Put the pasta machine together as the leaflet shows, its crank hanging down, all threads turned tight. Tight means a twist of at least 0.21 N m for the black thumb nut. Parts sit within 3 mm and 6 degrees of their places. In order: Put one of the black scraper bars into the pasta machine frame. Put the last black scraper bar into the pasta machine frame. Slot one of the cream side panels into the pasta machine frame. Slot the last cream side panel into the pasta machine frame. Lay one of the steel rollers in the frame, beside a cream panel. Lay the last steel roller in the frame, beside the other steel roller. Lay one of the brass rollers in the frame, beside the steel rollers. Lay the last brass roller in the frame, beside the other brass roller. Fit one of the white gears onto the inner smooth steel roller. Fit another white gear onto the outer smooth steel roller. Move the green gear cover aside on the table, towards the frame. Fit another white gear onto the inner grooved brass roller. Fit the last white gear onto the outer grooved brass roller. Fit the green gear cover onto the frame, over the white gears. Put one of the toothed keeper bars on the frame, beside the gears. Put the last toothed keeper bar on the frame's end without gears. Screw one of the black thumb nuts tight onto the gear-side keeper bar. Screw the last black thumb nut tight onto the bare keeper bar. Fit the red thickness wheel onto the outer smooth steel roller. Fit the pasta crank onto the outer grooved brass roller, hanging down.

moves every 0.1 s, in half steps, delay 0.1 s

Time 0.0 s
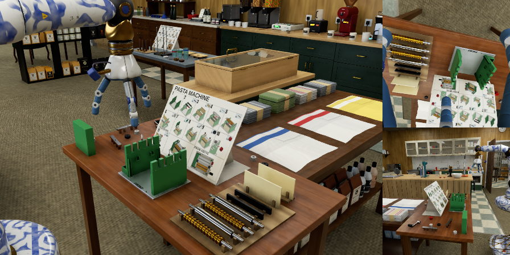C522 R457576460500600500460500592142t500418647i571541647m429541647e395524409

hold
R509508502t500506500i495497500m505497500
R522518507t500512500i490494500m510494500
R525518508t500511500i490494500m510494500
Rt500509499i491495499m509495499
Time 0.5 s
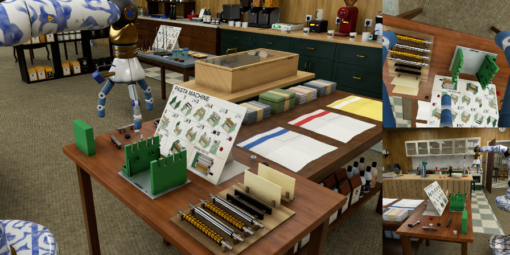C522 R460578461500600500460500592131t500427647i563537647m437537647e397524409

R500502500t500506500i491495500m509495500
Rt500505500i490495500m510495500
Rt500506500i490494500m510494500
Rt500507500i490494500m510494500
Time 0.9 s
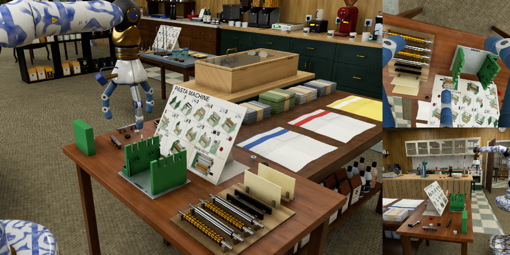C522 R461579462500600500460500592108t500435647i552531647m448530647e399525410

R500496500t500508500i490494500m510494500
R500486500t500508500i490494500m510494500e500488500
R500472500t500508500i490494500m510494500e500470500
R500458500t500508500i490494500m510494500e500460500
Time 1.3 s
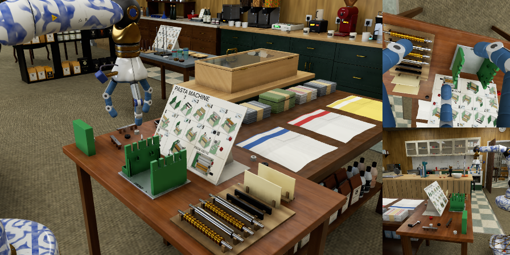C522 R461577462500600500460500592084t500444647i541524647m459524647e399524410

R500450500t500509500i489494500m511494500e500458500
R500450500t500510500i489494500m511494500e500458500
R500456500t500512500i489494500m511494500e500458500
R500468500t500512500i489494500m511494500e500458498
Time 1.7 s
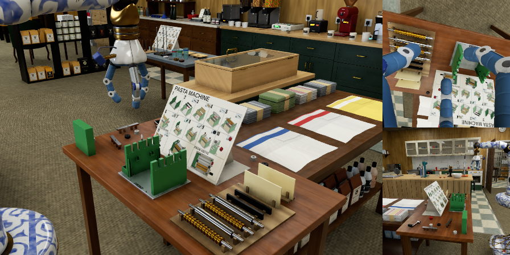C522 R461566462500600500460500592058t500456647i529517647m471517647e399515410

R500484500t500512500i489494500m511494500e498472499
Rt500512500i495497500m505497500
Rt500513500i495497500m505497500
Rt500512500
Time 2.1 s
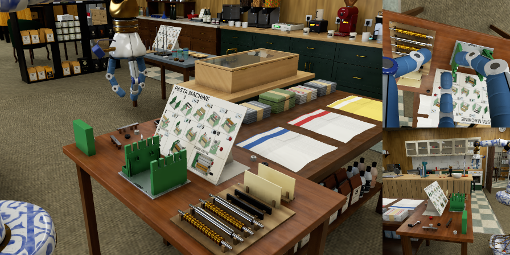C522 R460563462500600500460500592033t500471647i519511647m481511647e399509410

Rt500504498i492495497m508495497
Rt500501500i499499500m501499500
Rt500502500i501500500m499500500 B503499502
B508496506
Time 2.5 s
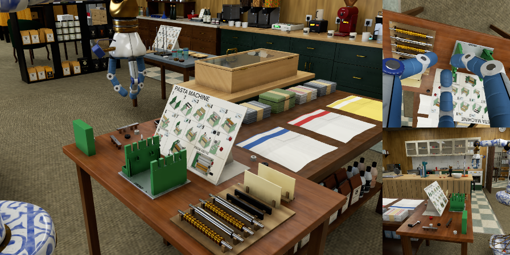C522 R460563462500600500460500592021t500478646i514508646m486508646e399509410

B514493510
B520491514
B526488518
B531486522
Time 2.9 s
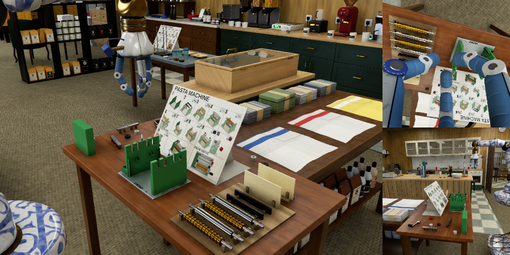C522 R466563465500600500457500590022t500481647i516509647m484509647e405509411

B536484525
B539483527
B542481530
B544481531
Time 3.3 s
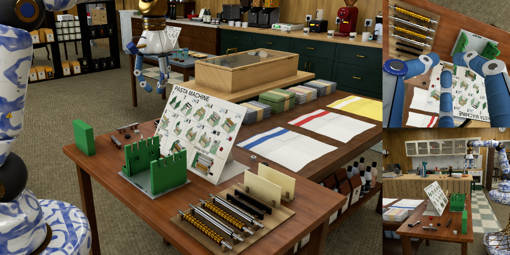C522 R478563473500600500450500586022t500481647i517509647m483509647e420509414

B544481531
B543481530
B541482528
B538483527
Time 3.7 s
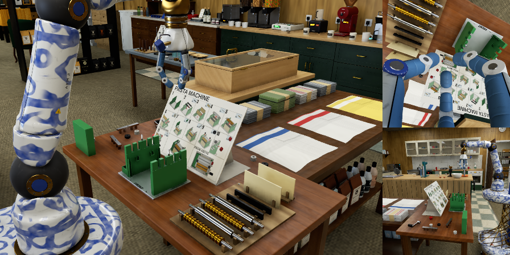C522 R493563485500600500441500581022t500481647i517509647m483509647e444509421

B534484524
B530486521
B525489517
B519491513
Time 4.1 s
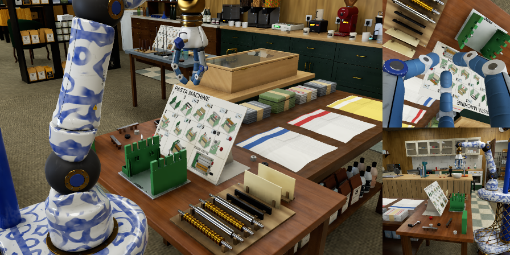C522 R501563493500600500436500577022t500481647i517509647m483509647e454509425

B513494509
B506497505
hold
hold
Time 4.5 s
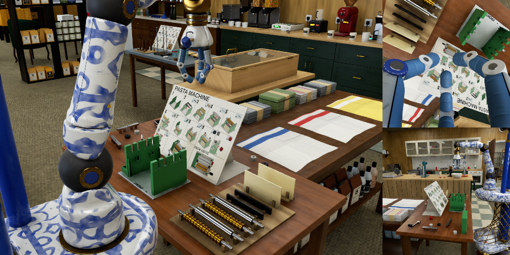C522 R504563496500600500434500575022t500481647i517509647m483509647e460509427

hold
hold
hold
hold
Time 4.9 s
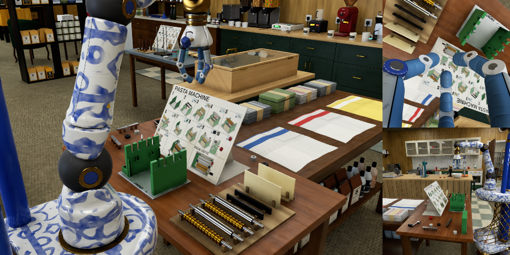C522 R503563496500600500434500575022t500481647i517509647m483509647e460509427

R504506501500504500500
R517526504500518502500
R539556509503538503500
R561592512503560505500
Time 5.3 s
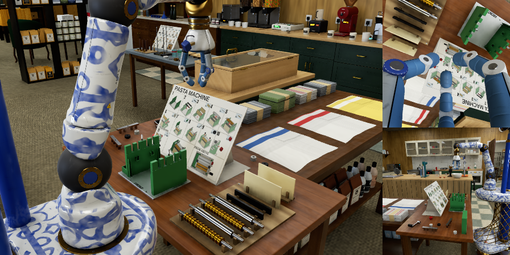C522 R506567496499600500442499582022t500481646i517509647m483509647e461509428

R574624509504580507500e546520530
R582648499501596506500e548526536
R579662485499604504500e551532539
R573664472498604500500e548534538
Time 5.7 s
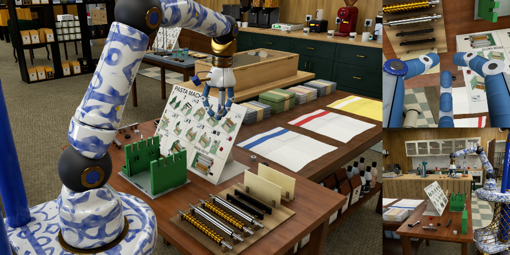C522 R522596497495600503503497600022t500481646i517509647m483509647e472514435

R562652460495598497500e542534537
R548628453495584495500e530530532
R535598457494566493500
R521562468494544493500
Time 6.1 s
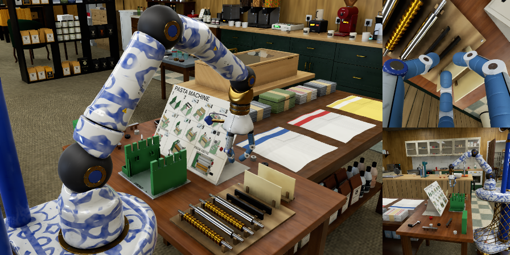C522 R536630488498600501569501572022t500481646i517509647m483509647e483524444

R509528486497520497500
R503506495500506498500
R501500498
hold
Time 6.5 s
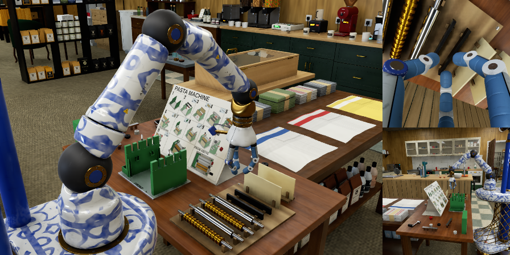C522 R537633485500600500576501565022t500481646i517509647m483509647e484525445

hold
R500510500
R500528500
R500540500502498500500
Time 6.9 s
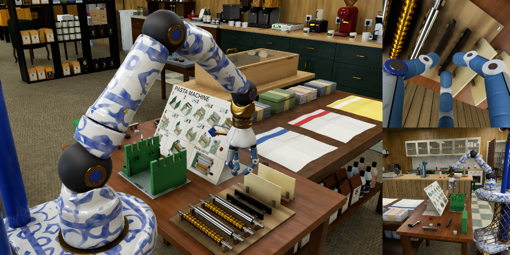C522 R537635486500600500576500565022t500481646i517509647m483509647e484525446

R500544500
R500532500
R500514500
R500502500500500498500
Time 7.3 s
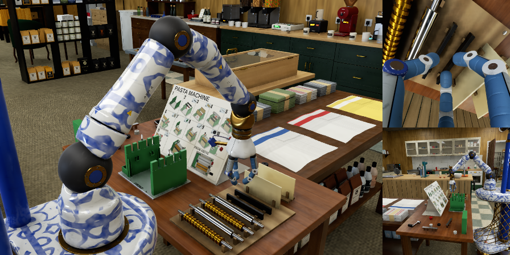C522 R537643486500600500575500566022t500481646i517509647m483509647e487528448

hold
hold
R501504498
R509526487
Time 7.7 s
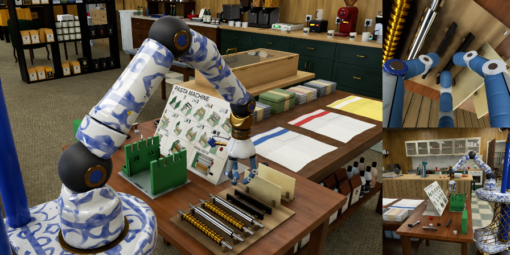C522 R537643486501600500575499566022t500481646i517509647m483509647e487528448

R517548477500502502500
R518564479
R511568485
R504556493
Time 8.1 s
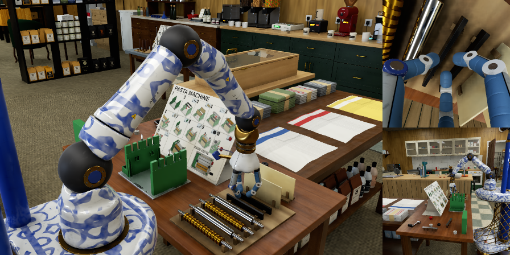C522 R540655482499600500576500565022t500481646i517509647m483509647e492533449

R501538498
R500520498
hold
hold
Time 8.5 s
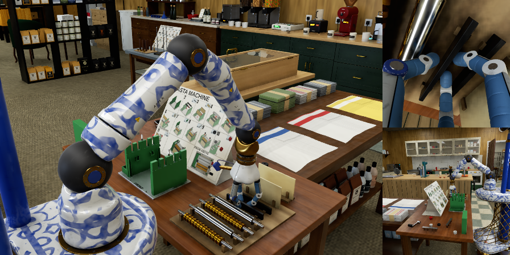C522 R540662481500600500576500565022t500481646i517509647m483509647e496538451

hold
Rt500505500i495498500m505498500
hold
R500500502t500505500i495497500m505497500
Rt500505500i495497500m505497500
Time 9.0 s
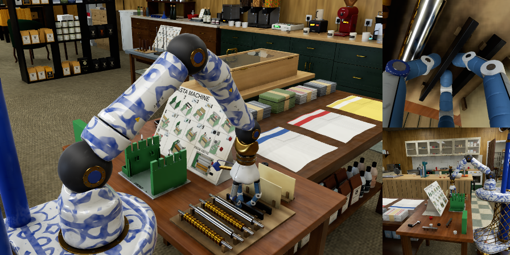C522 R540662481500600500576500565016t500484647i514508647m486508647e496538451

Rt500500499i495497500m505497500
Rt500500499i499499499m505496499
Rm506496499
Rm506496499
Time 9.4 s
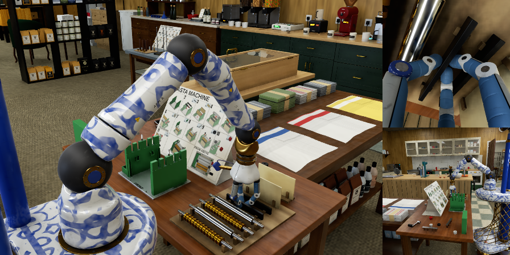C522 R541662481500600500576500565010t500484647i510506647m491506647e496538451

Rt500507497i491494496m508495495
Rt500513494i483490491m515490489
Rt500518491i478487485m520487483
Ri481488487
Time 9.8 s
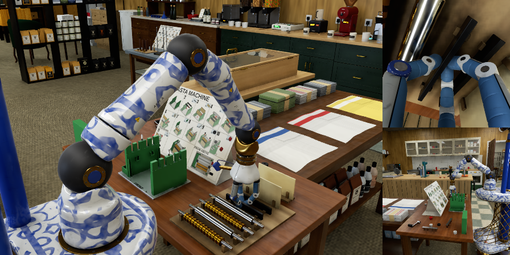C522 R541662481500600500576500565005t500485646i507505646m495505646e496538451

Ri481488486m518488486
Rm518488485
hold
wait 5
R500480500
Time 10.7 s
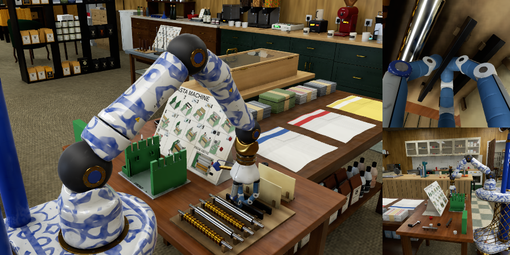C522 R541662481500600500576500565003t500486646i506504645m495504646e496538451

R496460501
R485444508
R474434519
R451432537500500502500
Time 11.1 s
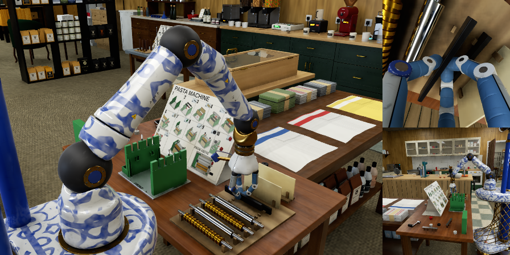C522 R538652483500600501576500565003t500486646i506504645m495504646e493533449

R428432550
R417436557502500501500
R413440556503500503500
R410444555
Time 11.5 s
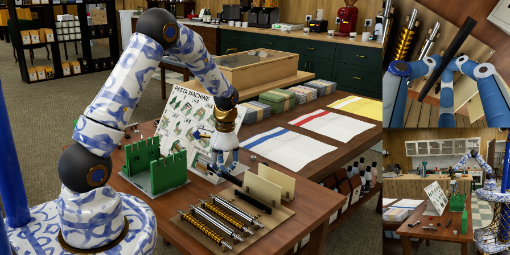C522 R522638494500600502576499565003t500486646i506504645m495504646e480524449

R409448559501500504500
R411454567501500504500
R415460574503500503500
R419466580503500503500
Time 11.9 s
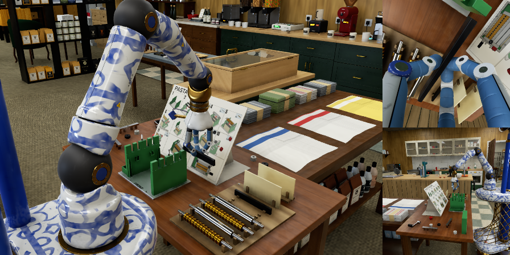C522 R500626510498600504576499565003t500486646i506504645m495504646e466518450

R419470581
R417474580501500504500
R414480577503500503500
R421496566
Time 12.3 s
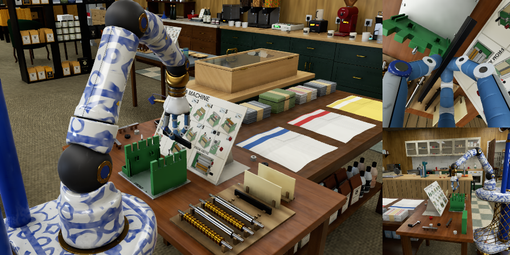C522 R484620526496600504576500565003t500486646i506504645m495504646e462520455

R438512550502500501500
R465526527
R490530509
R500520500
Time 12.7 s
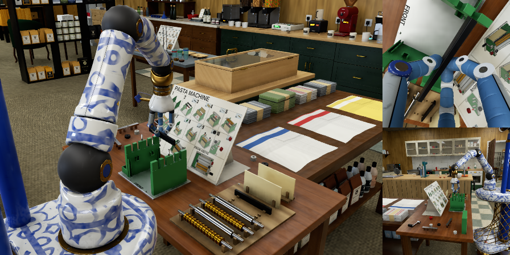C522 R473624535495600505576500565003t500486646i506504645m495504646e458523461

hold
hold
hold
hold
R501510504497500505500
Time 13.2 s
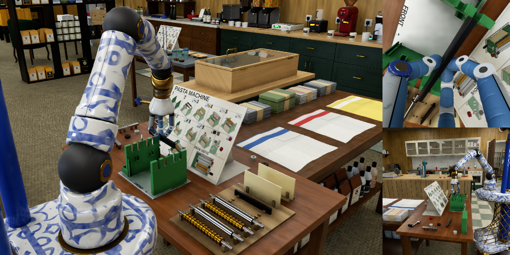C522 R473626535495600506576500565003t500486646i506504645m495504646e459524462

R499522506494498510500
R499522506496498507500
R500516500
R503508495
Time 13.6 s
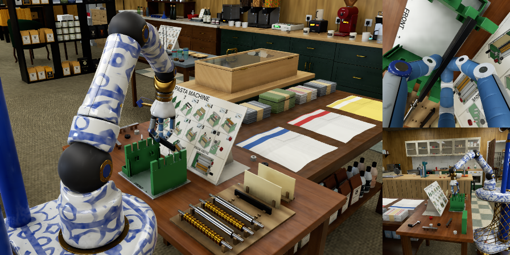C522 R473630536491600502575506566003t500486646i506504645m495504646e461527466

R507504494498500499500
R505506497495500495500
R500510500492500492500
R498510500492500494500
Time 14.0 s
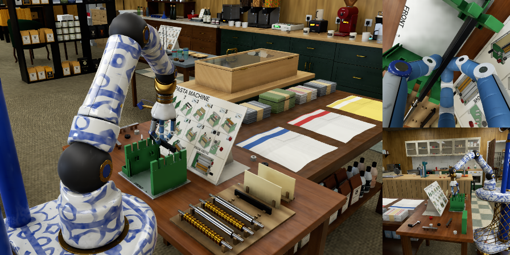C522 R474631535492600501575506566003t500486646i506504645m495504646e461528466

R499510502
hold
R500502500
hold
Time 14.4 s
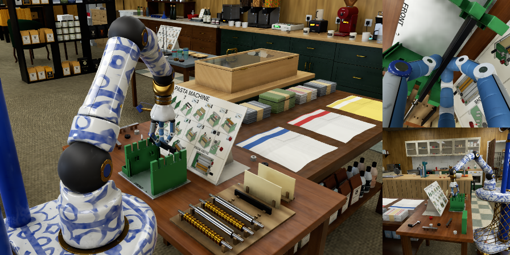C522 R473633535495600497576506565003t500486646i506504645m495504646e460530469

hold
hold
R500520500
R500538500500502500500
R500542500
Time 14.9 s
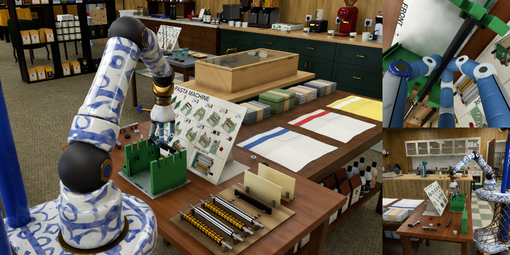C522 R473635535495600497575506565003t500486646i506504645m495504646e460530470

R500536500
R500522500
hold
hold
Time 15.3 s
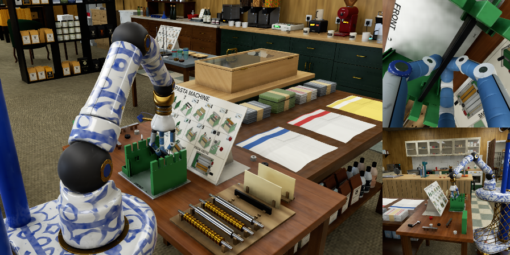C522 R473643535495600497576506565003t500486646i506504645m495504646e461534472

hold
R500500500
R500504500
R500508500
R500510500
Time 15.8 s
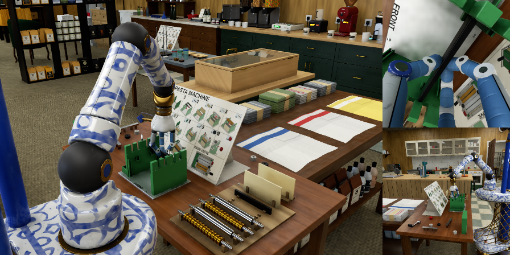C522 R473643535495600497576506565003t500486646i506504645m495504646e461534473

R500512500
R500512500
R500510500
R500508500
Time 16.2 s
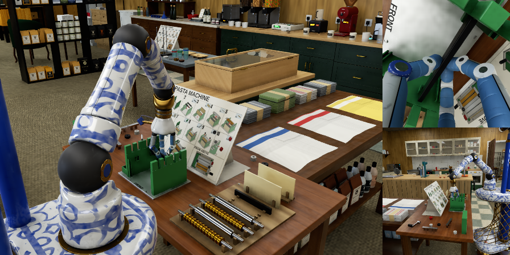C522 R473646536495600497576506565003t500486646i506504645m495504646e461535474

hold
R500502498
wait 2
Rt500509496i490494494m510494494
Rt500499500i499500500m501500500
Ri501500500m499500500
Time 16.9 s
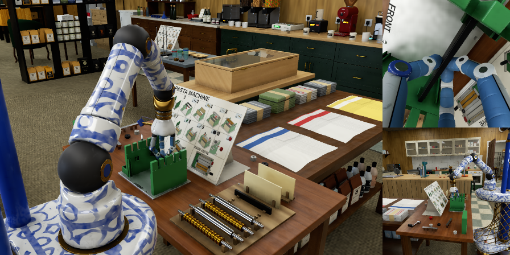C522 R473647536495600497576506565004t500486646i506505645m495505646e462535474

Rt500498500i501500500m499500500
Rt500498499i502500499m498500499
Rt500498499i502501499m498501499
R500500500t500495500i507503500m492504500
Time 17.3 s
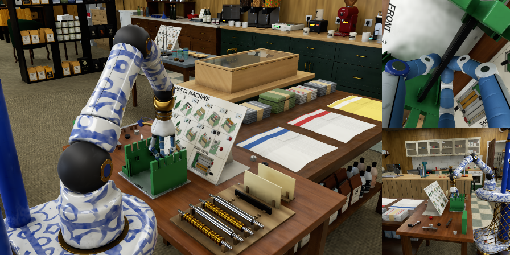C522 R473647535495600497576506565009t500482646i508506645m493506646e462535474

Ri508504501m490505500
Rt500499501m492503501
Rt500502500i504502501
hold
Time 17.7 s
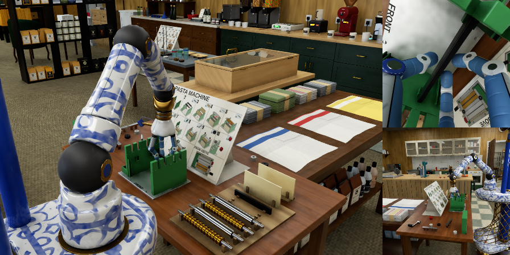C522 R473647535495600497576506565022t500479647i515509646m484510646e462536474

hold
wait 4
R500482500
R504460499
R515442492
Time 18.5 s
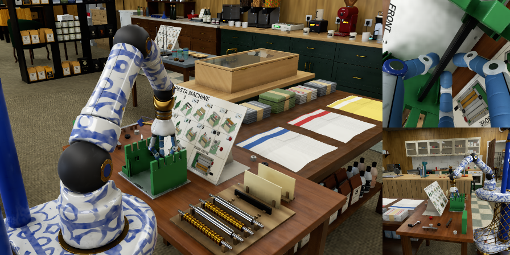C522 R473646536495600497576506565022t500481646i516510646m484510646e461535474

R531434482
R558436467500500498500
R581444453
R595470442501500498500
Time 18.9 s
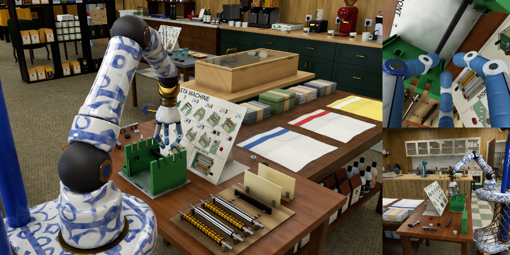C522 R481632532496600498576505565022t500481646i516510646m484510646e463528466

R600498437
R601512434500500498500
R602518436500500498500
R602520436501500498500
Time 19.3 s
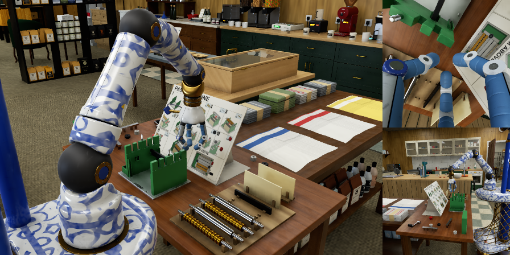C522 R502630518497600499576503565022t500481646i516510646m484510646e470525458

R602522436
R602522436501500496500
R600520439
R597520441
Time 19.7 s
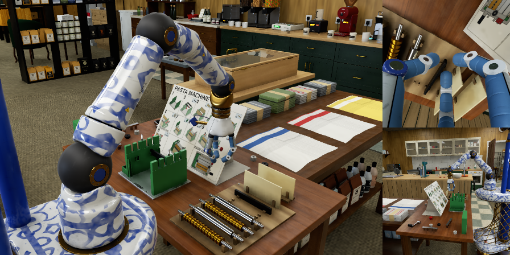C522 R525634504498600500576502565022t500481646i516510646m484510646e480527454

R586522448501500498500
R557532463
R526538481
R509524496
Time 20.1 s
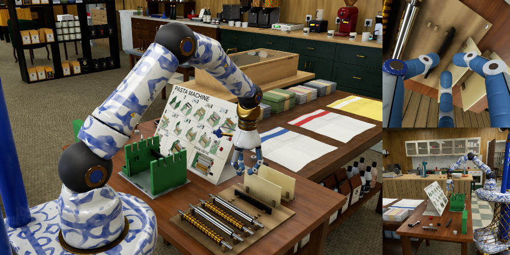C522 R543640493499600500576501565022t500481646i516510646m483510646e490532451

hold
hold
hold
hold
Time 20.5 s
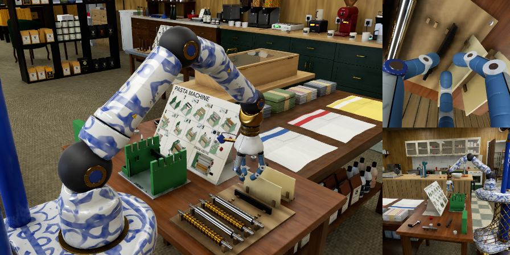C522 R544643492499600500576500565022t500481646i516510646m483510646e492534451

R509524487
R519552477500500498500
R520566479
R513568485
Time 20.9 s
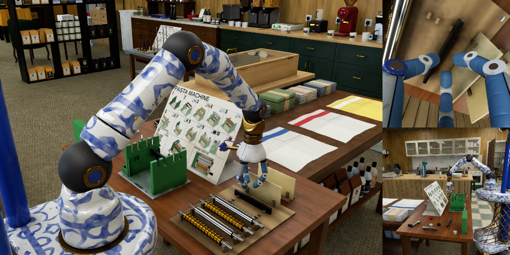C522 R547653489500600500576500565022t500481646i516510646m483510646e496539452

R506556490
R503538497
R500518500
hold
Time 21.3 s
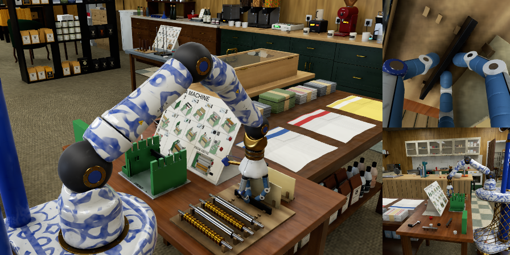C522 R548662488500600500576500565022t500481646i516510646m483510646e499543453

R500498500500498500500
hold
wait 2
Rt500504500i497498500m504498500
hold
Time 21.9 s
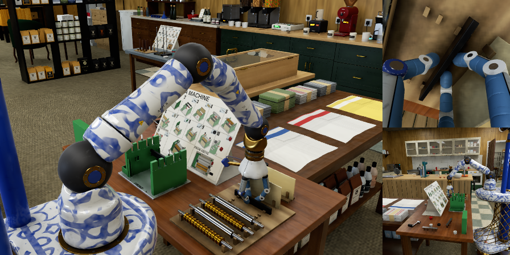C522 R548662488500600500575500566022t500481646i516510646m483510646e499544453

R498500500t500504500i497498500m504498500
Rt500504500i496498500m504497500
Rt500504500i496498500m504497500
Rt500499500i496498500m500499500
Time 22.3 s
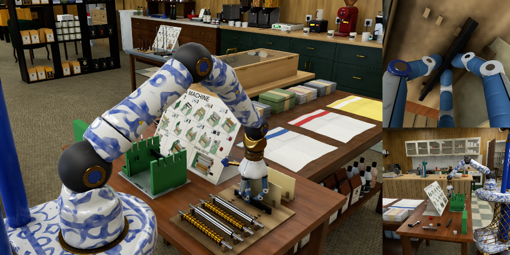C522 R548662488500600500575500566014t500485646i513508646m487508647e499544453

Ri496497500
Ri496497500
Ri495496500
Ri495496500
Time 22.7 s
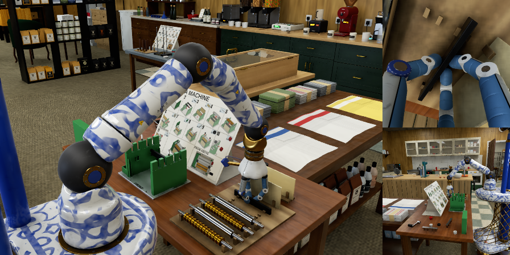C522 R548662488500600500575500566012t500484647i510506647m488507647e499544453

Ri498498499m501499500
R500500500t500507497i491494493m509495495
Rt500514493i484489487m517491489
Rt500518491i480487484m521488486
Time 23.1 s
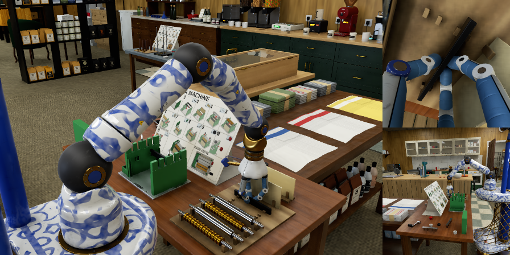C522 R548662488500600500575500566009t500484647i506505647m489506646e499544453

Ri483488486m517490488
Ri483488487
Ri482488486
hold
Rt500515492
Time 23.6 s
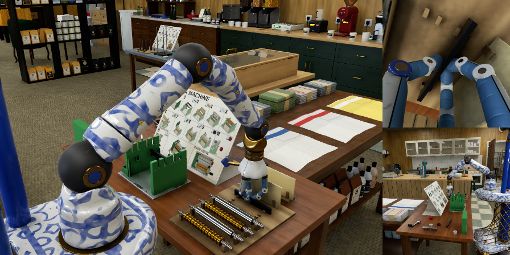C522 R548662488500600500575500566003t500486646i504505645m493505644e499544453

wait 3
R500482500
R498462500
R486446503
R472436513
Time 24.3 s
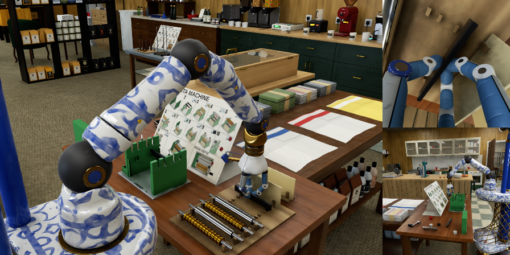C522 R548656488500600500575500566003t500486646i504505645m493505644e498541453

R444432524
R422434533500500502500
R411438538
R406440537501500504500
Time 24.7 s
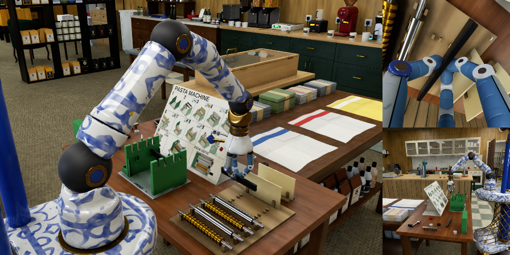C522 R534642494500600501575499566003t500486646i504505645m493505644e487530451

R404440538
R404444538500500502500
R400450539500500502500
R398454539501500504500
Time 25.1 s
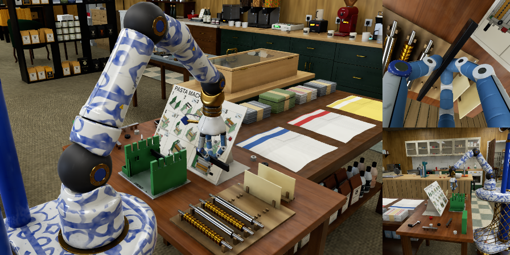C522 R510628504500600502575499566003t500486646i504505645m493505644e470519448

R399462541501500504500
R395470544
R394480546501500504500
R392488549503500503500
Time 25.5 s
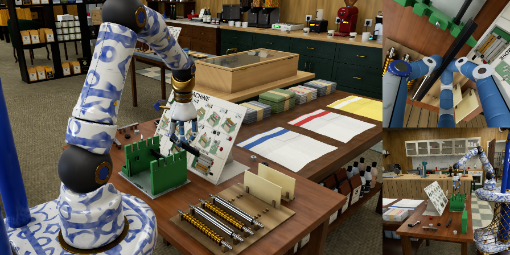C522 R487621513498600503575500566003t500486646i504505645m493505644e460516448

R394494548
R395502544
R411514538
R433526531503500503500
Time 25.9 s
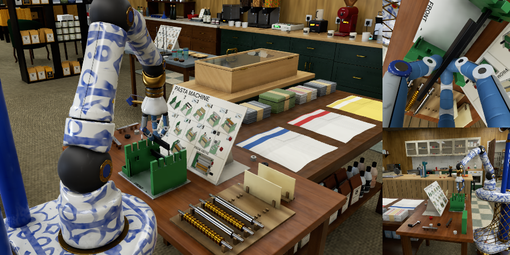C522 R466621522498600504575499566003t500486646i504505645m493505644e455516451

R464534515
R488534503
R498520500
hold
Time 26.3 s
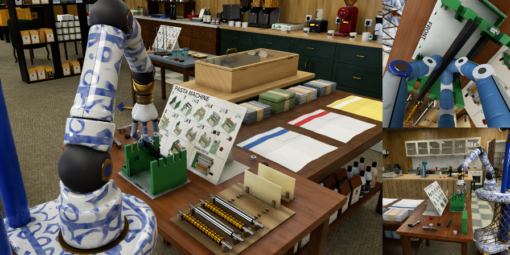C522 R460628525496600505575500566003t500486646i504505645m493505644e453519456

hold
hold
hold
R504500501493496506500
R507502502490494511500
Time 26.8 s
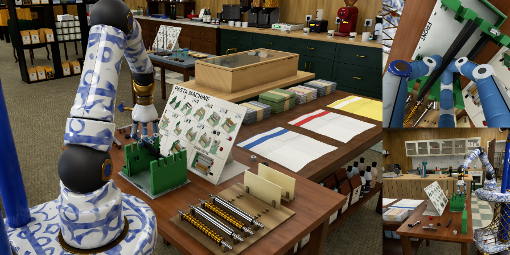C522 R460628525494600503574502567003t500486646i504505645m493505644e454519457

R505508503494496508500
R502512500497500503500
R503508495
R505504495498500499500
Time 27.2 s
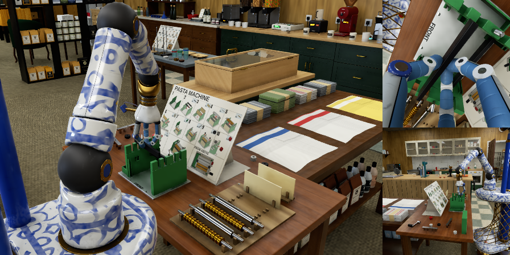C522 R460630525491600499573507567003t500486646i504505645m493505644e456521460

R503506495495500495500
R500510500492500492500
R499512502494500493500
R499510502497500497500
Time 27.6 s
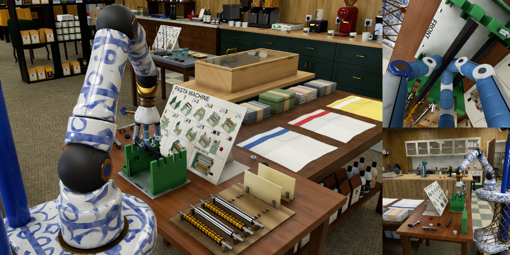C522 R461632525495600495574507567003t500486646i504505645m493505644e455522461

R498506500
hold
hold
hold
R500520500
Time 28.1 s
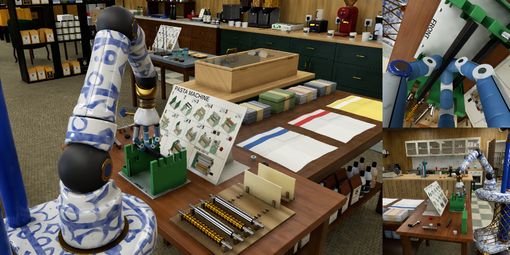C522 R460633525496600494574507567003t500486646i504505645m493505644e455523463

R500540498
R502542500
R502536500
R500520498
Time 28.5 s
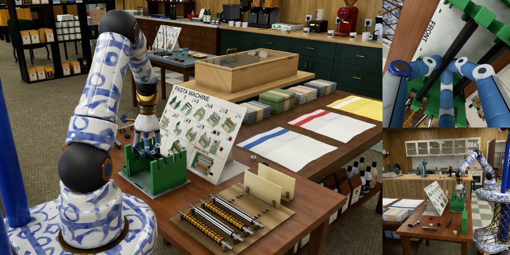C522 R461640525495600494574507567003t500486646i504505645m493505644e456526466

R500506498
hold
hold
hold
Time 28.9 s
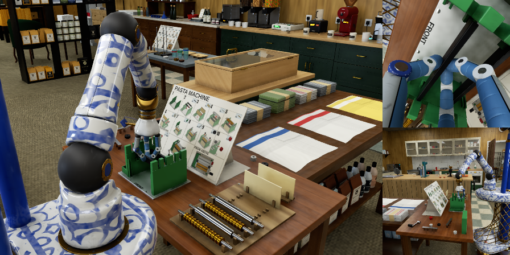C522 R460643525496600494574507567003t500486646i504505645m493505644e456527467

R500502500
R500504500
R500506500
R500508500
R502512500
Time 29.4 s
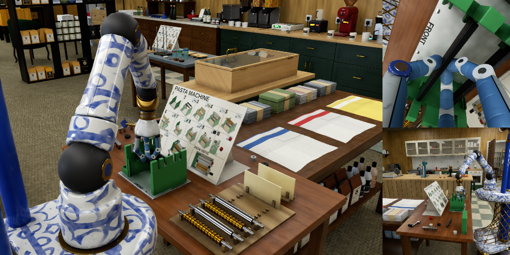C522 R460644525496600494574507567003t500486646i504505645m493505644e456528468

R502512500
R500512500
R500510500
hold
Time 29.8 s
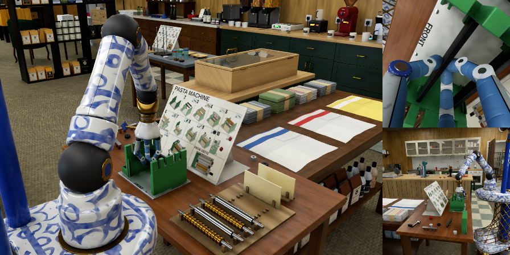C522 R461646525496600494574507567003t500486646i504505645m493505644e456529469

R500500500
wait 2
Rt500508496i491493494m508495495
Rt500499500i499500500m501500500
Ri501500500m499500500
Rt500499500i501501500m499501500
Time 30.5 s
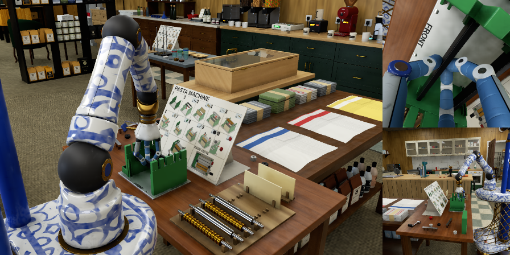C522 R461647525496600494574507567006t500485646i505506646m492505645e456529469

R500502498t500499499i502501499m498501499
Rt500498500i502501500
R500500500t500496500i504501500m497501500
Rt500497500i503501500m498501500
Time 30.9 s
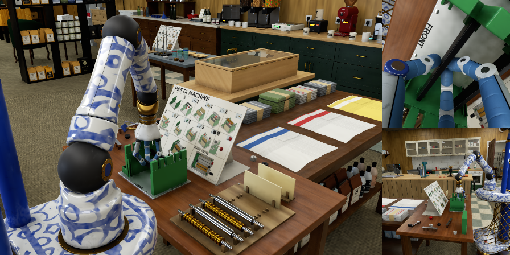C522 R461647525496600494574507567011t500482646i507507645m490507644e456529469

Rt500499500
Rt500502500i504502500m498501501
Rt500501501i506502501m497501502
Ri506502501m496502502
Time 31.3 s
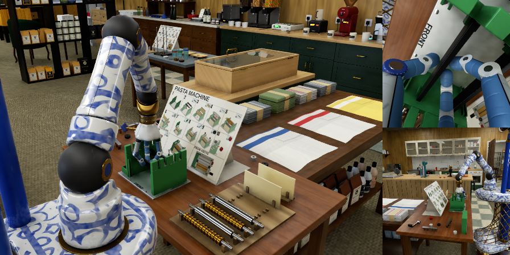C522 R461647525496600494574507567015t500482646i510508645m488508644e456529469

Ri505501501
Rm497501501
hold
hold
R500482500
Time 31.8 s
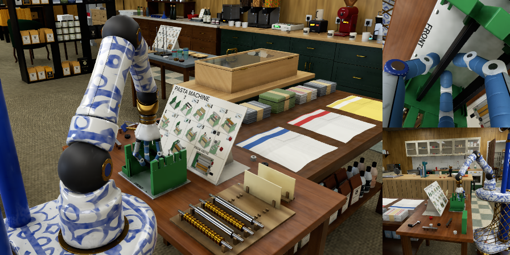C522 R461647525496600494574507567021t500481647i516510646m484509646e456529469

R504462499
R516444496
R534434494
R563434489501500498500
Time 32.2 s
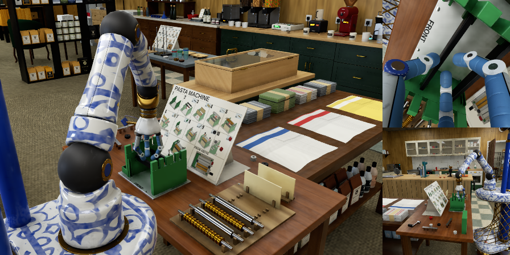C522 R462640525496600495574507567021t500481647i516510646m484509646e456526466

R588440483
R603448477500502498500
R611460473501502498500
R612476469
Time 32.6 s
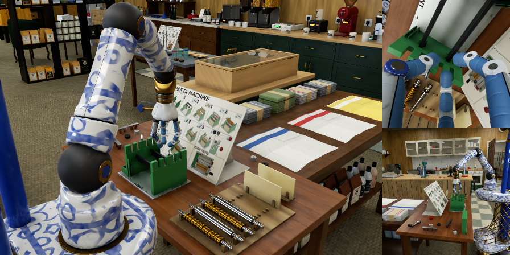C522 R480626521497600496574505567021t500481647i516510646m484509646e461521458

R613488466
R615496464501502498500
R612500462
R612500462501500498500
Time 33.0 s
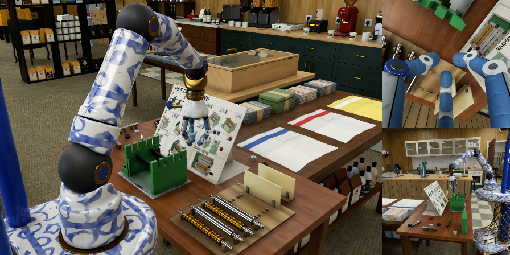C522 R505623514498600497575504566021t500481647i516510646m484509646e470522454

R615500464503500497500
R615502466503502497500
R614504468
R608506472
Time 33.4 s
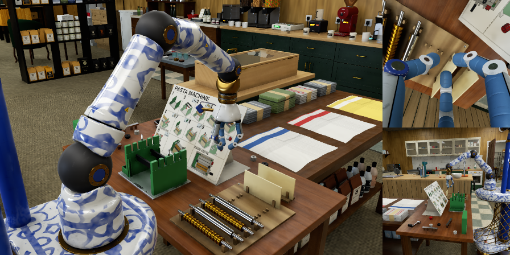C522 R534623505499600499575502566021t500481647i516510646m484509646e484529452

R599508474501500496500
R566522482
R531532492501502498500
R510524500
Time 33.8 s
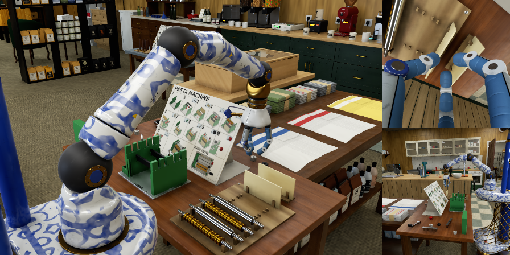C522 R551626500500600499575501566021t500481647i516510646m484509646e492535453

hold
hold
hold
hold
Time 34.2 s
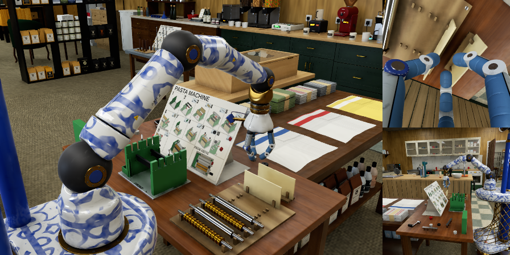C522 R552629500500600500576500565021t500481647i516510646m484509646e493536453

R509526487t500501500m501500500
R519552477
R519566477
R513568485502498500500
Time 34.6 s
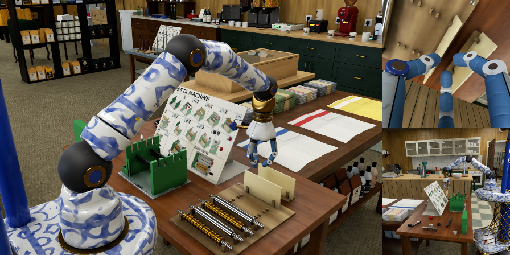C522 R555636497500600500576500565021t500482647i516510646m484509646e495538453

R506556492
R501540498
R500520498
hold
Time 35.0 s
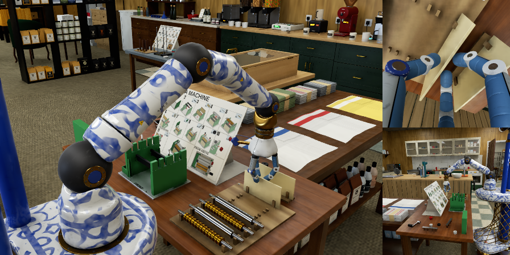C522 R556647495500600500575500566020t500482647i516510646m485509646e499544454

R500498500
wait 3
Rt500505500i496498500m504498500
R498500500
Rt500506500i496498500m504497500
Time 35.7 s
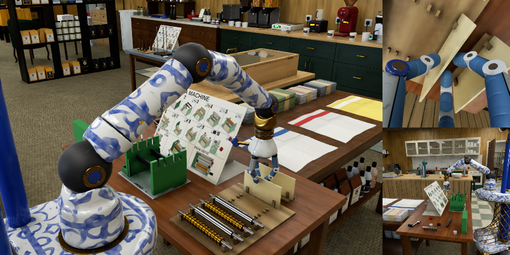C522 R556647495500600500575500566019t500483647i516509646m485509647e499544454

Rt500506500i496497500m504497500
Rt500505500i496497500m504497500
Rt500501500i496497500m500499500
Ri495497500
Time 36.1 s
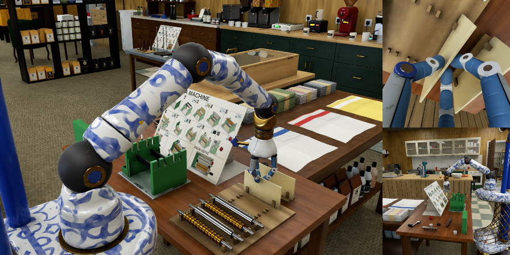C522 R556648495500600500575500566009t500489648i511507647m489507647e499544454

Rt500500499i495496499m499500499
Ri494496499
Rt500507497i494496496m506496497
Rt500516492i484490488m517490490
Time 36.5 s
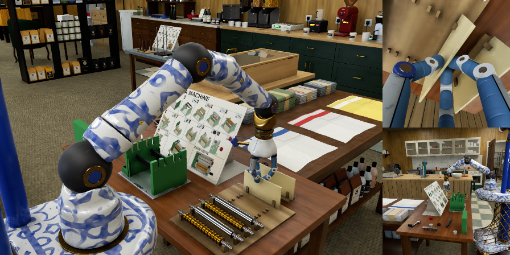C522 R556647495500600500575500566007t500488647i507505647m489506646e499544454

Rt500523486i476485479m526485481
Rt500524485i476483478m525485480
hold
R500498502m524485480
hold
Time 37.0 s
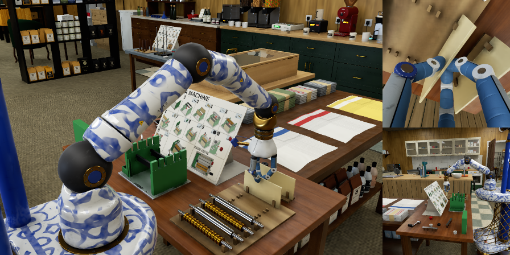C522 R556648495500600500575500566000t500491646i504505645m494505645e499544454

hold
Rt500523485
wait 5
Ri476484478
hold
hold
R500478500
R500456500
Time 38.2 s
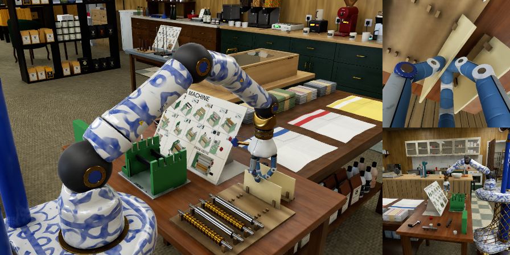C522 R556647496500600500575500566000t500491646i504505645m494505645e499544454

R495436503
R484422510
R453424526500500502500
R422436544
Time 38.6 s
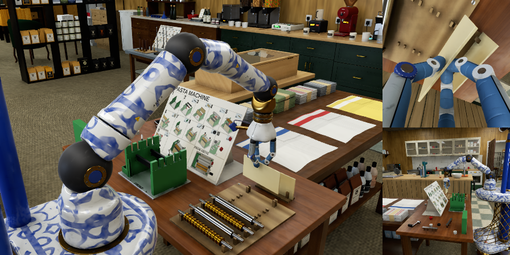C522 R553632497500600501575499566000t500491646i504505645m494505645e495538452

R405452556500500502500
R397462560502500501500
R397466558503500503500
R397466558
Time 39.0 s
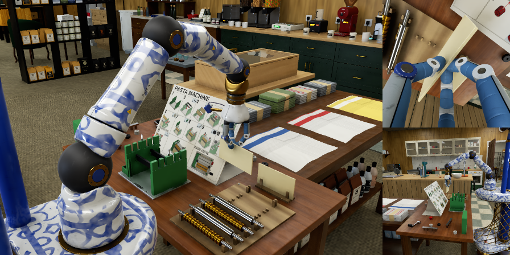C522 R532622510500600502575499566000t500491646i504505645m494505645e483528453

R397468560
R395468560503500503500
R395466560
R397466558
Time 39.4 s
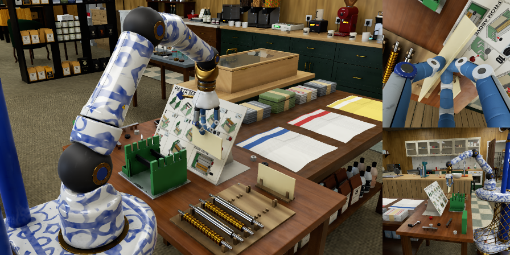C522 R509615523498600504575499566000t500491646i504505645m494505645e472524455

R395466560500500502500
R399468560503500503500
R410482553
R426500541
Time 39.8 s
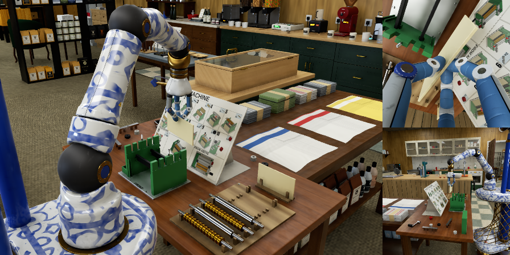C522 R486608536497600505575499566000t500491646i504505645m494505645e463523459

R457518525
R487530507502500501500
R502522500
hold
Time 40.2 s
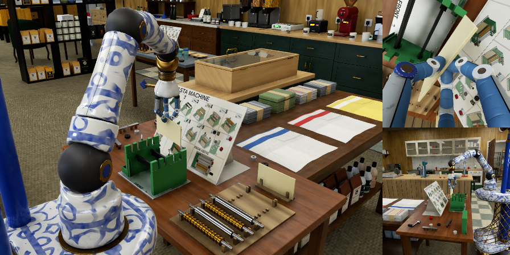C522 R478613541496600506576499566000t500491646i504505645m494505645e460525463

hold
hold
R501500498496496501500
R501502496494492501500
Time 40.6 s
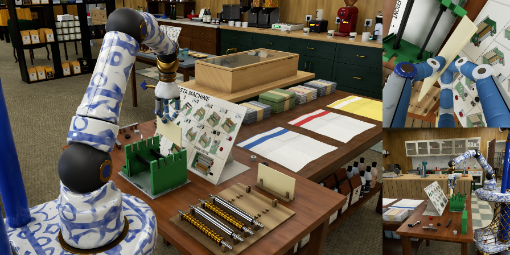C522 R478613541496600505575500566000t500491646i504505645m494505645e461525463

R501508498494494501500
R501512498
R503508497
R505504495500500498500
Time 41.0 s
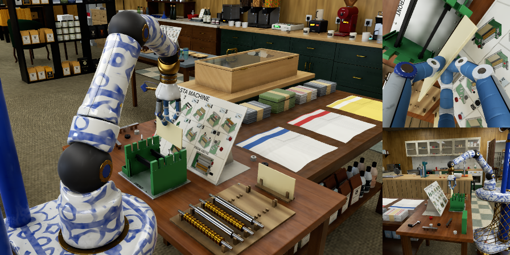C522 R479615540495600502573502568000t500491646i504505645m494505645e461526464

R500506498494500493500
R495508505492500492500
R494510508492500494500
R497508505
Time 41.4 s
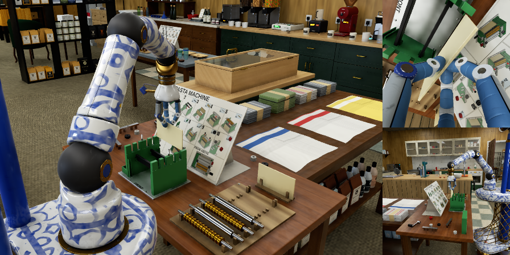C522 R478617540499600498573502568000t500491646i504505645m493505645e460528466

R498506500
hold
hold
hold
R500518500
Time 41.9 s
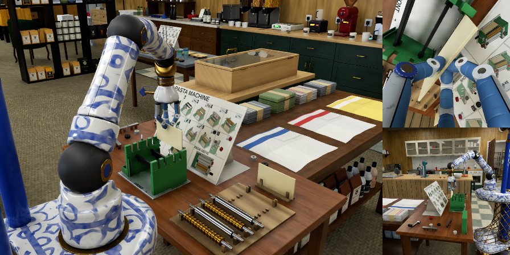C522 R478618541500600497573502568000t500491646i504505645m493505645e460529468

R500536500
R500540500
R500534500
R500518500
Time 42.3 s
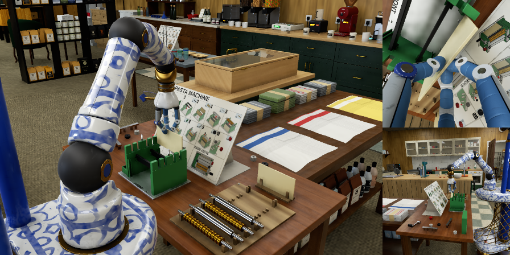C522 R478625541500600497573502568000t500491646i504505645m493505645e460530470

R500504500
hold
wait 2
R500500500
R500502500
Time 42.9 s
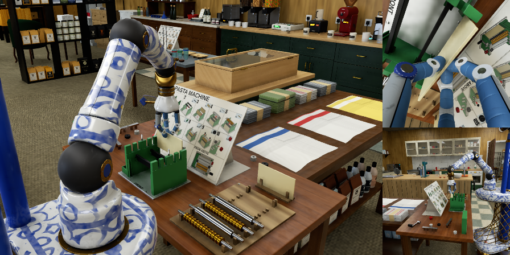C522 R478627541500600497573502568000t500491646i504505645m493505645e460531470

R500506500
R500510500
R500510500
R500508498
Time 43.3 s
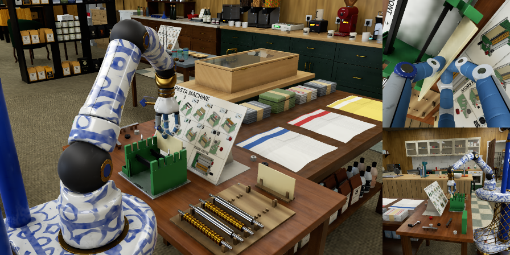C522 R478629541500600497573502568000t500491646i504505645m493505645e461532471

R500506498
hold
hold
R500498500
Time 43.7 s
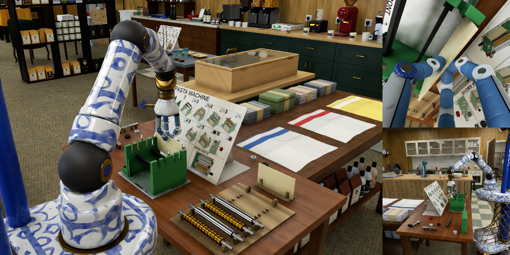C522 R478630541500600497573502568000t500491646i504505645m493505645e461532471

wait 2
R500516500
R500536500
R500546500
R500546500
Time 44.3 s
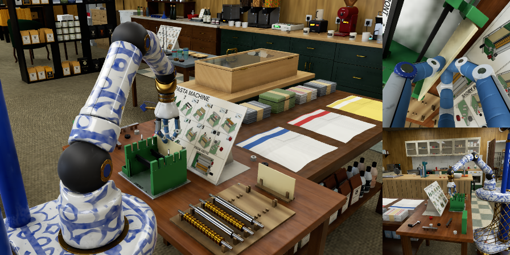C522 R478634541500600497573502568000t500491646i504505645m493505645e461534473

R502546500
R501542498
R500532498
R500522500
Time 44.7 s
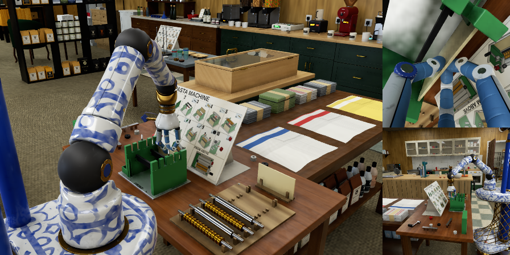C522 R478645541500600497573502568000t500491646i504505645m493505645e462539477

R500510500
hold
hold
R500500500t500512494i487491491m513492492
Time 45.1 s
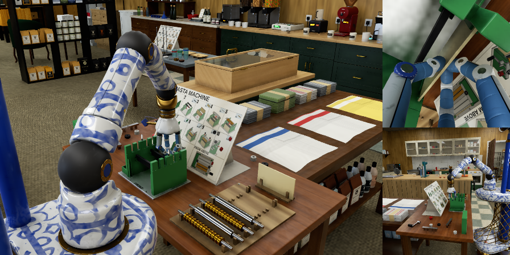C522 R478648541500600497573502568000t500491646i504505645m494505645e462540477

Rt500499500i499500500m501500500
Ri501500500m499500500
Rt500499500i501501500m499501500
Rt500499499i501500499m499500499
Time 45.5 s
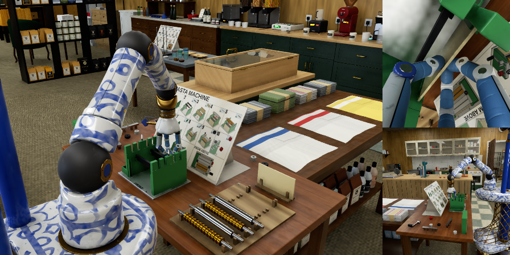C522 R478648541500600497573502568004t500488647i505506646m492506646e462540477

Rt500498499i502501499m498501499
Rt500497499i503501499m499500499
Rt500498500
hold
Ri500500501
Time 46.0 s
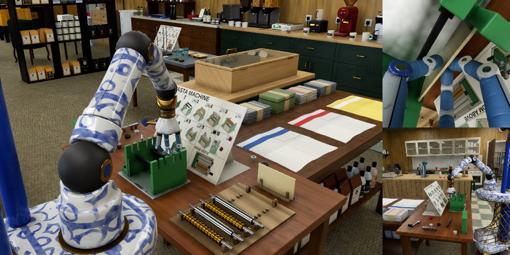C522 R478648541500600497573502568009t500486646i508508646m490507645e462540477

hold
Ri499500500
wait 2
R500480500t500497500i506502500m496502501
R502460500i507501501m495502501
R511446495504508499500i507501501
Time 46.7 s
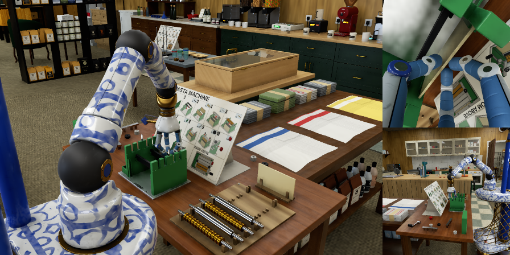C522 R478643541500600497573502568014t500483646i511509645m488508645e462538476

R525442492510518498500m497501501
R552436487518532498500t500499500
R578434481525542500500
R595430475527548502500
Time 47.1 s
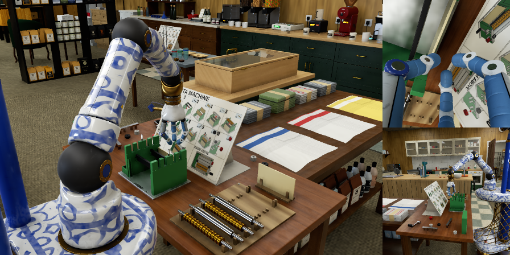C522 R487631539502600508584494554019t500482646i515509646m485509646e462531469

R599428474530548503500
R597428476531548507500
R599430476531548509500
R601430475531548511500
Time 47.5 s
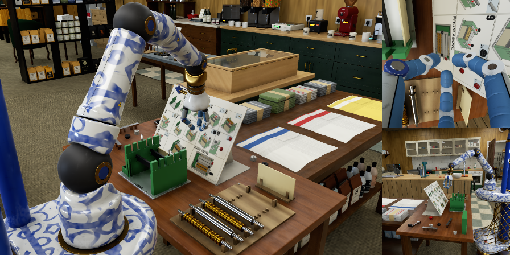C522 R511614534505595532599490513019t500482646i515509646m485509646e468520452

R601428475532548515500
R601428475533546517500
R599430476533544519500
R599430476536542522500
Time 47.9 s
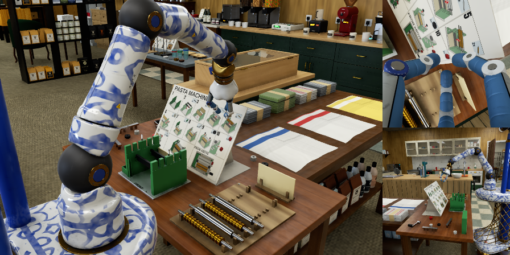C522 R531600530508587549598502480019t500482646i515509646m485509646e472518445

R599430476537540524500
R595434477533538525500
R587438479530534523500
R570454483525526519500
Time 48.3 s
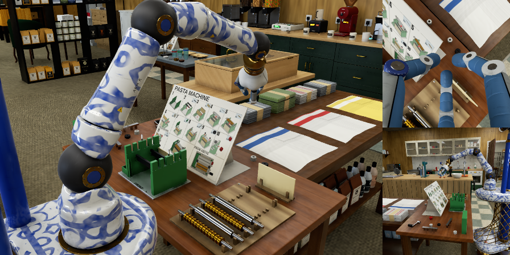C522 R555582524512572569583531453019t500482646i515509646m485509646e481520437

R549468488520516514500
R524484496510508508500
R506496501
hold
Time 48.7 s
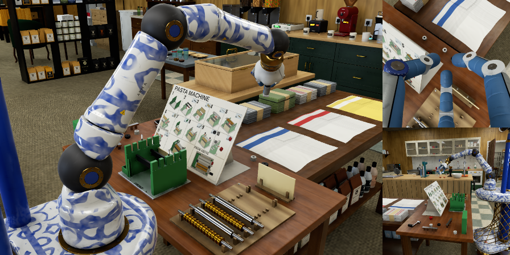C522 R562578523513567573577541450019t500482646i515509646m485509646e485521436

hold
R500500500
hold
R500502500500498498500
R501514498492492494500
R502526493484484485500
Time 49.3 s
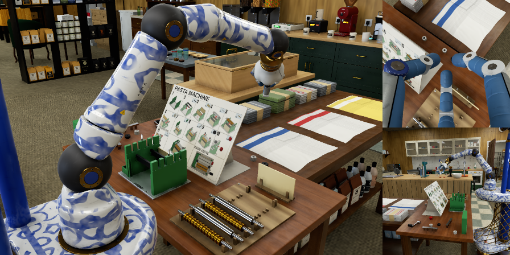C522 R561578523513567574577540451019t500482646i515509646m485509646e485521436

R504540493476474479500
R506548490469468475500
R507554488467464475500
R506556490467460475500
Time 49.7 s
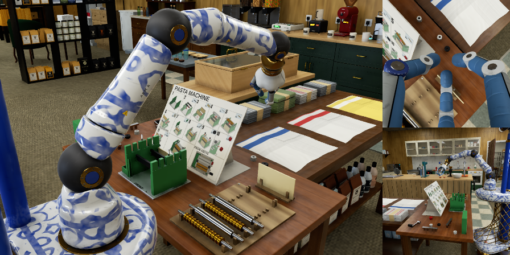C522 R562587521511577563590520461019t500482646i515509646m485509646e487524440

R505556488466458477500
R506556490467456481500
R506556490467456483500
R506556490468454485500
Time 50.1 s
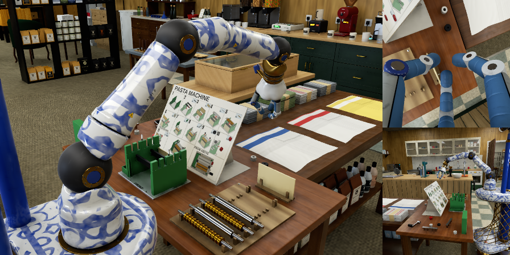C522 R564601517507590543600495495019t500482646i515509646m485509646e493533448

R505556488468452487500
R507556488469452489500
R508556490469452493500
R506556490470454495500
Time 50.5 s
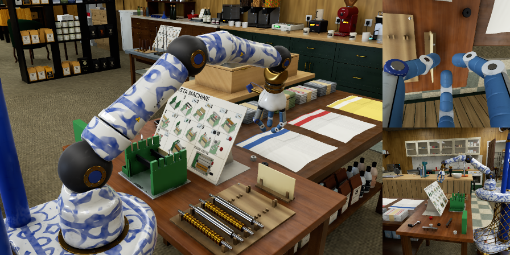C522 R565612515504597524595489529019t500482646i515509646m485509646e497541453

R504554493473456498500
R503548495477460499500
R501542498484474500500
R500534500492486500500
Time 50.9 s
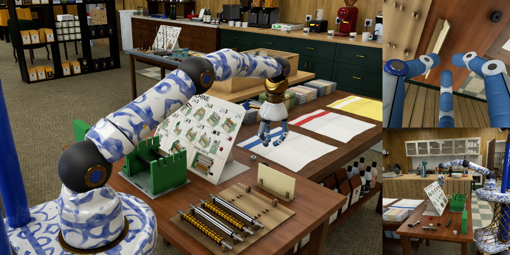C522 R566624512501600504580497561019t500482646i515509646m485509646e502554460

R500518500496494501500
R500504500
hold
hold
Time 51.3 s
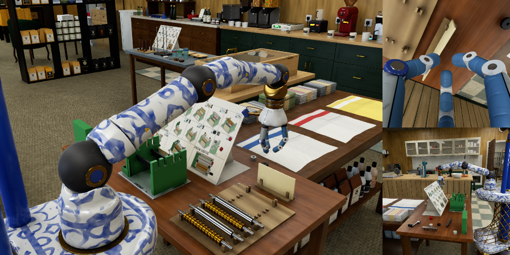C522 R566629512500600500575500566019t500482646i515509646m485509646e503559462

R511524487
R521550474
R519564475
R513564485
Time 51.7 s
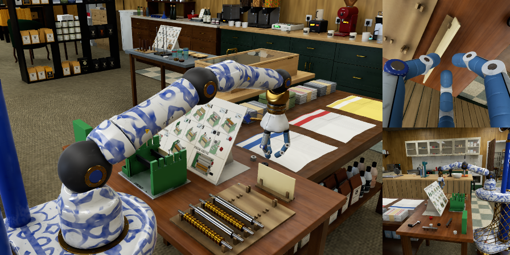C522 R569635509500600500576500566019t500482646i515509646m485509646e504560461

R506556492
R503538497501500498500
R500518500
hold
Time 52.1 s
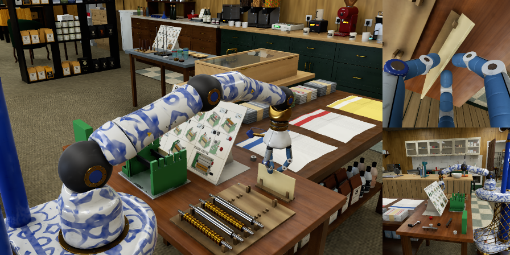C522 R570647507500600500576500566019t500482646i515509646m485509646e506564461

R500500500
hold
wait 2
Rt500504500i497498500m503498500
hold
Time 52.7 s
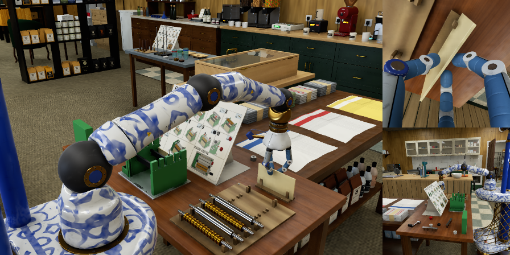C522 R570647507501600501576499566019t500482646i515509646m485509646e506564461

R498500500t500504500i497498500m503498500
Rt500504500i496498500m504498500
Rt500504500i496498500m504498500
Rt500504500i496498500m504498500
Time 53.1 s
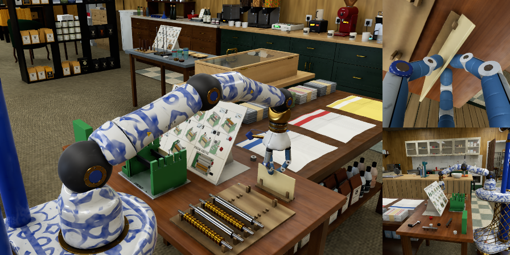C522 R570647507501600501576499566009t500488647i511507646m490506646e506564461

Rt500499500i496497500m504497500
Rt500499500i496497500m499500500
Ri496497500
Rm501499499
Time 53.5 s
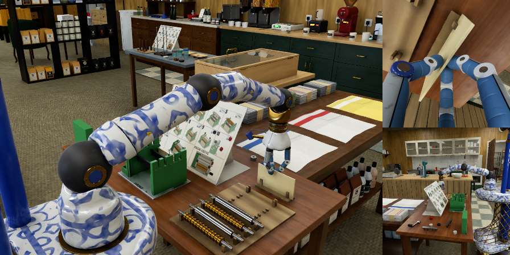C522 R570647507501600501576499566006t500487647i508505647m491506647e506564461

Rt500510495i489493492m512492493
Rt500518490i480488484m522487485
Rt500524485i474484476m528484477
Rt500522486m526485478
Ri475485478m525485479
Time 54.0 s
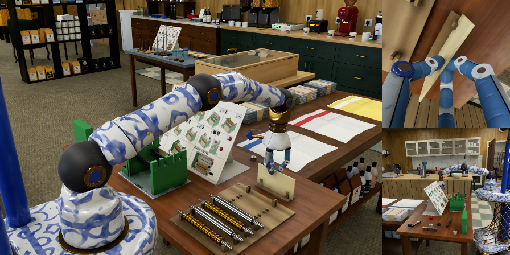C522 R570647507501600501576499566000t500489646i505503646m494504645e506564461

Rt500521487
hold
R500498500
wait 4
R500480500
R498458500
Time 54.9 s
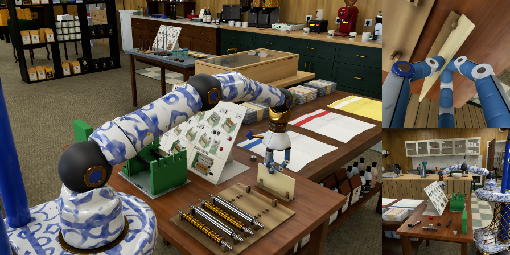C522 R570647507501600501576499566000t500489646i505503645m494503645e506564461

R492436500
R480422501
R448424505500500502500
R412434509
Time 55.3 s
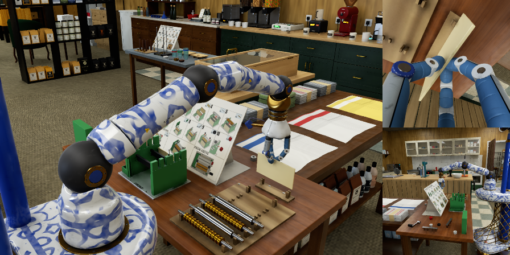C522 R567633508501600501576499566000t500489646i505503645m494504645e501551459

R389448510500500502500
R381460510
R381466510500500502500
R379466511
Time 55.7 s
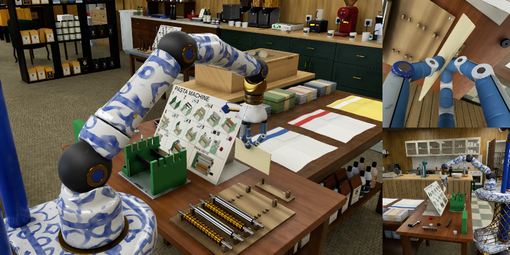C522 R546623510500600502575498566000t500489646i505503645m494503645e488535457

R379466511501500504500
R380466513
R382466512
R380466513500500502500
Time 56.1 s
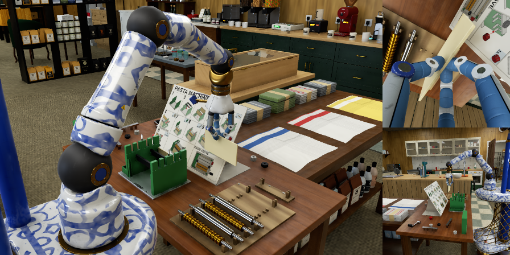C522 R516615513500600503575498566000t500489646i505503645m494503645e469520450

R377468511501500504500
R379470511
R380472513
R378476513500500502500
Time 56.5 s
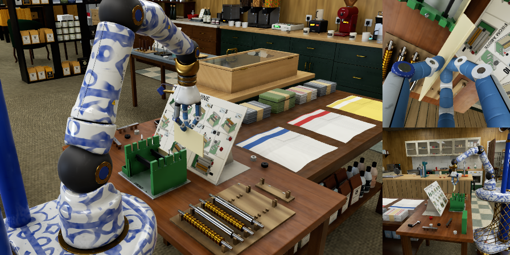C522 R493609515499600504575498566000t500489646i505503645m494503645e460514446

R377484511
R379494511501500504500
R396512511
R416526510500500502500
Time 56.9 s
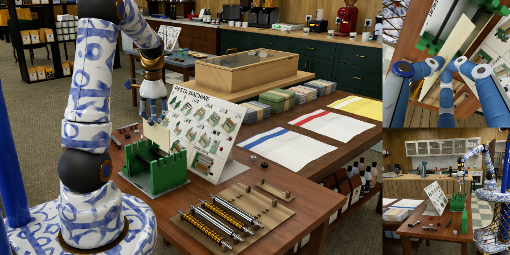C522 R466606518498600505576498565000t500489646i505503645m494503645e451511442

R452534506
R484536500
R500522500
hold
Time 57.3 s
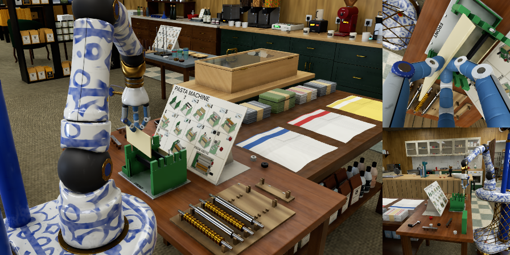C522 R454613519497600505576499565000t500489646i505503645m494503645e449512445

hold
R500496500499500502500
R499498502495498503500
R499504502
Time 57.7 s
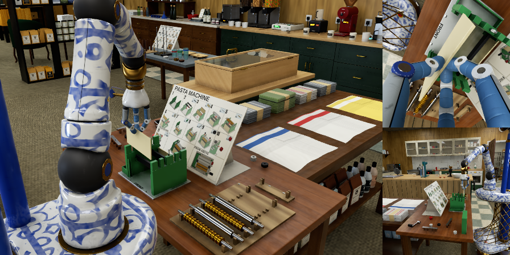C522 R454613519496600505576500566000t500489646i505503645m494503645e449512445

R500510500
R503508495
R505504495498500499500
R500504500495500495500
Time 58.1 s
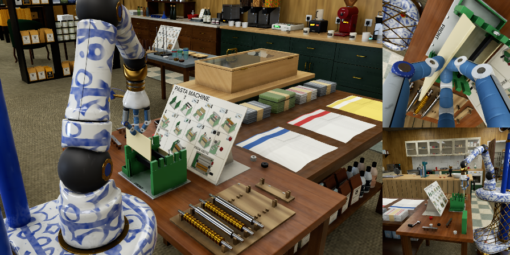C522 R454615519496600503575501566000t500489646i505503645m494503645e449513447

R495508505492500492500
R495510505492500494500
R495510505
R499506502
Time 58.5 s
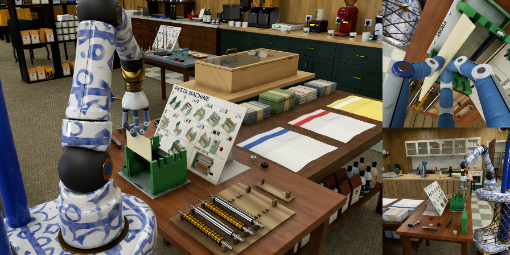C522 R453617520500600498575502566000t500489646i505503645m494503645e449515450

hold
R500500498
hold
hold
hold
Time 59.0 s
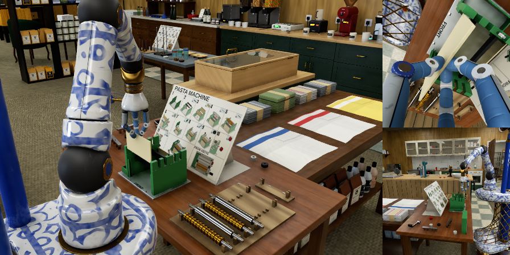C522 R453618520500600498575502566000t500489646i505503645m494503645e449515451

R500516500
R500534500
R502540500
R502534500
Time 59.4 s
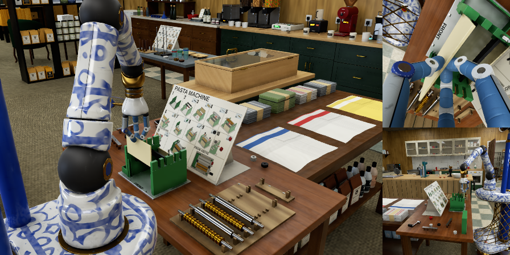C522 R453624520500600497575502566000t500489646i505503645m494503645e449517454

R500518500
hold
hold
hold
R500500500
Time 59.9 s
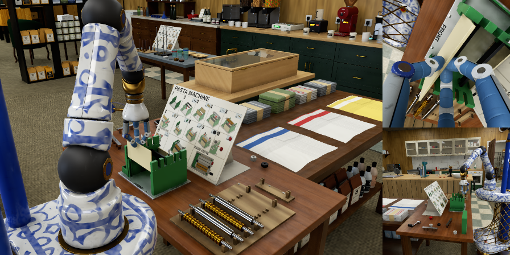C522 R453627520500600498575502566000t500489646i505503645m494503645e449517455

R500504500
R500506500500500498500
R500508500
R500510500
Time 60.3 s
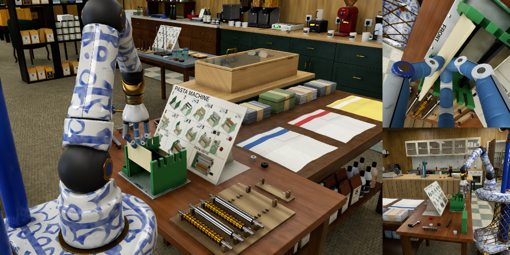C522 R453628520501600497575501566000t500489646i505503645m494503645e449518455

R500510500
hold
R500500498
hold
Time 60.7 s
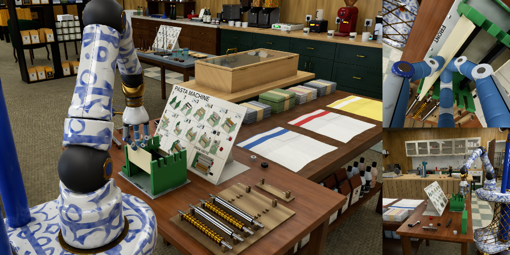C522 R453630520501600498575501566000t500489646i505503645m494503645e449518457

hold
R500516500
R500536500
R500546500
R500546500
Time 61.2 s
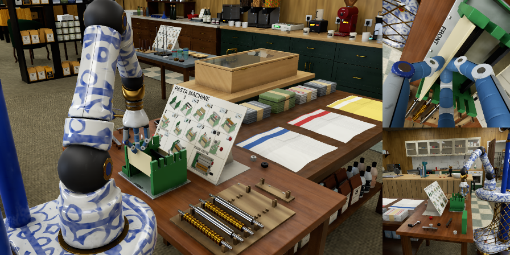C522 R453635520501600497575501566000t500489646i505503645m494503645e450521460

R501546498
R502544500
R500534500
R500522500
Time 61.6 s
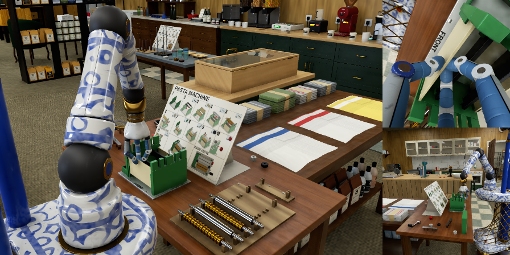C522 R453644520501600497575501566000t500489646i505503645m494503645e450524464

R500508498
hold
hold
R500500500t500516491i481488485m520488486
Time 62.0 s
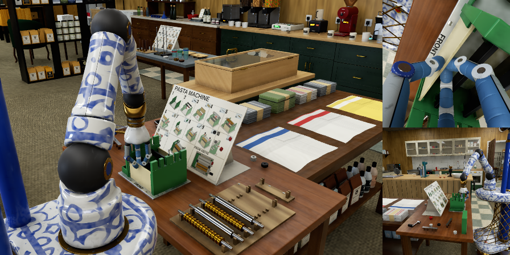C522 R453647520501600497575501566000t500489646i505503645m494503645e451525466

Rt500506497i493496496m507496496
Rt500499500i501500500m499500500
Rt500499500i501501500m499501500
Rt500498499i501500499m499500499
Rt500498499i501501499m498501499
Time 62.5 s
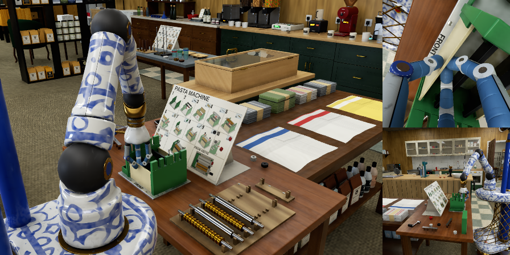C522 R453647520501600497575501566005t500487646i507505646m492505646e451525466

Ri501500499
Rt500499500i501500500m499500500
Rt500501500i501500500
Rt500502500
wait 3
R500480500t500495501i508504501m494503501
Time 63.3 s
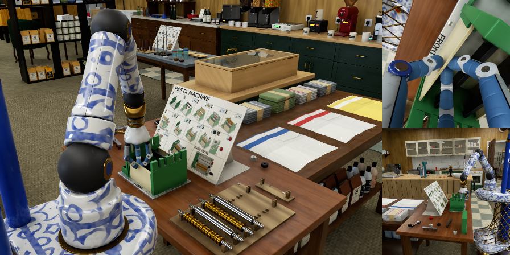C522 R453647520501600497575501566007t500487645i508506645m491506645e451525466

R501460498t500487501i513507501m488506501
R513442486t500484501i515508501m485508501
R529430474t500489501
R551428457t500495500
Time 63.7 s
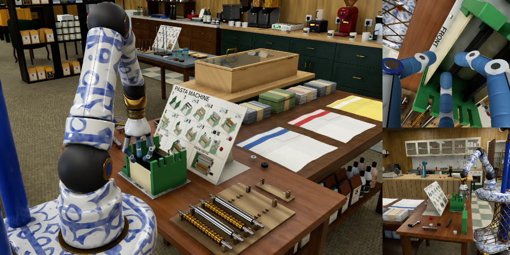C522 R455637518501600498575501566033t500474647i520512646m480511646e450521461

R573432443i503501500
R589442441
R600456447
R608484453
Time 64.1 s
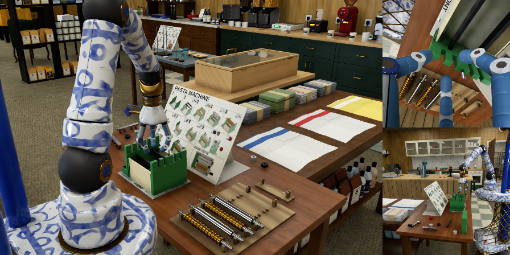C522 R475623505500600498575501566041t500471647i524514647m476514646e454512443

R608514455
R596546462
R575566469
R553562479
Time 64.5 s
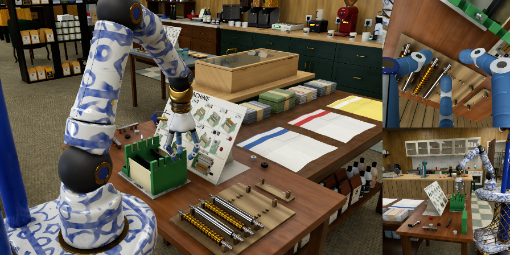C522 R494629497500600497575502566041t500471647i524514647m475514646e461514444

R536546485
R518524491
R505508497
hold
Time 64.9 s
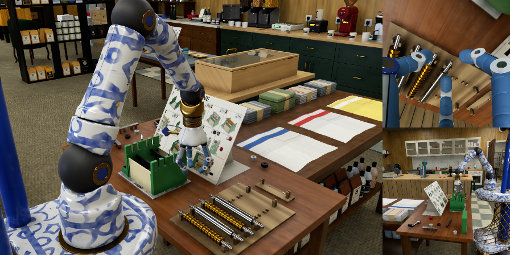C522 R500638495500600497575502566041t500471647i524514647m475514646e467518448

hold
B499500500
B491501500
B476502500
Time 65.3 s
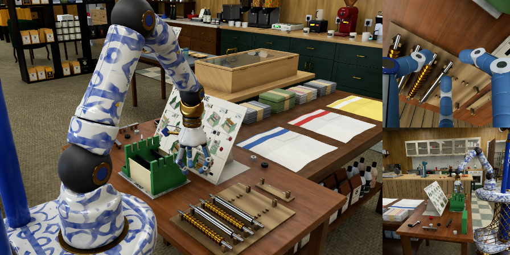C522 R500638494500600497575502566041t500471647i524514647m475514646e466518448

B462502499
R495496497502500500500 B456503499
B458503499
B467503499
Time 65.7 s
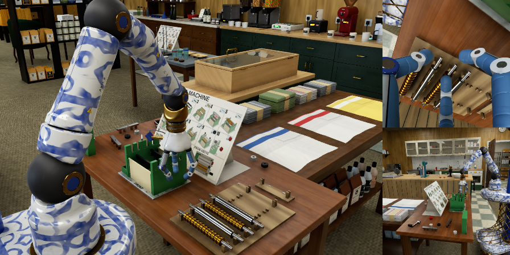C522 R487637484501600498575501566041t500471647i524514647m475514646e455518439

B480502500
hold
hold
hold
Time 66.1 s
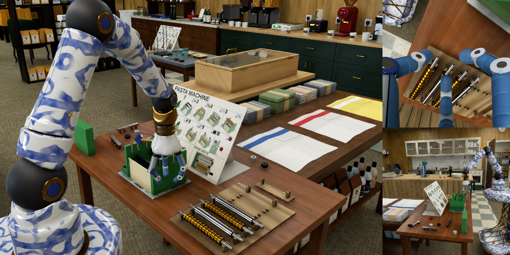C522 R481637480501600498575501566041t500471647i524514647m475514646e448518434

hold
hold
hold
hold
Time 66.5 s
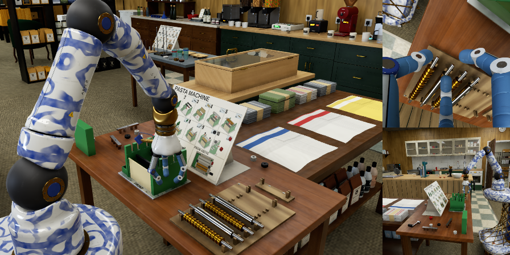C522 R481637480500600498575501566041t500471647i524514647m475514646e448518434

R505498497
R529498485
R558496469
R584494455502500501500
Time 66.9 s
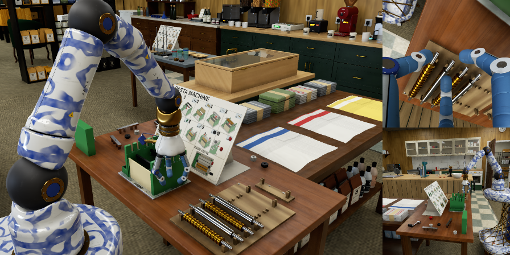C522 R485637478500600498575501566041t500471647i524514647m475514646e449518433

R598494445
R598496445502502500500
R591500451
R560516467
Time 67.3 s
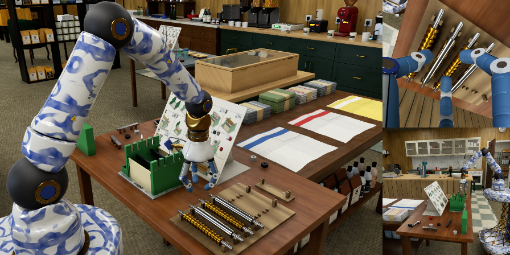C522 R506636466500600500576501565041t500471647i524514647m475514646e458520429

R529530485
R509522496
hold
R500500498502500500500
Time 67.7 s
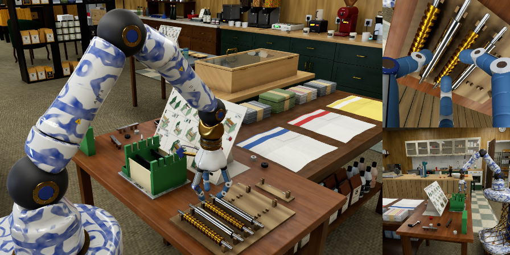C522 R513641463500600499576501565041t500471647i524514647m475514646e464523429

hold
hold
hold
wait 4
R506520490
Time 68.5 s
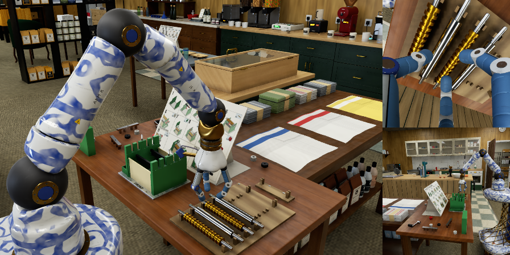C522 R512641463500600500576500565041t500471647i524514647m475514646e464523428

R514540482
R520552479
R520558479
R513558485500500498500
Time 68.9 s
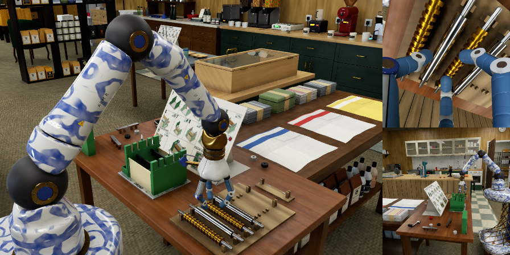C522 R515648460500600500576500565041t500471647i524514647m475514646e468526429

R506552492
R501538498
R500526500
R500514500
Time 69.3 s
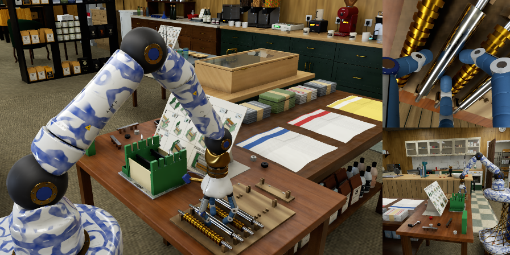C522 R517659458500600500576500565041t500471647i524514647m475514646e474533432

hold
hold
Ri493496501m507496501
Rt500510501i494497501
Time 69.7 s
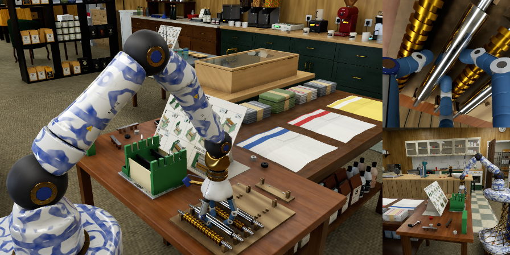C522 R517661458500600500576500565040t500472646i524514647m475514646e475534432

Rt500509502i494497501m507496500
Ri494497501m508495499
Ri493495500m509494498
Rm507494499
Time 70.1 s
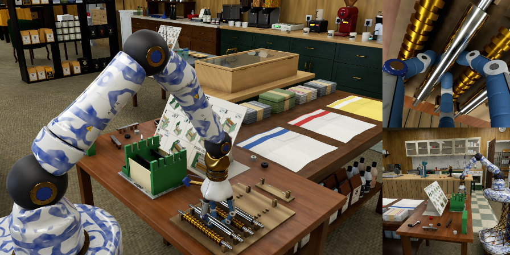C522 R517661458500600500576500565029t500476649i518512649m482512648e475534432

Ri497496499m503495499
Ri501497500m500496500
Rt500506498i503498500m498496500
Ri503498501m497496500
hold
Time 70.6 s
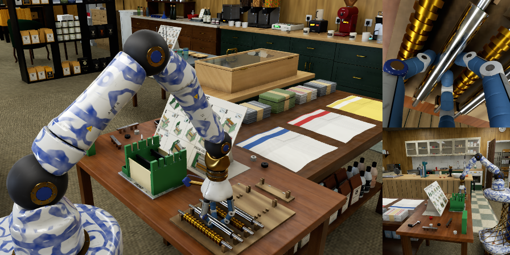C522 R517661458500600500576500565026t500476650i517511649m485511648e475534432

hold
R500480500
R499460504
R496440517500500502500
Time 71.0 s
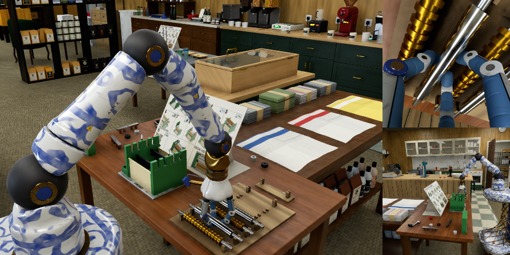C522 R517660458500600500576500565028t500476649i519511650m483511649e474533432

R490428535
R481428564503500503500
R474432589505500503500
R471434600505500503500
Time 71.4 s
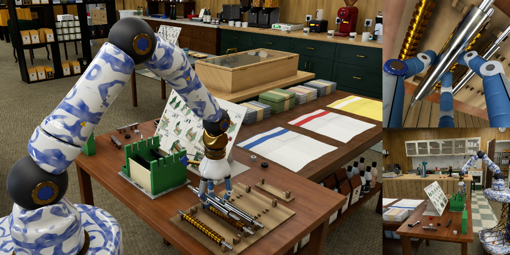C522 R515646466499600501576500565028t500476649i518512650m483511649e467527431

R469436602503500505500
R467442603503500505500
R466446605505500503500
R462452604505500503500
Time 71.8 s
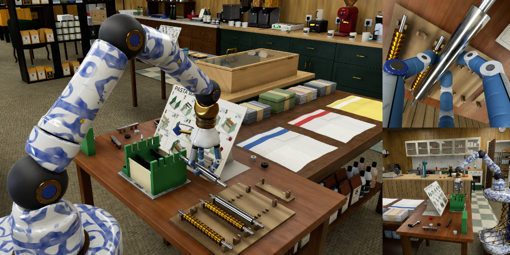C522 R508632489496600504576500565028t500476650i518512650m483511649e462526437

R453458604505500505500
R443470602505500505500
R431480599505500503500
R424484595505500503500
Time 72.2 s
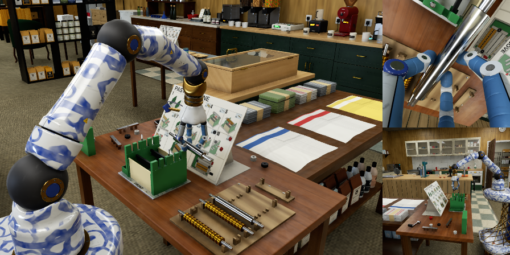C522 R497623512493600507576501565028t500476650i518512650m483510649e459530445

R423488589505500503500
R432502576505500503500
R443514563505500503500
R469526534
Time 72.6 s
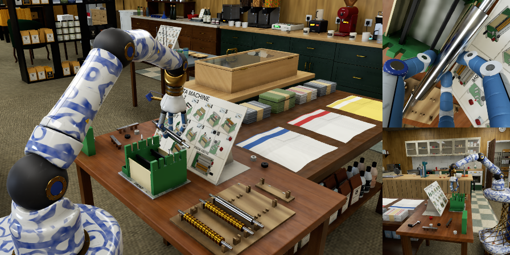C522 R481622532491599509576501565028t500476650i518512650m483510649e453536455

R490530511
R500520498
hold
hold
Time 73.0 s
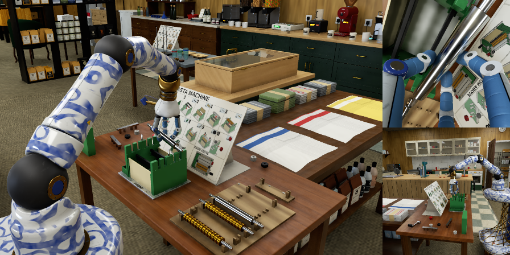C522 R477627536490599510576500565028t500476650i518512650m483510649e453539459

hold
hold
R502504500502494501500
R503510497504490501500
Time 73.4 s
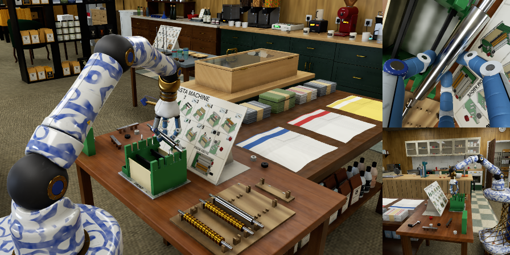C522 R477628536490599511575500566028t500476650i518512650m483510649e453539458

R501510498502492500500
R500506500
R501504498
R505502495
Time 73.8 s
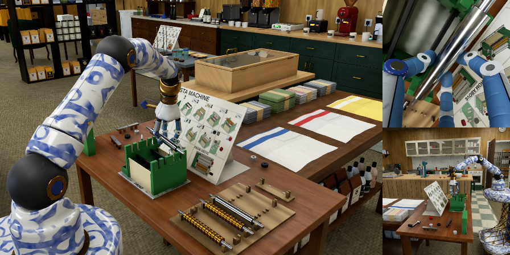C522 R477630536490599512572499569028t500476650i518512650m483510649e454540458

R504500493498500499500
R505500495495500497500
R501504498492500494500
R500506500489500490500
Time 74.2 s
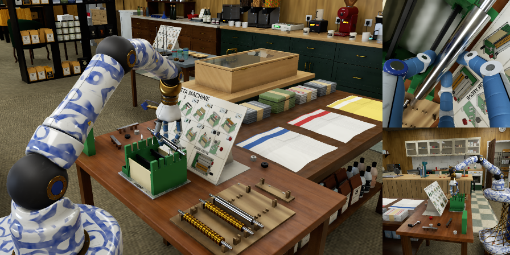C522 R478631535492599509572500569028t500476649i519512650m483511649e454540459

R498506500489500490500
R498506500489500490500
R498502500
hold
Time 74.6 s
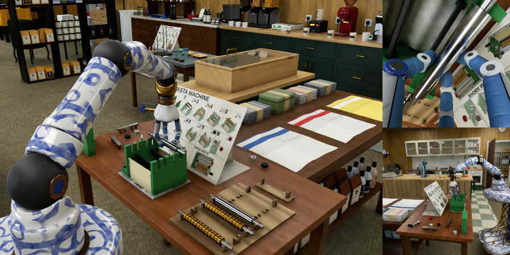C522 R478633535498600502572500569029t500476650i519512651m483511649e450543463

hold
R498500500500500498500
R499508502497500497500
R499518502
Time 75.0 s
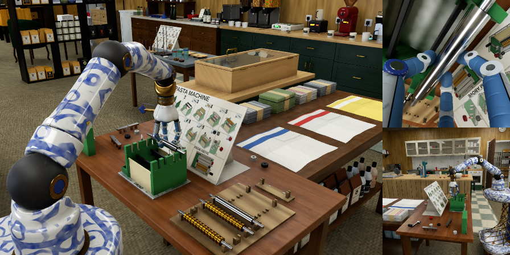C522 R478634536500600501572500569029t500476650i519512651m482511649e449544464

R498526500
R500530498
R500528498
R500516500
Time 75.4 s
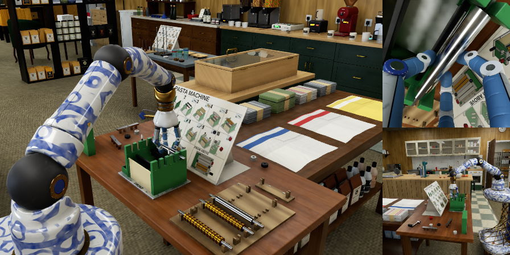C522 R478640536500600500572500569029t500476650i519512651m482510649e450546465

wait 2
R500500500t500504499i500498500m500497500
Rt500501500i500499500m500499500
Rt500499500i501500500m499500500
Rt500499500i502501500m499501500
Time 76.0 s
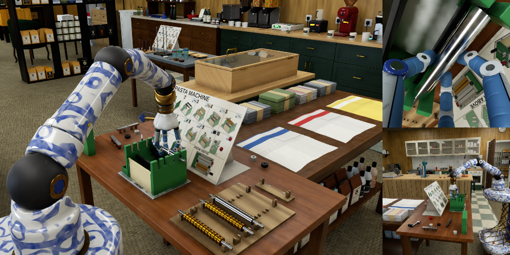C522 R478641536500600500572500569029t500475650i519512651m482511649e450547466

Rt500498500m498501500
Rt500498500i503501500m497501500
Rt500496499i505503499m495502499
Rt500495497i507503497m494503498
Rt500499497i504502497m496502498
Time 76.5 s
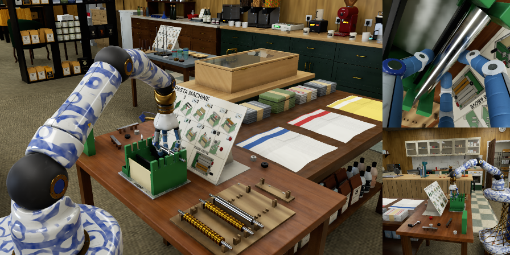C522 R478641536500600500572500569037t500472649i522514650m479512648e450547466

Rt500501498i501500498m498501499
Ri499499499
Rt500502500m501500500
Ri499499499
hold
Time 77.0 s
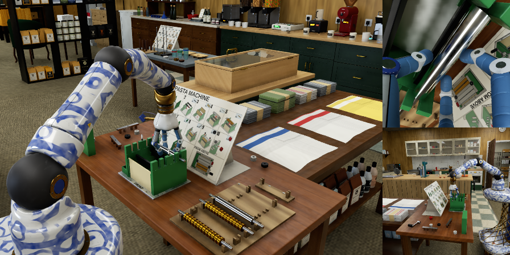C522 R478641536500600500572500569040t500472647i524514647m476514647e450547466

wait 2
R500482500t500499500i501500500m499500500
R502464500
R510448491
R521442478
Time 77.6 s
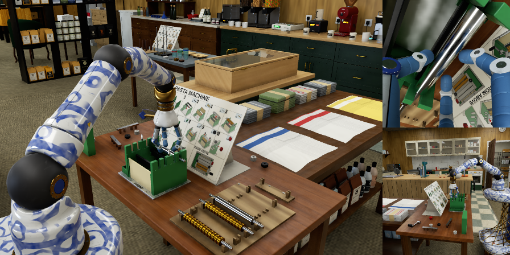C522 R478637536500600500572500569040t500472647i524514647m476514647e450546465

R544454454
R568470432500502500500
R575486418
R571496413498502500500
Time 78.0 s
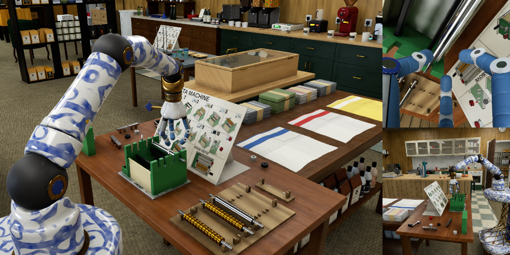C522 R487627526500600501573499569040t500472647i525514647m476514647e453538457

R571504411498502500500
R573510412498502500500
R576516414
R576522416500502500500
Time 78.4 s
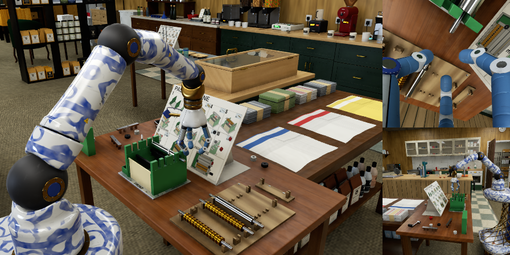C522 R505628504500600501574500568040t500472647i525514647m476514647e461531445

R575522418500504500500
R575524418
R570526425
R562528433500502500500
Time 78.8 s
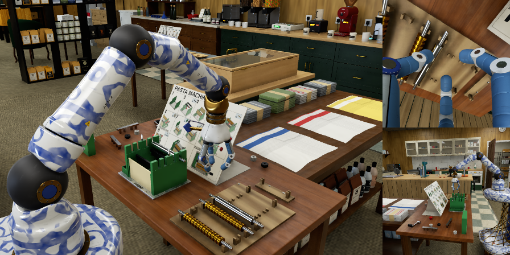C522 R522634486499600501575500566040t500472647i525514647m476514647e470533438

R539532458
R518536481
R505524495
hold
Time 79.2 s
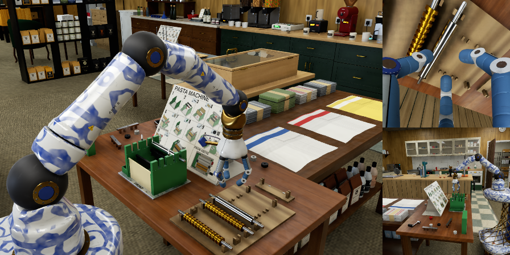C522 R529640478499600501575500566040t500472647i525514647m476514647e474535437

hold
hold
hold
R508518490
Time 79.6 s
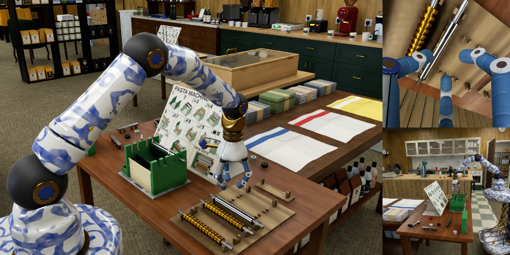C522 R529641478499600501575500566040t500472647i525514647m476514647e474536437

R516538480500500498500
R521550474
R519554475
R512556481498502499500
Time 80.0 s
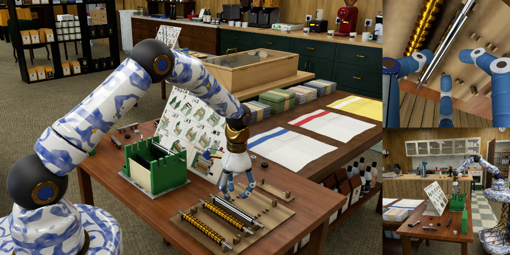C522 R533650474500600500575500566040t500472647i525514647m476514647e477539437

R508552490
R503538497500500500500
R500526498
R500514498
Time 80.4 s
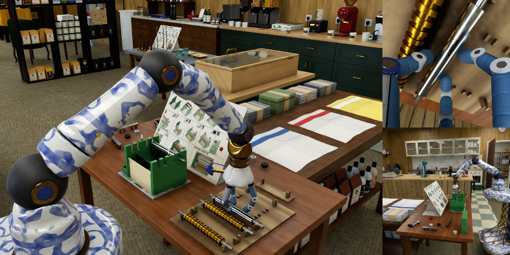C522 R534660472500600499576500565040t500472647i525514647m476514647e481545438

R500504500
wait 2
Rt500509500i493496500m508496500
Rt500510501
Rt500511500i492496500m508495500
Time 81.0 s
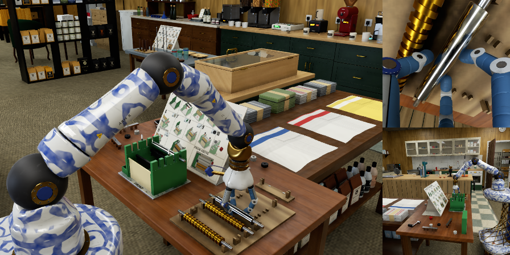C522 R534661472500600499576500565038t500473647i524514647m477513647e482546439

Rt500514498i493495500m508494499
Rt500518495i493494500m508492498
Rt500521492i493492499m509490497
Rt500521489i492488496m509486494
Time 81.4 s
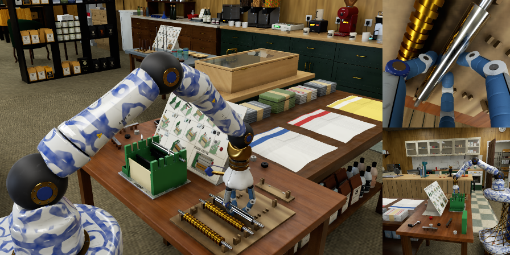C522 R534661472500600499576500565027t500479649i518513649m483513648e482546438

Rt500519490i491484494m508483494
Rt500517491i493483494
hold
hold
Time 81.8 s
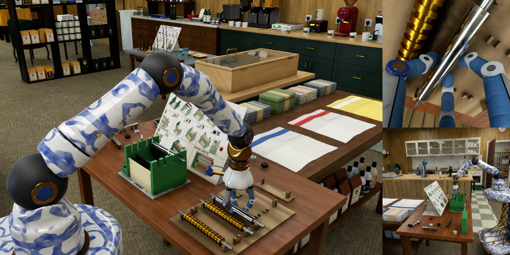C522 R534661472500600500576500565025t500479649i516512649m484512649e482546439

R500480500
R497460503
R488444511
R475434523502500501500
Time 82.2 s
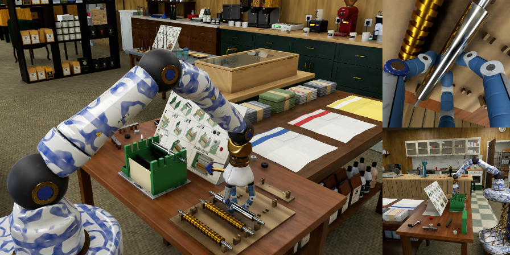C522 R534656472500600500576500565025t500478649i517511649m484511649e479542438

R453432544503500503500
R433438564503500503500
R425442572503500503500
R425440572503500505500
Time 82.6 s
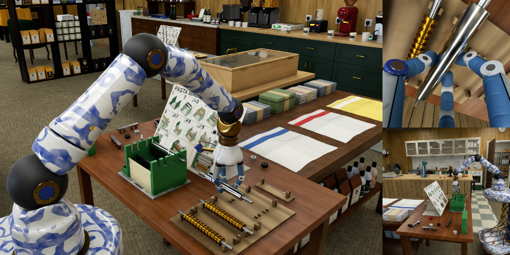C522 R524644482499600502576500565025t500478649i517511649m484511649e472535438

R424440570503500505500
R423442572505500505500
R421446575
R421452575503500503500
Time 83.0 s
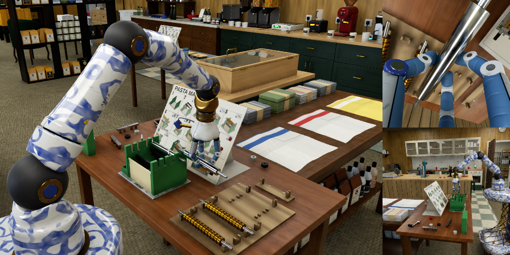C522 R507631498496600505576500565025t500478649i517511649m484511649e462529441

R418462576503500505500
R416472576505500505500
R416482578505500505500
R417488580505500505500
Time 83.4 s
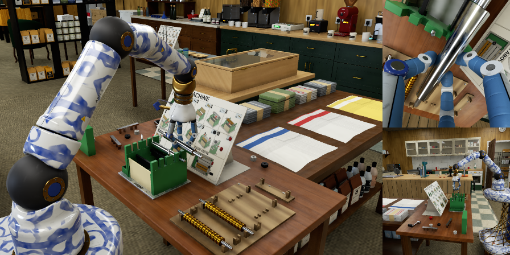C522 R489622515494600507576500565025t500478649i517510649m484511649e454528446

R429504571
R446516556503500503500
R470528530
R492530508
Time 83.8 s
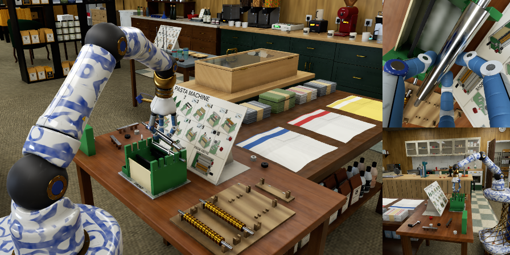C522 R473623530491599509576501565025t500478649i517510649m484511649e450533454

R501518498502500500500
hold
hold
hold
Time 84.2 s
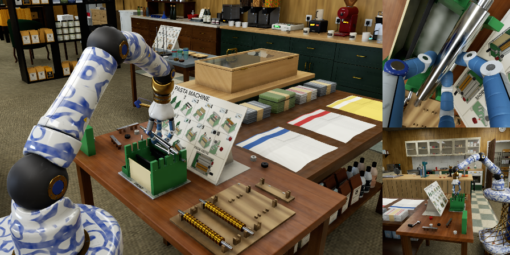C522 R472628532491599510576500565025t500478649i517510649m484511649e450534455

hold
R502502500
R504506501500500502500
R504508501
R502508500
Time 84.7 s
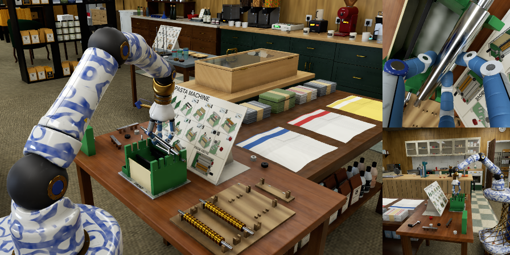C522 R473629532490599511576501565025t500478649i517510649m484511649e451535456

R501504496
R503500495
R505500495500500498500
R503500495497500497500
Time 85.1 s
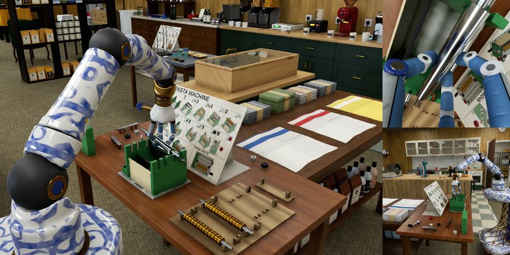C522 R473630531490599511576500565025t500478649i517510649m484511649e451535456

R500502498492500494500
R500506500489502490500
R498508500487500491500
R496506501491500490500
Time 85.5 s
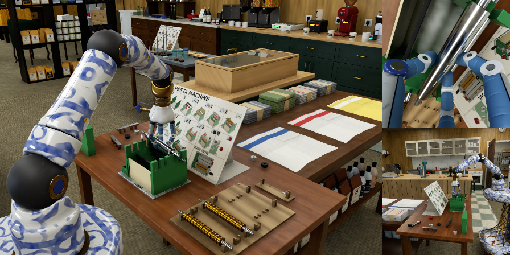C522 R473632531496600505576500565025t500478649i517510649m484511648e449536458

R496504501500500484500
R492506502509500479500
R494506499517500475500
R495506497521500474500
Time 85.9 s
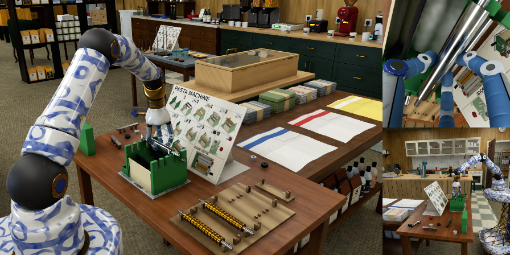C522 R473634531509599507576489564025t500477649i517510649m484511648e444536459

R495504495522500474500
R495506495522500474500
R495508495521500476500
R495508495521500476500
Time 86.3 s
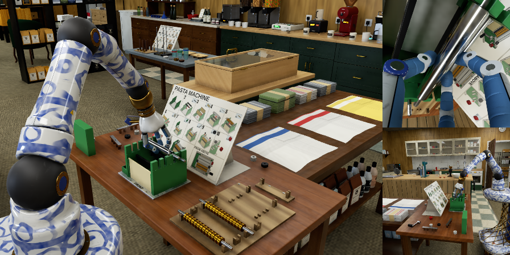C522 R472636531529592525570462560025t500477649i517510649m484510648e431528455

R495510495522500474500
R495508495521500476500t500508496i498498497m501498497
R495504497513500485500t500512494i499498497m500497497
Rt500516491i500498497
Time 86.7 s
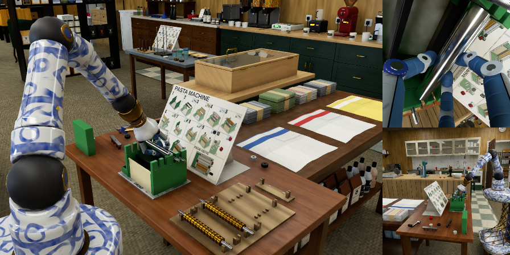C522 R472637531542583537563444554026t500478648i517512648m483512648e417529456

Rt500520490i499494497m502492497
Rt500523488i497490496m504488496
Rt500521490i495485495m506484495
hold
R502500500t500502500i499496500m501496500
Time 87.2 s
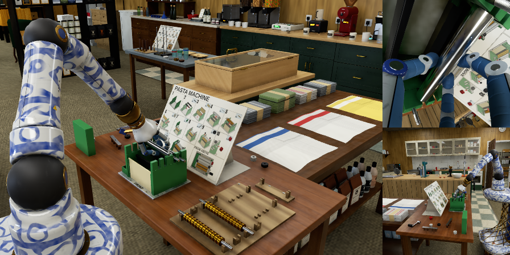C522 R472637531544582537562443553025t500480647i516513646m483513647e414530457

Rt500501500i500499500m500499500
Rt500501499i501501500m499501500
R500498500t500501499i501502500m498502500
Rt500501499i502502500m497502500
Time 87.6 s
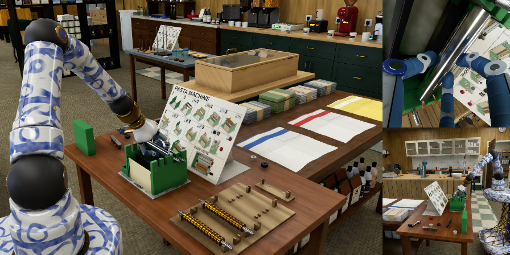C522 R472638531544582537562443553028t500477648i517513647m483513647e414530457

Rt500500499i503502500m497502500
Rt500498498i505502500m495502500
Ri504500500m496500500
Ri503499500
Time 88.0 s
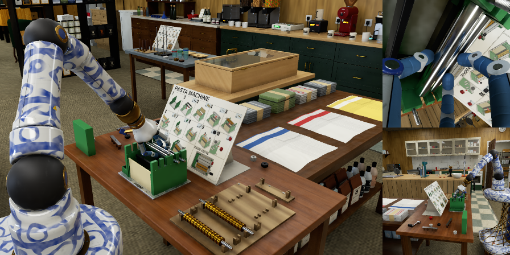C522 R472637531544582537562443553036t500472648i520515647m480515647e414530457

Rm498499500
R500496498t500501499i503500500m498500500
R494484493i502500500
R486470485t500501499
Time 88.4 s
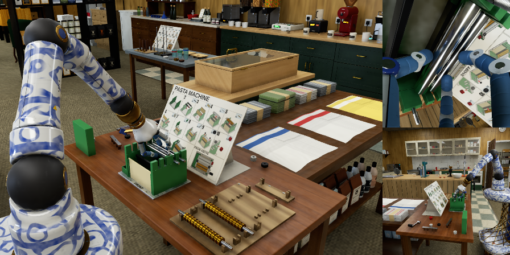C522 R472637531544582537562443553040t500471647i523514647m477514647e414530457

R481454472497500503500
R485444456492500508500t500499501
R510454430489500513500
R533470406484500518500
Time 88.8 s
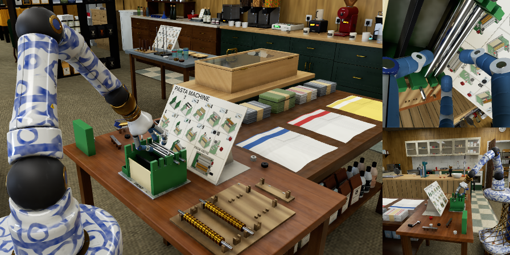C522 R468628525541584535564446555041t500472646i524514647m476515647e416522447

R544488395482500521500
R550504391482500521500
R550514393482500521500
R553516395480500521500
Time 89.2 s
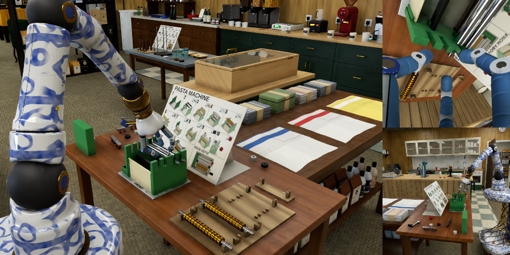C522 R477625502529592525570461560041t500471647i524514647m476515647e430513433

R556518394480500521500
R559522395482500521500
R562524400482500521500
R566526406482500521500
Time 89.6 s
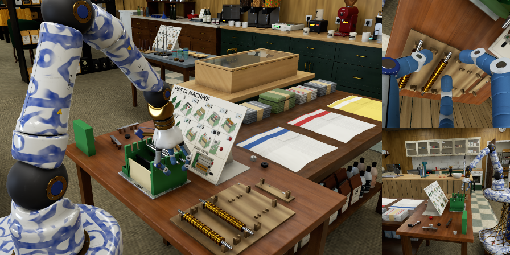C522 R488629479515598513574481564041t500471647i524514647m476515647e440512426

R565530412484500518500
R560532424487500514500
R540536451492500508500
R519540477
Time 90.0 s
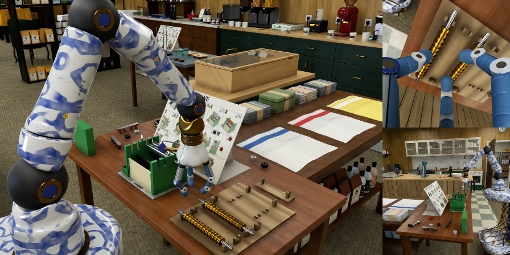C522 R502636459501600502575498566041t500471647i524514647m476515647e453516426

R506526492
R500508498500500498500
hold
R500498500
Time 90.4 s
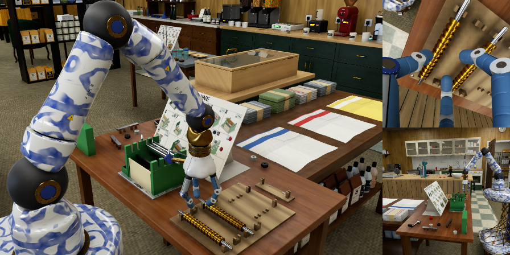C522 R504642456499600500575500566041t500471647i524514647m476515647e457519427

hold
hold
R506518490
R514538482
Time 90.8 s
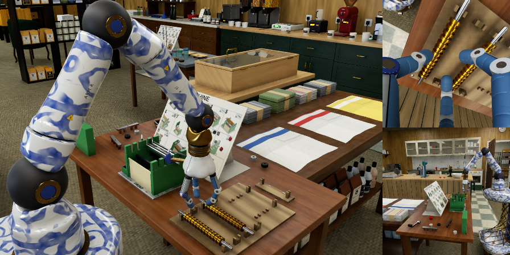C522 R504642456500600500575500566041t500471647i524514647m476515647e457519427

R519550477
R517554477
R511554485
R506550492
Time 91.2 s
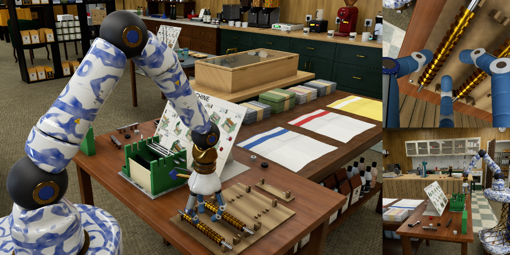C522 R508653451500600500575500566041t500471647i524514647m476515647e465524429

R501538498
R500526498
hold
R500504500
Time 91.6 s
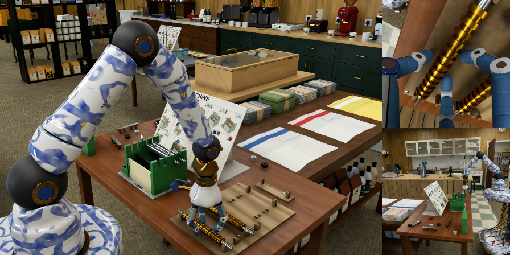C522 R508661450500600500575500566041t500471647i524514647m476515647e470529431

hold
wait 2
Rt500512500i492495500m508495500
hold
Ri492495500m508495500
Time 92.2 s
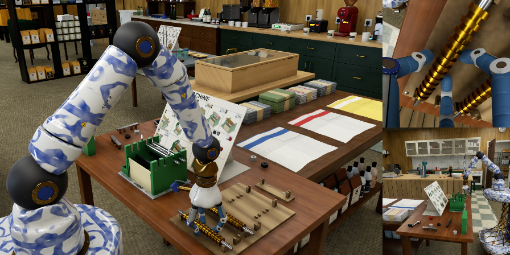C522 R509661450500600500575500566034t500476647i522513647m478513647e470529432

Rt500511498i492494499m509493498
Rt500515495i492492498m509491497
Rt500519492m507491497
Rt500523489i496492498m504492498
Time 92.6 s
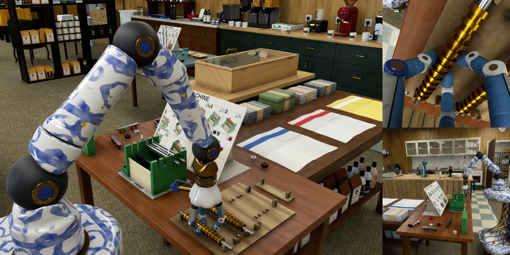C522 R508661450500600500575500566026t500478649i517512649m484512648e470529432

Rt500524488i497492498m503492498
Rt500524487i498492498
hold
hold
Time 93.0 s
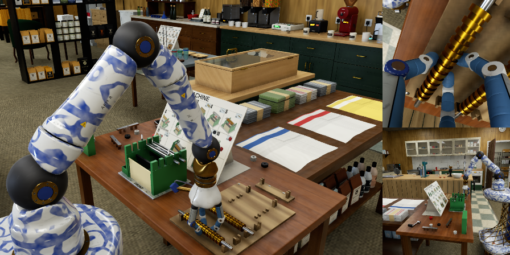C522 R508661450500600500575500566026t500480648i517514649m483514649e470529431

R503498503
R503496503
R503480503
R503460505
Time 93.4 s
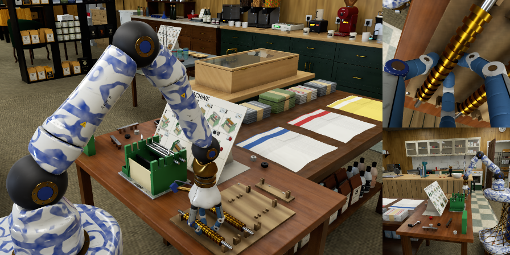C522 R508661450500600500575500566026t500481647i517514649m483514649e470529431

R495442514
R482430527500500502500
R465428552503500503500
R454432573503500503500
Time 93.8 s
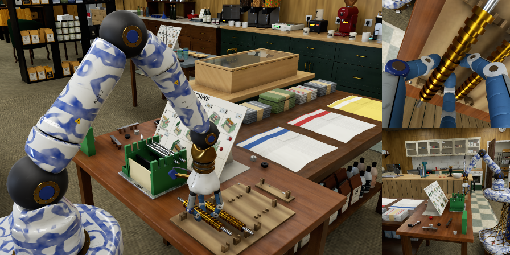C522 R506650454500600501575500566027t500483646i517517649m483517649e463523429

R446436583503500503500
R443442588505500505500
R444450592505500505500
R443456596503500505500
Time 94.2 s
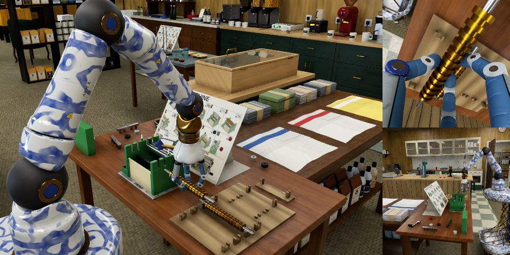C522 R494634474497600504575500566027t500483646i517517649m483517649e450517431

R442464599503500505500
R442468601505500505500
R442470601505500505500
R442472599505500503500
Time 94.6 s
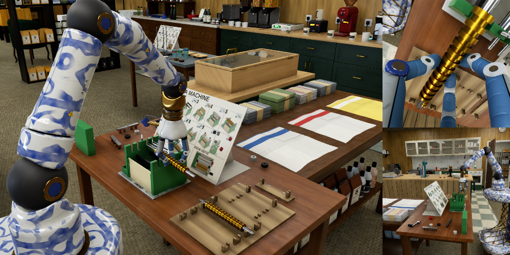C522 R482627493494600506576501566027t500484646i517517649m483517649e447518435

R442474601505500503500
R444476598507500504500
R453490586
R463506567505498503500
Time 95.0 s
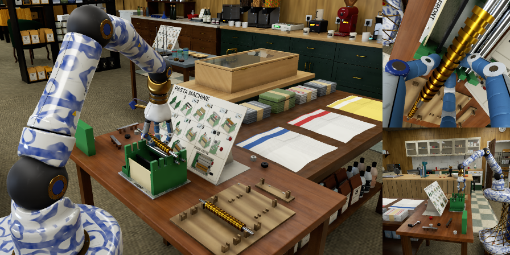C522 R468622518491599509576501565027t500484646i517517649m483517649e443524447

R478522538
R494528510
R500518498
R501504498
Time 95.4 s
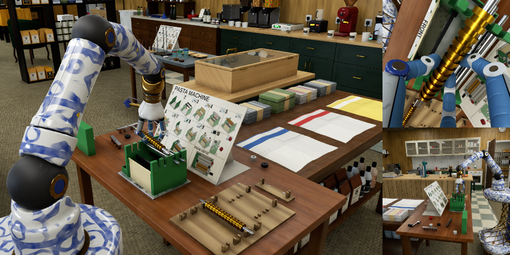C522 R464626525490599510575501566027t500484646i517517649m483517649e444528451

hold
hold
hold
R499506496502502501500
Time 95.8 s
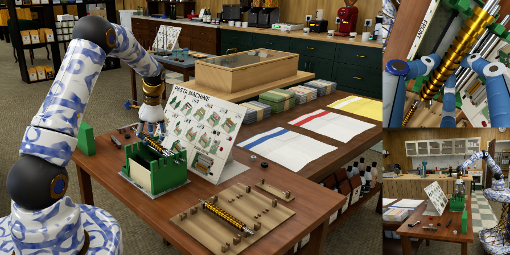C522 R464627525490599511575500566027t500484646i517517649m483517649e444528451

R498514492
R499514494500502500500
R500510498
R501506496
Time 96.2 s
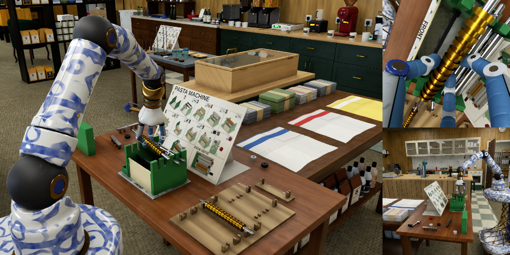C522 R464630524490599512576500565027t500484646i517517649m483517649e444528451

R505500495
R505498495498500499500
R505500495495500497500
R501504498492500494500
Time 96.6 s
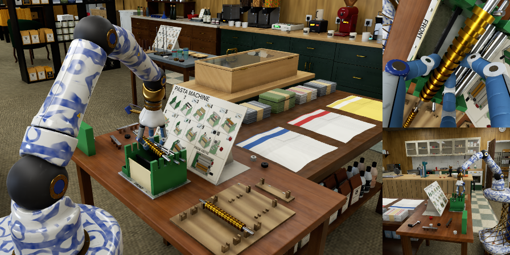C522 R464631523490599511576500565027t500484646i517517649m484517649e444528451

R500508498489500490500
R500508500489500488500
R500504500489500490500
hold
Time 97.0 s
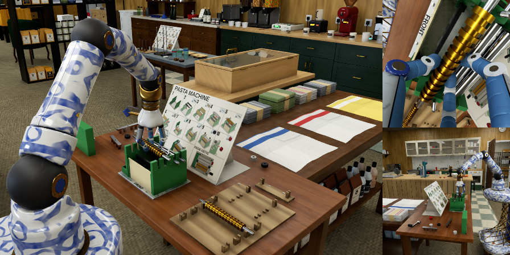C522 R464632524496600504576500565027t500484646i518517649m484517649e441530454

R501500498
R501498498500500498500
R501498498
hold
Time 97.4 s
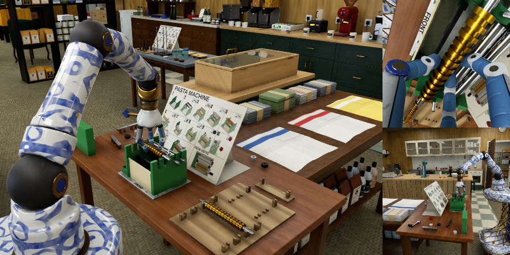C522 R464633524499600502576500565027t500484646i518517649m484517649e440531456

hold
R498502499506500490500
R494508499510500481500
R494516499510500483500
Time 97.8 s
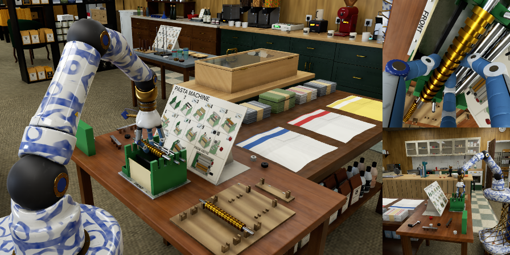C522 R464634524504600505576494565027t500484646i518517649m484517649e439530455

R498524500508500490500
R500528498506500492500
R500526498506500492500
R498514499
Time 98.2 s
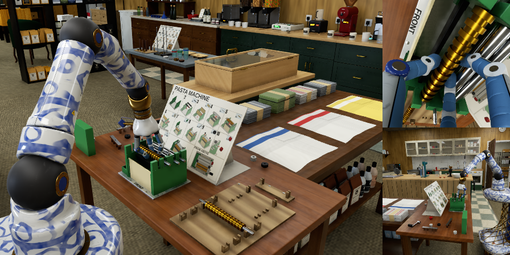C522 R464640524512599510575484564027t500484646i517517649m484517649e435529455

hold
R500498500
hold
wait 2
R504498501t500499501i498495499m502495499
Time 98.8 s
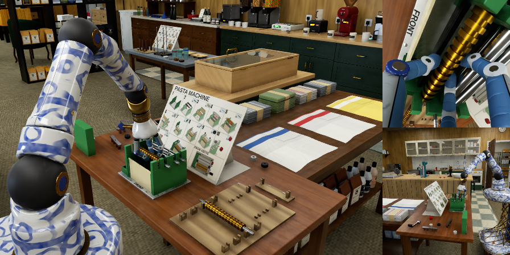C522 R464641524513599511575483564027t500484646i518517649m484517649e434530456

R507498504t500499500i499500500m501500500
Ri501501500m499501500
R502498501t500502498i502502500m498502500
Rt500501499i503502500m497502500
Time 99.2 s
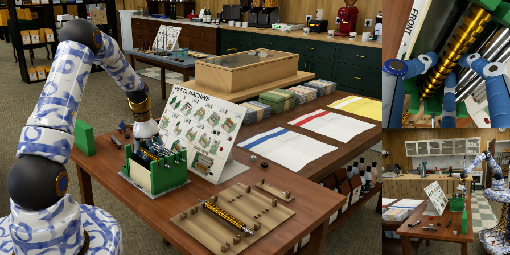C522 R464641524513599511575483564029t500479647i517516649m484517649e435530456

R502500501t500500499i504503500m496503500
Rt500493499i509503499m490503499
Rt500492499i509501498m490501498
Rt500492500i508499498m491499498
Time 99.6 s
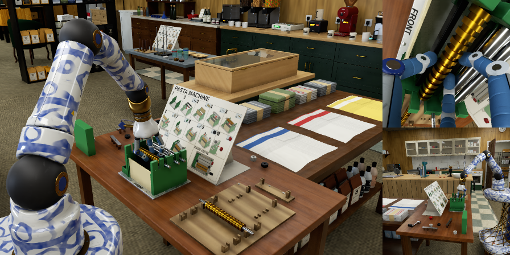C522 R464641524513599511575483564036t500476646i521516648m479517648e435530456

Rt500499500i505498498m495498498
Rm497498499
Ri499498500m502498500
Ri497499501m503499501
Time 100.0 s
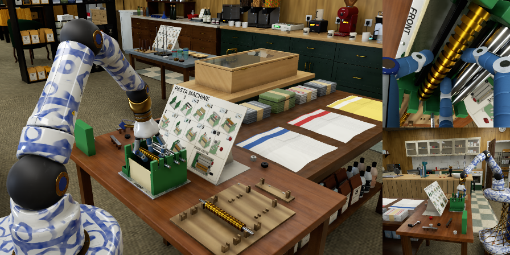C522 R465641525513599511575483564044t500472646i527515646m473515646e435530456

Ri496499501m504498501
Rm504498500
Ri497499500
hold
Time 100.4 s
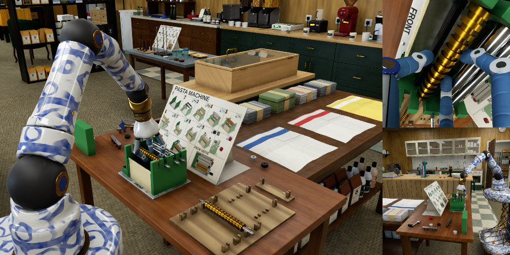C522 R465641525513599511575483564039t500473646i524514647m476514647e435530456

Ri500499500m502499500
R500498500t500499501i501500500m500499500
R498484499
R495468495
R501448487m499500500
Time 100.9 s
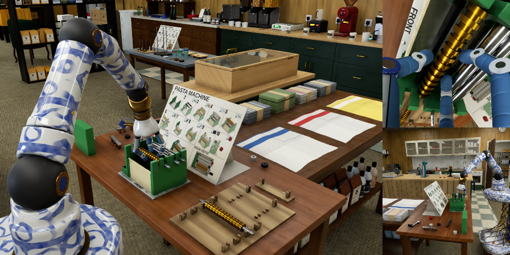C522 R464639525513599511575483564039t500472647i524514647m477513647e434529456

R512436481
R542438469499500502500m499501500
R576450459495500505500
R594472446495500505500
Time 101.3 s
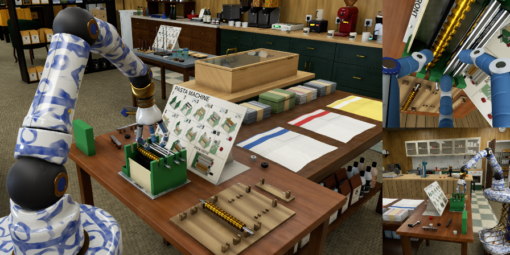C522 R470626519512599511575484564040t500472647i524514647m476514647e435523448

R595496436495500505500e538496480
R589512427495500505500
R584522422495500505500
R581526417493500506500
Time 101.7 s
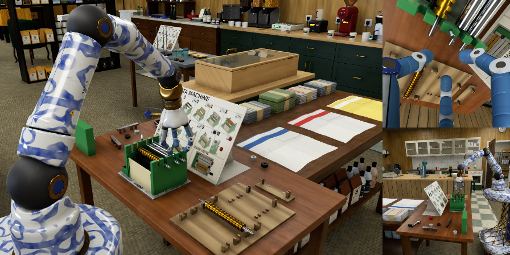C522 R491625504508599507576489565040t500472647i524514647m476514647e444522443

R576526414493500506500
R576526414495500505500
R574528414495500505500
R571528419495500505500
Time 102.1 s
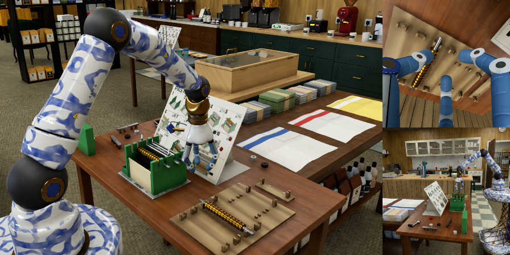C522 R508632485503600503576496565040t500472647i524514647m476514647e454523438

R566528426495500503500
R545532448
R522538474498500500500
R508528490
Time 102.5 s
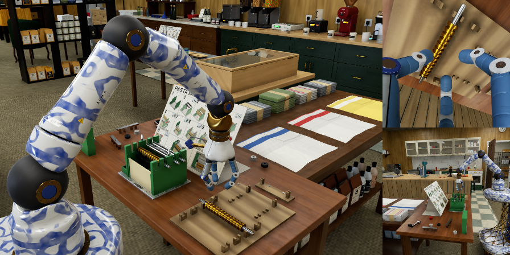C522 R520640471500600500576500565040t500472647i524514647m476514647e465528436

R501510498
hold
hold
hold
R508518492
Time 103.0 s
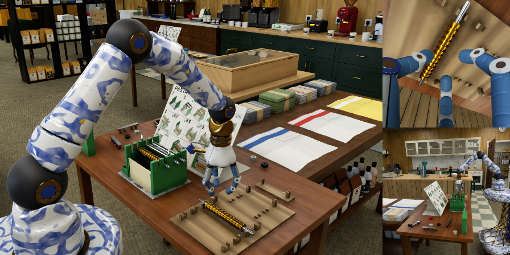C522 R520641470500600500576500565040t500472647i524514647m476514647e466528436

R518536481
R523550478
R521556478
R515556484500502500500
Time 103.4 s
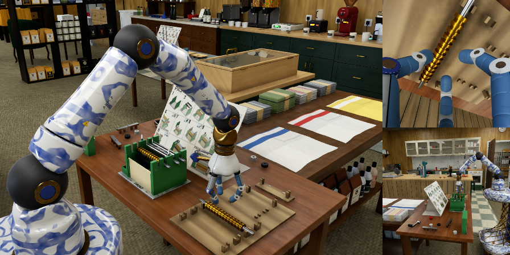C522 R523648467500600500576500565040t500472647i524514647m476514647e470532436

R506550492
R501538498
R500526500
R500514500
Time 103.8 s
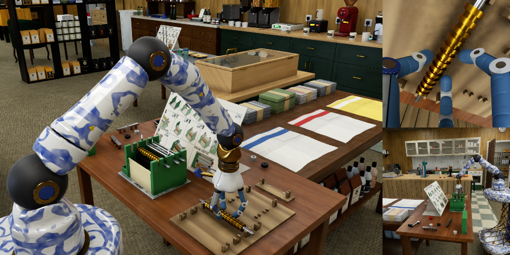C522 R525660465500600500576500565040t500472647i524514647m476514647e476539438

hold
hold
hold
Rt500511500i492495500m508496500
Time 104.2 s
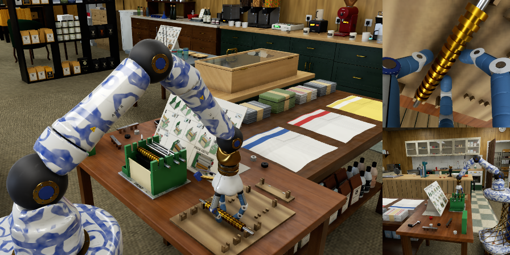C522 R525661465500600500576500565040t500472647i524514647m476514647e476539438

hold
Ri492495500m508495500
Rt500512497i491494498m508494499
Rt500517494i490492497m508492498
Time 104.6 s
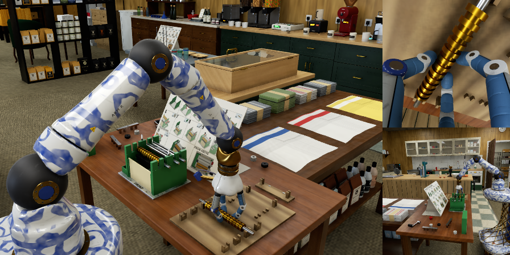C522 R525661465500600500576500565029t500477649i518512648m482512648e476539438

Rt500521492i490490496m509490497
Rt500522489i490487493m509487494
Rt500524488i492485494m508484494
Ri494483494m507483494
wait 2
R500480500
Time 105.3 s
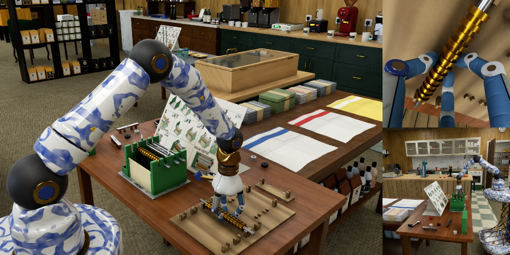C522 R525661465500600500576500565024t500479648i515512648m484512648e476539438

R499460502
R486444510
R470434520502500501500
R445432536503500503500
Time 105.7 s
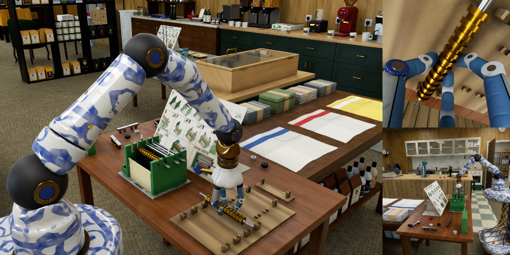C522 R524654466500600500576500565024t500479648i515512648m484512648e473535437

R424438553503500505500
R414442560503500505500
R412442561503500505500
R414444562503500505500
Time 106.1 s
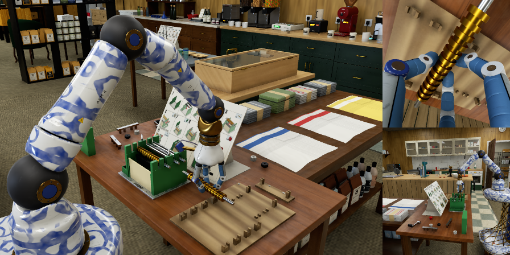C522 R507639478497600504576500565024t500479648i515512648m484512648e458524436

R413446564503500505500
R414452568505500505500
R415456572
R416462578503498505500
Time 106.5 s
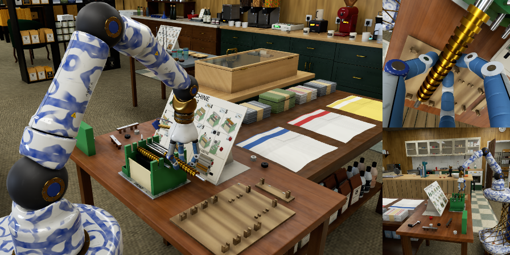C522 R490629491495600507576500565024t500479648i515512648m484512648e450520436

R417468582505498505500
R419476583505500505500
R421482583505500505500
R431496572
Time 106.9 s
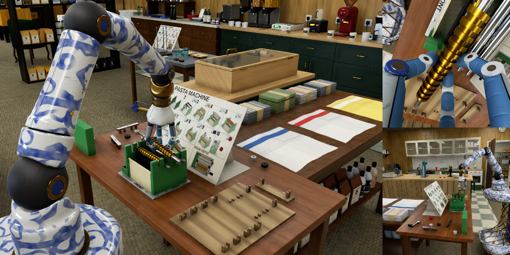C522 R471622509492599509576500565024t500479648i515512648m484512648e443520440

R446510558505500503500
R471524532
R492528508
R501518498
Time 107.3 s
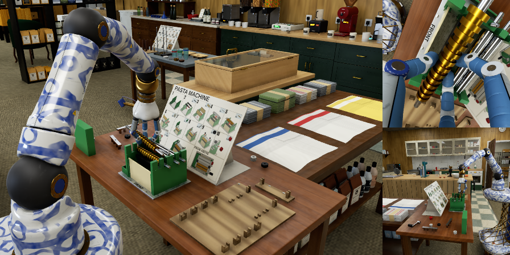C522 R460624522490599511576500565024t500479648i515512648m484512648e441524447

R502504500
hold
hold
hold
R501506496
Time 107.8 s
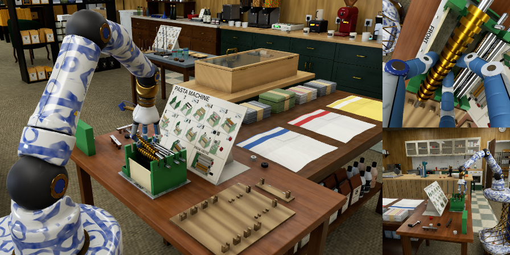C522 R460627522490599512576500565024t500479648i515512648m484512648e441525448

R501514494499500502500
R501514496
R501510498
R501504496
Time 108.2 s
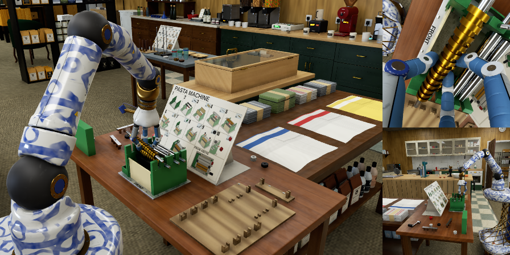C522 R460630521489599511576501565024t500479648i515512648m484512648e442525449

R503500495
R505500495497500497500
R503502495495500495500
R501504496492500494500
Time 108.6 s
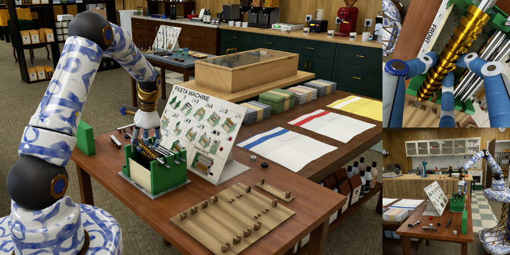C522 R460631520490599511576501565024t500479648i515512648m484512648e442526449

R501506498489500490500
R500506500489500488500
R500506500491502488500
R498506499501502485500
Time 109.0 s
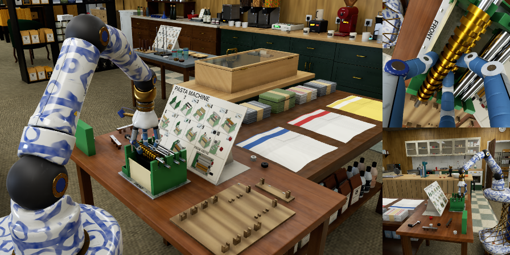C522 R460633521497600503576500565024t500479648i516512648m485512648e438528453

R496506499509500479500
R495506497515500476500
R495506495521500474500
R497504495522500474500
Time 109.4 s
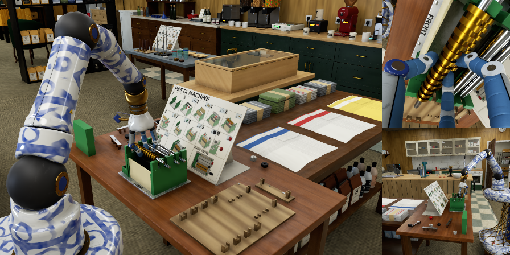C522 R460634521510599509576487564024t500479648i516512648m485512648e433525452

R497506495521500474500
R497508495521500474500
R497508495522500474500
R495508495522500474500
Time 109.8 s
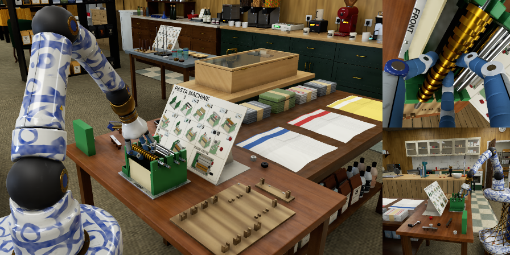C522 R459636520529593524571462560024t500479648i516512648m485512648e421522449

R495508495519500477500
R497504497513500485500t500505498i499496498m500495498
Rt500508496i499493497m499493497
Rt500511494i501491497m497491497
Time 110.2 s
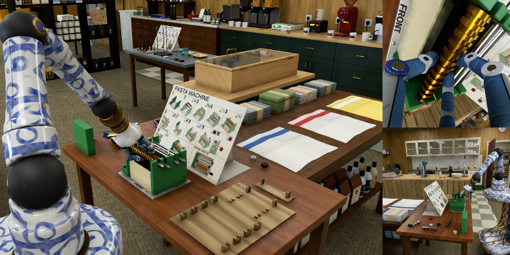C522 R459637520542583537563444553025t500478648i516512648m484513648e403526450

Rt500515492i500488496m498488496
Rt500519490i499486495m501486496
Rt500522488i497485495m503485495
Rt500517492i494493497m506492497
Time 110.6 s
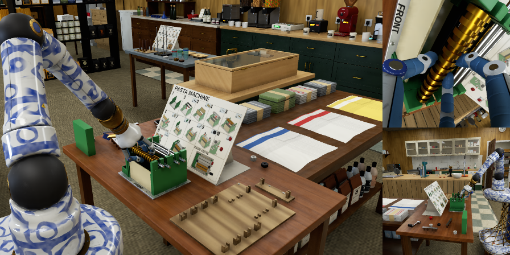C522 R459638520543582537563443553025t500478647i516511646m484512646e402526450

R500496498t500506498i499496499m501496499
R502494500t500499500i501500500m499500500
Rt500498500i502500500m498500500
Rt500498500i503501500m497501500
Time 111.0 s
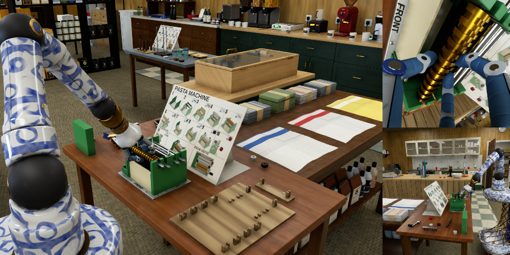C522 R459637520543582537563443553027t500476648i516512647m484513647e403526450

Rt500499499i503501500m497501500
Rt500498499i506503500m495502500
Rt500500498i505502500
Ri504501500m496500500
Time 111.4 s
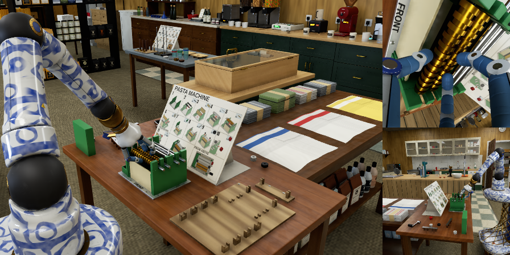C522 R459637520543582537563443553037t500471648i520514647m480514647e403526450

Rt500502498i502499500
R500500500t500503498
R495492497t500502499i501500500m499500500
R489480490t500502499m499500500
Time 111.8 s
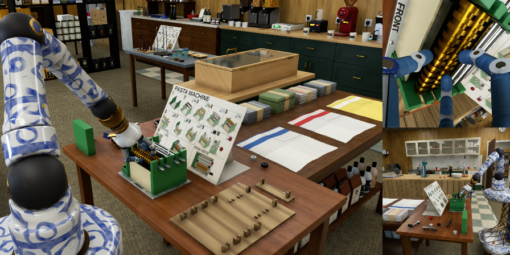C522 R459637520543582537563443553039t500472646i523514647m477514647e403526450

R492464483t500501500
R499448478t500500501
R525444477t500499501
R568448481
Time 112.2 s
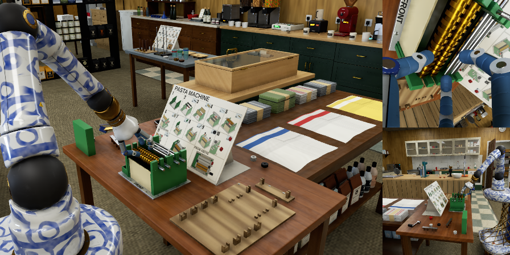C522 R459628516543582537563443553039t500473646i524514647m476514647e403521443

R596454487
R604454489
R604454487
R604454487
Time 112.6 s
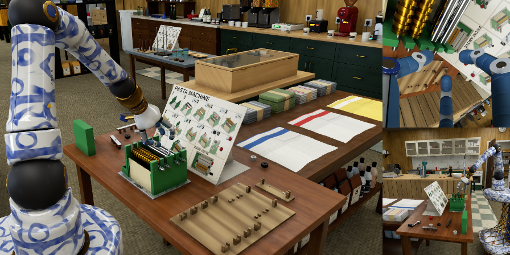C522 R479617513543583537563444553040t500472646i524514647m476514647e418515436

R604456489
R604456487
R604454487
R604454487
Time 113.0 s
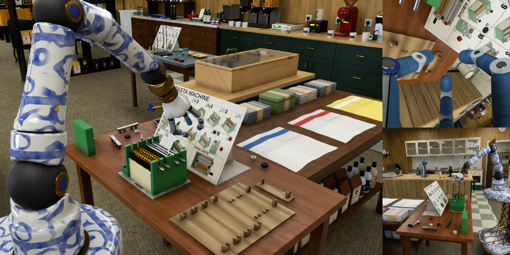C522 R502607510543583537563444553040t500472646i524514647m476514647e432513432

R604456487
R604456487
R602456488
R594460489
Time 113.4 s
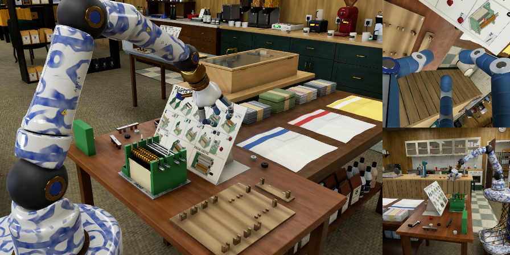C522 R525598508543583536563444554040t500472646i524514647m476514647e444515431

R578468491
R560476492
R536484495
R514494499
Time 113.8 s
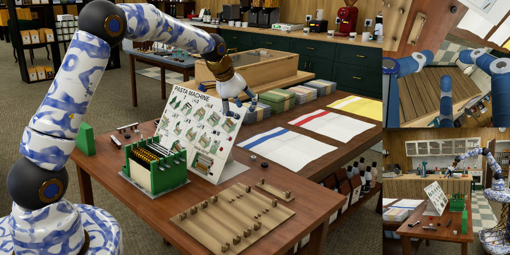C522 R541591506542583537563444553040t500472646i524514647m476514647e454519431

hold
hold
B502502500
B507506500
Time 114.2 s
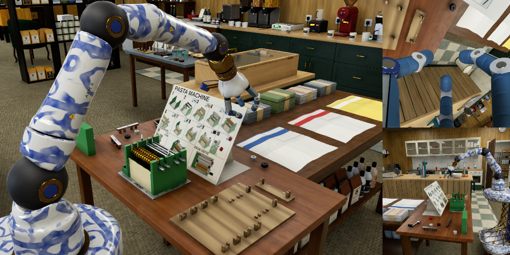C522 R542591506543583537563444553040t500472646i524514647m476514647e455520431

B515512499
B522517499
B528522499
B533527499
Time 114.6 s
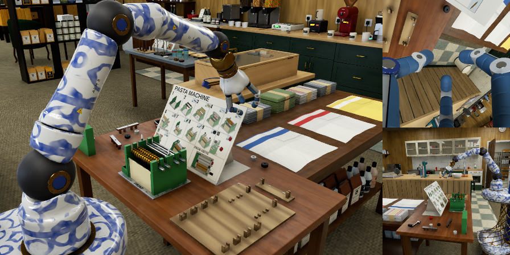C522 R544591515543582537563443553040t500472646i524514647m476514647e456519439

B537530498
B539530498
B538530499
B536529499
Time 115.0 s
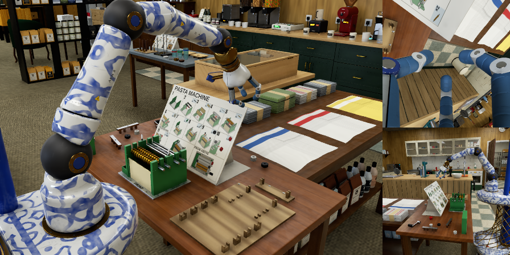C522 R549591535543583536563444553040t500472646i524514647m476514647e460520459

B532526498
B527521499
R501498496 B521516499
B514511499
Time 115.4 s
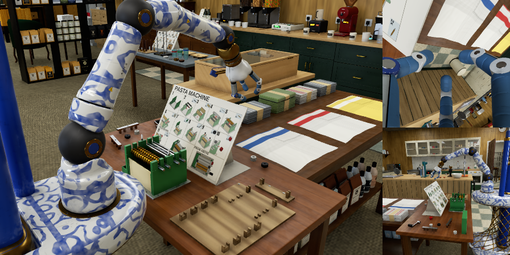C522 R552591551543583536564444553040t500472646i524514647m476514647e464520476

B506505500
B507501500
B515500500
B523500500
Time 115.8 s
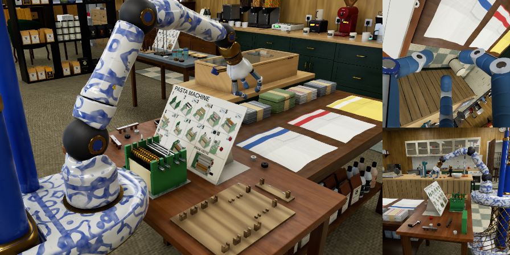C522 R554590555544582536564443552040t500472646i524514647m476514647e466520481

B528499500
B527499500
B520500500
B510500500
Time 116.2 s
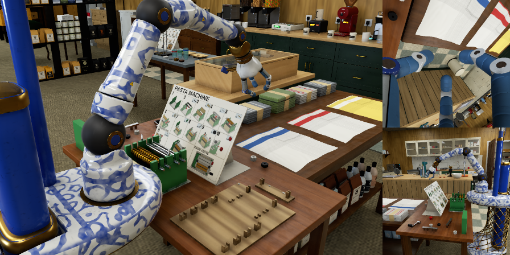C522 R564591562543583536564444553040t500472646i524514647m476514647e475520489

hold
hold
hold
hold
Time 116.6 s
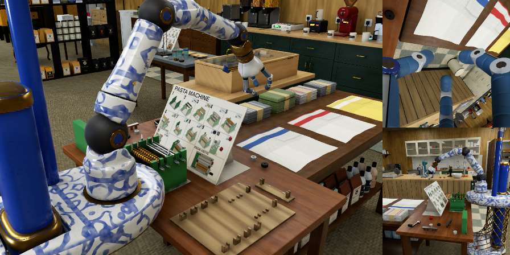C522 R564591563543582536564443552040t500472646i524514647m476514647e476520490

hold
R492514485495500505500
R490534476489500513500
R507564496481500523500
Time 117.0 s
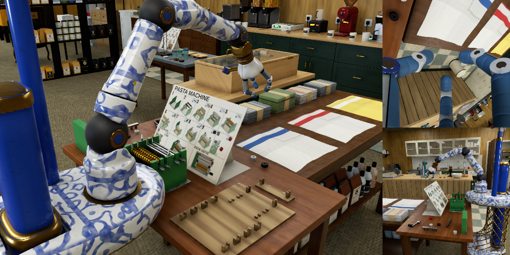C522 R563593561541585534565447554040t500472646i524514647m476514647e477519490

R526592522476498528500
R526612522473498531500
R515616504473498531500
R504612499476498528500
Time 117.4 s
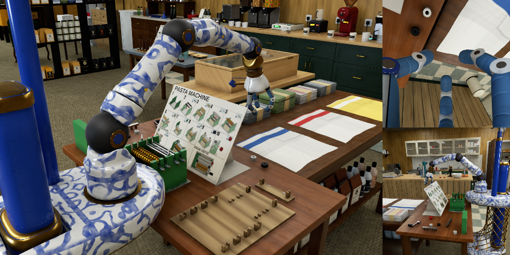C522 R567614563520596517574474562040t500472646i524514647m476514647e490534501

R495610503478500526500
R485602508484500518500
R480588509492500510500
R483570506
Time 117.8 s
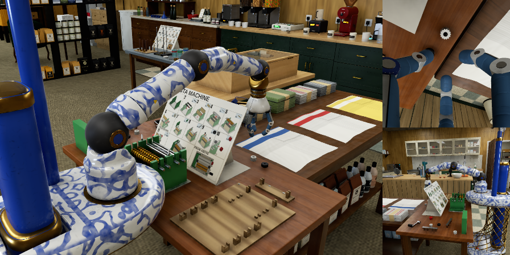C522 R564638564503600502576496565040t500472646i524514647m476514647e501557510

R493552504
R499528502
hold
hold
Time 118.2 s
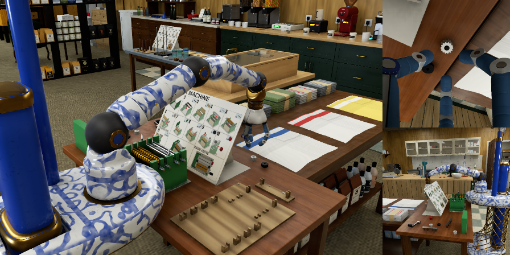C522 R563648564502600502576497565040t500472646i524514647m476514647e502563512

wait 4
R502498500
hold
hold
hold
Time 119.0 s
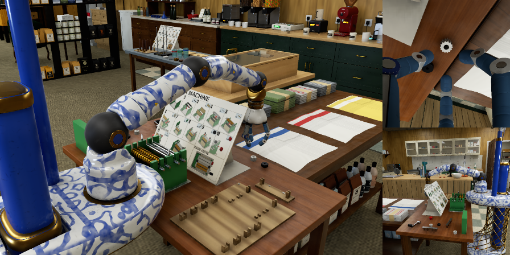C522 R563647564503600502576497565040t500472646i524514647m476514647e502563512

R502528500
R506554499
R506566501
R504566501
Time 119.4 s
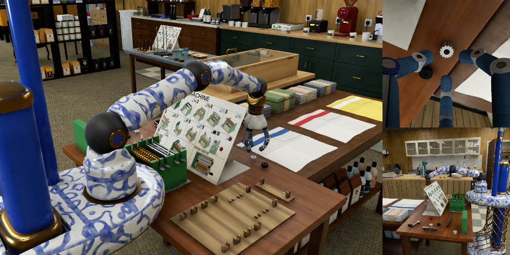C522 R564655564502600502576497565040t500472646i524514647m476514647e503566513

R502552501
R502534500
R500516500
R500506500
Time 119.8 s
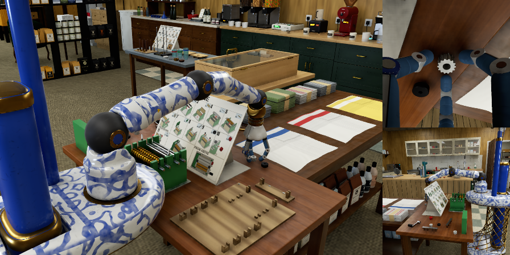C522 R564665564502600502576497565040t500472646i524514647m476514647e505574514

hold
hold
R499500502t500505500i495497500m505497500
R499498502t500510500i490494500m510494500
Rt500511500
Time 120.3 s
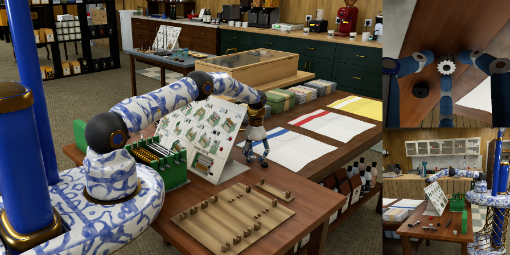C522 R564665565502600502576497565035t500474646i522513647m478513647e505575514

Rt500503499i495497498m505497498
Rt500508497i490494495m511494495
Rt500512494i485491491m516491491
hold
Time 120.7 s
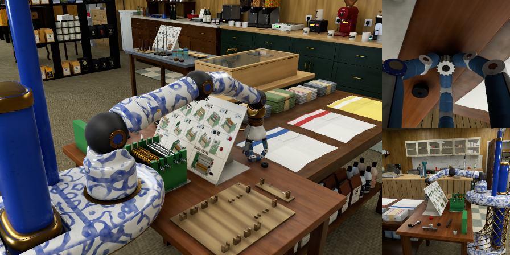C522 R564665565503600502576497565019t500482646i515509646m485508646e504574514

Ri485492492
hold
hold
R498484500
R498470499
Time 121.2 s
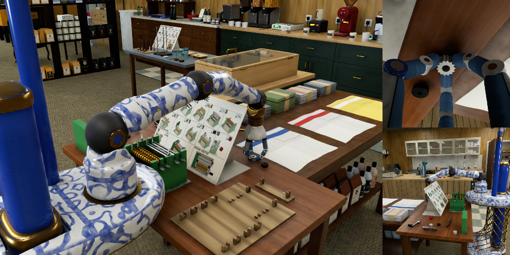C522 R564665565503600502576497565018t500482645i515508645m486508646e504574514

R500456498
R500450500
R500454500
R498464499
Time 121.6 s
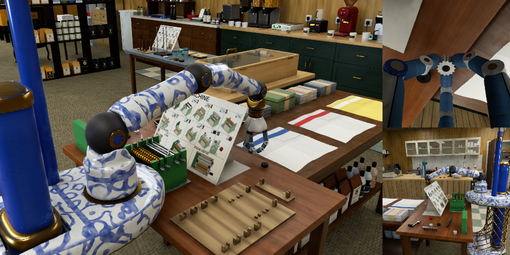C522 R564655565503600502576496565018t500482645i515508645m486508646e503568513

R500478500m513491493
R500492500
hold
hold
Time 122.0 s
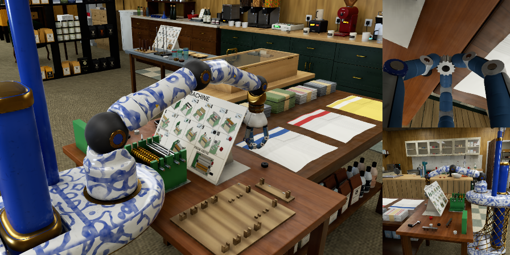C522 R564651565503600502576497565018t500482645i514508645m485508646e503566513

B496500500
B487500500
B479500500
B481500500
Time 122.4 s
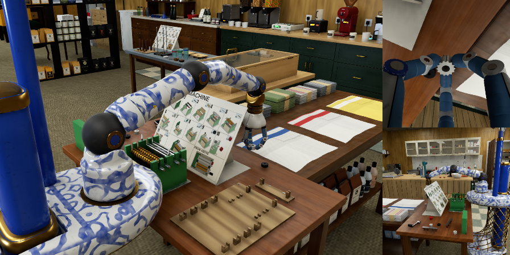C522 R561651562503600502576497565018t500482645i514508645m485508646e501566511

B492501500
B500508500
B503520501
B504532502
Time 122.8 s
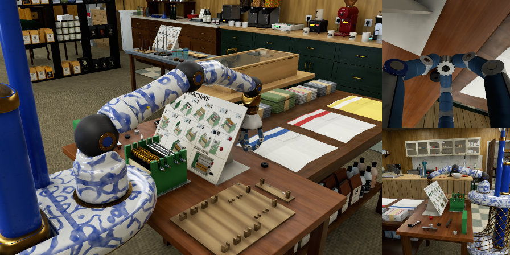C522 R558651562502600502576497565018t500482645i514508645m485508646e496566509

B506541502
Ri487492493 B507546501
B507549502
B507549502
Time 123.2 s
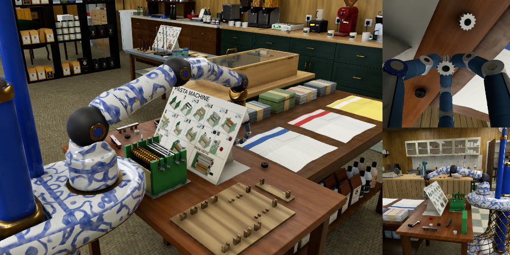C522 R546651579503600502576497565018t500482645i514508645m485508646e487566524

B507545502
B506538502
B504528501
B502516500
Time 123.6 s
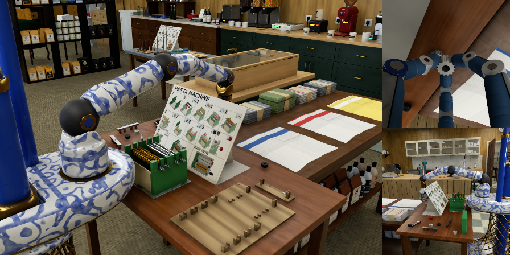C522 R536651596503600502575497566018t500482645i515508645m485508646e476566541

hold
hold
hold
R498500500500498500500
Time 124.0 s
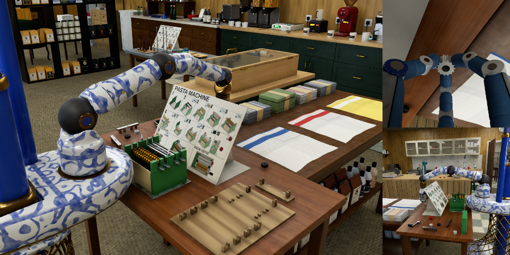C522 R535651597503600502575497566018t500482645i515508645m485508646e474566545

R500500500
hold
hold
hold
R500462498
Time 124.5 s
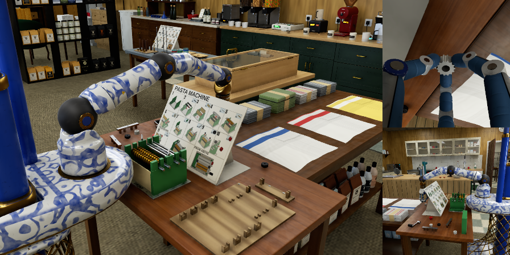C522 R535651598503600502575497566018t500482645i515508645m485508646e474566545

R500422498
R499394496
R500386498498498500500
R500398498495492497500
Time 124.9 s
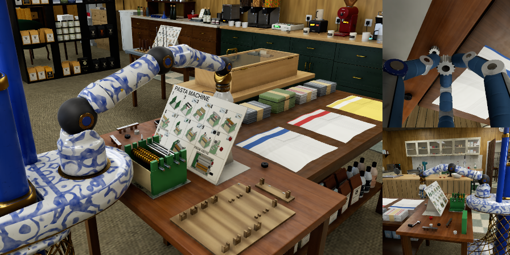C522 R534637597503600502575496566018t500482645i515508645m485508646e472559543

R500414498490482492500
R495416497481468488500t500512494m513491492
R491410496474458486500
R477408489470454485500
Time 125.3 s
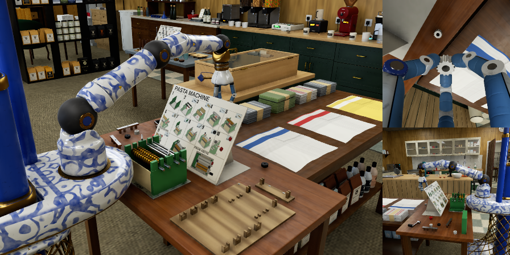C522 R534616596509600496564498577018t500482645i515508645m485508646e469555544

R462410480466452486500
R441424471462452489500
R427442462461452491500
R415462455459454493500
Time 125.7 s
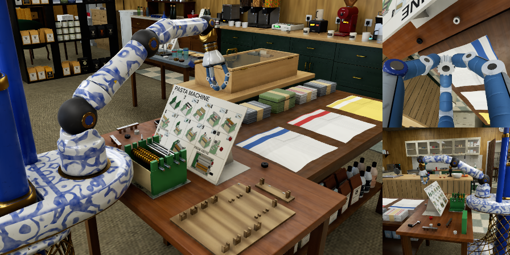C522 R527597592524595478534513593018t500482645i515508645m485508646e458544545

R408480450458456496500
R406492451454456499500
R406498451452458499500
R404500451451462502500
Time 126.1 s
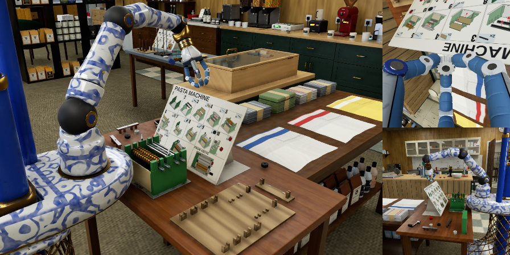C522 R505591580540582459498545589018t500482645i515508645m485508646e436524537

R404502451450464504500
R406506453448466506500
R404512453447468509500
R405524457445470511500
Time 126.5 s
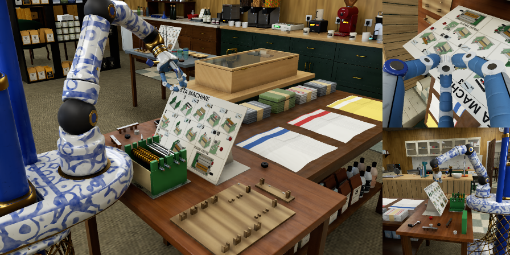C522 R487591570551567446477571567018t500482645i515508645m485508646e427520534

R409538465445472511500
R417556473443476512500
R423572480444480514500
R434584489442482516500
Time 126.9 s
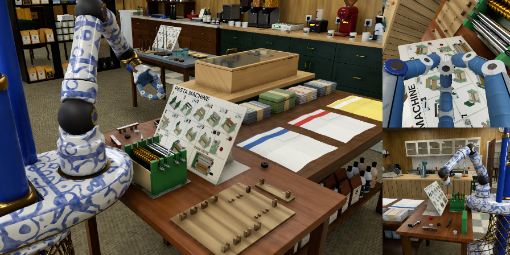C522 R468598562560547435460588527018t500482645i515508645m485508646e420522538

R446592497442484516500
R453598503443488518500
R456600505443490518500
R460596504445494518500e478618571
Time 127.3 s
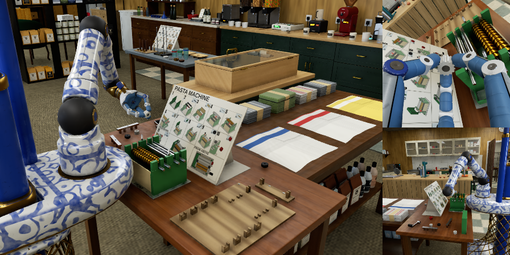C522 R454620561564520426448582477018t500482645i515508645m485508646e416546561

R464588503448496517500e458616556
R471576501462498513500e447600538
R478564495475500508500e462576522
R498538484489500505500e486538510
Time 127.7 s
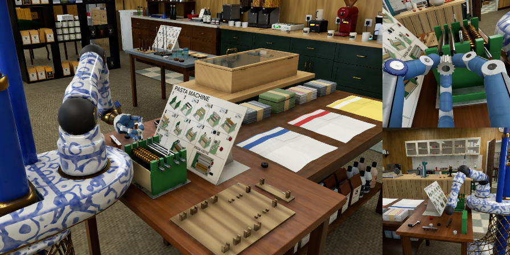C522 R447636562565501424442565451018t500483645i515508645m485508646e408565569

R515516478e502504501
R514504482
hold
hold
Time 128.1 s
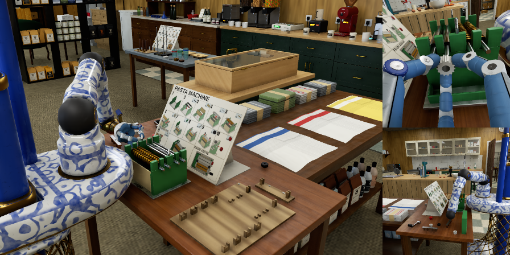C522 R448642558565499424440561448018t500483645i515508645m485508646e407569570

hold
Rt500512494i487493494
hold
hold
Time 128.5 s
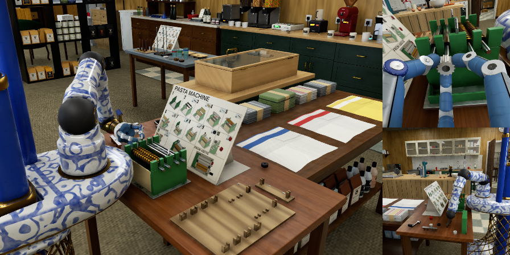C522 R448642558565499424440561448018t500483645i515508646m485508646e407569570

R501496494
R503494487502498500500
R505496488
R504500493
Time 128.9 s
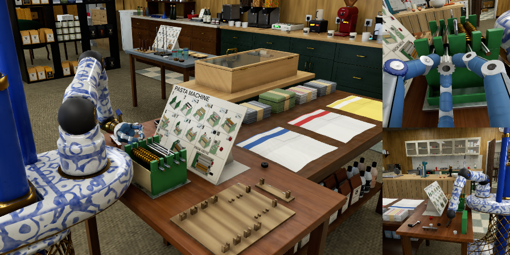C522 R449641557566499425441562448018t500483645i515509646m485508646e407567570

R505504495
R505504495
R505502495
R505502495
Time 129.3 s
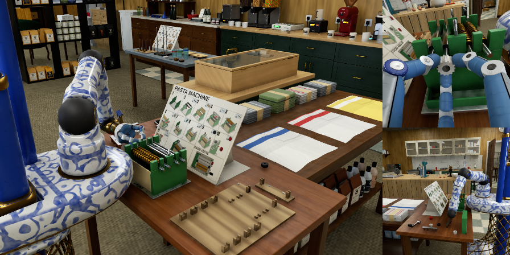C522 R450642556566499425441562448018t500483645i515509646m485508646e407568570

R505500495
R505500495
R505500495
R505498495
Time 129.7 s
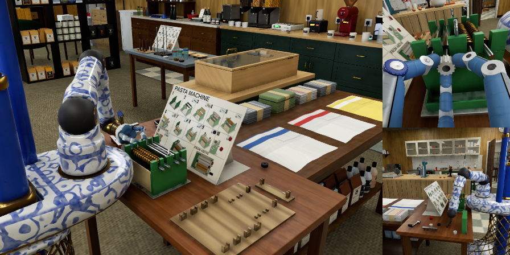C522 R451642554566499425441562448018t500483645i515509646m485508646e408567570

hold
hold
R500500500
Ri487491493
hold
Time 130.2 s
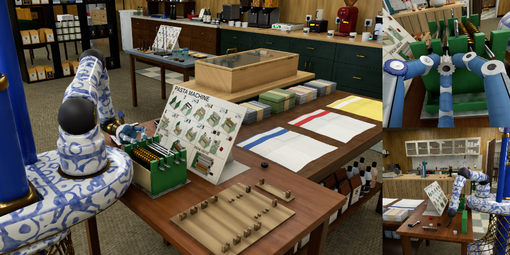C522 R451642554566500425441562448018t500483645i515509646m485508646e408567570

hold
R506500492
R511500485
R513498485
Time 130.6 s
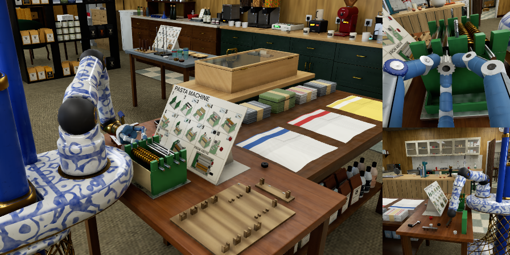C522 R452642553566499425441562448018t500483645i515508646m485508646e408567570

R510498489
R505500495
hold
hold
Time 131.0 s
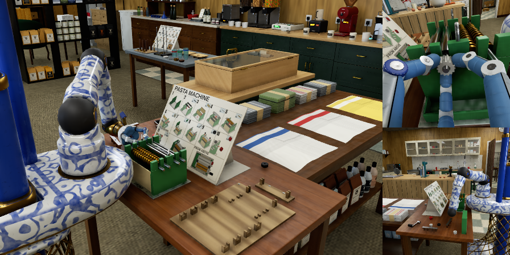C522 R454642551566500425441562448018t500483645i515508646m485508646e409566570

hold
Rt500506498i493496497m507496497
Rt500499500i499500500m501500500
Ri501500500m499500500
Rt500499500i501501500m499500500
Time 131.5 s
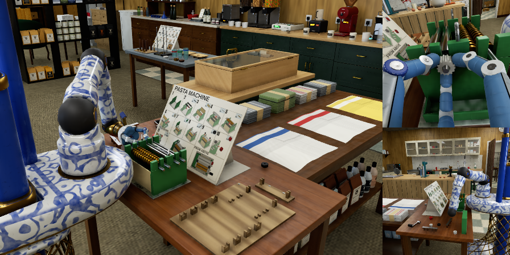C522 R454642551566500425441562448020t500481646i515509647m485509646e410566570

Rt500499499i502501499m498501499
Rt500498500i502501500m498501500
Rt500494500i506503500m494504500
hold
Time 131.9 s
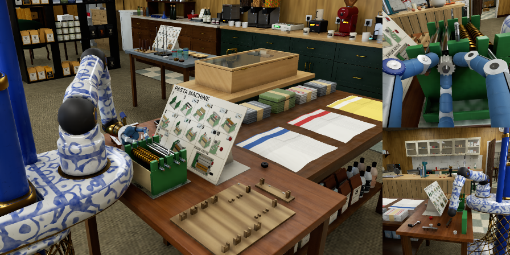C522 R454642551566499425441562448025t500479645i517510646m482510646e409566570

Rt500496501
hold
hold
hold
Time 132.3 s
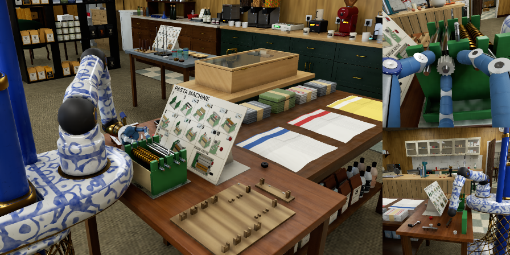C522 R454642551566499425441562448035t500474646i522513646m478513646e409566570

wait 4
R489500513t500498500i502501500m498501500
R478498528
R474488537508500498500t500498500
R480472538517500494500
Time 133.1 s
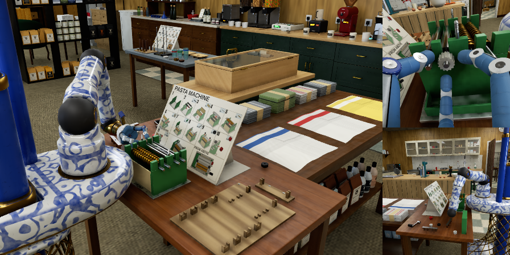C522 R451642554566500425441562448038t500473646i523513646m476513646e408567570

R495446532530502487500
R509422529543504483500
R519408526549506480500
R523402525553508479500
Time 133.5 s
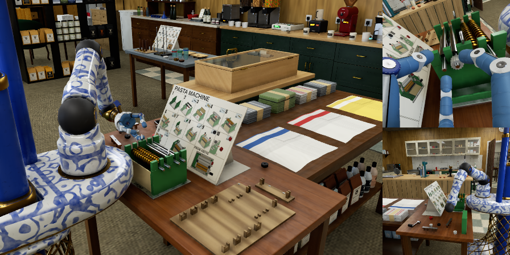C522 R450631562565511425446576465040t500472646i524514647m476514646e407555565

R529402526553510479500
R537406524551512479500
R549412523551516479500
R561420520551518479500
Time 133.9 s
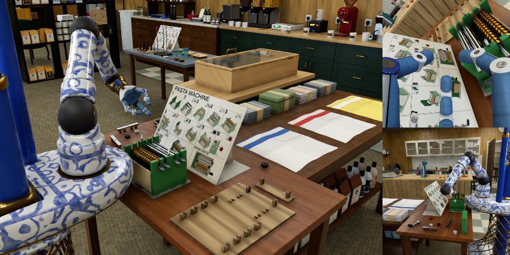C522 R456610567563532429458591503040t500472646i524514647m476514646e410535553

R574430517549520482500
R584440515550522484500
R591454511548526484500
R595464510548528484500
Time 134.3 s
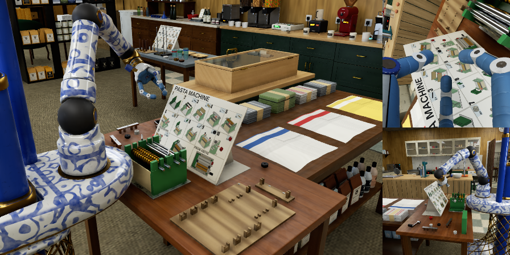C522 R472595571557550435474586544040t500472646i524514647m476514646e416525543

R599474511548528484500
R601480510546530487500
R602488514544532487500
R604496520545534489500
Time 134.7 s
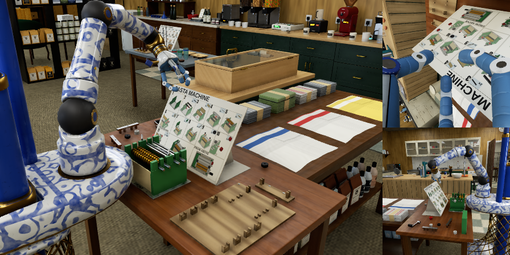C522 R496588574548568445500563578040t500472646i524514647m476514646e428525541

R603506524543536492500
R601514525543538492500
R596524530542540494500
R592534533540540496500
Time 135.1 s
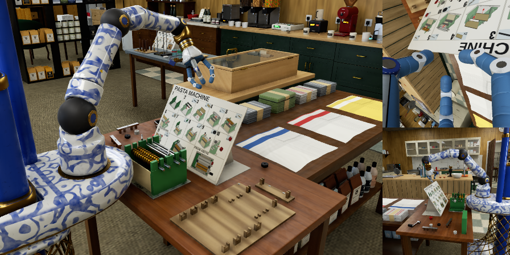C522 R516589579539580455526537589040t500472646i524514647m476514646e440531545

R588548532539542499500
R579562530537544499500
R563578524535544502500
R547592517536546504500
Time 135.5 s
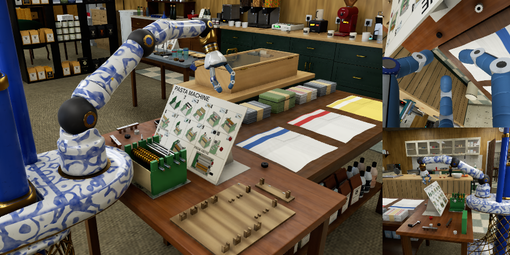C522 R534599586528591468556512582040t500472646i524514647m476514646e460550549

R529600509534548506500
R513602503531548507500
R501606498529550509500
R495604497528550512500
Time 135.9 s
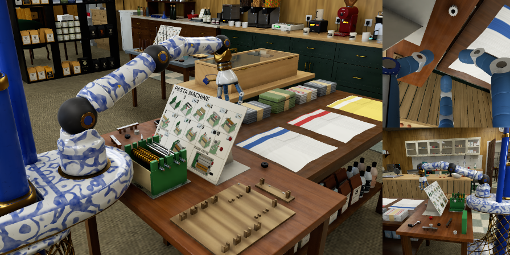C522 R541620588516597483582497558040t500472646i524514646m476514646e469560546

R495596495526546512500
R495586495522540513500
R495570497515528511500
R498552499508514506500
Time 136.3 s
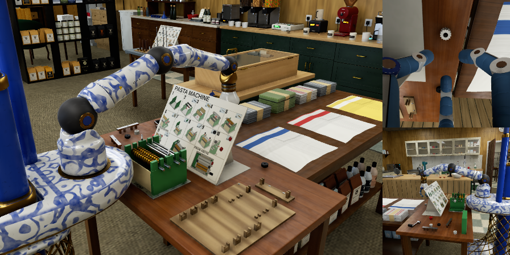C522 R541642588503600499597497522040t500472646i524514646m476514646e474562543

R498526500
R498508500502502500500
hold
hold
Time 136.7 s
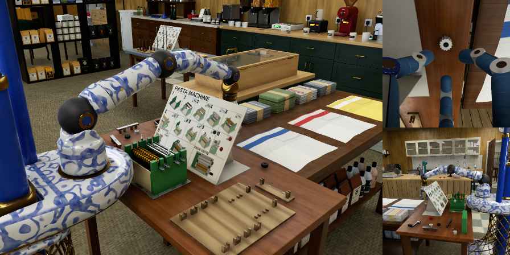C522 R540647588501600501598498518040t500472646i524514646m476514646e475563543

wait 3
R498500500
hold
hold
R500500500
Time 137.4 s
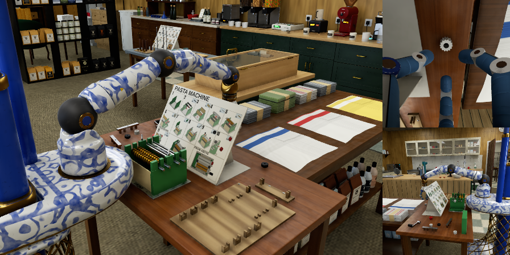C522 R540647588502600501598498518040t500472646i524514646m476514646e474563543

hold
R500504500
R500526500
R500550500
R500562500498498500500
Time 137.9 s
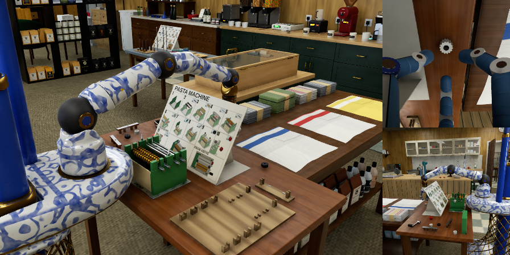C522 R540653588501600501598498518040t500472646i524514646m476514646e475566544

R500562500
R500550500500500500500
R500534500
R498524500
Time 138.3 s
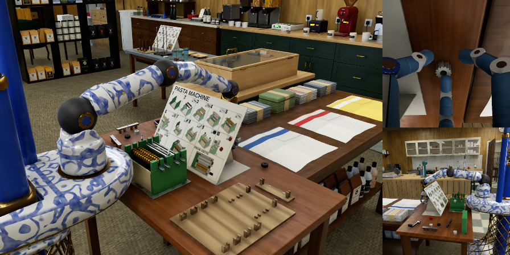C522 R540662588502600500598498519038t500472646i524514646m478512644e476572544

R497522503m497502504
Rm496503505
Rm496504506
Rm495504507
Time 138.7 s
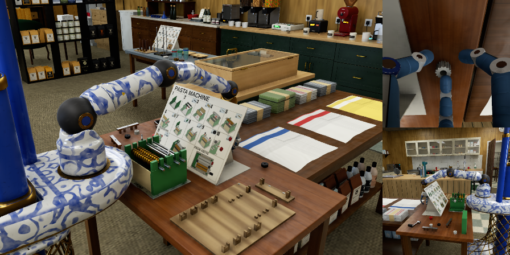C522 R541662588503600500598497519038t500472646i524514646m478512643e476572545

Rm495505507
R497518503m494505507
R497500503m493506507
R496478501e496484499
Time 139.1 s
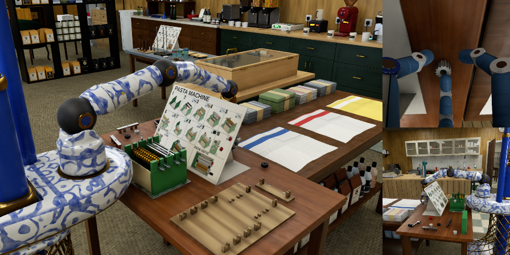C522 R540662588503600500598497519038t500472646i524514646m478512646e476572545

R498454499m493506504
R500434498m499500499
R500442498m503497496
R500460500m504497496
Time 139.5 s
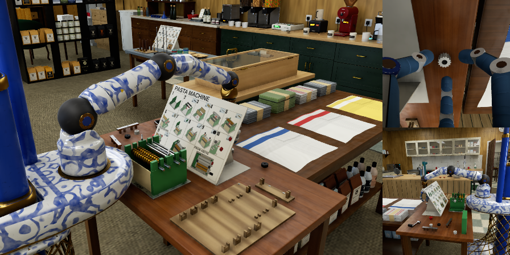C522 R540651588502600501598498519043t500472646i524514646m472517650e474566544

R500480500
R500494500m501499499
hold
hold
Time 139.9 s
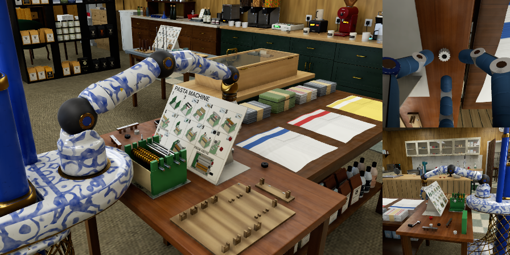C522 R540647588501600501598499519040t500472646i524514646m475514647e474564544

hold
R507522486
R516548473
R516562473
R510564483502502500500
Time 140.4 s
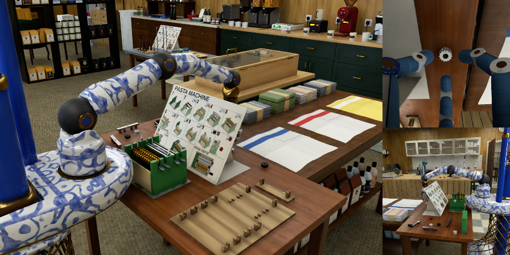C522 R542653585501600500598499519040t500472646i524514646m475514647e476566543

R506554492
R503538497
R500518500
hold
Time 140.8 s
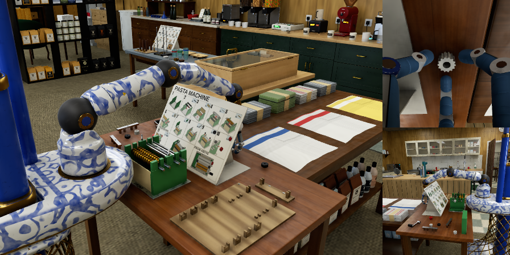C522 R543665583501600501598499518040t500472646i524514646m475514647e478572542

hold
hold
R500498502t500505500i495498500m505498500
R499496502t500511500i490495500m510495500
Rt500507500i495497500m506497500
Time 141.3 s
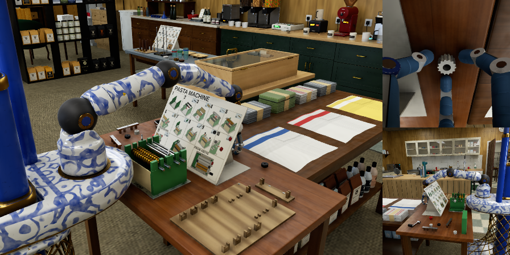C522 R543665583501600501598498518039t500473646i524513647m476514647e478572543

Rt500505498i493496497m507496497
Rt500502500i498499500m502499500
Rt500501500i498499500m502499500
Rt500506498i493496497m507496497
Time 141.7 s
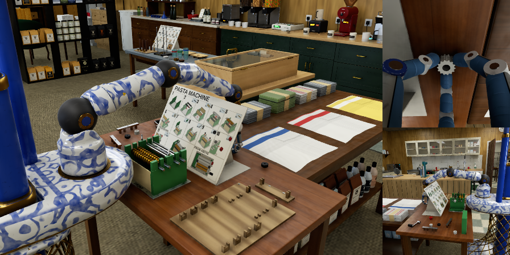C522 R543665583501600501598498518022t500481646i516509645m484510645e478572543

Rt500511495i486492492m514492492
Rt500512494i485491491m515491491
Ri486492492
Rm514492493
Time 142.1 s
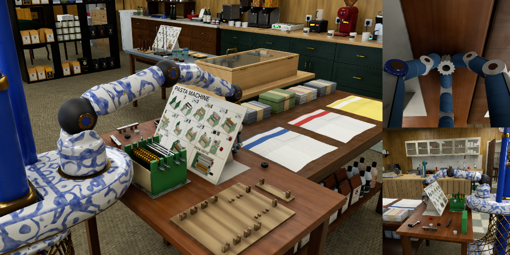C522 R543665583501600501598499518018t500483645i515509645m485509645e478572543

hold
R500496500
R500482500
R500464500
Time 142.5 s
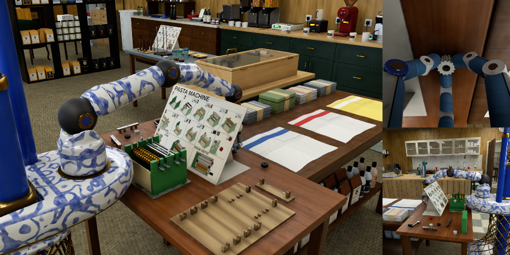C522 R543664583501600501598499518018t500483645i515509645m485508645e478572543

R500444498
R498426499
R498408499
R498392500
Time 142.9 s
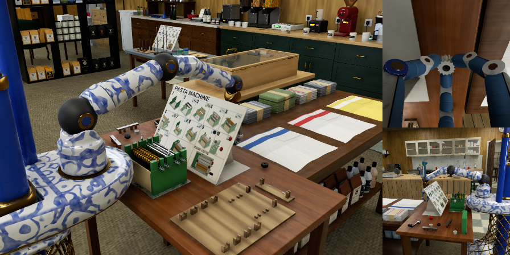C522 R543653583501600502598498518018t500483645i515509645m485508645e476564542

R498384500
R498384500
R500384500
R498384499
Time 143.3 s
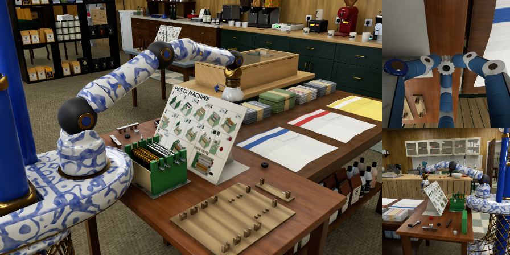C522 R542625583502600502598498518018t500483645i515509645m485508645e473553538

R488388495
R479390489
R455408474m515493492
R431430461
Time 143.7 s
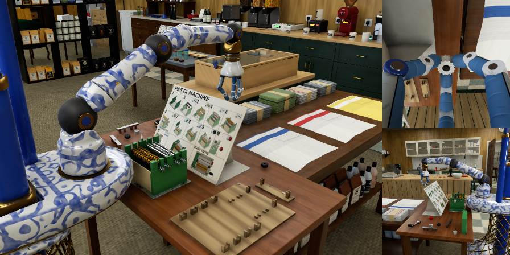C522 R540603582502600502598498518018t500483645i515509645m485508645e472548536

R412466449
R404500443
R405528441e415424455
R414546441
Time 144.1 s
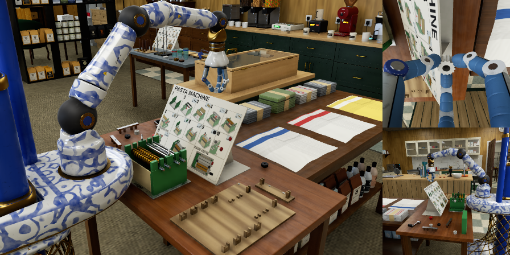C522 R522595572502600502598498518018t500483645i515509645m485509645e453525527

R429566445
R446582449
R463590460
R477588466
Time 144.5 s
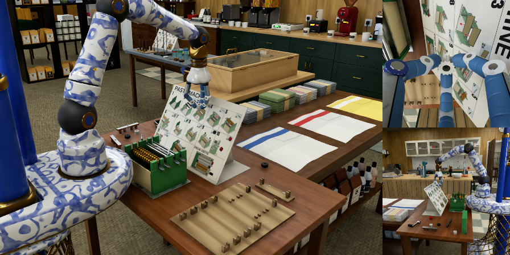C522 R506609559502600502598498518018t500483645i515509645m485509645e441516519

R488572474
R494550483
R498524490
R499506496
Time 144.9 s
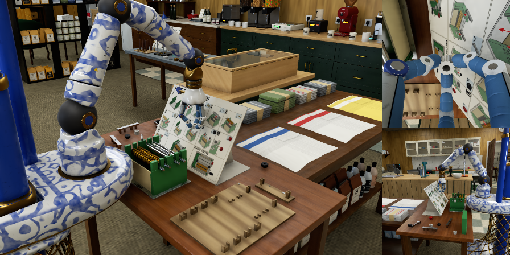C522 R503625554501600501598499518018t500483645i515509645m485509645e443517520

hold
hold
hold
B498504500
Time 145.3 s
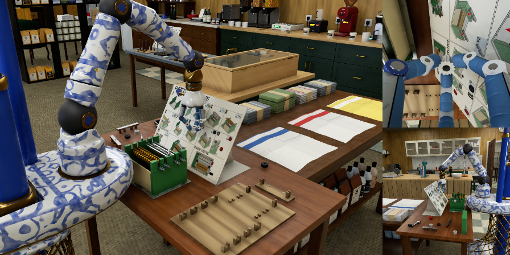C522 R503626553501600501598499518018t500483645i515509645m485509645e444517520

B494509500
B490515500
Ri487491493 B486521500
B483526499
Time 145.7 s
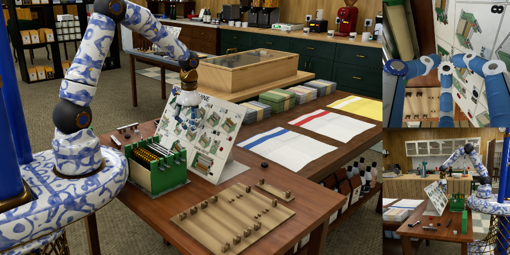C522 R497626555501600501598499518018t500483645i515509645m485509645e439517521

B480529499
B478532499
B477534499
B477535500
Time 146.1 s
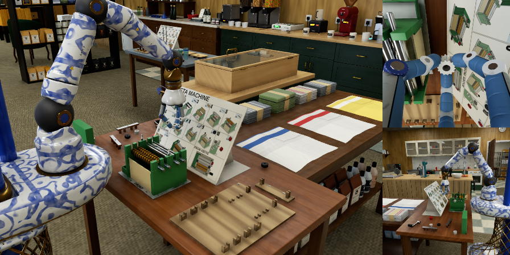C522 R482626559501600501598499518018t500483645i515508645m486509645e424517525

B477534500
B478532499
B480529499
B483525500
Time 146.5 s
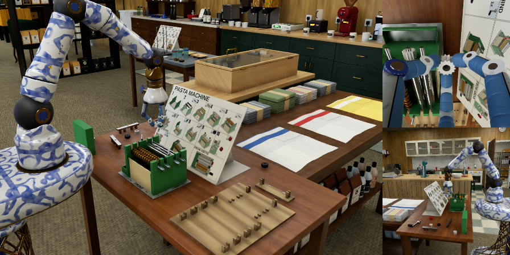C522 R465626564501600501598499517018t500483645i515508645m486509645e407517530

B487520500
B491514499
B494508500
Rt500510496i486493493m514492492
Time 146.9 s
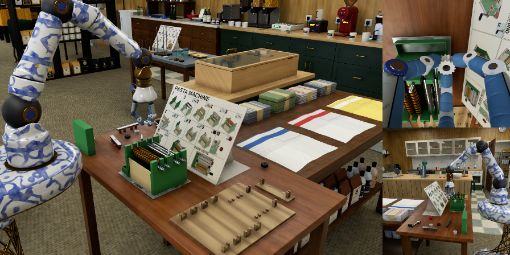C522 R456626566501600501598498517018t500483645i515508645m486509645e397517533

hold
hold
hold
hold
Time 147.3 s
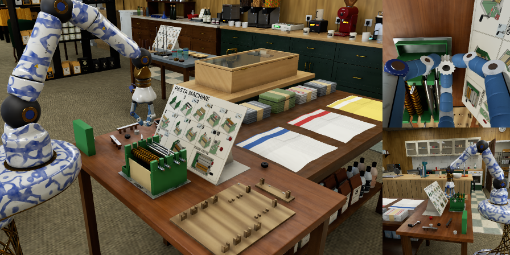C522 R455626566501600501598499517018t500483646i515509645m485509645e396517533

hold
R498502500495488497500
R496504501490472492500
R497506503485460489500
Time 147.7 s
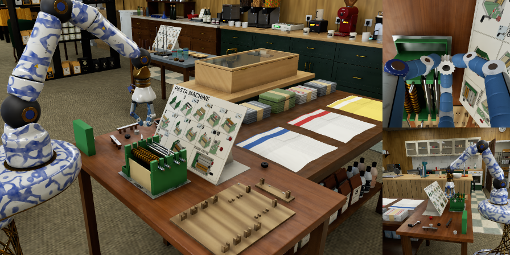C522 R455626566503600499597497524018t500483646i515509645m485509645e396517533

R497508503481452488500
R495510503477448489500
R495510503475446492500
R495508503474446494500
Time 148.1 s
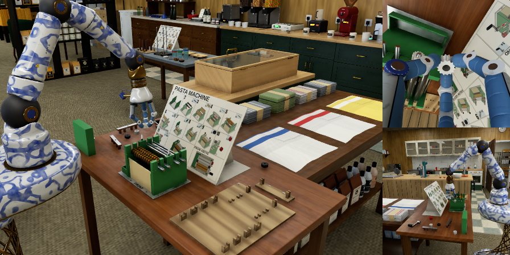C522 R455628566513598487581497558018t500483646i515509645m485509645e393517536

R495508503472446494500
R495510503470448495500
R496510501468450497500
R496510501467450500500
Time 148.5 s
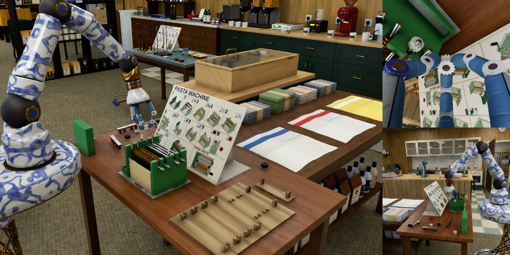C522 R454630567525593474551510585018t500483646i515509645m485509645e391519541

R495510503466452502500
R495510503464452503500
R495510503462452505500
R496510501463454507500
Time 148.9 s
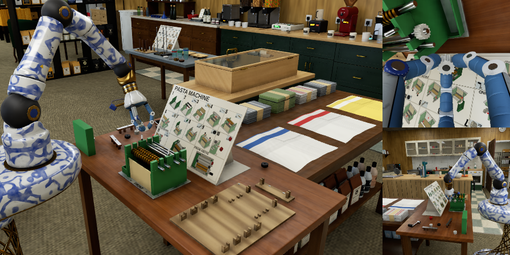C522 R453632567537584460512539591018t500483646i515509645m485509645e390524549

R497510503461456508500
R497510503459458510500
R495510503457460510500
R494510501458462512500
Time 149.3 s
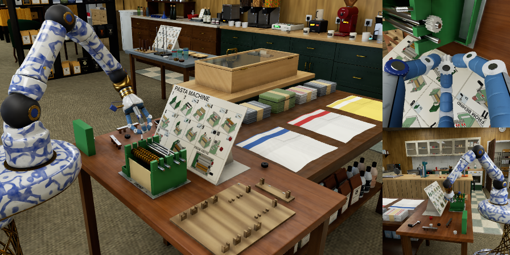C522 R453634567545574450483562577018t500483646i515509645m485509645e389527554

R496510501456464515500
R496512501454464515500
R496512501454466515500
R496510501453468518500
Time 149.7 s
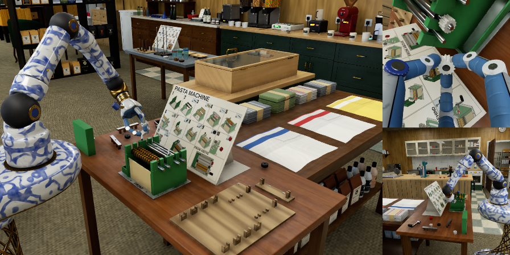C522 R452636567553561440457579543018t500483646i515509645m485509645e389534561

R496510501451470520500
R497510503451474520500
R496512501451476520500
R496512501449476521500
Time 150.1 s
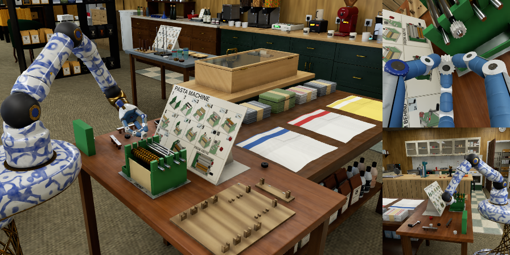C522 R451638567558545433440580502018t500483646i515509645m485509645e390542568

R496510501448478523500
R496510501448482523500
R498512500448484523500t500511495i487492493m515493492
R500512498448486525500
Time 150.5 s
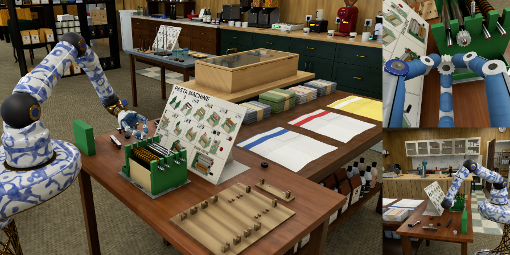C522 R451640567563528427430560463018t500483646i515509645m485509645e390552574

R501510496448488525500
R502510493446492525500
R502508493448494525500
R503506495454496523500
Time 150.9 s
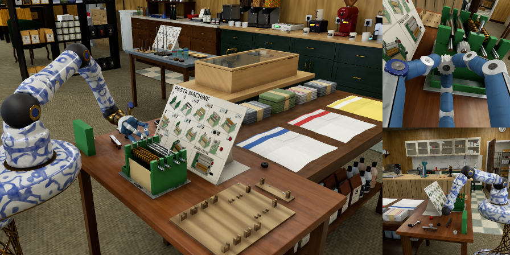C522 R451641567564510424425525439018t500483646i515509645m486509645e392563578

R505504495461496518500
R509504487474498511500
R512502483489500505500
R509500487497500503500
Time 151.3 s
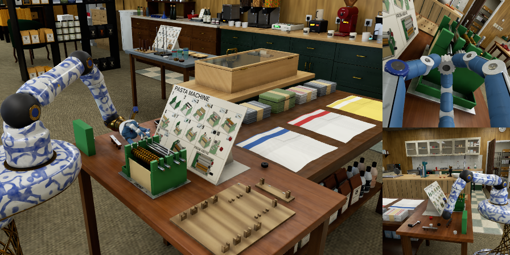C522 R453642565565499424424500435018t500483646i515509645m486509645e393570580

hold
hold
hold
R502496491502500500500
R504492483504500501500
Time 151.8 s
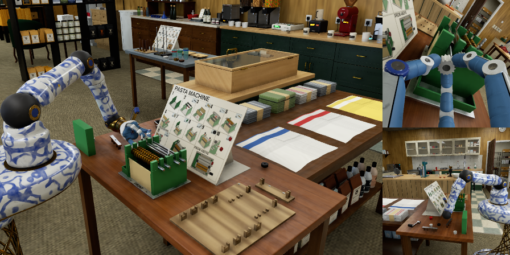C522 R453642564565499424424499435018t500483646i515509645m486509645e394570580

R504496483
R503500489
R504502493
R504502493
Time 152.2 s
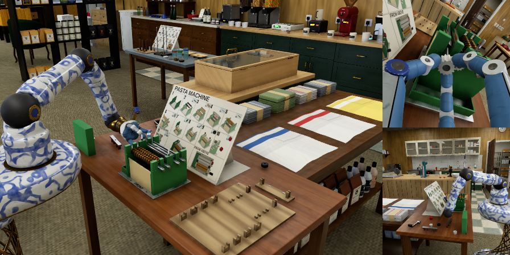C522 R454641560565501424424500435018t500483646i515509645m486509645e395567579

R504504493
R503502495
R503500495
R505498495
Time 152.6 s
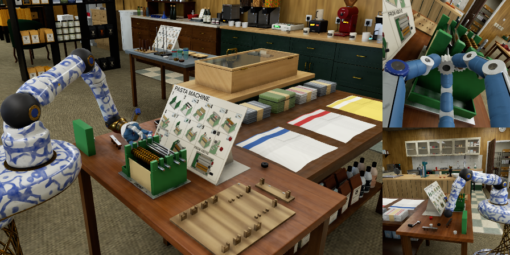C522 R455642559565501424424500435018t500483646i515508645m486509645e396568579

R505500495
R505500495
hold
hold
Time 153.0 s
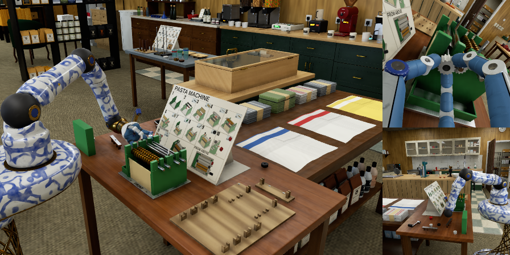C522 R456642558565500424424500435018t500483646i515508645m486509645e396567578

hold
R506500492
R511500485
R513500485
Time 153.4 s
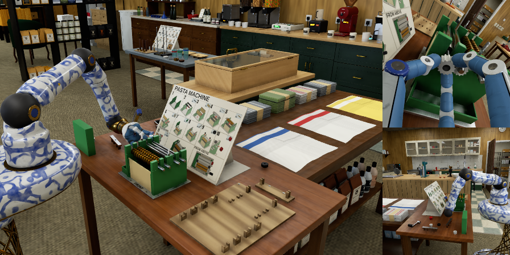C522 R457642557565501424424500435018t500483646i515508645m486509645e396567578

R510500489
R505500495i486493493m514492492
R501500498
hold
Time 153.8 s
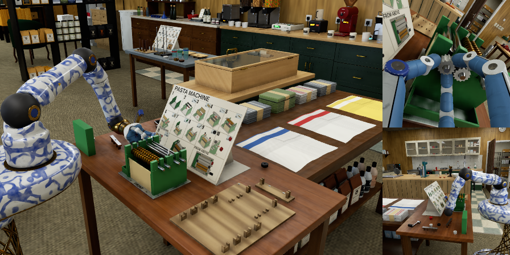C522 R459642555565500424424500435018t500483646i515509645m486509645e398567578

hold
Rt500508496i490495495m511494494
Rt500503499i496498499m504498499
Rt500499500i501500500m499500500
Rt500499500i501501500m499501500
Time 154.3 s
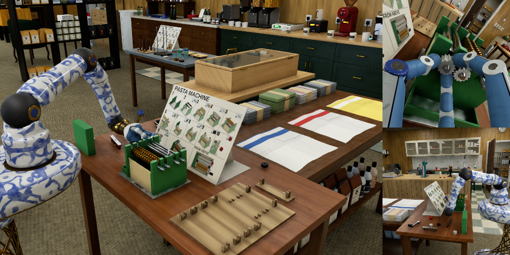C522 R459642555565501424424500435019t500483646i516509646m485509646e398567578

Rt500498500i501501500m499501500
Rt500498500i502501500m498501500
Rt500494500i504502500m496502500
Ri505503500m495502500
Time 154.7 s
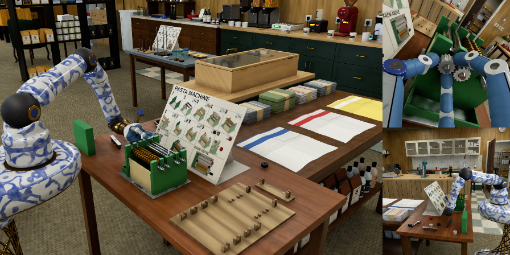C522 R459642555565501424424500435024t500480646i518510646m483510646e398567578

Rt500495500
Rm497501501
Ri501501501m498501501
hold
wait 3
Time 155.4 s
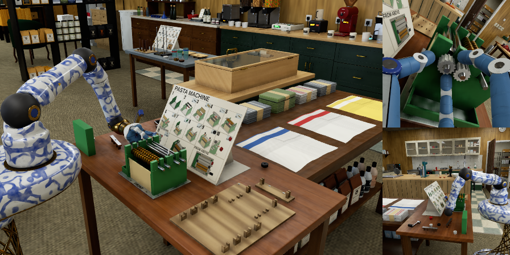C522 R459642555565501424424500435036t500474646i522513647m478513647e398567578

hold
R487498514t500498501i502501500m498501500
R476498527502500500500
R472498529509500496500m498501500
R473496525518500491500t500499500
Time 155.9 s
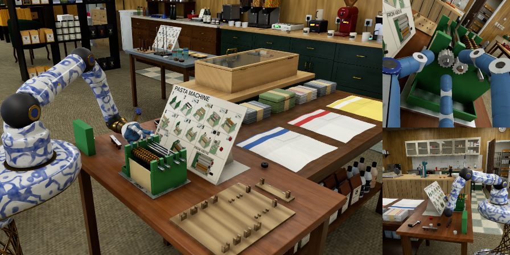C522 R455642559565502424424501435039t500473647i524514647m477513647e396567578

R468492520532502486500
R463490517543504481500
R458486514551508479500
R455484511554510479500
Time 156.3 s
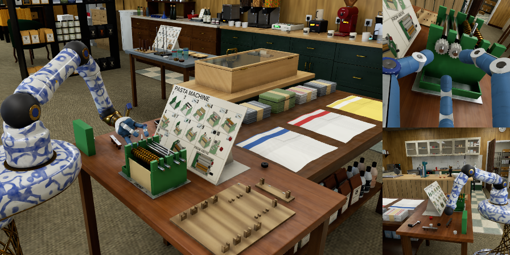C522 R448641563565514425425528440040t500472647i524514647m476514647e391561578

R457484508554514477500
R457484508553516479500
R455484511553518481500
R455482511553520481500
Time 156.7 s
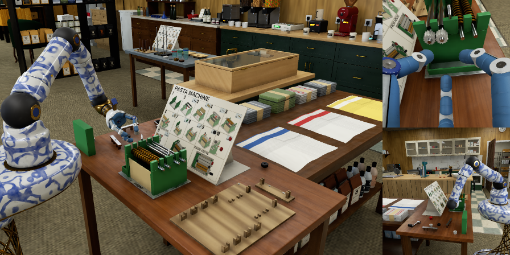C522 R438638565562534429428560466040t500472647i524514647m476514647e386547573

R455484511551524481500
R457484510549526482500
R458484512550528484500
R458484512550532484500
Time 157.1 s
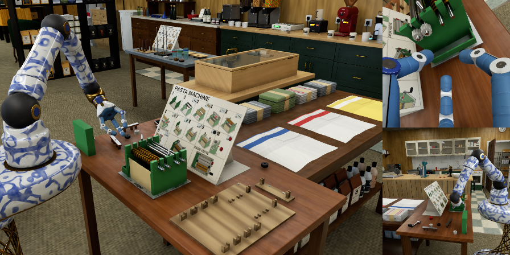C522 R428635568556552436436576506040t500472647i524514647m476514647e380536565

R458486512548534486500
R458486512546534487500
R458484512545536489500
R458484512545538491500
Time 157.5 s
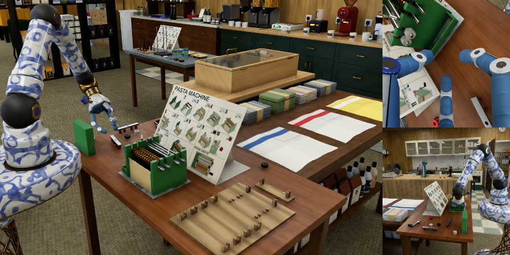C522 R418632571548568445452573549040t500472647i524514647m476514647e376527557

R458486512543540492500
R458486512539542492500
R458486514540544494500
R460486512538546497500
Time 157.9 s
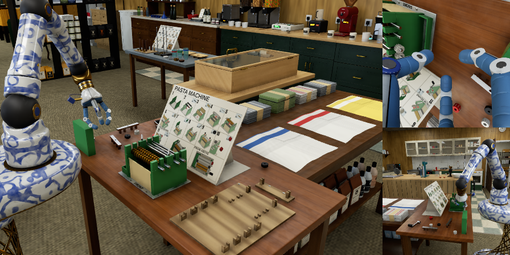C522 R408629575538582457477554581040t500472647i524514647m476514647e373520548

R460486512537546499500
R458486514535548502500
R458488512533548502500
R460488512533548502500
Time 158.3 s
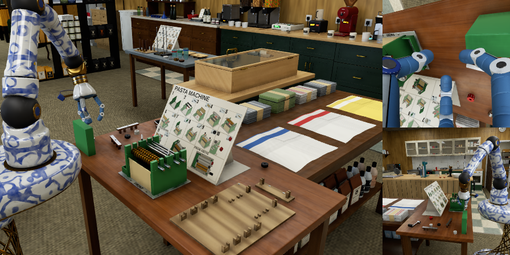C522 R398627578526592470511528595040t500472647i524514647m476514647e371514539

R458488512532552507500
R458488512529552509500
R458492512527552510500
R458494512525552510500
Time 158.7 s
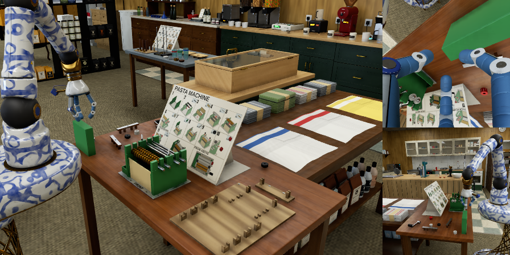C522 R388624581513598485547507588040t500472647i524514647m476514647e370511530

R462496511522548513500
R465498510518542514500
R471508509513528509500
R479514507507516504500
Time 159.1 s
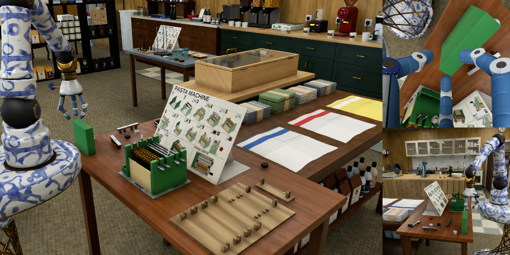C522 R380624584502600498574500567040t500472647i524514647m476514647e369509524

R488510503503506503500
hold
hold
hold
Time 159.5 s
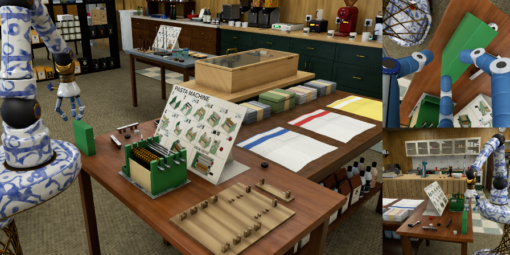C522 R377626585500600500577500564040t500472647i524514647m476514647e369509525

Ri509505500m491505500
Ri514508503m486508503
Ri515508503m486509503
Ri515508501m485509501
Ri515509500m485509500
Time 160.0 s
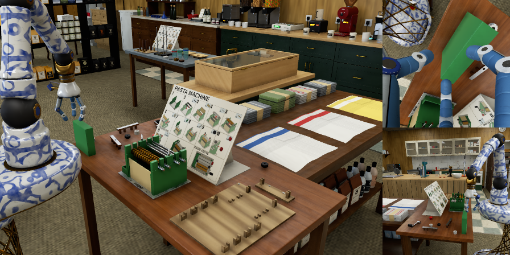C522 R377626585500600500577500564058t500472647i536521649m464520649e369509525

Ri515509499m485508499
Ri515509498m485508498
Ri515509497m485509497
Ri515509496m485509496
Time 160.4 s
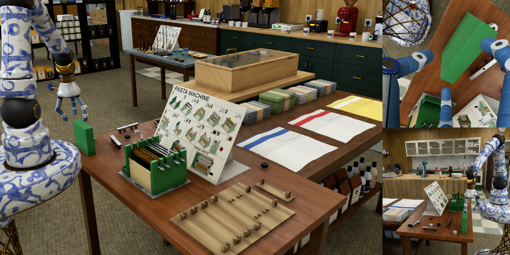C522 R377626585500600500577500564084t500472647i553531649m448530649e369509525

Ri514508496m486508496
Ri511506496m489506496
Ri509505497m491505497
R500504500i507504498m494504498
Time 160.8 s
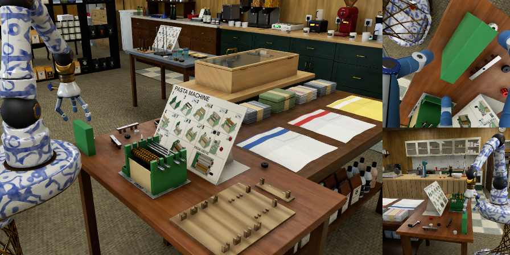C522 R377626585500600500577500564109t500472647i569540645m431540645e369509525

R496524499m495503499
R491544498500502500500i505503498m495503499
R492554500i505503498m495503499
R496554499i505503498m495503498
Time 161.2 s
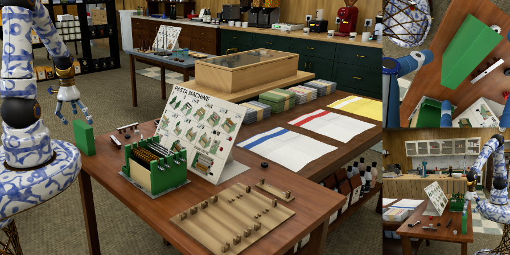C522 R376631585500600500577500564120t500472647i576544642m424544642e369510529

R498542499i505503498m494503497
R500528498i504502498e494510524
R500514498
R500504500
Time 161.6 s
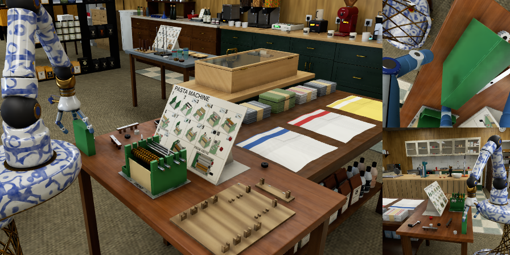C522 R376641585500600500577500563131t500472647i583548640m417548640e369513536

hold
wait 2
Ri488493507m512493507
Ri487493507
Ri488493506m511494506
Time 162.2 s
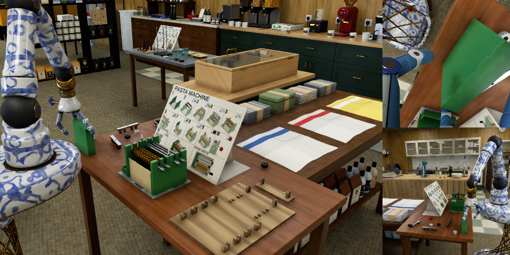C522 R376641585500600500577500563125t500472647i579546642m421546642e368513537

Ri488493505m509495504
Ri485492506m512495505
Ri484494506
Ri483496505
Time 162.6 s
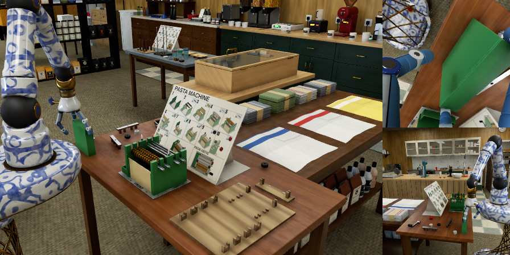C522 R376641585500600500577499563115t500472647i573539645m425541645e368513537

Ri482499505m511497504
Ri481501505
hold
hold
R500484500
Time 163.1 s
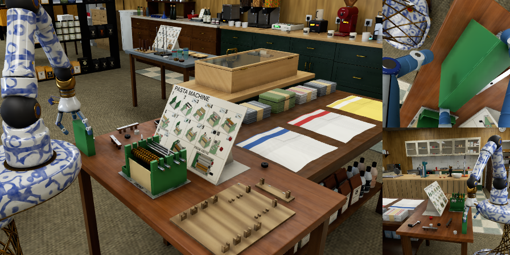C522 R376641585500600501577499564115t500472647i571542646m424540644e368513537

R504468501
R525462502
R548462505
R579470510
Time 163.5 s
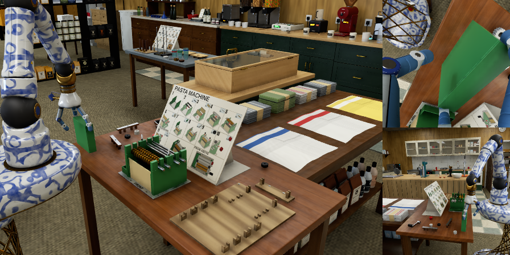C522 R378636585500600500577500564115t500472647i570542646m423539644e369511532

R600480513
R610486512
R613490509500500498500
R613494506
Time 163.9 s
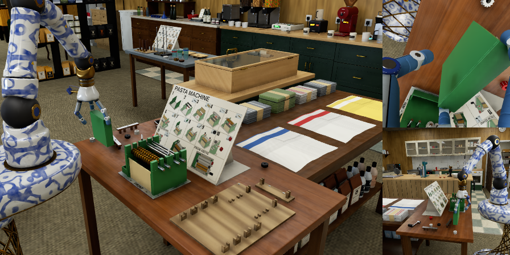C522 R398631587499600500577500563115t500472647i570542646m423539644e375512533

R608502505500500498500
R593516502
R571530497
R540536496
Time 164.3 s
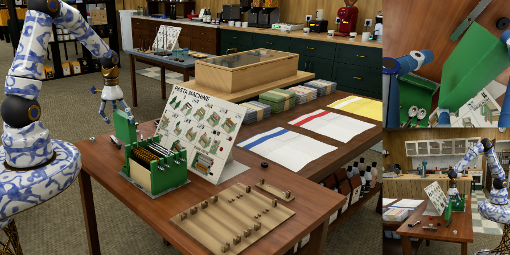C522 R422632588499600499577501564115t500472647i570542646m423539644e385516539

R514532499500500498500
R502518500
hold
hold
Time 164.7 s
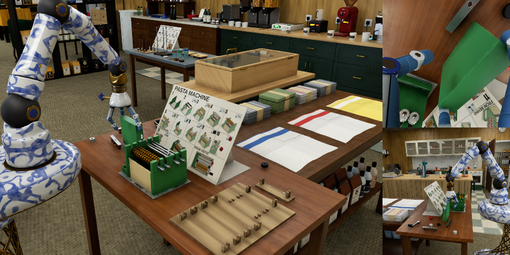C522 R427638588500600499577501564115t500472647i570542646m423539644e389520543

R498498500
hold
hold
hold
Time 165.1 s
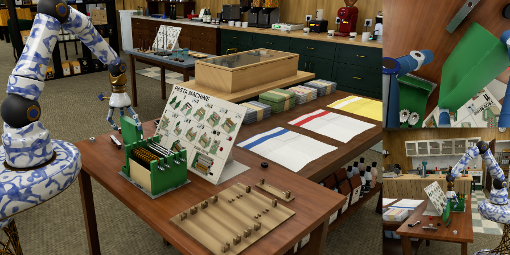C522 R427638588500600499577501564115t500472647i570542646m423539644e389520543

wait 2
R495506503
R491512504
R493512504
R498510500
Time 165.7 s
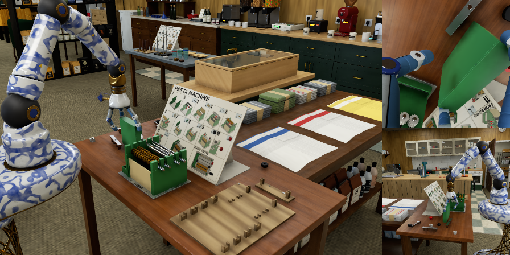C522 R426640588500600499577500564115t500472647i570542646m423539644e389520544

R500506498
hold
hold
hold
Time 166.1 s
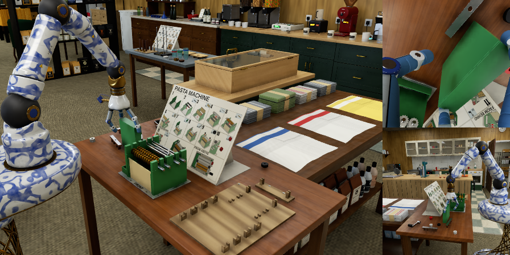C522 R426641588500600500577500564115t500472647i570542646m423539644e389520545

hold
Ri513507492m490506493
Ri514508492m487508491
Ri514508492m487508491
Ri511505493m492506494
R500500500i503500499m502502501
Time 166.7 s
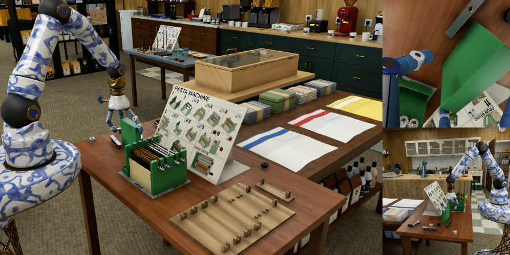C522 R426641588500600499577500564132t500472647i582549639m412546637e389521545

Ri499498501m506500504
Ri497497503
Rm504499503
hold
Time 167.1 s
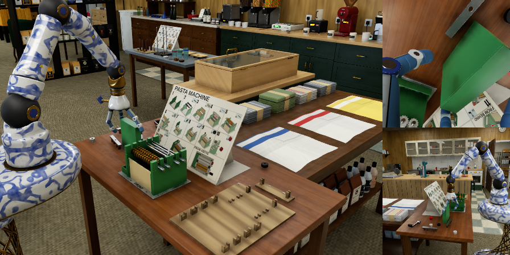C522 R426641588500600499577500564133t500472647i584549638m415548638e389521545

hold
R500480500
R500462500
R500450498
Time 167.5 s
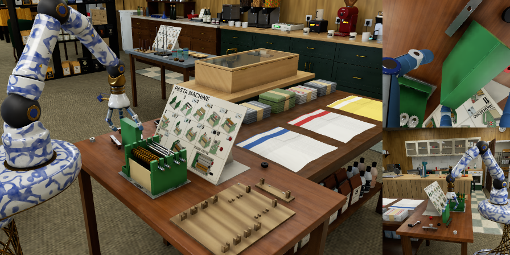C522 R426638589500600499577500564131t500472647i583548640m416547640e388520544

R500446500
R500456500
R500468500
R500482502
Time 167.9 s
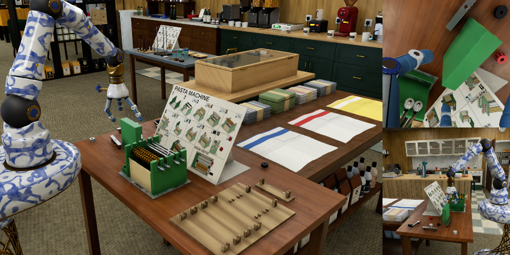C522 R426628588501600499577500564131t500472647i583548640m416547640e385516539

hold
R500500500
hold
Rt500504497i494496504m505498503
Ri491494505m509496505
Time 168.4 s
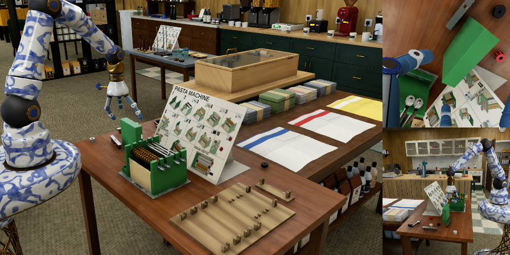C522 R426627588500600499577500564131t500472647i583548640m416547640e385516538

Ri486491508m515492508
Ri485492507m515492507
Ri485492506m515491506
Ri485491505m515491505
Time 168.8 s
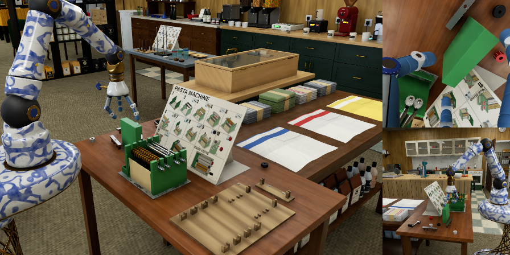C522 R426627589500600499577500564105t500476644i568539648m431540647e385516538

Rt500499501i485491504m515491504
Rt500497502i485491503m515491503
Rt500496502i484491502m515491502
Rt500497502i484491501m515491501
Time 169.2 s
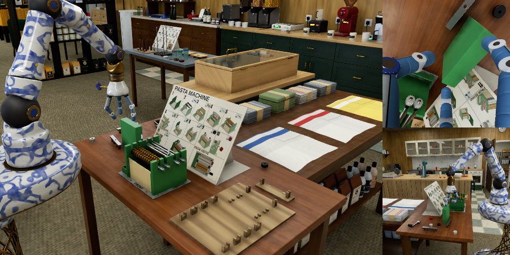C522 R426627589500600499577500564080t500474645i550529652m449529652e385516538

Ri487493500m514492500
Ri491495499m511494499
Ri494496498m508496498
R497502503i495497498m506497498
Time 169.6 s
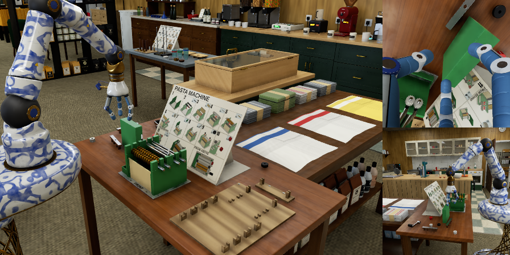C522 R426627589500600499577500564058t500472647i536521652m464520652e385516538

R473508517i495497498m505497498
R445516536i495497498m505497498
R422528550500498500500i495497498m505497498
R409536559i496498498m504497498
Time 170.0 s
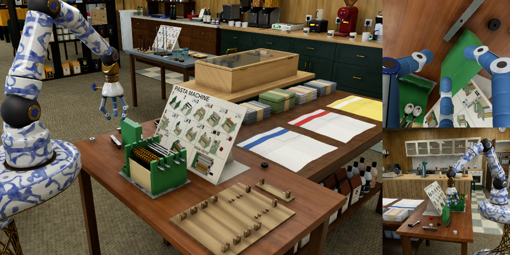C522 R417629594500600499577500564048t500472647i530517650m471517650e383516540

R404540562i496498497m504498497
R402540563
R409538559502498501500
R418538553
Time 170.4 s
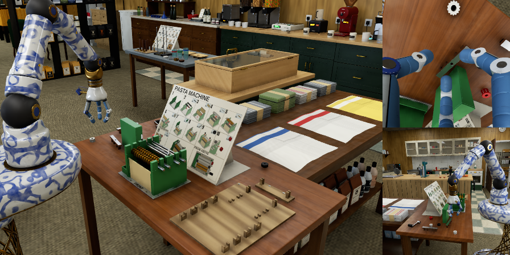C522 R396638608501600499576500564041t500472647i525514647m475514647e377521550

R446542534
R475542516
R493526506
hold
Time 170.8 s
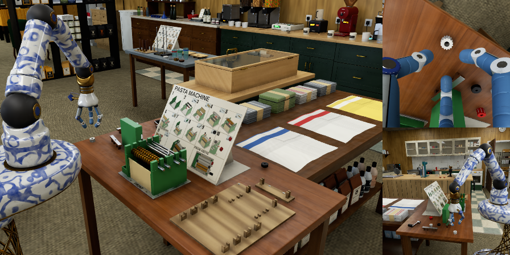C522 R386647614500600499576501565041t500472647i525514647m476514646e373527558

R500498498
hold
hold
hold
R502526500i499500500
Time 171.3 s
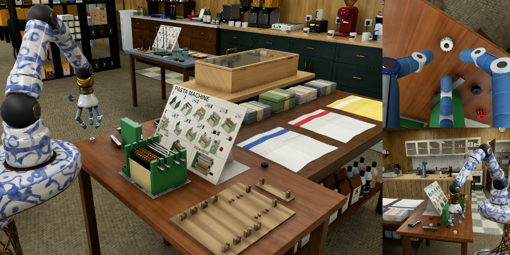C522 R386647614500600500576500565041t500472647i525514647m476514646e373527558

R500554502502500500500
R500566502
R500562500
R500550498
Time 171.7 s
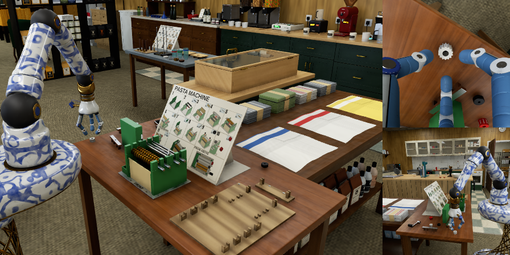C522 R386657615500600500576500565041t500472647i524514647m476514646e374532563

R500534500
R500516500
hold
hold
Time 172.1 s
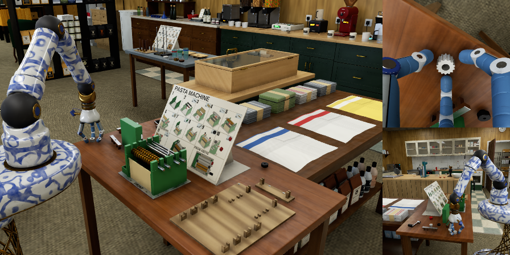C522 R386665615500600500576500565041t500472647i524514647m476514646e374537567

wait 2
Rt500506500i495497500m504497500
R500498502t500512500i490494500m509494500
Rm510494500
R500498500t500504498i495497498m505497498
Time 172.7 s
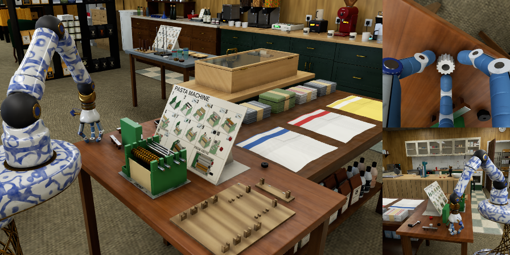C522 R386665615500600500576500565032t500477647i520512647m478512647e374537567

Rt500502500i498499500m501499500
Rt500504498i496497498m504498498
Rt500509497i490494496m510495496
Rt500513494i484491491m516491492
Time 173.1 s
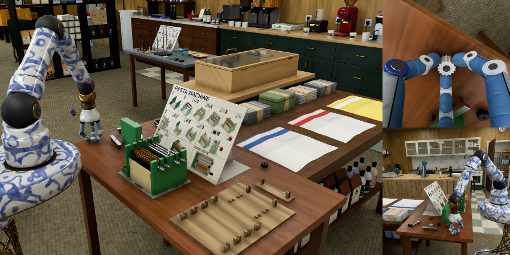C522 R386665615500600500576500565021t500482646i516509647m483509646e374537567

Rt500513494i483490490m516491491
Ri484491491m515491492
Rt500511495i485491492
Ri486492492
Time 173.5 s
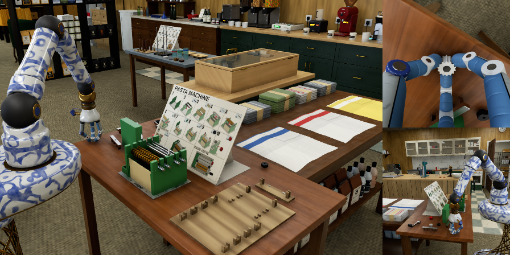C522 R386665615500600500576500565018t500484646i515509646m484509646e374537567

R500496500i486492493m514492493
R500482498
R501468498500498500500t500510495
R504466493495490495500m513492493
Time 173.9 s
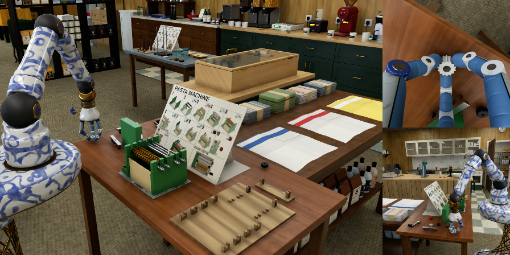C522 R386662615500600500576500565018t500484646i515509646m484509646e374536566

R509472487490478492500e480490493
R518478479483466490500
R526484471478458487500
R531488466474454486500t500510496i487493493m513493494
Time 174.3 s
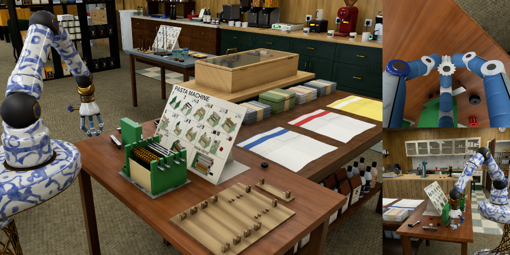C522 R389656611507599492561502579018t500484646i514509646m484509646e371533564

R530490462470452489500
R530490462469452491500
R532490461467452492500
R532490461466452494500t500509496i488493494m512494494
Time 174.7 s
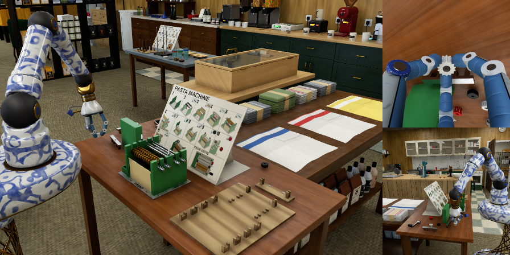C522 R397654602521595476530517594018t500484646i514509646m484509646e370533565

R532492461464454496500t500508496i489493494
R532492461462456497500i490494495m511494495
R530492462461456499500
R530490462459458502500
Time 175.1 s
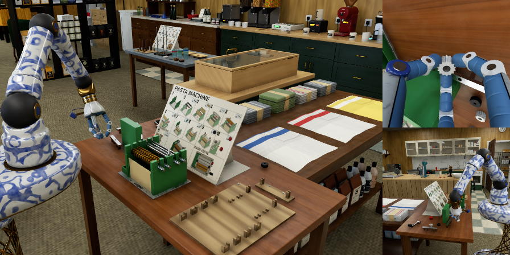C522 R404651593534586461497542591018t500484646i515509646m484509646e370535566

R532492461457460502500
R532492461456462505500
R530492462454464507500
R532492461454466507500
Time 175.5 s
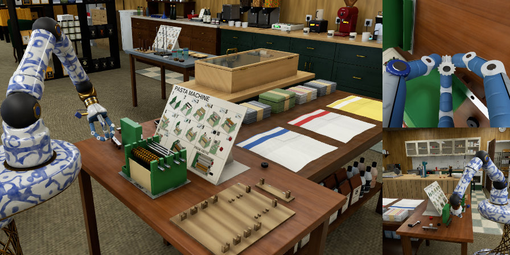C522 R411649584545572447470568567018t500484646i515509646m484509646e371539569

R532490461453468509500
R532490461453470511500
R532492461451472512500
R531492459449474512500
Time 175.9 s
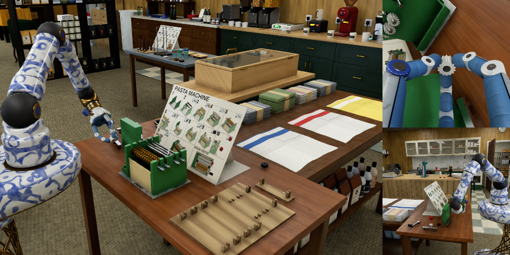C522 R420646574555553435450583525018t500484646i515509646m484509646e374544573

R532492461449476512500
R532492461450480514500
R532492461448482517500
R532492461447484517500
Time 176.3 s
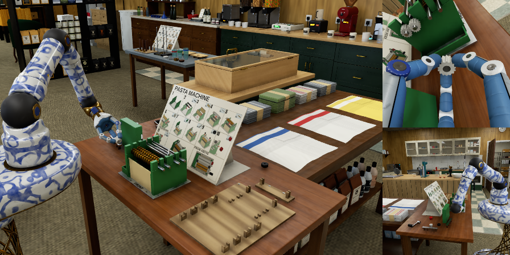C522 R426644566561535429440579489018t500484646i514509646m484509646e376549575

R531492459447486517500
R531492459448488517500
R532492461448492517500
R529494466452494516500
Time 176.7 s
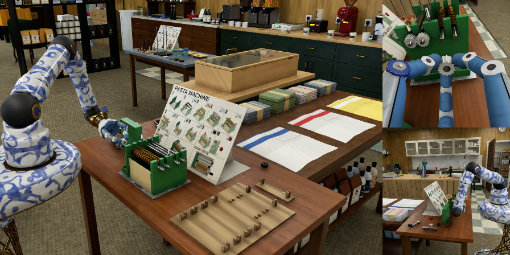C522 R433642558564514425433559454018t500484646i514509646m484509646e380556578

R524498472462498513500
R521500474477500508500
R519500477488498503500
R511498485
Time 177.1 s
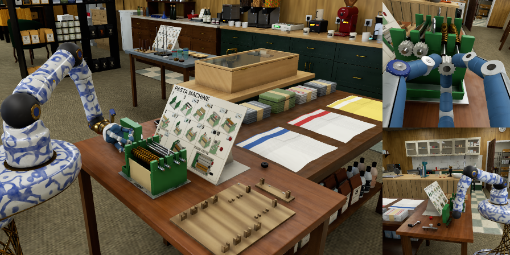C522 R439641551565501424430540441018t500484646i514509646m484509646e384562580

hold
Rm512494494
hold
hold
R509500502
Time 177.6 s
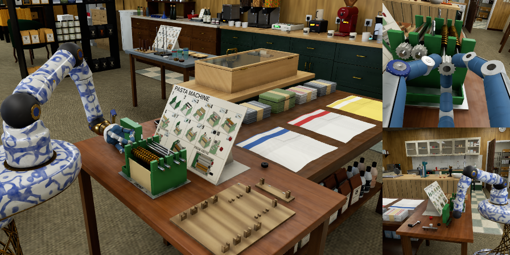C522 R439641550565500424430539440018t500484646i515509646m484509646e385562580

R515502501
R512504497
R507502494
R505502495
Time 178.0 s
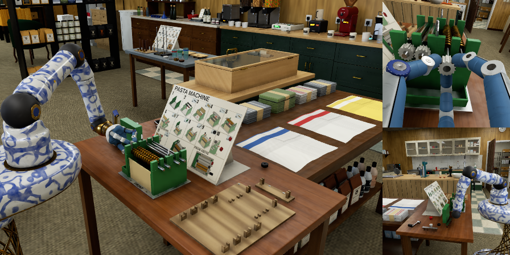C522 R442641550565500424430539440018t500484646i515509646m484509646e386563580

R505504495
R504504493
R504502493
R505500495
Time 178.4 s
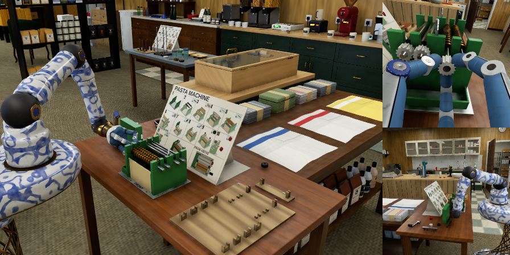C522 R443642549565500424430539440018t500484646i515509646m484509646e386564580

R505500495
R505500495t500508497i489495495
R505500495
hold
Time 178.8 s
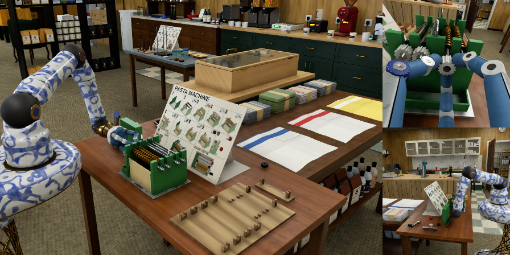C522 R444642548565500424430539440018t500484646i515509646m485509646e387564580

hold
hold
R506500492t500507497i489496495m510494495
R511500485i490496495
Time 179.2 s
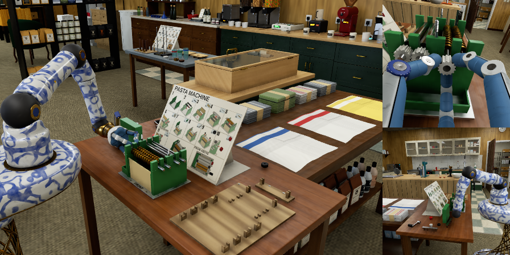C522 R444642547565500424430539440018t500484646i515509646m485509646e388563580

R513500485m509494495
R510500489m509495495
R506500492
hold
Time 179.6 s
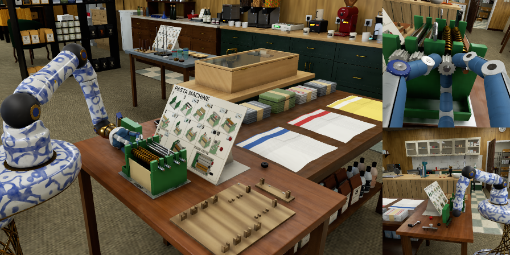C522 R446642545565500424430539440019t500484647i515509646m485509646e389563579

Ri489495495m510494495
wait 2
Rt500504498i494498497m506497497
Rt500501500i499500500m501500500
Rt500499500i501500500m499501500
Rt500498500i501501500m498501500
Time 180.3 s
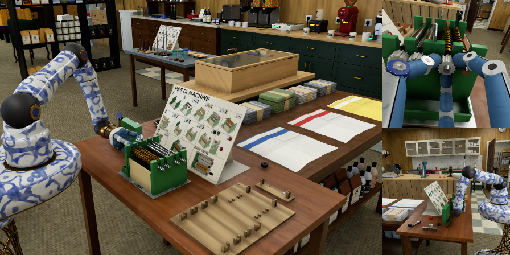C522 R446642544565500424430539440021t500483647i516510647m484510646e389563579

Rt500498500i502501500
Rt500497500i502502500m498501500
Rt500493500i506503500m495503500
Ri505503500
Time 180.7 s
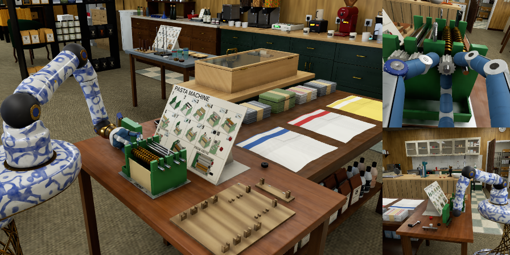C522 R447642544565500424430539440025t500480647i518511647m482510646e389563579

Rt500495500
Rt500496500
Rt500496500
hold
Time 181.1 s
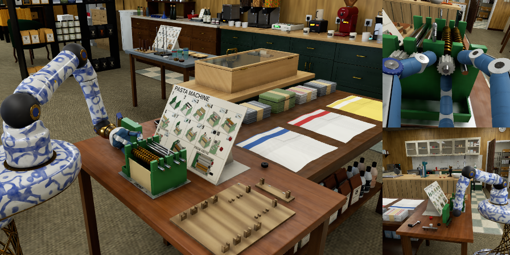C522 R446642544565500424430539440035t500476646i522513647m478513646e389563579

Rt500496501
hold
hold
hold
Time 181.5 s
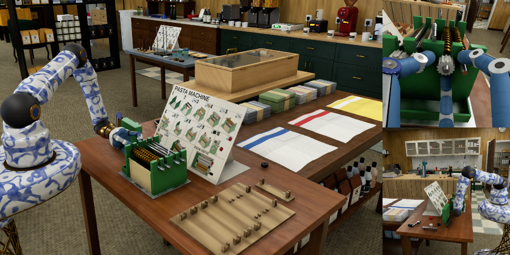C522 R446642544565500424430539440036t500474646i522513647m478513646e389563579

hold
R489500515t500494501i502501500m498501500
R477500530
R471494540508500500500t500495501
R472484544520502499500t500501500
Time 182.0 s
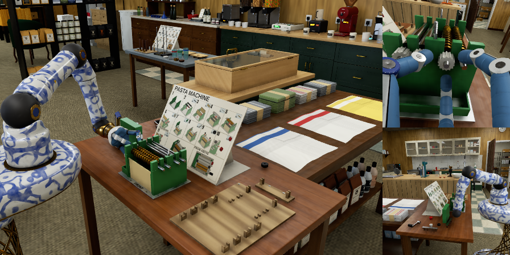C522 R444642547565500424430539440040t500470647i524514647m477513646e387563580

R477464549535504500500
R481446558547504499500t500503499
R483440564555508499500
R485440572557512498500
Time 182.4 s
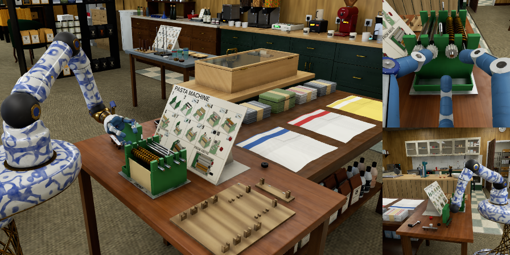C522 R438635559564519426430553453041t500471647i524514647m476514646e384549574

R487452581556516501500
R488466587556518501500
R489482589556520503500
R491492591554524503500
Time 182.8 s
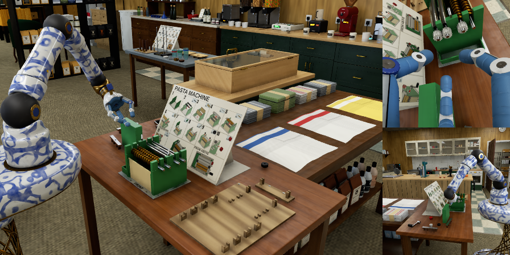C522 R434625579555554436426567493040t500472646i524514647m476514646e383534563

R494500592553526506500
R494508592551528508500
R495512590550532510500
R499518589550534510500
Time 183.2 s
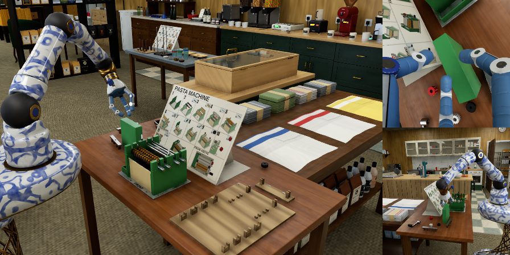C522 R432626600540579453426558534040t500472646i524514647m476514646e387535563

R503524588548534513500
R506530585545536518500
R512540584544538520500
R517550576542538521500
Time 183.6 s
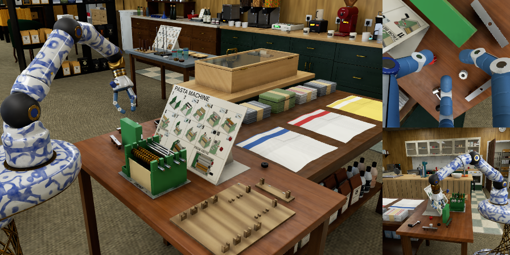C522 R432630618523593472434536566040t500472646i524514647m476514646e392540565

R518554564538536522500
R517552552532532521500
R513550530522522515500
R505544513513512509500
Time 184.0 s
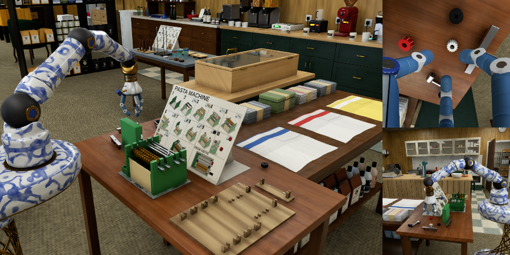C522 R435641633504600495452506588040t500472646i524514647m476514646e402549567

R500528502
hold
R501504498
R501502498
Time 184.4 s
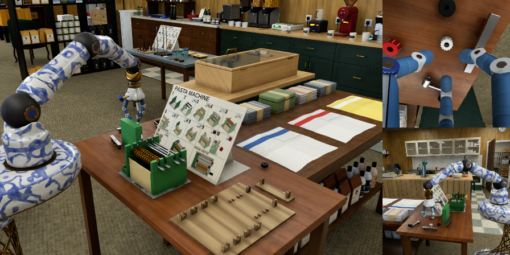C522 R435647635500600500457500590040t500472646i524514647m476514646e405551567

hold
hold
R498526500
R498554500
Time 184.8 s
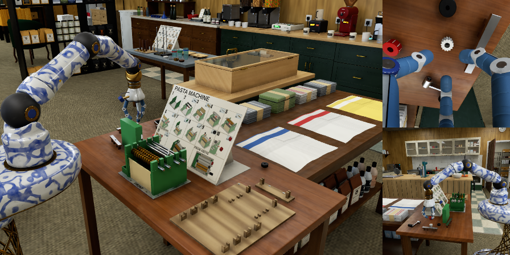C522 R435647635500600500457500590040t500472646i524514647m476514646e405551567

R498566500
R498564500
R500550500
R500536500
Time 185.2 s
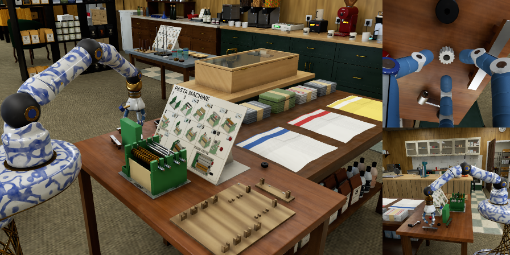C522 R435660635499600500457500590040t500472646i524514647m476514646e406558570

R500518498
hold
hold
hold
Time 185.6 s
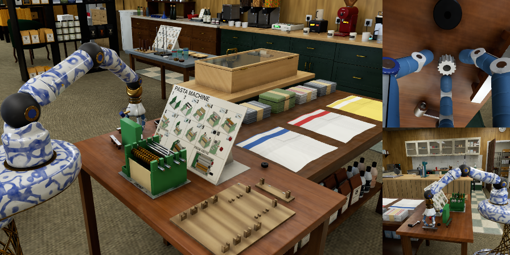C522 R435665635500600500457500590040t500472646i524514647m476514646e407561571

R498498500500500498500t500505500i495497500m504498500
R498496500t500510500i490494500m509495500
Rt500511500i490494500m510495500
Rt500502499i496498498m503498499
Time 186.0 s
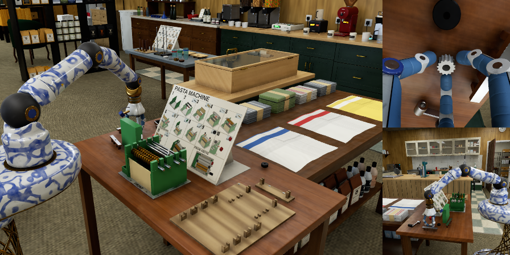C522 R435665635500600500457500590028t500478646i519511647m481511646e406561571

Rt500506497i491495495m509495496
Rt500503499i496497498m503498499
Rt500508498i490494496m509495496
Rt500512496i485491493m514492493
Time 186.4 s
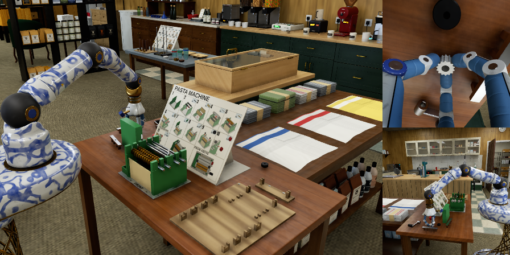C522 R435665635500600500457500590020t500481646i515509646m484509646e406561571

Rt500513494i484491491m516491491
Ri485491492
hold
hold
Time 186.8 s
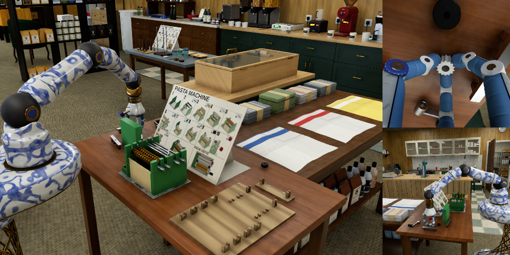C522 R435665635500600500457500590018t500483646i514508646m485509646e406561571

R499482502
R497462503
R492450494492496494500
R489442482485490487500
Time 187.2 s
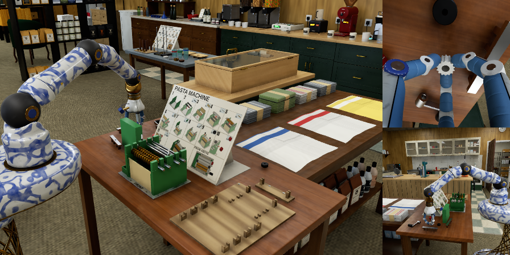C522 R434658635502600498456503590018t500483646i514508646m485509646e404557571

R486430460472484480500e445456503
R483418440463478476500
R481412431458476473500
R480412425454476472500
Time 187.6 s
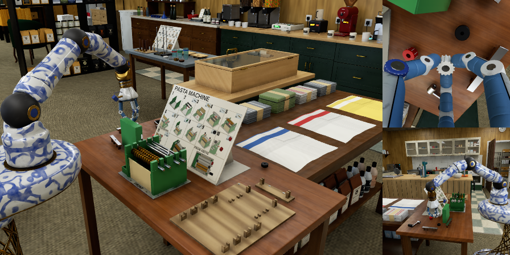C522 R431643625518596480447527580018t500483646i514508646m485509646e395548570

R481418420453478474500
R481428412451480475500
R482458399447480478500
R484490391446482480500
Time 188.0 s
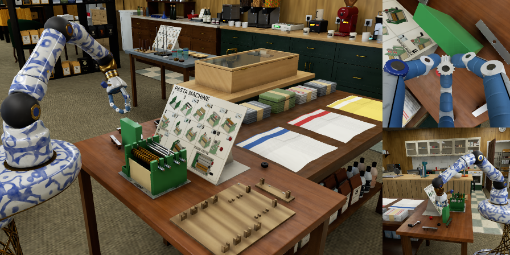C522 R428626606540580455443560556018t500483646i514508646m485509646e382538567

R489516387446484480500
R493534386446486480500
R497542386444488483500
R504544388445488485500
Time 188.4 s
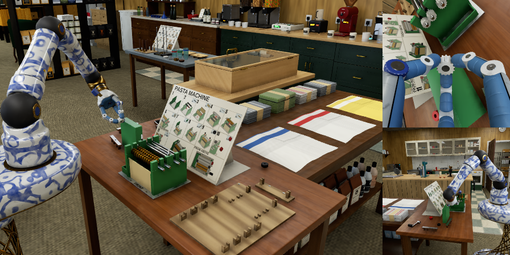C522 R426630581556551435449584521018t500483646i514508646m485509646e375538568

R514546389445490485500
R521544392445494485500
R526538403450498488500
R528530419460498489500
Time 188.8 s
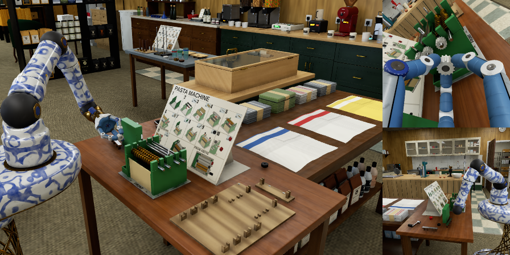C522 R430638557564515425459589482018t500483646i514508646m485509645e372552577

R527518442476498494500i484491491m515492492
R522506464487500499500
R512500483
hold
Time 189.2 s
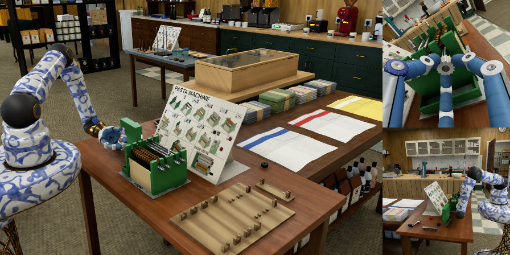C522 R435641546565500424462586467018t500483646i514508646m485509646e374563582

hold
R505502497
R511502495
R509502496
R507502494
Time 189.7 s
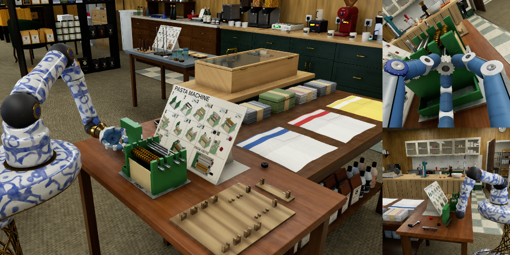C522 R436641545565500424462586467018t500483646i514509646m485509646e375563582

R507502494
R505502497
R505500495
R505500495
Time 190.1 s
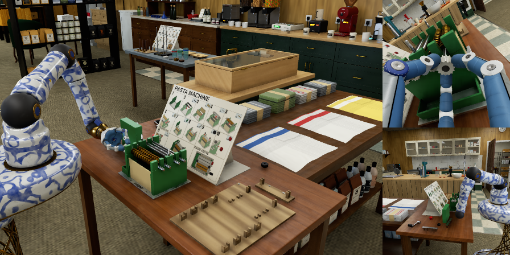C522 R438642544565500424462586467018t500483646i514509646m485509646e376564582

R503500495
R503500495
Rm516493492
R501500498
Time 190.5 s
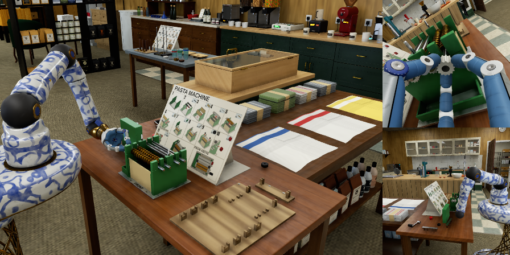C522 R439642543565500424462586467018t500483646i513508646m485509646e377564582

hold
hold
R506500492
R511500485
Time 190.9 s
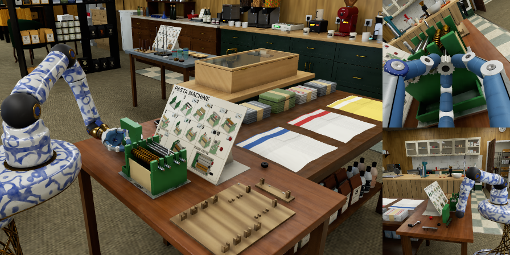C522 R439642543565500424462586467018t500483646i514508646m485509646e377564582

R513500485
R511500487
hold
hold
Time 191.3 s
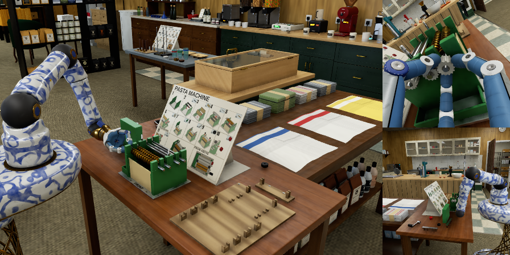C522 R441642540565500424462586467018t500483646i514508646m485509646e378564582

hold
Rt500506498i492495496m508496497
Rt500501500i499500500m501500500
Rt500499500i501500500m499500500
Rt500499500i501501500m499501500
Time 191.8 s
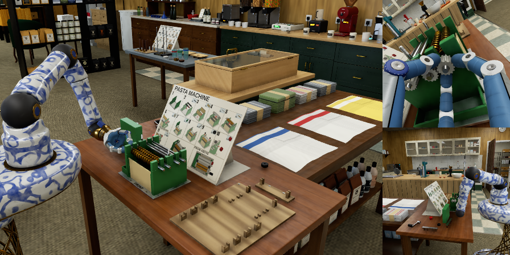C522 R441642540565500424462586467019t500482646i514509646m484509646e378564582

Rt500498499i501501499m498501499
Rt500497499i502501499
Rt500494500i506503500m495503500
hold
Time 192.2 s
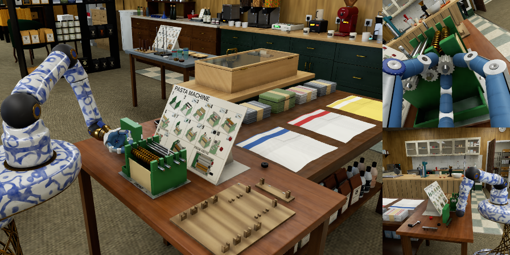C522 R441642540565500424462586467025t500479646i516510646m482510645e378564582

Ri505503501
hold
hold
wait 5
R489500513t500497500i502501500m498501500
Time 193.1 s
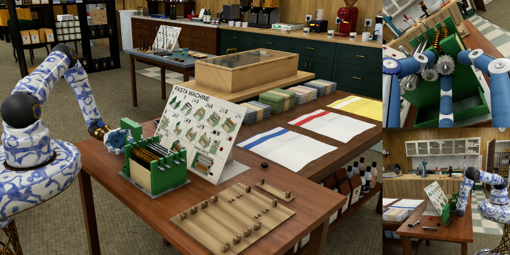C522 R441642540565500424462586467035t500475646i522513646m478513646e378564582

R476498528502500500500e478498501
R475496533510500498500i502501500
R480496529519500495500
R484492529535502491500
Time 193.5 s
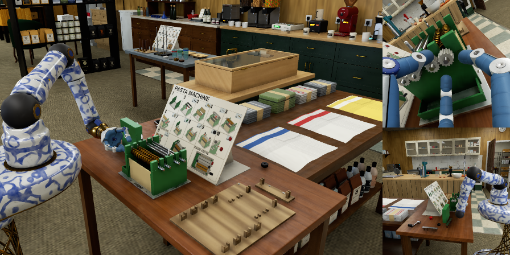C522 R437642546565503424463589472040t500472646i524514647m476514646e374561581

R485488530549504488500
R489482531554508487500
R491480531557512488500
R493480532557514488500
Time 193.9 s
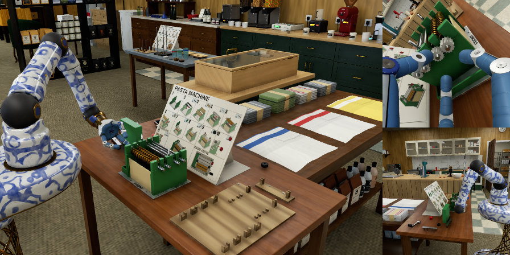C522 R434640552564522426470595502040t500472646i524514647m476514646e372551577

R494478534557518490500
R494478534555522491500
R495478532553524491500
R495478532554526493500
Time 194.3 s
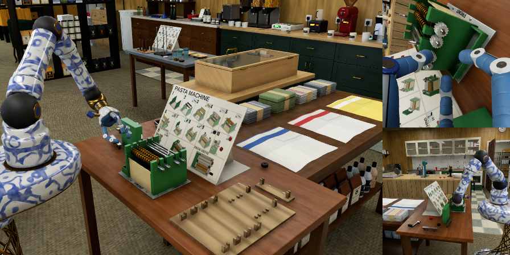C522 R432636559557548433481587546040t500472646i524514647m476514646e372536567

R495480532552530495500
R495480532550532496500
R495478532549534498500
R495478532549536500500
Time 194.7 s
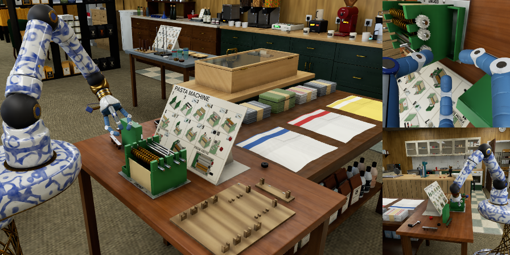C522 R431632567547570446499562579040t500472646i524514647m476514646e374526556

R495480532548538501500
R495480532544542504500
R495480532543542506500
R495482532541544508500
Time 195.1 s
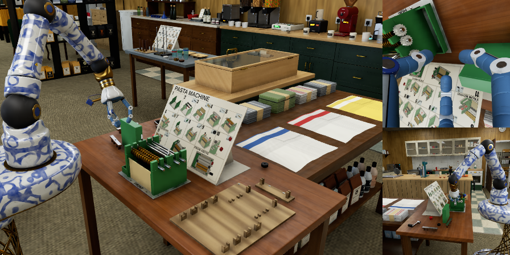C522 R429628575532587463525530592040t500472646i524514647m476514646e376519547

R495482532538544511500
R497480532536546514500
R497482530535546516500
R496488528531544517500
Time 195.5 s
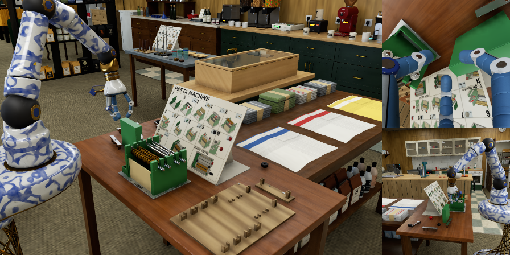C522 R428624582516597482555507583040t500472646i524514647m476514646e379516540

R496496526527540516500
R498512517517528512500
R499522506510514508500
R499516502
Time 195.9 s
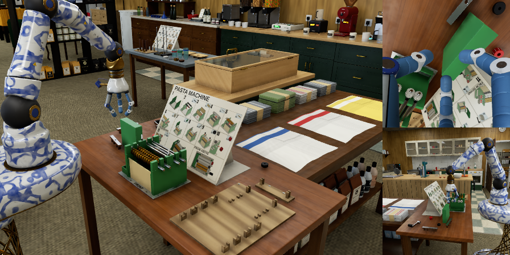C522 R427624588502600498576500565040t500472646i524514647m476514646e382515538

R498506500
R500500500500500500500
hold
hold
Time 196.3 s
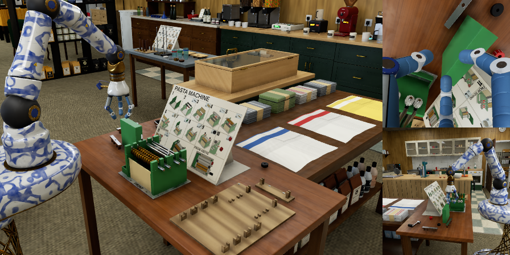C522 R426626589501600500578499563040t500472646i524514647m476514646e383516538

R500500498
Ri509505500m490506500
Ri515508503m486508503
R500500500i515508502m486508502
Ri515508501m485508501
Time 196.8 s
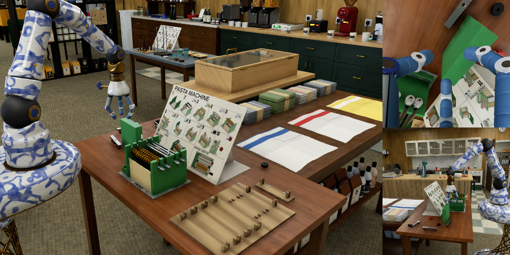C522 R427626588501600500578499563055t500472646i534519648m467519648e383516538

Ri515509500m485509500
Ri515509499m485509499
Ri515509498m485509498
Ri515509497m485509497
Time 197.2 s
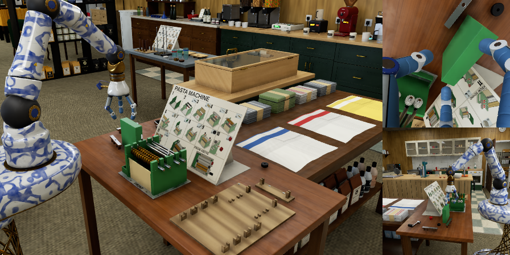C522 R427626589501600500578499563081t500472646i551529649m450529648e383516538

Ri515509496m485509496
Ri513507496m488507497
Ri510506497m491505498
Ri507504498m494504498
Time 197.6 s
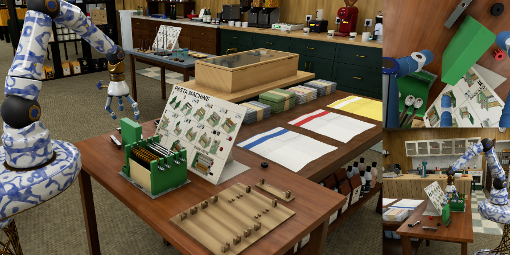C522 R427626589501600500578499563108t500472646i569539644m433539644e383516538

Ri505503499m494503499
R500504500i505503499m495503499
R500522498i505503499m496502499
R500544498500502502500i505503499m495503499
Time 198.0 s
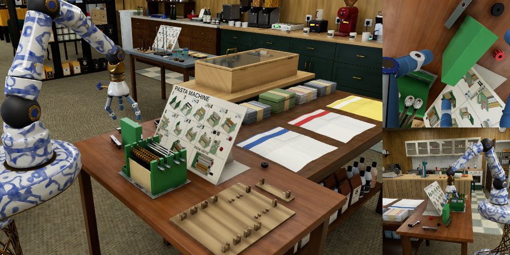C522 R427627589501600500578499563117t500472646i575543643m426543643e383516539

R501554498i505503498m495503498
R501552498i505503497m495503498
R500540500500500500500i505503497m495503498
R498528500
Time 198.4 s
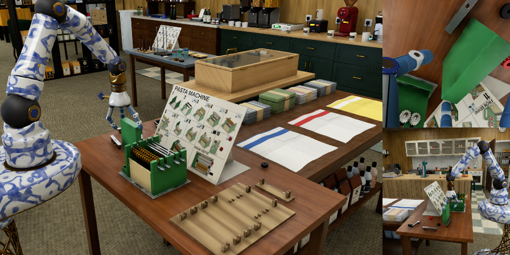C522 R427638588499600500578500562126t500472646i581546640m421546641e387519544

R500516500m496502498
R500504498
hold
hold
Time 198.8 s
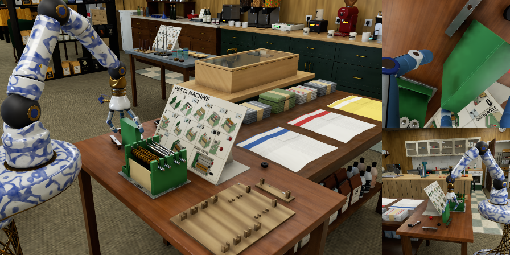C522 R426641588500600500578500562132t500471646i583548639m416548639e388521546

hold
Ri489494507m512493507
Ri486492508m514492508
hold
Ri490495504m510495504
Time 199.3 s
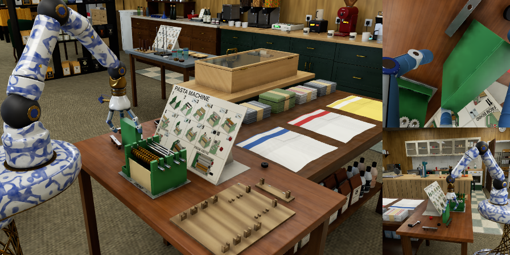C522 R426641588500600500578500562119t500471646i576543644m424543644e388521546

Ri488495505m513494505
Ri486495505m513495505
Rm512497504
hold
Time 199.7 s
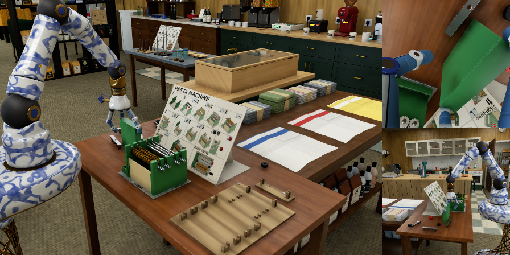C522 R426641588500600500578500562115t500472646i574540645m426540645e388521546

Ri487498504
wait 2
R502484500
R501468498500502500500
R501468494500512500500
R502476491498522500500
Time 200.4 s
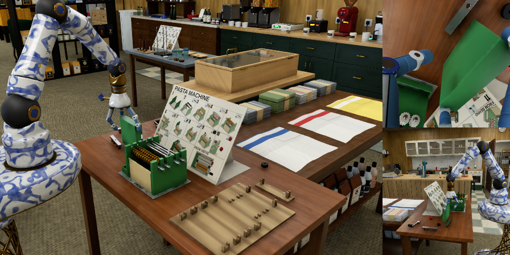C522 R427638588500600500579500562114t500472646i573539645m426539645e387519544

R503484489498528500500
R505488486500532500500
R504490483500534500500
R506494482500532500500e489496498
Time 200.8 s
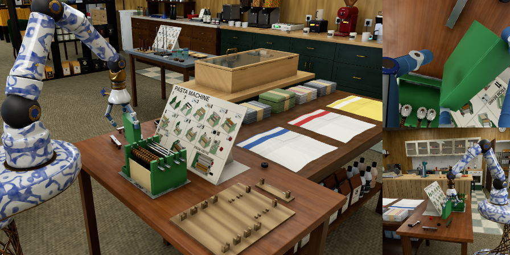C522 R427634586500600500590500544114t500472646i573539645m426539645e385518541

R506496482500532500500
R506496482498534499500
R505496480498534499500
R506496482500532500500
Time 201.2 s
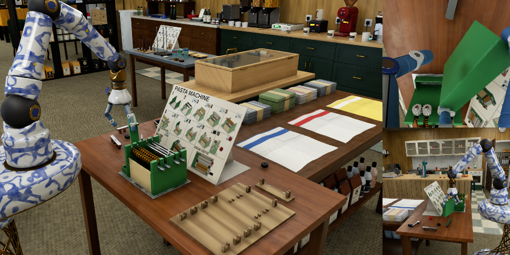C522 R429633581500600499598500520114t500472646i573539645m426539645e383517541

R506496482500532500500
R505496480500532498500
R505496480500532498500
R506496482500532500500
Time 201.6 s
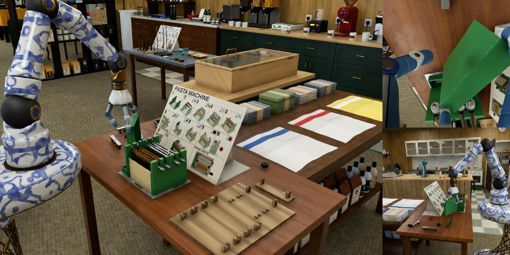C522 R430632577500600499600500494114t500472646i573539645m426539645e382516539

R508496482500534500500
R506496482498534500500
R506496482498532499500
R506496482500532498500
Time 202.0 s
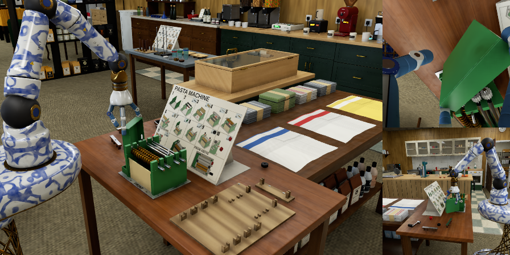C522 R431631573500600499595500469114t500472646i573539645m426539645e381515538

R505496480500534498500
R507496480500534500500
R508498482500532500500
R508498484500532498500
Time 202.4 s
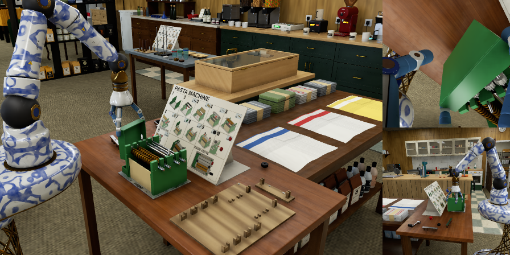C522 R433631569500600499584499445114t500472646i573539645m426539645e381514537

R509496486500532498500
R510498483498530500500
R514500480498520500500
R516498480500510498500
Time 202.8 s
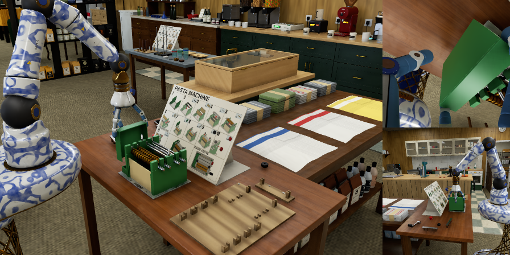C522 R435630565500600499568499427114t500472646i573539645m426539645e380514537

R509498487
hold
hold
hold
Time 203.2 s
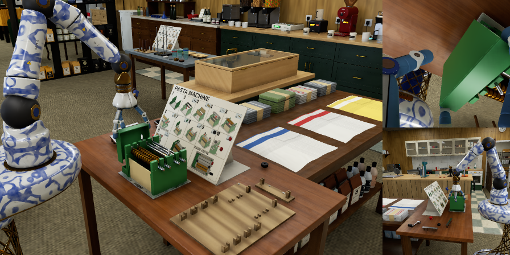C522 R437630563501600499565499424114t500472646i573539645m426539645e381514536

hold
hold
hold
hold
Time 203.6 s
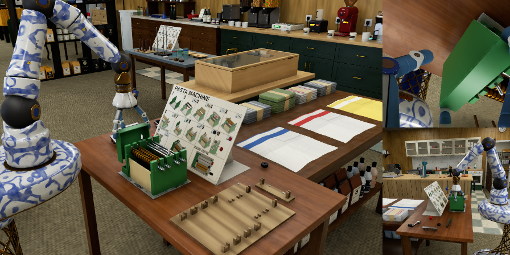C522 R437630563501600499565498424114t500472646i573539645m426539645e381514536

hold
R508500490
R516502482
R521502476
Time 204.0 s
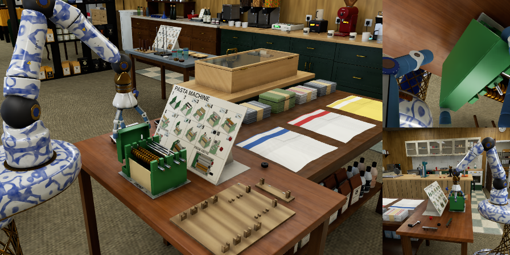C522 R437630562501600499565498424114t500472646i573539645m426539645e381514536

R519502477502500500500
R514502482
R511500487
hold
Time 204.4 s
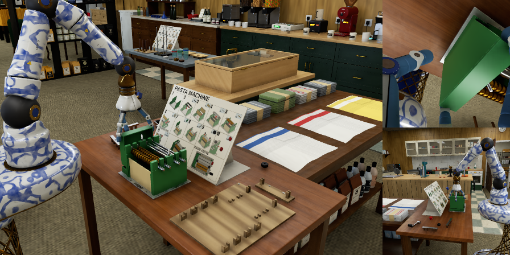C522 R442631557501600500565499424114t500472646i573539645m426539645e384515535

hold
hold
hold
hold
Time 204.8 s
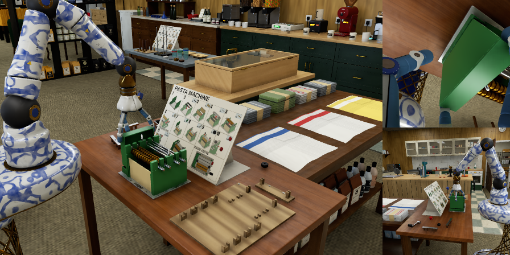C522 R442631556501600500565499424114t500472646i573539645m426539645e384515535

R503502495500498498500
R506506492
R505506495
R501506498
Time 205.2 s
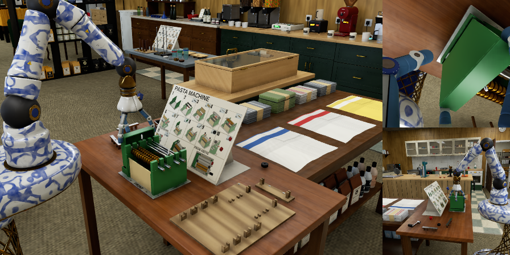C522 R443632556502600499566499425114t500472646i573539645m426539645e385515536

R500506500
R500506500
R500508500
R500508500
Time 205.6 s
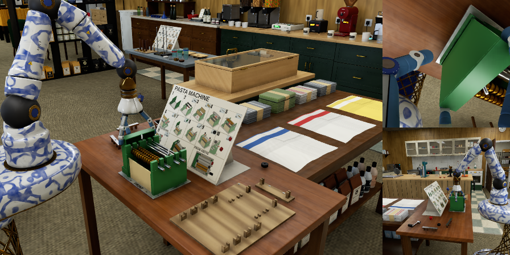C522 R443634555502600499566499425114t500472646i573539645m426539645e386515536

hold
hold
hold
R500510498
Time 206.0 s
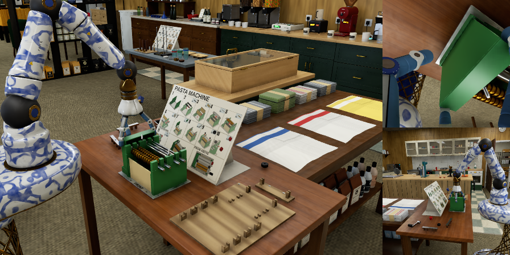C522 R443635555502600499566499425114t500472646i573539645m426539645e386516537

R501522498
R501522498
R500514498
R500506500
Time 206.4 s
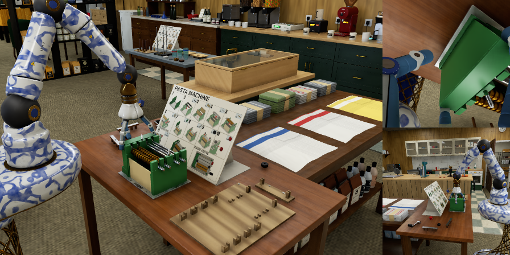C522 R443639555501600499566499425114t500472646i573539645m426539645e388517539

R500502500
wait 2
Ri512507493m488507493
Ri514508492m486508492
Ri514508491m486508491
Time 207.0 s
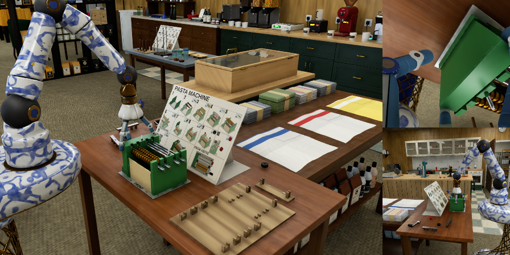C522 R443639555502600499566498425116t500472646i574540645m425540644e388517540

R500500500i509506493m492506494
Ri501502499m500502500
Ri497500502m504500502
Rm505499503
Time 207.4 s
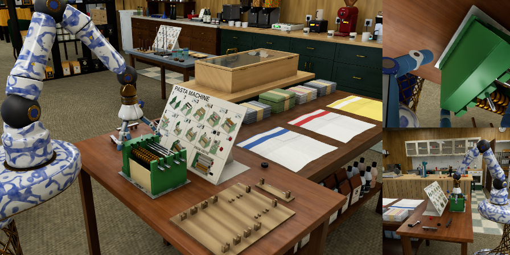C522 R443639555502600499566498425137t500472646i588549636m412549636e388518540

hold
Ri498500501
Ri499500501m501500501
Ri499500501
hold
R500496500
R500482500
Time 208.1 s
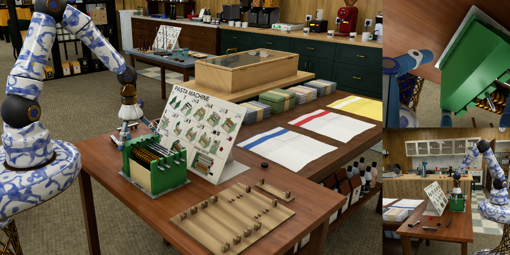C522 R443639555502600499566498425131t500472646i583548639m417548639e388518540

R500464500
R500450500
R500446500
R500456500
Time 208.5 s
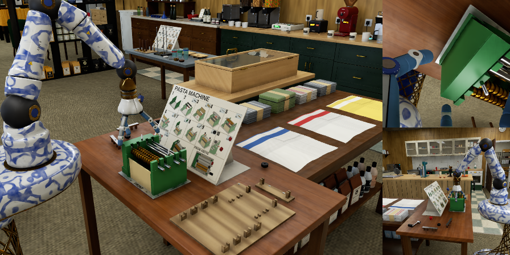C522 R443632555502600500566499425131t500472646i583548639m417548640e385515535

R500470500
R500484500
R500494500
hold
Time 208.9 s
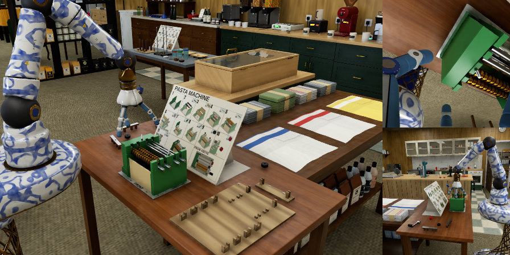C522 R443625555502600499566498425131t500472646i583548639m417548640e382512531

hold
Rt500506498i495497503m506496504
Ri491495505m510494505
Ri486492508m514492508
Ri485492507m515491507
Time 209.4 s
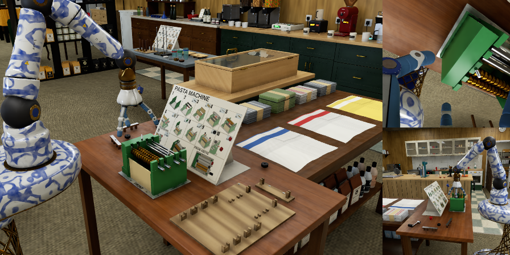C522 R443625555502600499566498425118t500477645i578545643m424544643e382512531

Ri485491506m515491506
Ri485491505m515491505
Rt500499501i485491504m515491504
Rt500498501i485491503m515491503
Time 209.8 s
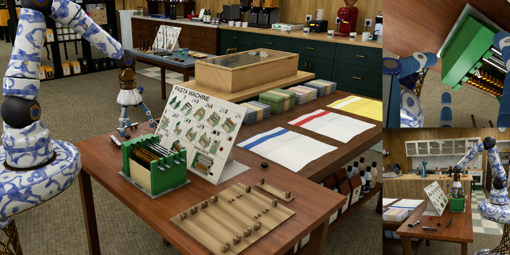C522 R443625555502600499566498425094t500478644i562536649m439535650e382512531

Rt500496502i485491502m516491502
Ri485491501m516491501
Ri485491500m514492500
Ri487493499m511494499
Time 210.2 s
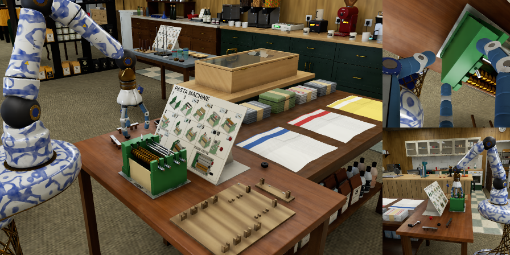C522 R443625555502600499566498425065t500474646i542524653m459523653e382512531

R499500502500498500500i490495498m508496498
R492502516500488500500i493496498m506497498
R481504533500478500500i494497498m505497498
R472510552500464500500i495497497m505497497
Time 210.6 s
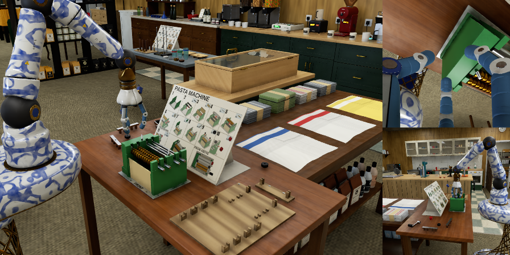C522 R442625557502600499569498427050t500474646i531518651m469518651e382512532

R466516564500452502500i495497497m505497497
R462520571500446502500i496497497m504497497
R458520574500444500500i497498498m504498498
R458520574500444500500e492516537
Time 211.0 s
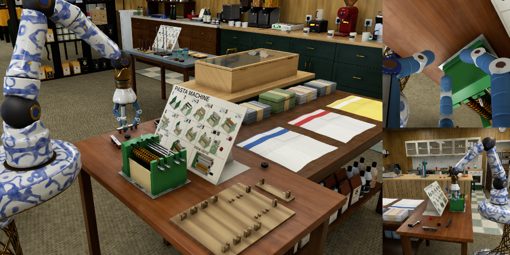C522 R435628570501600499589499454040t500474646i525514648m475515648e381514536

R458522574500444502500
R459522576500444502500
R461520575502444501500
R459520576502444501500
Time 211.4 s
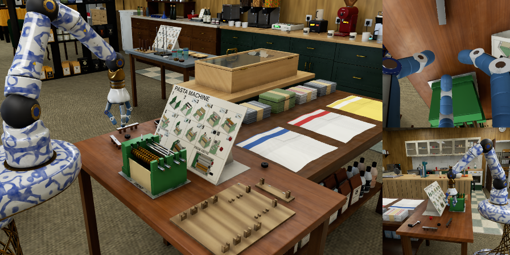C522 R426633587501600499600499496038t500474646i523513647m477514647e380518545

R460520573502446501500
R464522564502450500500
R472524552502458500500
R483530531500472502500
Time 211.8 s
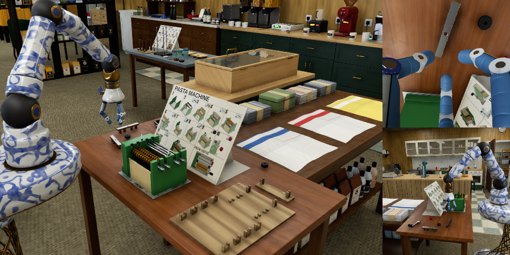C522 R416639604501600499591499541037t500474646i523513647m477514647e380525554

R493532514500486502500
R499520504502494500500
hold
hold
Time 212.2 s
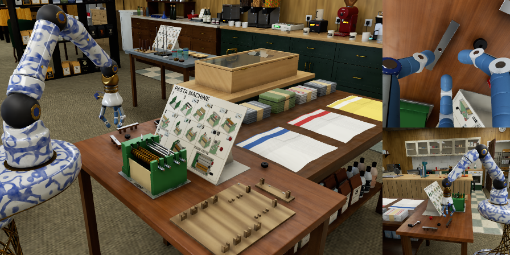C522 R415644608501600499587500550037t500474646i523513647m477514647e381527557

hold
hold
R506522490i499500500
R510548481
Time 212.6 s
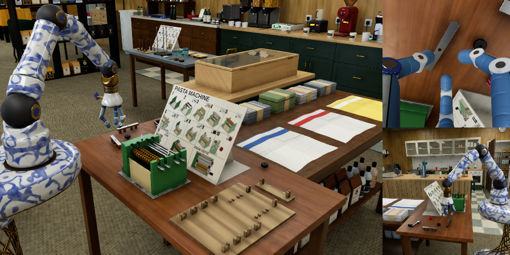C522 R415645607501600500587499550037t500474646i523513647m477514647e381527557

R510560483500500502500
R506558490
R501548496
R501532498
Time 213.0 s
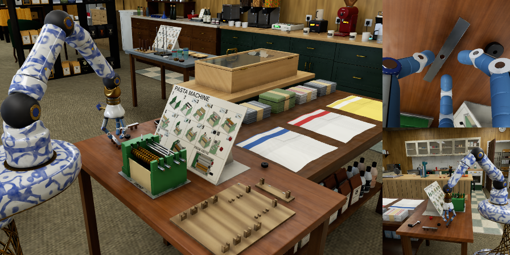C522 R416657604500600500587500550037t500474646i523513647m477514647e385532561

R501516498
hold
hold
R498498500
hold
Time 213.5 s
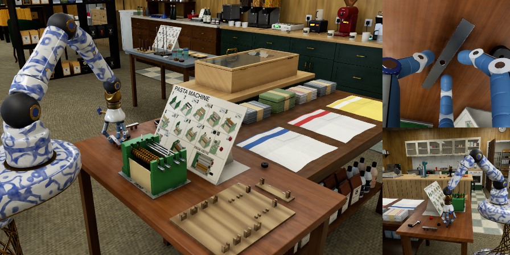C522 R417661604500600500587500550037t500474646i523513647m477514647e387535563

hold
R502502500t500502500i498498500m503498500
R502504500t500505500i496497500m505497500
Rm505497500
Rt500505500i496498500m505497499
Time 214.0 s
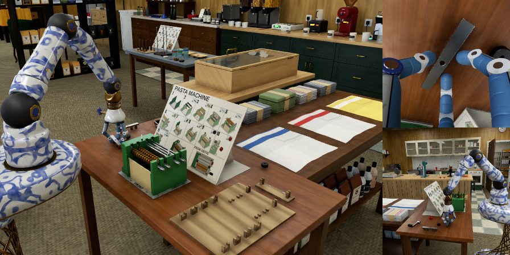C522 R417661604500600500587500550031t500477646i520512647m480512647e387535563

Rt500505500i495498500m505497499
R500500500t500505500i496498500m505497500
Rt500499500i495497500m504497500
Rt500499500i495497500m499500500
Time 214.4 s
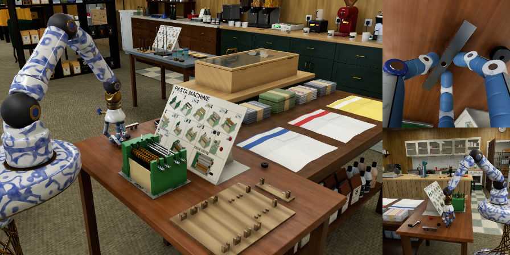C522 R417661604500600500587500550022t500480647i516510647m485510647e387535563

Ri495496499
Ri495496499
Ri495496500
Rt500505498i497497498m504497498
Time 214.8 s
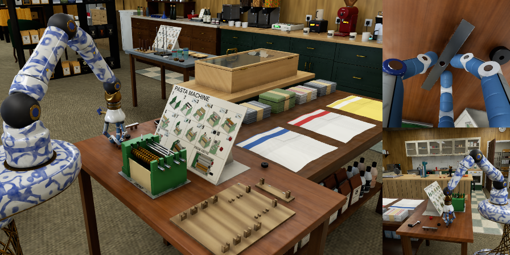C522 R417661604500600500587500550021t500478647i512508647m484510647e387535563

Rt500509496i493495495m509494496
Rt500513494i488492491m514492493
R500496500i489491492
R500480500t500512495i492491494m507494496
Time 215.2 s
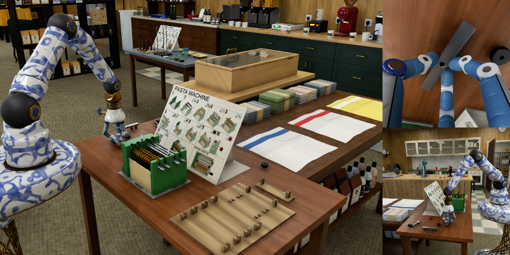C522 R417661604500600500587500550011t500480646i506507644m491507644e387535563

R501464496500502500500i495491496m503494498
R508456484500512500500i496490496m502494498
R520454471500526502500
R535452448502540501500
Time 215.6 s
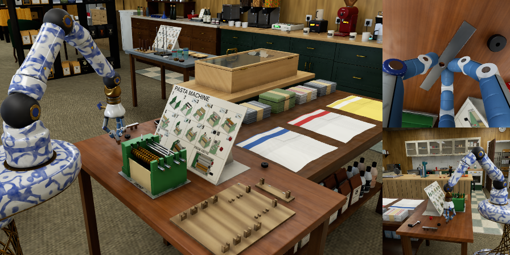C522 R419652601499600501591500541011t500480647i506507644m492507644e386529557

R546450427501550504500i497489496m502493498
R550446418501554504500
R552446417501556504500
R553446415499558504500
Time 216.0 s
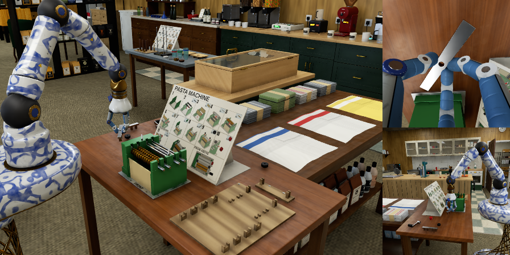C522 R428642586498600503600502507011t500479647i507506644m492506644e387522548

R555448414499558504500
R555448414499558504500t500513494i498489496m500494498
R553446415499558504500e499482461
R553446415499556506500e500486465
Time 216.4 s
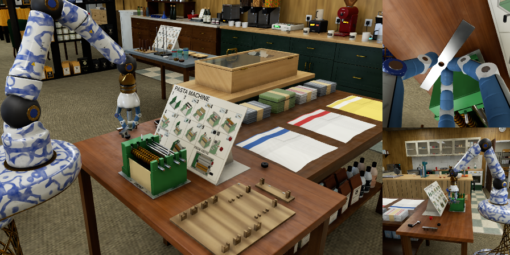C522 R441629565496600506591506458011t500479647i507506644m492506644e387514534

R552448417499554506500
R548458427497550505500t500514494m499493499
R539474441497540505500t500512495i491493495m507495496
R523502466499524502500
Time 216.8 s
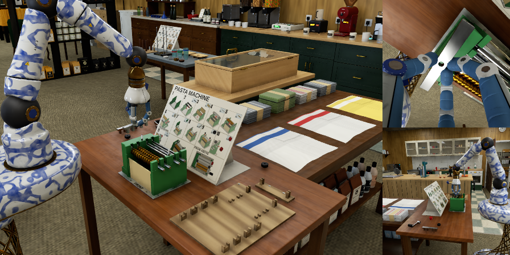C522 R450620550494600507571509430011t500479647i507506644m491506644e388513529

R509522486498512500500
R503518495
R500506500t500512495i494492494
hold
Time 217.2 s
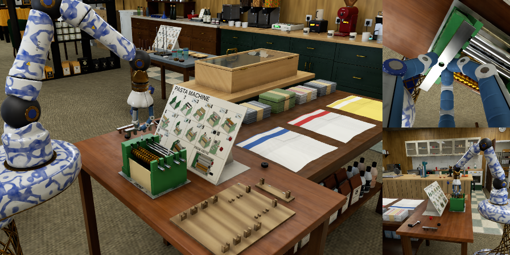C522 R452623547494600507565509424010t500479647i505507645m492506644e391514530

hold
hold
R513502485500496502500
R522504472501492504500
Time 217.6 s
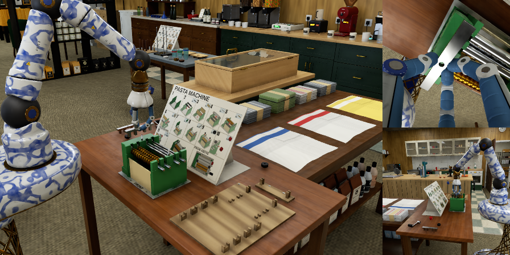C522 R452623547494600507565509425010t500479647i506507644m492506644e390514530

R517506477
R506506490i494491495m505494496
R499508496
R499508496
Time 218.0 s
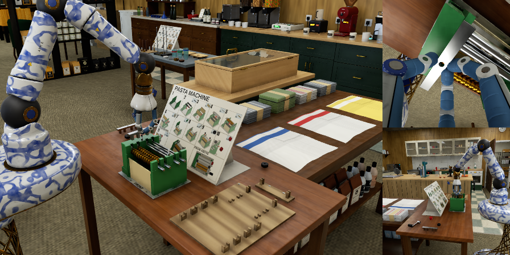C522 R455625543492599507567511427010t500479647i506506644m493506643e394515530

R499508494
R497506497
R499506496
R499506496
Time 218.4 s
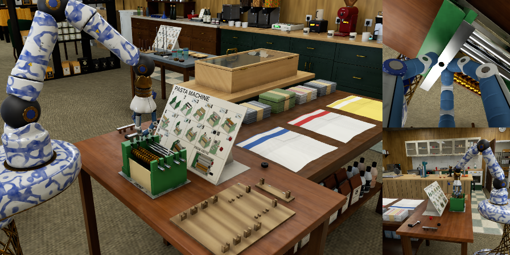C522 R455627542492599507567510427010t500479647i506506644m493506643e395516531

R500506498
R500506502i495490495m505493496
R500508502
R500510500
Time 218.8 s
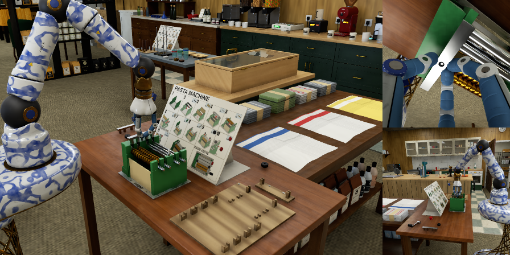C522 R455628542492599507567510427010t500479647i506506644m492506643e396516531

R500508500
hold
hold
R500506500
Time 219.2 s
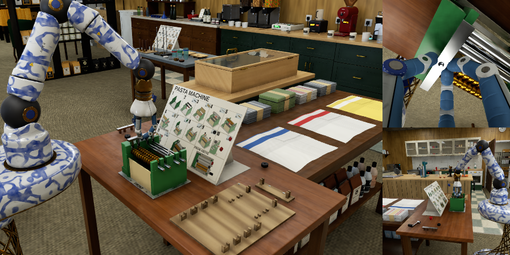C522 R455629541492599507567510427010t500479647i506506644m492506643e396516532

R500514500
R500516500
R501512498
R502506500
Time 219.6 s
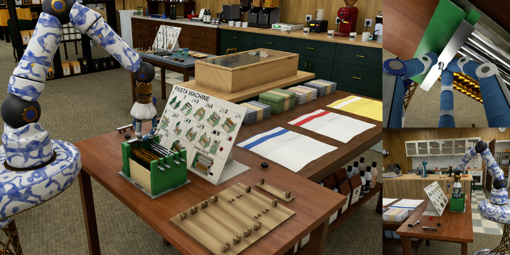C522 R455632541492599507567510427010t500479647i506506644m493506643e398518533

R500502500
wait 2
Rt500507497i498495498m502497498
Rt500499500i499500500m501500500
Ri501500500m499500500
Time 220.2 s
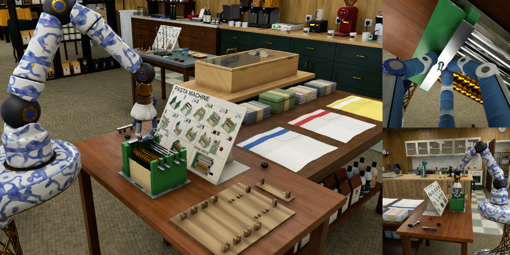C522 R455633541492599507567511427010t500479647i506506644m492506643e398518533

Rt500498500i502500500m498501500
Rt500498500i502500500m498501500
Rt500497500i503501500m497501500
Rt500494500i512505501m491504501
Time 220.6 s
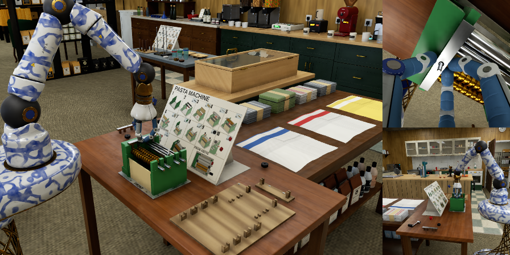C522 R455633541492599507567511427014t500477647i507507644m491507644e398518533

Rt500494500i516506501m490504502
Rt500494500i512504502m491504502
Ri506502501m494502502
R500500500i501500501
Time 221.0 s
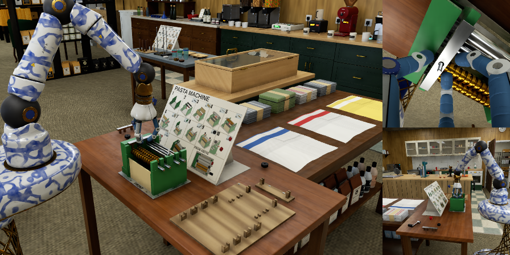C522 R455633541492599507567511427033t500472646i520512645m482511645e398518533

R500498500m498501501
R500496500
R500494500t500502500
Rt500505500
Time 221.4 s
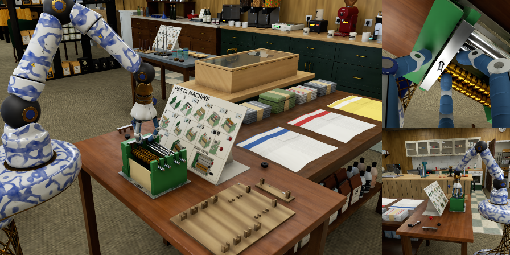C522 R455632541492599507567511427037t500470646i521512646m479512646e398518533

hold
hold
hold
hold
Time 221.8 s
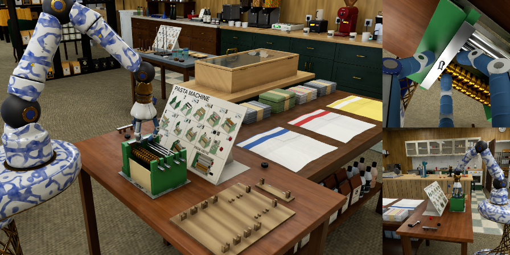C522 R455632541492599507567510427034t500475646i521512646m479512647e397517532

R500482500i501501500m499501500
R499462504t500499500
R491450521
R483448541498500500500
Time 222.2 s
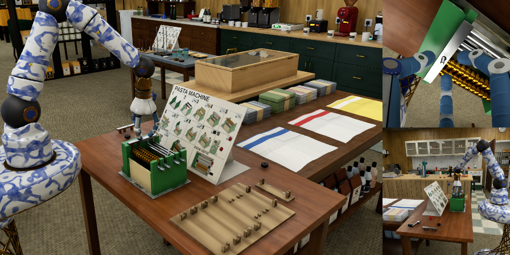C522 R454625543492599507567510427036t500474646i522513646m478513647e393515530

R476458572
R473472599498500499500
R474492613
R473508616498502499500
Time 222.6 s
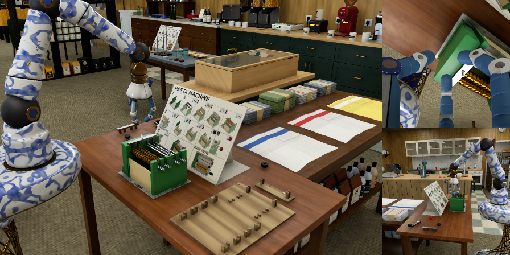C522 R449619563493600505567508427036t500474646i522513646m478513647e388515534

R472520614
R470524612500502498500e488530563
R471526610499502496500
R470530612
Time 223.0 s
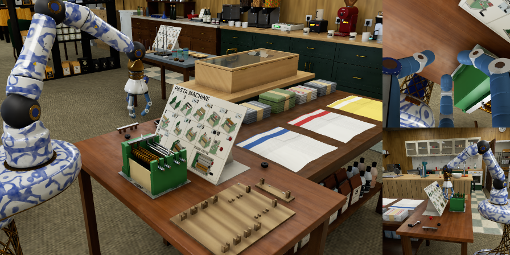C522 R443623585495600503566506425036t500474646i522513646m478513647e386519544

R469530610501500498500
R467530611501500498500
R469530608499502496500
R469530610
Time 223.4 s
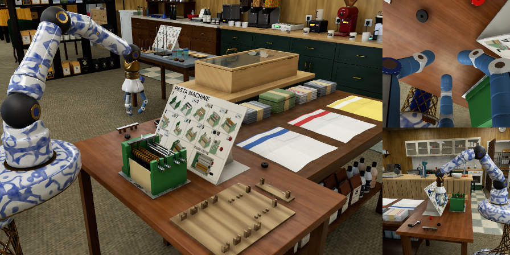C522 R436629610497600502566503425036t500474646i522513646m478513647e384529558

R469528610501500498500
R469528610501500498500
R472530604500500498500
R477532592500502498500
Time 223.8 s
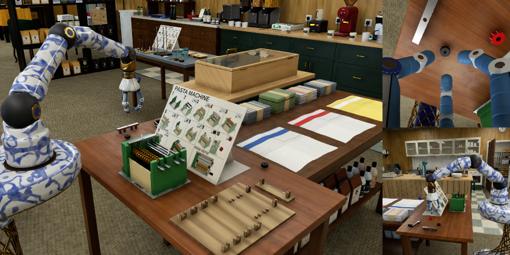C522 R429635634499600500566501425036t500474646i522513646m478513647e383544571

R486538561501502498500
R494540528
R500524508
hold
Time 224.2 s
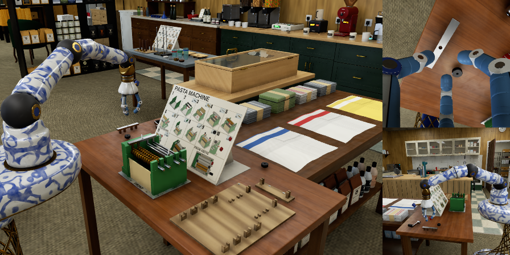C522 R426643646500600499565500424036t500474646i522513646m478513647e385559579

hold
hold
hold
hold
R494526493
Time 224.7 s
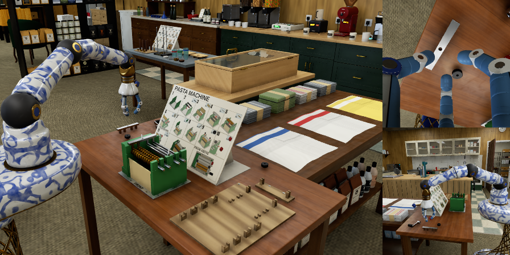C522 R426643646500600500565500424036t500474646i522513646m478513647e385559579

R487552489
R487564491
R492564492500500498500
R497554495
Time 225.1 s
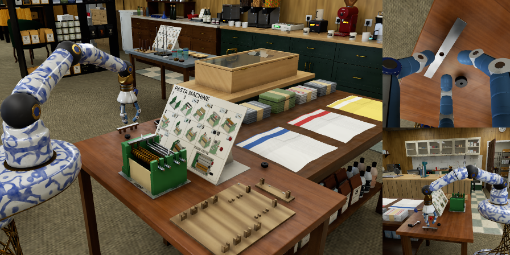C522 R424655644500600500565500424036t500474646i522513646m478513647e383561580

R498536499
R500518500
hold
hold
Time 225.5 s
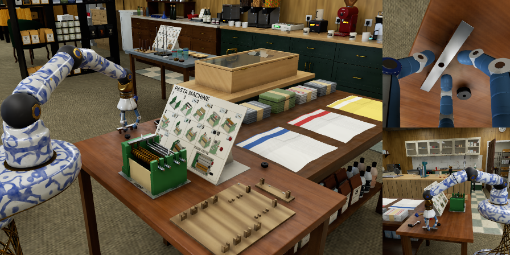C522 R424662643500600500565500424036t500474646i522513646m478513647e383565581

Rt500503500i498499500m502498500
R500500498t500505500i496497500m504497500
hold
Rt500505500i496497500m504498500
Rt500505500i496498500m504498500
Rt500505500i496498500m504498500
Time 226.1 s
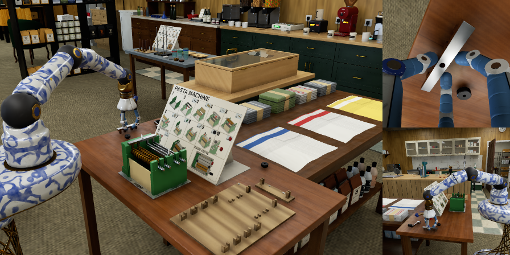C522 R424662643500600500565500424027t500479647i519511646m481511647e383565581

Rt500499500i498499500m504497500
Ri501500500m505497500
Rm505496500
Ri501500500m505496500
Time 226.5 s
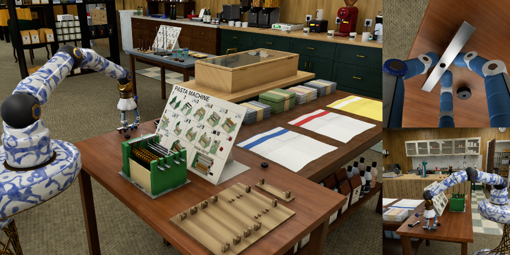C522 R424662643500600500565500424023t500478647i517510647m486509647e383565581

Rt500506498i494497498m504497497
Rt500511496i489493495m508495494
Rt500514494i485491492m511492492
Ri490493494
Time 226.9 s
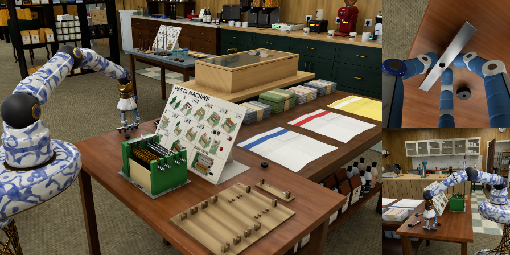C522 R424662643500600500565500424015t500480647i512508645m491508645e383565581

Rt500513494i495494496m507491495
Rt500512495i498494498m504491496
Ri499493499m503490496
hold
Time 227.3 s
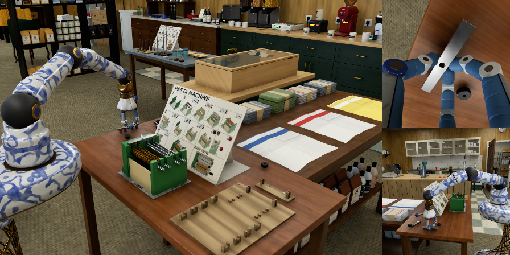C522 R424662643500600500565500424011t500480646i508507643m493507644e383565581

hold
Ri499493498m503489497
hold
hold
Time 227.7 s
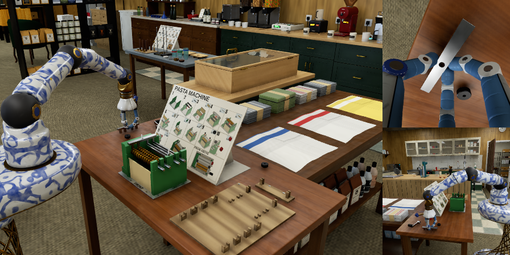C522 R424662643500600500565500424011t500480647i508507644m493506645e383565581

R502480500t500513494i500493498m502489496
R502460493
R512450472
R522446447500500502500t500514494i501493499m501489497e494438475
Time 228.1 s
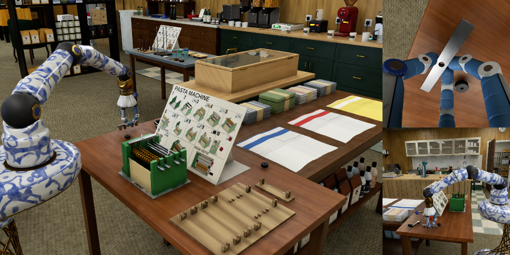C522 R424656642501600500565500424011t500479647i509506644m493506645e383562580

R534444422
R545444405500500502500
R547446398
R549446396500500502500
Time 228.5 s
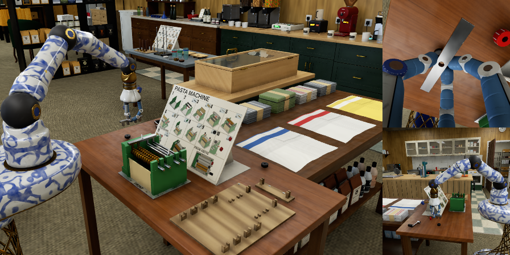C522 R433644624499600502565502424012t500479647i509506644m493506645e383546572

R551448395
R554450394
R555454396500498502500
R557454396t500515493i502493499m501490497
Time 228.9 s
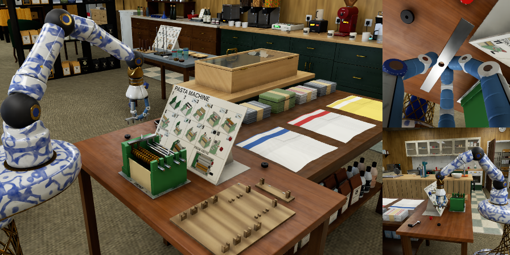C522 R444633601499600503565503424012t500479647i509506644m493506645e387531559

R557456396
R557460396500500502500
R556464394
R555468390
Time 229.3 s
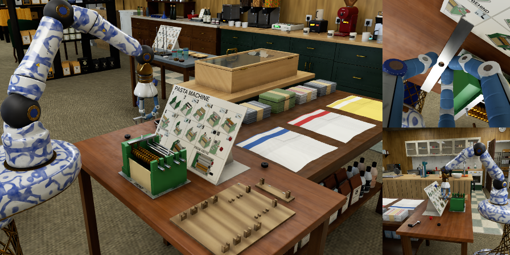C522 R456624578497600505566505425012t500479647i509506644m493506645e392523547

R551474387500500502500
R548480385
R546486386e526496471
R544490384500500502500
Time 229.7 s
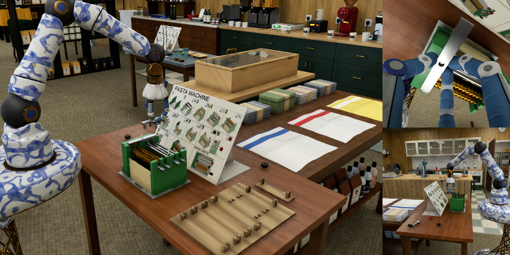C522 R467619552496600506566506425012t500479647i509506644m493506645e398519536

R543494382
R542496385
R538500396500500500500
R532506410
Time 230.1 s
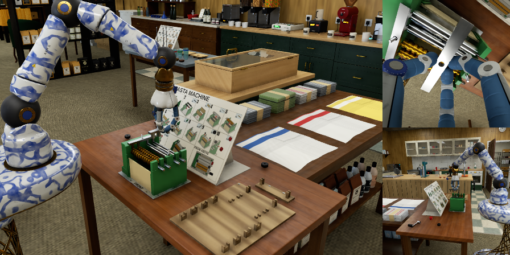C522 R476618527495600506566508425012t500479647i509506644m493506645e405519529

R519520444
R509530477
R501522498
R500508500500500500500
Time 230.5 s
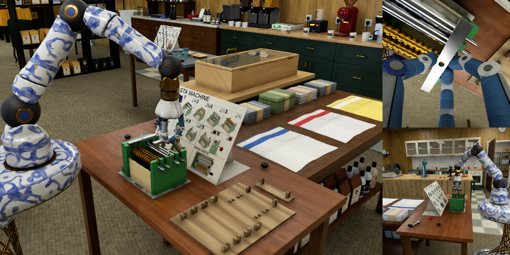C522 R480622517495600506566508425012t500479647i509506644m493506645e412522526

hold
hold
hold
R505500480500504500500
R511504462502506501500
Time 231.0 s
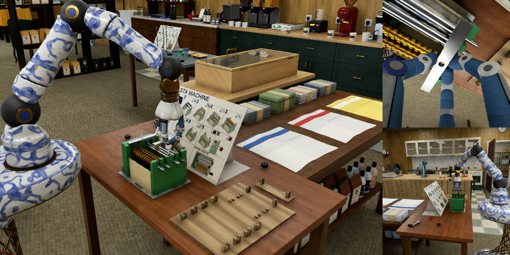C522 R480623517495600507566508425012t500479647i509506644m493506645e412523526

R509508469502504501500
R501510487500502500500
R497510497
R497508497
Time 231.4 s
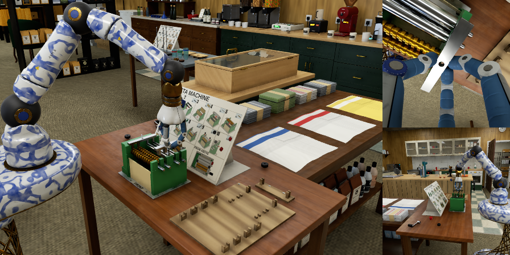C522 R482625511495600508563509423012t500479647i509506644m493506645e415524524

R499508496
R499506496
R499506496
R499506496
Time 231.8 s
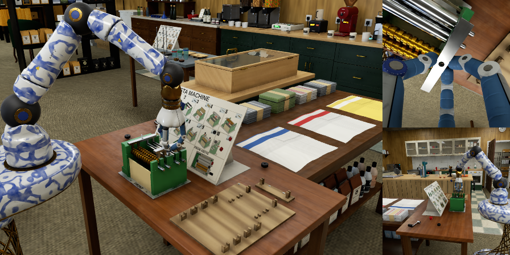C522 R481627510495600507563509423012t500479647i509506644m493506645e416524524

R500506498
R500506500
R500508500
R500510500
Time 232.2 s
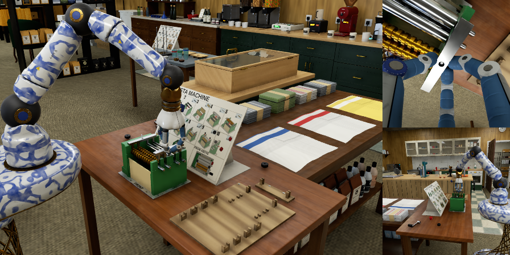C522 R481628510495600508563509423012t500479647i509506644m493506645e417525524

R500508500
hold
hold
R500506500
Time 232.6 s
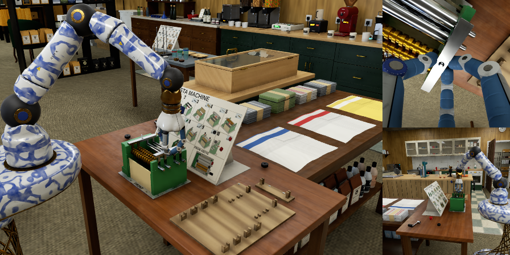C522 R481630510495600507563509423012t500479647i509506644m493506645e417525524

R500514500
R498516500
R499512502
R500506502
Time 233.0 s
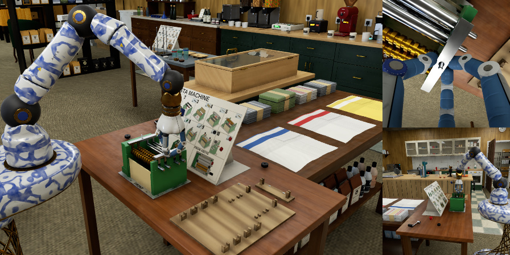C522 R481632510495600507563509423012t500479647i509506644m493506645e418526524

hold
hold
R500500500t500512495i500496499m501493498
Rt500504498i500498499m500497499
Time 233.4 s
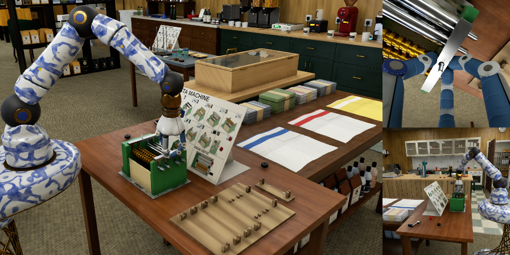C522 R481633510495600507563509423012t500479647i509506644m493506645e419527524

Rt500499500i501500500m499500500
Rt500499500i502500500m499500500
Rt500498500i503501500m498501500
Ri503501500m497501500
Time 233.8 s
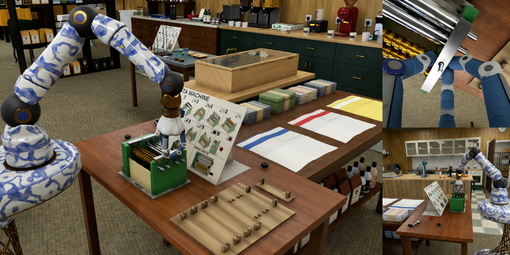C522 R481633510495600507563509423014t500477647i510507644m492507645e419527524

Rt500495500i508504501m492503501
Rt500495499i509504502m486506501
Rt500498499i508504502m488505501
Rt500502499m493503501
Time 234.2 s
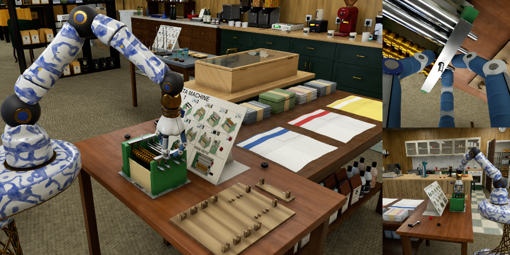C522 R481633510495600507563509423026t500473647i516510645m486510645e419527524

Ri503502501
R500498500t500502500
R500496500
R500494500
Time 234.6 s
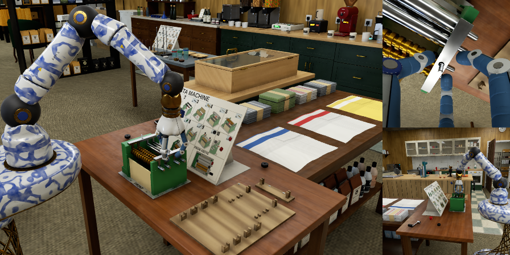C522 R481633510495600507563509423034t500475646i521512646m479513646e418527524

R500494500
hold
hold
hold
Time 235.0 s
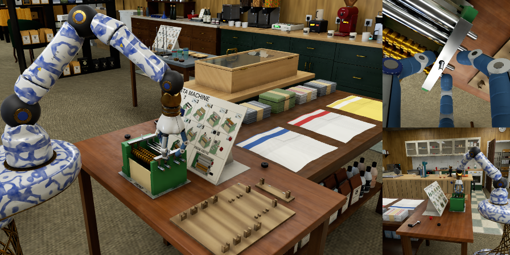C522 R481632510495600508563509423034t500475646i521512646m479513646e418526524

R500480500t500495500i505503500m495502500
R499462502500498500500
R492458508500490500500i504502500
R488462517501480498500
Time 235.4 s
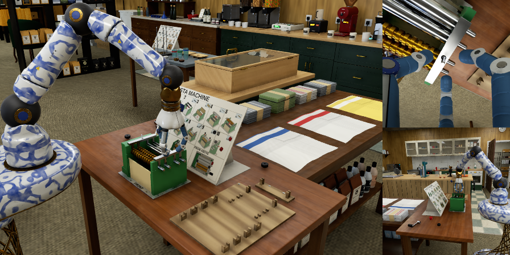C522 R481627510495600507564509424042t500471646i525515646m475514646e416525524

R480472529501466498500
R475480539501452498500
R472484546501444496500
R472486552501440496500
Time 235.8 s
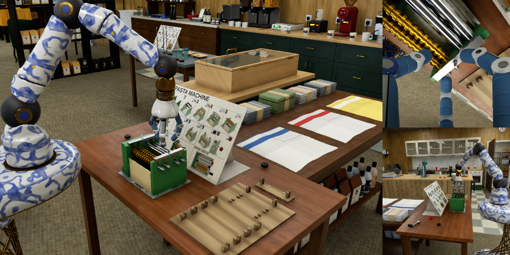C522 R475621519496600507587507452044t500470646i526515647m474515646e407518523

R474488554501440496500
R474492554501440498500
R474494554503442497500
R474498554503442497500
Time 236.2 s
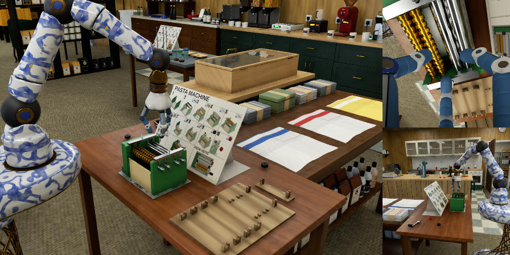C522 R470619529496600506599505490044t500470646i526515647m474515646e403516522

R474504554501440496500
R474506554501440496500
R474508554501442498500
R474510554501442498500
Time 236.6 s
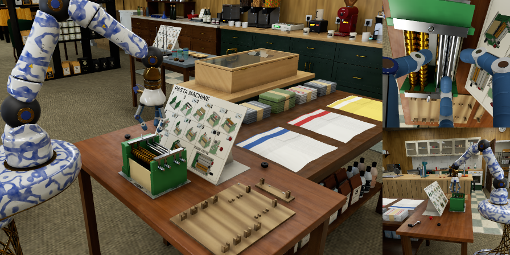C522 R464620541497600505593501536044t500470646i526515647m474515646e399515523

R474512554501440498500
R474512554503440497500e494502516
R474514554503440497500
R473516552501442496500
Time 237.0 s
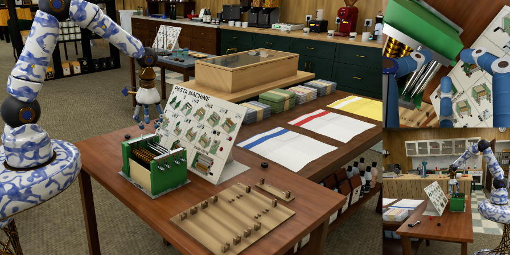C522 R458623555497600505563499578044t500470646i526515647m474515646e398515526

R475514551501442496500
R474514554501440498500
R474514554501440498500
R475514551501440498500
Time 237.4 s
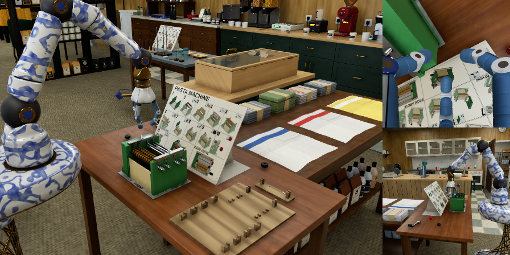C522 R453626565497600504527497596044t500470646i526515647m474515646e398516529

R473514552501442498500
R474514554501442498500
R474516554501440498500
R475516551501440498500
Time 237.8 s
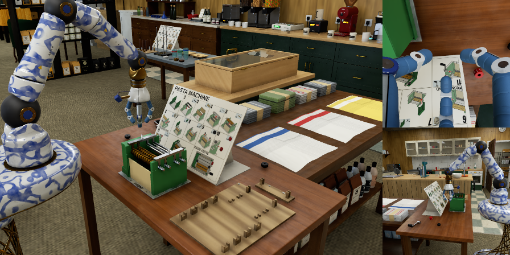C522 R447629577498600503482497598044t500470646i526515647m474515646e399518533

R476514553501440498500
R474514554501442498500
R473514552501442498500
R475516551501440498500
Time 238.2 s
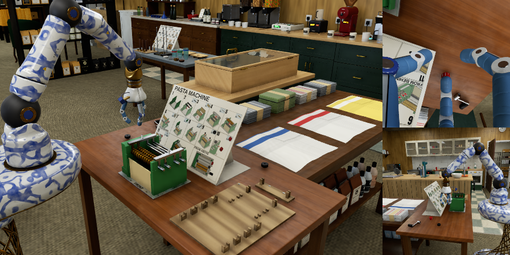C522 R442633589498600502440497580044t500470646i526515647m474515646e401521537

R475516551500440498500
R473514552500440498500
R474514554501442498500
R474514554501442498500
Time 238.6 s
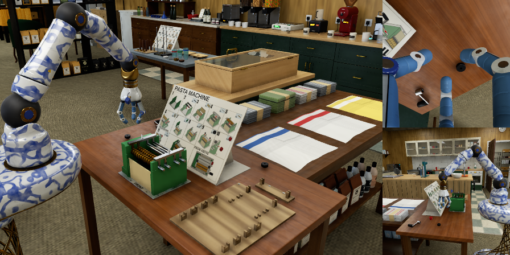C522 R436636601499600501410499544044t500470646i526515647m474515646e403525543

R475514551501440498500
R475516551500440500500
R473516552500440500500
R475516551501442498500e501528531
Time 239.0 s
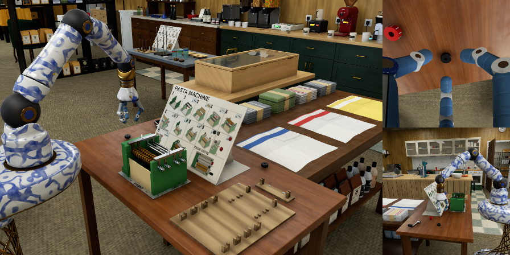C522 R430640614499600500400499493044t500470646i526515647m474515646e406532551

R478516546501446498500e499528529
R481520540500454500500e504528526
R487526524500470500500
R495530512502484500500
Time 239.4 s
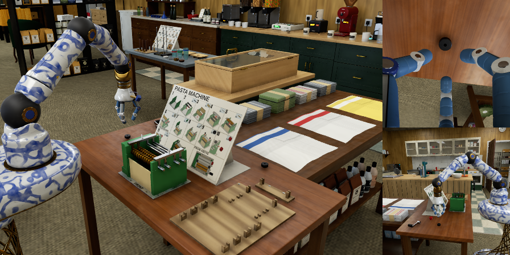C522 R426644622500600499408499462044t500470646i526515647m474515646e406537556

R497520503
R500506500
R500500500500500500500
R500500500
hold
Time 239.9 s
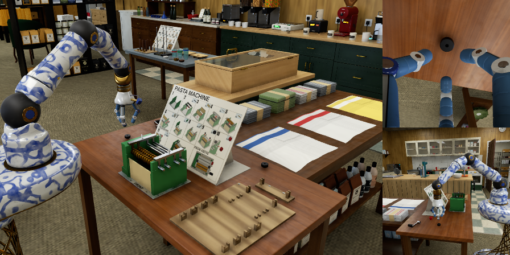C522 R425647623500600500410500457044t500470646i526515647m474515646e407540558

hold
R501526498
R501552496
R500562498
R500560498502500500500
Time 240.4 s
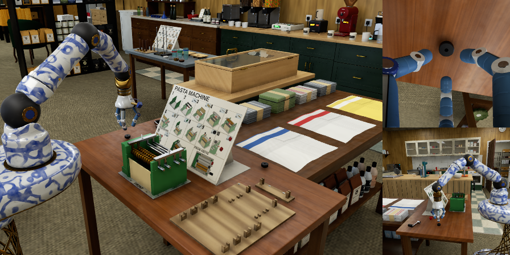C522 R426653622500600500410500457044t500470646i526515647m474515646e408543559

R500548498
R500534500
R500516500
hold
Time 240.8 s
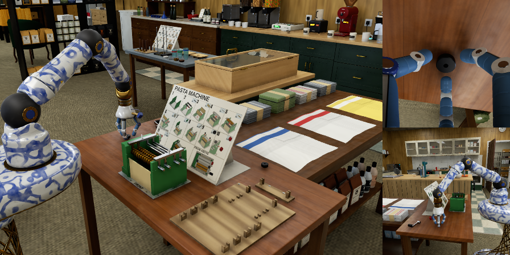C522 R425664622500600500410500457044t500470646i526515647m474515646e410549562

hold
R500500500
hold
hold
Rt500502500i498499500m502499500
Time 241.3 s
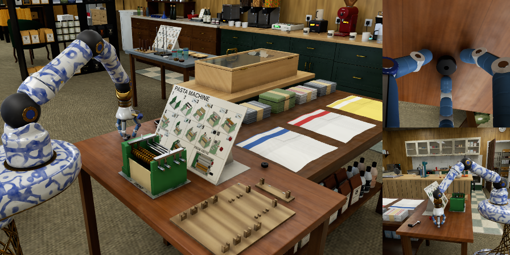C522 R425665622500600500410500457044t500470646i526515647m474515646e410549563

Rt500508500i493496500m507496500
Rt500504500i497498500m503498500
Rt500504499i494497498m506497498
Rt500501500i498499500m502499500
Rt500504500i496498500m504498500
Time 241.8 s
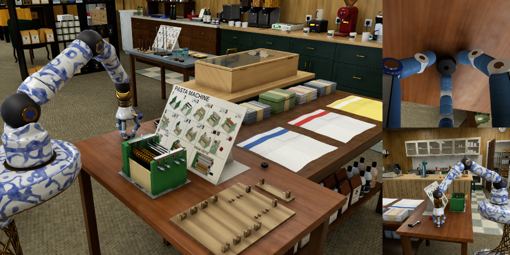C522 R425665622500600500410500457033t500475646i521512646m478512646e410549563

hold
Rt500504500i496498500m503498500
Rt500502499i497498499m503498499
Rt500507497i491495496m509495496
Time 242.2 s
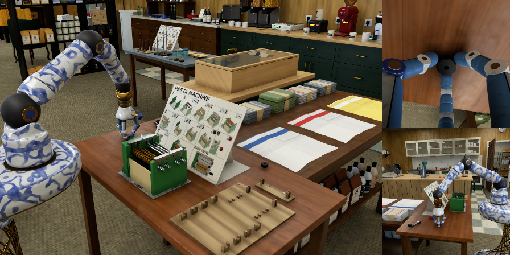C522 R425665622500600500410500457026t500479646i518510646m482511646e410549563

Rt500511495i486492492m515492492
Rt500511495i485491492m515492492
R500498498
R500482498
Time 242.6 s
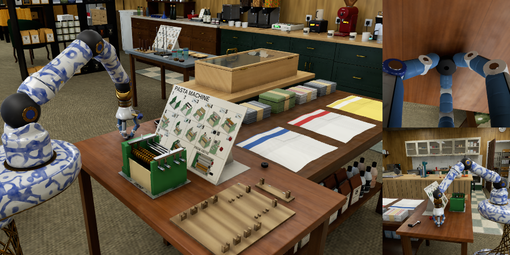C522 R425665622500600500410500457022t500481645i516509646m484509645e410549563

R501466496
R505454480500504500500
R513450462500510500500
R525446434500516500500
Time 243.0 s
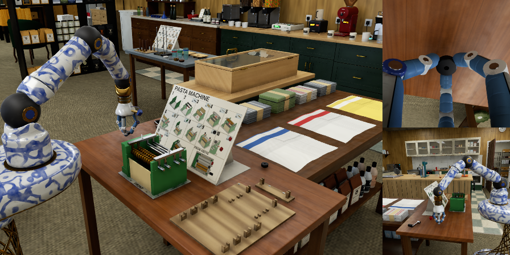C522 R426659620500600500409500458022t500481645i516509646m484509645e409544559

R531448414498520500500
R535448405499520502500
R534448403499520502500
R534448403498522500500
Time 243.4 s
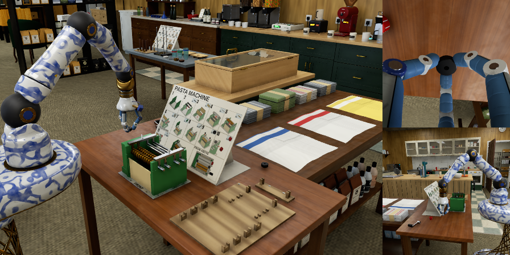C522 R432647603500600501404500471021t500481645i516509646m484509645e409531546

R535448405498522500500
R536446403499522502500
R536446401499520502500e471460439
R534448403498520500500
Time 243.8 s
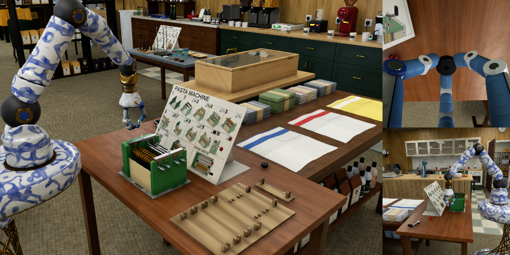C522 R440635582500600501401500488021t500481645i516509646m484509645e405520529

R535448405498522500500
R536448405499522502500
R535450405499520502500
R531460414498518500500
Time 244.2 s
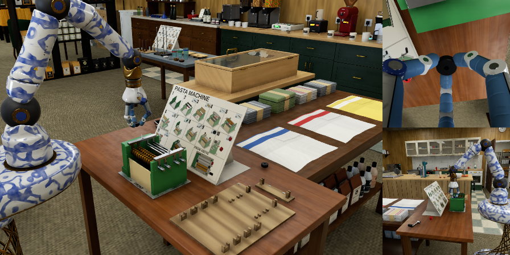C522 R447624560500600502400500504021t500481645i516509646m484509645e398513517

R526474428498516500500
R516500457498510500500
R506520484
R501518498
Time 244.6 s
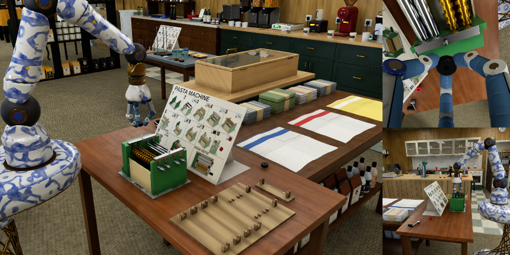C522 R452619545499600501401499516021t500481645i516509646m484509645e394510512

R500506500
hold
hold
R506502490498500499500
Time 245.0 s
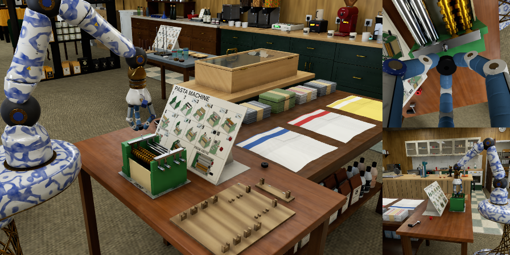C522 R453621545499600501401499516021t500481645i516509646m484509645e395511512

R511506479497502497500
R507510486
R501512498
R499510502
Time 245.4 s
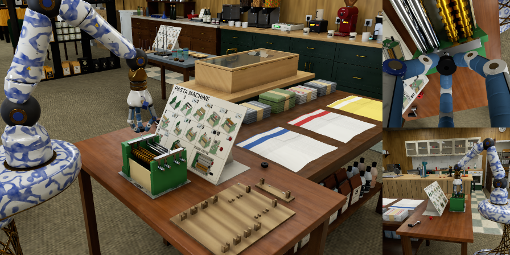C522 R454622542501600500401501517021t500481645i516509646m484509645e396511512

R499508502
R499508502
R499508504
R499508504
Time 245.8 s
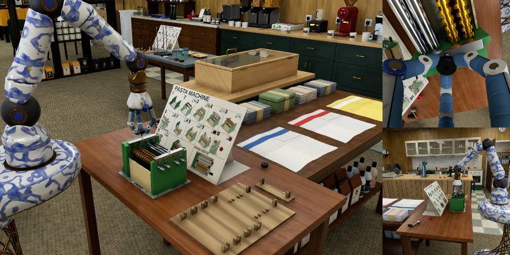C522 R454625543501600499401501517021t500481645i516509646m484509645e397512512

R499506502
R498506500
R500508500i485492492m513494494
R500514500
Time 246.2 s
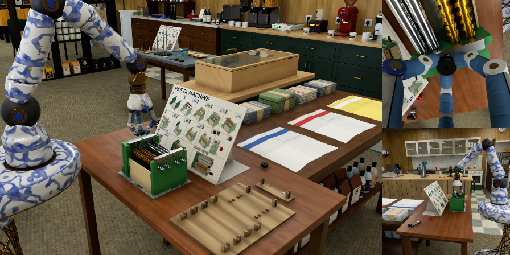C522 R454626543501600499401501517021t500481645i517509646m484509645e398512513

R500514500
R500510500
hold
hold
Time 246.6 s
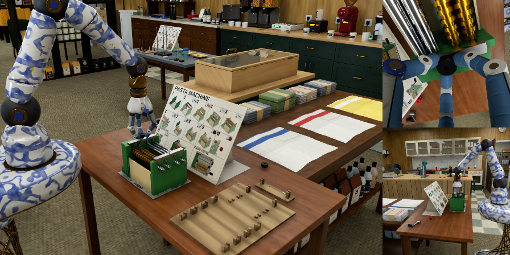C522 R454629543501600499401501517021t500481645i516509645m484509645e399513513

R500500502500544500500t500509496i486493493m512495494
R500500502502590500500t500508497i487493494m511495495
R500502500502604500500t500507497i488494494m509495496
R500502500500606500500i488495494
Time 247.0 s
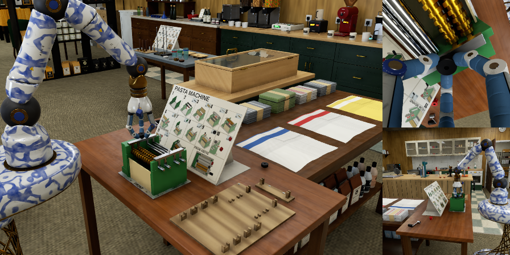C522 R454629543501600500412501548022t500481645i517509646m485510645e399513514

R500502502500604500500m508496496
R500502502502606500500t500507497i489495495
R500500500502606500500i489496495
R500500500500606500500
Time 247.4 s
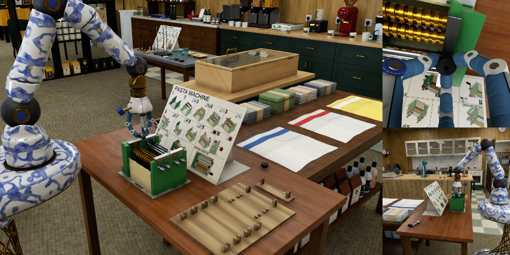C522 R454629543501600500484500599022t500480646i517509645m484509645e397513518

R500502502500606500500
R500502502502606500500
R500500502502606500500
R500500502502606500500
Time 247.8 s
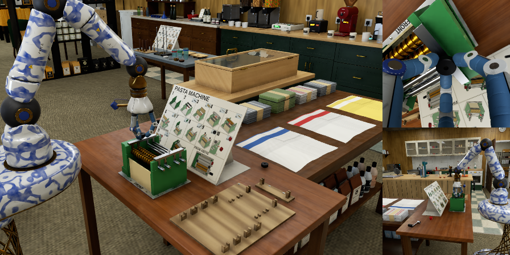C522 R454629543501600500552500585022t500480646i516509645m484509645e396513520

R500500502500604500500t501508497i489495495m510496496
R500500502500604500500
R500500502502604500500
R500500502501606498500
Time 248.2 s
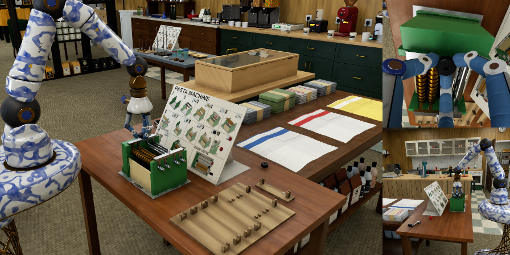C522 R454629543501600499598499522022t500481646i516509645m483509645e395513523

R500500502501606498500
R500500502502606500500
R500502502502606500500
R502502501500604500500t500506497i490494495e490506525
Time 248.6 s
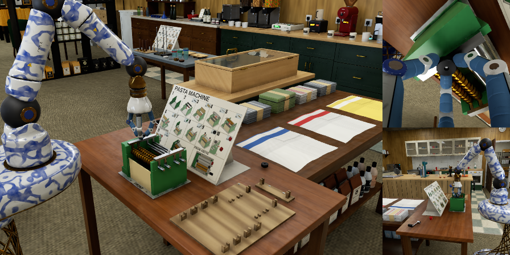C522 R454629543501600500583499444022t500481645i516510645m483510646e393513526

R502500500500604500500i491494496m509495496
R502500500502606500500
R502500500501606498500
R500500502500604498500i490494495
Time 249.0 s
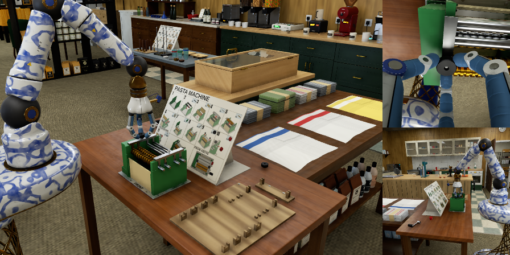C522 R454629543501600500517500401022t500481645i516509646m483510646e391514531

R500500502502604500500
R502500500502604500500
R500500500500606500500
R500500500500598500500
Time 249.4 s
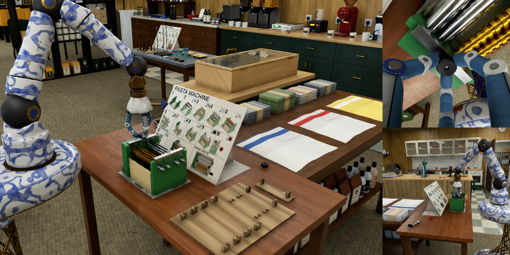C522 R454629543501600500441501419022t500481645i516509646m483510646e389516536

R502500500500560500500
hold
hold
hold
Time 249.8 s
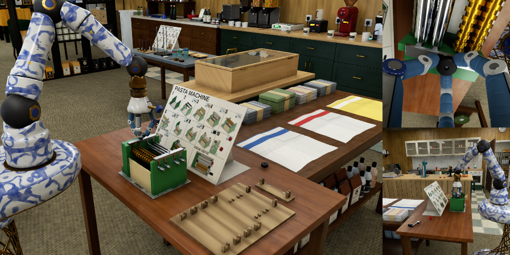C522 R454629543501600499410500456022t500481645i516509646m484510646e388518540

R500500500t500503499i494497498m505497498
Rt500499500i500499500m501500500
Ri501500500m499501500
Rt500499500i501501500m499501500
Rt500498500i502501500m498501500
Rt500497500i502502500m498501500
Rt500497500i503502500m497502500
Ri503502500m497502500
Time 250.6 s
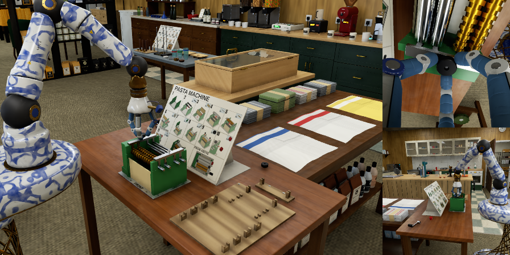C522 R454629543501600499411500455028t500478646i519511646m481511646e387518540

Rt500498500i503502500m497502500
Rt500498501
R500498500500476500500t500498501m498501501
R500494500500434500500t500498501
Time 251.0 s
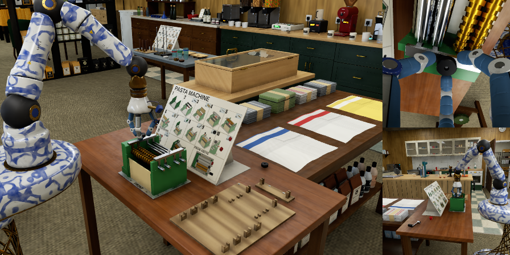C522 R454629543501600499411500455035t500475646i522513646m478513646e387518540

R500494498500406500500i501500500
R500496500500396500500
R500498500498396500500
R500500500498396500500
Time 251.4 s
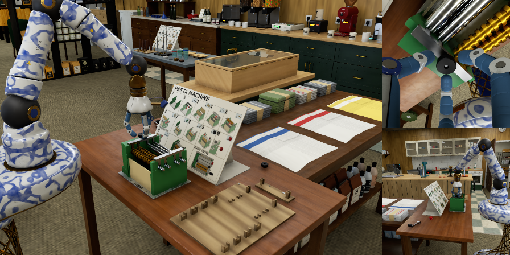C522 R454628543501600500455500411038t500474647i523513646m477514647e389515534

R500500500500396500500
R500500500500396500500
R500500500498394500500
R500500500499394502500
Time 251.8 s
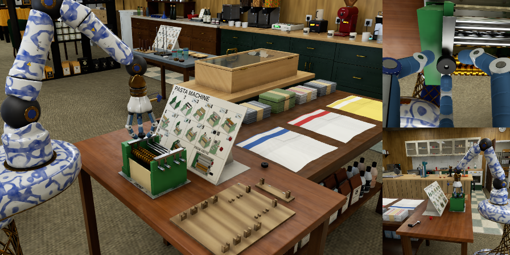C522 R454628543502600499533499406038t500473647i523513646m477514647e391514529

R502500500500396502500
R502500500500396500500
R500498500498396500500
R498498500498394500500
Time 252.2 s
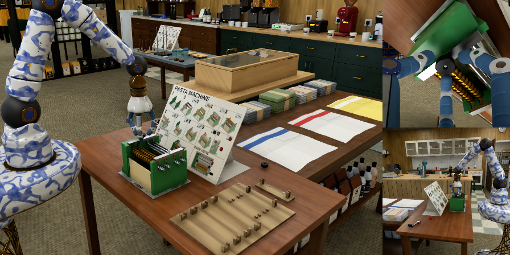C522 R454628543501600499595498468038t500473647i523513646m477514647e393513524

R500500500500396500500
R500500500500396502500
R500500500499396502500
R500500500498394500500
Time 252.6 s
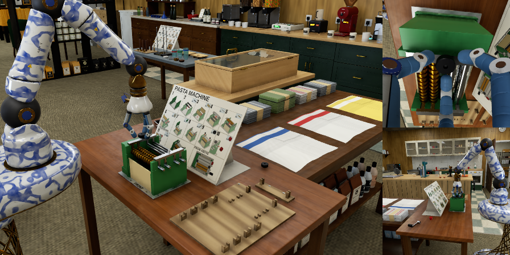C522 R454628543501600500593499537038t500473647i523513646m477514647e395513522

R500500500500394500500
R500500498500396500500
R500500500498396500500
R500500500498396500500
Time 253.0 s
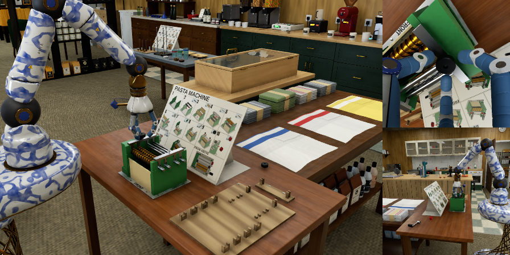C522 R454628543501600500537500593038t500473647i523513646m477514647e396513519

R500500500498394500500
R500500500500394500500
R500500500500396500500
R500502500498396500500
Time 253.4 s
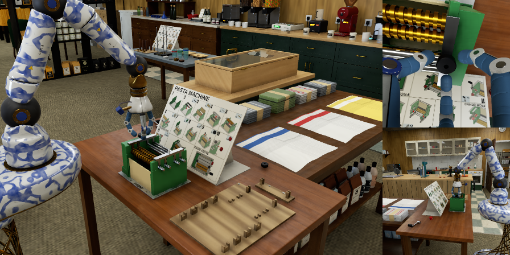C522 R454628543501600500458501591038t500473647i523513646m477514647e397513516

R500502500498394500500
R500502500500394500500
R500502498500420500500e503500497
R500502498500462500500
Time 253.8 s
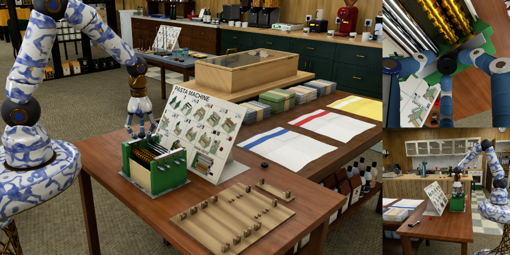C522 R454628543501600500405501532038t500473647i523513646m477514647e399513513

hold
R500500500
hold
Rt500505500i496498500m505497500
hold
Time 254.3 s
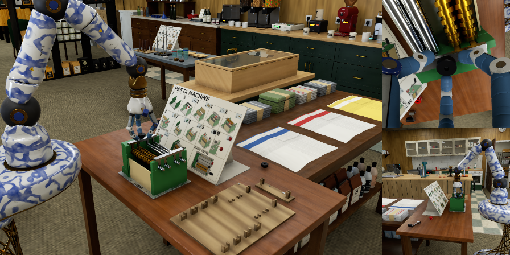C522 R454629543501600500401501516038t500473647i523513646m477514647e399513514

Rt500505500m505497500
Rt500503500i496498500m503498500
Rt500503499i496498499m505497498
Rt500508497i491495496m510494495
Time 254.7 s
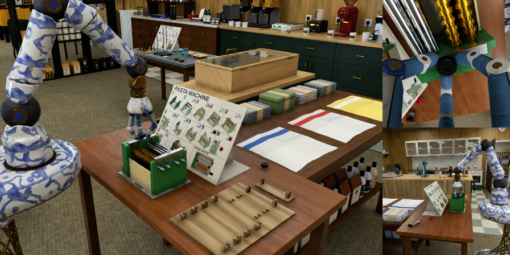C522 R454629543501600500401501516027t500479647i519511646m482511647e399513514

Rt500507497
Rt500503499i497498499m505497498
R500498500500524500500
R500498500500566500500i497498499
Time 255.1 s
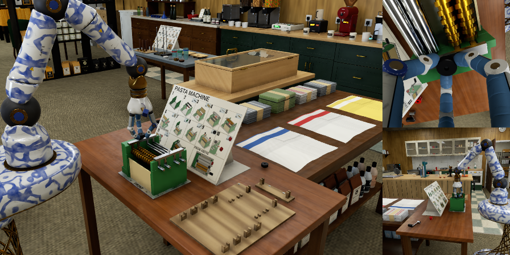C522 R454629543501600500402501519023t500481646i518510646m483510646e399513514

R500498500500596500500
R500498500502606500500i495499498
R500500498502604500500m505496498
R500500498500606500500t500504499i494499498
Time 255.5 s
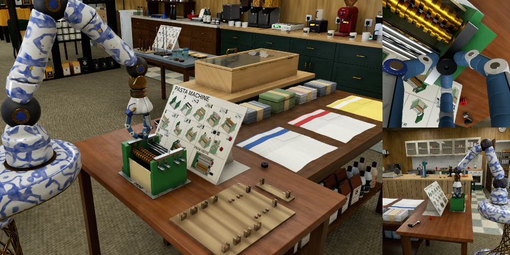C522 R454629543501600500447501584023t500481646i518510646m483510646e398513516

R500498500500606500500i495499498
R500498500502604500500
R498500500502604500500t500503499i496499499m504497498
R498500500500604500500t500502499i497500499m503497498
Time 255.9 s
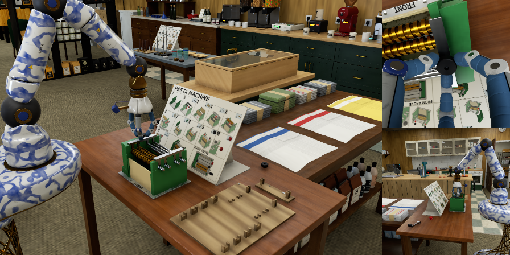C522 R454629543501600500514500599023t500481646i518510646m483510647e397513518

R500498500500606500500m503498499
R500498502502606500500t500501499i499500500m502498499
R500500500502604500500
R500500500502604500500
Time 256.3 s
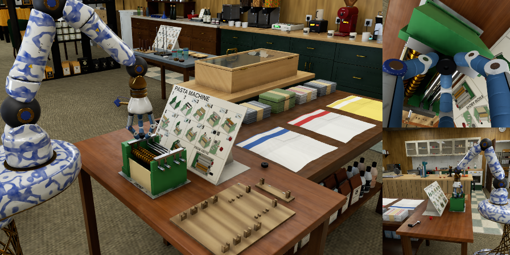C522 R454629543501600500587499550024t500480646i518510646m483510647e395513522

R500500502502606500500t500503499i497499499m504498498
R500500502500606500500t500504498i496498498
R500498502500604500500m505497497
R500498502502604500500t500505498
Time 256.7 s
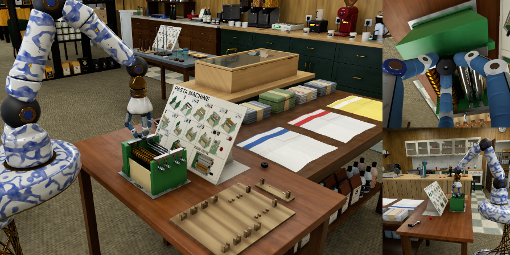C522 R454629543501600499596499471024t500480646i517510646m483510647e394513525

R500500502502606500500t500506498i496498498m507496497
R500498502500606500500t500507497i494497497m509495496
R500498502500604498500t500507498i494496497e488504526
R502498500501604498500t500506498
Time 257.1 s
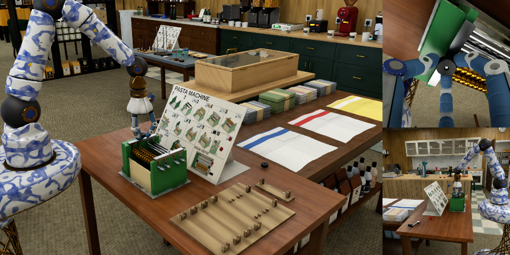C522 R453629543500600499554499416023t500481646i517510646m483510646e393514528

R502498500502604500500
R502498500500606500500t500505498i495496498m507495497
R502498500500604498500t500504498i496497498m506495497
R502498500500604498500m505496498
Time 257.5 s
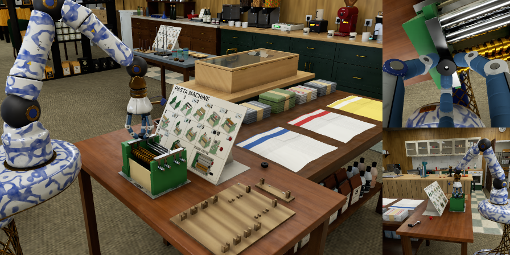C522 R453629543501600500477500403023t500481646i517510646m483510646e390515534

R502498500502606500500t500503499i497498499
R502498500502606500500
R502498500500580500500
R500500500500538500500i497498499m504496498
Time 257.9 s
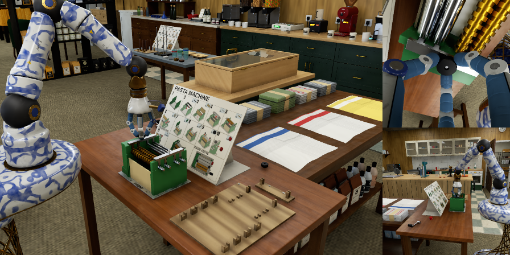C522 R454629543501600500415501448023t500481646i517510646m483510647e388517540

Rt500502499i498498499m503497498
R501498498i498499499m502498499
Rt500501499i499499499
Rt500501500i499500500m501499500
Rt500501500i500499500m501500500
Rt500499500i501500500m500500499
Rt500498500i502501500m499500500
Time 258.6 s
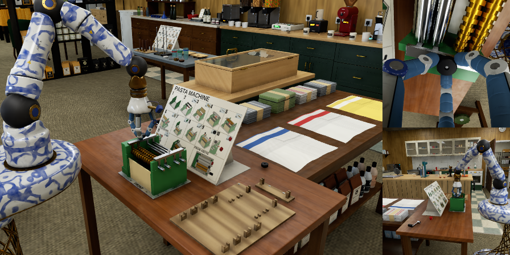C522 R454629543501600500410501455027t500479647i519511646m481511647e387518541

Rt500497500i502501500m498501500
Rt500497500i503502500m498501500
Rt500495500i504502500m495503499
hold
Rt500497500m497502500
Ri501501500
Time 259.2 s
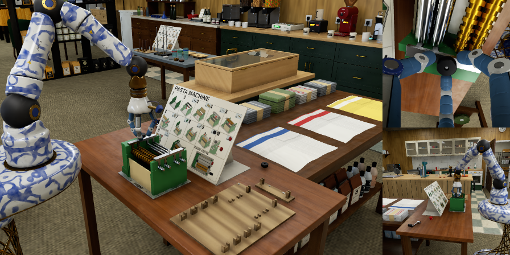C522 R454629543501600500410501455035t500475647i522513646m478513646e387518541

R498498500498476500500t500499500
R498496500498434500500
R500496500500404500500
R502498500500396500500
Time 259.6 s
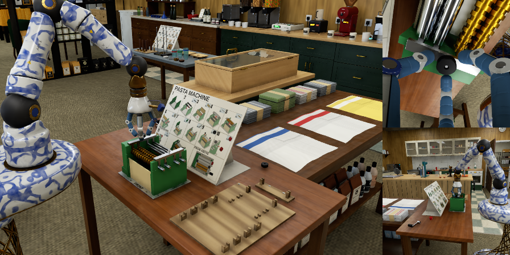C522 R454628543501600499430500428038t500473647i523514646m476514647e388516537

R500498500498396500500
R500498500498396500500
R500500500500396500500
R500500500500396502500
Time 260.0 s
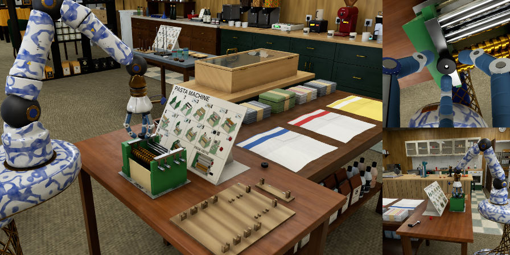C522 R454628543501600499494499400038t500473647i523514646m476514647e390515533

R500500500498396500500
R500500500498396500500
R500498500500396500500
R500498500500394500500
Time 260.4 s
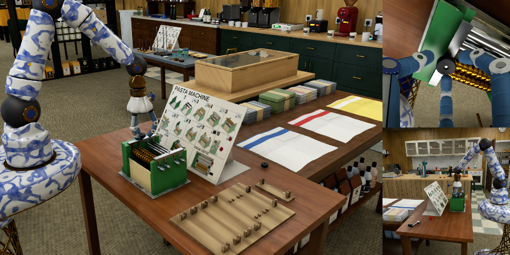C522 R454628543501600499567498426038t500473647i523514646m476514647e392513528

R500500498499394502500
R500500498499394502500
R500500500500396500500
R500500500500396500500
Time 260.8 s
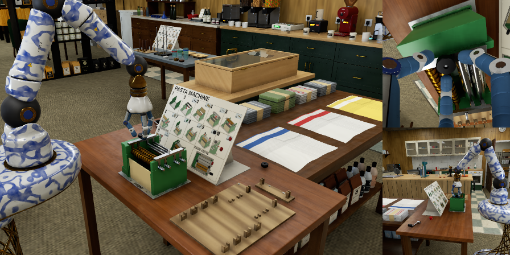C522 R454628543501600499600499499038t500473647i523514646m476514647e394513524

R500500500498396500500
R500500502498396500500
R500500500498396500500
R500500500500394500500
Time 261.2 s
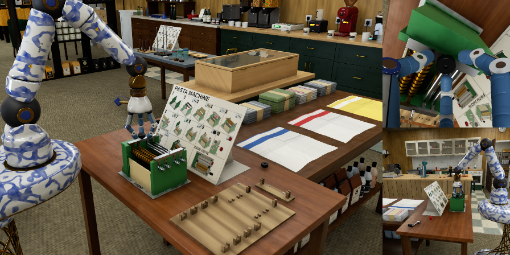C522 R454628543501600499563500578038t500473647i523514646m476514647e396512520

R500500500500394502500
R500500500498396500500
R500500500498396500500
R500500500498396500500
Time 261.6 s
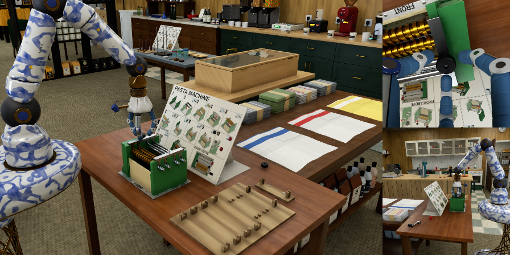C522 R454628543501600500497500600038t500473647i523514646m476514647e397512518

R500500500500396500500e501502494
R500502500500396500500
R500502498498396500500
R500502498498396500500
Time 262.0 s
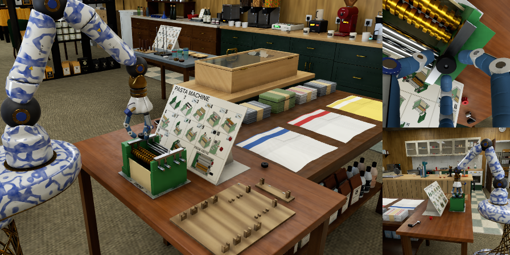C522 R454628543501600500426501567038t500473647i523514646m476514647e398513516

R500502500500420500500
R500500502500462500500
R500500500
hold
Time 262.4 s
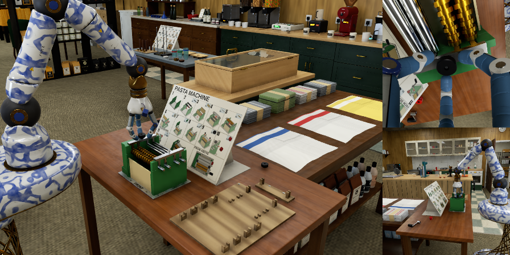C522 R454629543501600499401501517038t500473647i523514646m476514647e399513514

hold
Rt500505500i496497500m505497500
hold
Rt500505500
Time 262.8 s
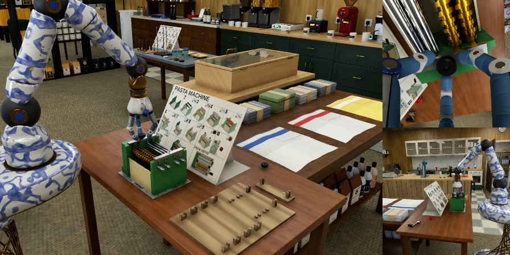C522 R454629543501600499401501516034t500475647i522513647m478513647e399513514

Rt500501500i499500500
Rt500504499i495497498m506496498
Rt500502500i498499500m502499500
Rt500503499i496498499m504497498
Rt500506498i492496497m509495496
Rt500504498i494497497m507496497
Rt500503499i496497498m506497498
R500500500500524500500t500502499i497498498m504498498
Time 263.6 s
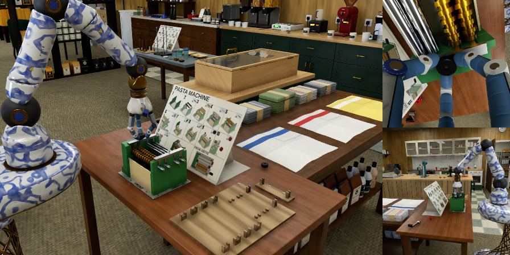C522 R454629543501600499401501517023t500481646i517510646m483510646e399513514

R500500500502566500500
R500500500502596500500t500502499m504497498
R500498500500604500500i495499498m504496498
R500498500500604500500t500504498i493498497m506495497
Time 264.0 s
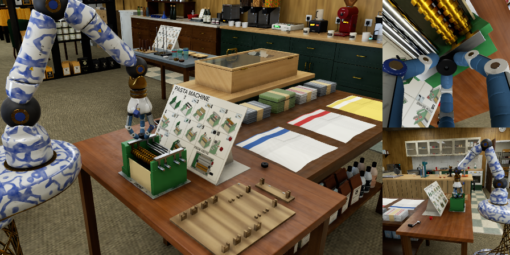C522 R454629543501600500418501557024t500481646i518509646m483510646e398513515

R500500500502606500500t500506498i491497497m508494496
R500500500502606500500
R500498500500604500500t500506498
R500498500500604500500
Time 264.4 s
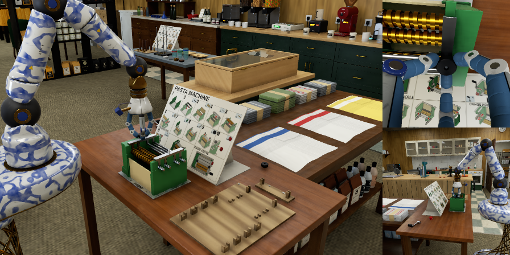C522 R454629543501600500484500599023t500481646i517509646m484510646e397513518

R500500500502606500500t500505498i493497497m507495497
R500500500502606500500t500504498i493498497m506496497
R498498500502604500500i494498497
R500498500500604500500i495499498m505496498
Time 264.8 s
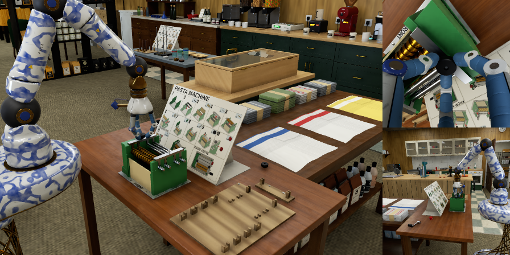C522 R454629543501600500561500579023t500481646i517509646m483510646e396513521

R500500500500606500500m505496497
R500498502502606500500i494498497m506496497
R500498502502604500500i493498497m507496496
R500500502502604500500t500505498i493497497m508496496
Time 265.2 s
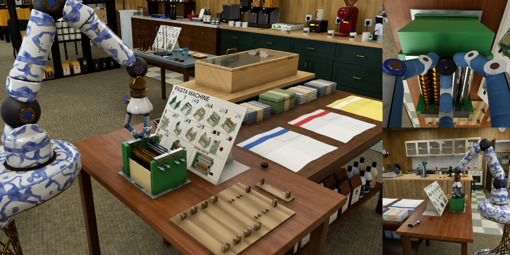C522 R454629543501600500599499511023t500481646i517510646m483509646e394513524

R500498502500606498500m508495496e489502523
R500498500500606500500t500506498m509495496
R500498502502604500500i493496497
R500498500501604498500
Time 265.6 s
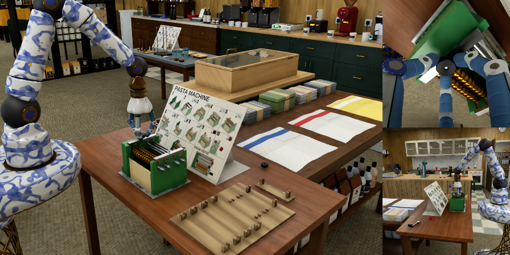C522 R454629543501600499577499436023t500481646i516510645m483510646e393514528

R500498500500604498500
R500498502500606500500
R502498501502606500500t500504498i494497497m507495497
R502498500502604500500m506496497
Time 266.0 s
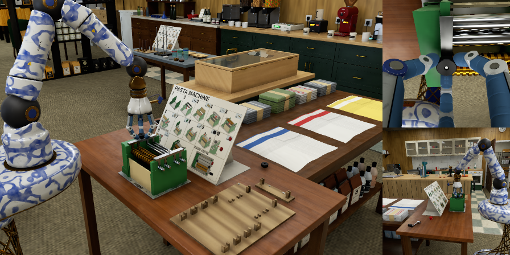C522 R453629543501600499507499400023t500481646i517510646m483510646e391515533

R500498500500604500500t500503498i495498497m506496497
R500498500500606500500i495498498e484514537
R502498500500604498500
R502498500500580498500t500505498i493496497m508494496
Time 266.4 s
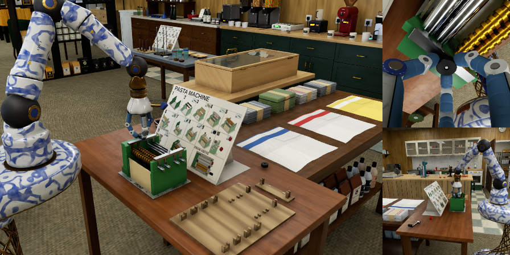C522 R454629543501600500432500426023t500481646i517510646m483510646e388517539

R500498500500538500500t500506498i491496496m509494495
Rm509493495
R500498500500500500500t500504498i493497496m507494496
Rt500502499i494498498m505495498
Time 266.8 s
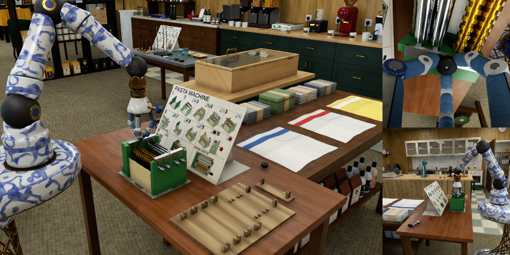C522 R454629543501600499410501456023t500481646i517510646m483510646e387519543

Rt500501500i497499499m503498499
Rt500501500i500500501m501500500
Rt500499500i501500500m500501500
Ri501501500m499501500
Rt500498499i502501499m498501499
Rt500497499i502501499m497501499
Rt500496500i503502500m497502500
Rt500496501m496502501
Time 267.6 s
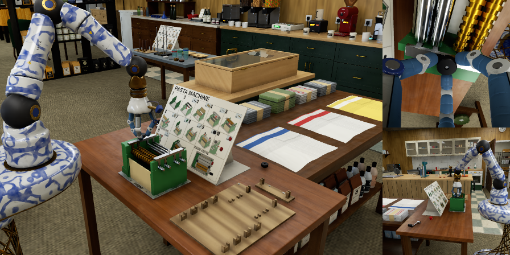C522 R454629543501600499411501455029t500478645i520511646m481512646e387519543

Rt500497501i503502501
Rt500497501
R500498500500476500500
R500496500500434500500
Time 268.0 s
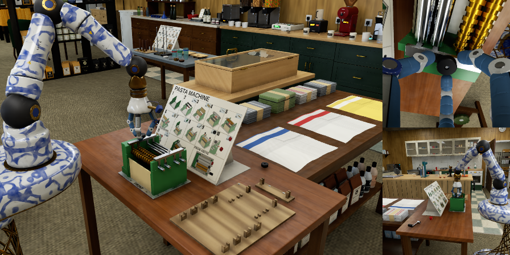C522 R454629543501600499412501453036t500474646i523513646m478514647e387519543

R500496498500404500500m499500500
R501496498498396500500
R500498500498396500500
R500500500500396500500
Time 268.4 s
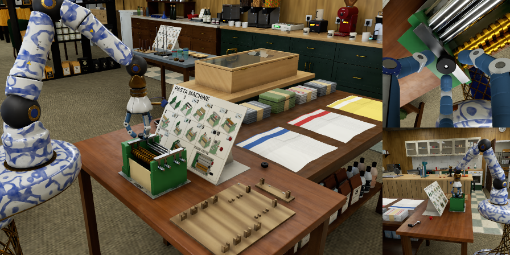C522 R454628543501600499473499404038t500473647i523513647m477514647e389516535

R500500500500394500500
R500500500498396500500
R500500500498396500500
R500500500500396502500
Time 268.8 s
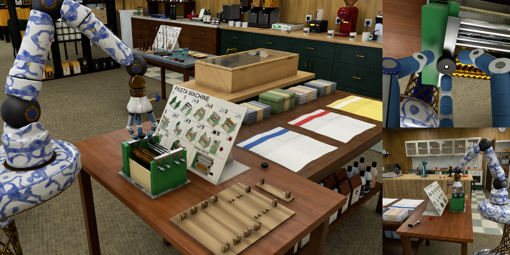C522 R454628543501600499543499410038t500473647i523513647m477514647e391514531

R500498500500396502500
R502498500498396500500
R500500500498396500500
R500500500500396500500
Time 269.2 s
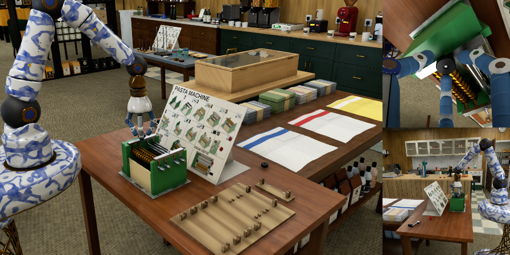C522 R454628543501600499595498468038t500473647i523513647m477514647e393513526

R500500500500394500500
R500500500498396500500
R500500500499396502500
R500500500499396502500
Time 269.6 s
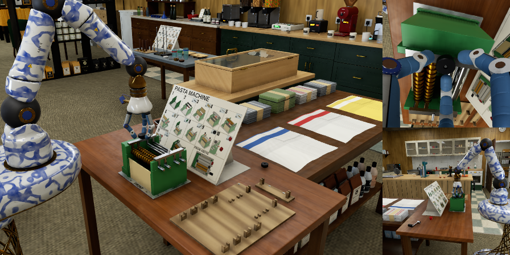C522 R454628543501600499588499547038t500473647i523513647m477514647e394513523

R500500500500396500500
R500500500500396500500
R500500500498396500500
R500500500498396500500
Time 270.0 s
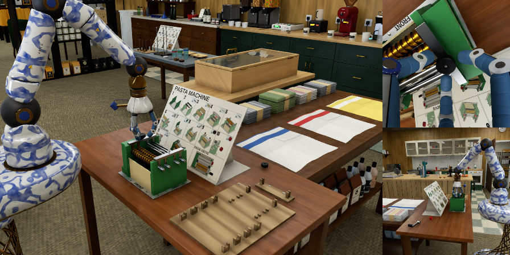C522 R454628543501600500528500596038t500473647i523513647m477514647e396513520

R500498500500394500500
R500498500500394500500
R500500500498394500500
R500502500498396500500
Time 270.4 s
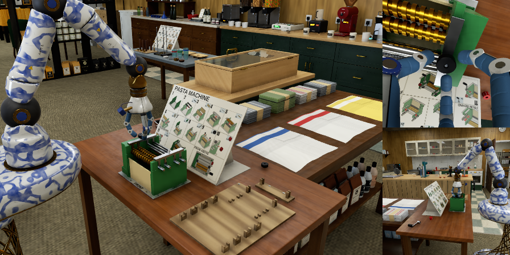C522 R454628543501600500449501586038t500473647i523513647m477514647e397513517

R500504500498396500500
R500504498500396500500
R500502500500420500500
R500500500500462500500
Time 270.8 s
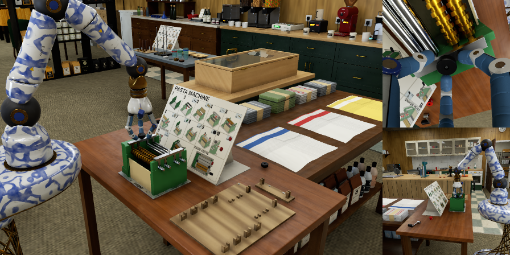C522 R454629543501600499402501520038t500473647i523513647m477514647e399513514

hold
hold
Rt500503500i498499500m503498500
Rt500505500i496497500m505497500
hold
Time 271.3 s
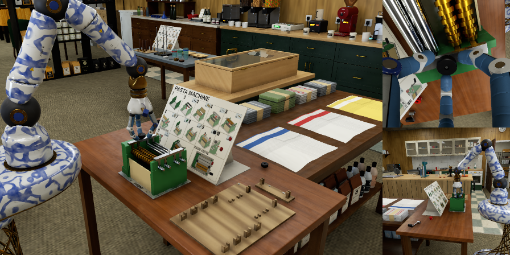C522 R454629543501600500401501516036t500475647i522513647m478513647e399513513

Rt500505500i496497500m504498500
Rt500503499i497498499m504498498
Rt500507498i491495497m509495496
Ri492496496
Rt500503499i494497498m505497498
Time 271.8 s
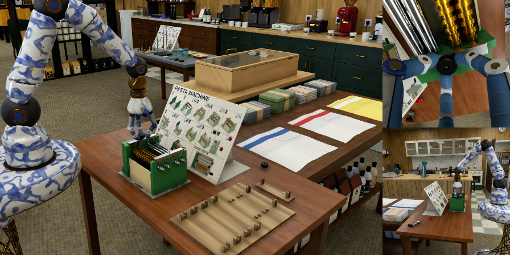C522 R454629543501600500401501516023t500481646i518510646m484510646e399513513

R500500500500508500500i495497498
R500500500500546500500i496497498
R500500500500584500500i496498498
R500500500500600500500
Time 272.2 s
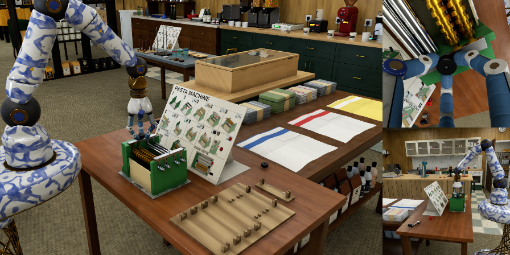C522 R454629543501600499408501540023t500481646i518509646m484510646e399513514

R500498500502604500500i494498498e490498519
R500498500502606500500t500504499m505496498
R500500500500606500500t500504498i493498497
R500500500500604500500
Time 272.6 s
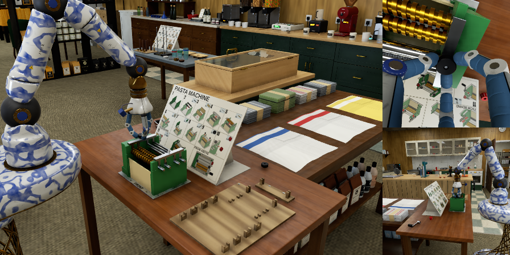C522 R454629543501600500465501594023t500480646i518509646m484510646e398513518

R500500500502604500500i495498498m504497498
R500498500502606500500
R500498500500606500500t500505498i494498498m506496497
R498500500500604500500i493497497
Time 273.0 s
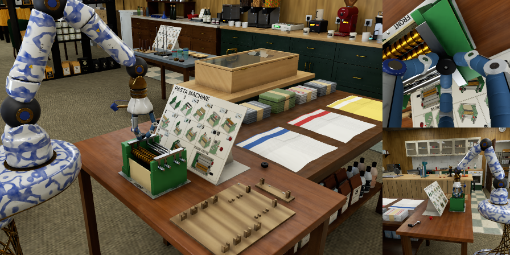C522 R454629543501600499552500585023t500480646i517509646m484509646e396513521

R498500500502604500500
R500498500502604500500
R500498500502606500500i494497497
R500500502500606500500
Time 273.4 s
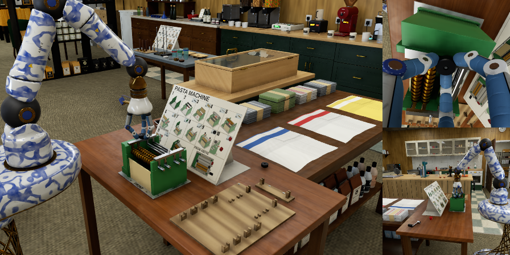C522 R454629543501600500595499531023t500480646i517510646m483509646e395513523

R499498502500606500500
R500498502502606500500
R500498500502604500500t500505498i495496498m508495497
R500498500500604498500
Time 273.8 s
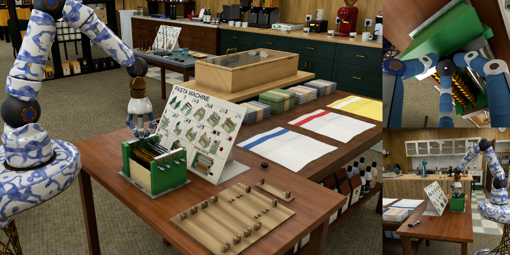C522 R454629543501600500588499453023t500480646i516510646m483509646e394514527

R500498502500606498500
R500498502502604500500e488506526
R500500502502604500500i495497497m506495496
R500498502500604498500t500504499i496497498m505495497
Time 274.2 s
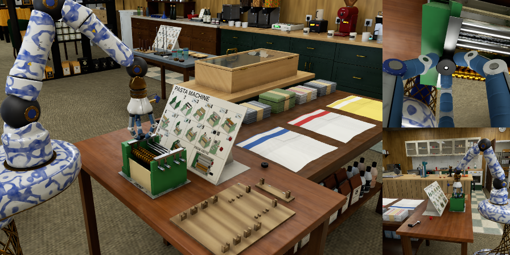C522 R454629543501600500527499404023t500481646i517510646m483510647e391515532

R500498502500606498500t500503499
R500498500502606500500i496497498
R502498500502606500500
R502498500500604500500i496498498m504496498
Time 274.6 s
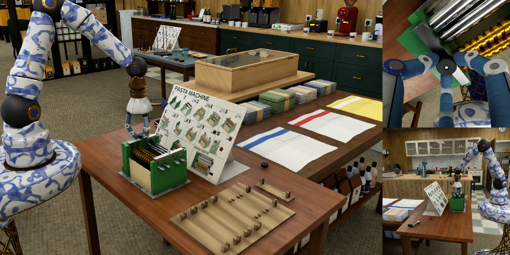C522 R453629543501600500448500414023t500481646i518510646m483510646e389516537

R502498500500596500500t500503499
R502498500500560498500
R500498500500522498500t500502499
hold
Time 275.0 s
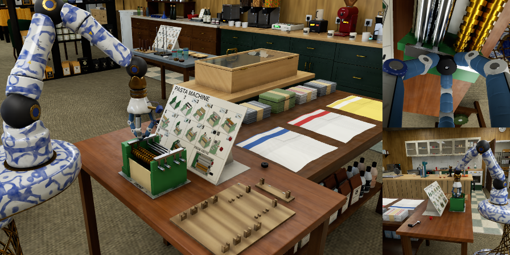C522 R453629543501600499410501455024t500481646i518510646m483510646e387519543

Ri498499499m503496498
Rt500501499m502497498
Rt500501500i499500500m501499500
Rt500499500i501500500m499500500
Rt500499500i501501500m499501500
Rt500498500i502501500m498501500
Rt500497500i502501500m498501500
Rt500495500i504502500m495502500
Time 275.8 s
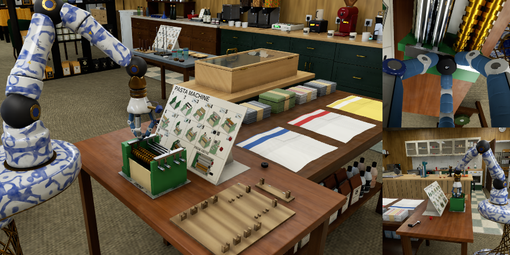C522 R454629543501600499410501456028t500479646i519511647m481511647e386519543

Rm496502500
Rt500497500i503502500
hold
R500500500500492500500
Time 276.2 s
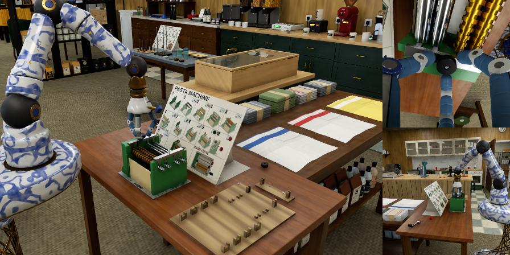C522 R454629543501600499410501456037t500474646i523513647m477513647e386519543

R500498500500454500500t500499500
R500494500500414502500
R501496498498398500500
R502498500498394500500
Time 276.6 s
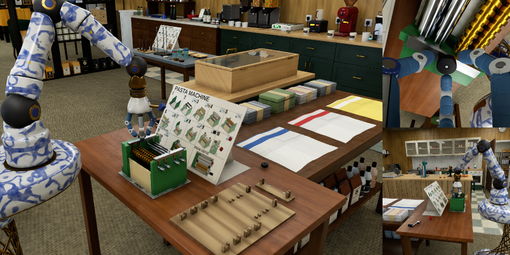C522 R453628543501600500430500428038t500473646i523514647m477513647e388517540

R500500502500394500500
R500500500500394500500
R500498500500394500500
R500500500498394500500
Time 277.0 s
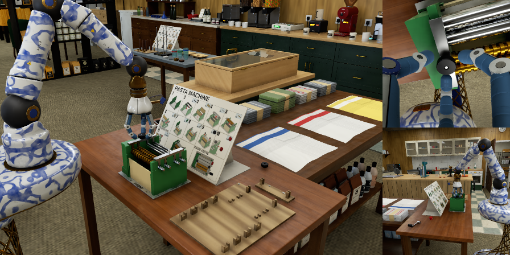C522 R454628543501600499505499400038t500473646i523514647m477513647e390515533

R500500500498394500500
R500500500499394502500
R500500500500394502500
R500498500500394500500
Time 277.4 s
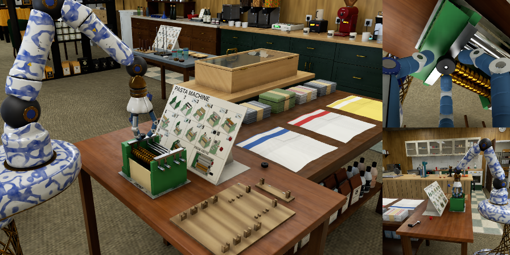C522 R454629543501600499576498435038t500473646i523514647m477513647e392514528

R500498500500394500500
R500500500498394500500
R500500500498394500500
R500500500499394502500
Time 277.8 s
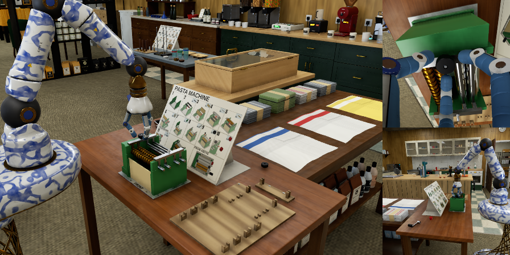C522 R454628543502600499599499511038t500473646i523514647m477513647e394513524

R500500500499394502500
R500500500500394500500
R500500500500394500500
R500500498498394500500
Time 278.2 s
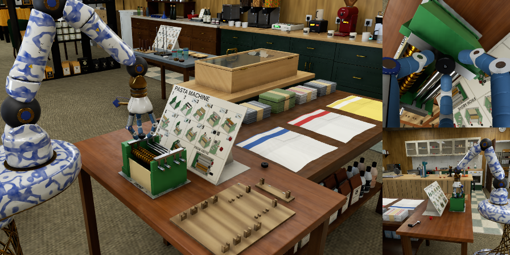C522 R454629543501600500559500581038t500473646i523514647m477513647e396513521

R500500500498394500500
R500500500500394500500
R500500500500394500500
R500500500498394500500
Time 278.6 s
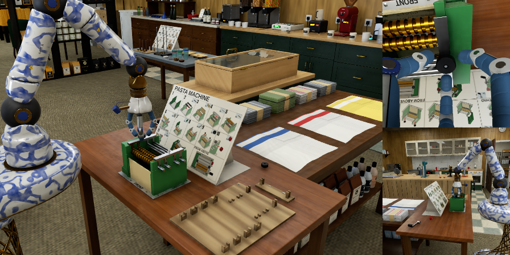C522 R454629543501600500482501598038t500473646i523514647m477513647e397513518

R500500500498394500500
R500502500498394500500e505500495
R500504500500394500500
R500502500500400500500
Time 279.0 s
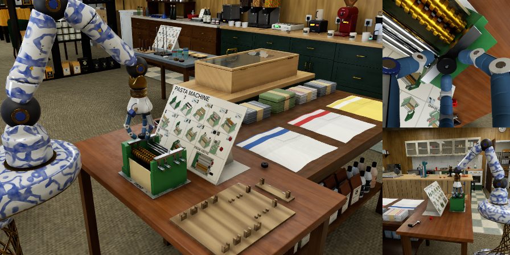C522 R454629543501600499416501554038t500473646i523514647m477513647e398513516

R500500498500438500500
hold
R500500500500498500500
R500500500
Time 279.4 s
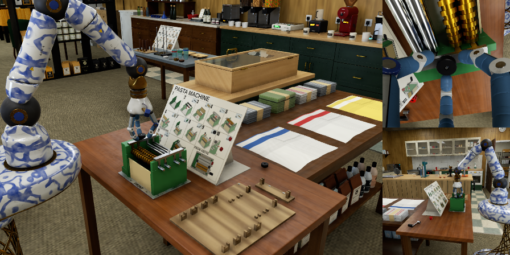C522 R454629543501600500400501509038t500473646i523514647m477513647e399513514

Rt500502501i497499500m503498500
Rt500504501i496497500m505497500
Rt500504500i496497500
Rt500506500i496497500m504498500
Rt500504498i495498498m505497498
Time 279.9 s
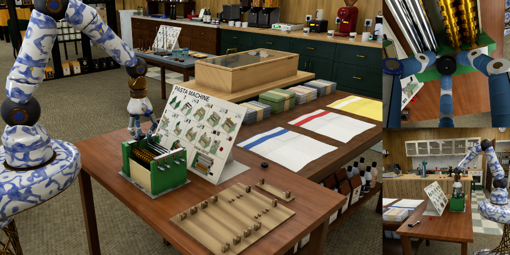C522 R454629543501600500400501509030t500477647i520511647m481511647e399513514

Rt500502500i498499500m501499500
Rt500502499i496498499m503498499
Rt500505498i493496497m506496497
R500500500500508500500m507496497
R500500500500544500500m506497497
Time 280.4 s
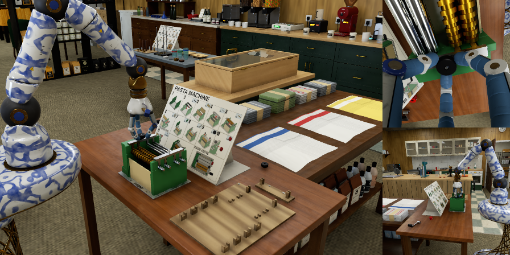C522 R454629543501600500400501509024t500480646i518510647m483510646e399513514

R500500500500584500500t500503499i494497498m505497498
R500498500500602500500
R500498500502606500500t500504499i493497497m506495497
R500500500502606500500t500505498i492497496
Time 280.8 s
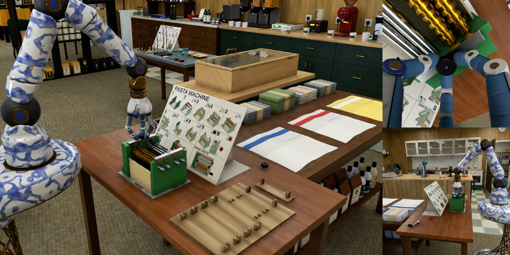C522 R454629543501600499426501567023t500480646i518509646m484510646e398513516

R500500500500606500500
R500500500500606500500t500504498i493498497
R500498500502606500500
R500498500502606500500
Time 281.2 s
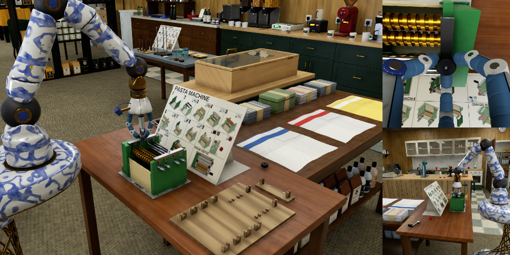C522 R454629543501600499488501599023t500480646i518509646m484509646e397513519

R500500500500604500500
R500498500500604500500t500505498i492497497m507495497
R500498500502606500500t500506498m507495496
R500498500502606500500
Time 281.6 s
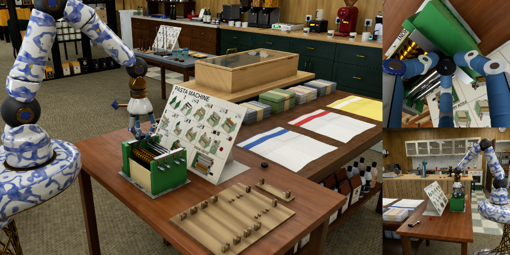C522 R454629543501600499564500577023t500480646i517509646m484509646e396513522

R500498500502606500500
R500498500500606500500e489504521
R500498500500606500500
R500498502502606500500t500504498i493498497m506496497
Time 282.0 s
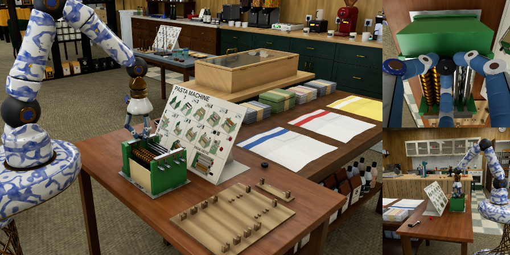C522 R454629543501600499600499496023t500481646i517509646m484510646e394514526

R500498500501598498500
R500498500500560498500
Ri494499498m505494497
Rm505492497
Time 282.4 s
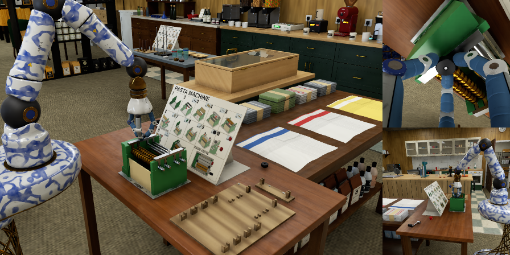C522 R454629543501600499583499444023t500481646i517509646m484511646e392514528

R500498500500500500500t500505498i493498497m506491496
Rt500508497i490496496m509489495
Rt500515493i482491490m518485488
R500498502500502500500t500522489i474487483m525481481
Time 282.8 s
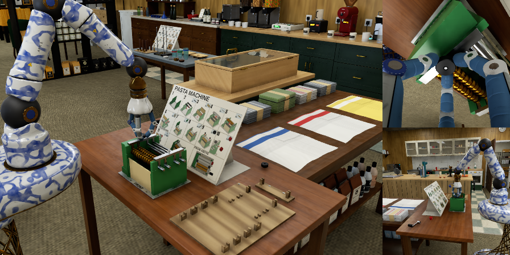C522 R454629543501600499582499443022t500480646i516509646m484511646e392514528

R499498502500514500500i475487483
R498498500500528500500m525480481
R500498500500534500500i476486484
R500498500500534500500m524479481
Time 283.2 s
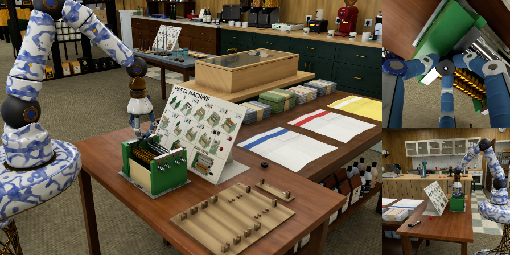C522 R454629543501600499573499432020t500482646i515509645m486511646e392514529

R500498502502534500500
R500498502502534500500
R500498502500534500500
R500498502500534500500
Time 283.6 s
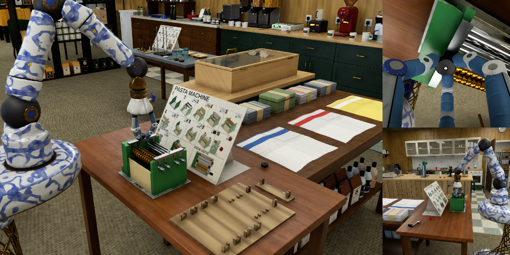C522 R454629543501600500556499417020t500481646i515509645m486511646e392515530

R500498502500534500500m523478481
R500498502500536498500
R500498502500536498500t500521488i475488484m521477481
R500498502500534500500
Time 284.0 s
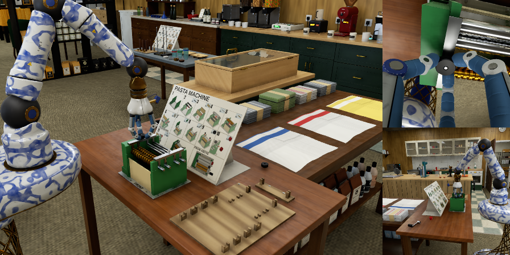C522 R454629543501600499530499405020t500481646i516508645m487511646e391515532

R500498502500528500500
R500498502500522500500i474489484m520475481
hold
hold
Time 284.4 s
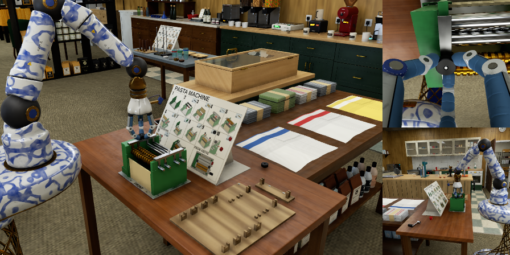C522 R453629543501600499513499401020t500481646i516508646m487512645e391515533

R502498501500516500500
R502498501502528500500i474491484m520474480
R501498504501530498500
R503498503500532498500m519473480
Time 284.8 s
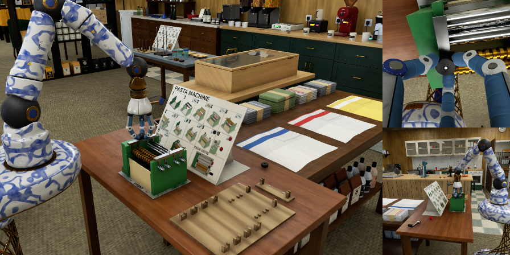C522 R453629543501600500502500400020t500481646i516508645m487512645e390516534

R502498501500532500500
R502498501500532500500
R502498501500532500500i473493485m518471481
R502498501500532500500
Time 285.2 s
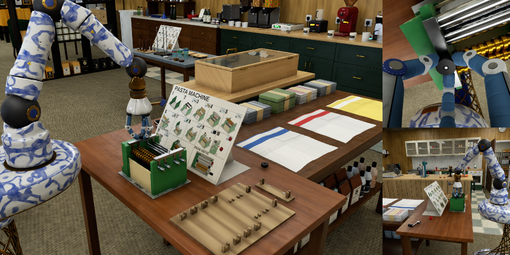C522 R453629543501600499480500402020t500481646i517507646m488512645e390516536

R504498501500528500500
R504498501500524500500
Ri469493482m521482482
hold
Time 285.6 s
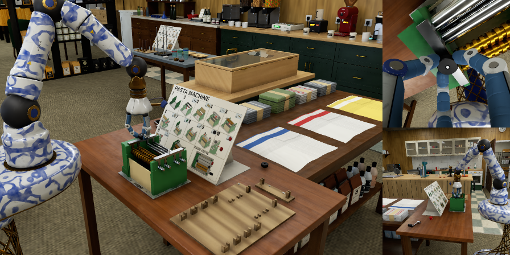C522 R453629543501600499462499408020t500482645i519507646m484503645e389517537

Ri468493482m522483483
hold
Rt500515492i476491487m517488488
Rt500505498i491498497m506495497
Rt500499500i500501500m499500500
Rt500499500i500501500
Rt500499500i501502500m499500500
Rt500498500i502502500m499499499
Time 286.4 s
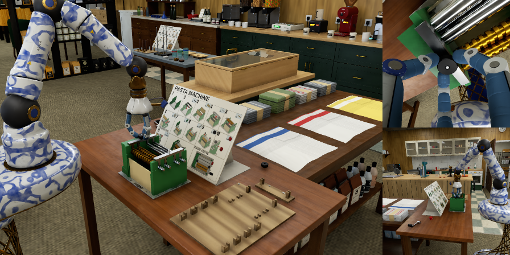C522 R453629543501600499460500408024t500480646i520507646m482506646e389517537

Rt500494500i505504500m495503499
Rt500492500i504504500m494506500
Rt500494500i503504500m494508500
Rt500498501i501503500m497506501
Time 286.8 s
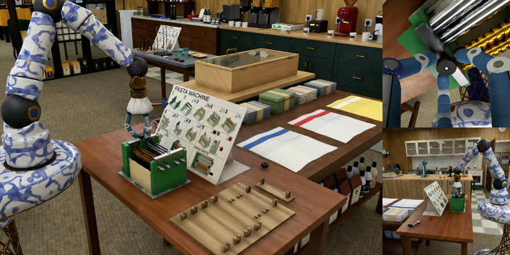C522 R454629543501600499459500409034t500475646i524510646m478508645e389517537

Rt500500501i500502500m500503501
hold
Ri500501500
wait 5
R500484500t500497500i502501500m498501500
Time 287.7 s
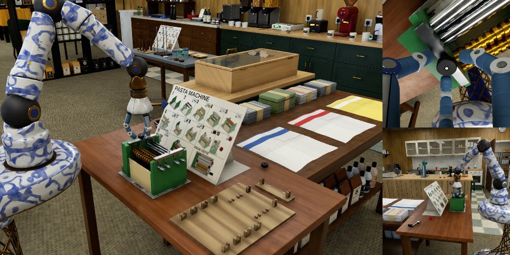C522 R454629543501600499460500409040t500473647i524514646m476514647e389517537

R503468503
R514464515t500498500
R530470532m499501500
R547484548
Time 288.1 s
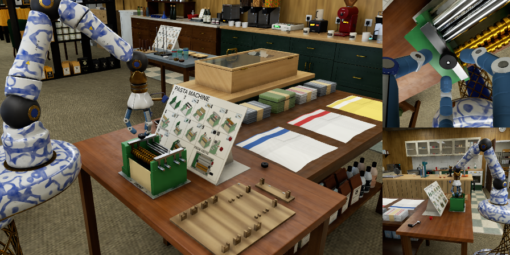C522 R455624544501600499459500409044t500470647i526515646m474514647e387516536

R553496557
R545500549
R533502535
R517502519
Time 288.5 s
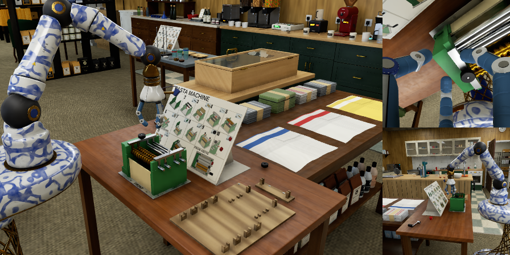C522 R465622555500600499460499409044t500470647i526515646m474515647e393522544

hold
hold
hold
hold
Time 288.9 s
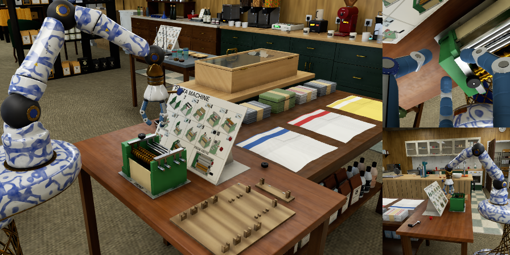C522 R467622558501600499459499409044t500470647i526515646m474515647e395523546

B502495500
B505486500
B508476500
B511467500
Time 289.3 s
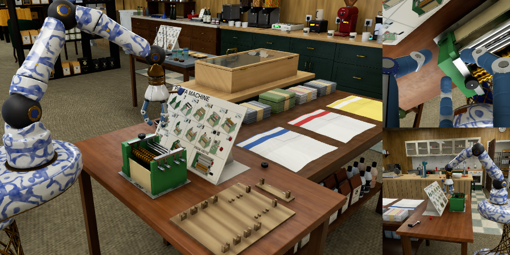C522 R470622556501600499460500409044t500470647i526515646m474515647e397523544

B514458500
B517451500
B519445500
B520441499
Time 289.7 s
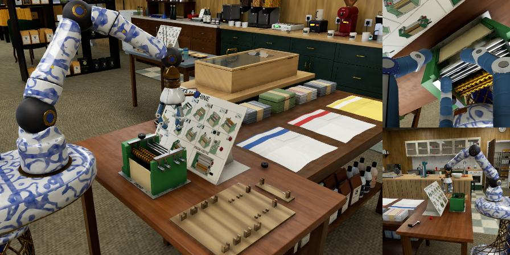C522 R489622545501600499459500409044t500470647i526515646m474515647e419523531

B521439499
B522438500
B521438500
B520442500
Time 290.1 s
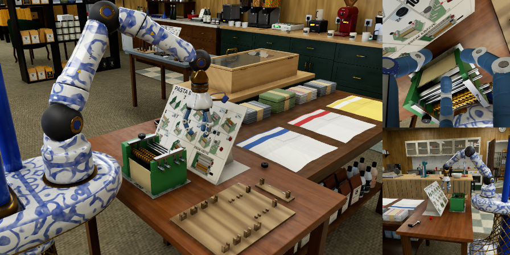C522 R514622530501600499459500409044t500470647i526515646m474515647e444523516

B519446500
B516452500
B514460500
B511468500
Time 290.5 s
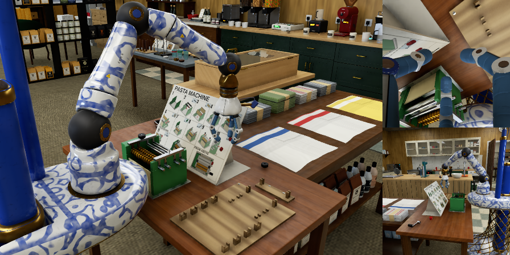C522 R535622518501600499459500409044t500470647i526515646m474515647e464523505

B508477499
R498498500 B505487499
hold
hold
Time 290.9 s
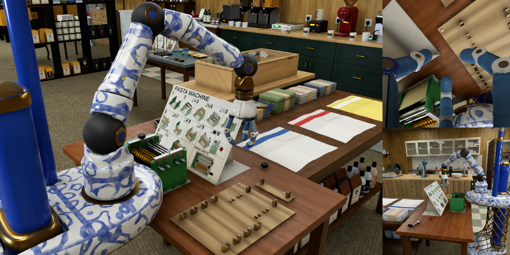C522 R543622513501600499459500409044t500470647i526515646m474515647e470523501

hold
hold
hold
hold
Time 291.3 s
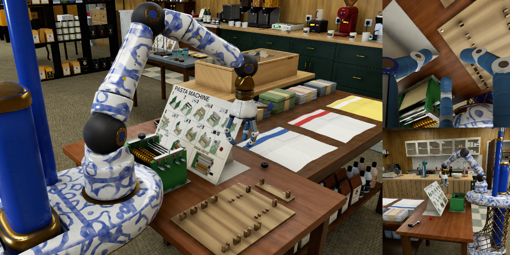C522 R542622513501600499459500409044t500470647i526515646m474515647e470523501

R503494503500484500500
R508486508500468500500
R511482512500456500500
R514480513500446500500
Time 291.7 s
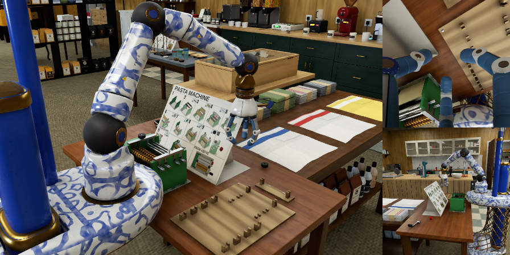C522 R543620514501600499475499403044t500470647i526515646m474515647e471523500

R514478513500440500500
R515478513502440500500
R516480515502440500500
R516482517500440500500
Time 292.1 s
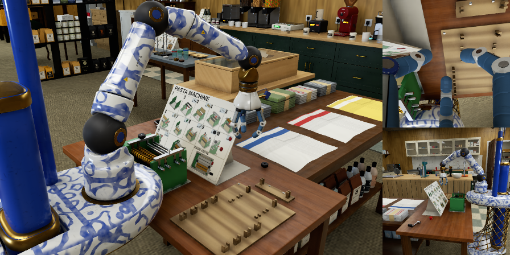C522 R546616517501600500514500401044t500470647i526515646m474515647e473522498

R517484519500440500500
R515486519500440500500
R517488520502440500500
R517490520502440500500
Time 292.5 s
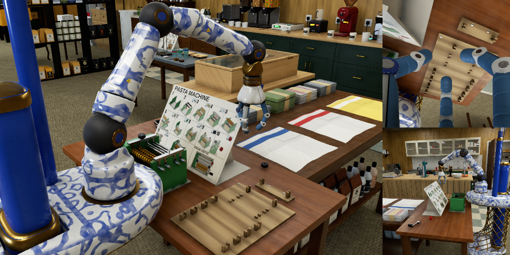C522 R550612521501600500557499418044t500470647i526515646m474515647e476523496

R519492520500440500500
R520494522500440500500
R518496522502440500500
R518498522502440500500
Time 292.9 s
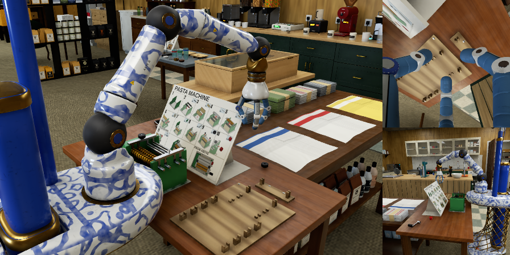C522 R554610526501600501588500453044t500470647i526515646m474515647e481526496

R518502522501440498500
R518504524501440498500
R518504522500440498500
R517506520500440498500
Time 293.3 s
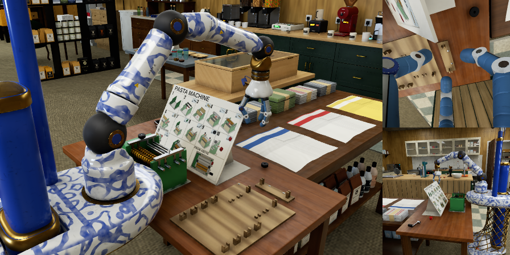C522 R558611531501600502600499498044t500470647i526515646m474515647e486529496

R517510520502442500500
R517512520502440500500
R515514521501440498500
R515516519501440498500
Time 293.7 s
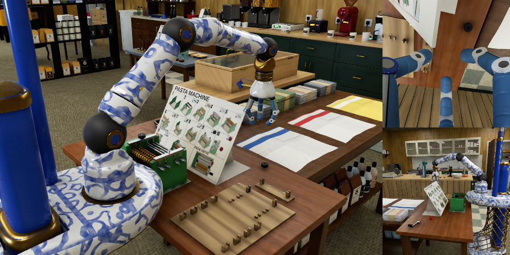C522 R562613536500600502590499543044t500470647i526515646m474515647e491534497

R513520518501440498500
R512522516501440498500
R512522514501440498500
R511522512501440498500
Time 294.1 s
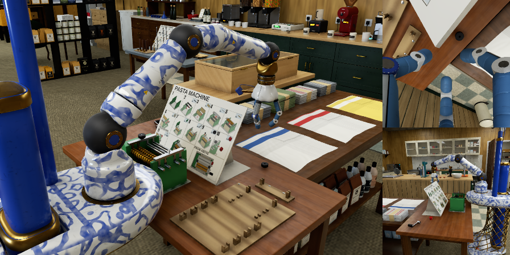C522 R565618540501600503556497583044t500470647i526515646m474515647e497539497

R511524512500440498500
R509526512500440498500
R509526510501440496500
R508526508501440496500
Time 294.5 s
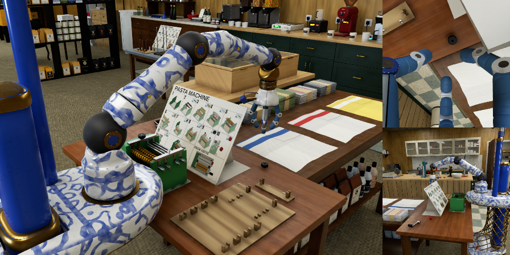C522 R567622543500600503519497598044t500470647i526515646m474515647e500543497

R506526507501440498500
R506528509501440498500
R506528509501440498500
R506526507501440496500
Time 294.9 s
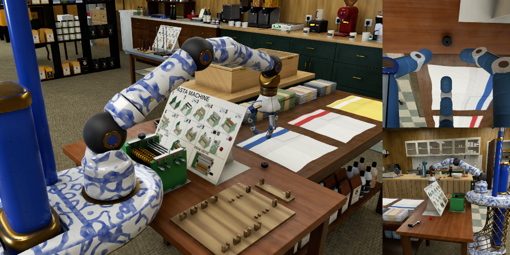C522 R569629544501600504472496596044t500470647i526515646m474515647e503547497

R508526506501440496500
R506528509500440498500
R506528509500440498500
R506528507501440496500
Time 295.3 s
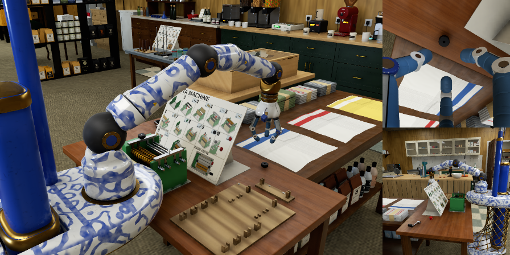C522 R570635546501600504432497573044t500470647i526515646m474515647e507552496

R506526507501440496500
R506526507501442496500
R505526505501446496500
R503526503501452498500
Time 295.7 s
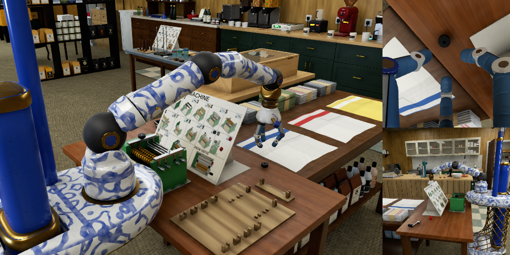C522 R572641548501600505406499535044t500470647i526515646m474515647e510557496

R501524504501466498500
R500524502500482498500
R500514500500492500500
hold
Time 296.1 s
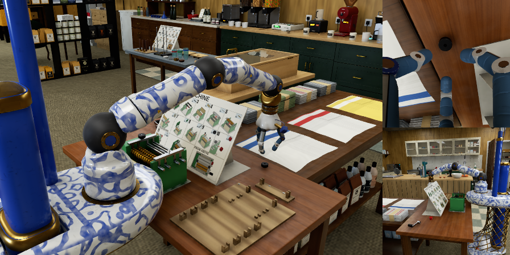C522 R572647549501600505400501508044t500470647i526515646m474515647e511560496

R500500500
hold
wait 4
R501500498
hold
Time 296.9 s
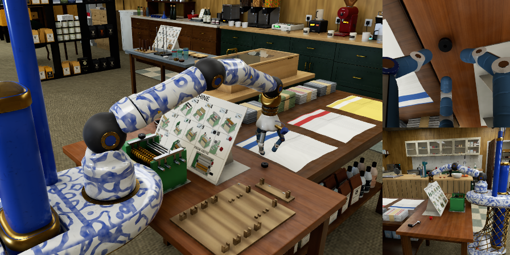C522 R572647549501600506400500507044t500470647i526515646m474515647e512561496

hold
hold
R501526504
R501552506
R502564508500502498500
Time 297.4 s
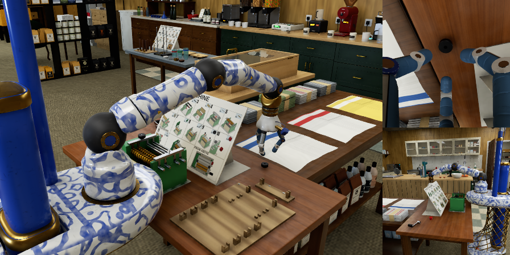C522 R572651549501600505400500507044t500470647i526515646m474515647e513565497

R501564506
R501550504
R500532502
R500516500
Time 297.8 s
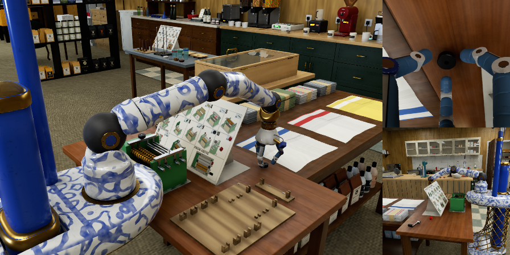C522 R573663550501600505400501508044t500470647i526515646m474515647e514571499

hold
R500500500
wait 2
Rt500503500i498499500m502499500
Rt500509500i493497500m507496500
Rt500507500i495497500m505497500
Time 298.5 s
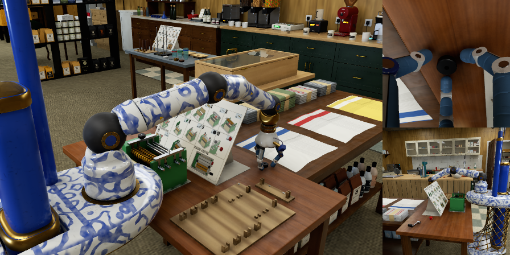C522 R573665550502600505400501508044t500471647i526515646m474515647e514572499

R498498500t500504498i494497498m506496498
Rt500509496i488493495m512493495
Rt500513495i483491493m517490492
Rt500501502i499500502m501500502
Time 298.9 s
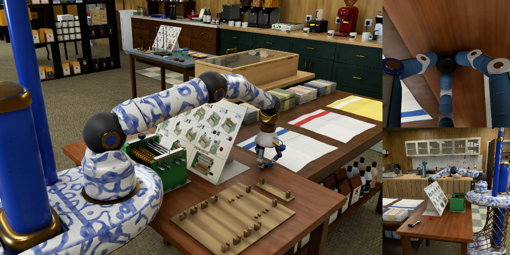C522 R573665550502600505400501508026t500479645i518510645m482510645e514571499

Rt500499500i499500500m501500500
Rt500504497i493496496m507496496
Rt500510494i487492492m514493492
Rm513494493
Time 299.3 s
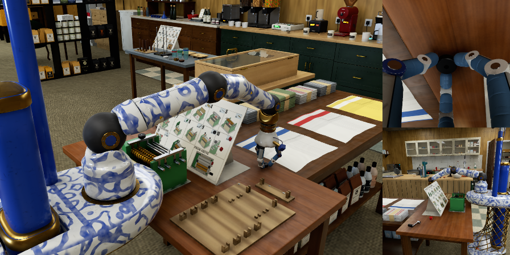C522 R573665550502600505400501508024t500480645i517510645m483509645e514571499

Rt500510496m513494494
Rt500509497i487492494
hold
hold
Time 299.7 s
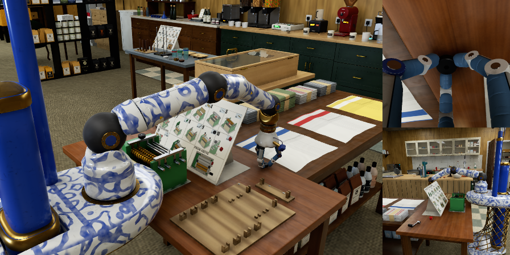C522 R573665550502600505400501508021t500481645i517509645m484508644e514571499

hold
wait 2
Rt500505498i493496497m506497497
Rt500500499i499500500m501500500
Rt500499500i501500500m499500500
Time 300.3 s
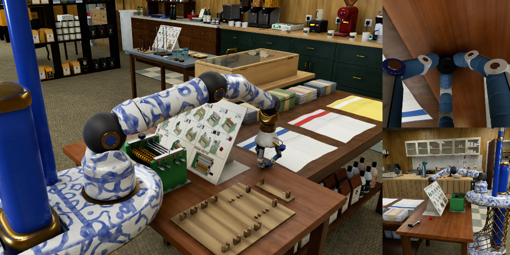C522 R573665550502600505400501508022t500481645i517509645m484508645e514571499

Rt500498500i501501500m499501500
Rt500498500i502501500m498501500
hold
hold
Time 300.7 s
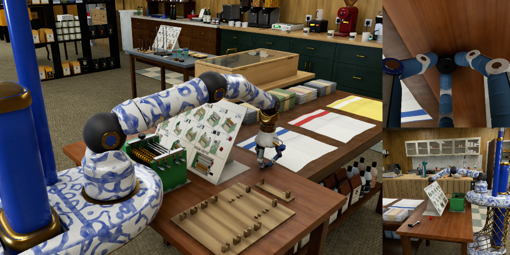C522 R573665550502600505400501508027t500478645i519510646m482510645e514571499

Rt500499500i502501500m498502500
Rt500498501i502501501m497502501
Rt500497501i502502501m497502501
R500502500m497502501
Rt500498501i501501500
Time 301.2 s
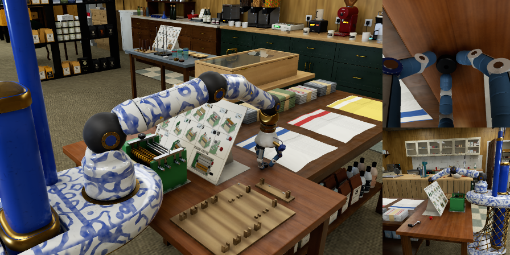C522 R573665550502600505400501508033t500475646i521512646m479512646e514571499

R500502500
Ri501501500
hold
Ri502501501
hold
Rt500505500i497498501m503498501
hold
Rt500505500m504498501
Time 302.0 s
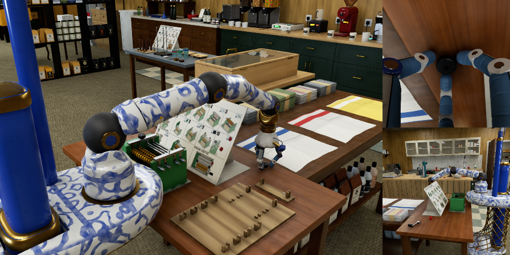C522 R573665550502600505400501508031t500477647i520512647m479512647e514572499

Rt500504500i496498500m505498500
Rt500504499i495497498m506497498
Rt500509496i489494495m511494494
Ri489494495
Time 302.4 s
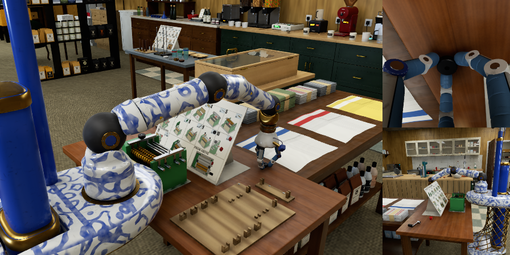C522 R573665550501600505400501508023t500481646i518510646m483510646e514572499

Ri490495496m509495496
Rt500508497i489494495m509495496
Rt500509496i487493494m511494495
hold
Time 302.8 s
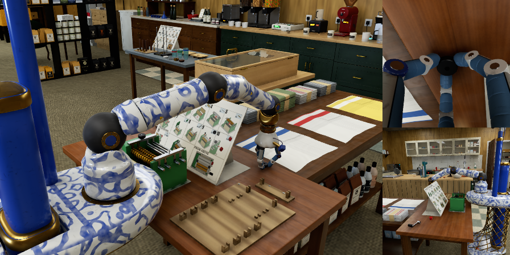C522 R573665550502600505400501508022t500482646i517510646m484509646e514572499

Ri488493494
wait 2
R500484498
R499464496
R497444488e490456494
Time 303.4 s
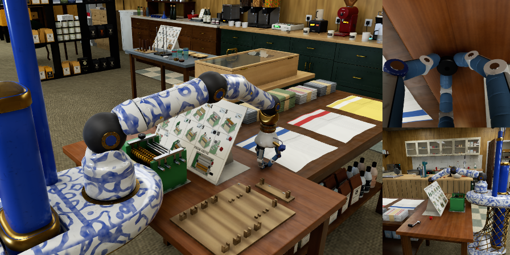C522 R573664550502600505400501508022t500482646i517510646m484509646e514571499

R495430481
R491414471t500508497m510495496
R488402460
R485396454
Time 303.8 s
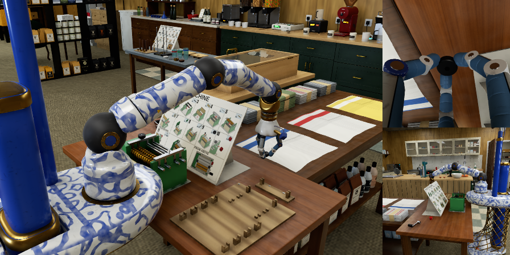C522 R571646545502600506400502508022t500482646i517510646m484509646e509553493

R485392454i489493495
R487392454t500507497i490493495m510496495
R485396454i491494496m509496496
R478400454t500506497
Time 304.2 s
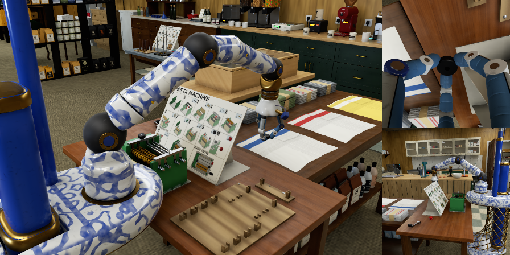C522 R568623535502600506400502508022t500482646i517510646m484509646e502537483

R470418452m508496497
R454478447
R441538444
R439562445
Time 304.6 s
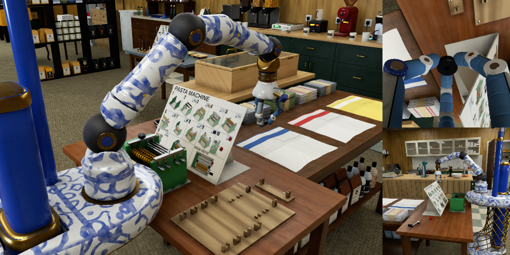C522 R561611525502600506400502508022t500482646i517510646m484510646e495527477

R443562450
R456550463
R471536474
R484518485
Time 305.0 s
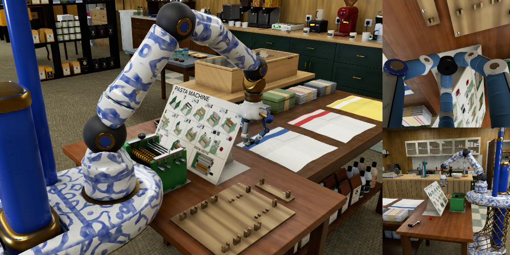C522 R549624515502600506400502508022t500482646i517510646m484510646e489522471

R495504495
R500500500
hold
hold
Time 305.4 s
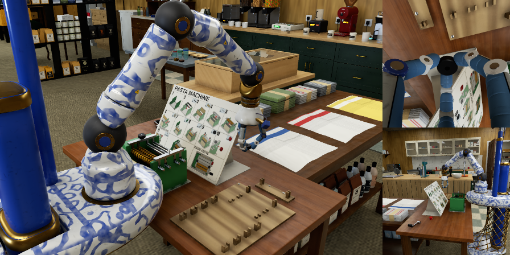C522 R547627513502600506400501508022t500482646i517510646m484510646e489521471

B499503500
B496510500
B492517500
B490523501
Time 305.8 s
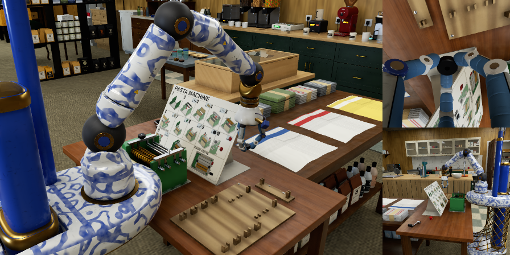C522 R546627514501600505400501508022t500482646i517510646m484510646e487521472

B488529501
B485534501
B483537501
B483539501
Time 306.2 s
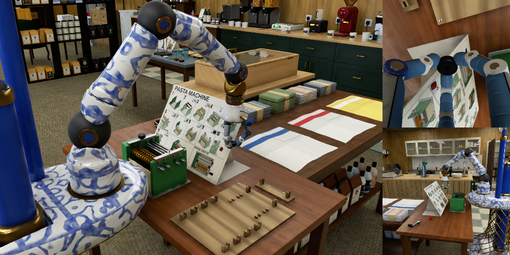C522 R533627520501600505400501508022t500482646i517510646m484510646e475521478

Rt500506498i489495495m508496496 B483541501
B483540501
B483538501
B484536501
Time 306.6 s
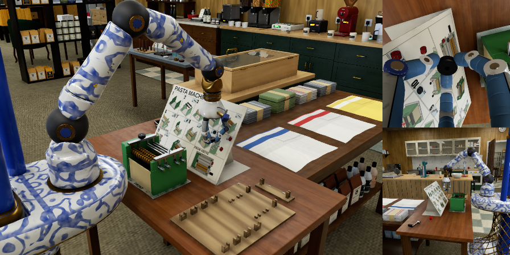C522 R515627529501600505400501508022t500482646i517510646m484509646e457521487

Ri491494496 B486532500
Rt500505498i491495496m507497497 B488527500
B491520501
Ri491495496 B494514501
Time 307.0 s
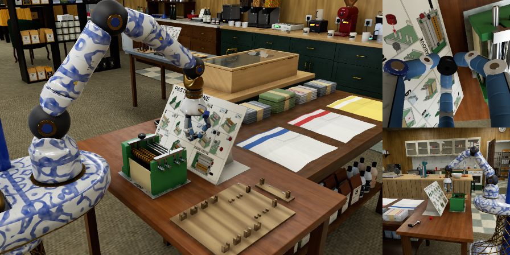C522 R501627536502600505400501508022t500482646i517510646m484509646e443521493

B497507500
hold
hold
R483488473498504500500
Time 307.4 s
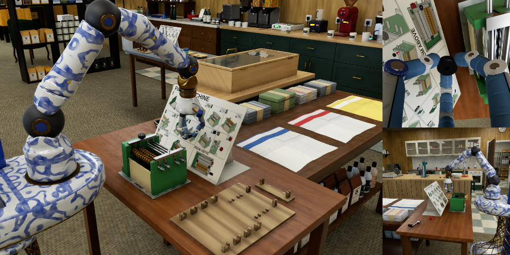C522 R498627538501600505400501507022t500482646i517510646m484510646e440521495

R462474447498510500500
R451466424497516503500
R444464413495518503500
R445470417495516503500
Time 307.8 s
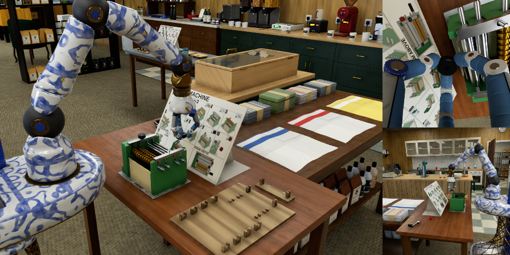C522 R489621525501600503401501516022t500482646i517510646m484510646e427513489

R452482431497514503500
R473504457497508503500
R489522482
R499520496
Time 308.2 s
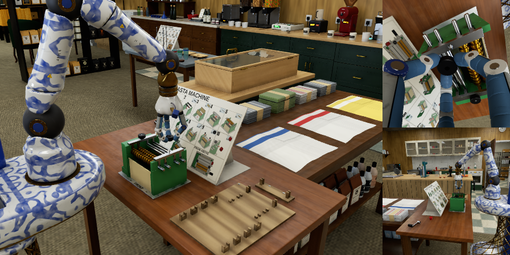C522 R481619513501600502403500524022t500482646i517510646m484510646e419510486

hold
hold
hold
R500500500
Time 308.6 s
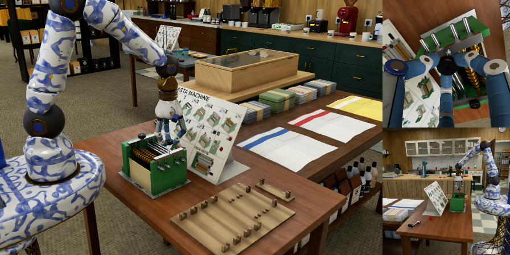C522 R481621512500600501403500524022t500482646i517510646m484510646e421511486

R498500500
hold
hold
Rm506498498
R500500500
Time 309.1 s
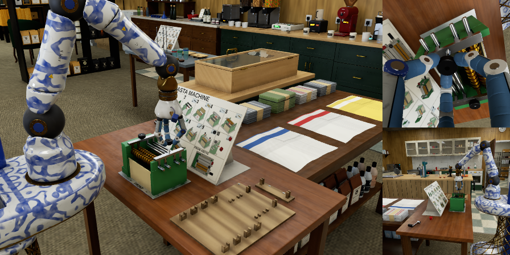C522 R481621512500600501403500524022t500482646i517510646m484510646e420511486

hold
R500506498500502500500i492495496m506497497
R499514494
R496516493501500498500t500504498
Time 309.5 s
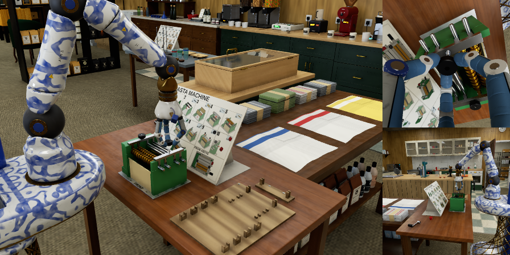C522 R481622512500600501403500525022t500482646i517510646m483510646e421511486

R497512497
R499508502
R499508504t500506498i490494496m508497497
R499508504t500507497i490494495m509497496
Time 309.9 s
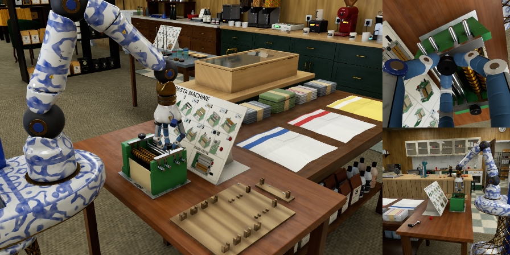C522 R480625512501600502403500525022t500481646i517510646m483509646e422511486

R499506502i489494495
R500506502
R500508500i490494495m508497497
R500510500
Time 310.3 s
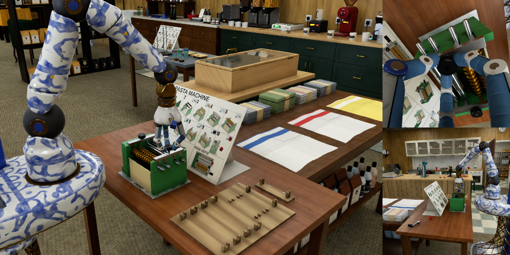C522 R480627512501600501403501525022t500482646i517510646m484510646e423511487

R500514500
R500512500
hold
R499504502
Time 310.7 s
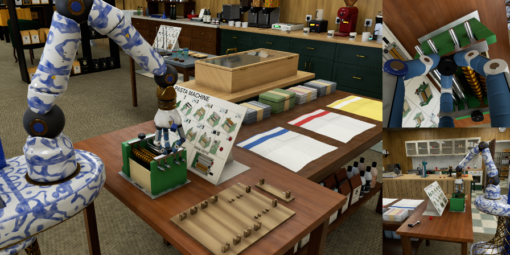C522 R480629512501600502403501525022t500482646i517509646m484510646e424512487

hold
hold
R500504500498546500500t500505498i491496496m506497498
R500504500498590500500t500502499i497499499m502499499
R499502502498604500500t500501500i499500500m500499500
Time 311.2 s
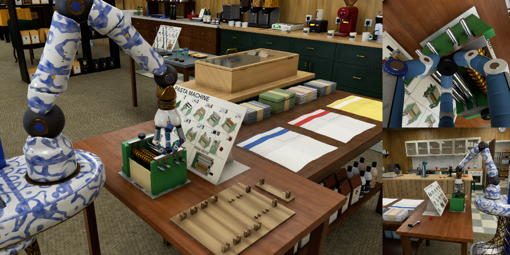C522 R481629512502600500417501555022t500481646i518509646m484510646e424512488

R499502502500606502500t500501500i499500500
R498504500502606501500
R498502500500608500500m501500500
R498500500500608500500
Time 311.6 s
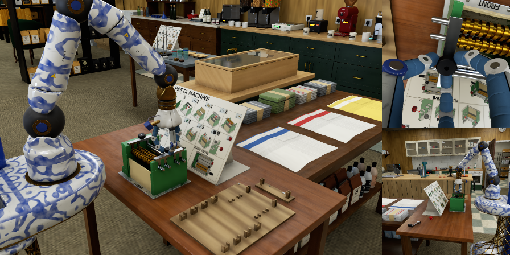C522 R480629512501600500472500596024t500480647i519509646m484509646e423512490

R499502502502606500500t500503499
R499502502502606501500i498500500
R499500502502606501500t500504498i497499499m502500499
R499500502500606500500t500505498
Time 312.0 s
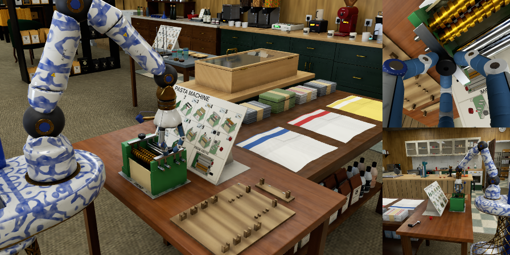C522 R480629512501600500551499586024t500480647i518509646m483509646e422512493

R499500502500606500500m503500499
R500500502502606500500t500505498
R500500502502608500500t500505498m504499499
R500498502502606500500t500506498m504499499
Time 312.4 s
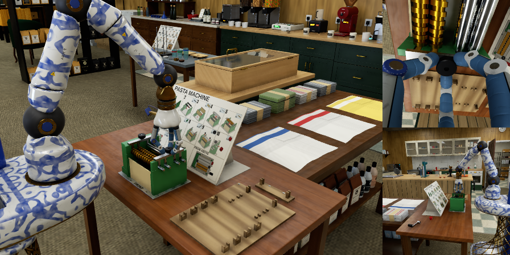C522 R480629511501600500597499523024t500480646i518510646m483510646e421512495

R501498504502606500500
R501500504502608500500t500506498i497498499m505498499
R502498501502608500500
R502498501502606500500m505497498
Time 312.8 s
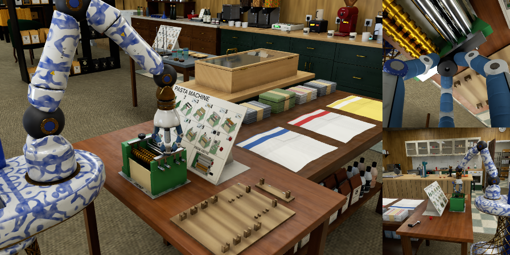C522 R480629512501600500578499437023t500482646i518510646m484511647e420512499

R502498501502606500500t500506498m505497498
R502498501502608500500
R502498501500606500500i496497498m505497497
R502498500500606500500i496496498m505496497
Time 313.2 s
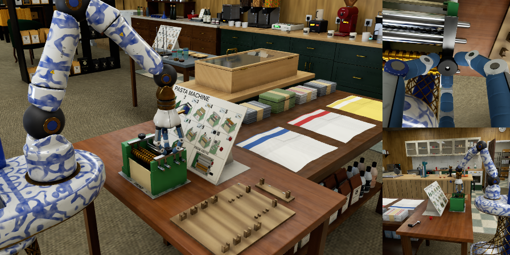C522 R480629512501600500508500400023t500482646i518510647m484511647e419513502

R502498500502606500500t500506497
R502498500502604500500m506496497
R501498498500604500500
R500498498500606500500i495496497m506495497
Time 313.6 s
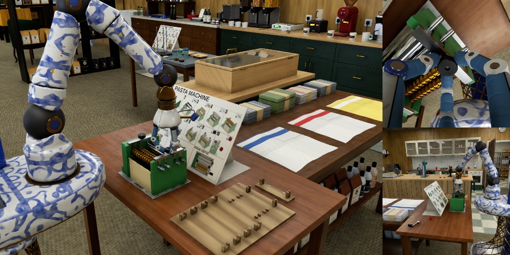C522 R480629512501600500434501425023t500481646i518510647m484510646e418513506

R500498498500598500500
R500498498500560500500i494496497
hold
Rt500507496
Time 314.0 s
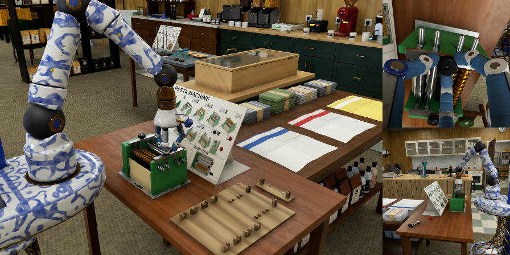C522 R480629512501600500407501464023t500481646i518509646m484510646e417514509

R500496498500500500500t500508496m506495497
Ri494496497
Rt500505497i496498497m503497497
Rt500499497i501501498m498500498
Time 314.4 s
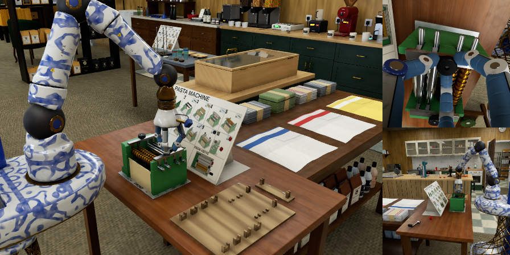C522 R480629512501600500407501464023t500481646i518509646m484509646e417514509

Rt500497497i502502498m496501498
Rt500496498i503503499m495502499
Rt500496500i504504501m495502500
Rt500496502i503503502m496503502
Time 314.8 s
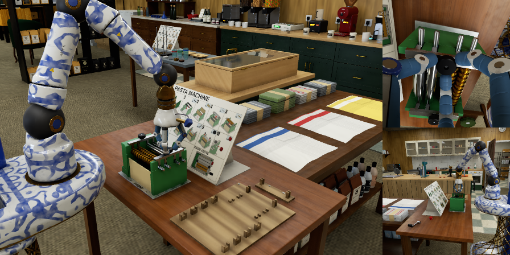C522 R480628512501600500407501464030t500477643i520511644m480511644e417514509

R500500500500492500500t500496503
R500498500500454500500i501501501
R500494500498416500500
R498494500498400500500
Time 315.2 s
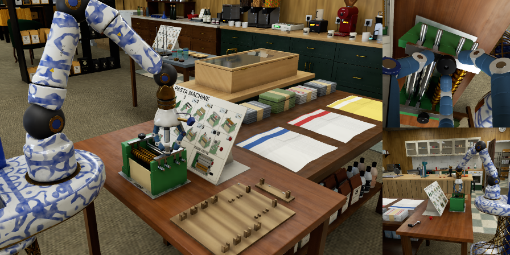C522 R480628512501600500418501443038t500473646i523514646m477513646e417514508

R498498500500396500500
R500500500500394500500
R500500500500394500500
R500500500500396500500
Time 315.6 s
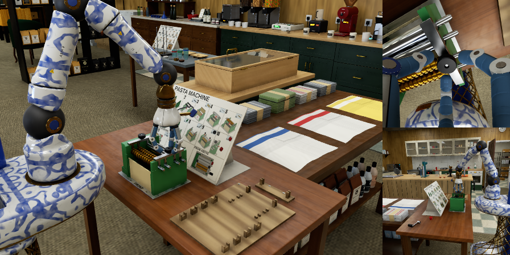C522 R480628512501600500485500401038t500473647i523514646m477513646e418512503

R500500500498396500500
R500500500498394500500
R500498500500394500500
R500498498500396500500
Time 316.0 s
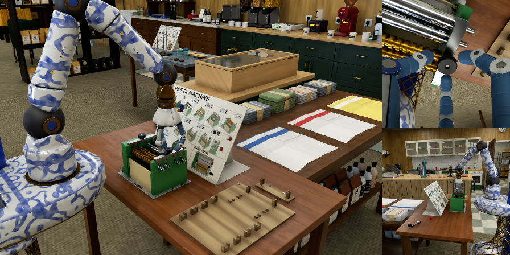C522 R480628512501600499561499421038t500473647i523514646m477513646e419512500

R500500500500396500500
R500500500500394500500
R500500500498394500500
R500500500498394500500
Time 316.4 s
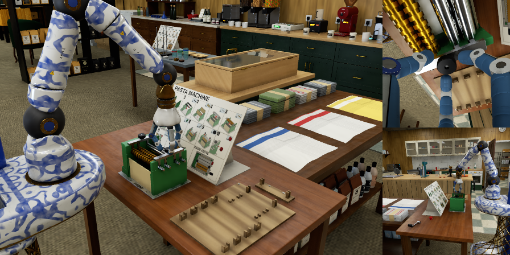C522 R480628512501600500600499500038t500473647i523514646m477513646e420512496

R500500502500396500500
R502500500500396500500
R500500498498396500500
R500500500498396500500
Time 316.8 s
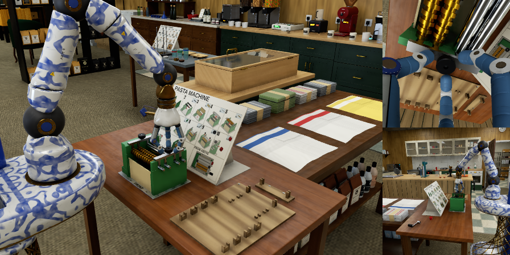C522 R480628512501600500577499564038t500473647i523514646m477513646e421511494

R500498500500396500500
R500498500500394500500
R500500500498394500500
R500500502498396500500
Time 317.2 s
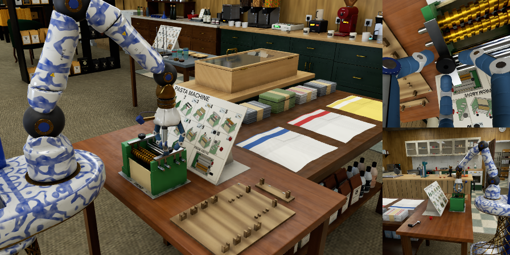C522 R480628512501600500506500600038t500473647i523514646m477513646e421511492

R500500500500396500500
R500502500500396500500
R500502500500394498500
R500502500500396498500
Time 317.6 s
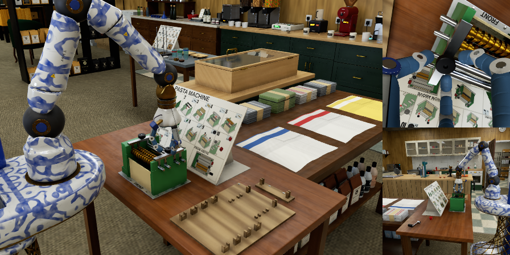C522 R480628512501600500432501574038t500473647i523514646m477513646e423512490

R498502500498402500500
R500502500498440500500
R500500500500480500500
hold
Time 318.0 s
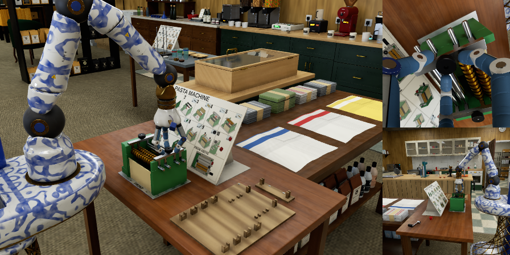C522 R480629512501600500403501525038t500473647i523514646m477513646e424512488

hold
Rt500503500i499499500m502499500
Rt500505500i497498500m504498500
Rt500505500
Rt500505500i497498500m504498500
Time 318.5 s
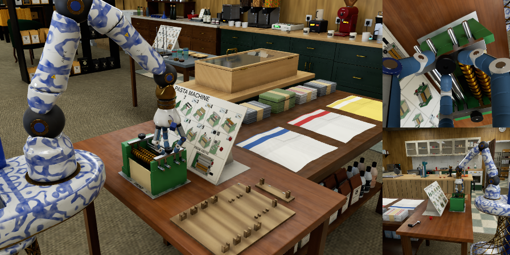C522 R480628512501600500403501525035t500475647i522513646m478512646e423512488

Ri497498500m503498500
Ri499499500
Rt500505497i494496497m506497497
Rt500506497i493496496m507496496
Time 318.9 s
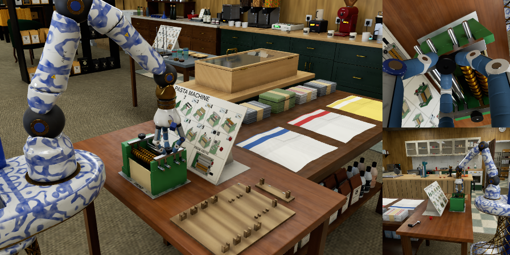C522 R480628512501600500403501525026t500479647i519511646m482510646e423512488

Rt500503498i497498498m503498498
Rt500505498i496497498m505497497
R500500500500508500500t500507497i493496497m508496496
R500500500500544500500t500508497m508495496
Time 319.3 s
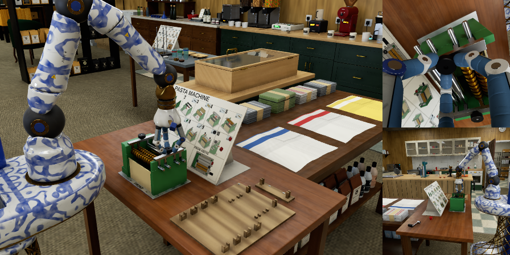C522 R480629512501600500404501527023t500480646i517510645m484510645e424512488

R500498500502584500500i492496497
R498498500502602500500t500508497i491495496m509494496
R498500499500604500500t500509496i489494495m510493495
R500500500500606502500t500511495m512493494
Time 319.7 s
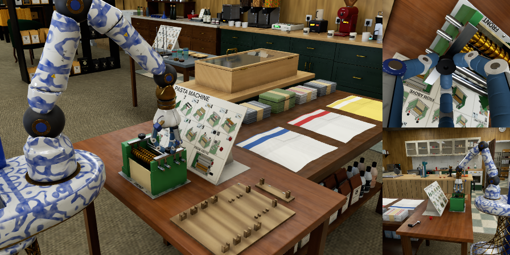C522 R480629512502600500437501578022t500480646i516509645m484509645e423512489

R500498500502606501500i489494495
R498500500502606500500
R498500500500604500500t500510496
R498498500500604500500i490494495m511493495
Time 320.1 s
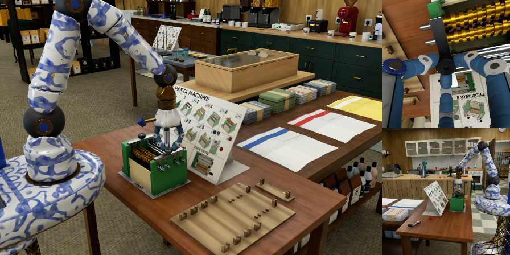C522 R480629512501600500523500597022t500481645i516510645m484509645e422512492

R498500500502604500500
R498500500502604500500t500509496i491494495
R498498500502606501500m510494495
R499500502500604502500t500508497i492494496
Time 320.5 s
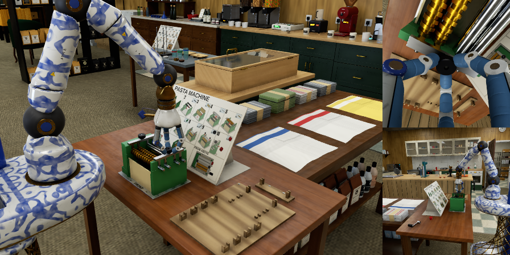C522 R480629512501600500581499559022t500481646i516510645m483509646e421512494

R499500502500604500500t500507497
R499498502502606500500m509494495
R499500502502604500500i493495496
R499500502500604500500
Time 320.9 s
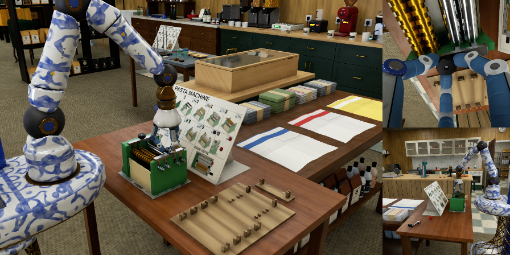C522 R480629511501600500596499473022t500481646i516510645m484509645e420512497

R499498502500606500500
R500498502502606500500
R500500502502604500500i491494495
R500498502502604500500
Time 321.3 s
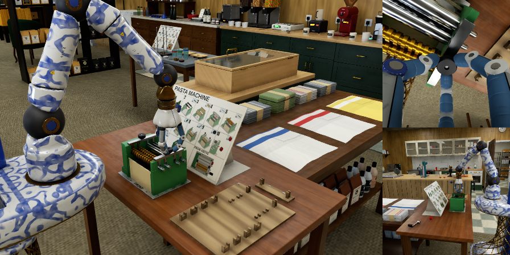C522 R480629512501600500555500416022t500481646i517510645m484510645e420512500

R500498502500604500500
R500500500500604500500
R500498500500606498500
R500498500500606498500t500508497i490494495m509493495
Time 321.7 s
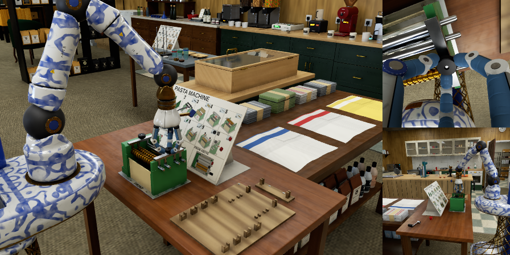C522 R480629512501600500478500402022t500481646i517510645m484509645e419513503

R500498500502604500500
R500498500502604500500i489494495m510493495
R500498500500598500500
R500498500500560500500i490495495m509494495
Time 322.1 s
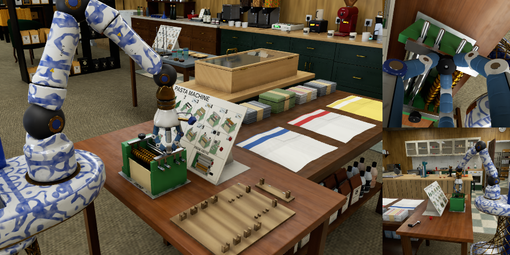C522 R480629512501600500415501448022t500481646i517509645m484509645e417513507

R500498500500520500500m508495496
Rt500506497i493496497m506496497
Rt500504498i495497498m504497498
hold
Rm504497498
Rt500505498
R500498498
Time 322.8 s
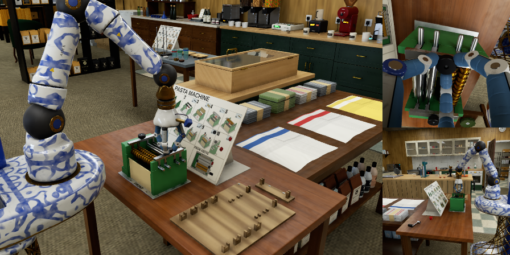C522 R480629512501600500407501464023t500480646i517509645m484509645e417514509

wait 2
Rt500503499i497499499m502498499
Rt500501500i500500501m501500500
Rt500499500i501501500m499501500
R500498500t500498500i502501500m499501500
Rt500498499i502501499m498501499
Rt500497500i503501500m498501500
Rt500496500i502501500m497502500
Ri503502501m496502501
hold
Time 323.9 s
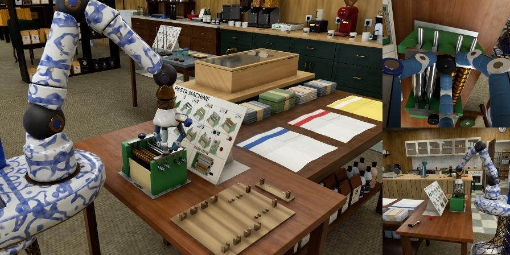C522 R480628512501600500407501464030t500476646i520511645m481511645e416514509

Rt500499500i502502501m497502501
R500498500500476500500t500499500
R500496500500434500500i501501500
R500494500500404500500
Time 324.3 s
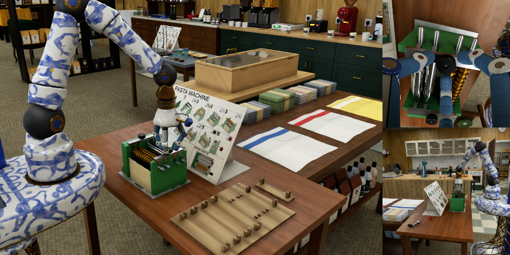C522 R480628512501600500410501457036t500474646i522513646m477513646e416514508

R500496500498396500500
R500498500498396500500
R500500500500396500500
R500500498500394500500
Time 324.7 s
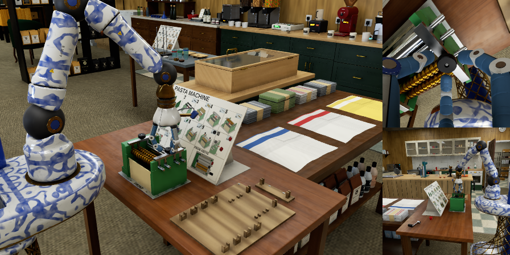C522 R480628512501600499465500406038t500473646i523513646m477513647e417513504

R500500498500394500500
R500500500500396500500
R500500500498396500500
R500498500498396500500
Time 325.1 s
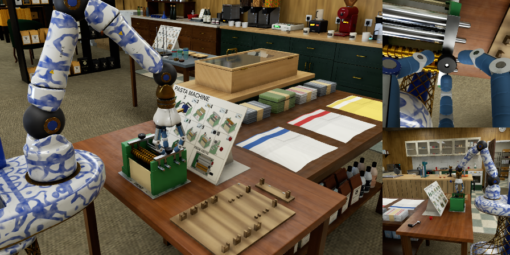C522 R480628512501600500552499415038t500473646i523513646m477513647e419512499

R500498500500396500500
R500500500500396500500
R500500500498394500500
R500500502498394500500
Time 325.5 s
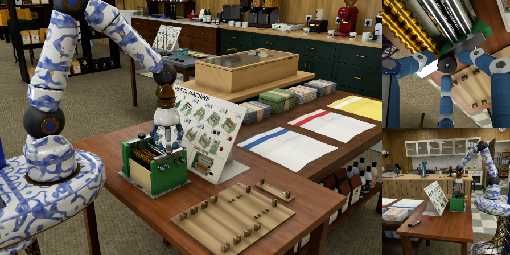C522 R480628512501600500595499469038t500473646i523513646m477513647e419512497

R500500500500396500500
R500500500500396500500
R500500500498396500500
R500498500498394500500
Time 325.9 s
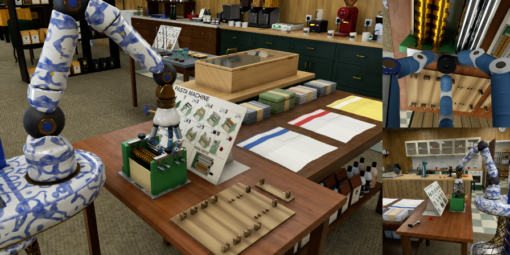C522 R480628512501600500583499556038t500473646i523513646m477513647e420511494

R500498500500394500500
R500500500500396500500
R500500500498396500500
R500500500498396500500
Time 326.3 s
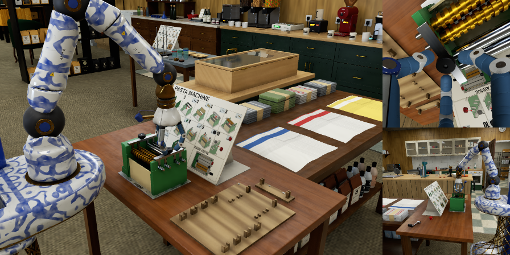C522 R480628512501600500526499597038t500473646i523513646m477513647e421511492

R500500500500394500500
R500500500500396500500
R500502500498394499500
R500502500498396499500
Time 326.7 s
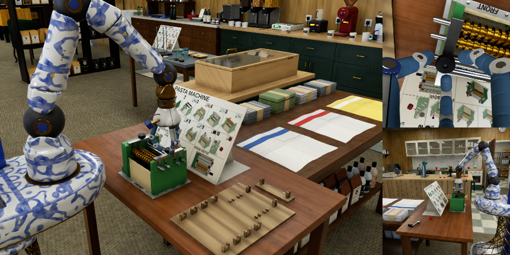C522 R480628512501600500448500586038t500473646i523513646m477513647e422511490

R500502500500396500500
R500502500500420500500
R500502500500462500500
R500500500500490500500
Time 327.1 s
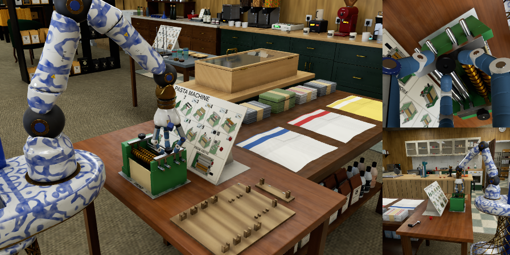C522 R480628512501600500404501526038t500473646i523513646m477513647e423512488

hold
hold
Rt500504500i497498500m504498500
hold
Rt500504500i497498500m504498500
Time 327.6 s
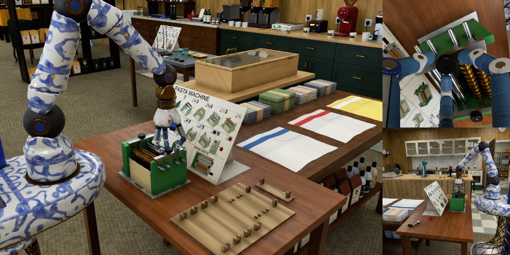C522 R480628512501600500403501525035t500475646i522513646m478513647e423512488

Rt500504500i496498500m504498500
Rt500501500i499499500m502499500
Rt500505498i494496497m507496497
Rt500499500i500500501m500499500
Rt500504499i496498499m505497498
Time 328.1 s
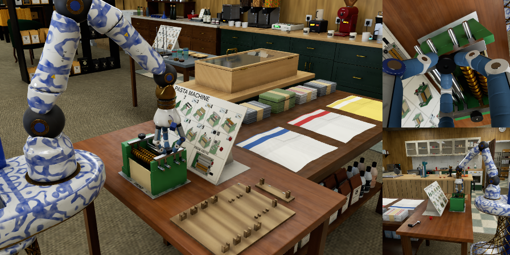C522 R480628512501600500403501525024t500480646i518510645m483510646e423512488

Rt500507498i492495497m509495496
Rt500510496i488493494m513493494
Rm511493494
Rt500505498i494496497m506495497
R500500500500524500500t500504499i495497498m505496498
R500500500500568500500t500503499i496497498
R500500500500596500500i496498498m504496498
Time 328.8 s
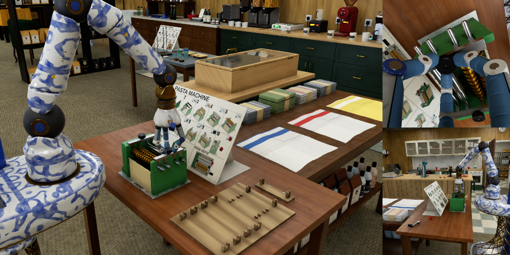C522 R480628512501600500405501532022t500480646i517509646m484510646e423512488

R500500500502604500500t500504498
R500500498502606501500i495498498m505496497
R500500498500606502500t500505498
R498500500500606500500i495497498m507495497
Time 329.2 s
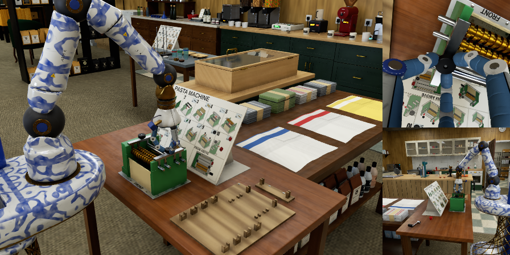C522 R480628512501600500454500589023t500480646i517510646m483510646e422512490

R498500500502604500500t500506498i494496497m508494496
R498500499502604500500i493496497
R498500500500606502500i494496497
R498500500500606502500t500505498
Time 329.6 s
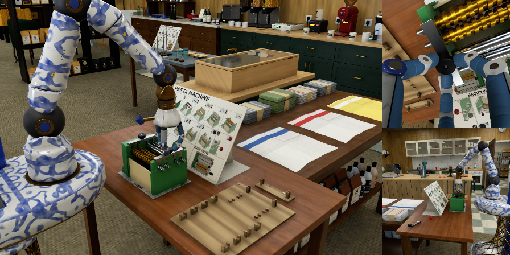C522 R480628512502600500532499595022t500481646i516510646m483510646e421512493

R498500500502604500500i495496497m507494496
R498500500502604500500i495496498
R498500500502606500500t500504498i496496498m506495497
R498500500500606500500
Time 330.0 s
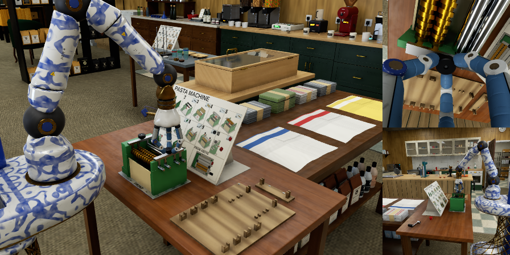C522 R480628512501600500591499542023t500481646i516510646m483510646e421512495

R498500500500606500500
R498500500502606500500t500505498i494496497m507494496
R498500500502604500500
R499500502502604500500i493495496m508493496
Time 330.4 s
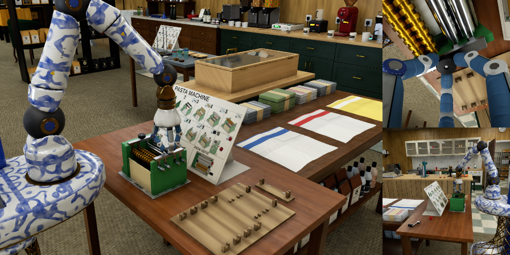C522 R480629511501600500593498463023t500481645i517510646m484510646e420512498

R499498502502604500500i492495496
R499498502502606500500t500506498
R500500502502606500500
R500500502502604500500e494504524
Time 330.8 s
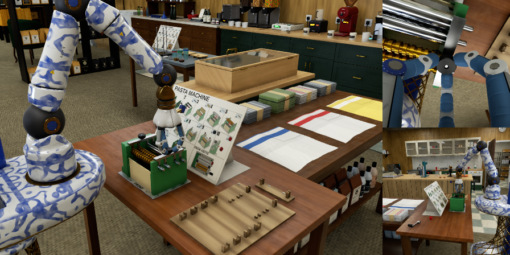C522 R480629511501600500537499407022t500481646i517510646m484510646e419512501

R500498500500604500500
R500498500500604500500t500505498i493496497m506493497
R500500500502606500500
R500500500502606500500i494497497m505494497
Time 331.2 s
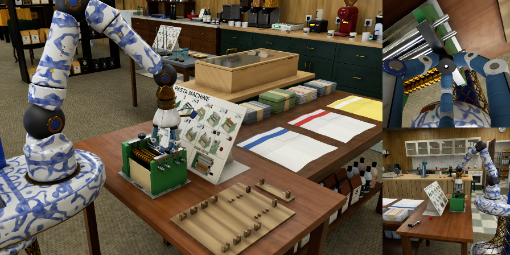C522 R480628512501600500450501413023t500481646i517509646m484510646e417513507

R500500500500604500500t500505498
R500500500500580500500t500504498i495498498
R500498500500538500500m505495497
Rt500505498
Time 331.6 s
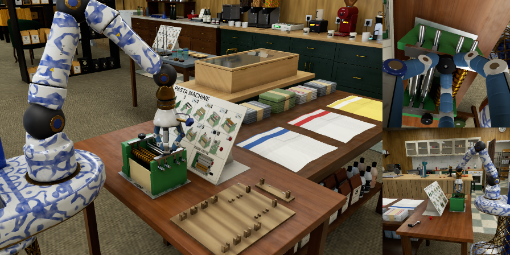C522 R480629512501600500408501460023t500480646i517509646m484510646e416514510

Ri494497498
Rt500506497i494497497m506494496
Rt500503499i497498499m503497499
Rt500499500i501500500m500500501
Ri501501500m499501500
R500500500t500498500i502501500m499501500
Rt500498500i502501500m498501499
Rt500497500i503501500m497501500
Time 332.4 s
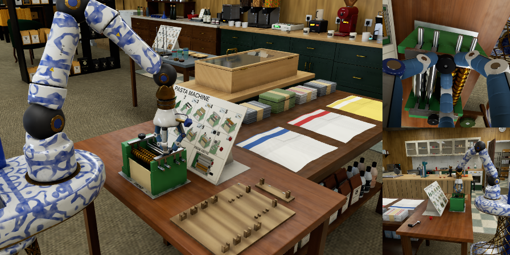C522 R480628512501600500407501464026t500478646i518510646m482511646e416514511

Rt500497500i503502500m497502500
Rt500497500i503502500m496502500
Ri503502500
Rt500498500
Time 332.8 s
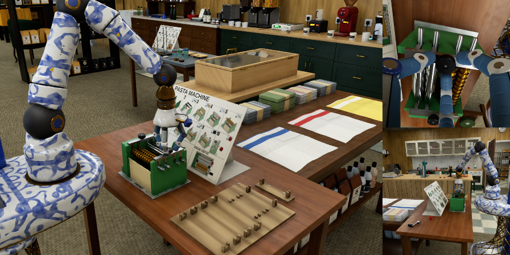C522 R480628512501600500407501464034t500475646i521512646m479512646e416514511

R500498500500476500500m498501500
R500494500500434500500
R500494500498404500500
R500498500498396500500
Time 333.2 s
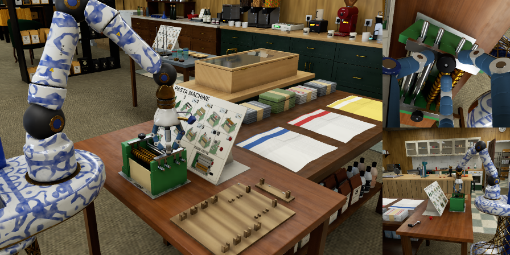C522 R480628512501600500424501435038t500473646i523513646m477513646e416514509

R502500500500394500500
R500500500500396500500
R500498500500396500500
R500500500498396500500
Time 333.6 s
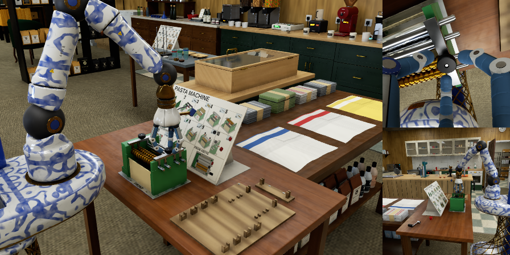C522 R480628512501600500495500400038t500473646i523513646m476514646e418513504

R500500498498396500500
R500500500500396500500
R500500500500394500500
R500500500500396500500
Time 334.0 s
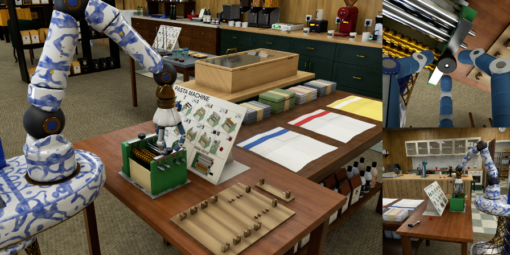C522 R480628512501600500569499427038t500473646i523513646m476514646e419512500

R500498500498396500500
R500498500498394500500
R500500500500394500500
R500500500500396500500
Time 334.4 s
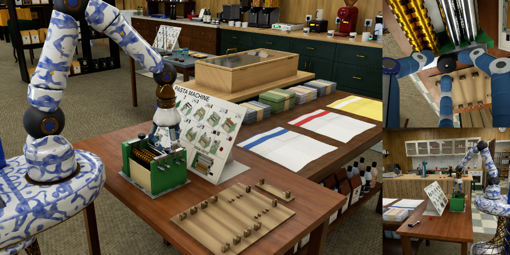C522 R480628512501600500600499500038t500473646i523513646m476514646e419512497

R500500500498396500500
R500500500498394500500
R500500500498396500500
R500500500500396500500
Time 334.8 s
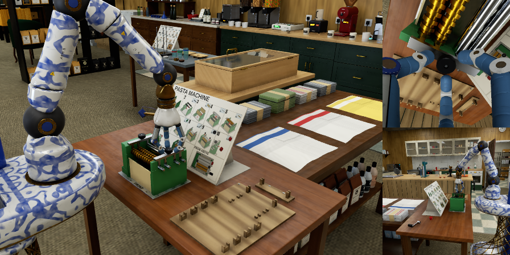C522 R480628512501600500562500578038t500473646i523513646m476514646e421511494

R500500500500396500500
R500500500498394500500
R500498500498394500500
R500498500500394500500
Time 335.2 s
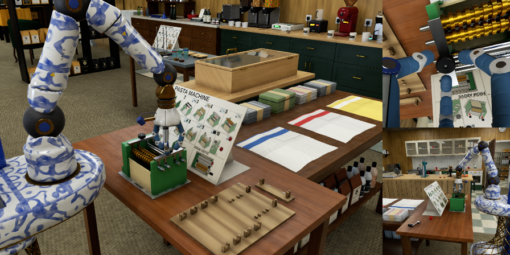C522 R480628512501600500496500600038t500473646i523513646m476514646e421511492

R500500500500396500500
R500502498498396499500
R500504500498396499500
R500504500500396500500
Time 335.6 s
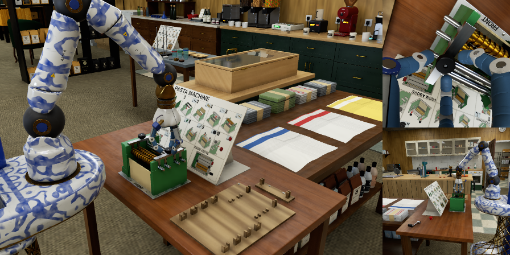C522 R480628512502600500425501566038t500473646i523513646m476514646e422511490

R500502500500420500500
R500500500500462500500
hold
hold
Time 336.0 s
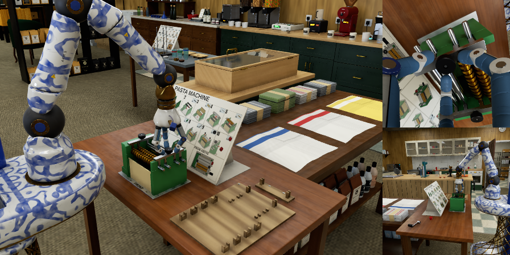C522 R480629512501600500403501525038t500473646i523513646m476514646e423512488

hold
Rt500504500i497498500m503498500
hold
Rt500504500m503498500
Rt500504500i497498500m504498500
Ri497498500
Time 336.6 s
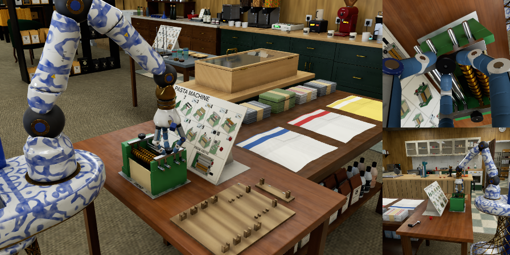C522 R480629512501600500403501525032t500477646i521512646m479512646e423512488

Rt500501500i499500500m501500500
Rt500504499i494497498m506497498
Rt500509496i489494495m511494495
Rt500506498i493496497m507496497
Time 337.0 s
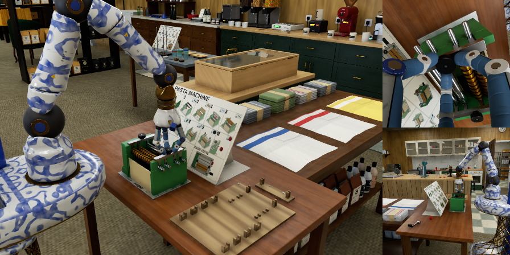C522 R480629512501600500403501525023t500480646i517510646m484510645e423512488

Rt500504498i495497498m503498498
R500500500500524500500t500504498i495497497m504497498
R500500500500566500500t500505498i494496497
R500500500500596500500m505496497
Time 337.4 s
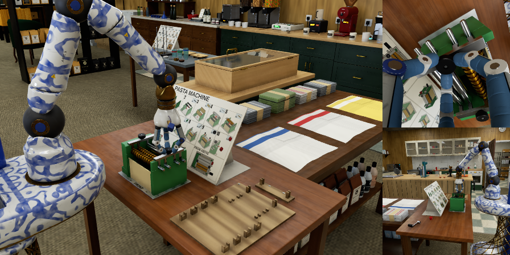C522 R480629512501600500412501547023t500480646i517510645m484510645e423512489

R500498500500606500500t500507497i492495496m507495496
R500498500502606500500t500508496i490495495m508494495
R500500498502604500500t500509496i489494495m509493495
R500498498502604501500m509493495
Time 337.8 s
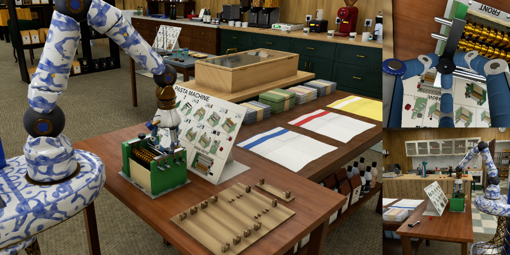C522 R480629512502600500464501593022t500481645i517510645m484510645e422512491

R500498500500606502500t500509496i489493494m510492494
R498498500500606500500
R498498499502606500500
R498498499502606500500
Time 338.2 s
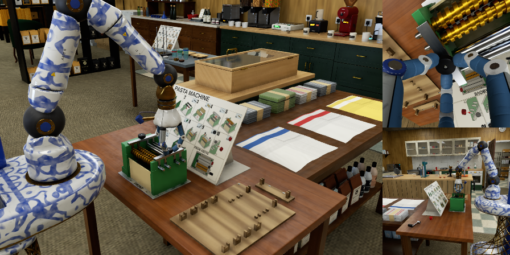C522 R480629512501600500542500591022t500481645i516510645m484510645e422512493

R498498499500606500500
R498498500500604500500
R498498500502604500500
R498498499502604500500
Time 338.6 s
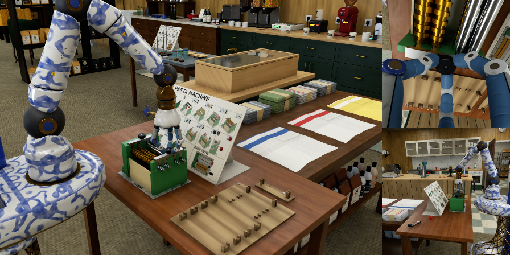C522 R480629512501600499595499532022t500481645i516510645m484510645e421512496

R498498500502606501500
R498498500502606501500
R498498500502604500500
R498498500500604500500
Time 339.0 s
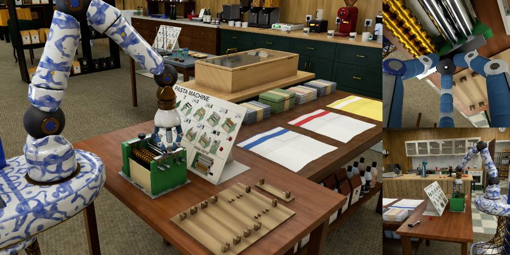C522 R480629512501600500589499454022t500481645i516510645m485510645e420512498

R498498500500606500500
R498498500500606500500
R498498500502604500500
R498498500502604500500
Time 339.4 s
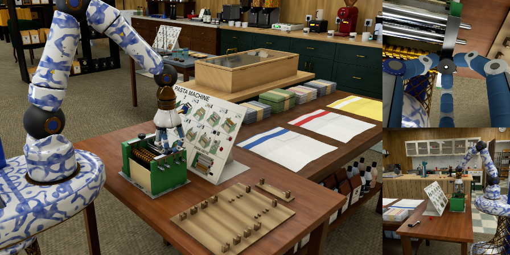C522 R480629511501600500518500402022t500481645i517510645m485510644e419513502

R498498500500604500500e490504525
R500498502500604500500i488492494m509491495
R500498502500606500500
R500498500502606500500
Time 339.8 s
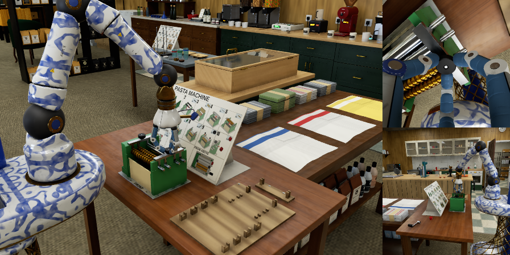C522 R480629512501600500450500413022t500481645i517509645m485510645e418513507

R500498500502606500500
R500498500500580500500
R500498500500538500500
Ri489494494m508491495
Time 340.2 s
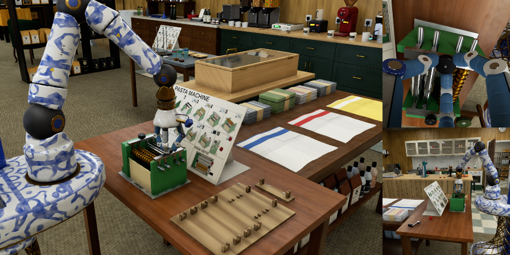C522 R480629512501600500407501463022t500481645i517509645m485509645e416515511

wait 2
Rt500505498i495497497m504496497
Rt500499500i500499500m501500500
Ri501500500m499501500
Rt500498500i501500500m499501500
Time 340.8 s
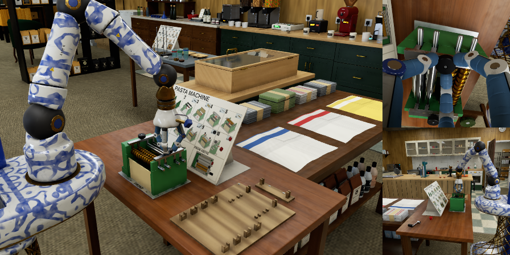C522 R480629512501600500407501464024t500479646i517510646m484510645e416515511

Rt500498500i502501500m498501500
Rt500497500i502501500m498501500
Ri503501500m498501500
Rt500498500i503502500m497501500
Rt500498501i503502501m496502501
hold
R500498500498476500500t500498501
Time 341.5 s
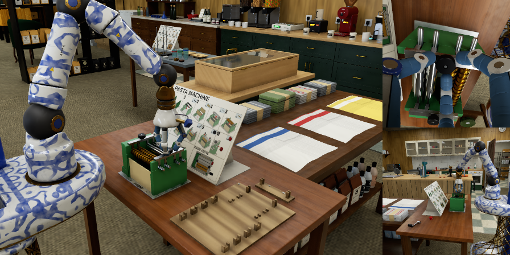C522 R480629511501600500407501464034t500475646i522512646m479512646e416515511

R500496500498432500500t500499500i501501500m498501501
R500494500500402500500i501501500
R500496500500392500500
R500500500498390499500
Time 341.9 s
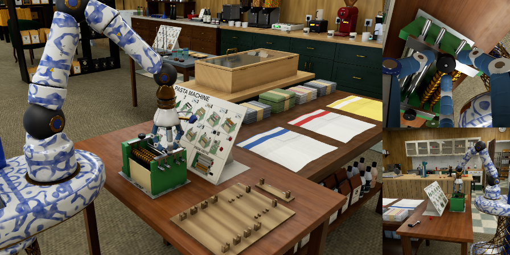C522 R480628512501600500431501427037t500473647i523513646m477513647e416514508

R500500500498392499500
R500500500500392500500
R500498500500392502500
R500500500498392500500
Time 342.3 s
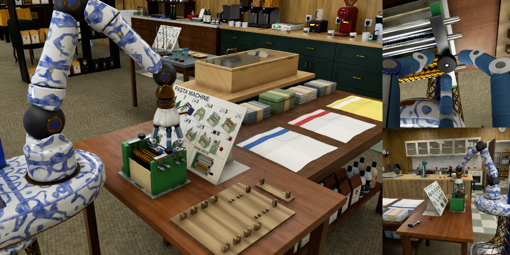C522 R480628512502600500509500400038t500473647i523513646m477513647e418512503

R500500500498394500500
R500500500500394500500
R500500500500392500500
R500498498498392500500
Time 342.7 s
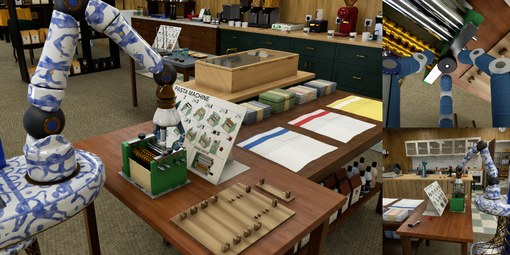C522 R480628512501600500579499439038t500473647i523513646m477513647e419512500

R500498500498392500500
R500500500500392500500
R500500500500392500500
R500500500498392500500
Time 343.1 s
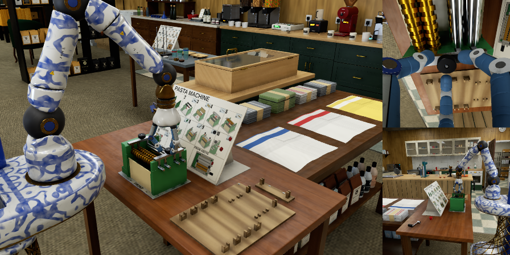C522 R480628512502600500598498518038t500473647i523513646m477513647e420512497

R500500500498392500500
R500500500498392500500
R500500500498392500500
R500500500498392500500
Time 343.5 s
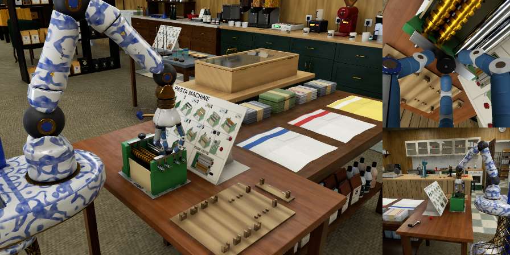C522 R480628512501600500553499585038t500473647i523513646m477513647e421511494

R500498500500392500500
R500498500500390500500
R500500500498392500500
R500502500498392500500
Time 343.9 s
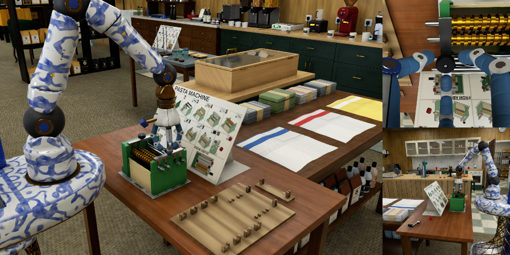C522 R480628512501600500472500596038t500473647i523513646m477513647e421511491

R500502500500392500500
R500502500500392500500
R500502500498392499500
R500502500500418500500
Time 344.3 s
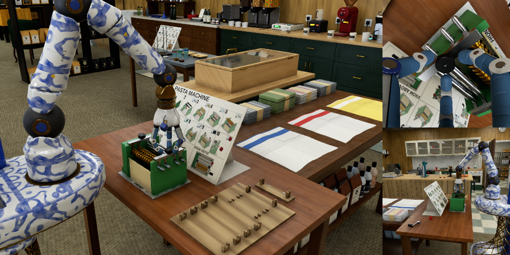C522 R480628512501600500410501544038t500473647i523513646m477513647e423512489

R500502498500460500500
hold
hold
Rt500503500i498499500m503498500
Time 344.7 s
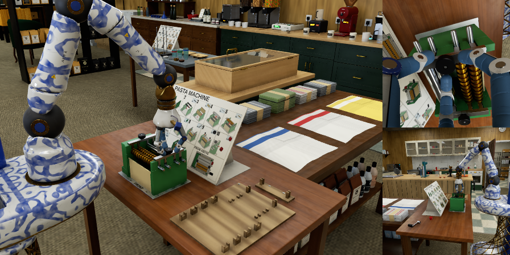C522 R480629512501600500400501507038t500473647i523513646m477513647e423512488

Rt500505500i496498500m505497500
Rt500505500
Rt500505500i496498500m504498500
Rt500502499i498499499m503498499
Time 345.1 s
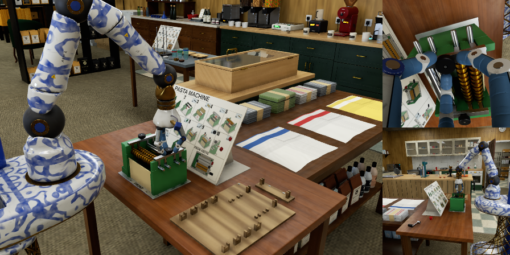C522 R480629512501600500400501508030t500477647i520512647m480511647e423512488

Rt500505498i494496497m507496497
Rt500509496i489494495m511494494
Rt500507497i493496497m508496496
R500498500500506500500t500507497i493496497m508496496
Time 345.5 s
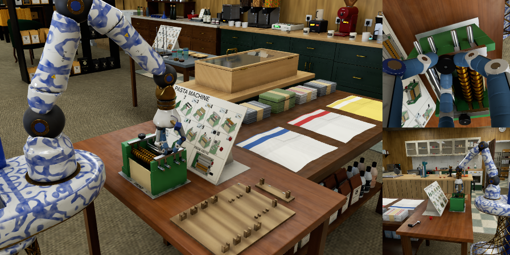C522 R480629512501600500400501508023t500479646i517510645m484509646e423512488

R500498500500544500500t500505498i496498498m505497497
R500498500500586500500
R498498500502604500500t500506498i494498498m505495497
R498498500502606500500t500507497i492497497m507494496
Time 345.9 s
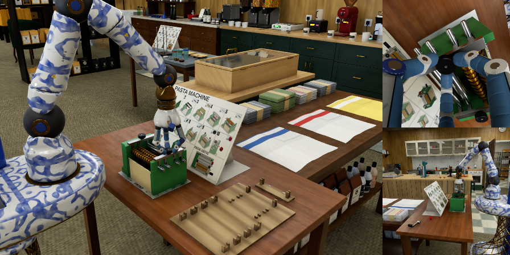C522 R480629512501600500413501550023t500479646i517509645m484510645e423512490

R500498500502606501500t500509496i490496496m509493495
R500498500500606502500m510494495
R500498500500604500500
R498498500502604500500
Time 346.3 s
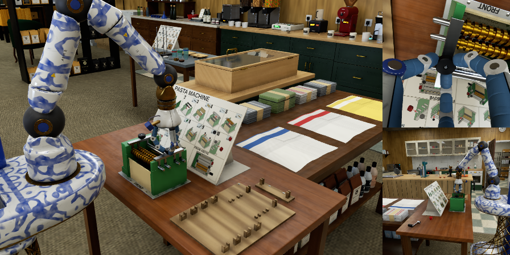C522 R480629512501600500467500594022t500480646i516509645m484509645e422512492

R498498499502606500500
R500498498500606500500
R500498500500606500500
R498498500502606500500
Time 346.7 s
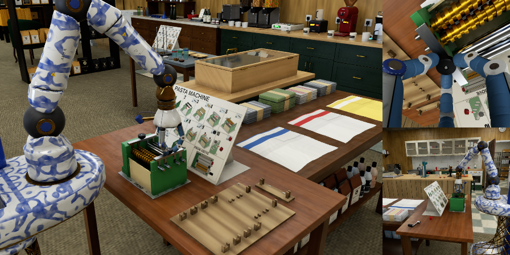C522 R480629512501600500545500589022t500480646i516510645m484510646e421512494

R498498500502606500500
R498498500502606500500
R500498500502606500500t500507497i492495496m509492495
R500498500502606501500
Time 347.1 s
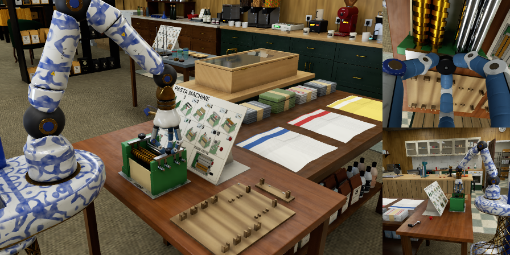C522 R480629512502600500596499528022t500481646i516510645m484510646e420512496

R498498500500606502500
R498498499500598500500
R498498499500560500500t500506498i491498496m508491495
R498498500500520500500
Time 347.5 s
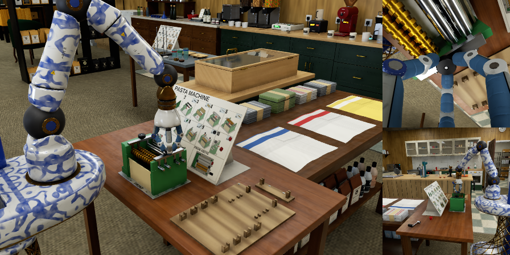C522 R480629512501600500588499452022t500481645i517508645m485511646e420512499

Rt500505498i489500496m506489496
Rm505489496
Rt500507497i487499494m508487494
R498498499500500500500t500514493i479493488m517483487
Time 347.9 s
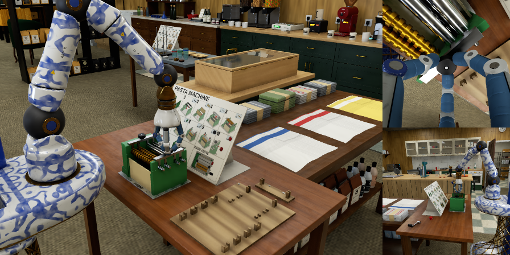C522 R480629512501600500583499444022t500481646i517509645m484511646e420512500

R498498499500502500500t500519490i473490483m523480482
R498498499500514500500m523480482
R498498499500526500500m522479482
R498498499500532500500i473491483
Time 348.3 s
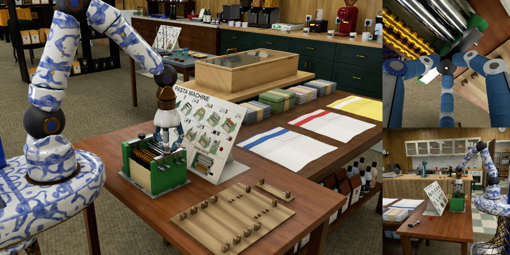C522 R480629512501600500578499438020t500483645i516508645m485511645e420512500

R498498499500534500500i473492483
R498498499500534500500
R498498499502534500500
R498498499502534500500
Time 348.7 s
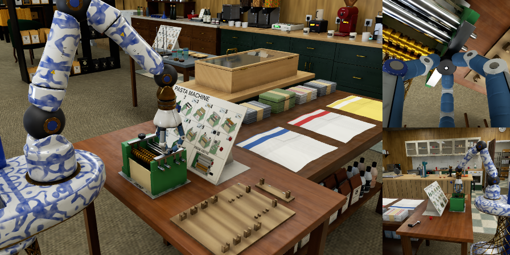C522 R480629512501600500562499422020t500482645i516508645m485511645e419512501

R498498499500534500500i472494483m521478482
R498498500500534500500e493500512
R498498500500534500500
R498498499500534500500
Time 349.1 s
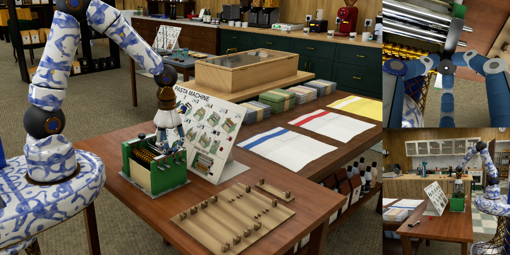C522 R480629512501600500540500409020t500483645i517507645m486511645e419513502

R498498499500534500500i471496483m521476482
R498498500500528500500
R498498500500522500500
Ri470497483m519474482
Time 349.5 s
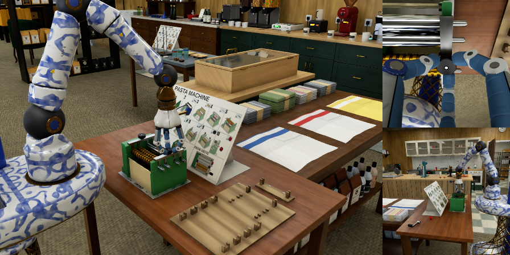C522 R480629512501600500518500402020t500482645i517507645m487512645e418513504

hold
R500498502500502498500t500519490i474492485m516474483
hold
Ri475490485
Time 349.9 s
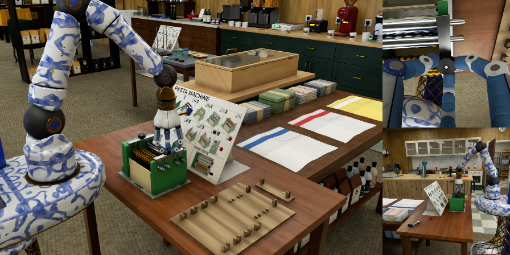C522 R480629511501600500513500401020t500482645i513512644m488512645e418513504

R500498502500504500500
R500496502500514500500
R500498502500526500500t500519489i476490485m515473483
R500498502500532500500
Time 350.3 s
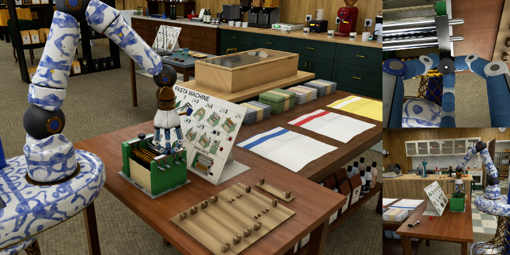C522 R480629511501600500506500400020t500482645i514512644m488512645e418513505

R500498502500532500500
R500498502500532500500
R500498502500532500500
R500498502500532500500i476491485m514472483
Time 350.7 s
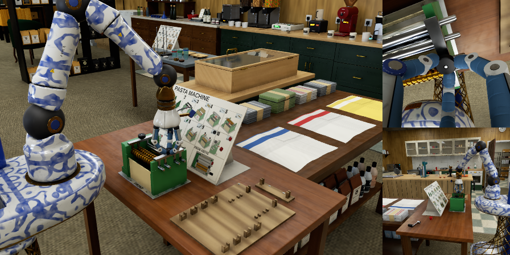C522 R480629511501600500485500401020t500481645i514511644m489512644e418513506

R500498502500534500500
R500498502500528500500t501520489m513471483
R500498502500522500500
R503498503500514500500
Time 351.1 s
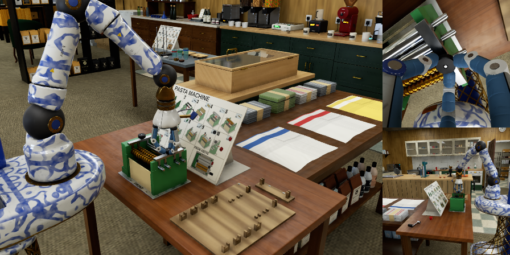C522 R480629511501600500464500407020t500480645i516509644m489512644e417513507

Rt501521489i475494485m511470483
hold
hold
R503498503500516498500
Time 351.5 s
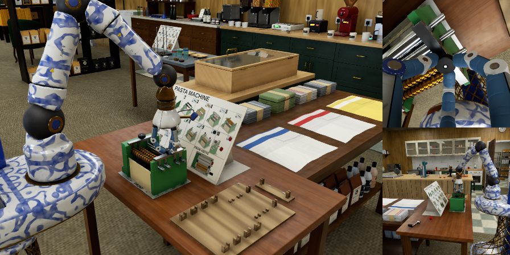C522 R480629511501600500460500409020t500480645i516509644m489511644e417514507

R503498503500530500500
R503498503500534500500
R502498501500534500500
R502498501500534500500
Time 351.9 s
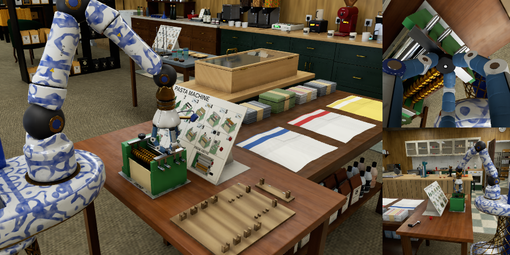C522 R480629511501600500443500418020t500480645i516508644m490512644e417514508

R502498501500534500500t501521489i473495485m510470484
R502498501500534498500
R504498501500534498500
R504498501500530500500t501522489i471496484
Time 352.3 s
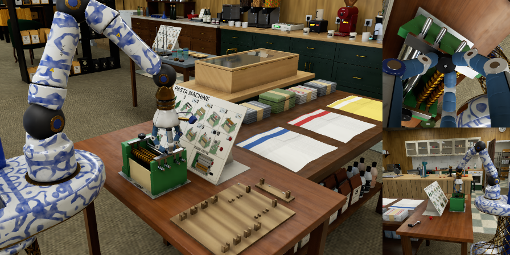C522 R480629511501600500426501433021t500479646i517507644m490513644e416514510

R501498504502522500500t501523487i473498485
R499498506502514500500t501523488i475499486m511468483
R499496506500506500500t501522488
Rt501522488i474500486
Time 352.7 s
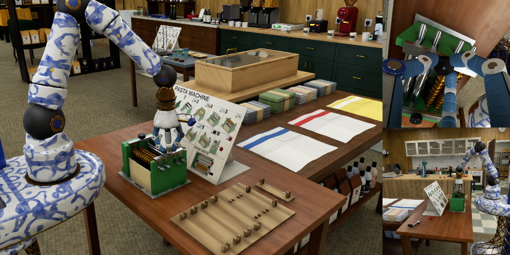C522 R480629511501600500417501444019t500480645i514505643m490514644e416515511

Rt501522488m511467483
R499498506500504500500t501522488i474501486
R499498506500512500500t501522488
R499496506500522500500t501522488
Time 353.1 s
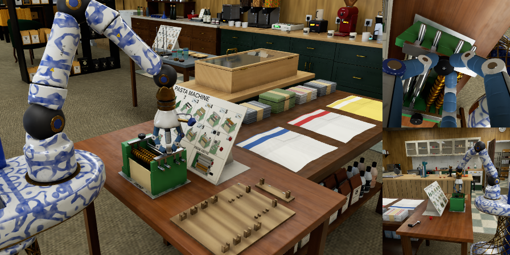C522 R480629511501600500416501446019t500480645i514505644m490514644e416515511

R499496506500528500500t502522488i473502486
R499498506502528500500t502522488
R498498507502528500500t502521488i472503485
R498496507500528500500t502521489m510465483
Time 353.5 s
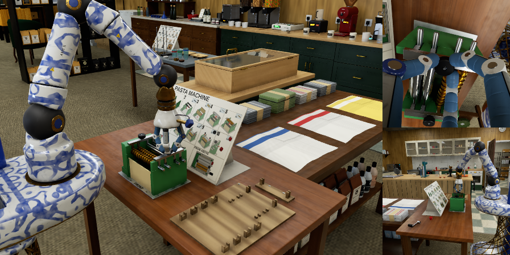C522 R480629511501600500408501461020t500481645i515505644m491516644e416515512

R499498506500524500500t502521489i471503485
R501498504500520500500t502522489i480493488m508467484
R504498499500512500500t502524487i497481495m509474487
Rt502524487m511477487
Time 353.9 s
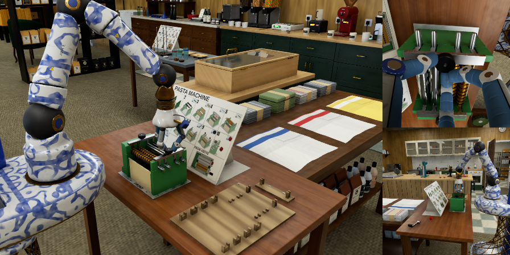C522 R479629512501600500403501477017t500480645i494513635m485505644e415515514

Rt502524487m518489489
Rt500521490i501483498m520507494
Rt500520490i501486498m517506495
R499496494t500513493i506489501m511509498
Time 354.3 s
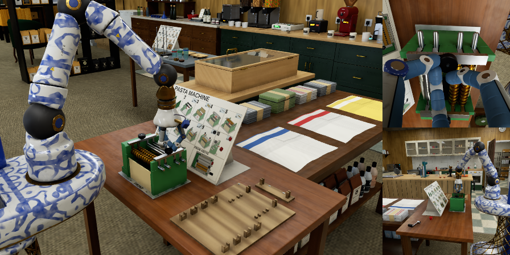C522 R480629513501600500402501478015t500483646i492513636m491488637e415516514

R499496494t500499498i518496507m497516505
Rt500490500i529502510m485522508
R496496493t500489500i533503510m482524509
Rt500490500i534503509m482523507
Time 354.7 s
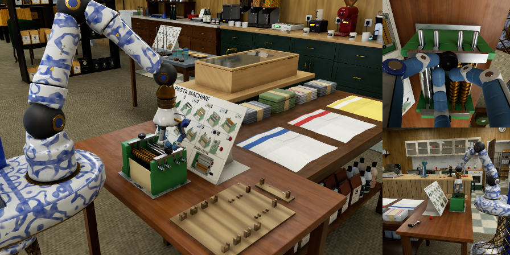C522 R480628513501600500402501478020t500478646i501516640m485499642e415515514

Rt500495501i523500505m492512503
Rt500499501i506499501m499504501
R500498500500492500500i498498500m503499500
R502500500500456500500i495498499
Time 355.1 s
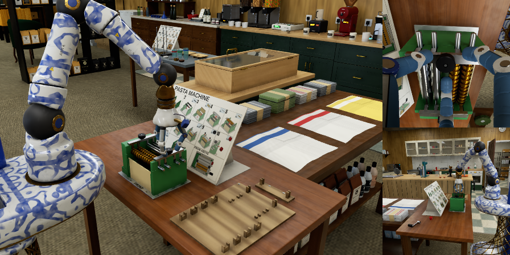C522 R480628512501600500403501477045t500471647i529515647m474516647e415515514

R500500500498416500500
R500500498498398500500
R500498500500396500500
R500498500500396500500
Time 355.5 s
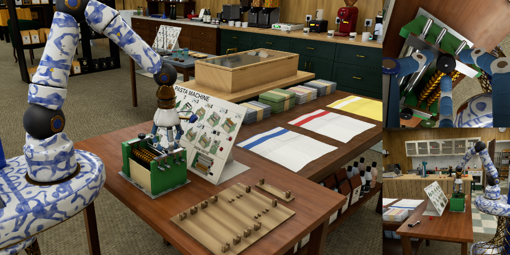C522 R480628512501600500435500424041t500472647i525514646m476514647e416514510

R500500500500398500500
R500500500500398500500
R500500500500404500500
R500498498500440500500
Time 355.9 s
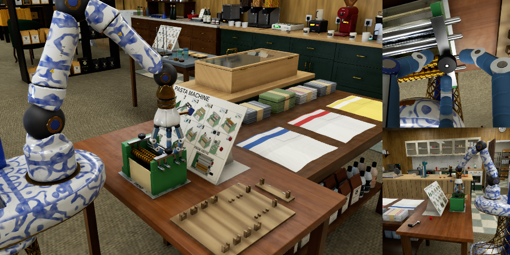C522 R480628512501600500508500400040t500472647i525514646m476514647e418513505

hold
R500500500500498500500
hold
hold
hold
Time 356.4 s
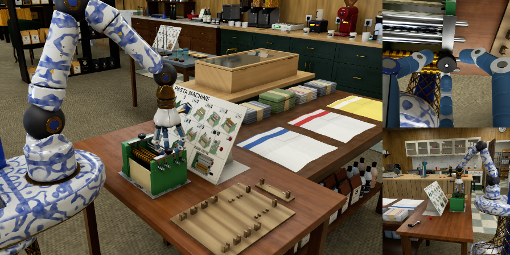C522 R480628512501600500526500403040t500472647i525514646m476514647e418513503

R500504500t500506500i495498500m505497500
R500510500t500511500i490495500m510494500
Rt500511500i490494500m510494500
Rt500503498i496498498m505497498
R502500500t500510495i488493493m513493493
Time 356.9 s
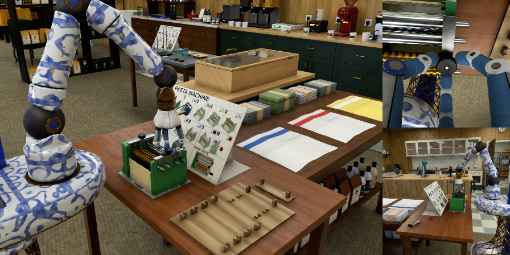C522 R480629512501600500525500403024t500481647i518511647m483510647e419513504

Rt500518490i478488486m522488486
Rt500521489i475485484m525486483
Rt500521489i475485483m526486482
Ri475485483m526486482
R502498500500502498500
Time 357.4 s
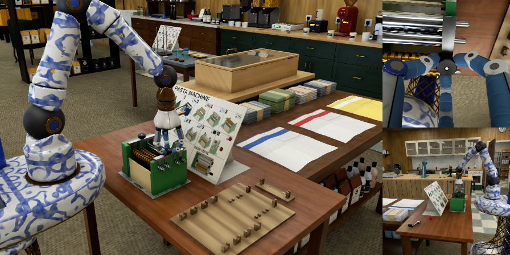C522 R480630512501600500525500403020t500482645i516510645m484508645e419513504

R502496500500516500500
R502496500500528500500
R502498500500534500500
R502498500500536500500
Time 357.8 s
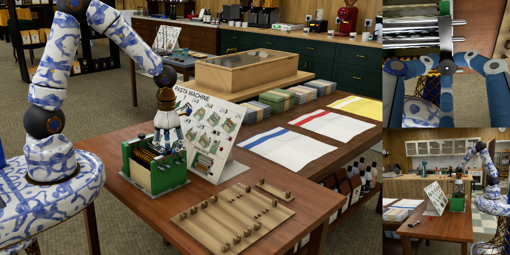C522 R480630512501600500512500401020t500482645i518508645m486510645e419513504

R504498499500538500500i472487482m523484483
R504496499500538498500i471489483m521483484
R504496499500536498500i470491483m520481484
R503498497500538500500t500521488i469492482m519479483
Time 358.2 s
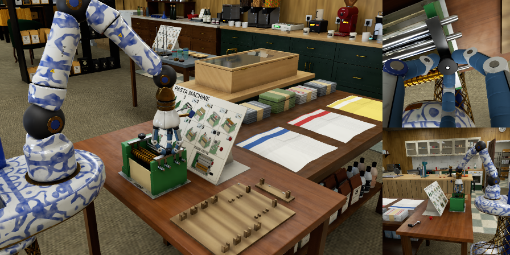C522 R480630512501600500485500401021t500482645i519505645m488512645e418513506

R501498498500538500500
R500496498500534500500i470496484m519477483
R500496498500528500500i470498484m518475483
R500498498500522500500i469500484m517473483
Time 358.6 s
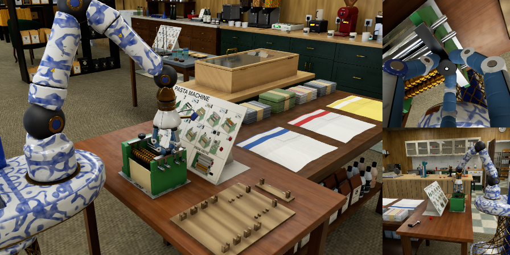C522 R480630512501600500458500409020t500483645i518502645m489514645e418514508

R500496498500514500500
Rt501520489i469502484m516471482
Rt501520489i469503485m515469482
Rt501520489i469504485
R498498499500504500500t501520489i469505485m514468481
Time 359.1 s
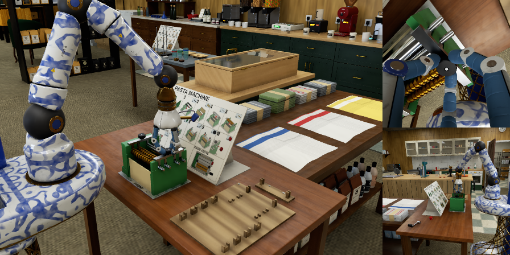C522 R480630512501600500453500412020t500483645i518502644m489514645e418514508

R498498499500518500500t501520489i468506485m514467481
R498496499500532500500
R498496499500538500500t501520489i468508485
R498498499500538500500t501520489i468509485
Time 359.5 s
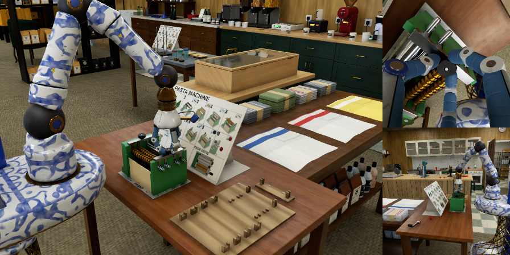C522 R480630512501600500441500419020t500483645i518501644m490515645e418514509

R498498499500534500500t502520489
R496496499500526500500t502520489
R494496501500514500500t502519489i472511487m513465481
Rt502519490m513465482
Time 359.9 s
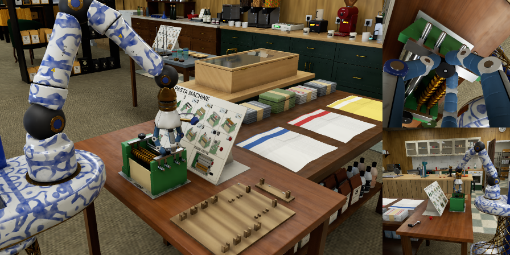C522 R481630511501600500427501432019t500483645i515499644m489517645e417515510

Rt502519490i473512488
Rt502519490
R493496504500504500500t502518490
R495498505500512500500t502519490i475507488m512467483
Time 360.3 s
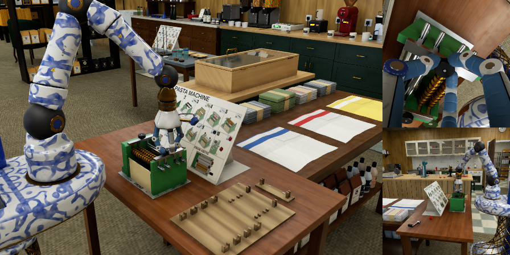C522 R481630511501600500426501433018t500482646i512507644m489515645e417515511

R496498507500522500500t502520489
R496498507502526500500t502521489m513467482
R496498507502526500500t502521489
R496498507500522500500t502521488
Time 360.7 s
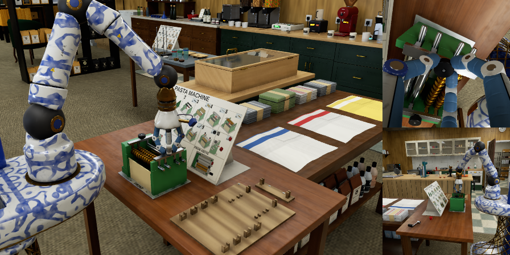C522 R480630510501600500417501444019t500481646i510511644m490515645e417515511

R499498506500520500500t502521489i488493493m510468484
Rt502521489i491480491m507469487
Rt502522489i492480491m506470487
R502498508t502522488
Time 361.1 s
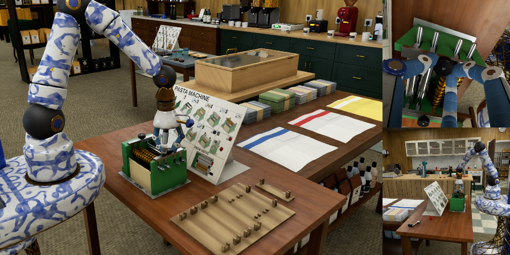C522 R480630511502600500412501453019t500479646i503515642m492514645e416515512

Rt502523488i491485492
Rt501518492i493489494m506478491
Rt500506498i498496499m503494498
Rt500499500i501500500m499500500
Rt500498500i501500500m498500500
R501500506500502500500t500497500i501499500m497499500
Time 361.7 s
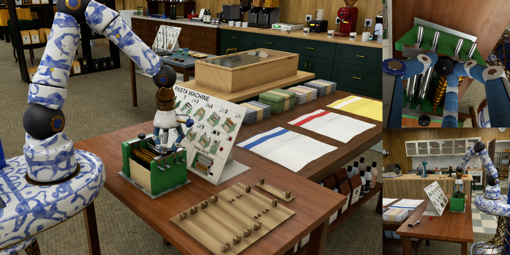C522 R480629511502600500412501453023t500478647i505517642m492517645e416515512

Rt500497500i501499500m497499500
R502500501t500495500i507500501m492500500
Ri513500502m488502500
Ri516500503m487499501
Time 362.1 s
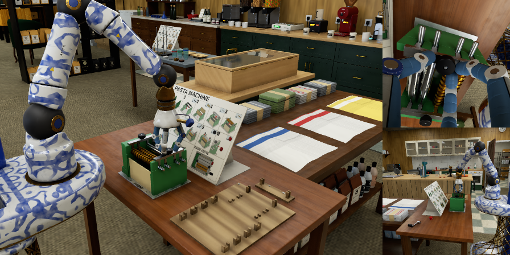C522 R480629511502600500411501454030t500474647i509518643m486516645e416515512

Ri514497503m492498501
Ri507497502
Ri503497501
hold
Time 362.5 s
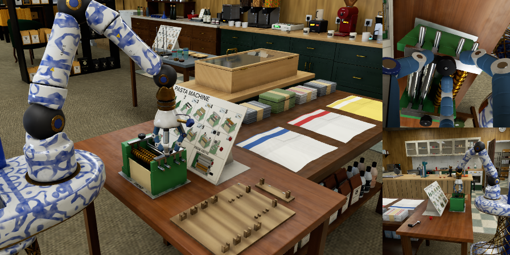C522 R480629512502600500411501454040t500472647i524515646m476515646e416515512

Rm500499501
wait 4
R500482500t500497500i503501500m497501500
R499464502500498500500
R497470503500486500500
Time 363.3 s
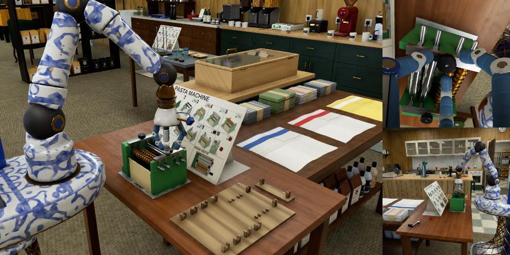C522 R480627512502600500411501454042t500471647i525515646m475514647e415515512

R499484504500472502500
R499490506499458502500
R498492507498446500500
R496494509500440500500
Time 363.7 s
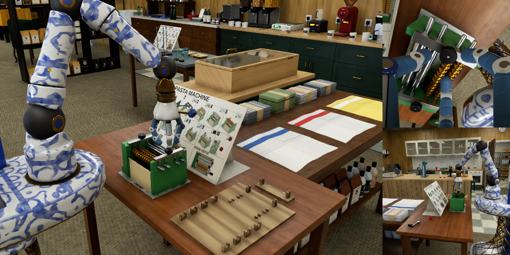C522 R480623513501600500426500433046t500469647i527515646m473515647e413513508

R496494509500440500500
R495496512500440500500
R495498512500440500500
R497498511500442500500
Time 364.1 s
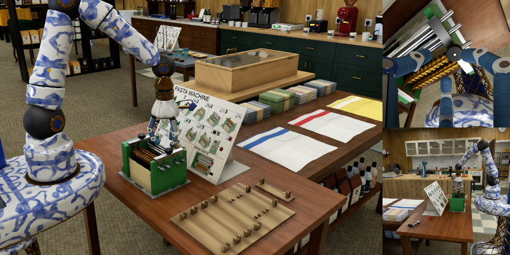C522 R478622515501600500464500407046t500469647i527515646m473515647e413512505

R497498511500440500500
R495500512500440500500
R495500512500440500500
R495500512500442500500
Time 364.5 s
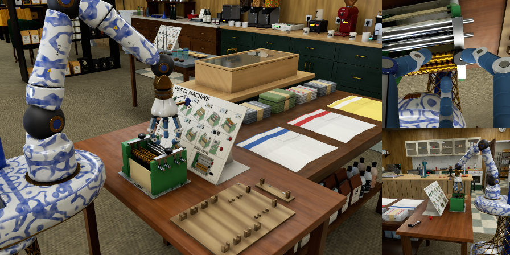C522 R478622518501600500510500400046t500469647i527515646m473515647e413511503

R495500512500442500500
R495498512498440500500
R497498511498440500500
R497500511500442500500
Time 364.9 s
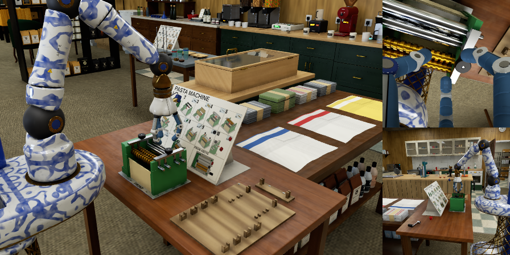C522 R476622520501600499553499415046t500469647i527515646m473515647e413511502

R495500512500440500500
R495500512500440500500
R495500512500440500500
R495500512500440500500
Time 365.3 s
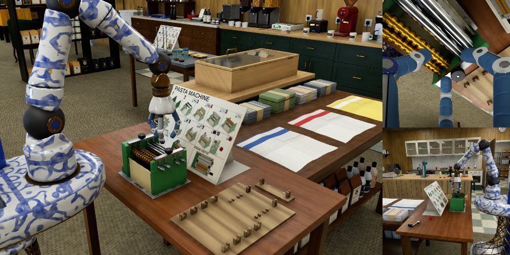C522 R475622523502600500585499448046t500469647i527515646m473515647e413511501

R495498512500440500500
R497498511498442500500
R497500511498442500500
R495500512500440500500
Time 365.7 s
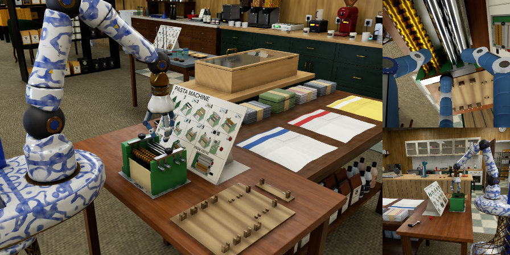C522 R474622526502600499600498497046t500469647i527515646m473515647e413511500

R494500510500440500500
R495500512500440500500
R495500514500440500500
R497498511498442500500
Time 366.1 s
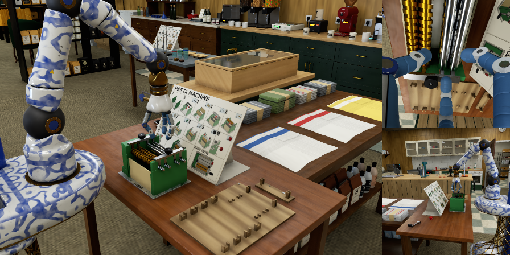C522 R473622528502600500593498537046t500469647i527515646m473515647e413510500

R497498511498440500500
R495500512500440502500
R495500512500440502500
R495500512500440500500
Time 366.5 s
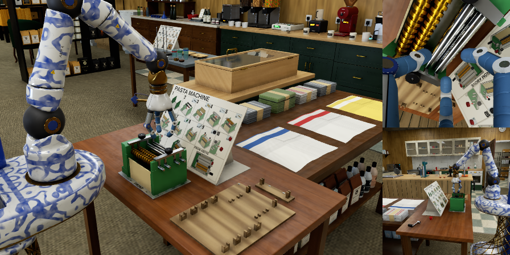C522 R472622531501600500562499579046t500469647i527515646m473515647e414511500

R497500511500442500500
R497500511500442500500
R495500512500440500500
R495498512500440500500
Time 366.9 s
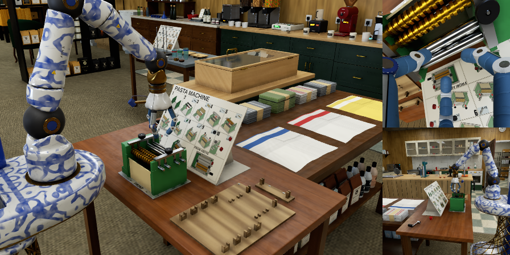C522 R471622534501600500520500598046t500469647i527515646m473515647e415511499

R495498512498440499500
R495500512498440499500
R495500512500440500500
R497500511500440500500
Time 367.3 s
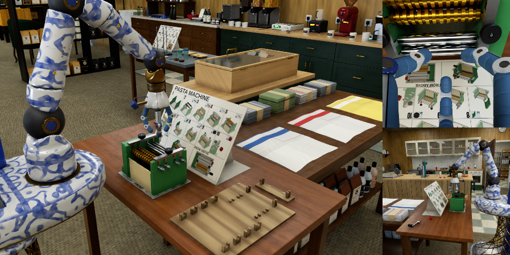C522 R470622536501600500474501597046t500469647i527515646m473515647e415511499

R497500511500440500500
R495500512500442500500
R495500512500442500500
R495498512498440500500
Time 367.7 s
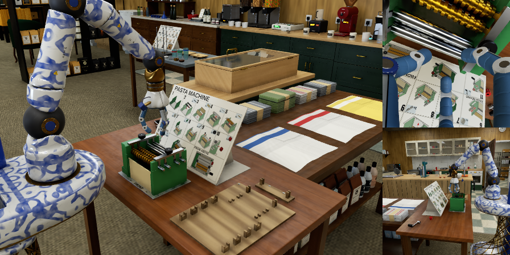C522 R469622539502600500438501579046t500469647i527515646m473515647e416511499

R497498511498440500500
R497500511500440500500
R495500512500440500500
R495500512500442500500
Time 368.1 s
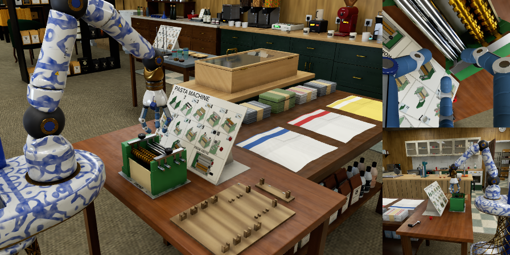C522 R468622541501600500407501537046t500469647i527515646m473515647e417511499

R495500512500442500500
R497498511500440500500
R497498511500440500500
R495500512500442500500
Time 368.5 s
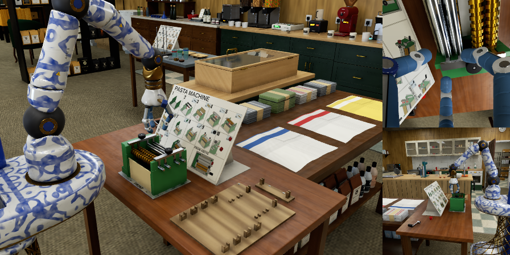C522 R467621544501600500400501498046t500469647i527515646m473515647e418511499

R495500512500444500500
R496500509500452500500
R498502507500464500500e499500506
R499502504500480500500
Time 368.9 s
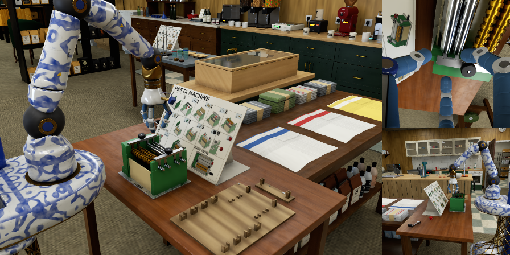C522 R466622546501600500409501459046t500469647i527515646m473515647e419512499

hold
hold
R500498498500500500500
B505492500
R500500500 B514480500
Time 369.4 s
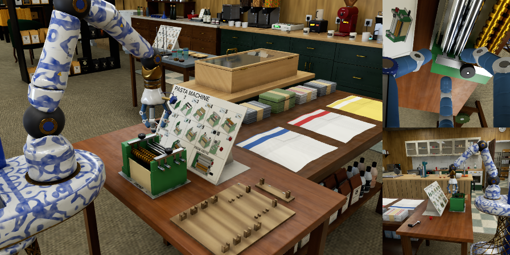C522 R466622546501600500411501454046t500469647i527515646m473515647e420512499

B521468500
B525462499
B525462499
B521468500
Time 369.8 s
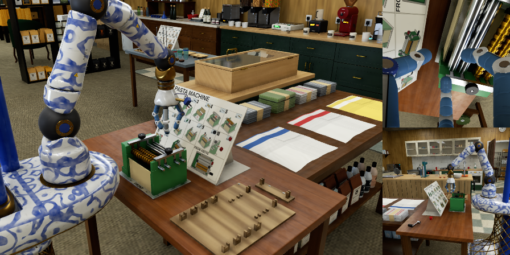C522 R483622541501600500411501454046t500469647i527515646m473515647e438512494

B514479500
hold
hold
hold
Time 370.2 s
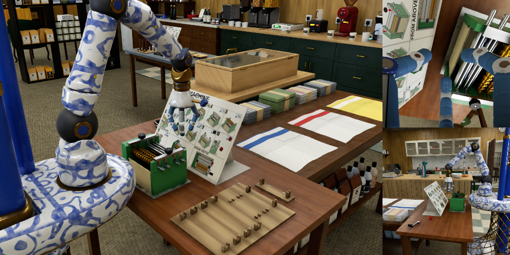C522 R492622539501600500411501454046t500469647i527515646m473515647e444512493

hold
hold
hold
hold
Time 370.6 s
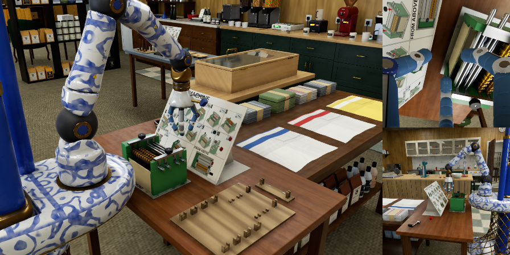C522 R492622539501600500411501454046t500469647i527515646m473515647e444512492

hold
R494498510500514500500
R489498521500532500500
R485498530500544500500
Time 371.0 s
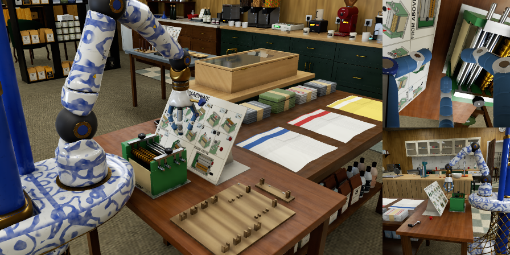C522 R491622541501600500408501461046t500469647i527515646m473515647e444512493

R482498535500554500500
R478500536502558500500
R478500536502558500500
R478500538500560502500
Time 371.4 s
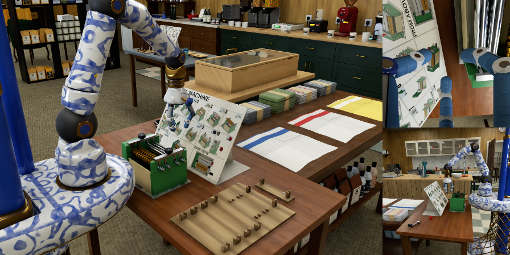C522 R487621548502600500400502502046t500469647i527515646m473515647e443512497

R478500538500560502500
R478500538502560500500
R478498538502560500500
R478500538500558502500
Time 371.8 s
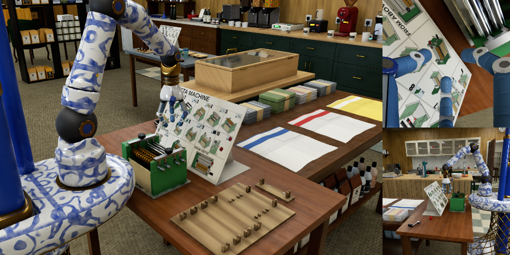C522 R482621557501600500411501546046t500469647i527515646m473515647e442514501

R480500538500560502500
R478500538502560500500
R478498538502558500500
R478500538500560500500
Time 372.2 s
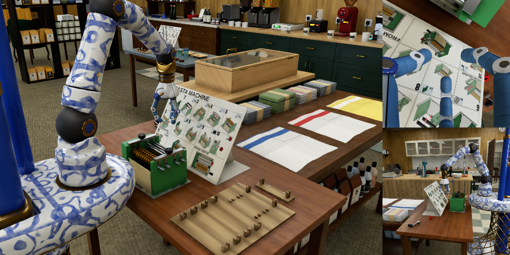C522 R477621565501600500441501581046t500469647i527515646m473515647e440515506

R480500538500560500500
R478500538502560500500
R478500538502560500500
R480500538500558502500
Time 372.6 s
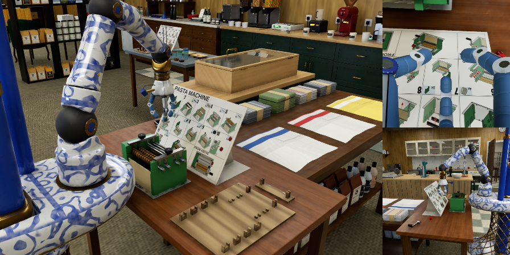C522 R472621574501600500483500599046t500469647i527515646m473515647e438517512

R480500538500558502500
R480500538502560500500
R478502538502560500500
R481502540500560500500
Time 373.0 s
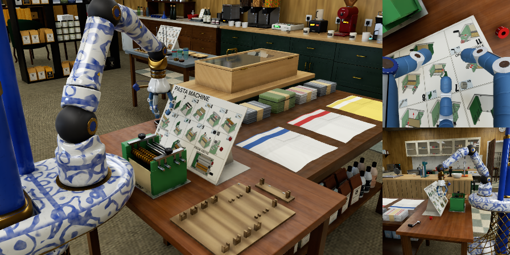C522 R467622584501600500534500594046t500469647i527515646m473515647e435521520

R483502539500558500500e479516532
R483502539502558500500e477516530
R480504538502560500500
R483506539500560500500
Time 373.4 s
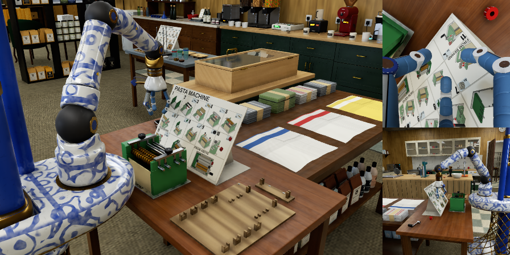C522 R463622592501600500573500569046t500469647i527515646m473515647e430525527

R485508541502558500500
R487510540502558500500
R491512539502560500500
R491516539500560500500
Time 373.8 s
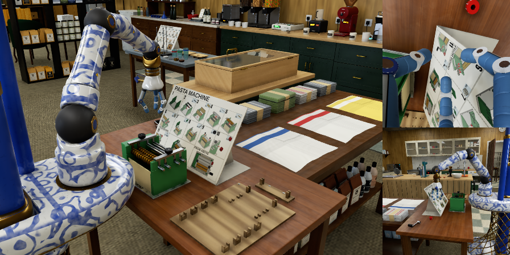C522 R460624602501600500596500530046t500469647i527515646m473515647e427531534

R491518537500560500500
R491520537502558500500
R492522535502558500500
R492524533502558500500
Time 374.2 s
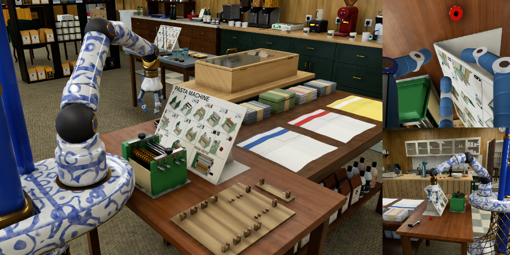C522 R459628609500600499599499490046t500469647i527515646m473515647e425537539

R489526531502560500500
R489530530502560500500
R494532528500558500500
R502534524500558500500
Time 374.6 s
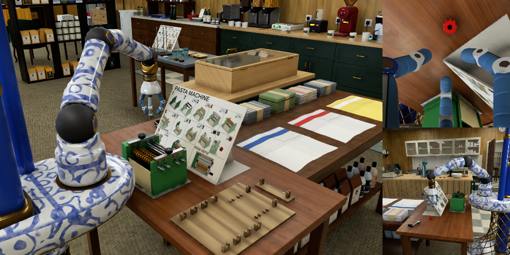C522 R456635616500600500585499447046t500469647i527515646m473515647e423545546

R507536519502558500500
R507534513502554500500
R508534508502548500500
R507532504502534500500
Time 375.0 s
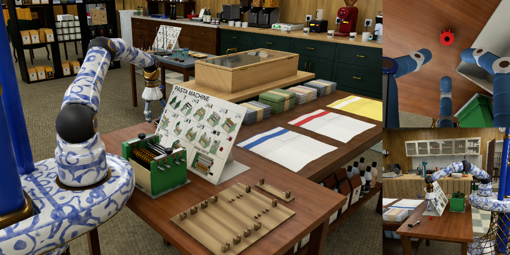C522 R458642620500600500555499416046t500469647i527515646m473515647e423553550

R504528501500518500500
R502518500500508500500
hold
hold
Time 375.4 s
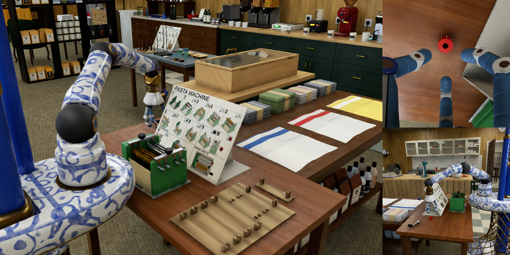C522 R458647620500600500543500410046t500469647i527515646m473515647e423557552

hold
R498526500
R499552502500498502500
R501564504
R502562501
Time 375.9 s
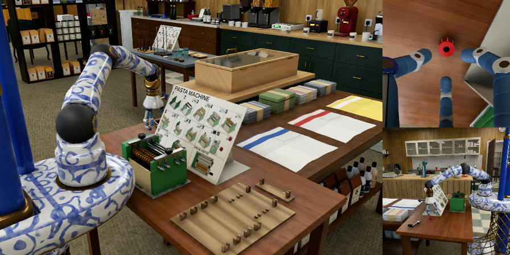C522 R458653621500600500544500410046t500469647i527515646m473515647e424560553

R500548500
R500532500
R500516500
hold
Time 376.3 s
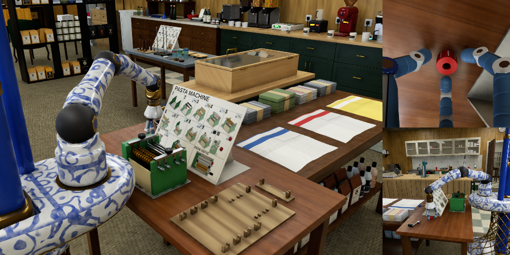C522 R458664621500600500544500410046t500469647i527515646m473515647e425566555

R500500498
hold
hold
hold
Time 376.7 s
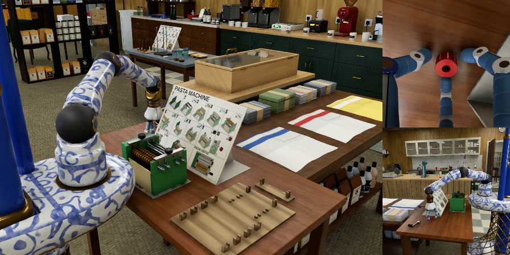C522 R458665621500600500544500410046t500469647i527515646m473515647e425567555

Rt500506500i495498500m506497500
R500498502t500511500i490495500m510494500
Rt500506500i495497500m505497499
Rt500505498i494496498m507496497
Rt500502500i499499500m503499500
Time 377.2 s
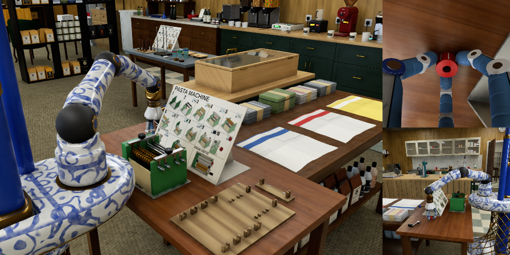C522 R458665621500600500544500410030t500477647i520512647m480511647e425567555

Rt500502500i498499500m502499500
Rt500506498i493496497m507496497
Rt500509496i489493494m511494494
Rt500507497i491495496m508495496
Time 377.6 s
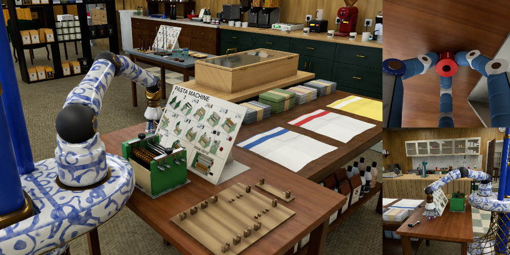C522 R458665621500600500544500410024t500480646i518510646m483509645e425567555

Rt500507497i490495496m509495496
hold
Ri490494495m510495496
Rt500508497i489494495
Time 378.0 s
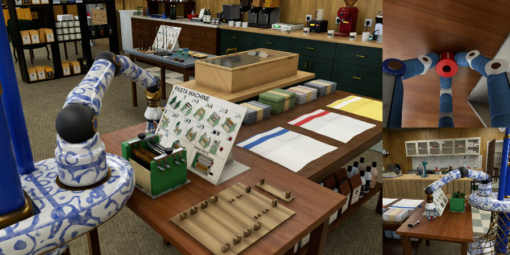C522 R458665621500600500544500410024t500480646i518510646m483509645e425567556

Rm510495495
hold
Ri488493494m511494494
Rt500508496
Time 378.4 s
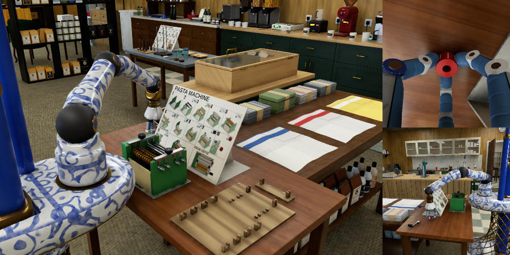C522 R458665621500600500544500410024t500480646i518510646m484509645e425567556

Rt500509496
Ri487493494
Rm512494494
hold
R501500498t500510496i486492493
hold
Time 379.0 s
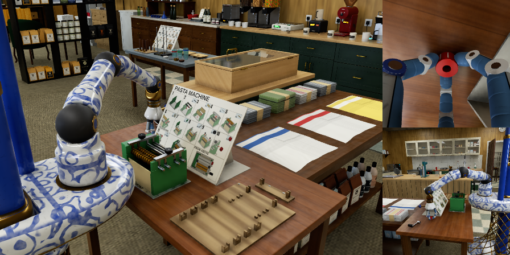C522 R458665621500600500544500410023t500481646i518510646m484509645e425567555

R500500500m513494494
Rt500510495m513493493
hold
R500496500
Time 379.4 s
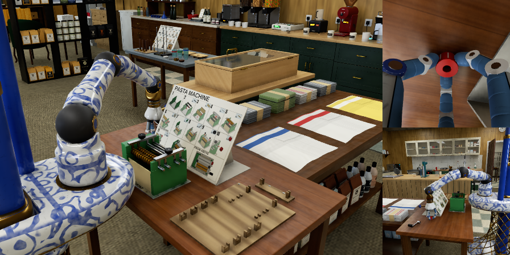C522 R458665621500600500544500410023t500481645i518510646m484509645e425567555

R500480500
R500460498
R495440497502498501500
R491424496505496505500
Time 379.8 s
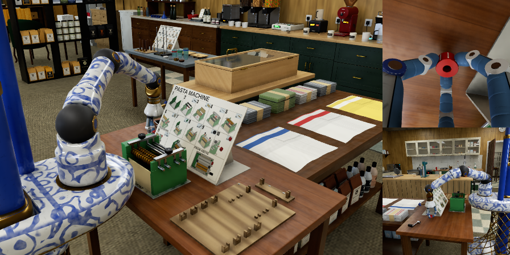C522 R458659621499600501544501410023t500481645i518510646m484509645e424564555

R486406491513492511500e496424466
R480392486521486518500e502406450
R481382480526484521500e513400437
R488384474528484520500
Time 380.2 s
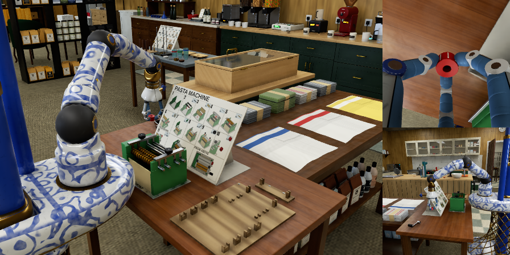C522 R454634618487598515551520416023t500481645i518510646m484509645e425541543

R508402455528484520500i485492493
R532428430528484520500
R554466411529484520500
R566500400529484518500
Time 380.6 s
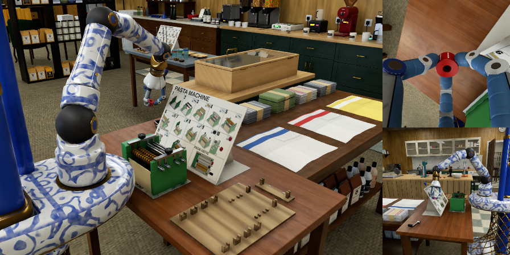C522 R457618607473591532556542428023t500481645i518510646m484509645e430527530

R571518396531484517500
R571526396531484517500
R572528398530486515500e575512471
R572530398532488515500e581524476
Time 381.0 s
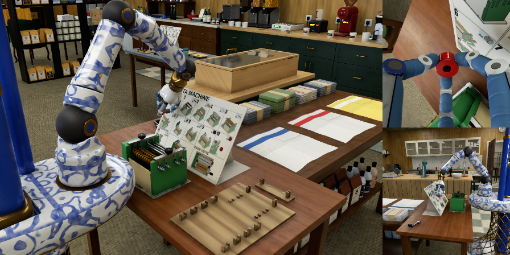C522 R474623582457575550556566450023t500481645i518510646m484509645e450523515

R570530399534488514500e589536476
R570528401534488512500
R570530401534488512500
R568530399534490512500
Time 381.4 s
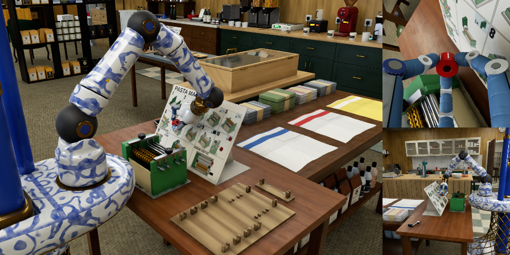C522 R487628563447558562553579471023t500481645i518510646m484509645e465529511

R561530395534492512500
R554532392535492510500
R545532388535492510500i485491492m513494494
R534532385535494510500
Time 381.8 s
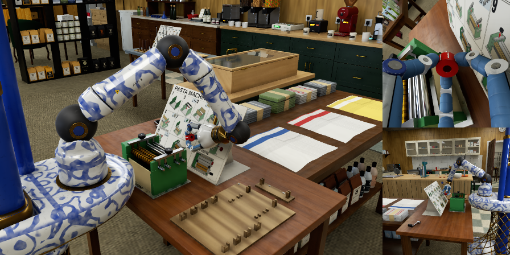C522 R500634540439536571548588497023t500481645i518510646m484509645e486545499

R521532384536496512500e559584395
R509530385535496510500e546582367
R500528391533498508500e527576364
R495524411529498507500e510570382
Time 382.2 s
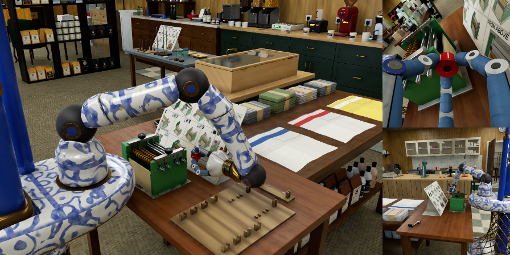C522 R504640514435511575541588523023t500481645i518510646m484510645e499564476

R484514459517498504500e502542423
R477506499507500502500e497508472
R484502510502500501500e499500496
R495500505
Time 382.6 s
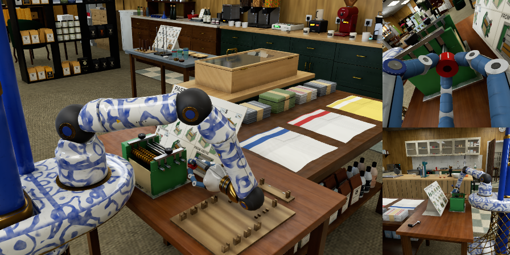C522 R500642507435499576538586533023t500481645i518510646m484510645e500573459

hold
hold
R489496507
R482494513500500498500
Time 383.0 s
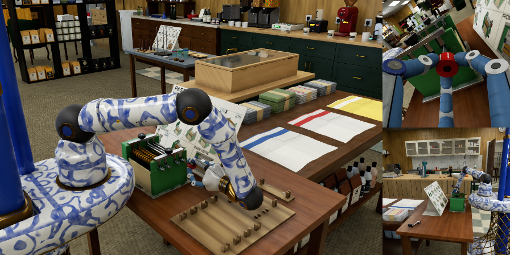C522 R500642507434499576538586533023t500481645i518510646m484510645e500573459

R484496512
R491500506
R495502503
R493502504
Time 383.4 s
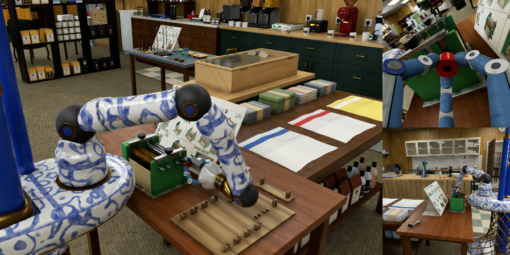C522 R497642509434500576538586533023t500481645i518510646m484510645e499570460

R493502506
R495502505
R497502505
R497500505t500509496i484492491
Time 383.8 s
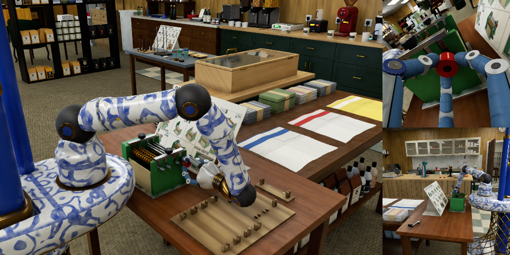C522 R496642510434500576538586533023t500481645i518510646m484510645e500570460

R495498505
R495498503
hold
hold
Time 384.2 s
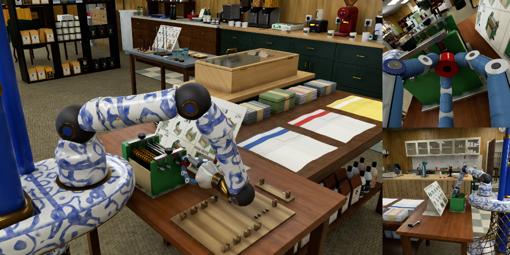C522 R495642511434500576538586533023t500481645i518511645m484509645e499570460

R500500500
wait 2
R494500508
R487500515
R487500515
R490500511
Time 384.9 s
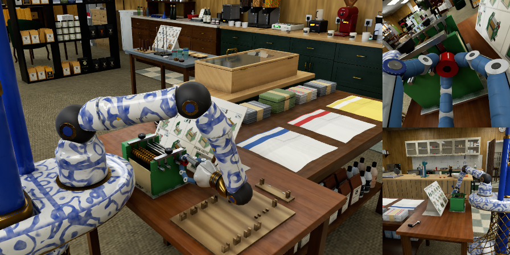C522 R493642513434500576538586533023t500481645i518511645m484509645e499569461

R495498505
hold
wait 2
Rt500505498i492496497m507497497
Rt500499500i499500500m501500500
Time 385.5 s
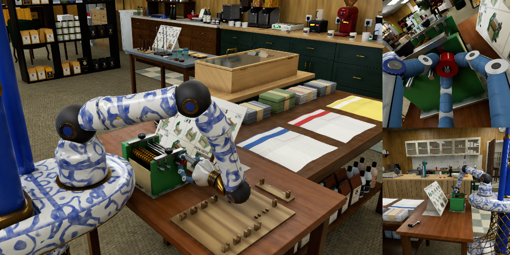C522 R492642514434500576538586533023t500481645i518511645m484509645e499568462

Ri501500500m499500500
Rt500498500i501501500m499501500
Rt500498500i501501500m498501500
Rt500497500i502501500m498501500
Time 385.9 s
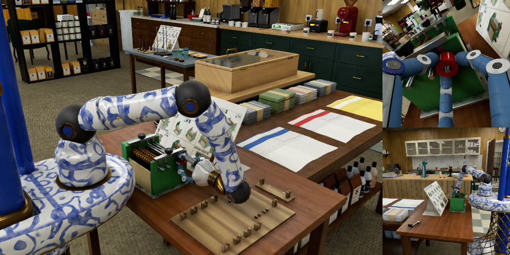C522 R492642514434500576538586533027t500479646i519512646m482510646e499568462

Rt500495500i505503500m494504500
Rt500494500
Rt500495501
Rm497501501
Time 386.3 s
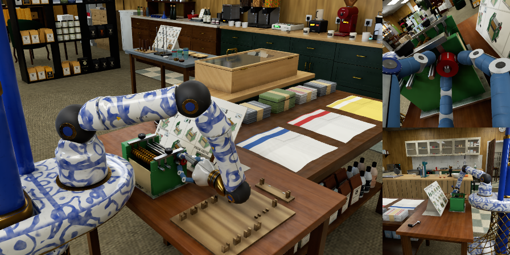C522 R492642514434500576538586533037t500474646i523514646m478513646e499568462

Ri501500501
hold
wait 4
R511500487t500499500i501500500m499501500
R523496470
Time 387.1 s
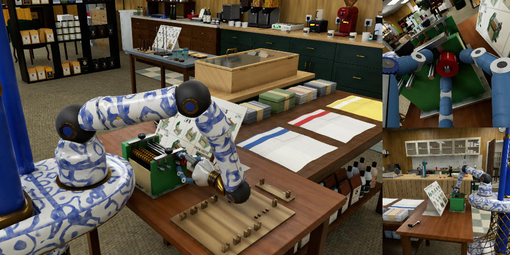C522 R492642514434500575538586533042t500471647i525515647m475514647e499568462

R523474459
R515448459
R497416470
R479392482
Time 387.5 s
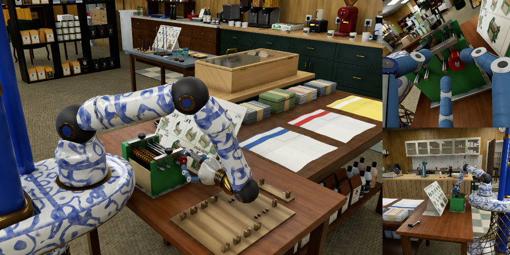C522 R496631505435500576539586533044t500470647i526515647m474515647e496560458

R471386491
R472394494
R478416495e455436492
R485440497e467460481
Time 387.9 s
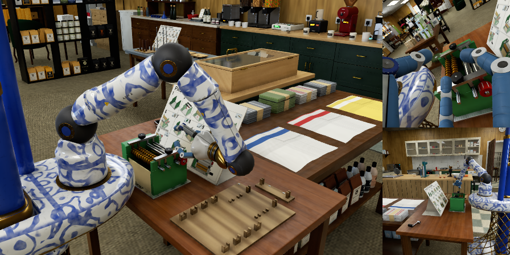C522 R491611504435501576539586532044t500470647i526515647m474515647e488544458

R493468498
hold
hold
hold
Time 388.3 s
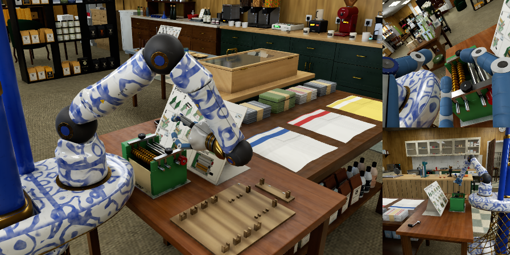C522 R489605503435500576539586533044t500470647i526515647m474515647e483539455

hold
B501502506
B503506516
B504510526
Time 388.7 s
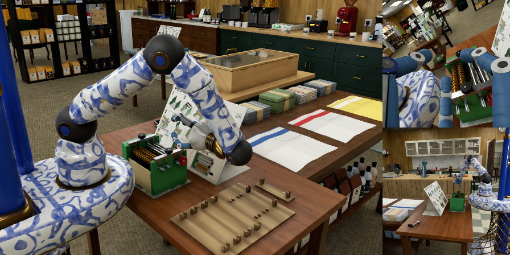C522 R489605505433500575538586534044t500470647i526515647m474515647e483539456

B506514537
B507518547
B508522555
B509525563
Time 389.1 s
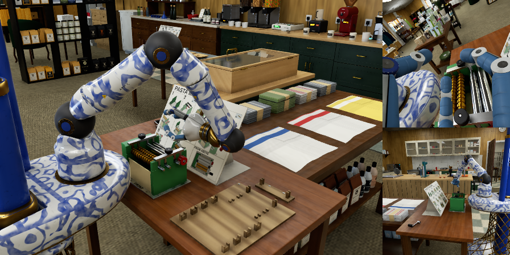C522 R481605522425500566533586538044t500470647i526515647m474515647e481539471

B510527568
B511529573
B511530576
B511531577
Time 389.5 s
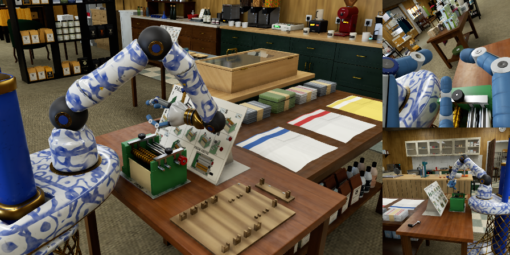C522 R461605548412500548524586545044t500470647i526515647m474515647e474539498

B511530577
B511529574
B510528571
B509526565
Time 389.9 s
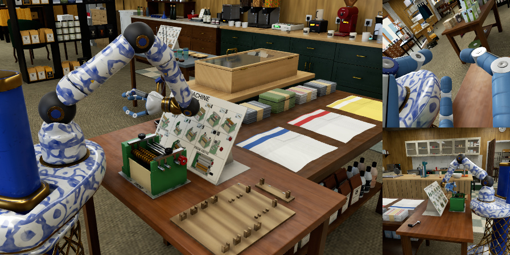C522 R435605571404500527513586549044t500470647i526515647m474515647e458539525

B509523558
B508519549
B506516540
B504512530
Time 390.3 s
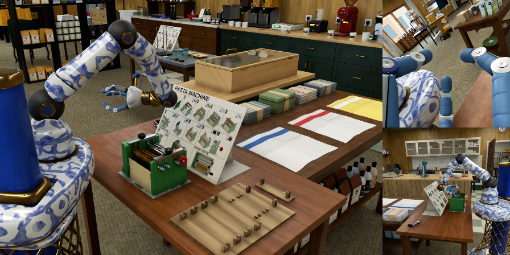C522 R413605584400500510505586550044t500470647i526515647m474515647e443539544

B503507519
B502503508
B506501502
B515500500
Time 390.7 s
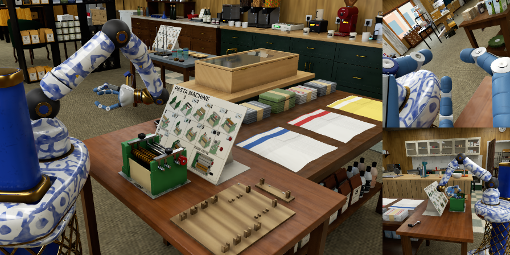C522 R406605587400500505502586551044t500470647i526515647m474515647e436539550

B524500500
B528500500
B527500500
B520500500
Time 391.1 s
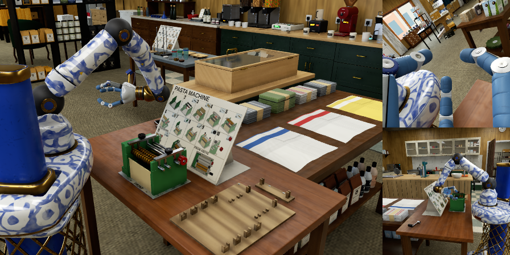C522 R406605598400500505502586551044t500470647i526515647m474515647e437539559

B510500500
R499498496
hold
hold
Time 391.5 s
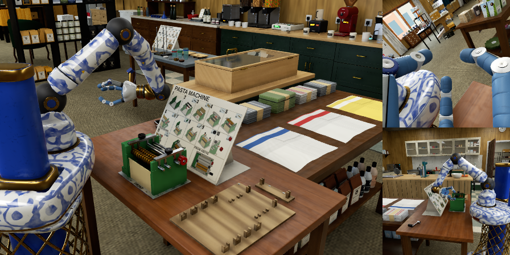C522 R407605601400500505502586551044t500470647i526515647m474515647e437539564

R509502512513500493500
R518502522527498485500
R525506533538498478500
R530508540545496475500
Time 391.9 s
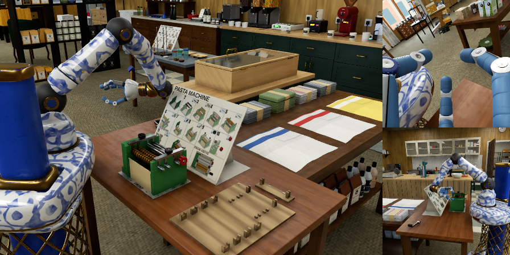C522 R409606605400507504508578562044t500470647i526515647m474515647e437539564

R533510541549492472500
R533512541551490471500
R531512542551488471500
R531514542549486472500
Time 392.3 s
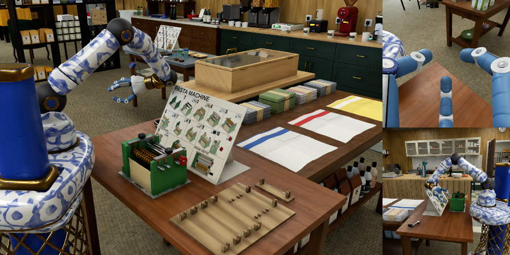C522 R417609614404526504516546587044t500470647i526515647m474515647e437539565

R532518539549484472500
R532520538546482470500
R530520538546478470500
R530522538544476471500
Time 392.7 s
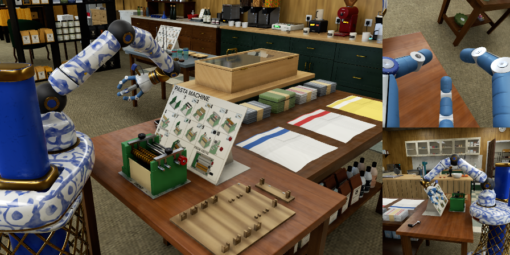C522 R424613623411546504508509599044t500470647i526515647m474515647e437541567

R532524538542474471500
R532524538542472471500
R529524536540468472500
R529524536538466470500
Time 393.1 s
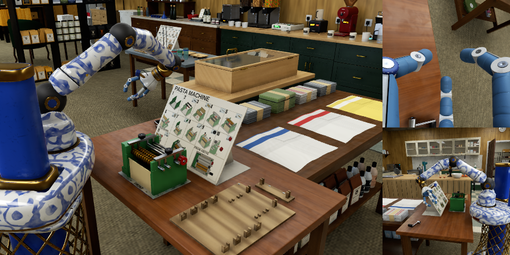C522 R432619631422562503485476596044t500470647i526515647m474515647e438544570

R531524536536466471500
R531524536536464471500
R529526536534460471500
R531526536530458470500
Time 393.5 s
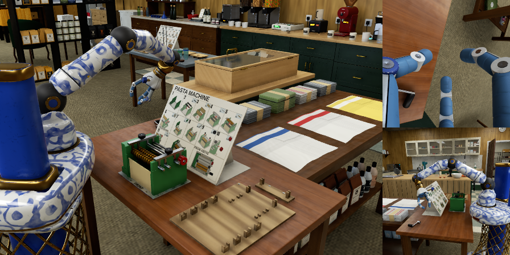C522 R439625639436577503453458577044t500470647i526515647m474515647e437547574

R531524536528458471500
R529524534528458471500
R529526534526456471500
R531526536522454472500
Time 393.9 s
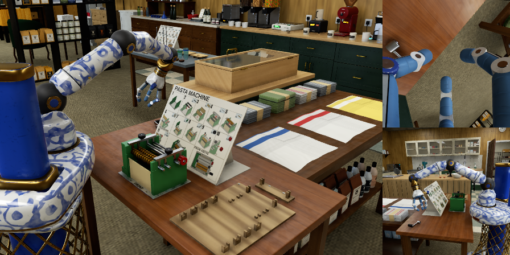C522 R447632648455589502419459542044t500470647i526515647m474515647e436552580

R531526536518452471500
R531526534516452471500
R531526534516450471500
R531528536514450472500
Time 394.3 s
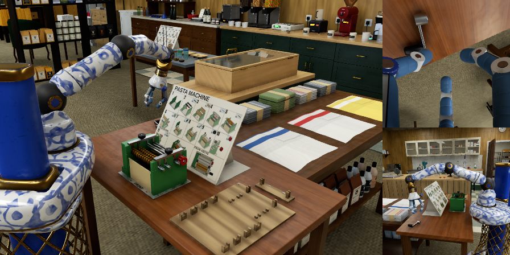C522 R454637655472596501404472509044t500470647i526515647m474515647e434556585

R531528536509448471500
R529526534506450472500
R526526529504456474500
R520528522503464479500
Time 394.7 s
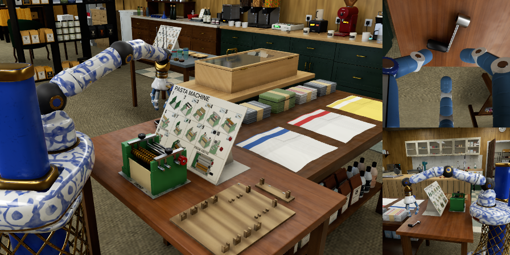C522 R462643663491600500405492470044t500470647i526515647m474515647e431563592

R514532513501476487500
R508534506501490494500
R503522503
R498508500500500498500
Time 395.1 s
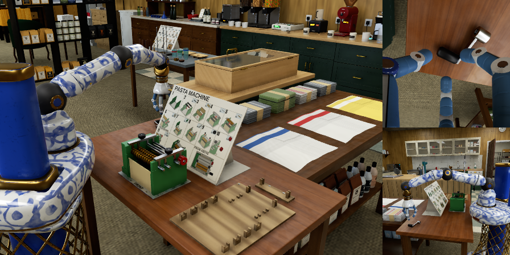C522 R464650666499600500410499455044t500470647i526515647m474515647e429568595

hold
hold
hold
R494522508
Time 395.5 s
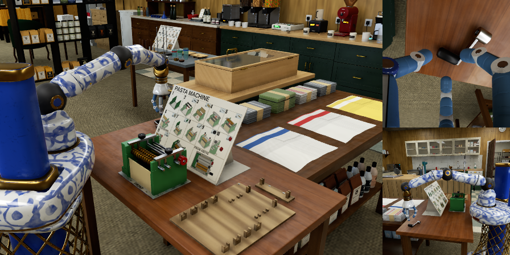C522 R464650666500600500410500455044t500470647i526515647m474515647e429568595

R490546517
R492558516502498500500
R494558510
R497546505
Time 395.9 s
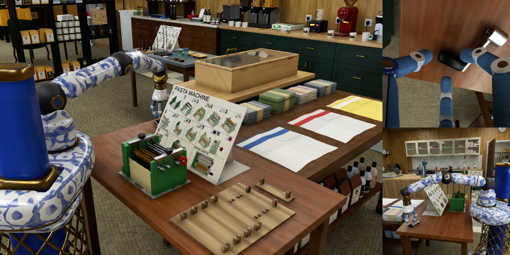C522 R463660668500600500411500455044t500470647i526515647m474515647e428575598

R499534502
R500518500
hold
Ri501501500
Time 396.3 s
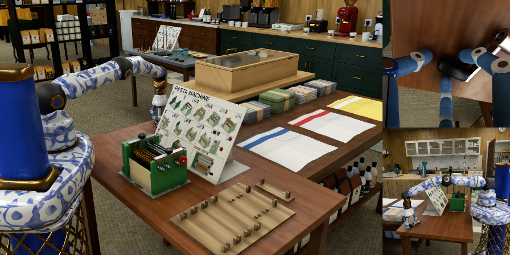C522 R462665669500600501411500455044t500470646i526514646m474515647e428580599

Rm501500500
hold
Ri501501501
Rt500502500i499500501m502499500
Rt500508500i494497501m507496500
R500504500t500504500i498499500m503499500
Rt500504499i493497498m507496498
Rt500508497i487493495m512493495
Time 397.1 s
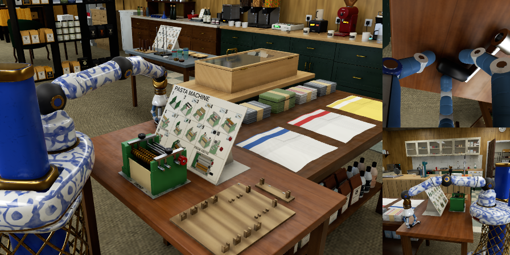C522 R462665669500600500411500455036t500476646i524514647m478513647e428580599

R500504502t500510496i485491494m514492494
Rt500509497
Rt500506498i490495496
Ri490496497
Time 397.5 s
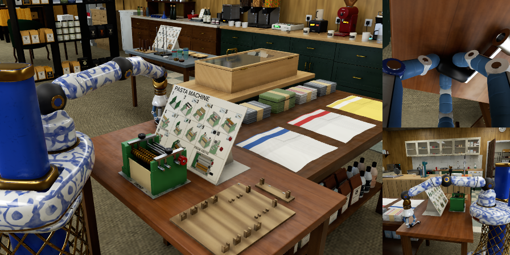C522 R462666669500600501411500455021t500482644i517508644m484508644e428580599

hold
Rm509496496
hold
Ri490497496
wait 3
R500482500
R501460496500502500500
R502440483500506500500m509497496
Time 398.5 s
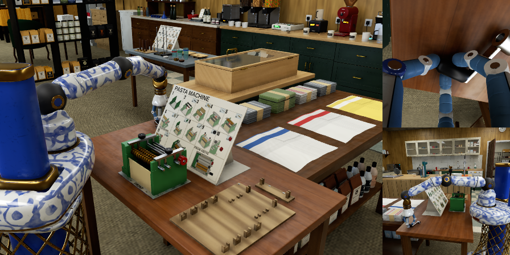C522 R462664669500600500411500455021t500482644i517509645m484508644e428579599

R502424467500512500500t500504498i490496495
R502410450500518502500
R503400436499520502500
R503398429498520500500
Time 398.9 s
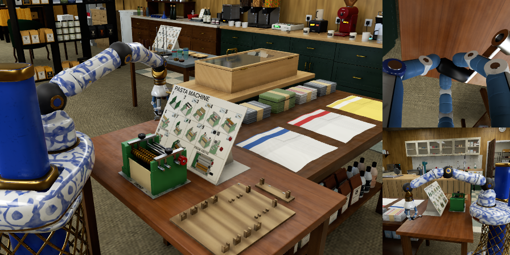C522 R463649662500600501407501463021t500482644i517509645m484508644e429561592

R501398430498520500500
R503400427499522502500
R502400425499522502500m510497496
R502402423497520503500i489497495
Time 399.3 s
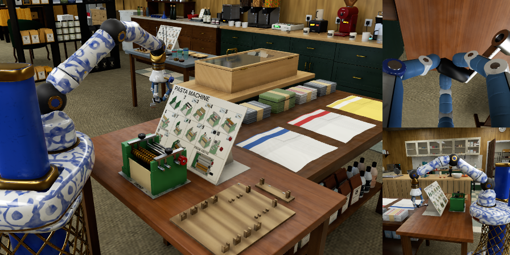C522 R463627647501600502402501478021t500482644i517509645m484508644e427539577

R501404421497520503500
R504414415499522502500t500504499
R509426403499522502500
R515444393499520502500i489496495
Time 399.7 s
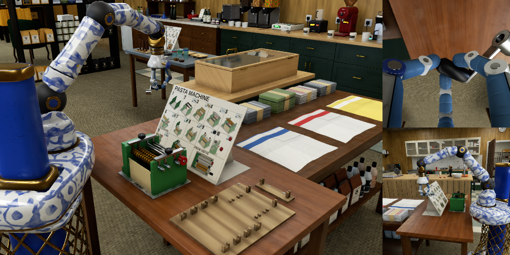C522 R464606629501600501400501494021t500482644i516509645m484508644e420524562

R520462388498520500500
R523478383498522500500
R525492381499522502500
R526502380499520502500m510498496
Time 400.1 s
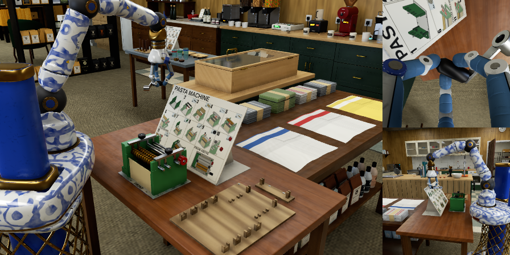C522 R468598604501600502401501510021t500482644i516509645m484508644e411514548

R528508380498520500500
R528508380498522500500
R529508382498522500500
R529512382498520500500
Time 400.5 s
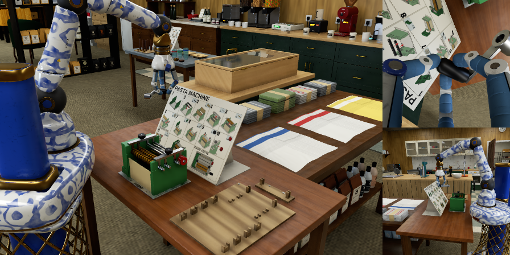C522 R474599578500600502404500526021t500483644i516509645m484508644e406511539

R529516384498520500500
R532522385498520500500
R533530389498520500500
R536540393498522500500e534512471
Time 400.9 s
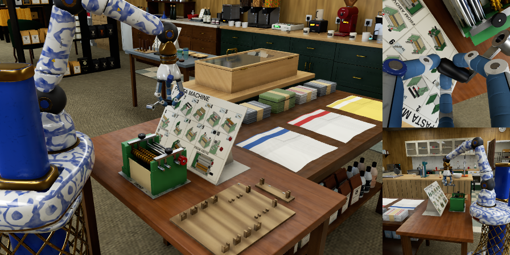C522 R480603552500600501409500541021t500483644i516509645m484509644e407511534

R538546394498522500500
R538552396498520500500
R537556400500520498500i489496494
R540560404500522498500
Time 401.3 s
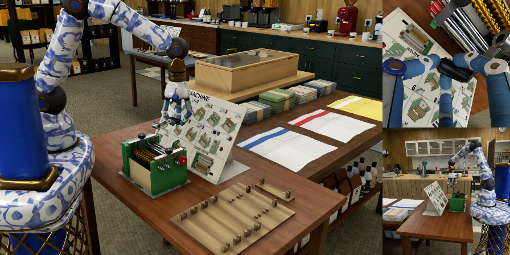C522 R489613528499600501417499555021t500483644i516509645m484509644e416514527

R540560404498522499500
R542562403498520499500
R539560406500520498500
R530558421500518498500
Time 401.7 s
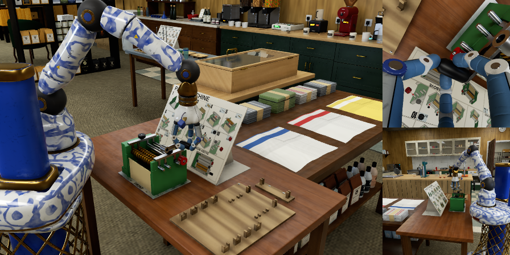C522 R497627506499600501427499568021t500483644i516509644m484509644e429523519

R521554441498514499500
R503542479498508499500
R488526509m510498496
R489510515
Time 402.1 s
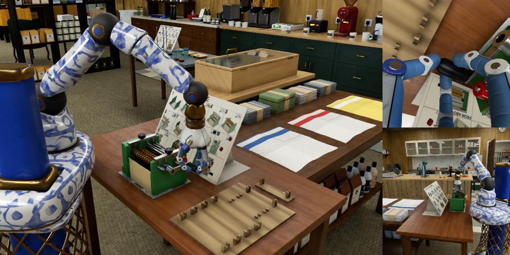C522 R501638494499600501434499575021t500483644i516509644m484509644e437531513

R498502507
hold
hold
hold
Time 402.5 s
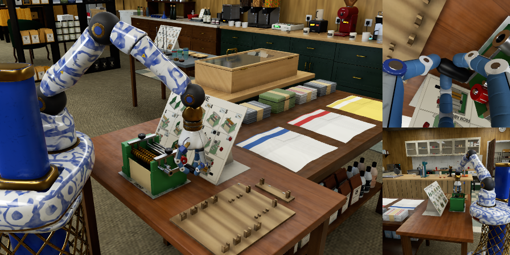C522 R500640495500600500434500576021t500483644i516509644m484509644e436530514

R495498505500500498500
R490498511499500496500
R489500513i488497494
R490504511m511498496
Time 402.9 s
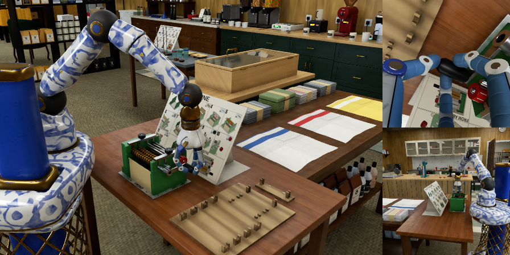C522 R499640497502600500434501576021t500483644i516509644m484509644e435529515

R492506508
R494504508i488496495
R492502508
R492500508t500503499
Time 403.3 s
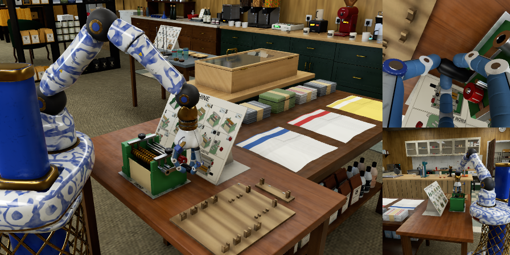C522 R497641499502600500434501576021t500483644i516510644m484509644e434528516

R495498505
hold
hold
R495500505i488496494
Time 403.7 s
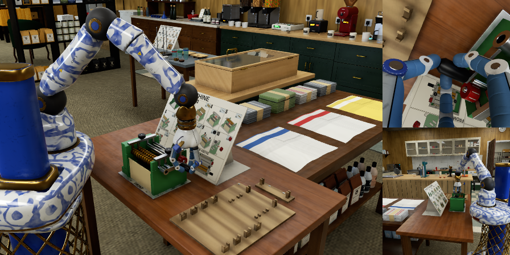C522 R496641500502600500434501576021t500483644i516510645m484509644e434528516

R492500510
R494506508
R497512503
R498518499
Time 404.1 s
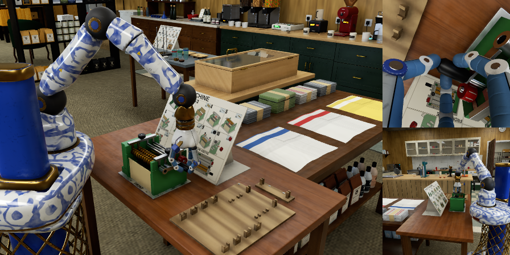C522 R495643501502600500434501576021t500483645i516509644m483509645e434527517

R497522497
R495526495i490497496m513498495
R491528496
R488524495m514497494
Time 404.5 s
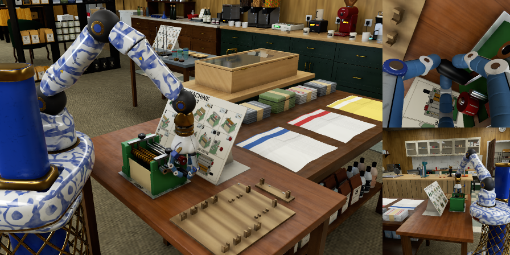C522 R494648500502600500434501576020t500483644i515509643m483510645e436530516

R488520493t499502499
R486520491t499502499i491499497m514496493
R481524490t499501499
R483518490t499501499i492500497m514495493
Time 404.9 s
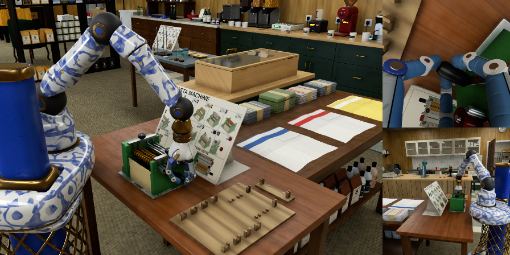C522 R492652499501600500434501575018t500484644i513508643m483510645e437531515

R485512489501500498500t499501499
R485510489t499502500i494500498
R487506491t499502499i495499498m511496494
Rt499502499i496499498
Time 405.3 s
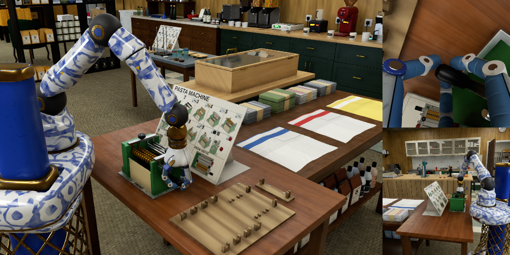C522 R489656496502600501434501576016t500483644i511508643m485508644e437531512

R497496497t499502499
Rt499502500
Rt499502500i497499499
R498496499t499501499i498499499m508498496
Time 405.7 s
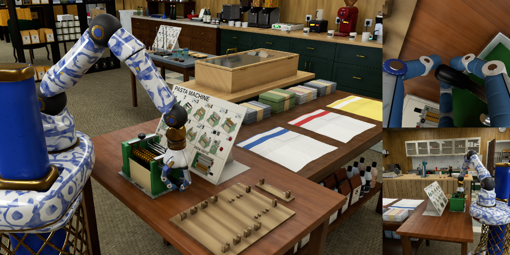C522 R488656496502600501434501576015t500484644i511508643m485508644e437532512

R495500495i499500500m503499499
R492504492499500502500t500499500i500501500m499500500
R487506489t500498500i501501500m499501500
R485506487t500497500i502501500m499501499
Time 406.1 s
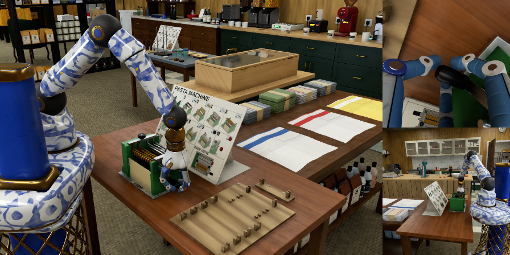C522 R486658495501600500434501576017t500483644i511509643m483509645e437532511

R482504486t500497500i503501500m499501499
R482502486i503501500
R485500487
R487498489
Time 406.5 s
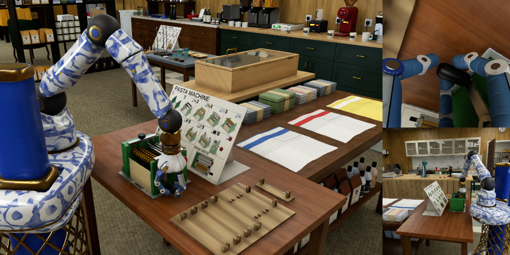C522 R483659492501600500435501576023t500480644i515510643m481510645e436532510

R492498492
hold
hold
Ri498500499m502500499
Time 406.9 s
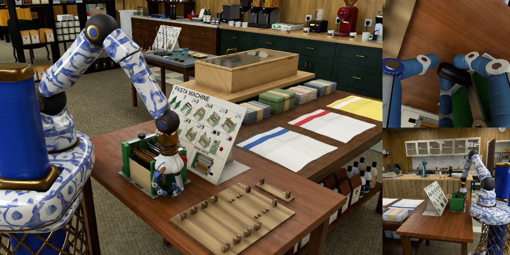C522 R482658490501600500434501576024t500480644i515510643m481510644e435531508

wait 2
R501498504t500499503i507503504m497503502
R504498507
R501498506t500500502m497503502
R499498504t500502500i502500501m499501501
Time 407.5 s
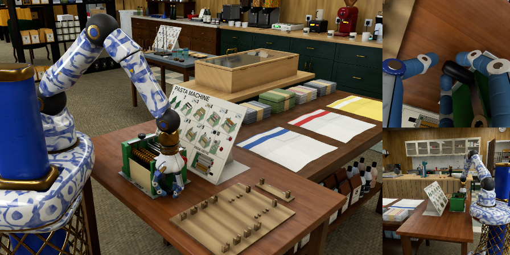C522 R482658491501600500434501576030t500479647i520512646m479512646e435531509

Rt500503499i495497499m504497499
Rt500502500i498498500m501499500
Rt500502500i496497500m504498500
Ri497498501m503498501
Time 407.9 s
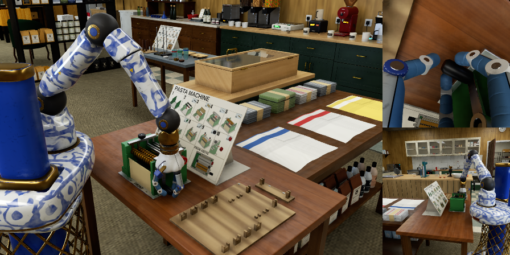C522 R482658492501600500434501576026t500482646i519511646m480511646e435531509

Ri496498500
Rm504498500
Rt500503499i495497497m505497497
Rt500507497i490495495m509495495
Rt500507496i489495494m510495494
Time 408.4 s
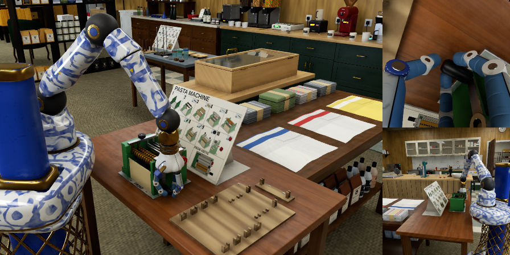C522 R482658492501600500434501576022t500483646i517509647m482510647e435531509

R500500498t500505498m509497496
R501500498t500503499i491497496
Rt500504498i489496495m511496495
hold
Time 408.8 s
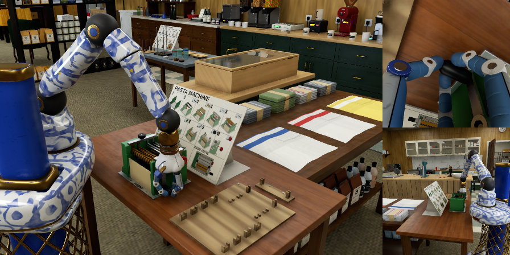C522 R482658491501600500434501576017t500487644i516507645m483508646e435531509

Rt500504498
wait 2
Rt500502499i494498498m506498498
Rt500500499i499500500m501500500
Rt500499500i501500500m499500500
Rt500498500i501501500m499501500
Rt500498500i502501499m498501499
Rt500497500i502502499m498502499
Rt500492501i505504500m495504500
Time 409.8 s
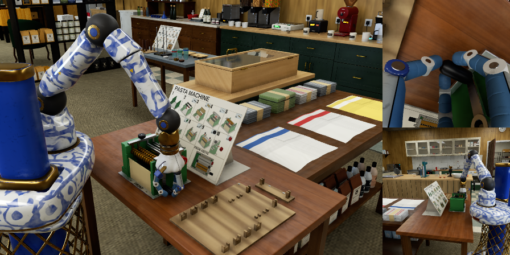C522 R482658491501600500434501576021t500485644i518508646m481508645e435531509

Rt500491502i504504501m496504501
Rt500492502m498503501
hold
hold
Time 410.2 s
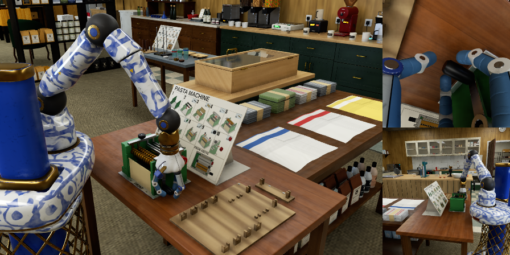C522 R482658491501600500434501576034t500476646i522512646m477512646e435531509

Ri501501500
Rt500499500
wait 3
R508486490t500494500i505504500m495504500
R516470482t500488500i510506500m490506500
R513452478
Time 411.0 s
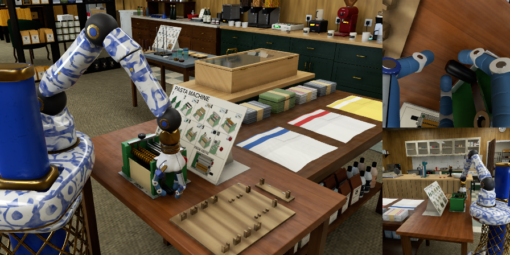C522 R483656490501600500434501576041t500471646i525514646m476514646e435531509

R506434482
R485414496
R464400511
R455398519
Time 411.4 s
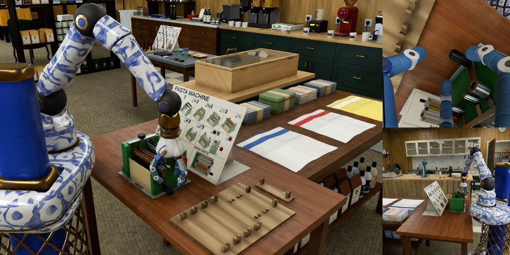C522 R482640488501600500435501576059t500462646i533519646m468519646e427524510

R457408519
R466428514
R478450510
R489474505
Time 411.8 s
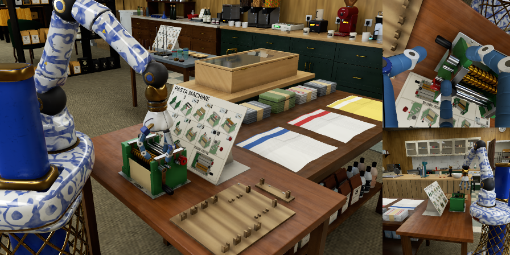C522 R474621491502600500435502576060t500462646i533519646m467519646e412514517

hold
hold
hold
hold
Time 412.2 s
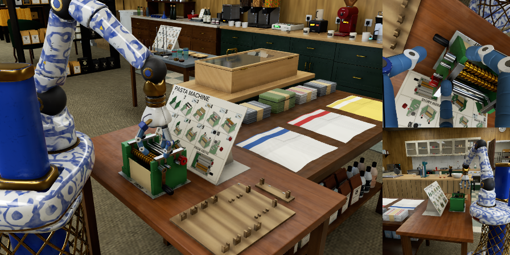C522 R473620491501600500435501576060t500462646i533519646m467519646e409513518

hold
hold
hold
hold
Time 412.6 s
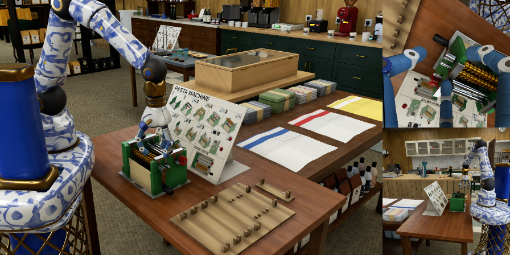C522 R473620491501600500435501576060t500462646i533519646m467519646e410513518

hold
hold
hold
hold
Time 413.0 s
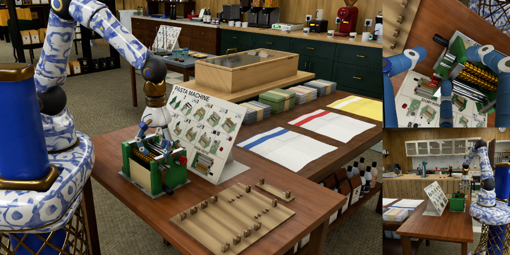C522 R473620491501600500435501576060t500462646i533519646m467519646e410513518

done
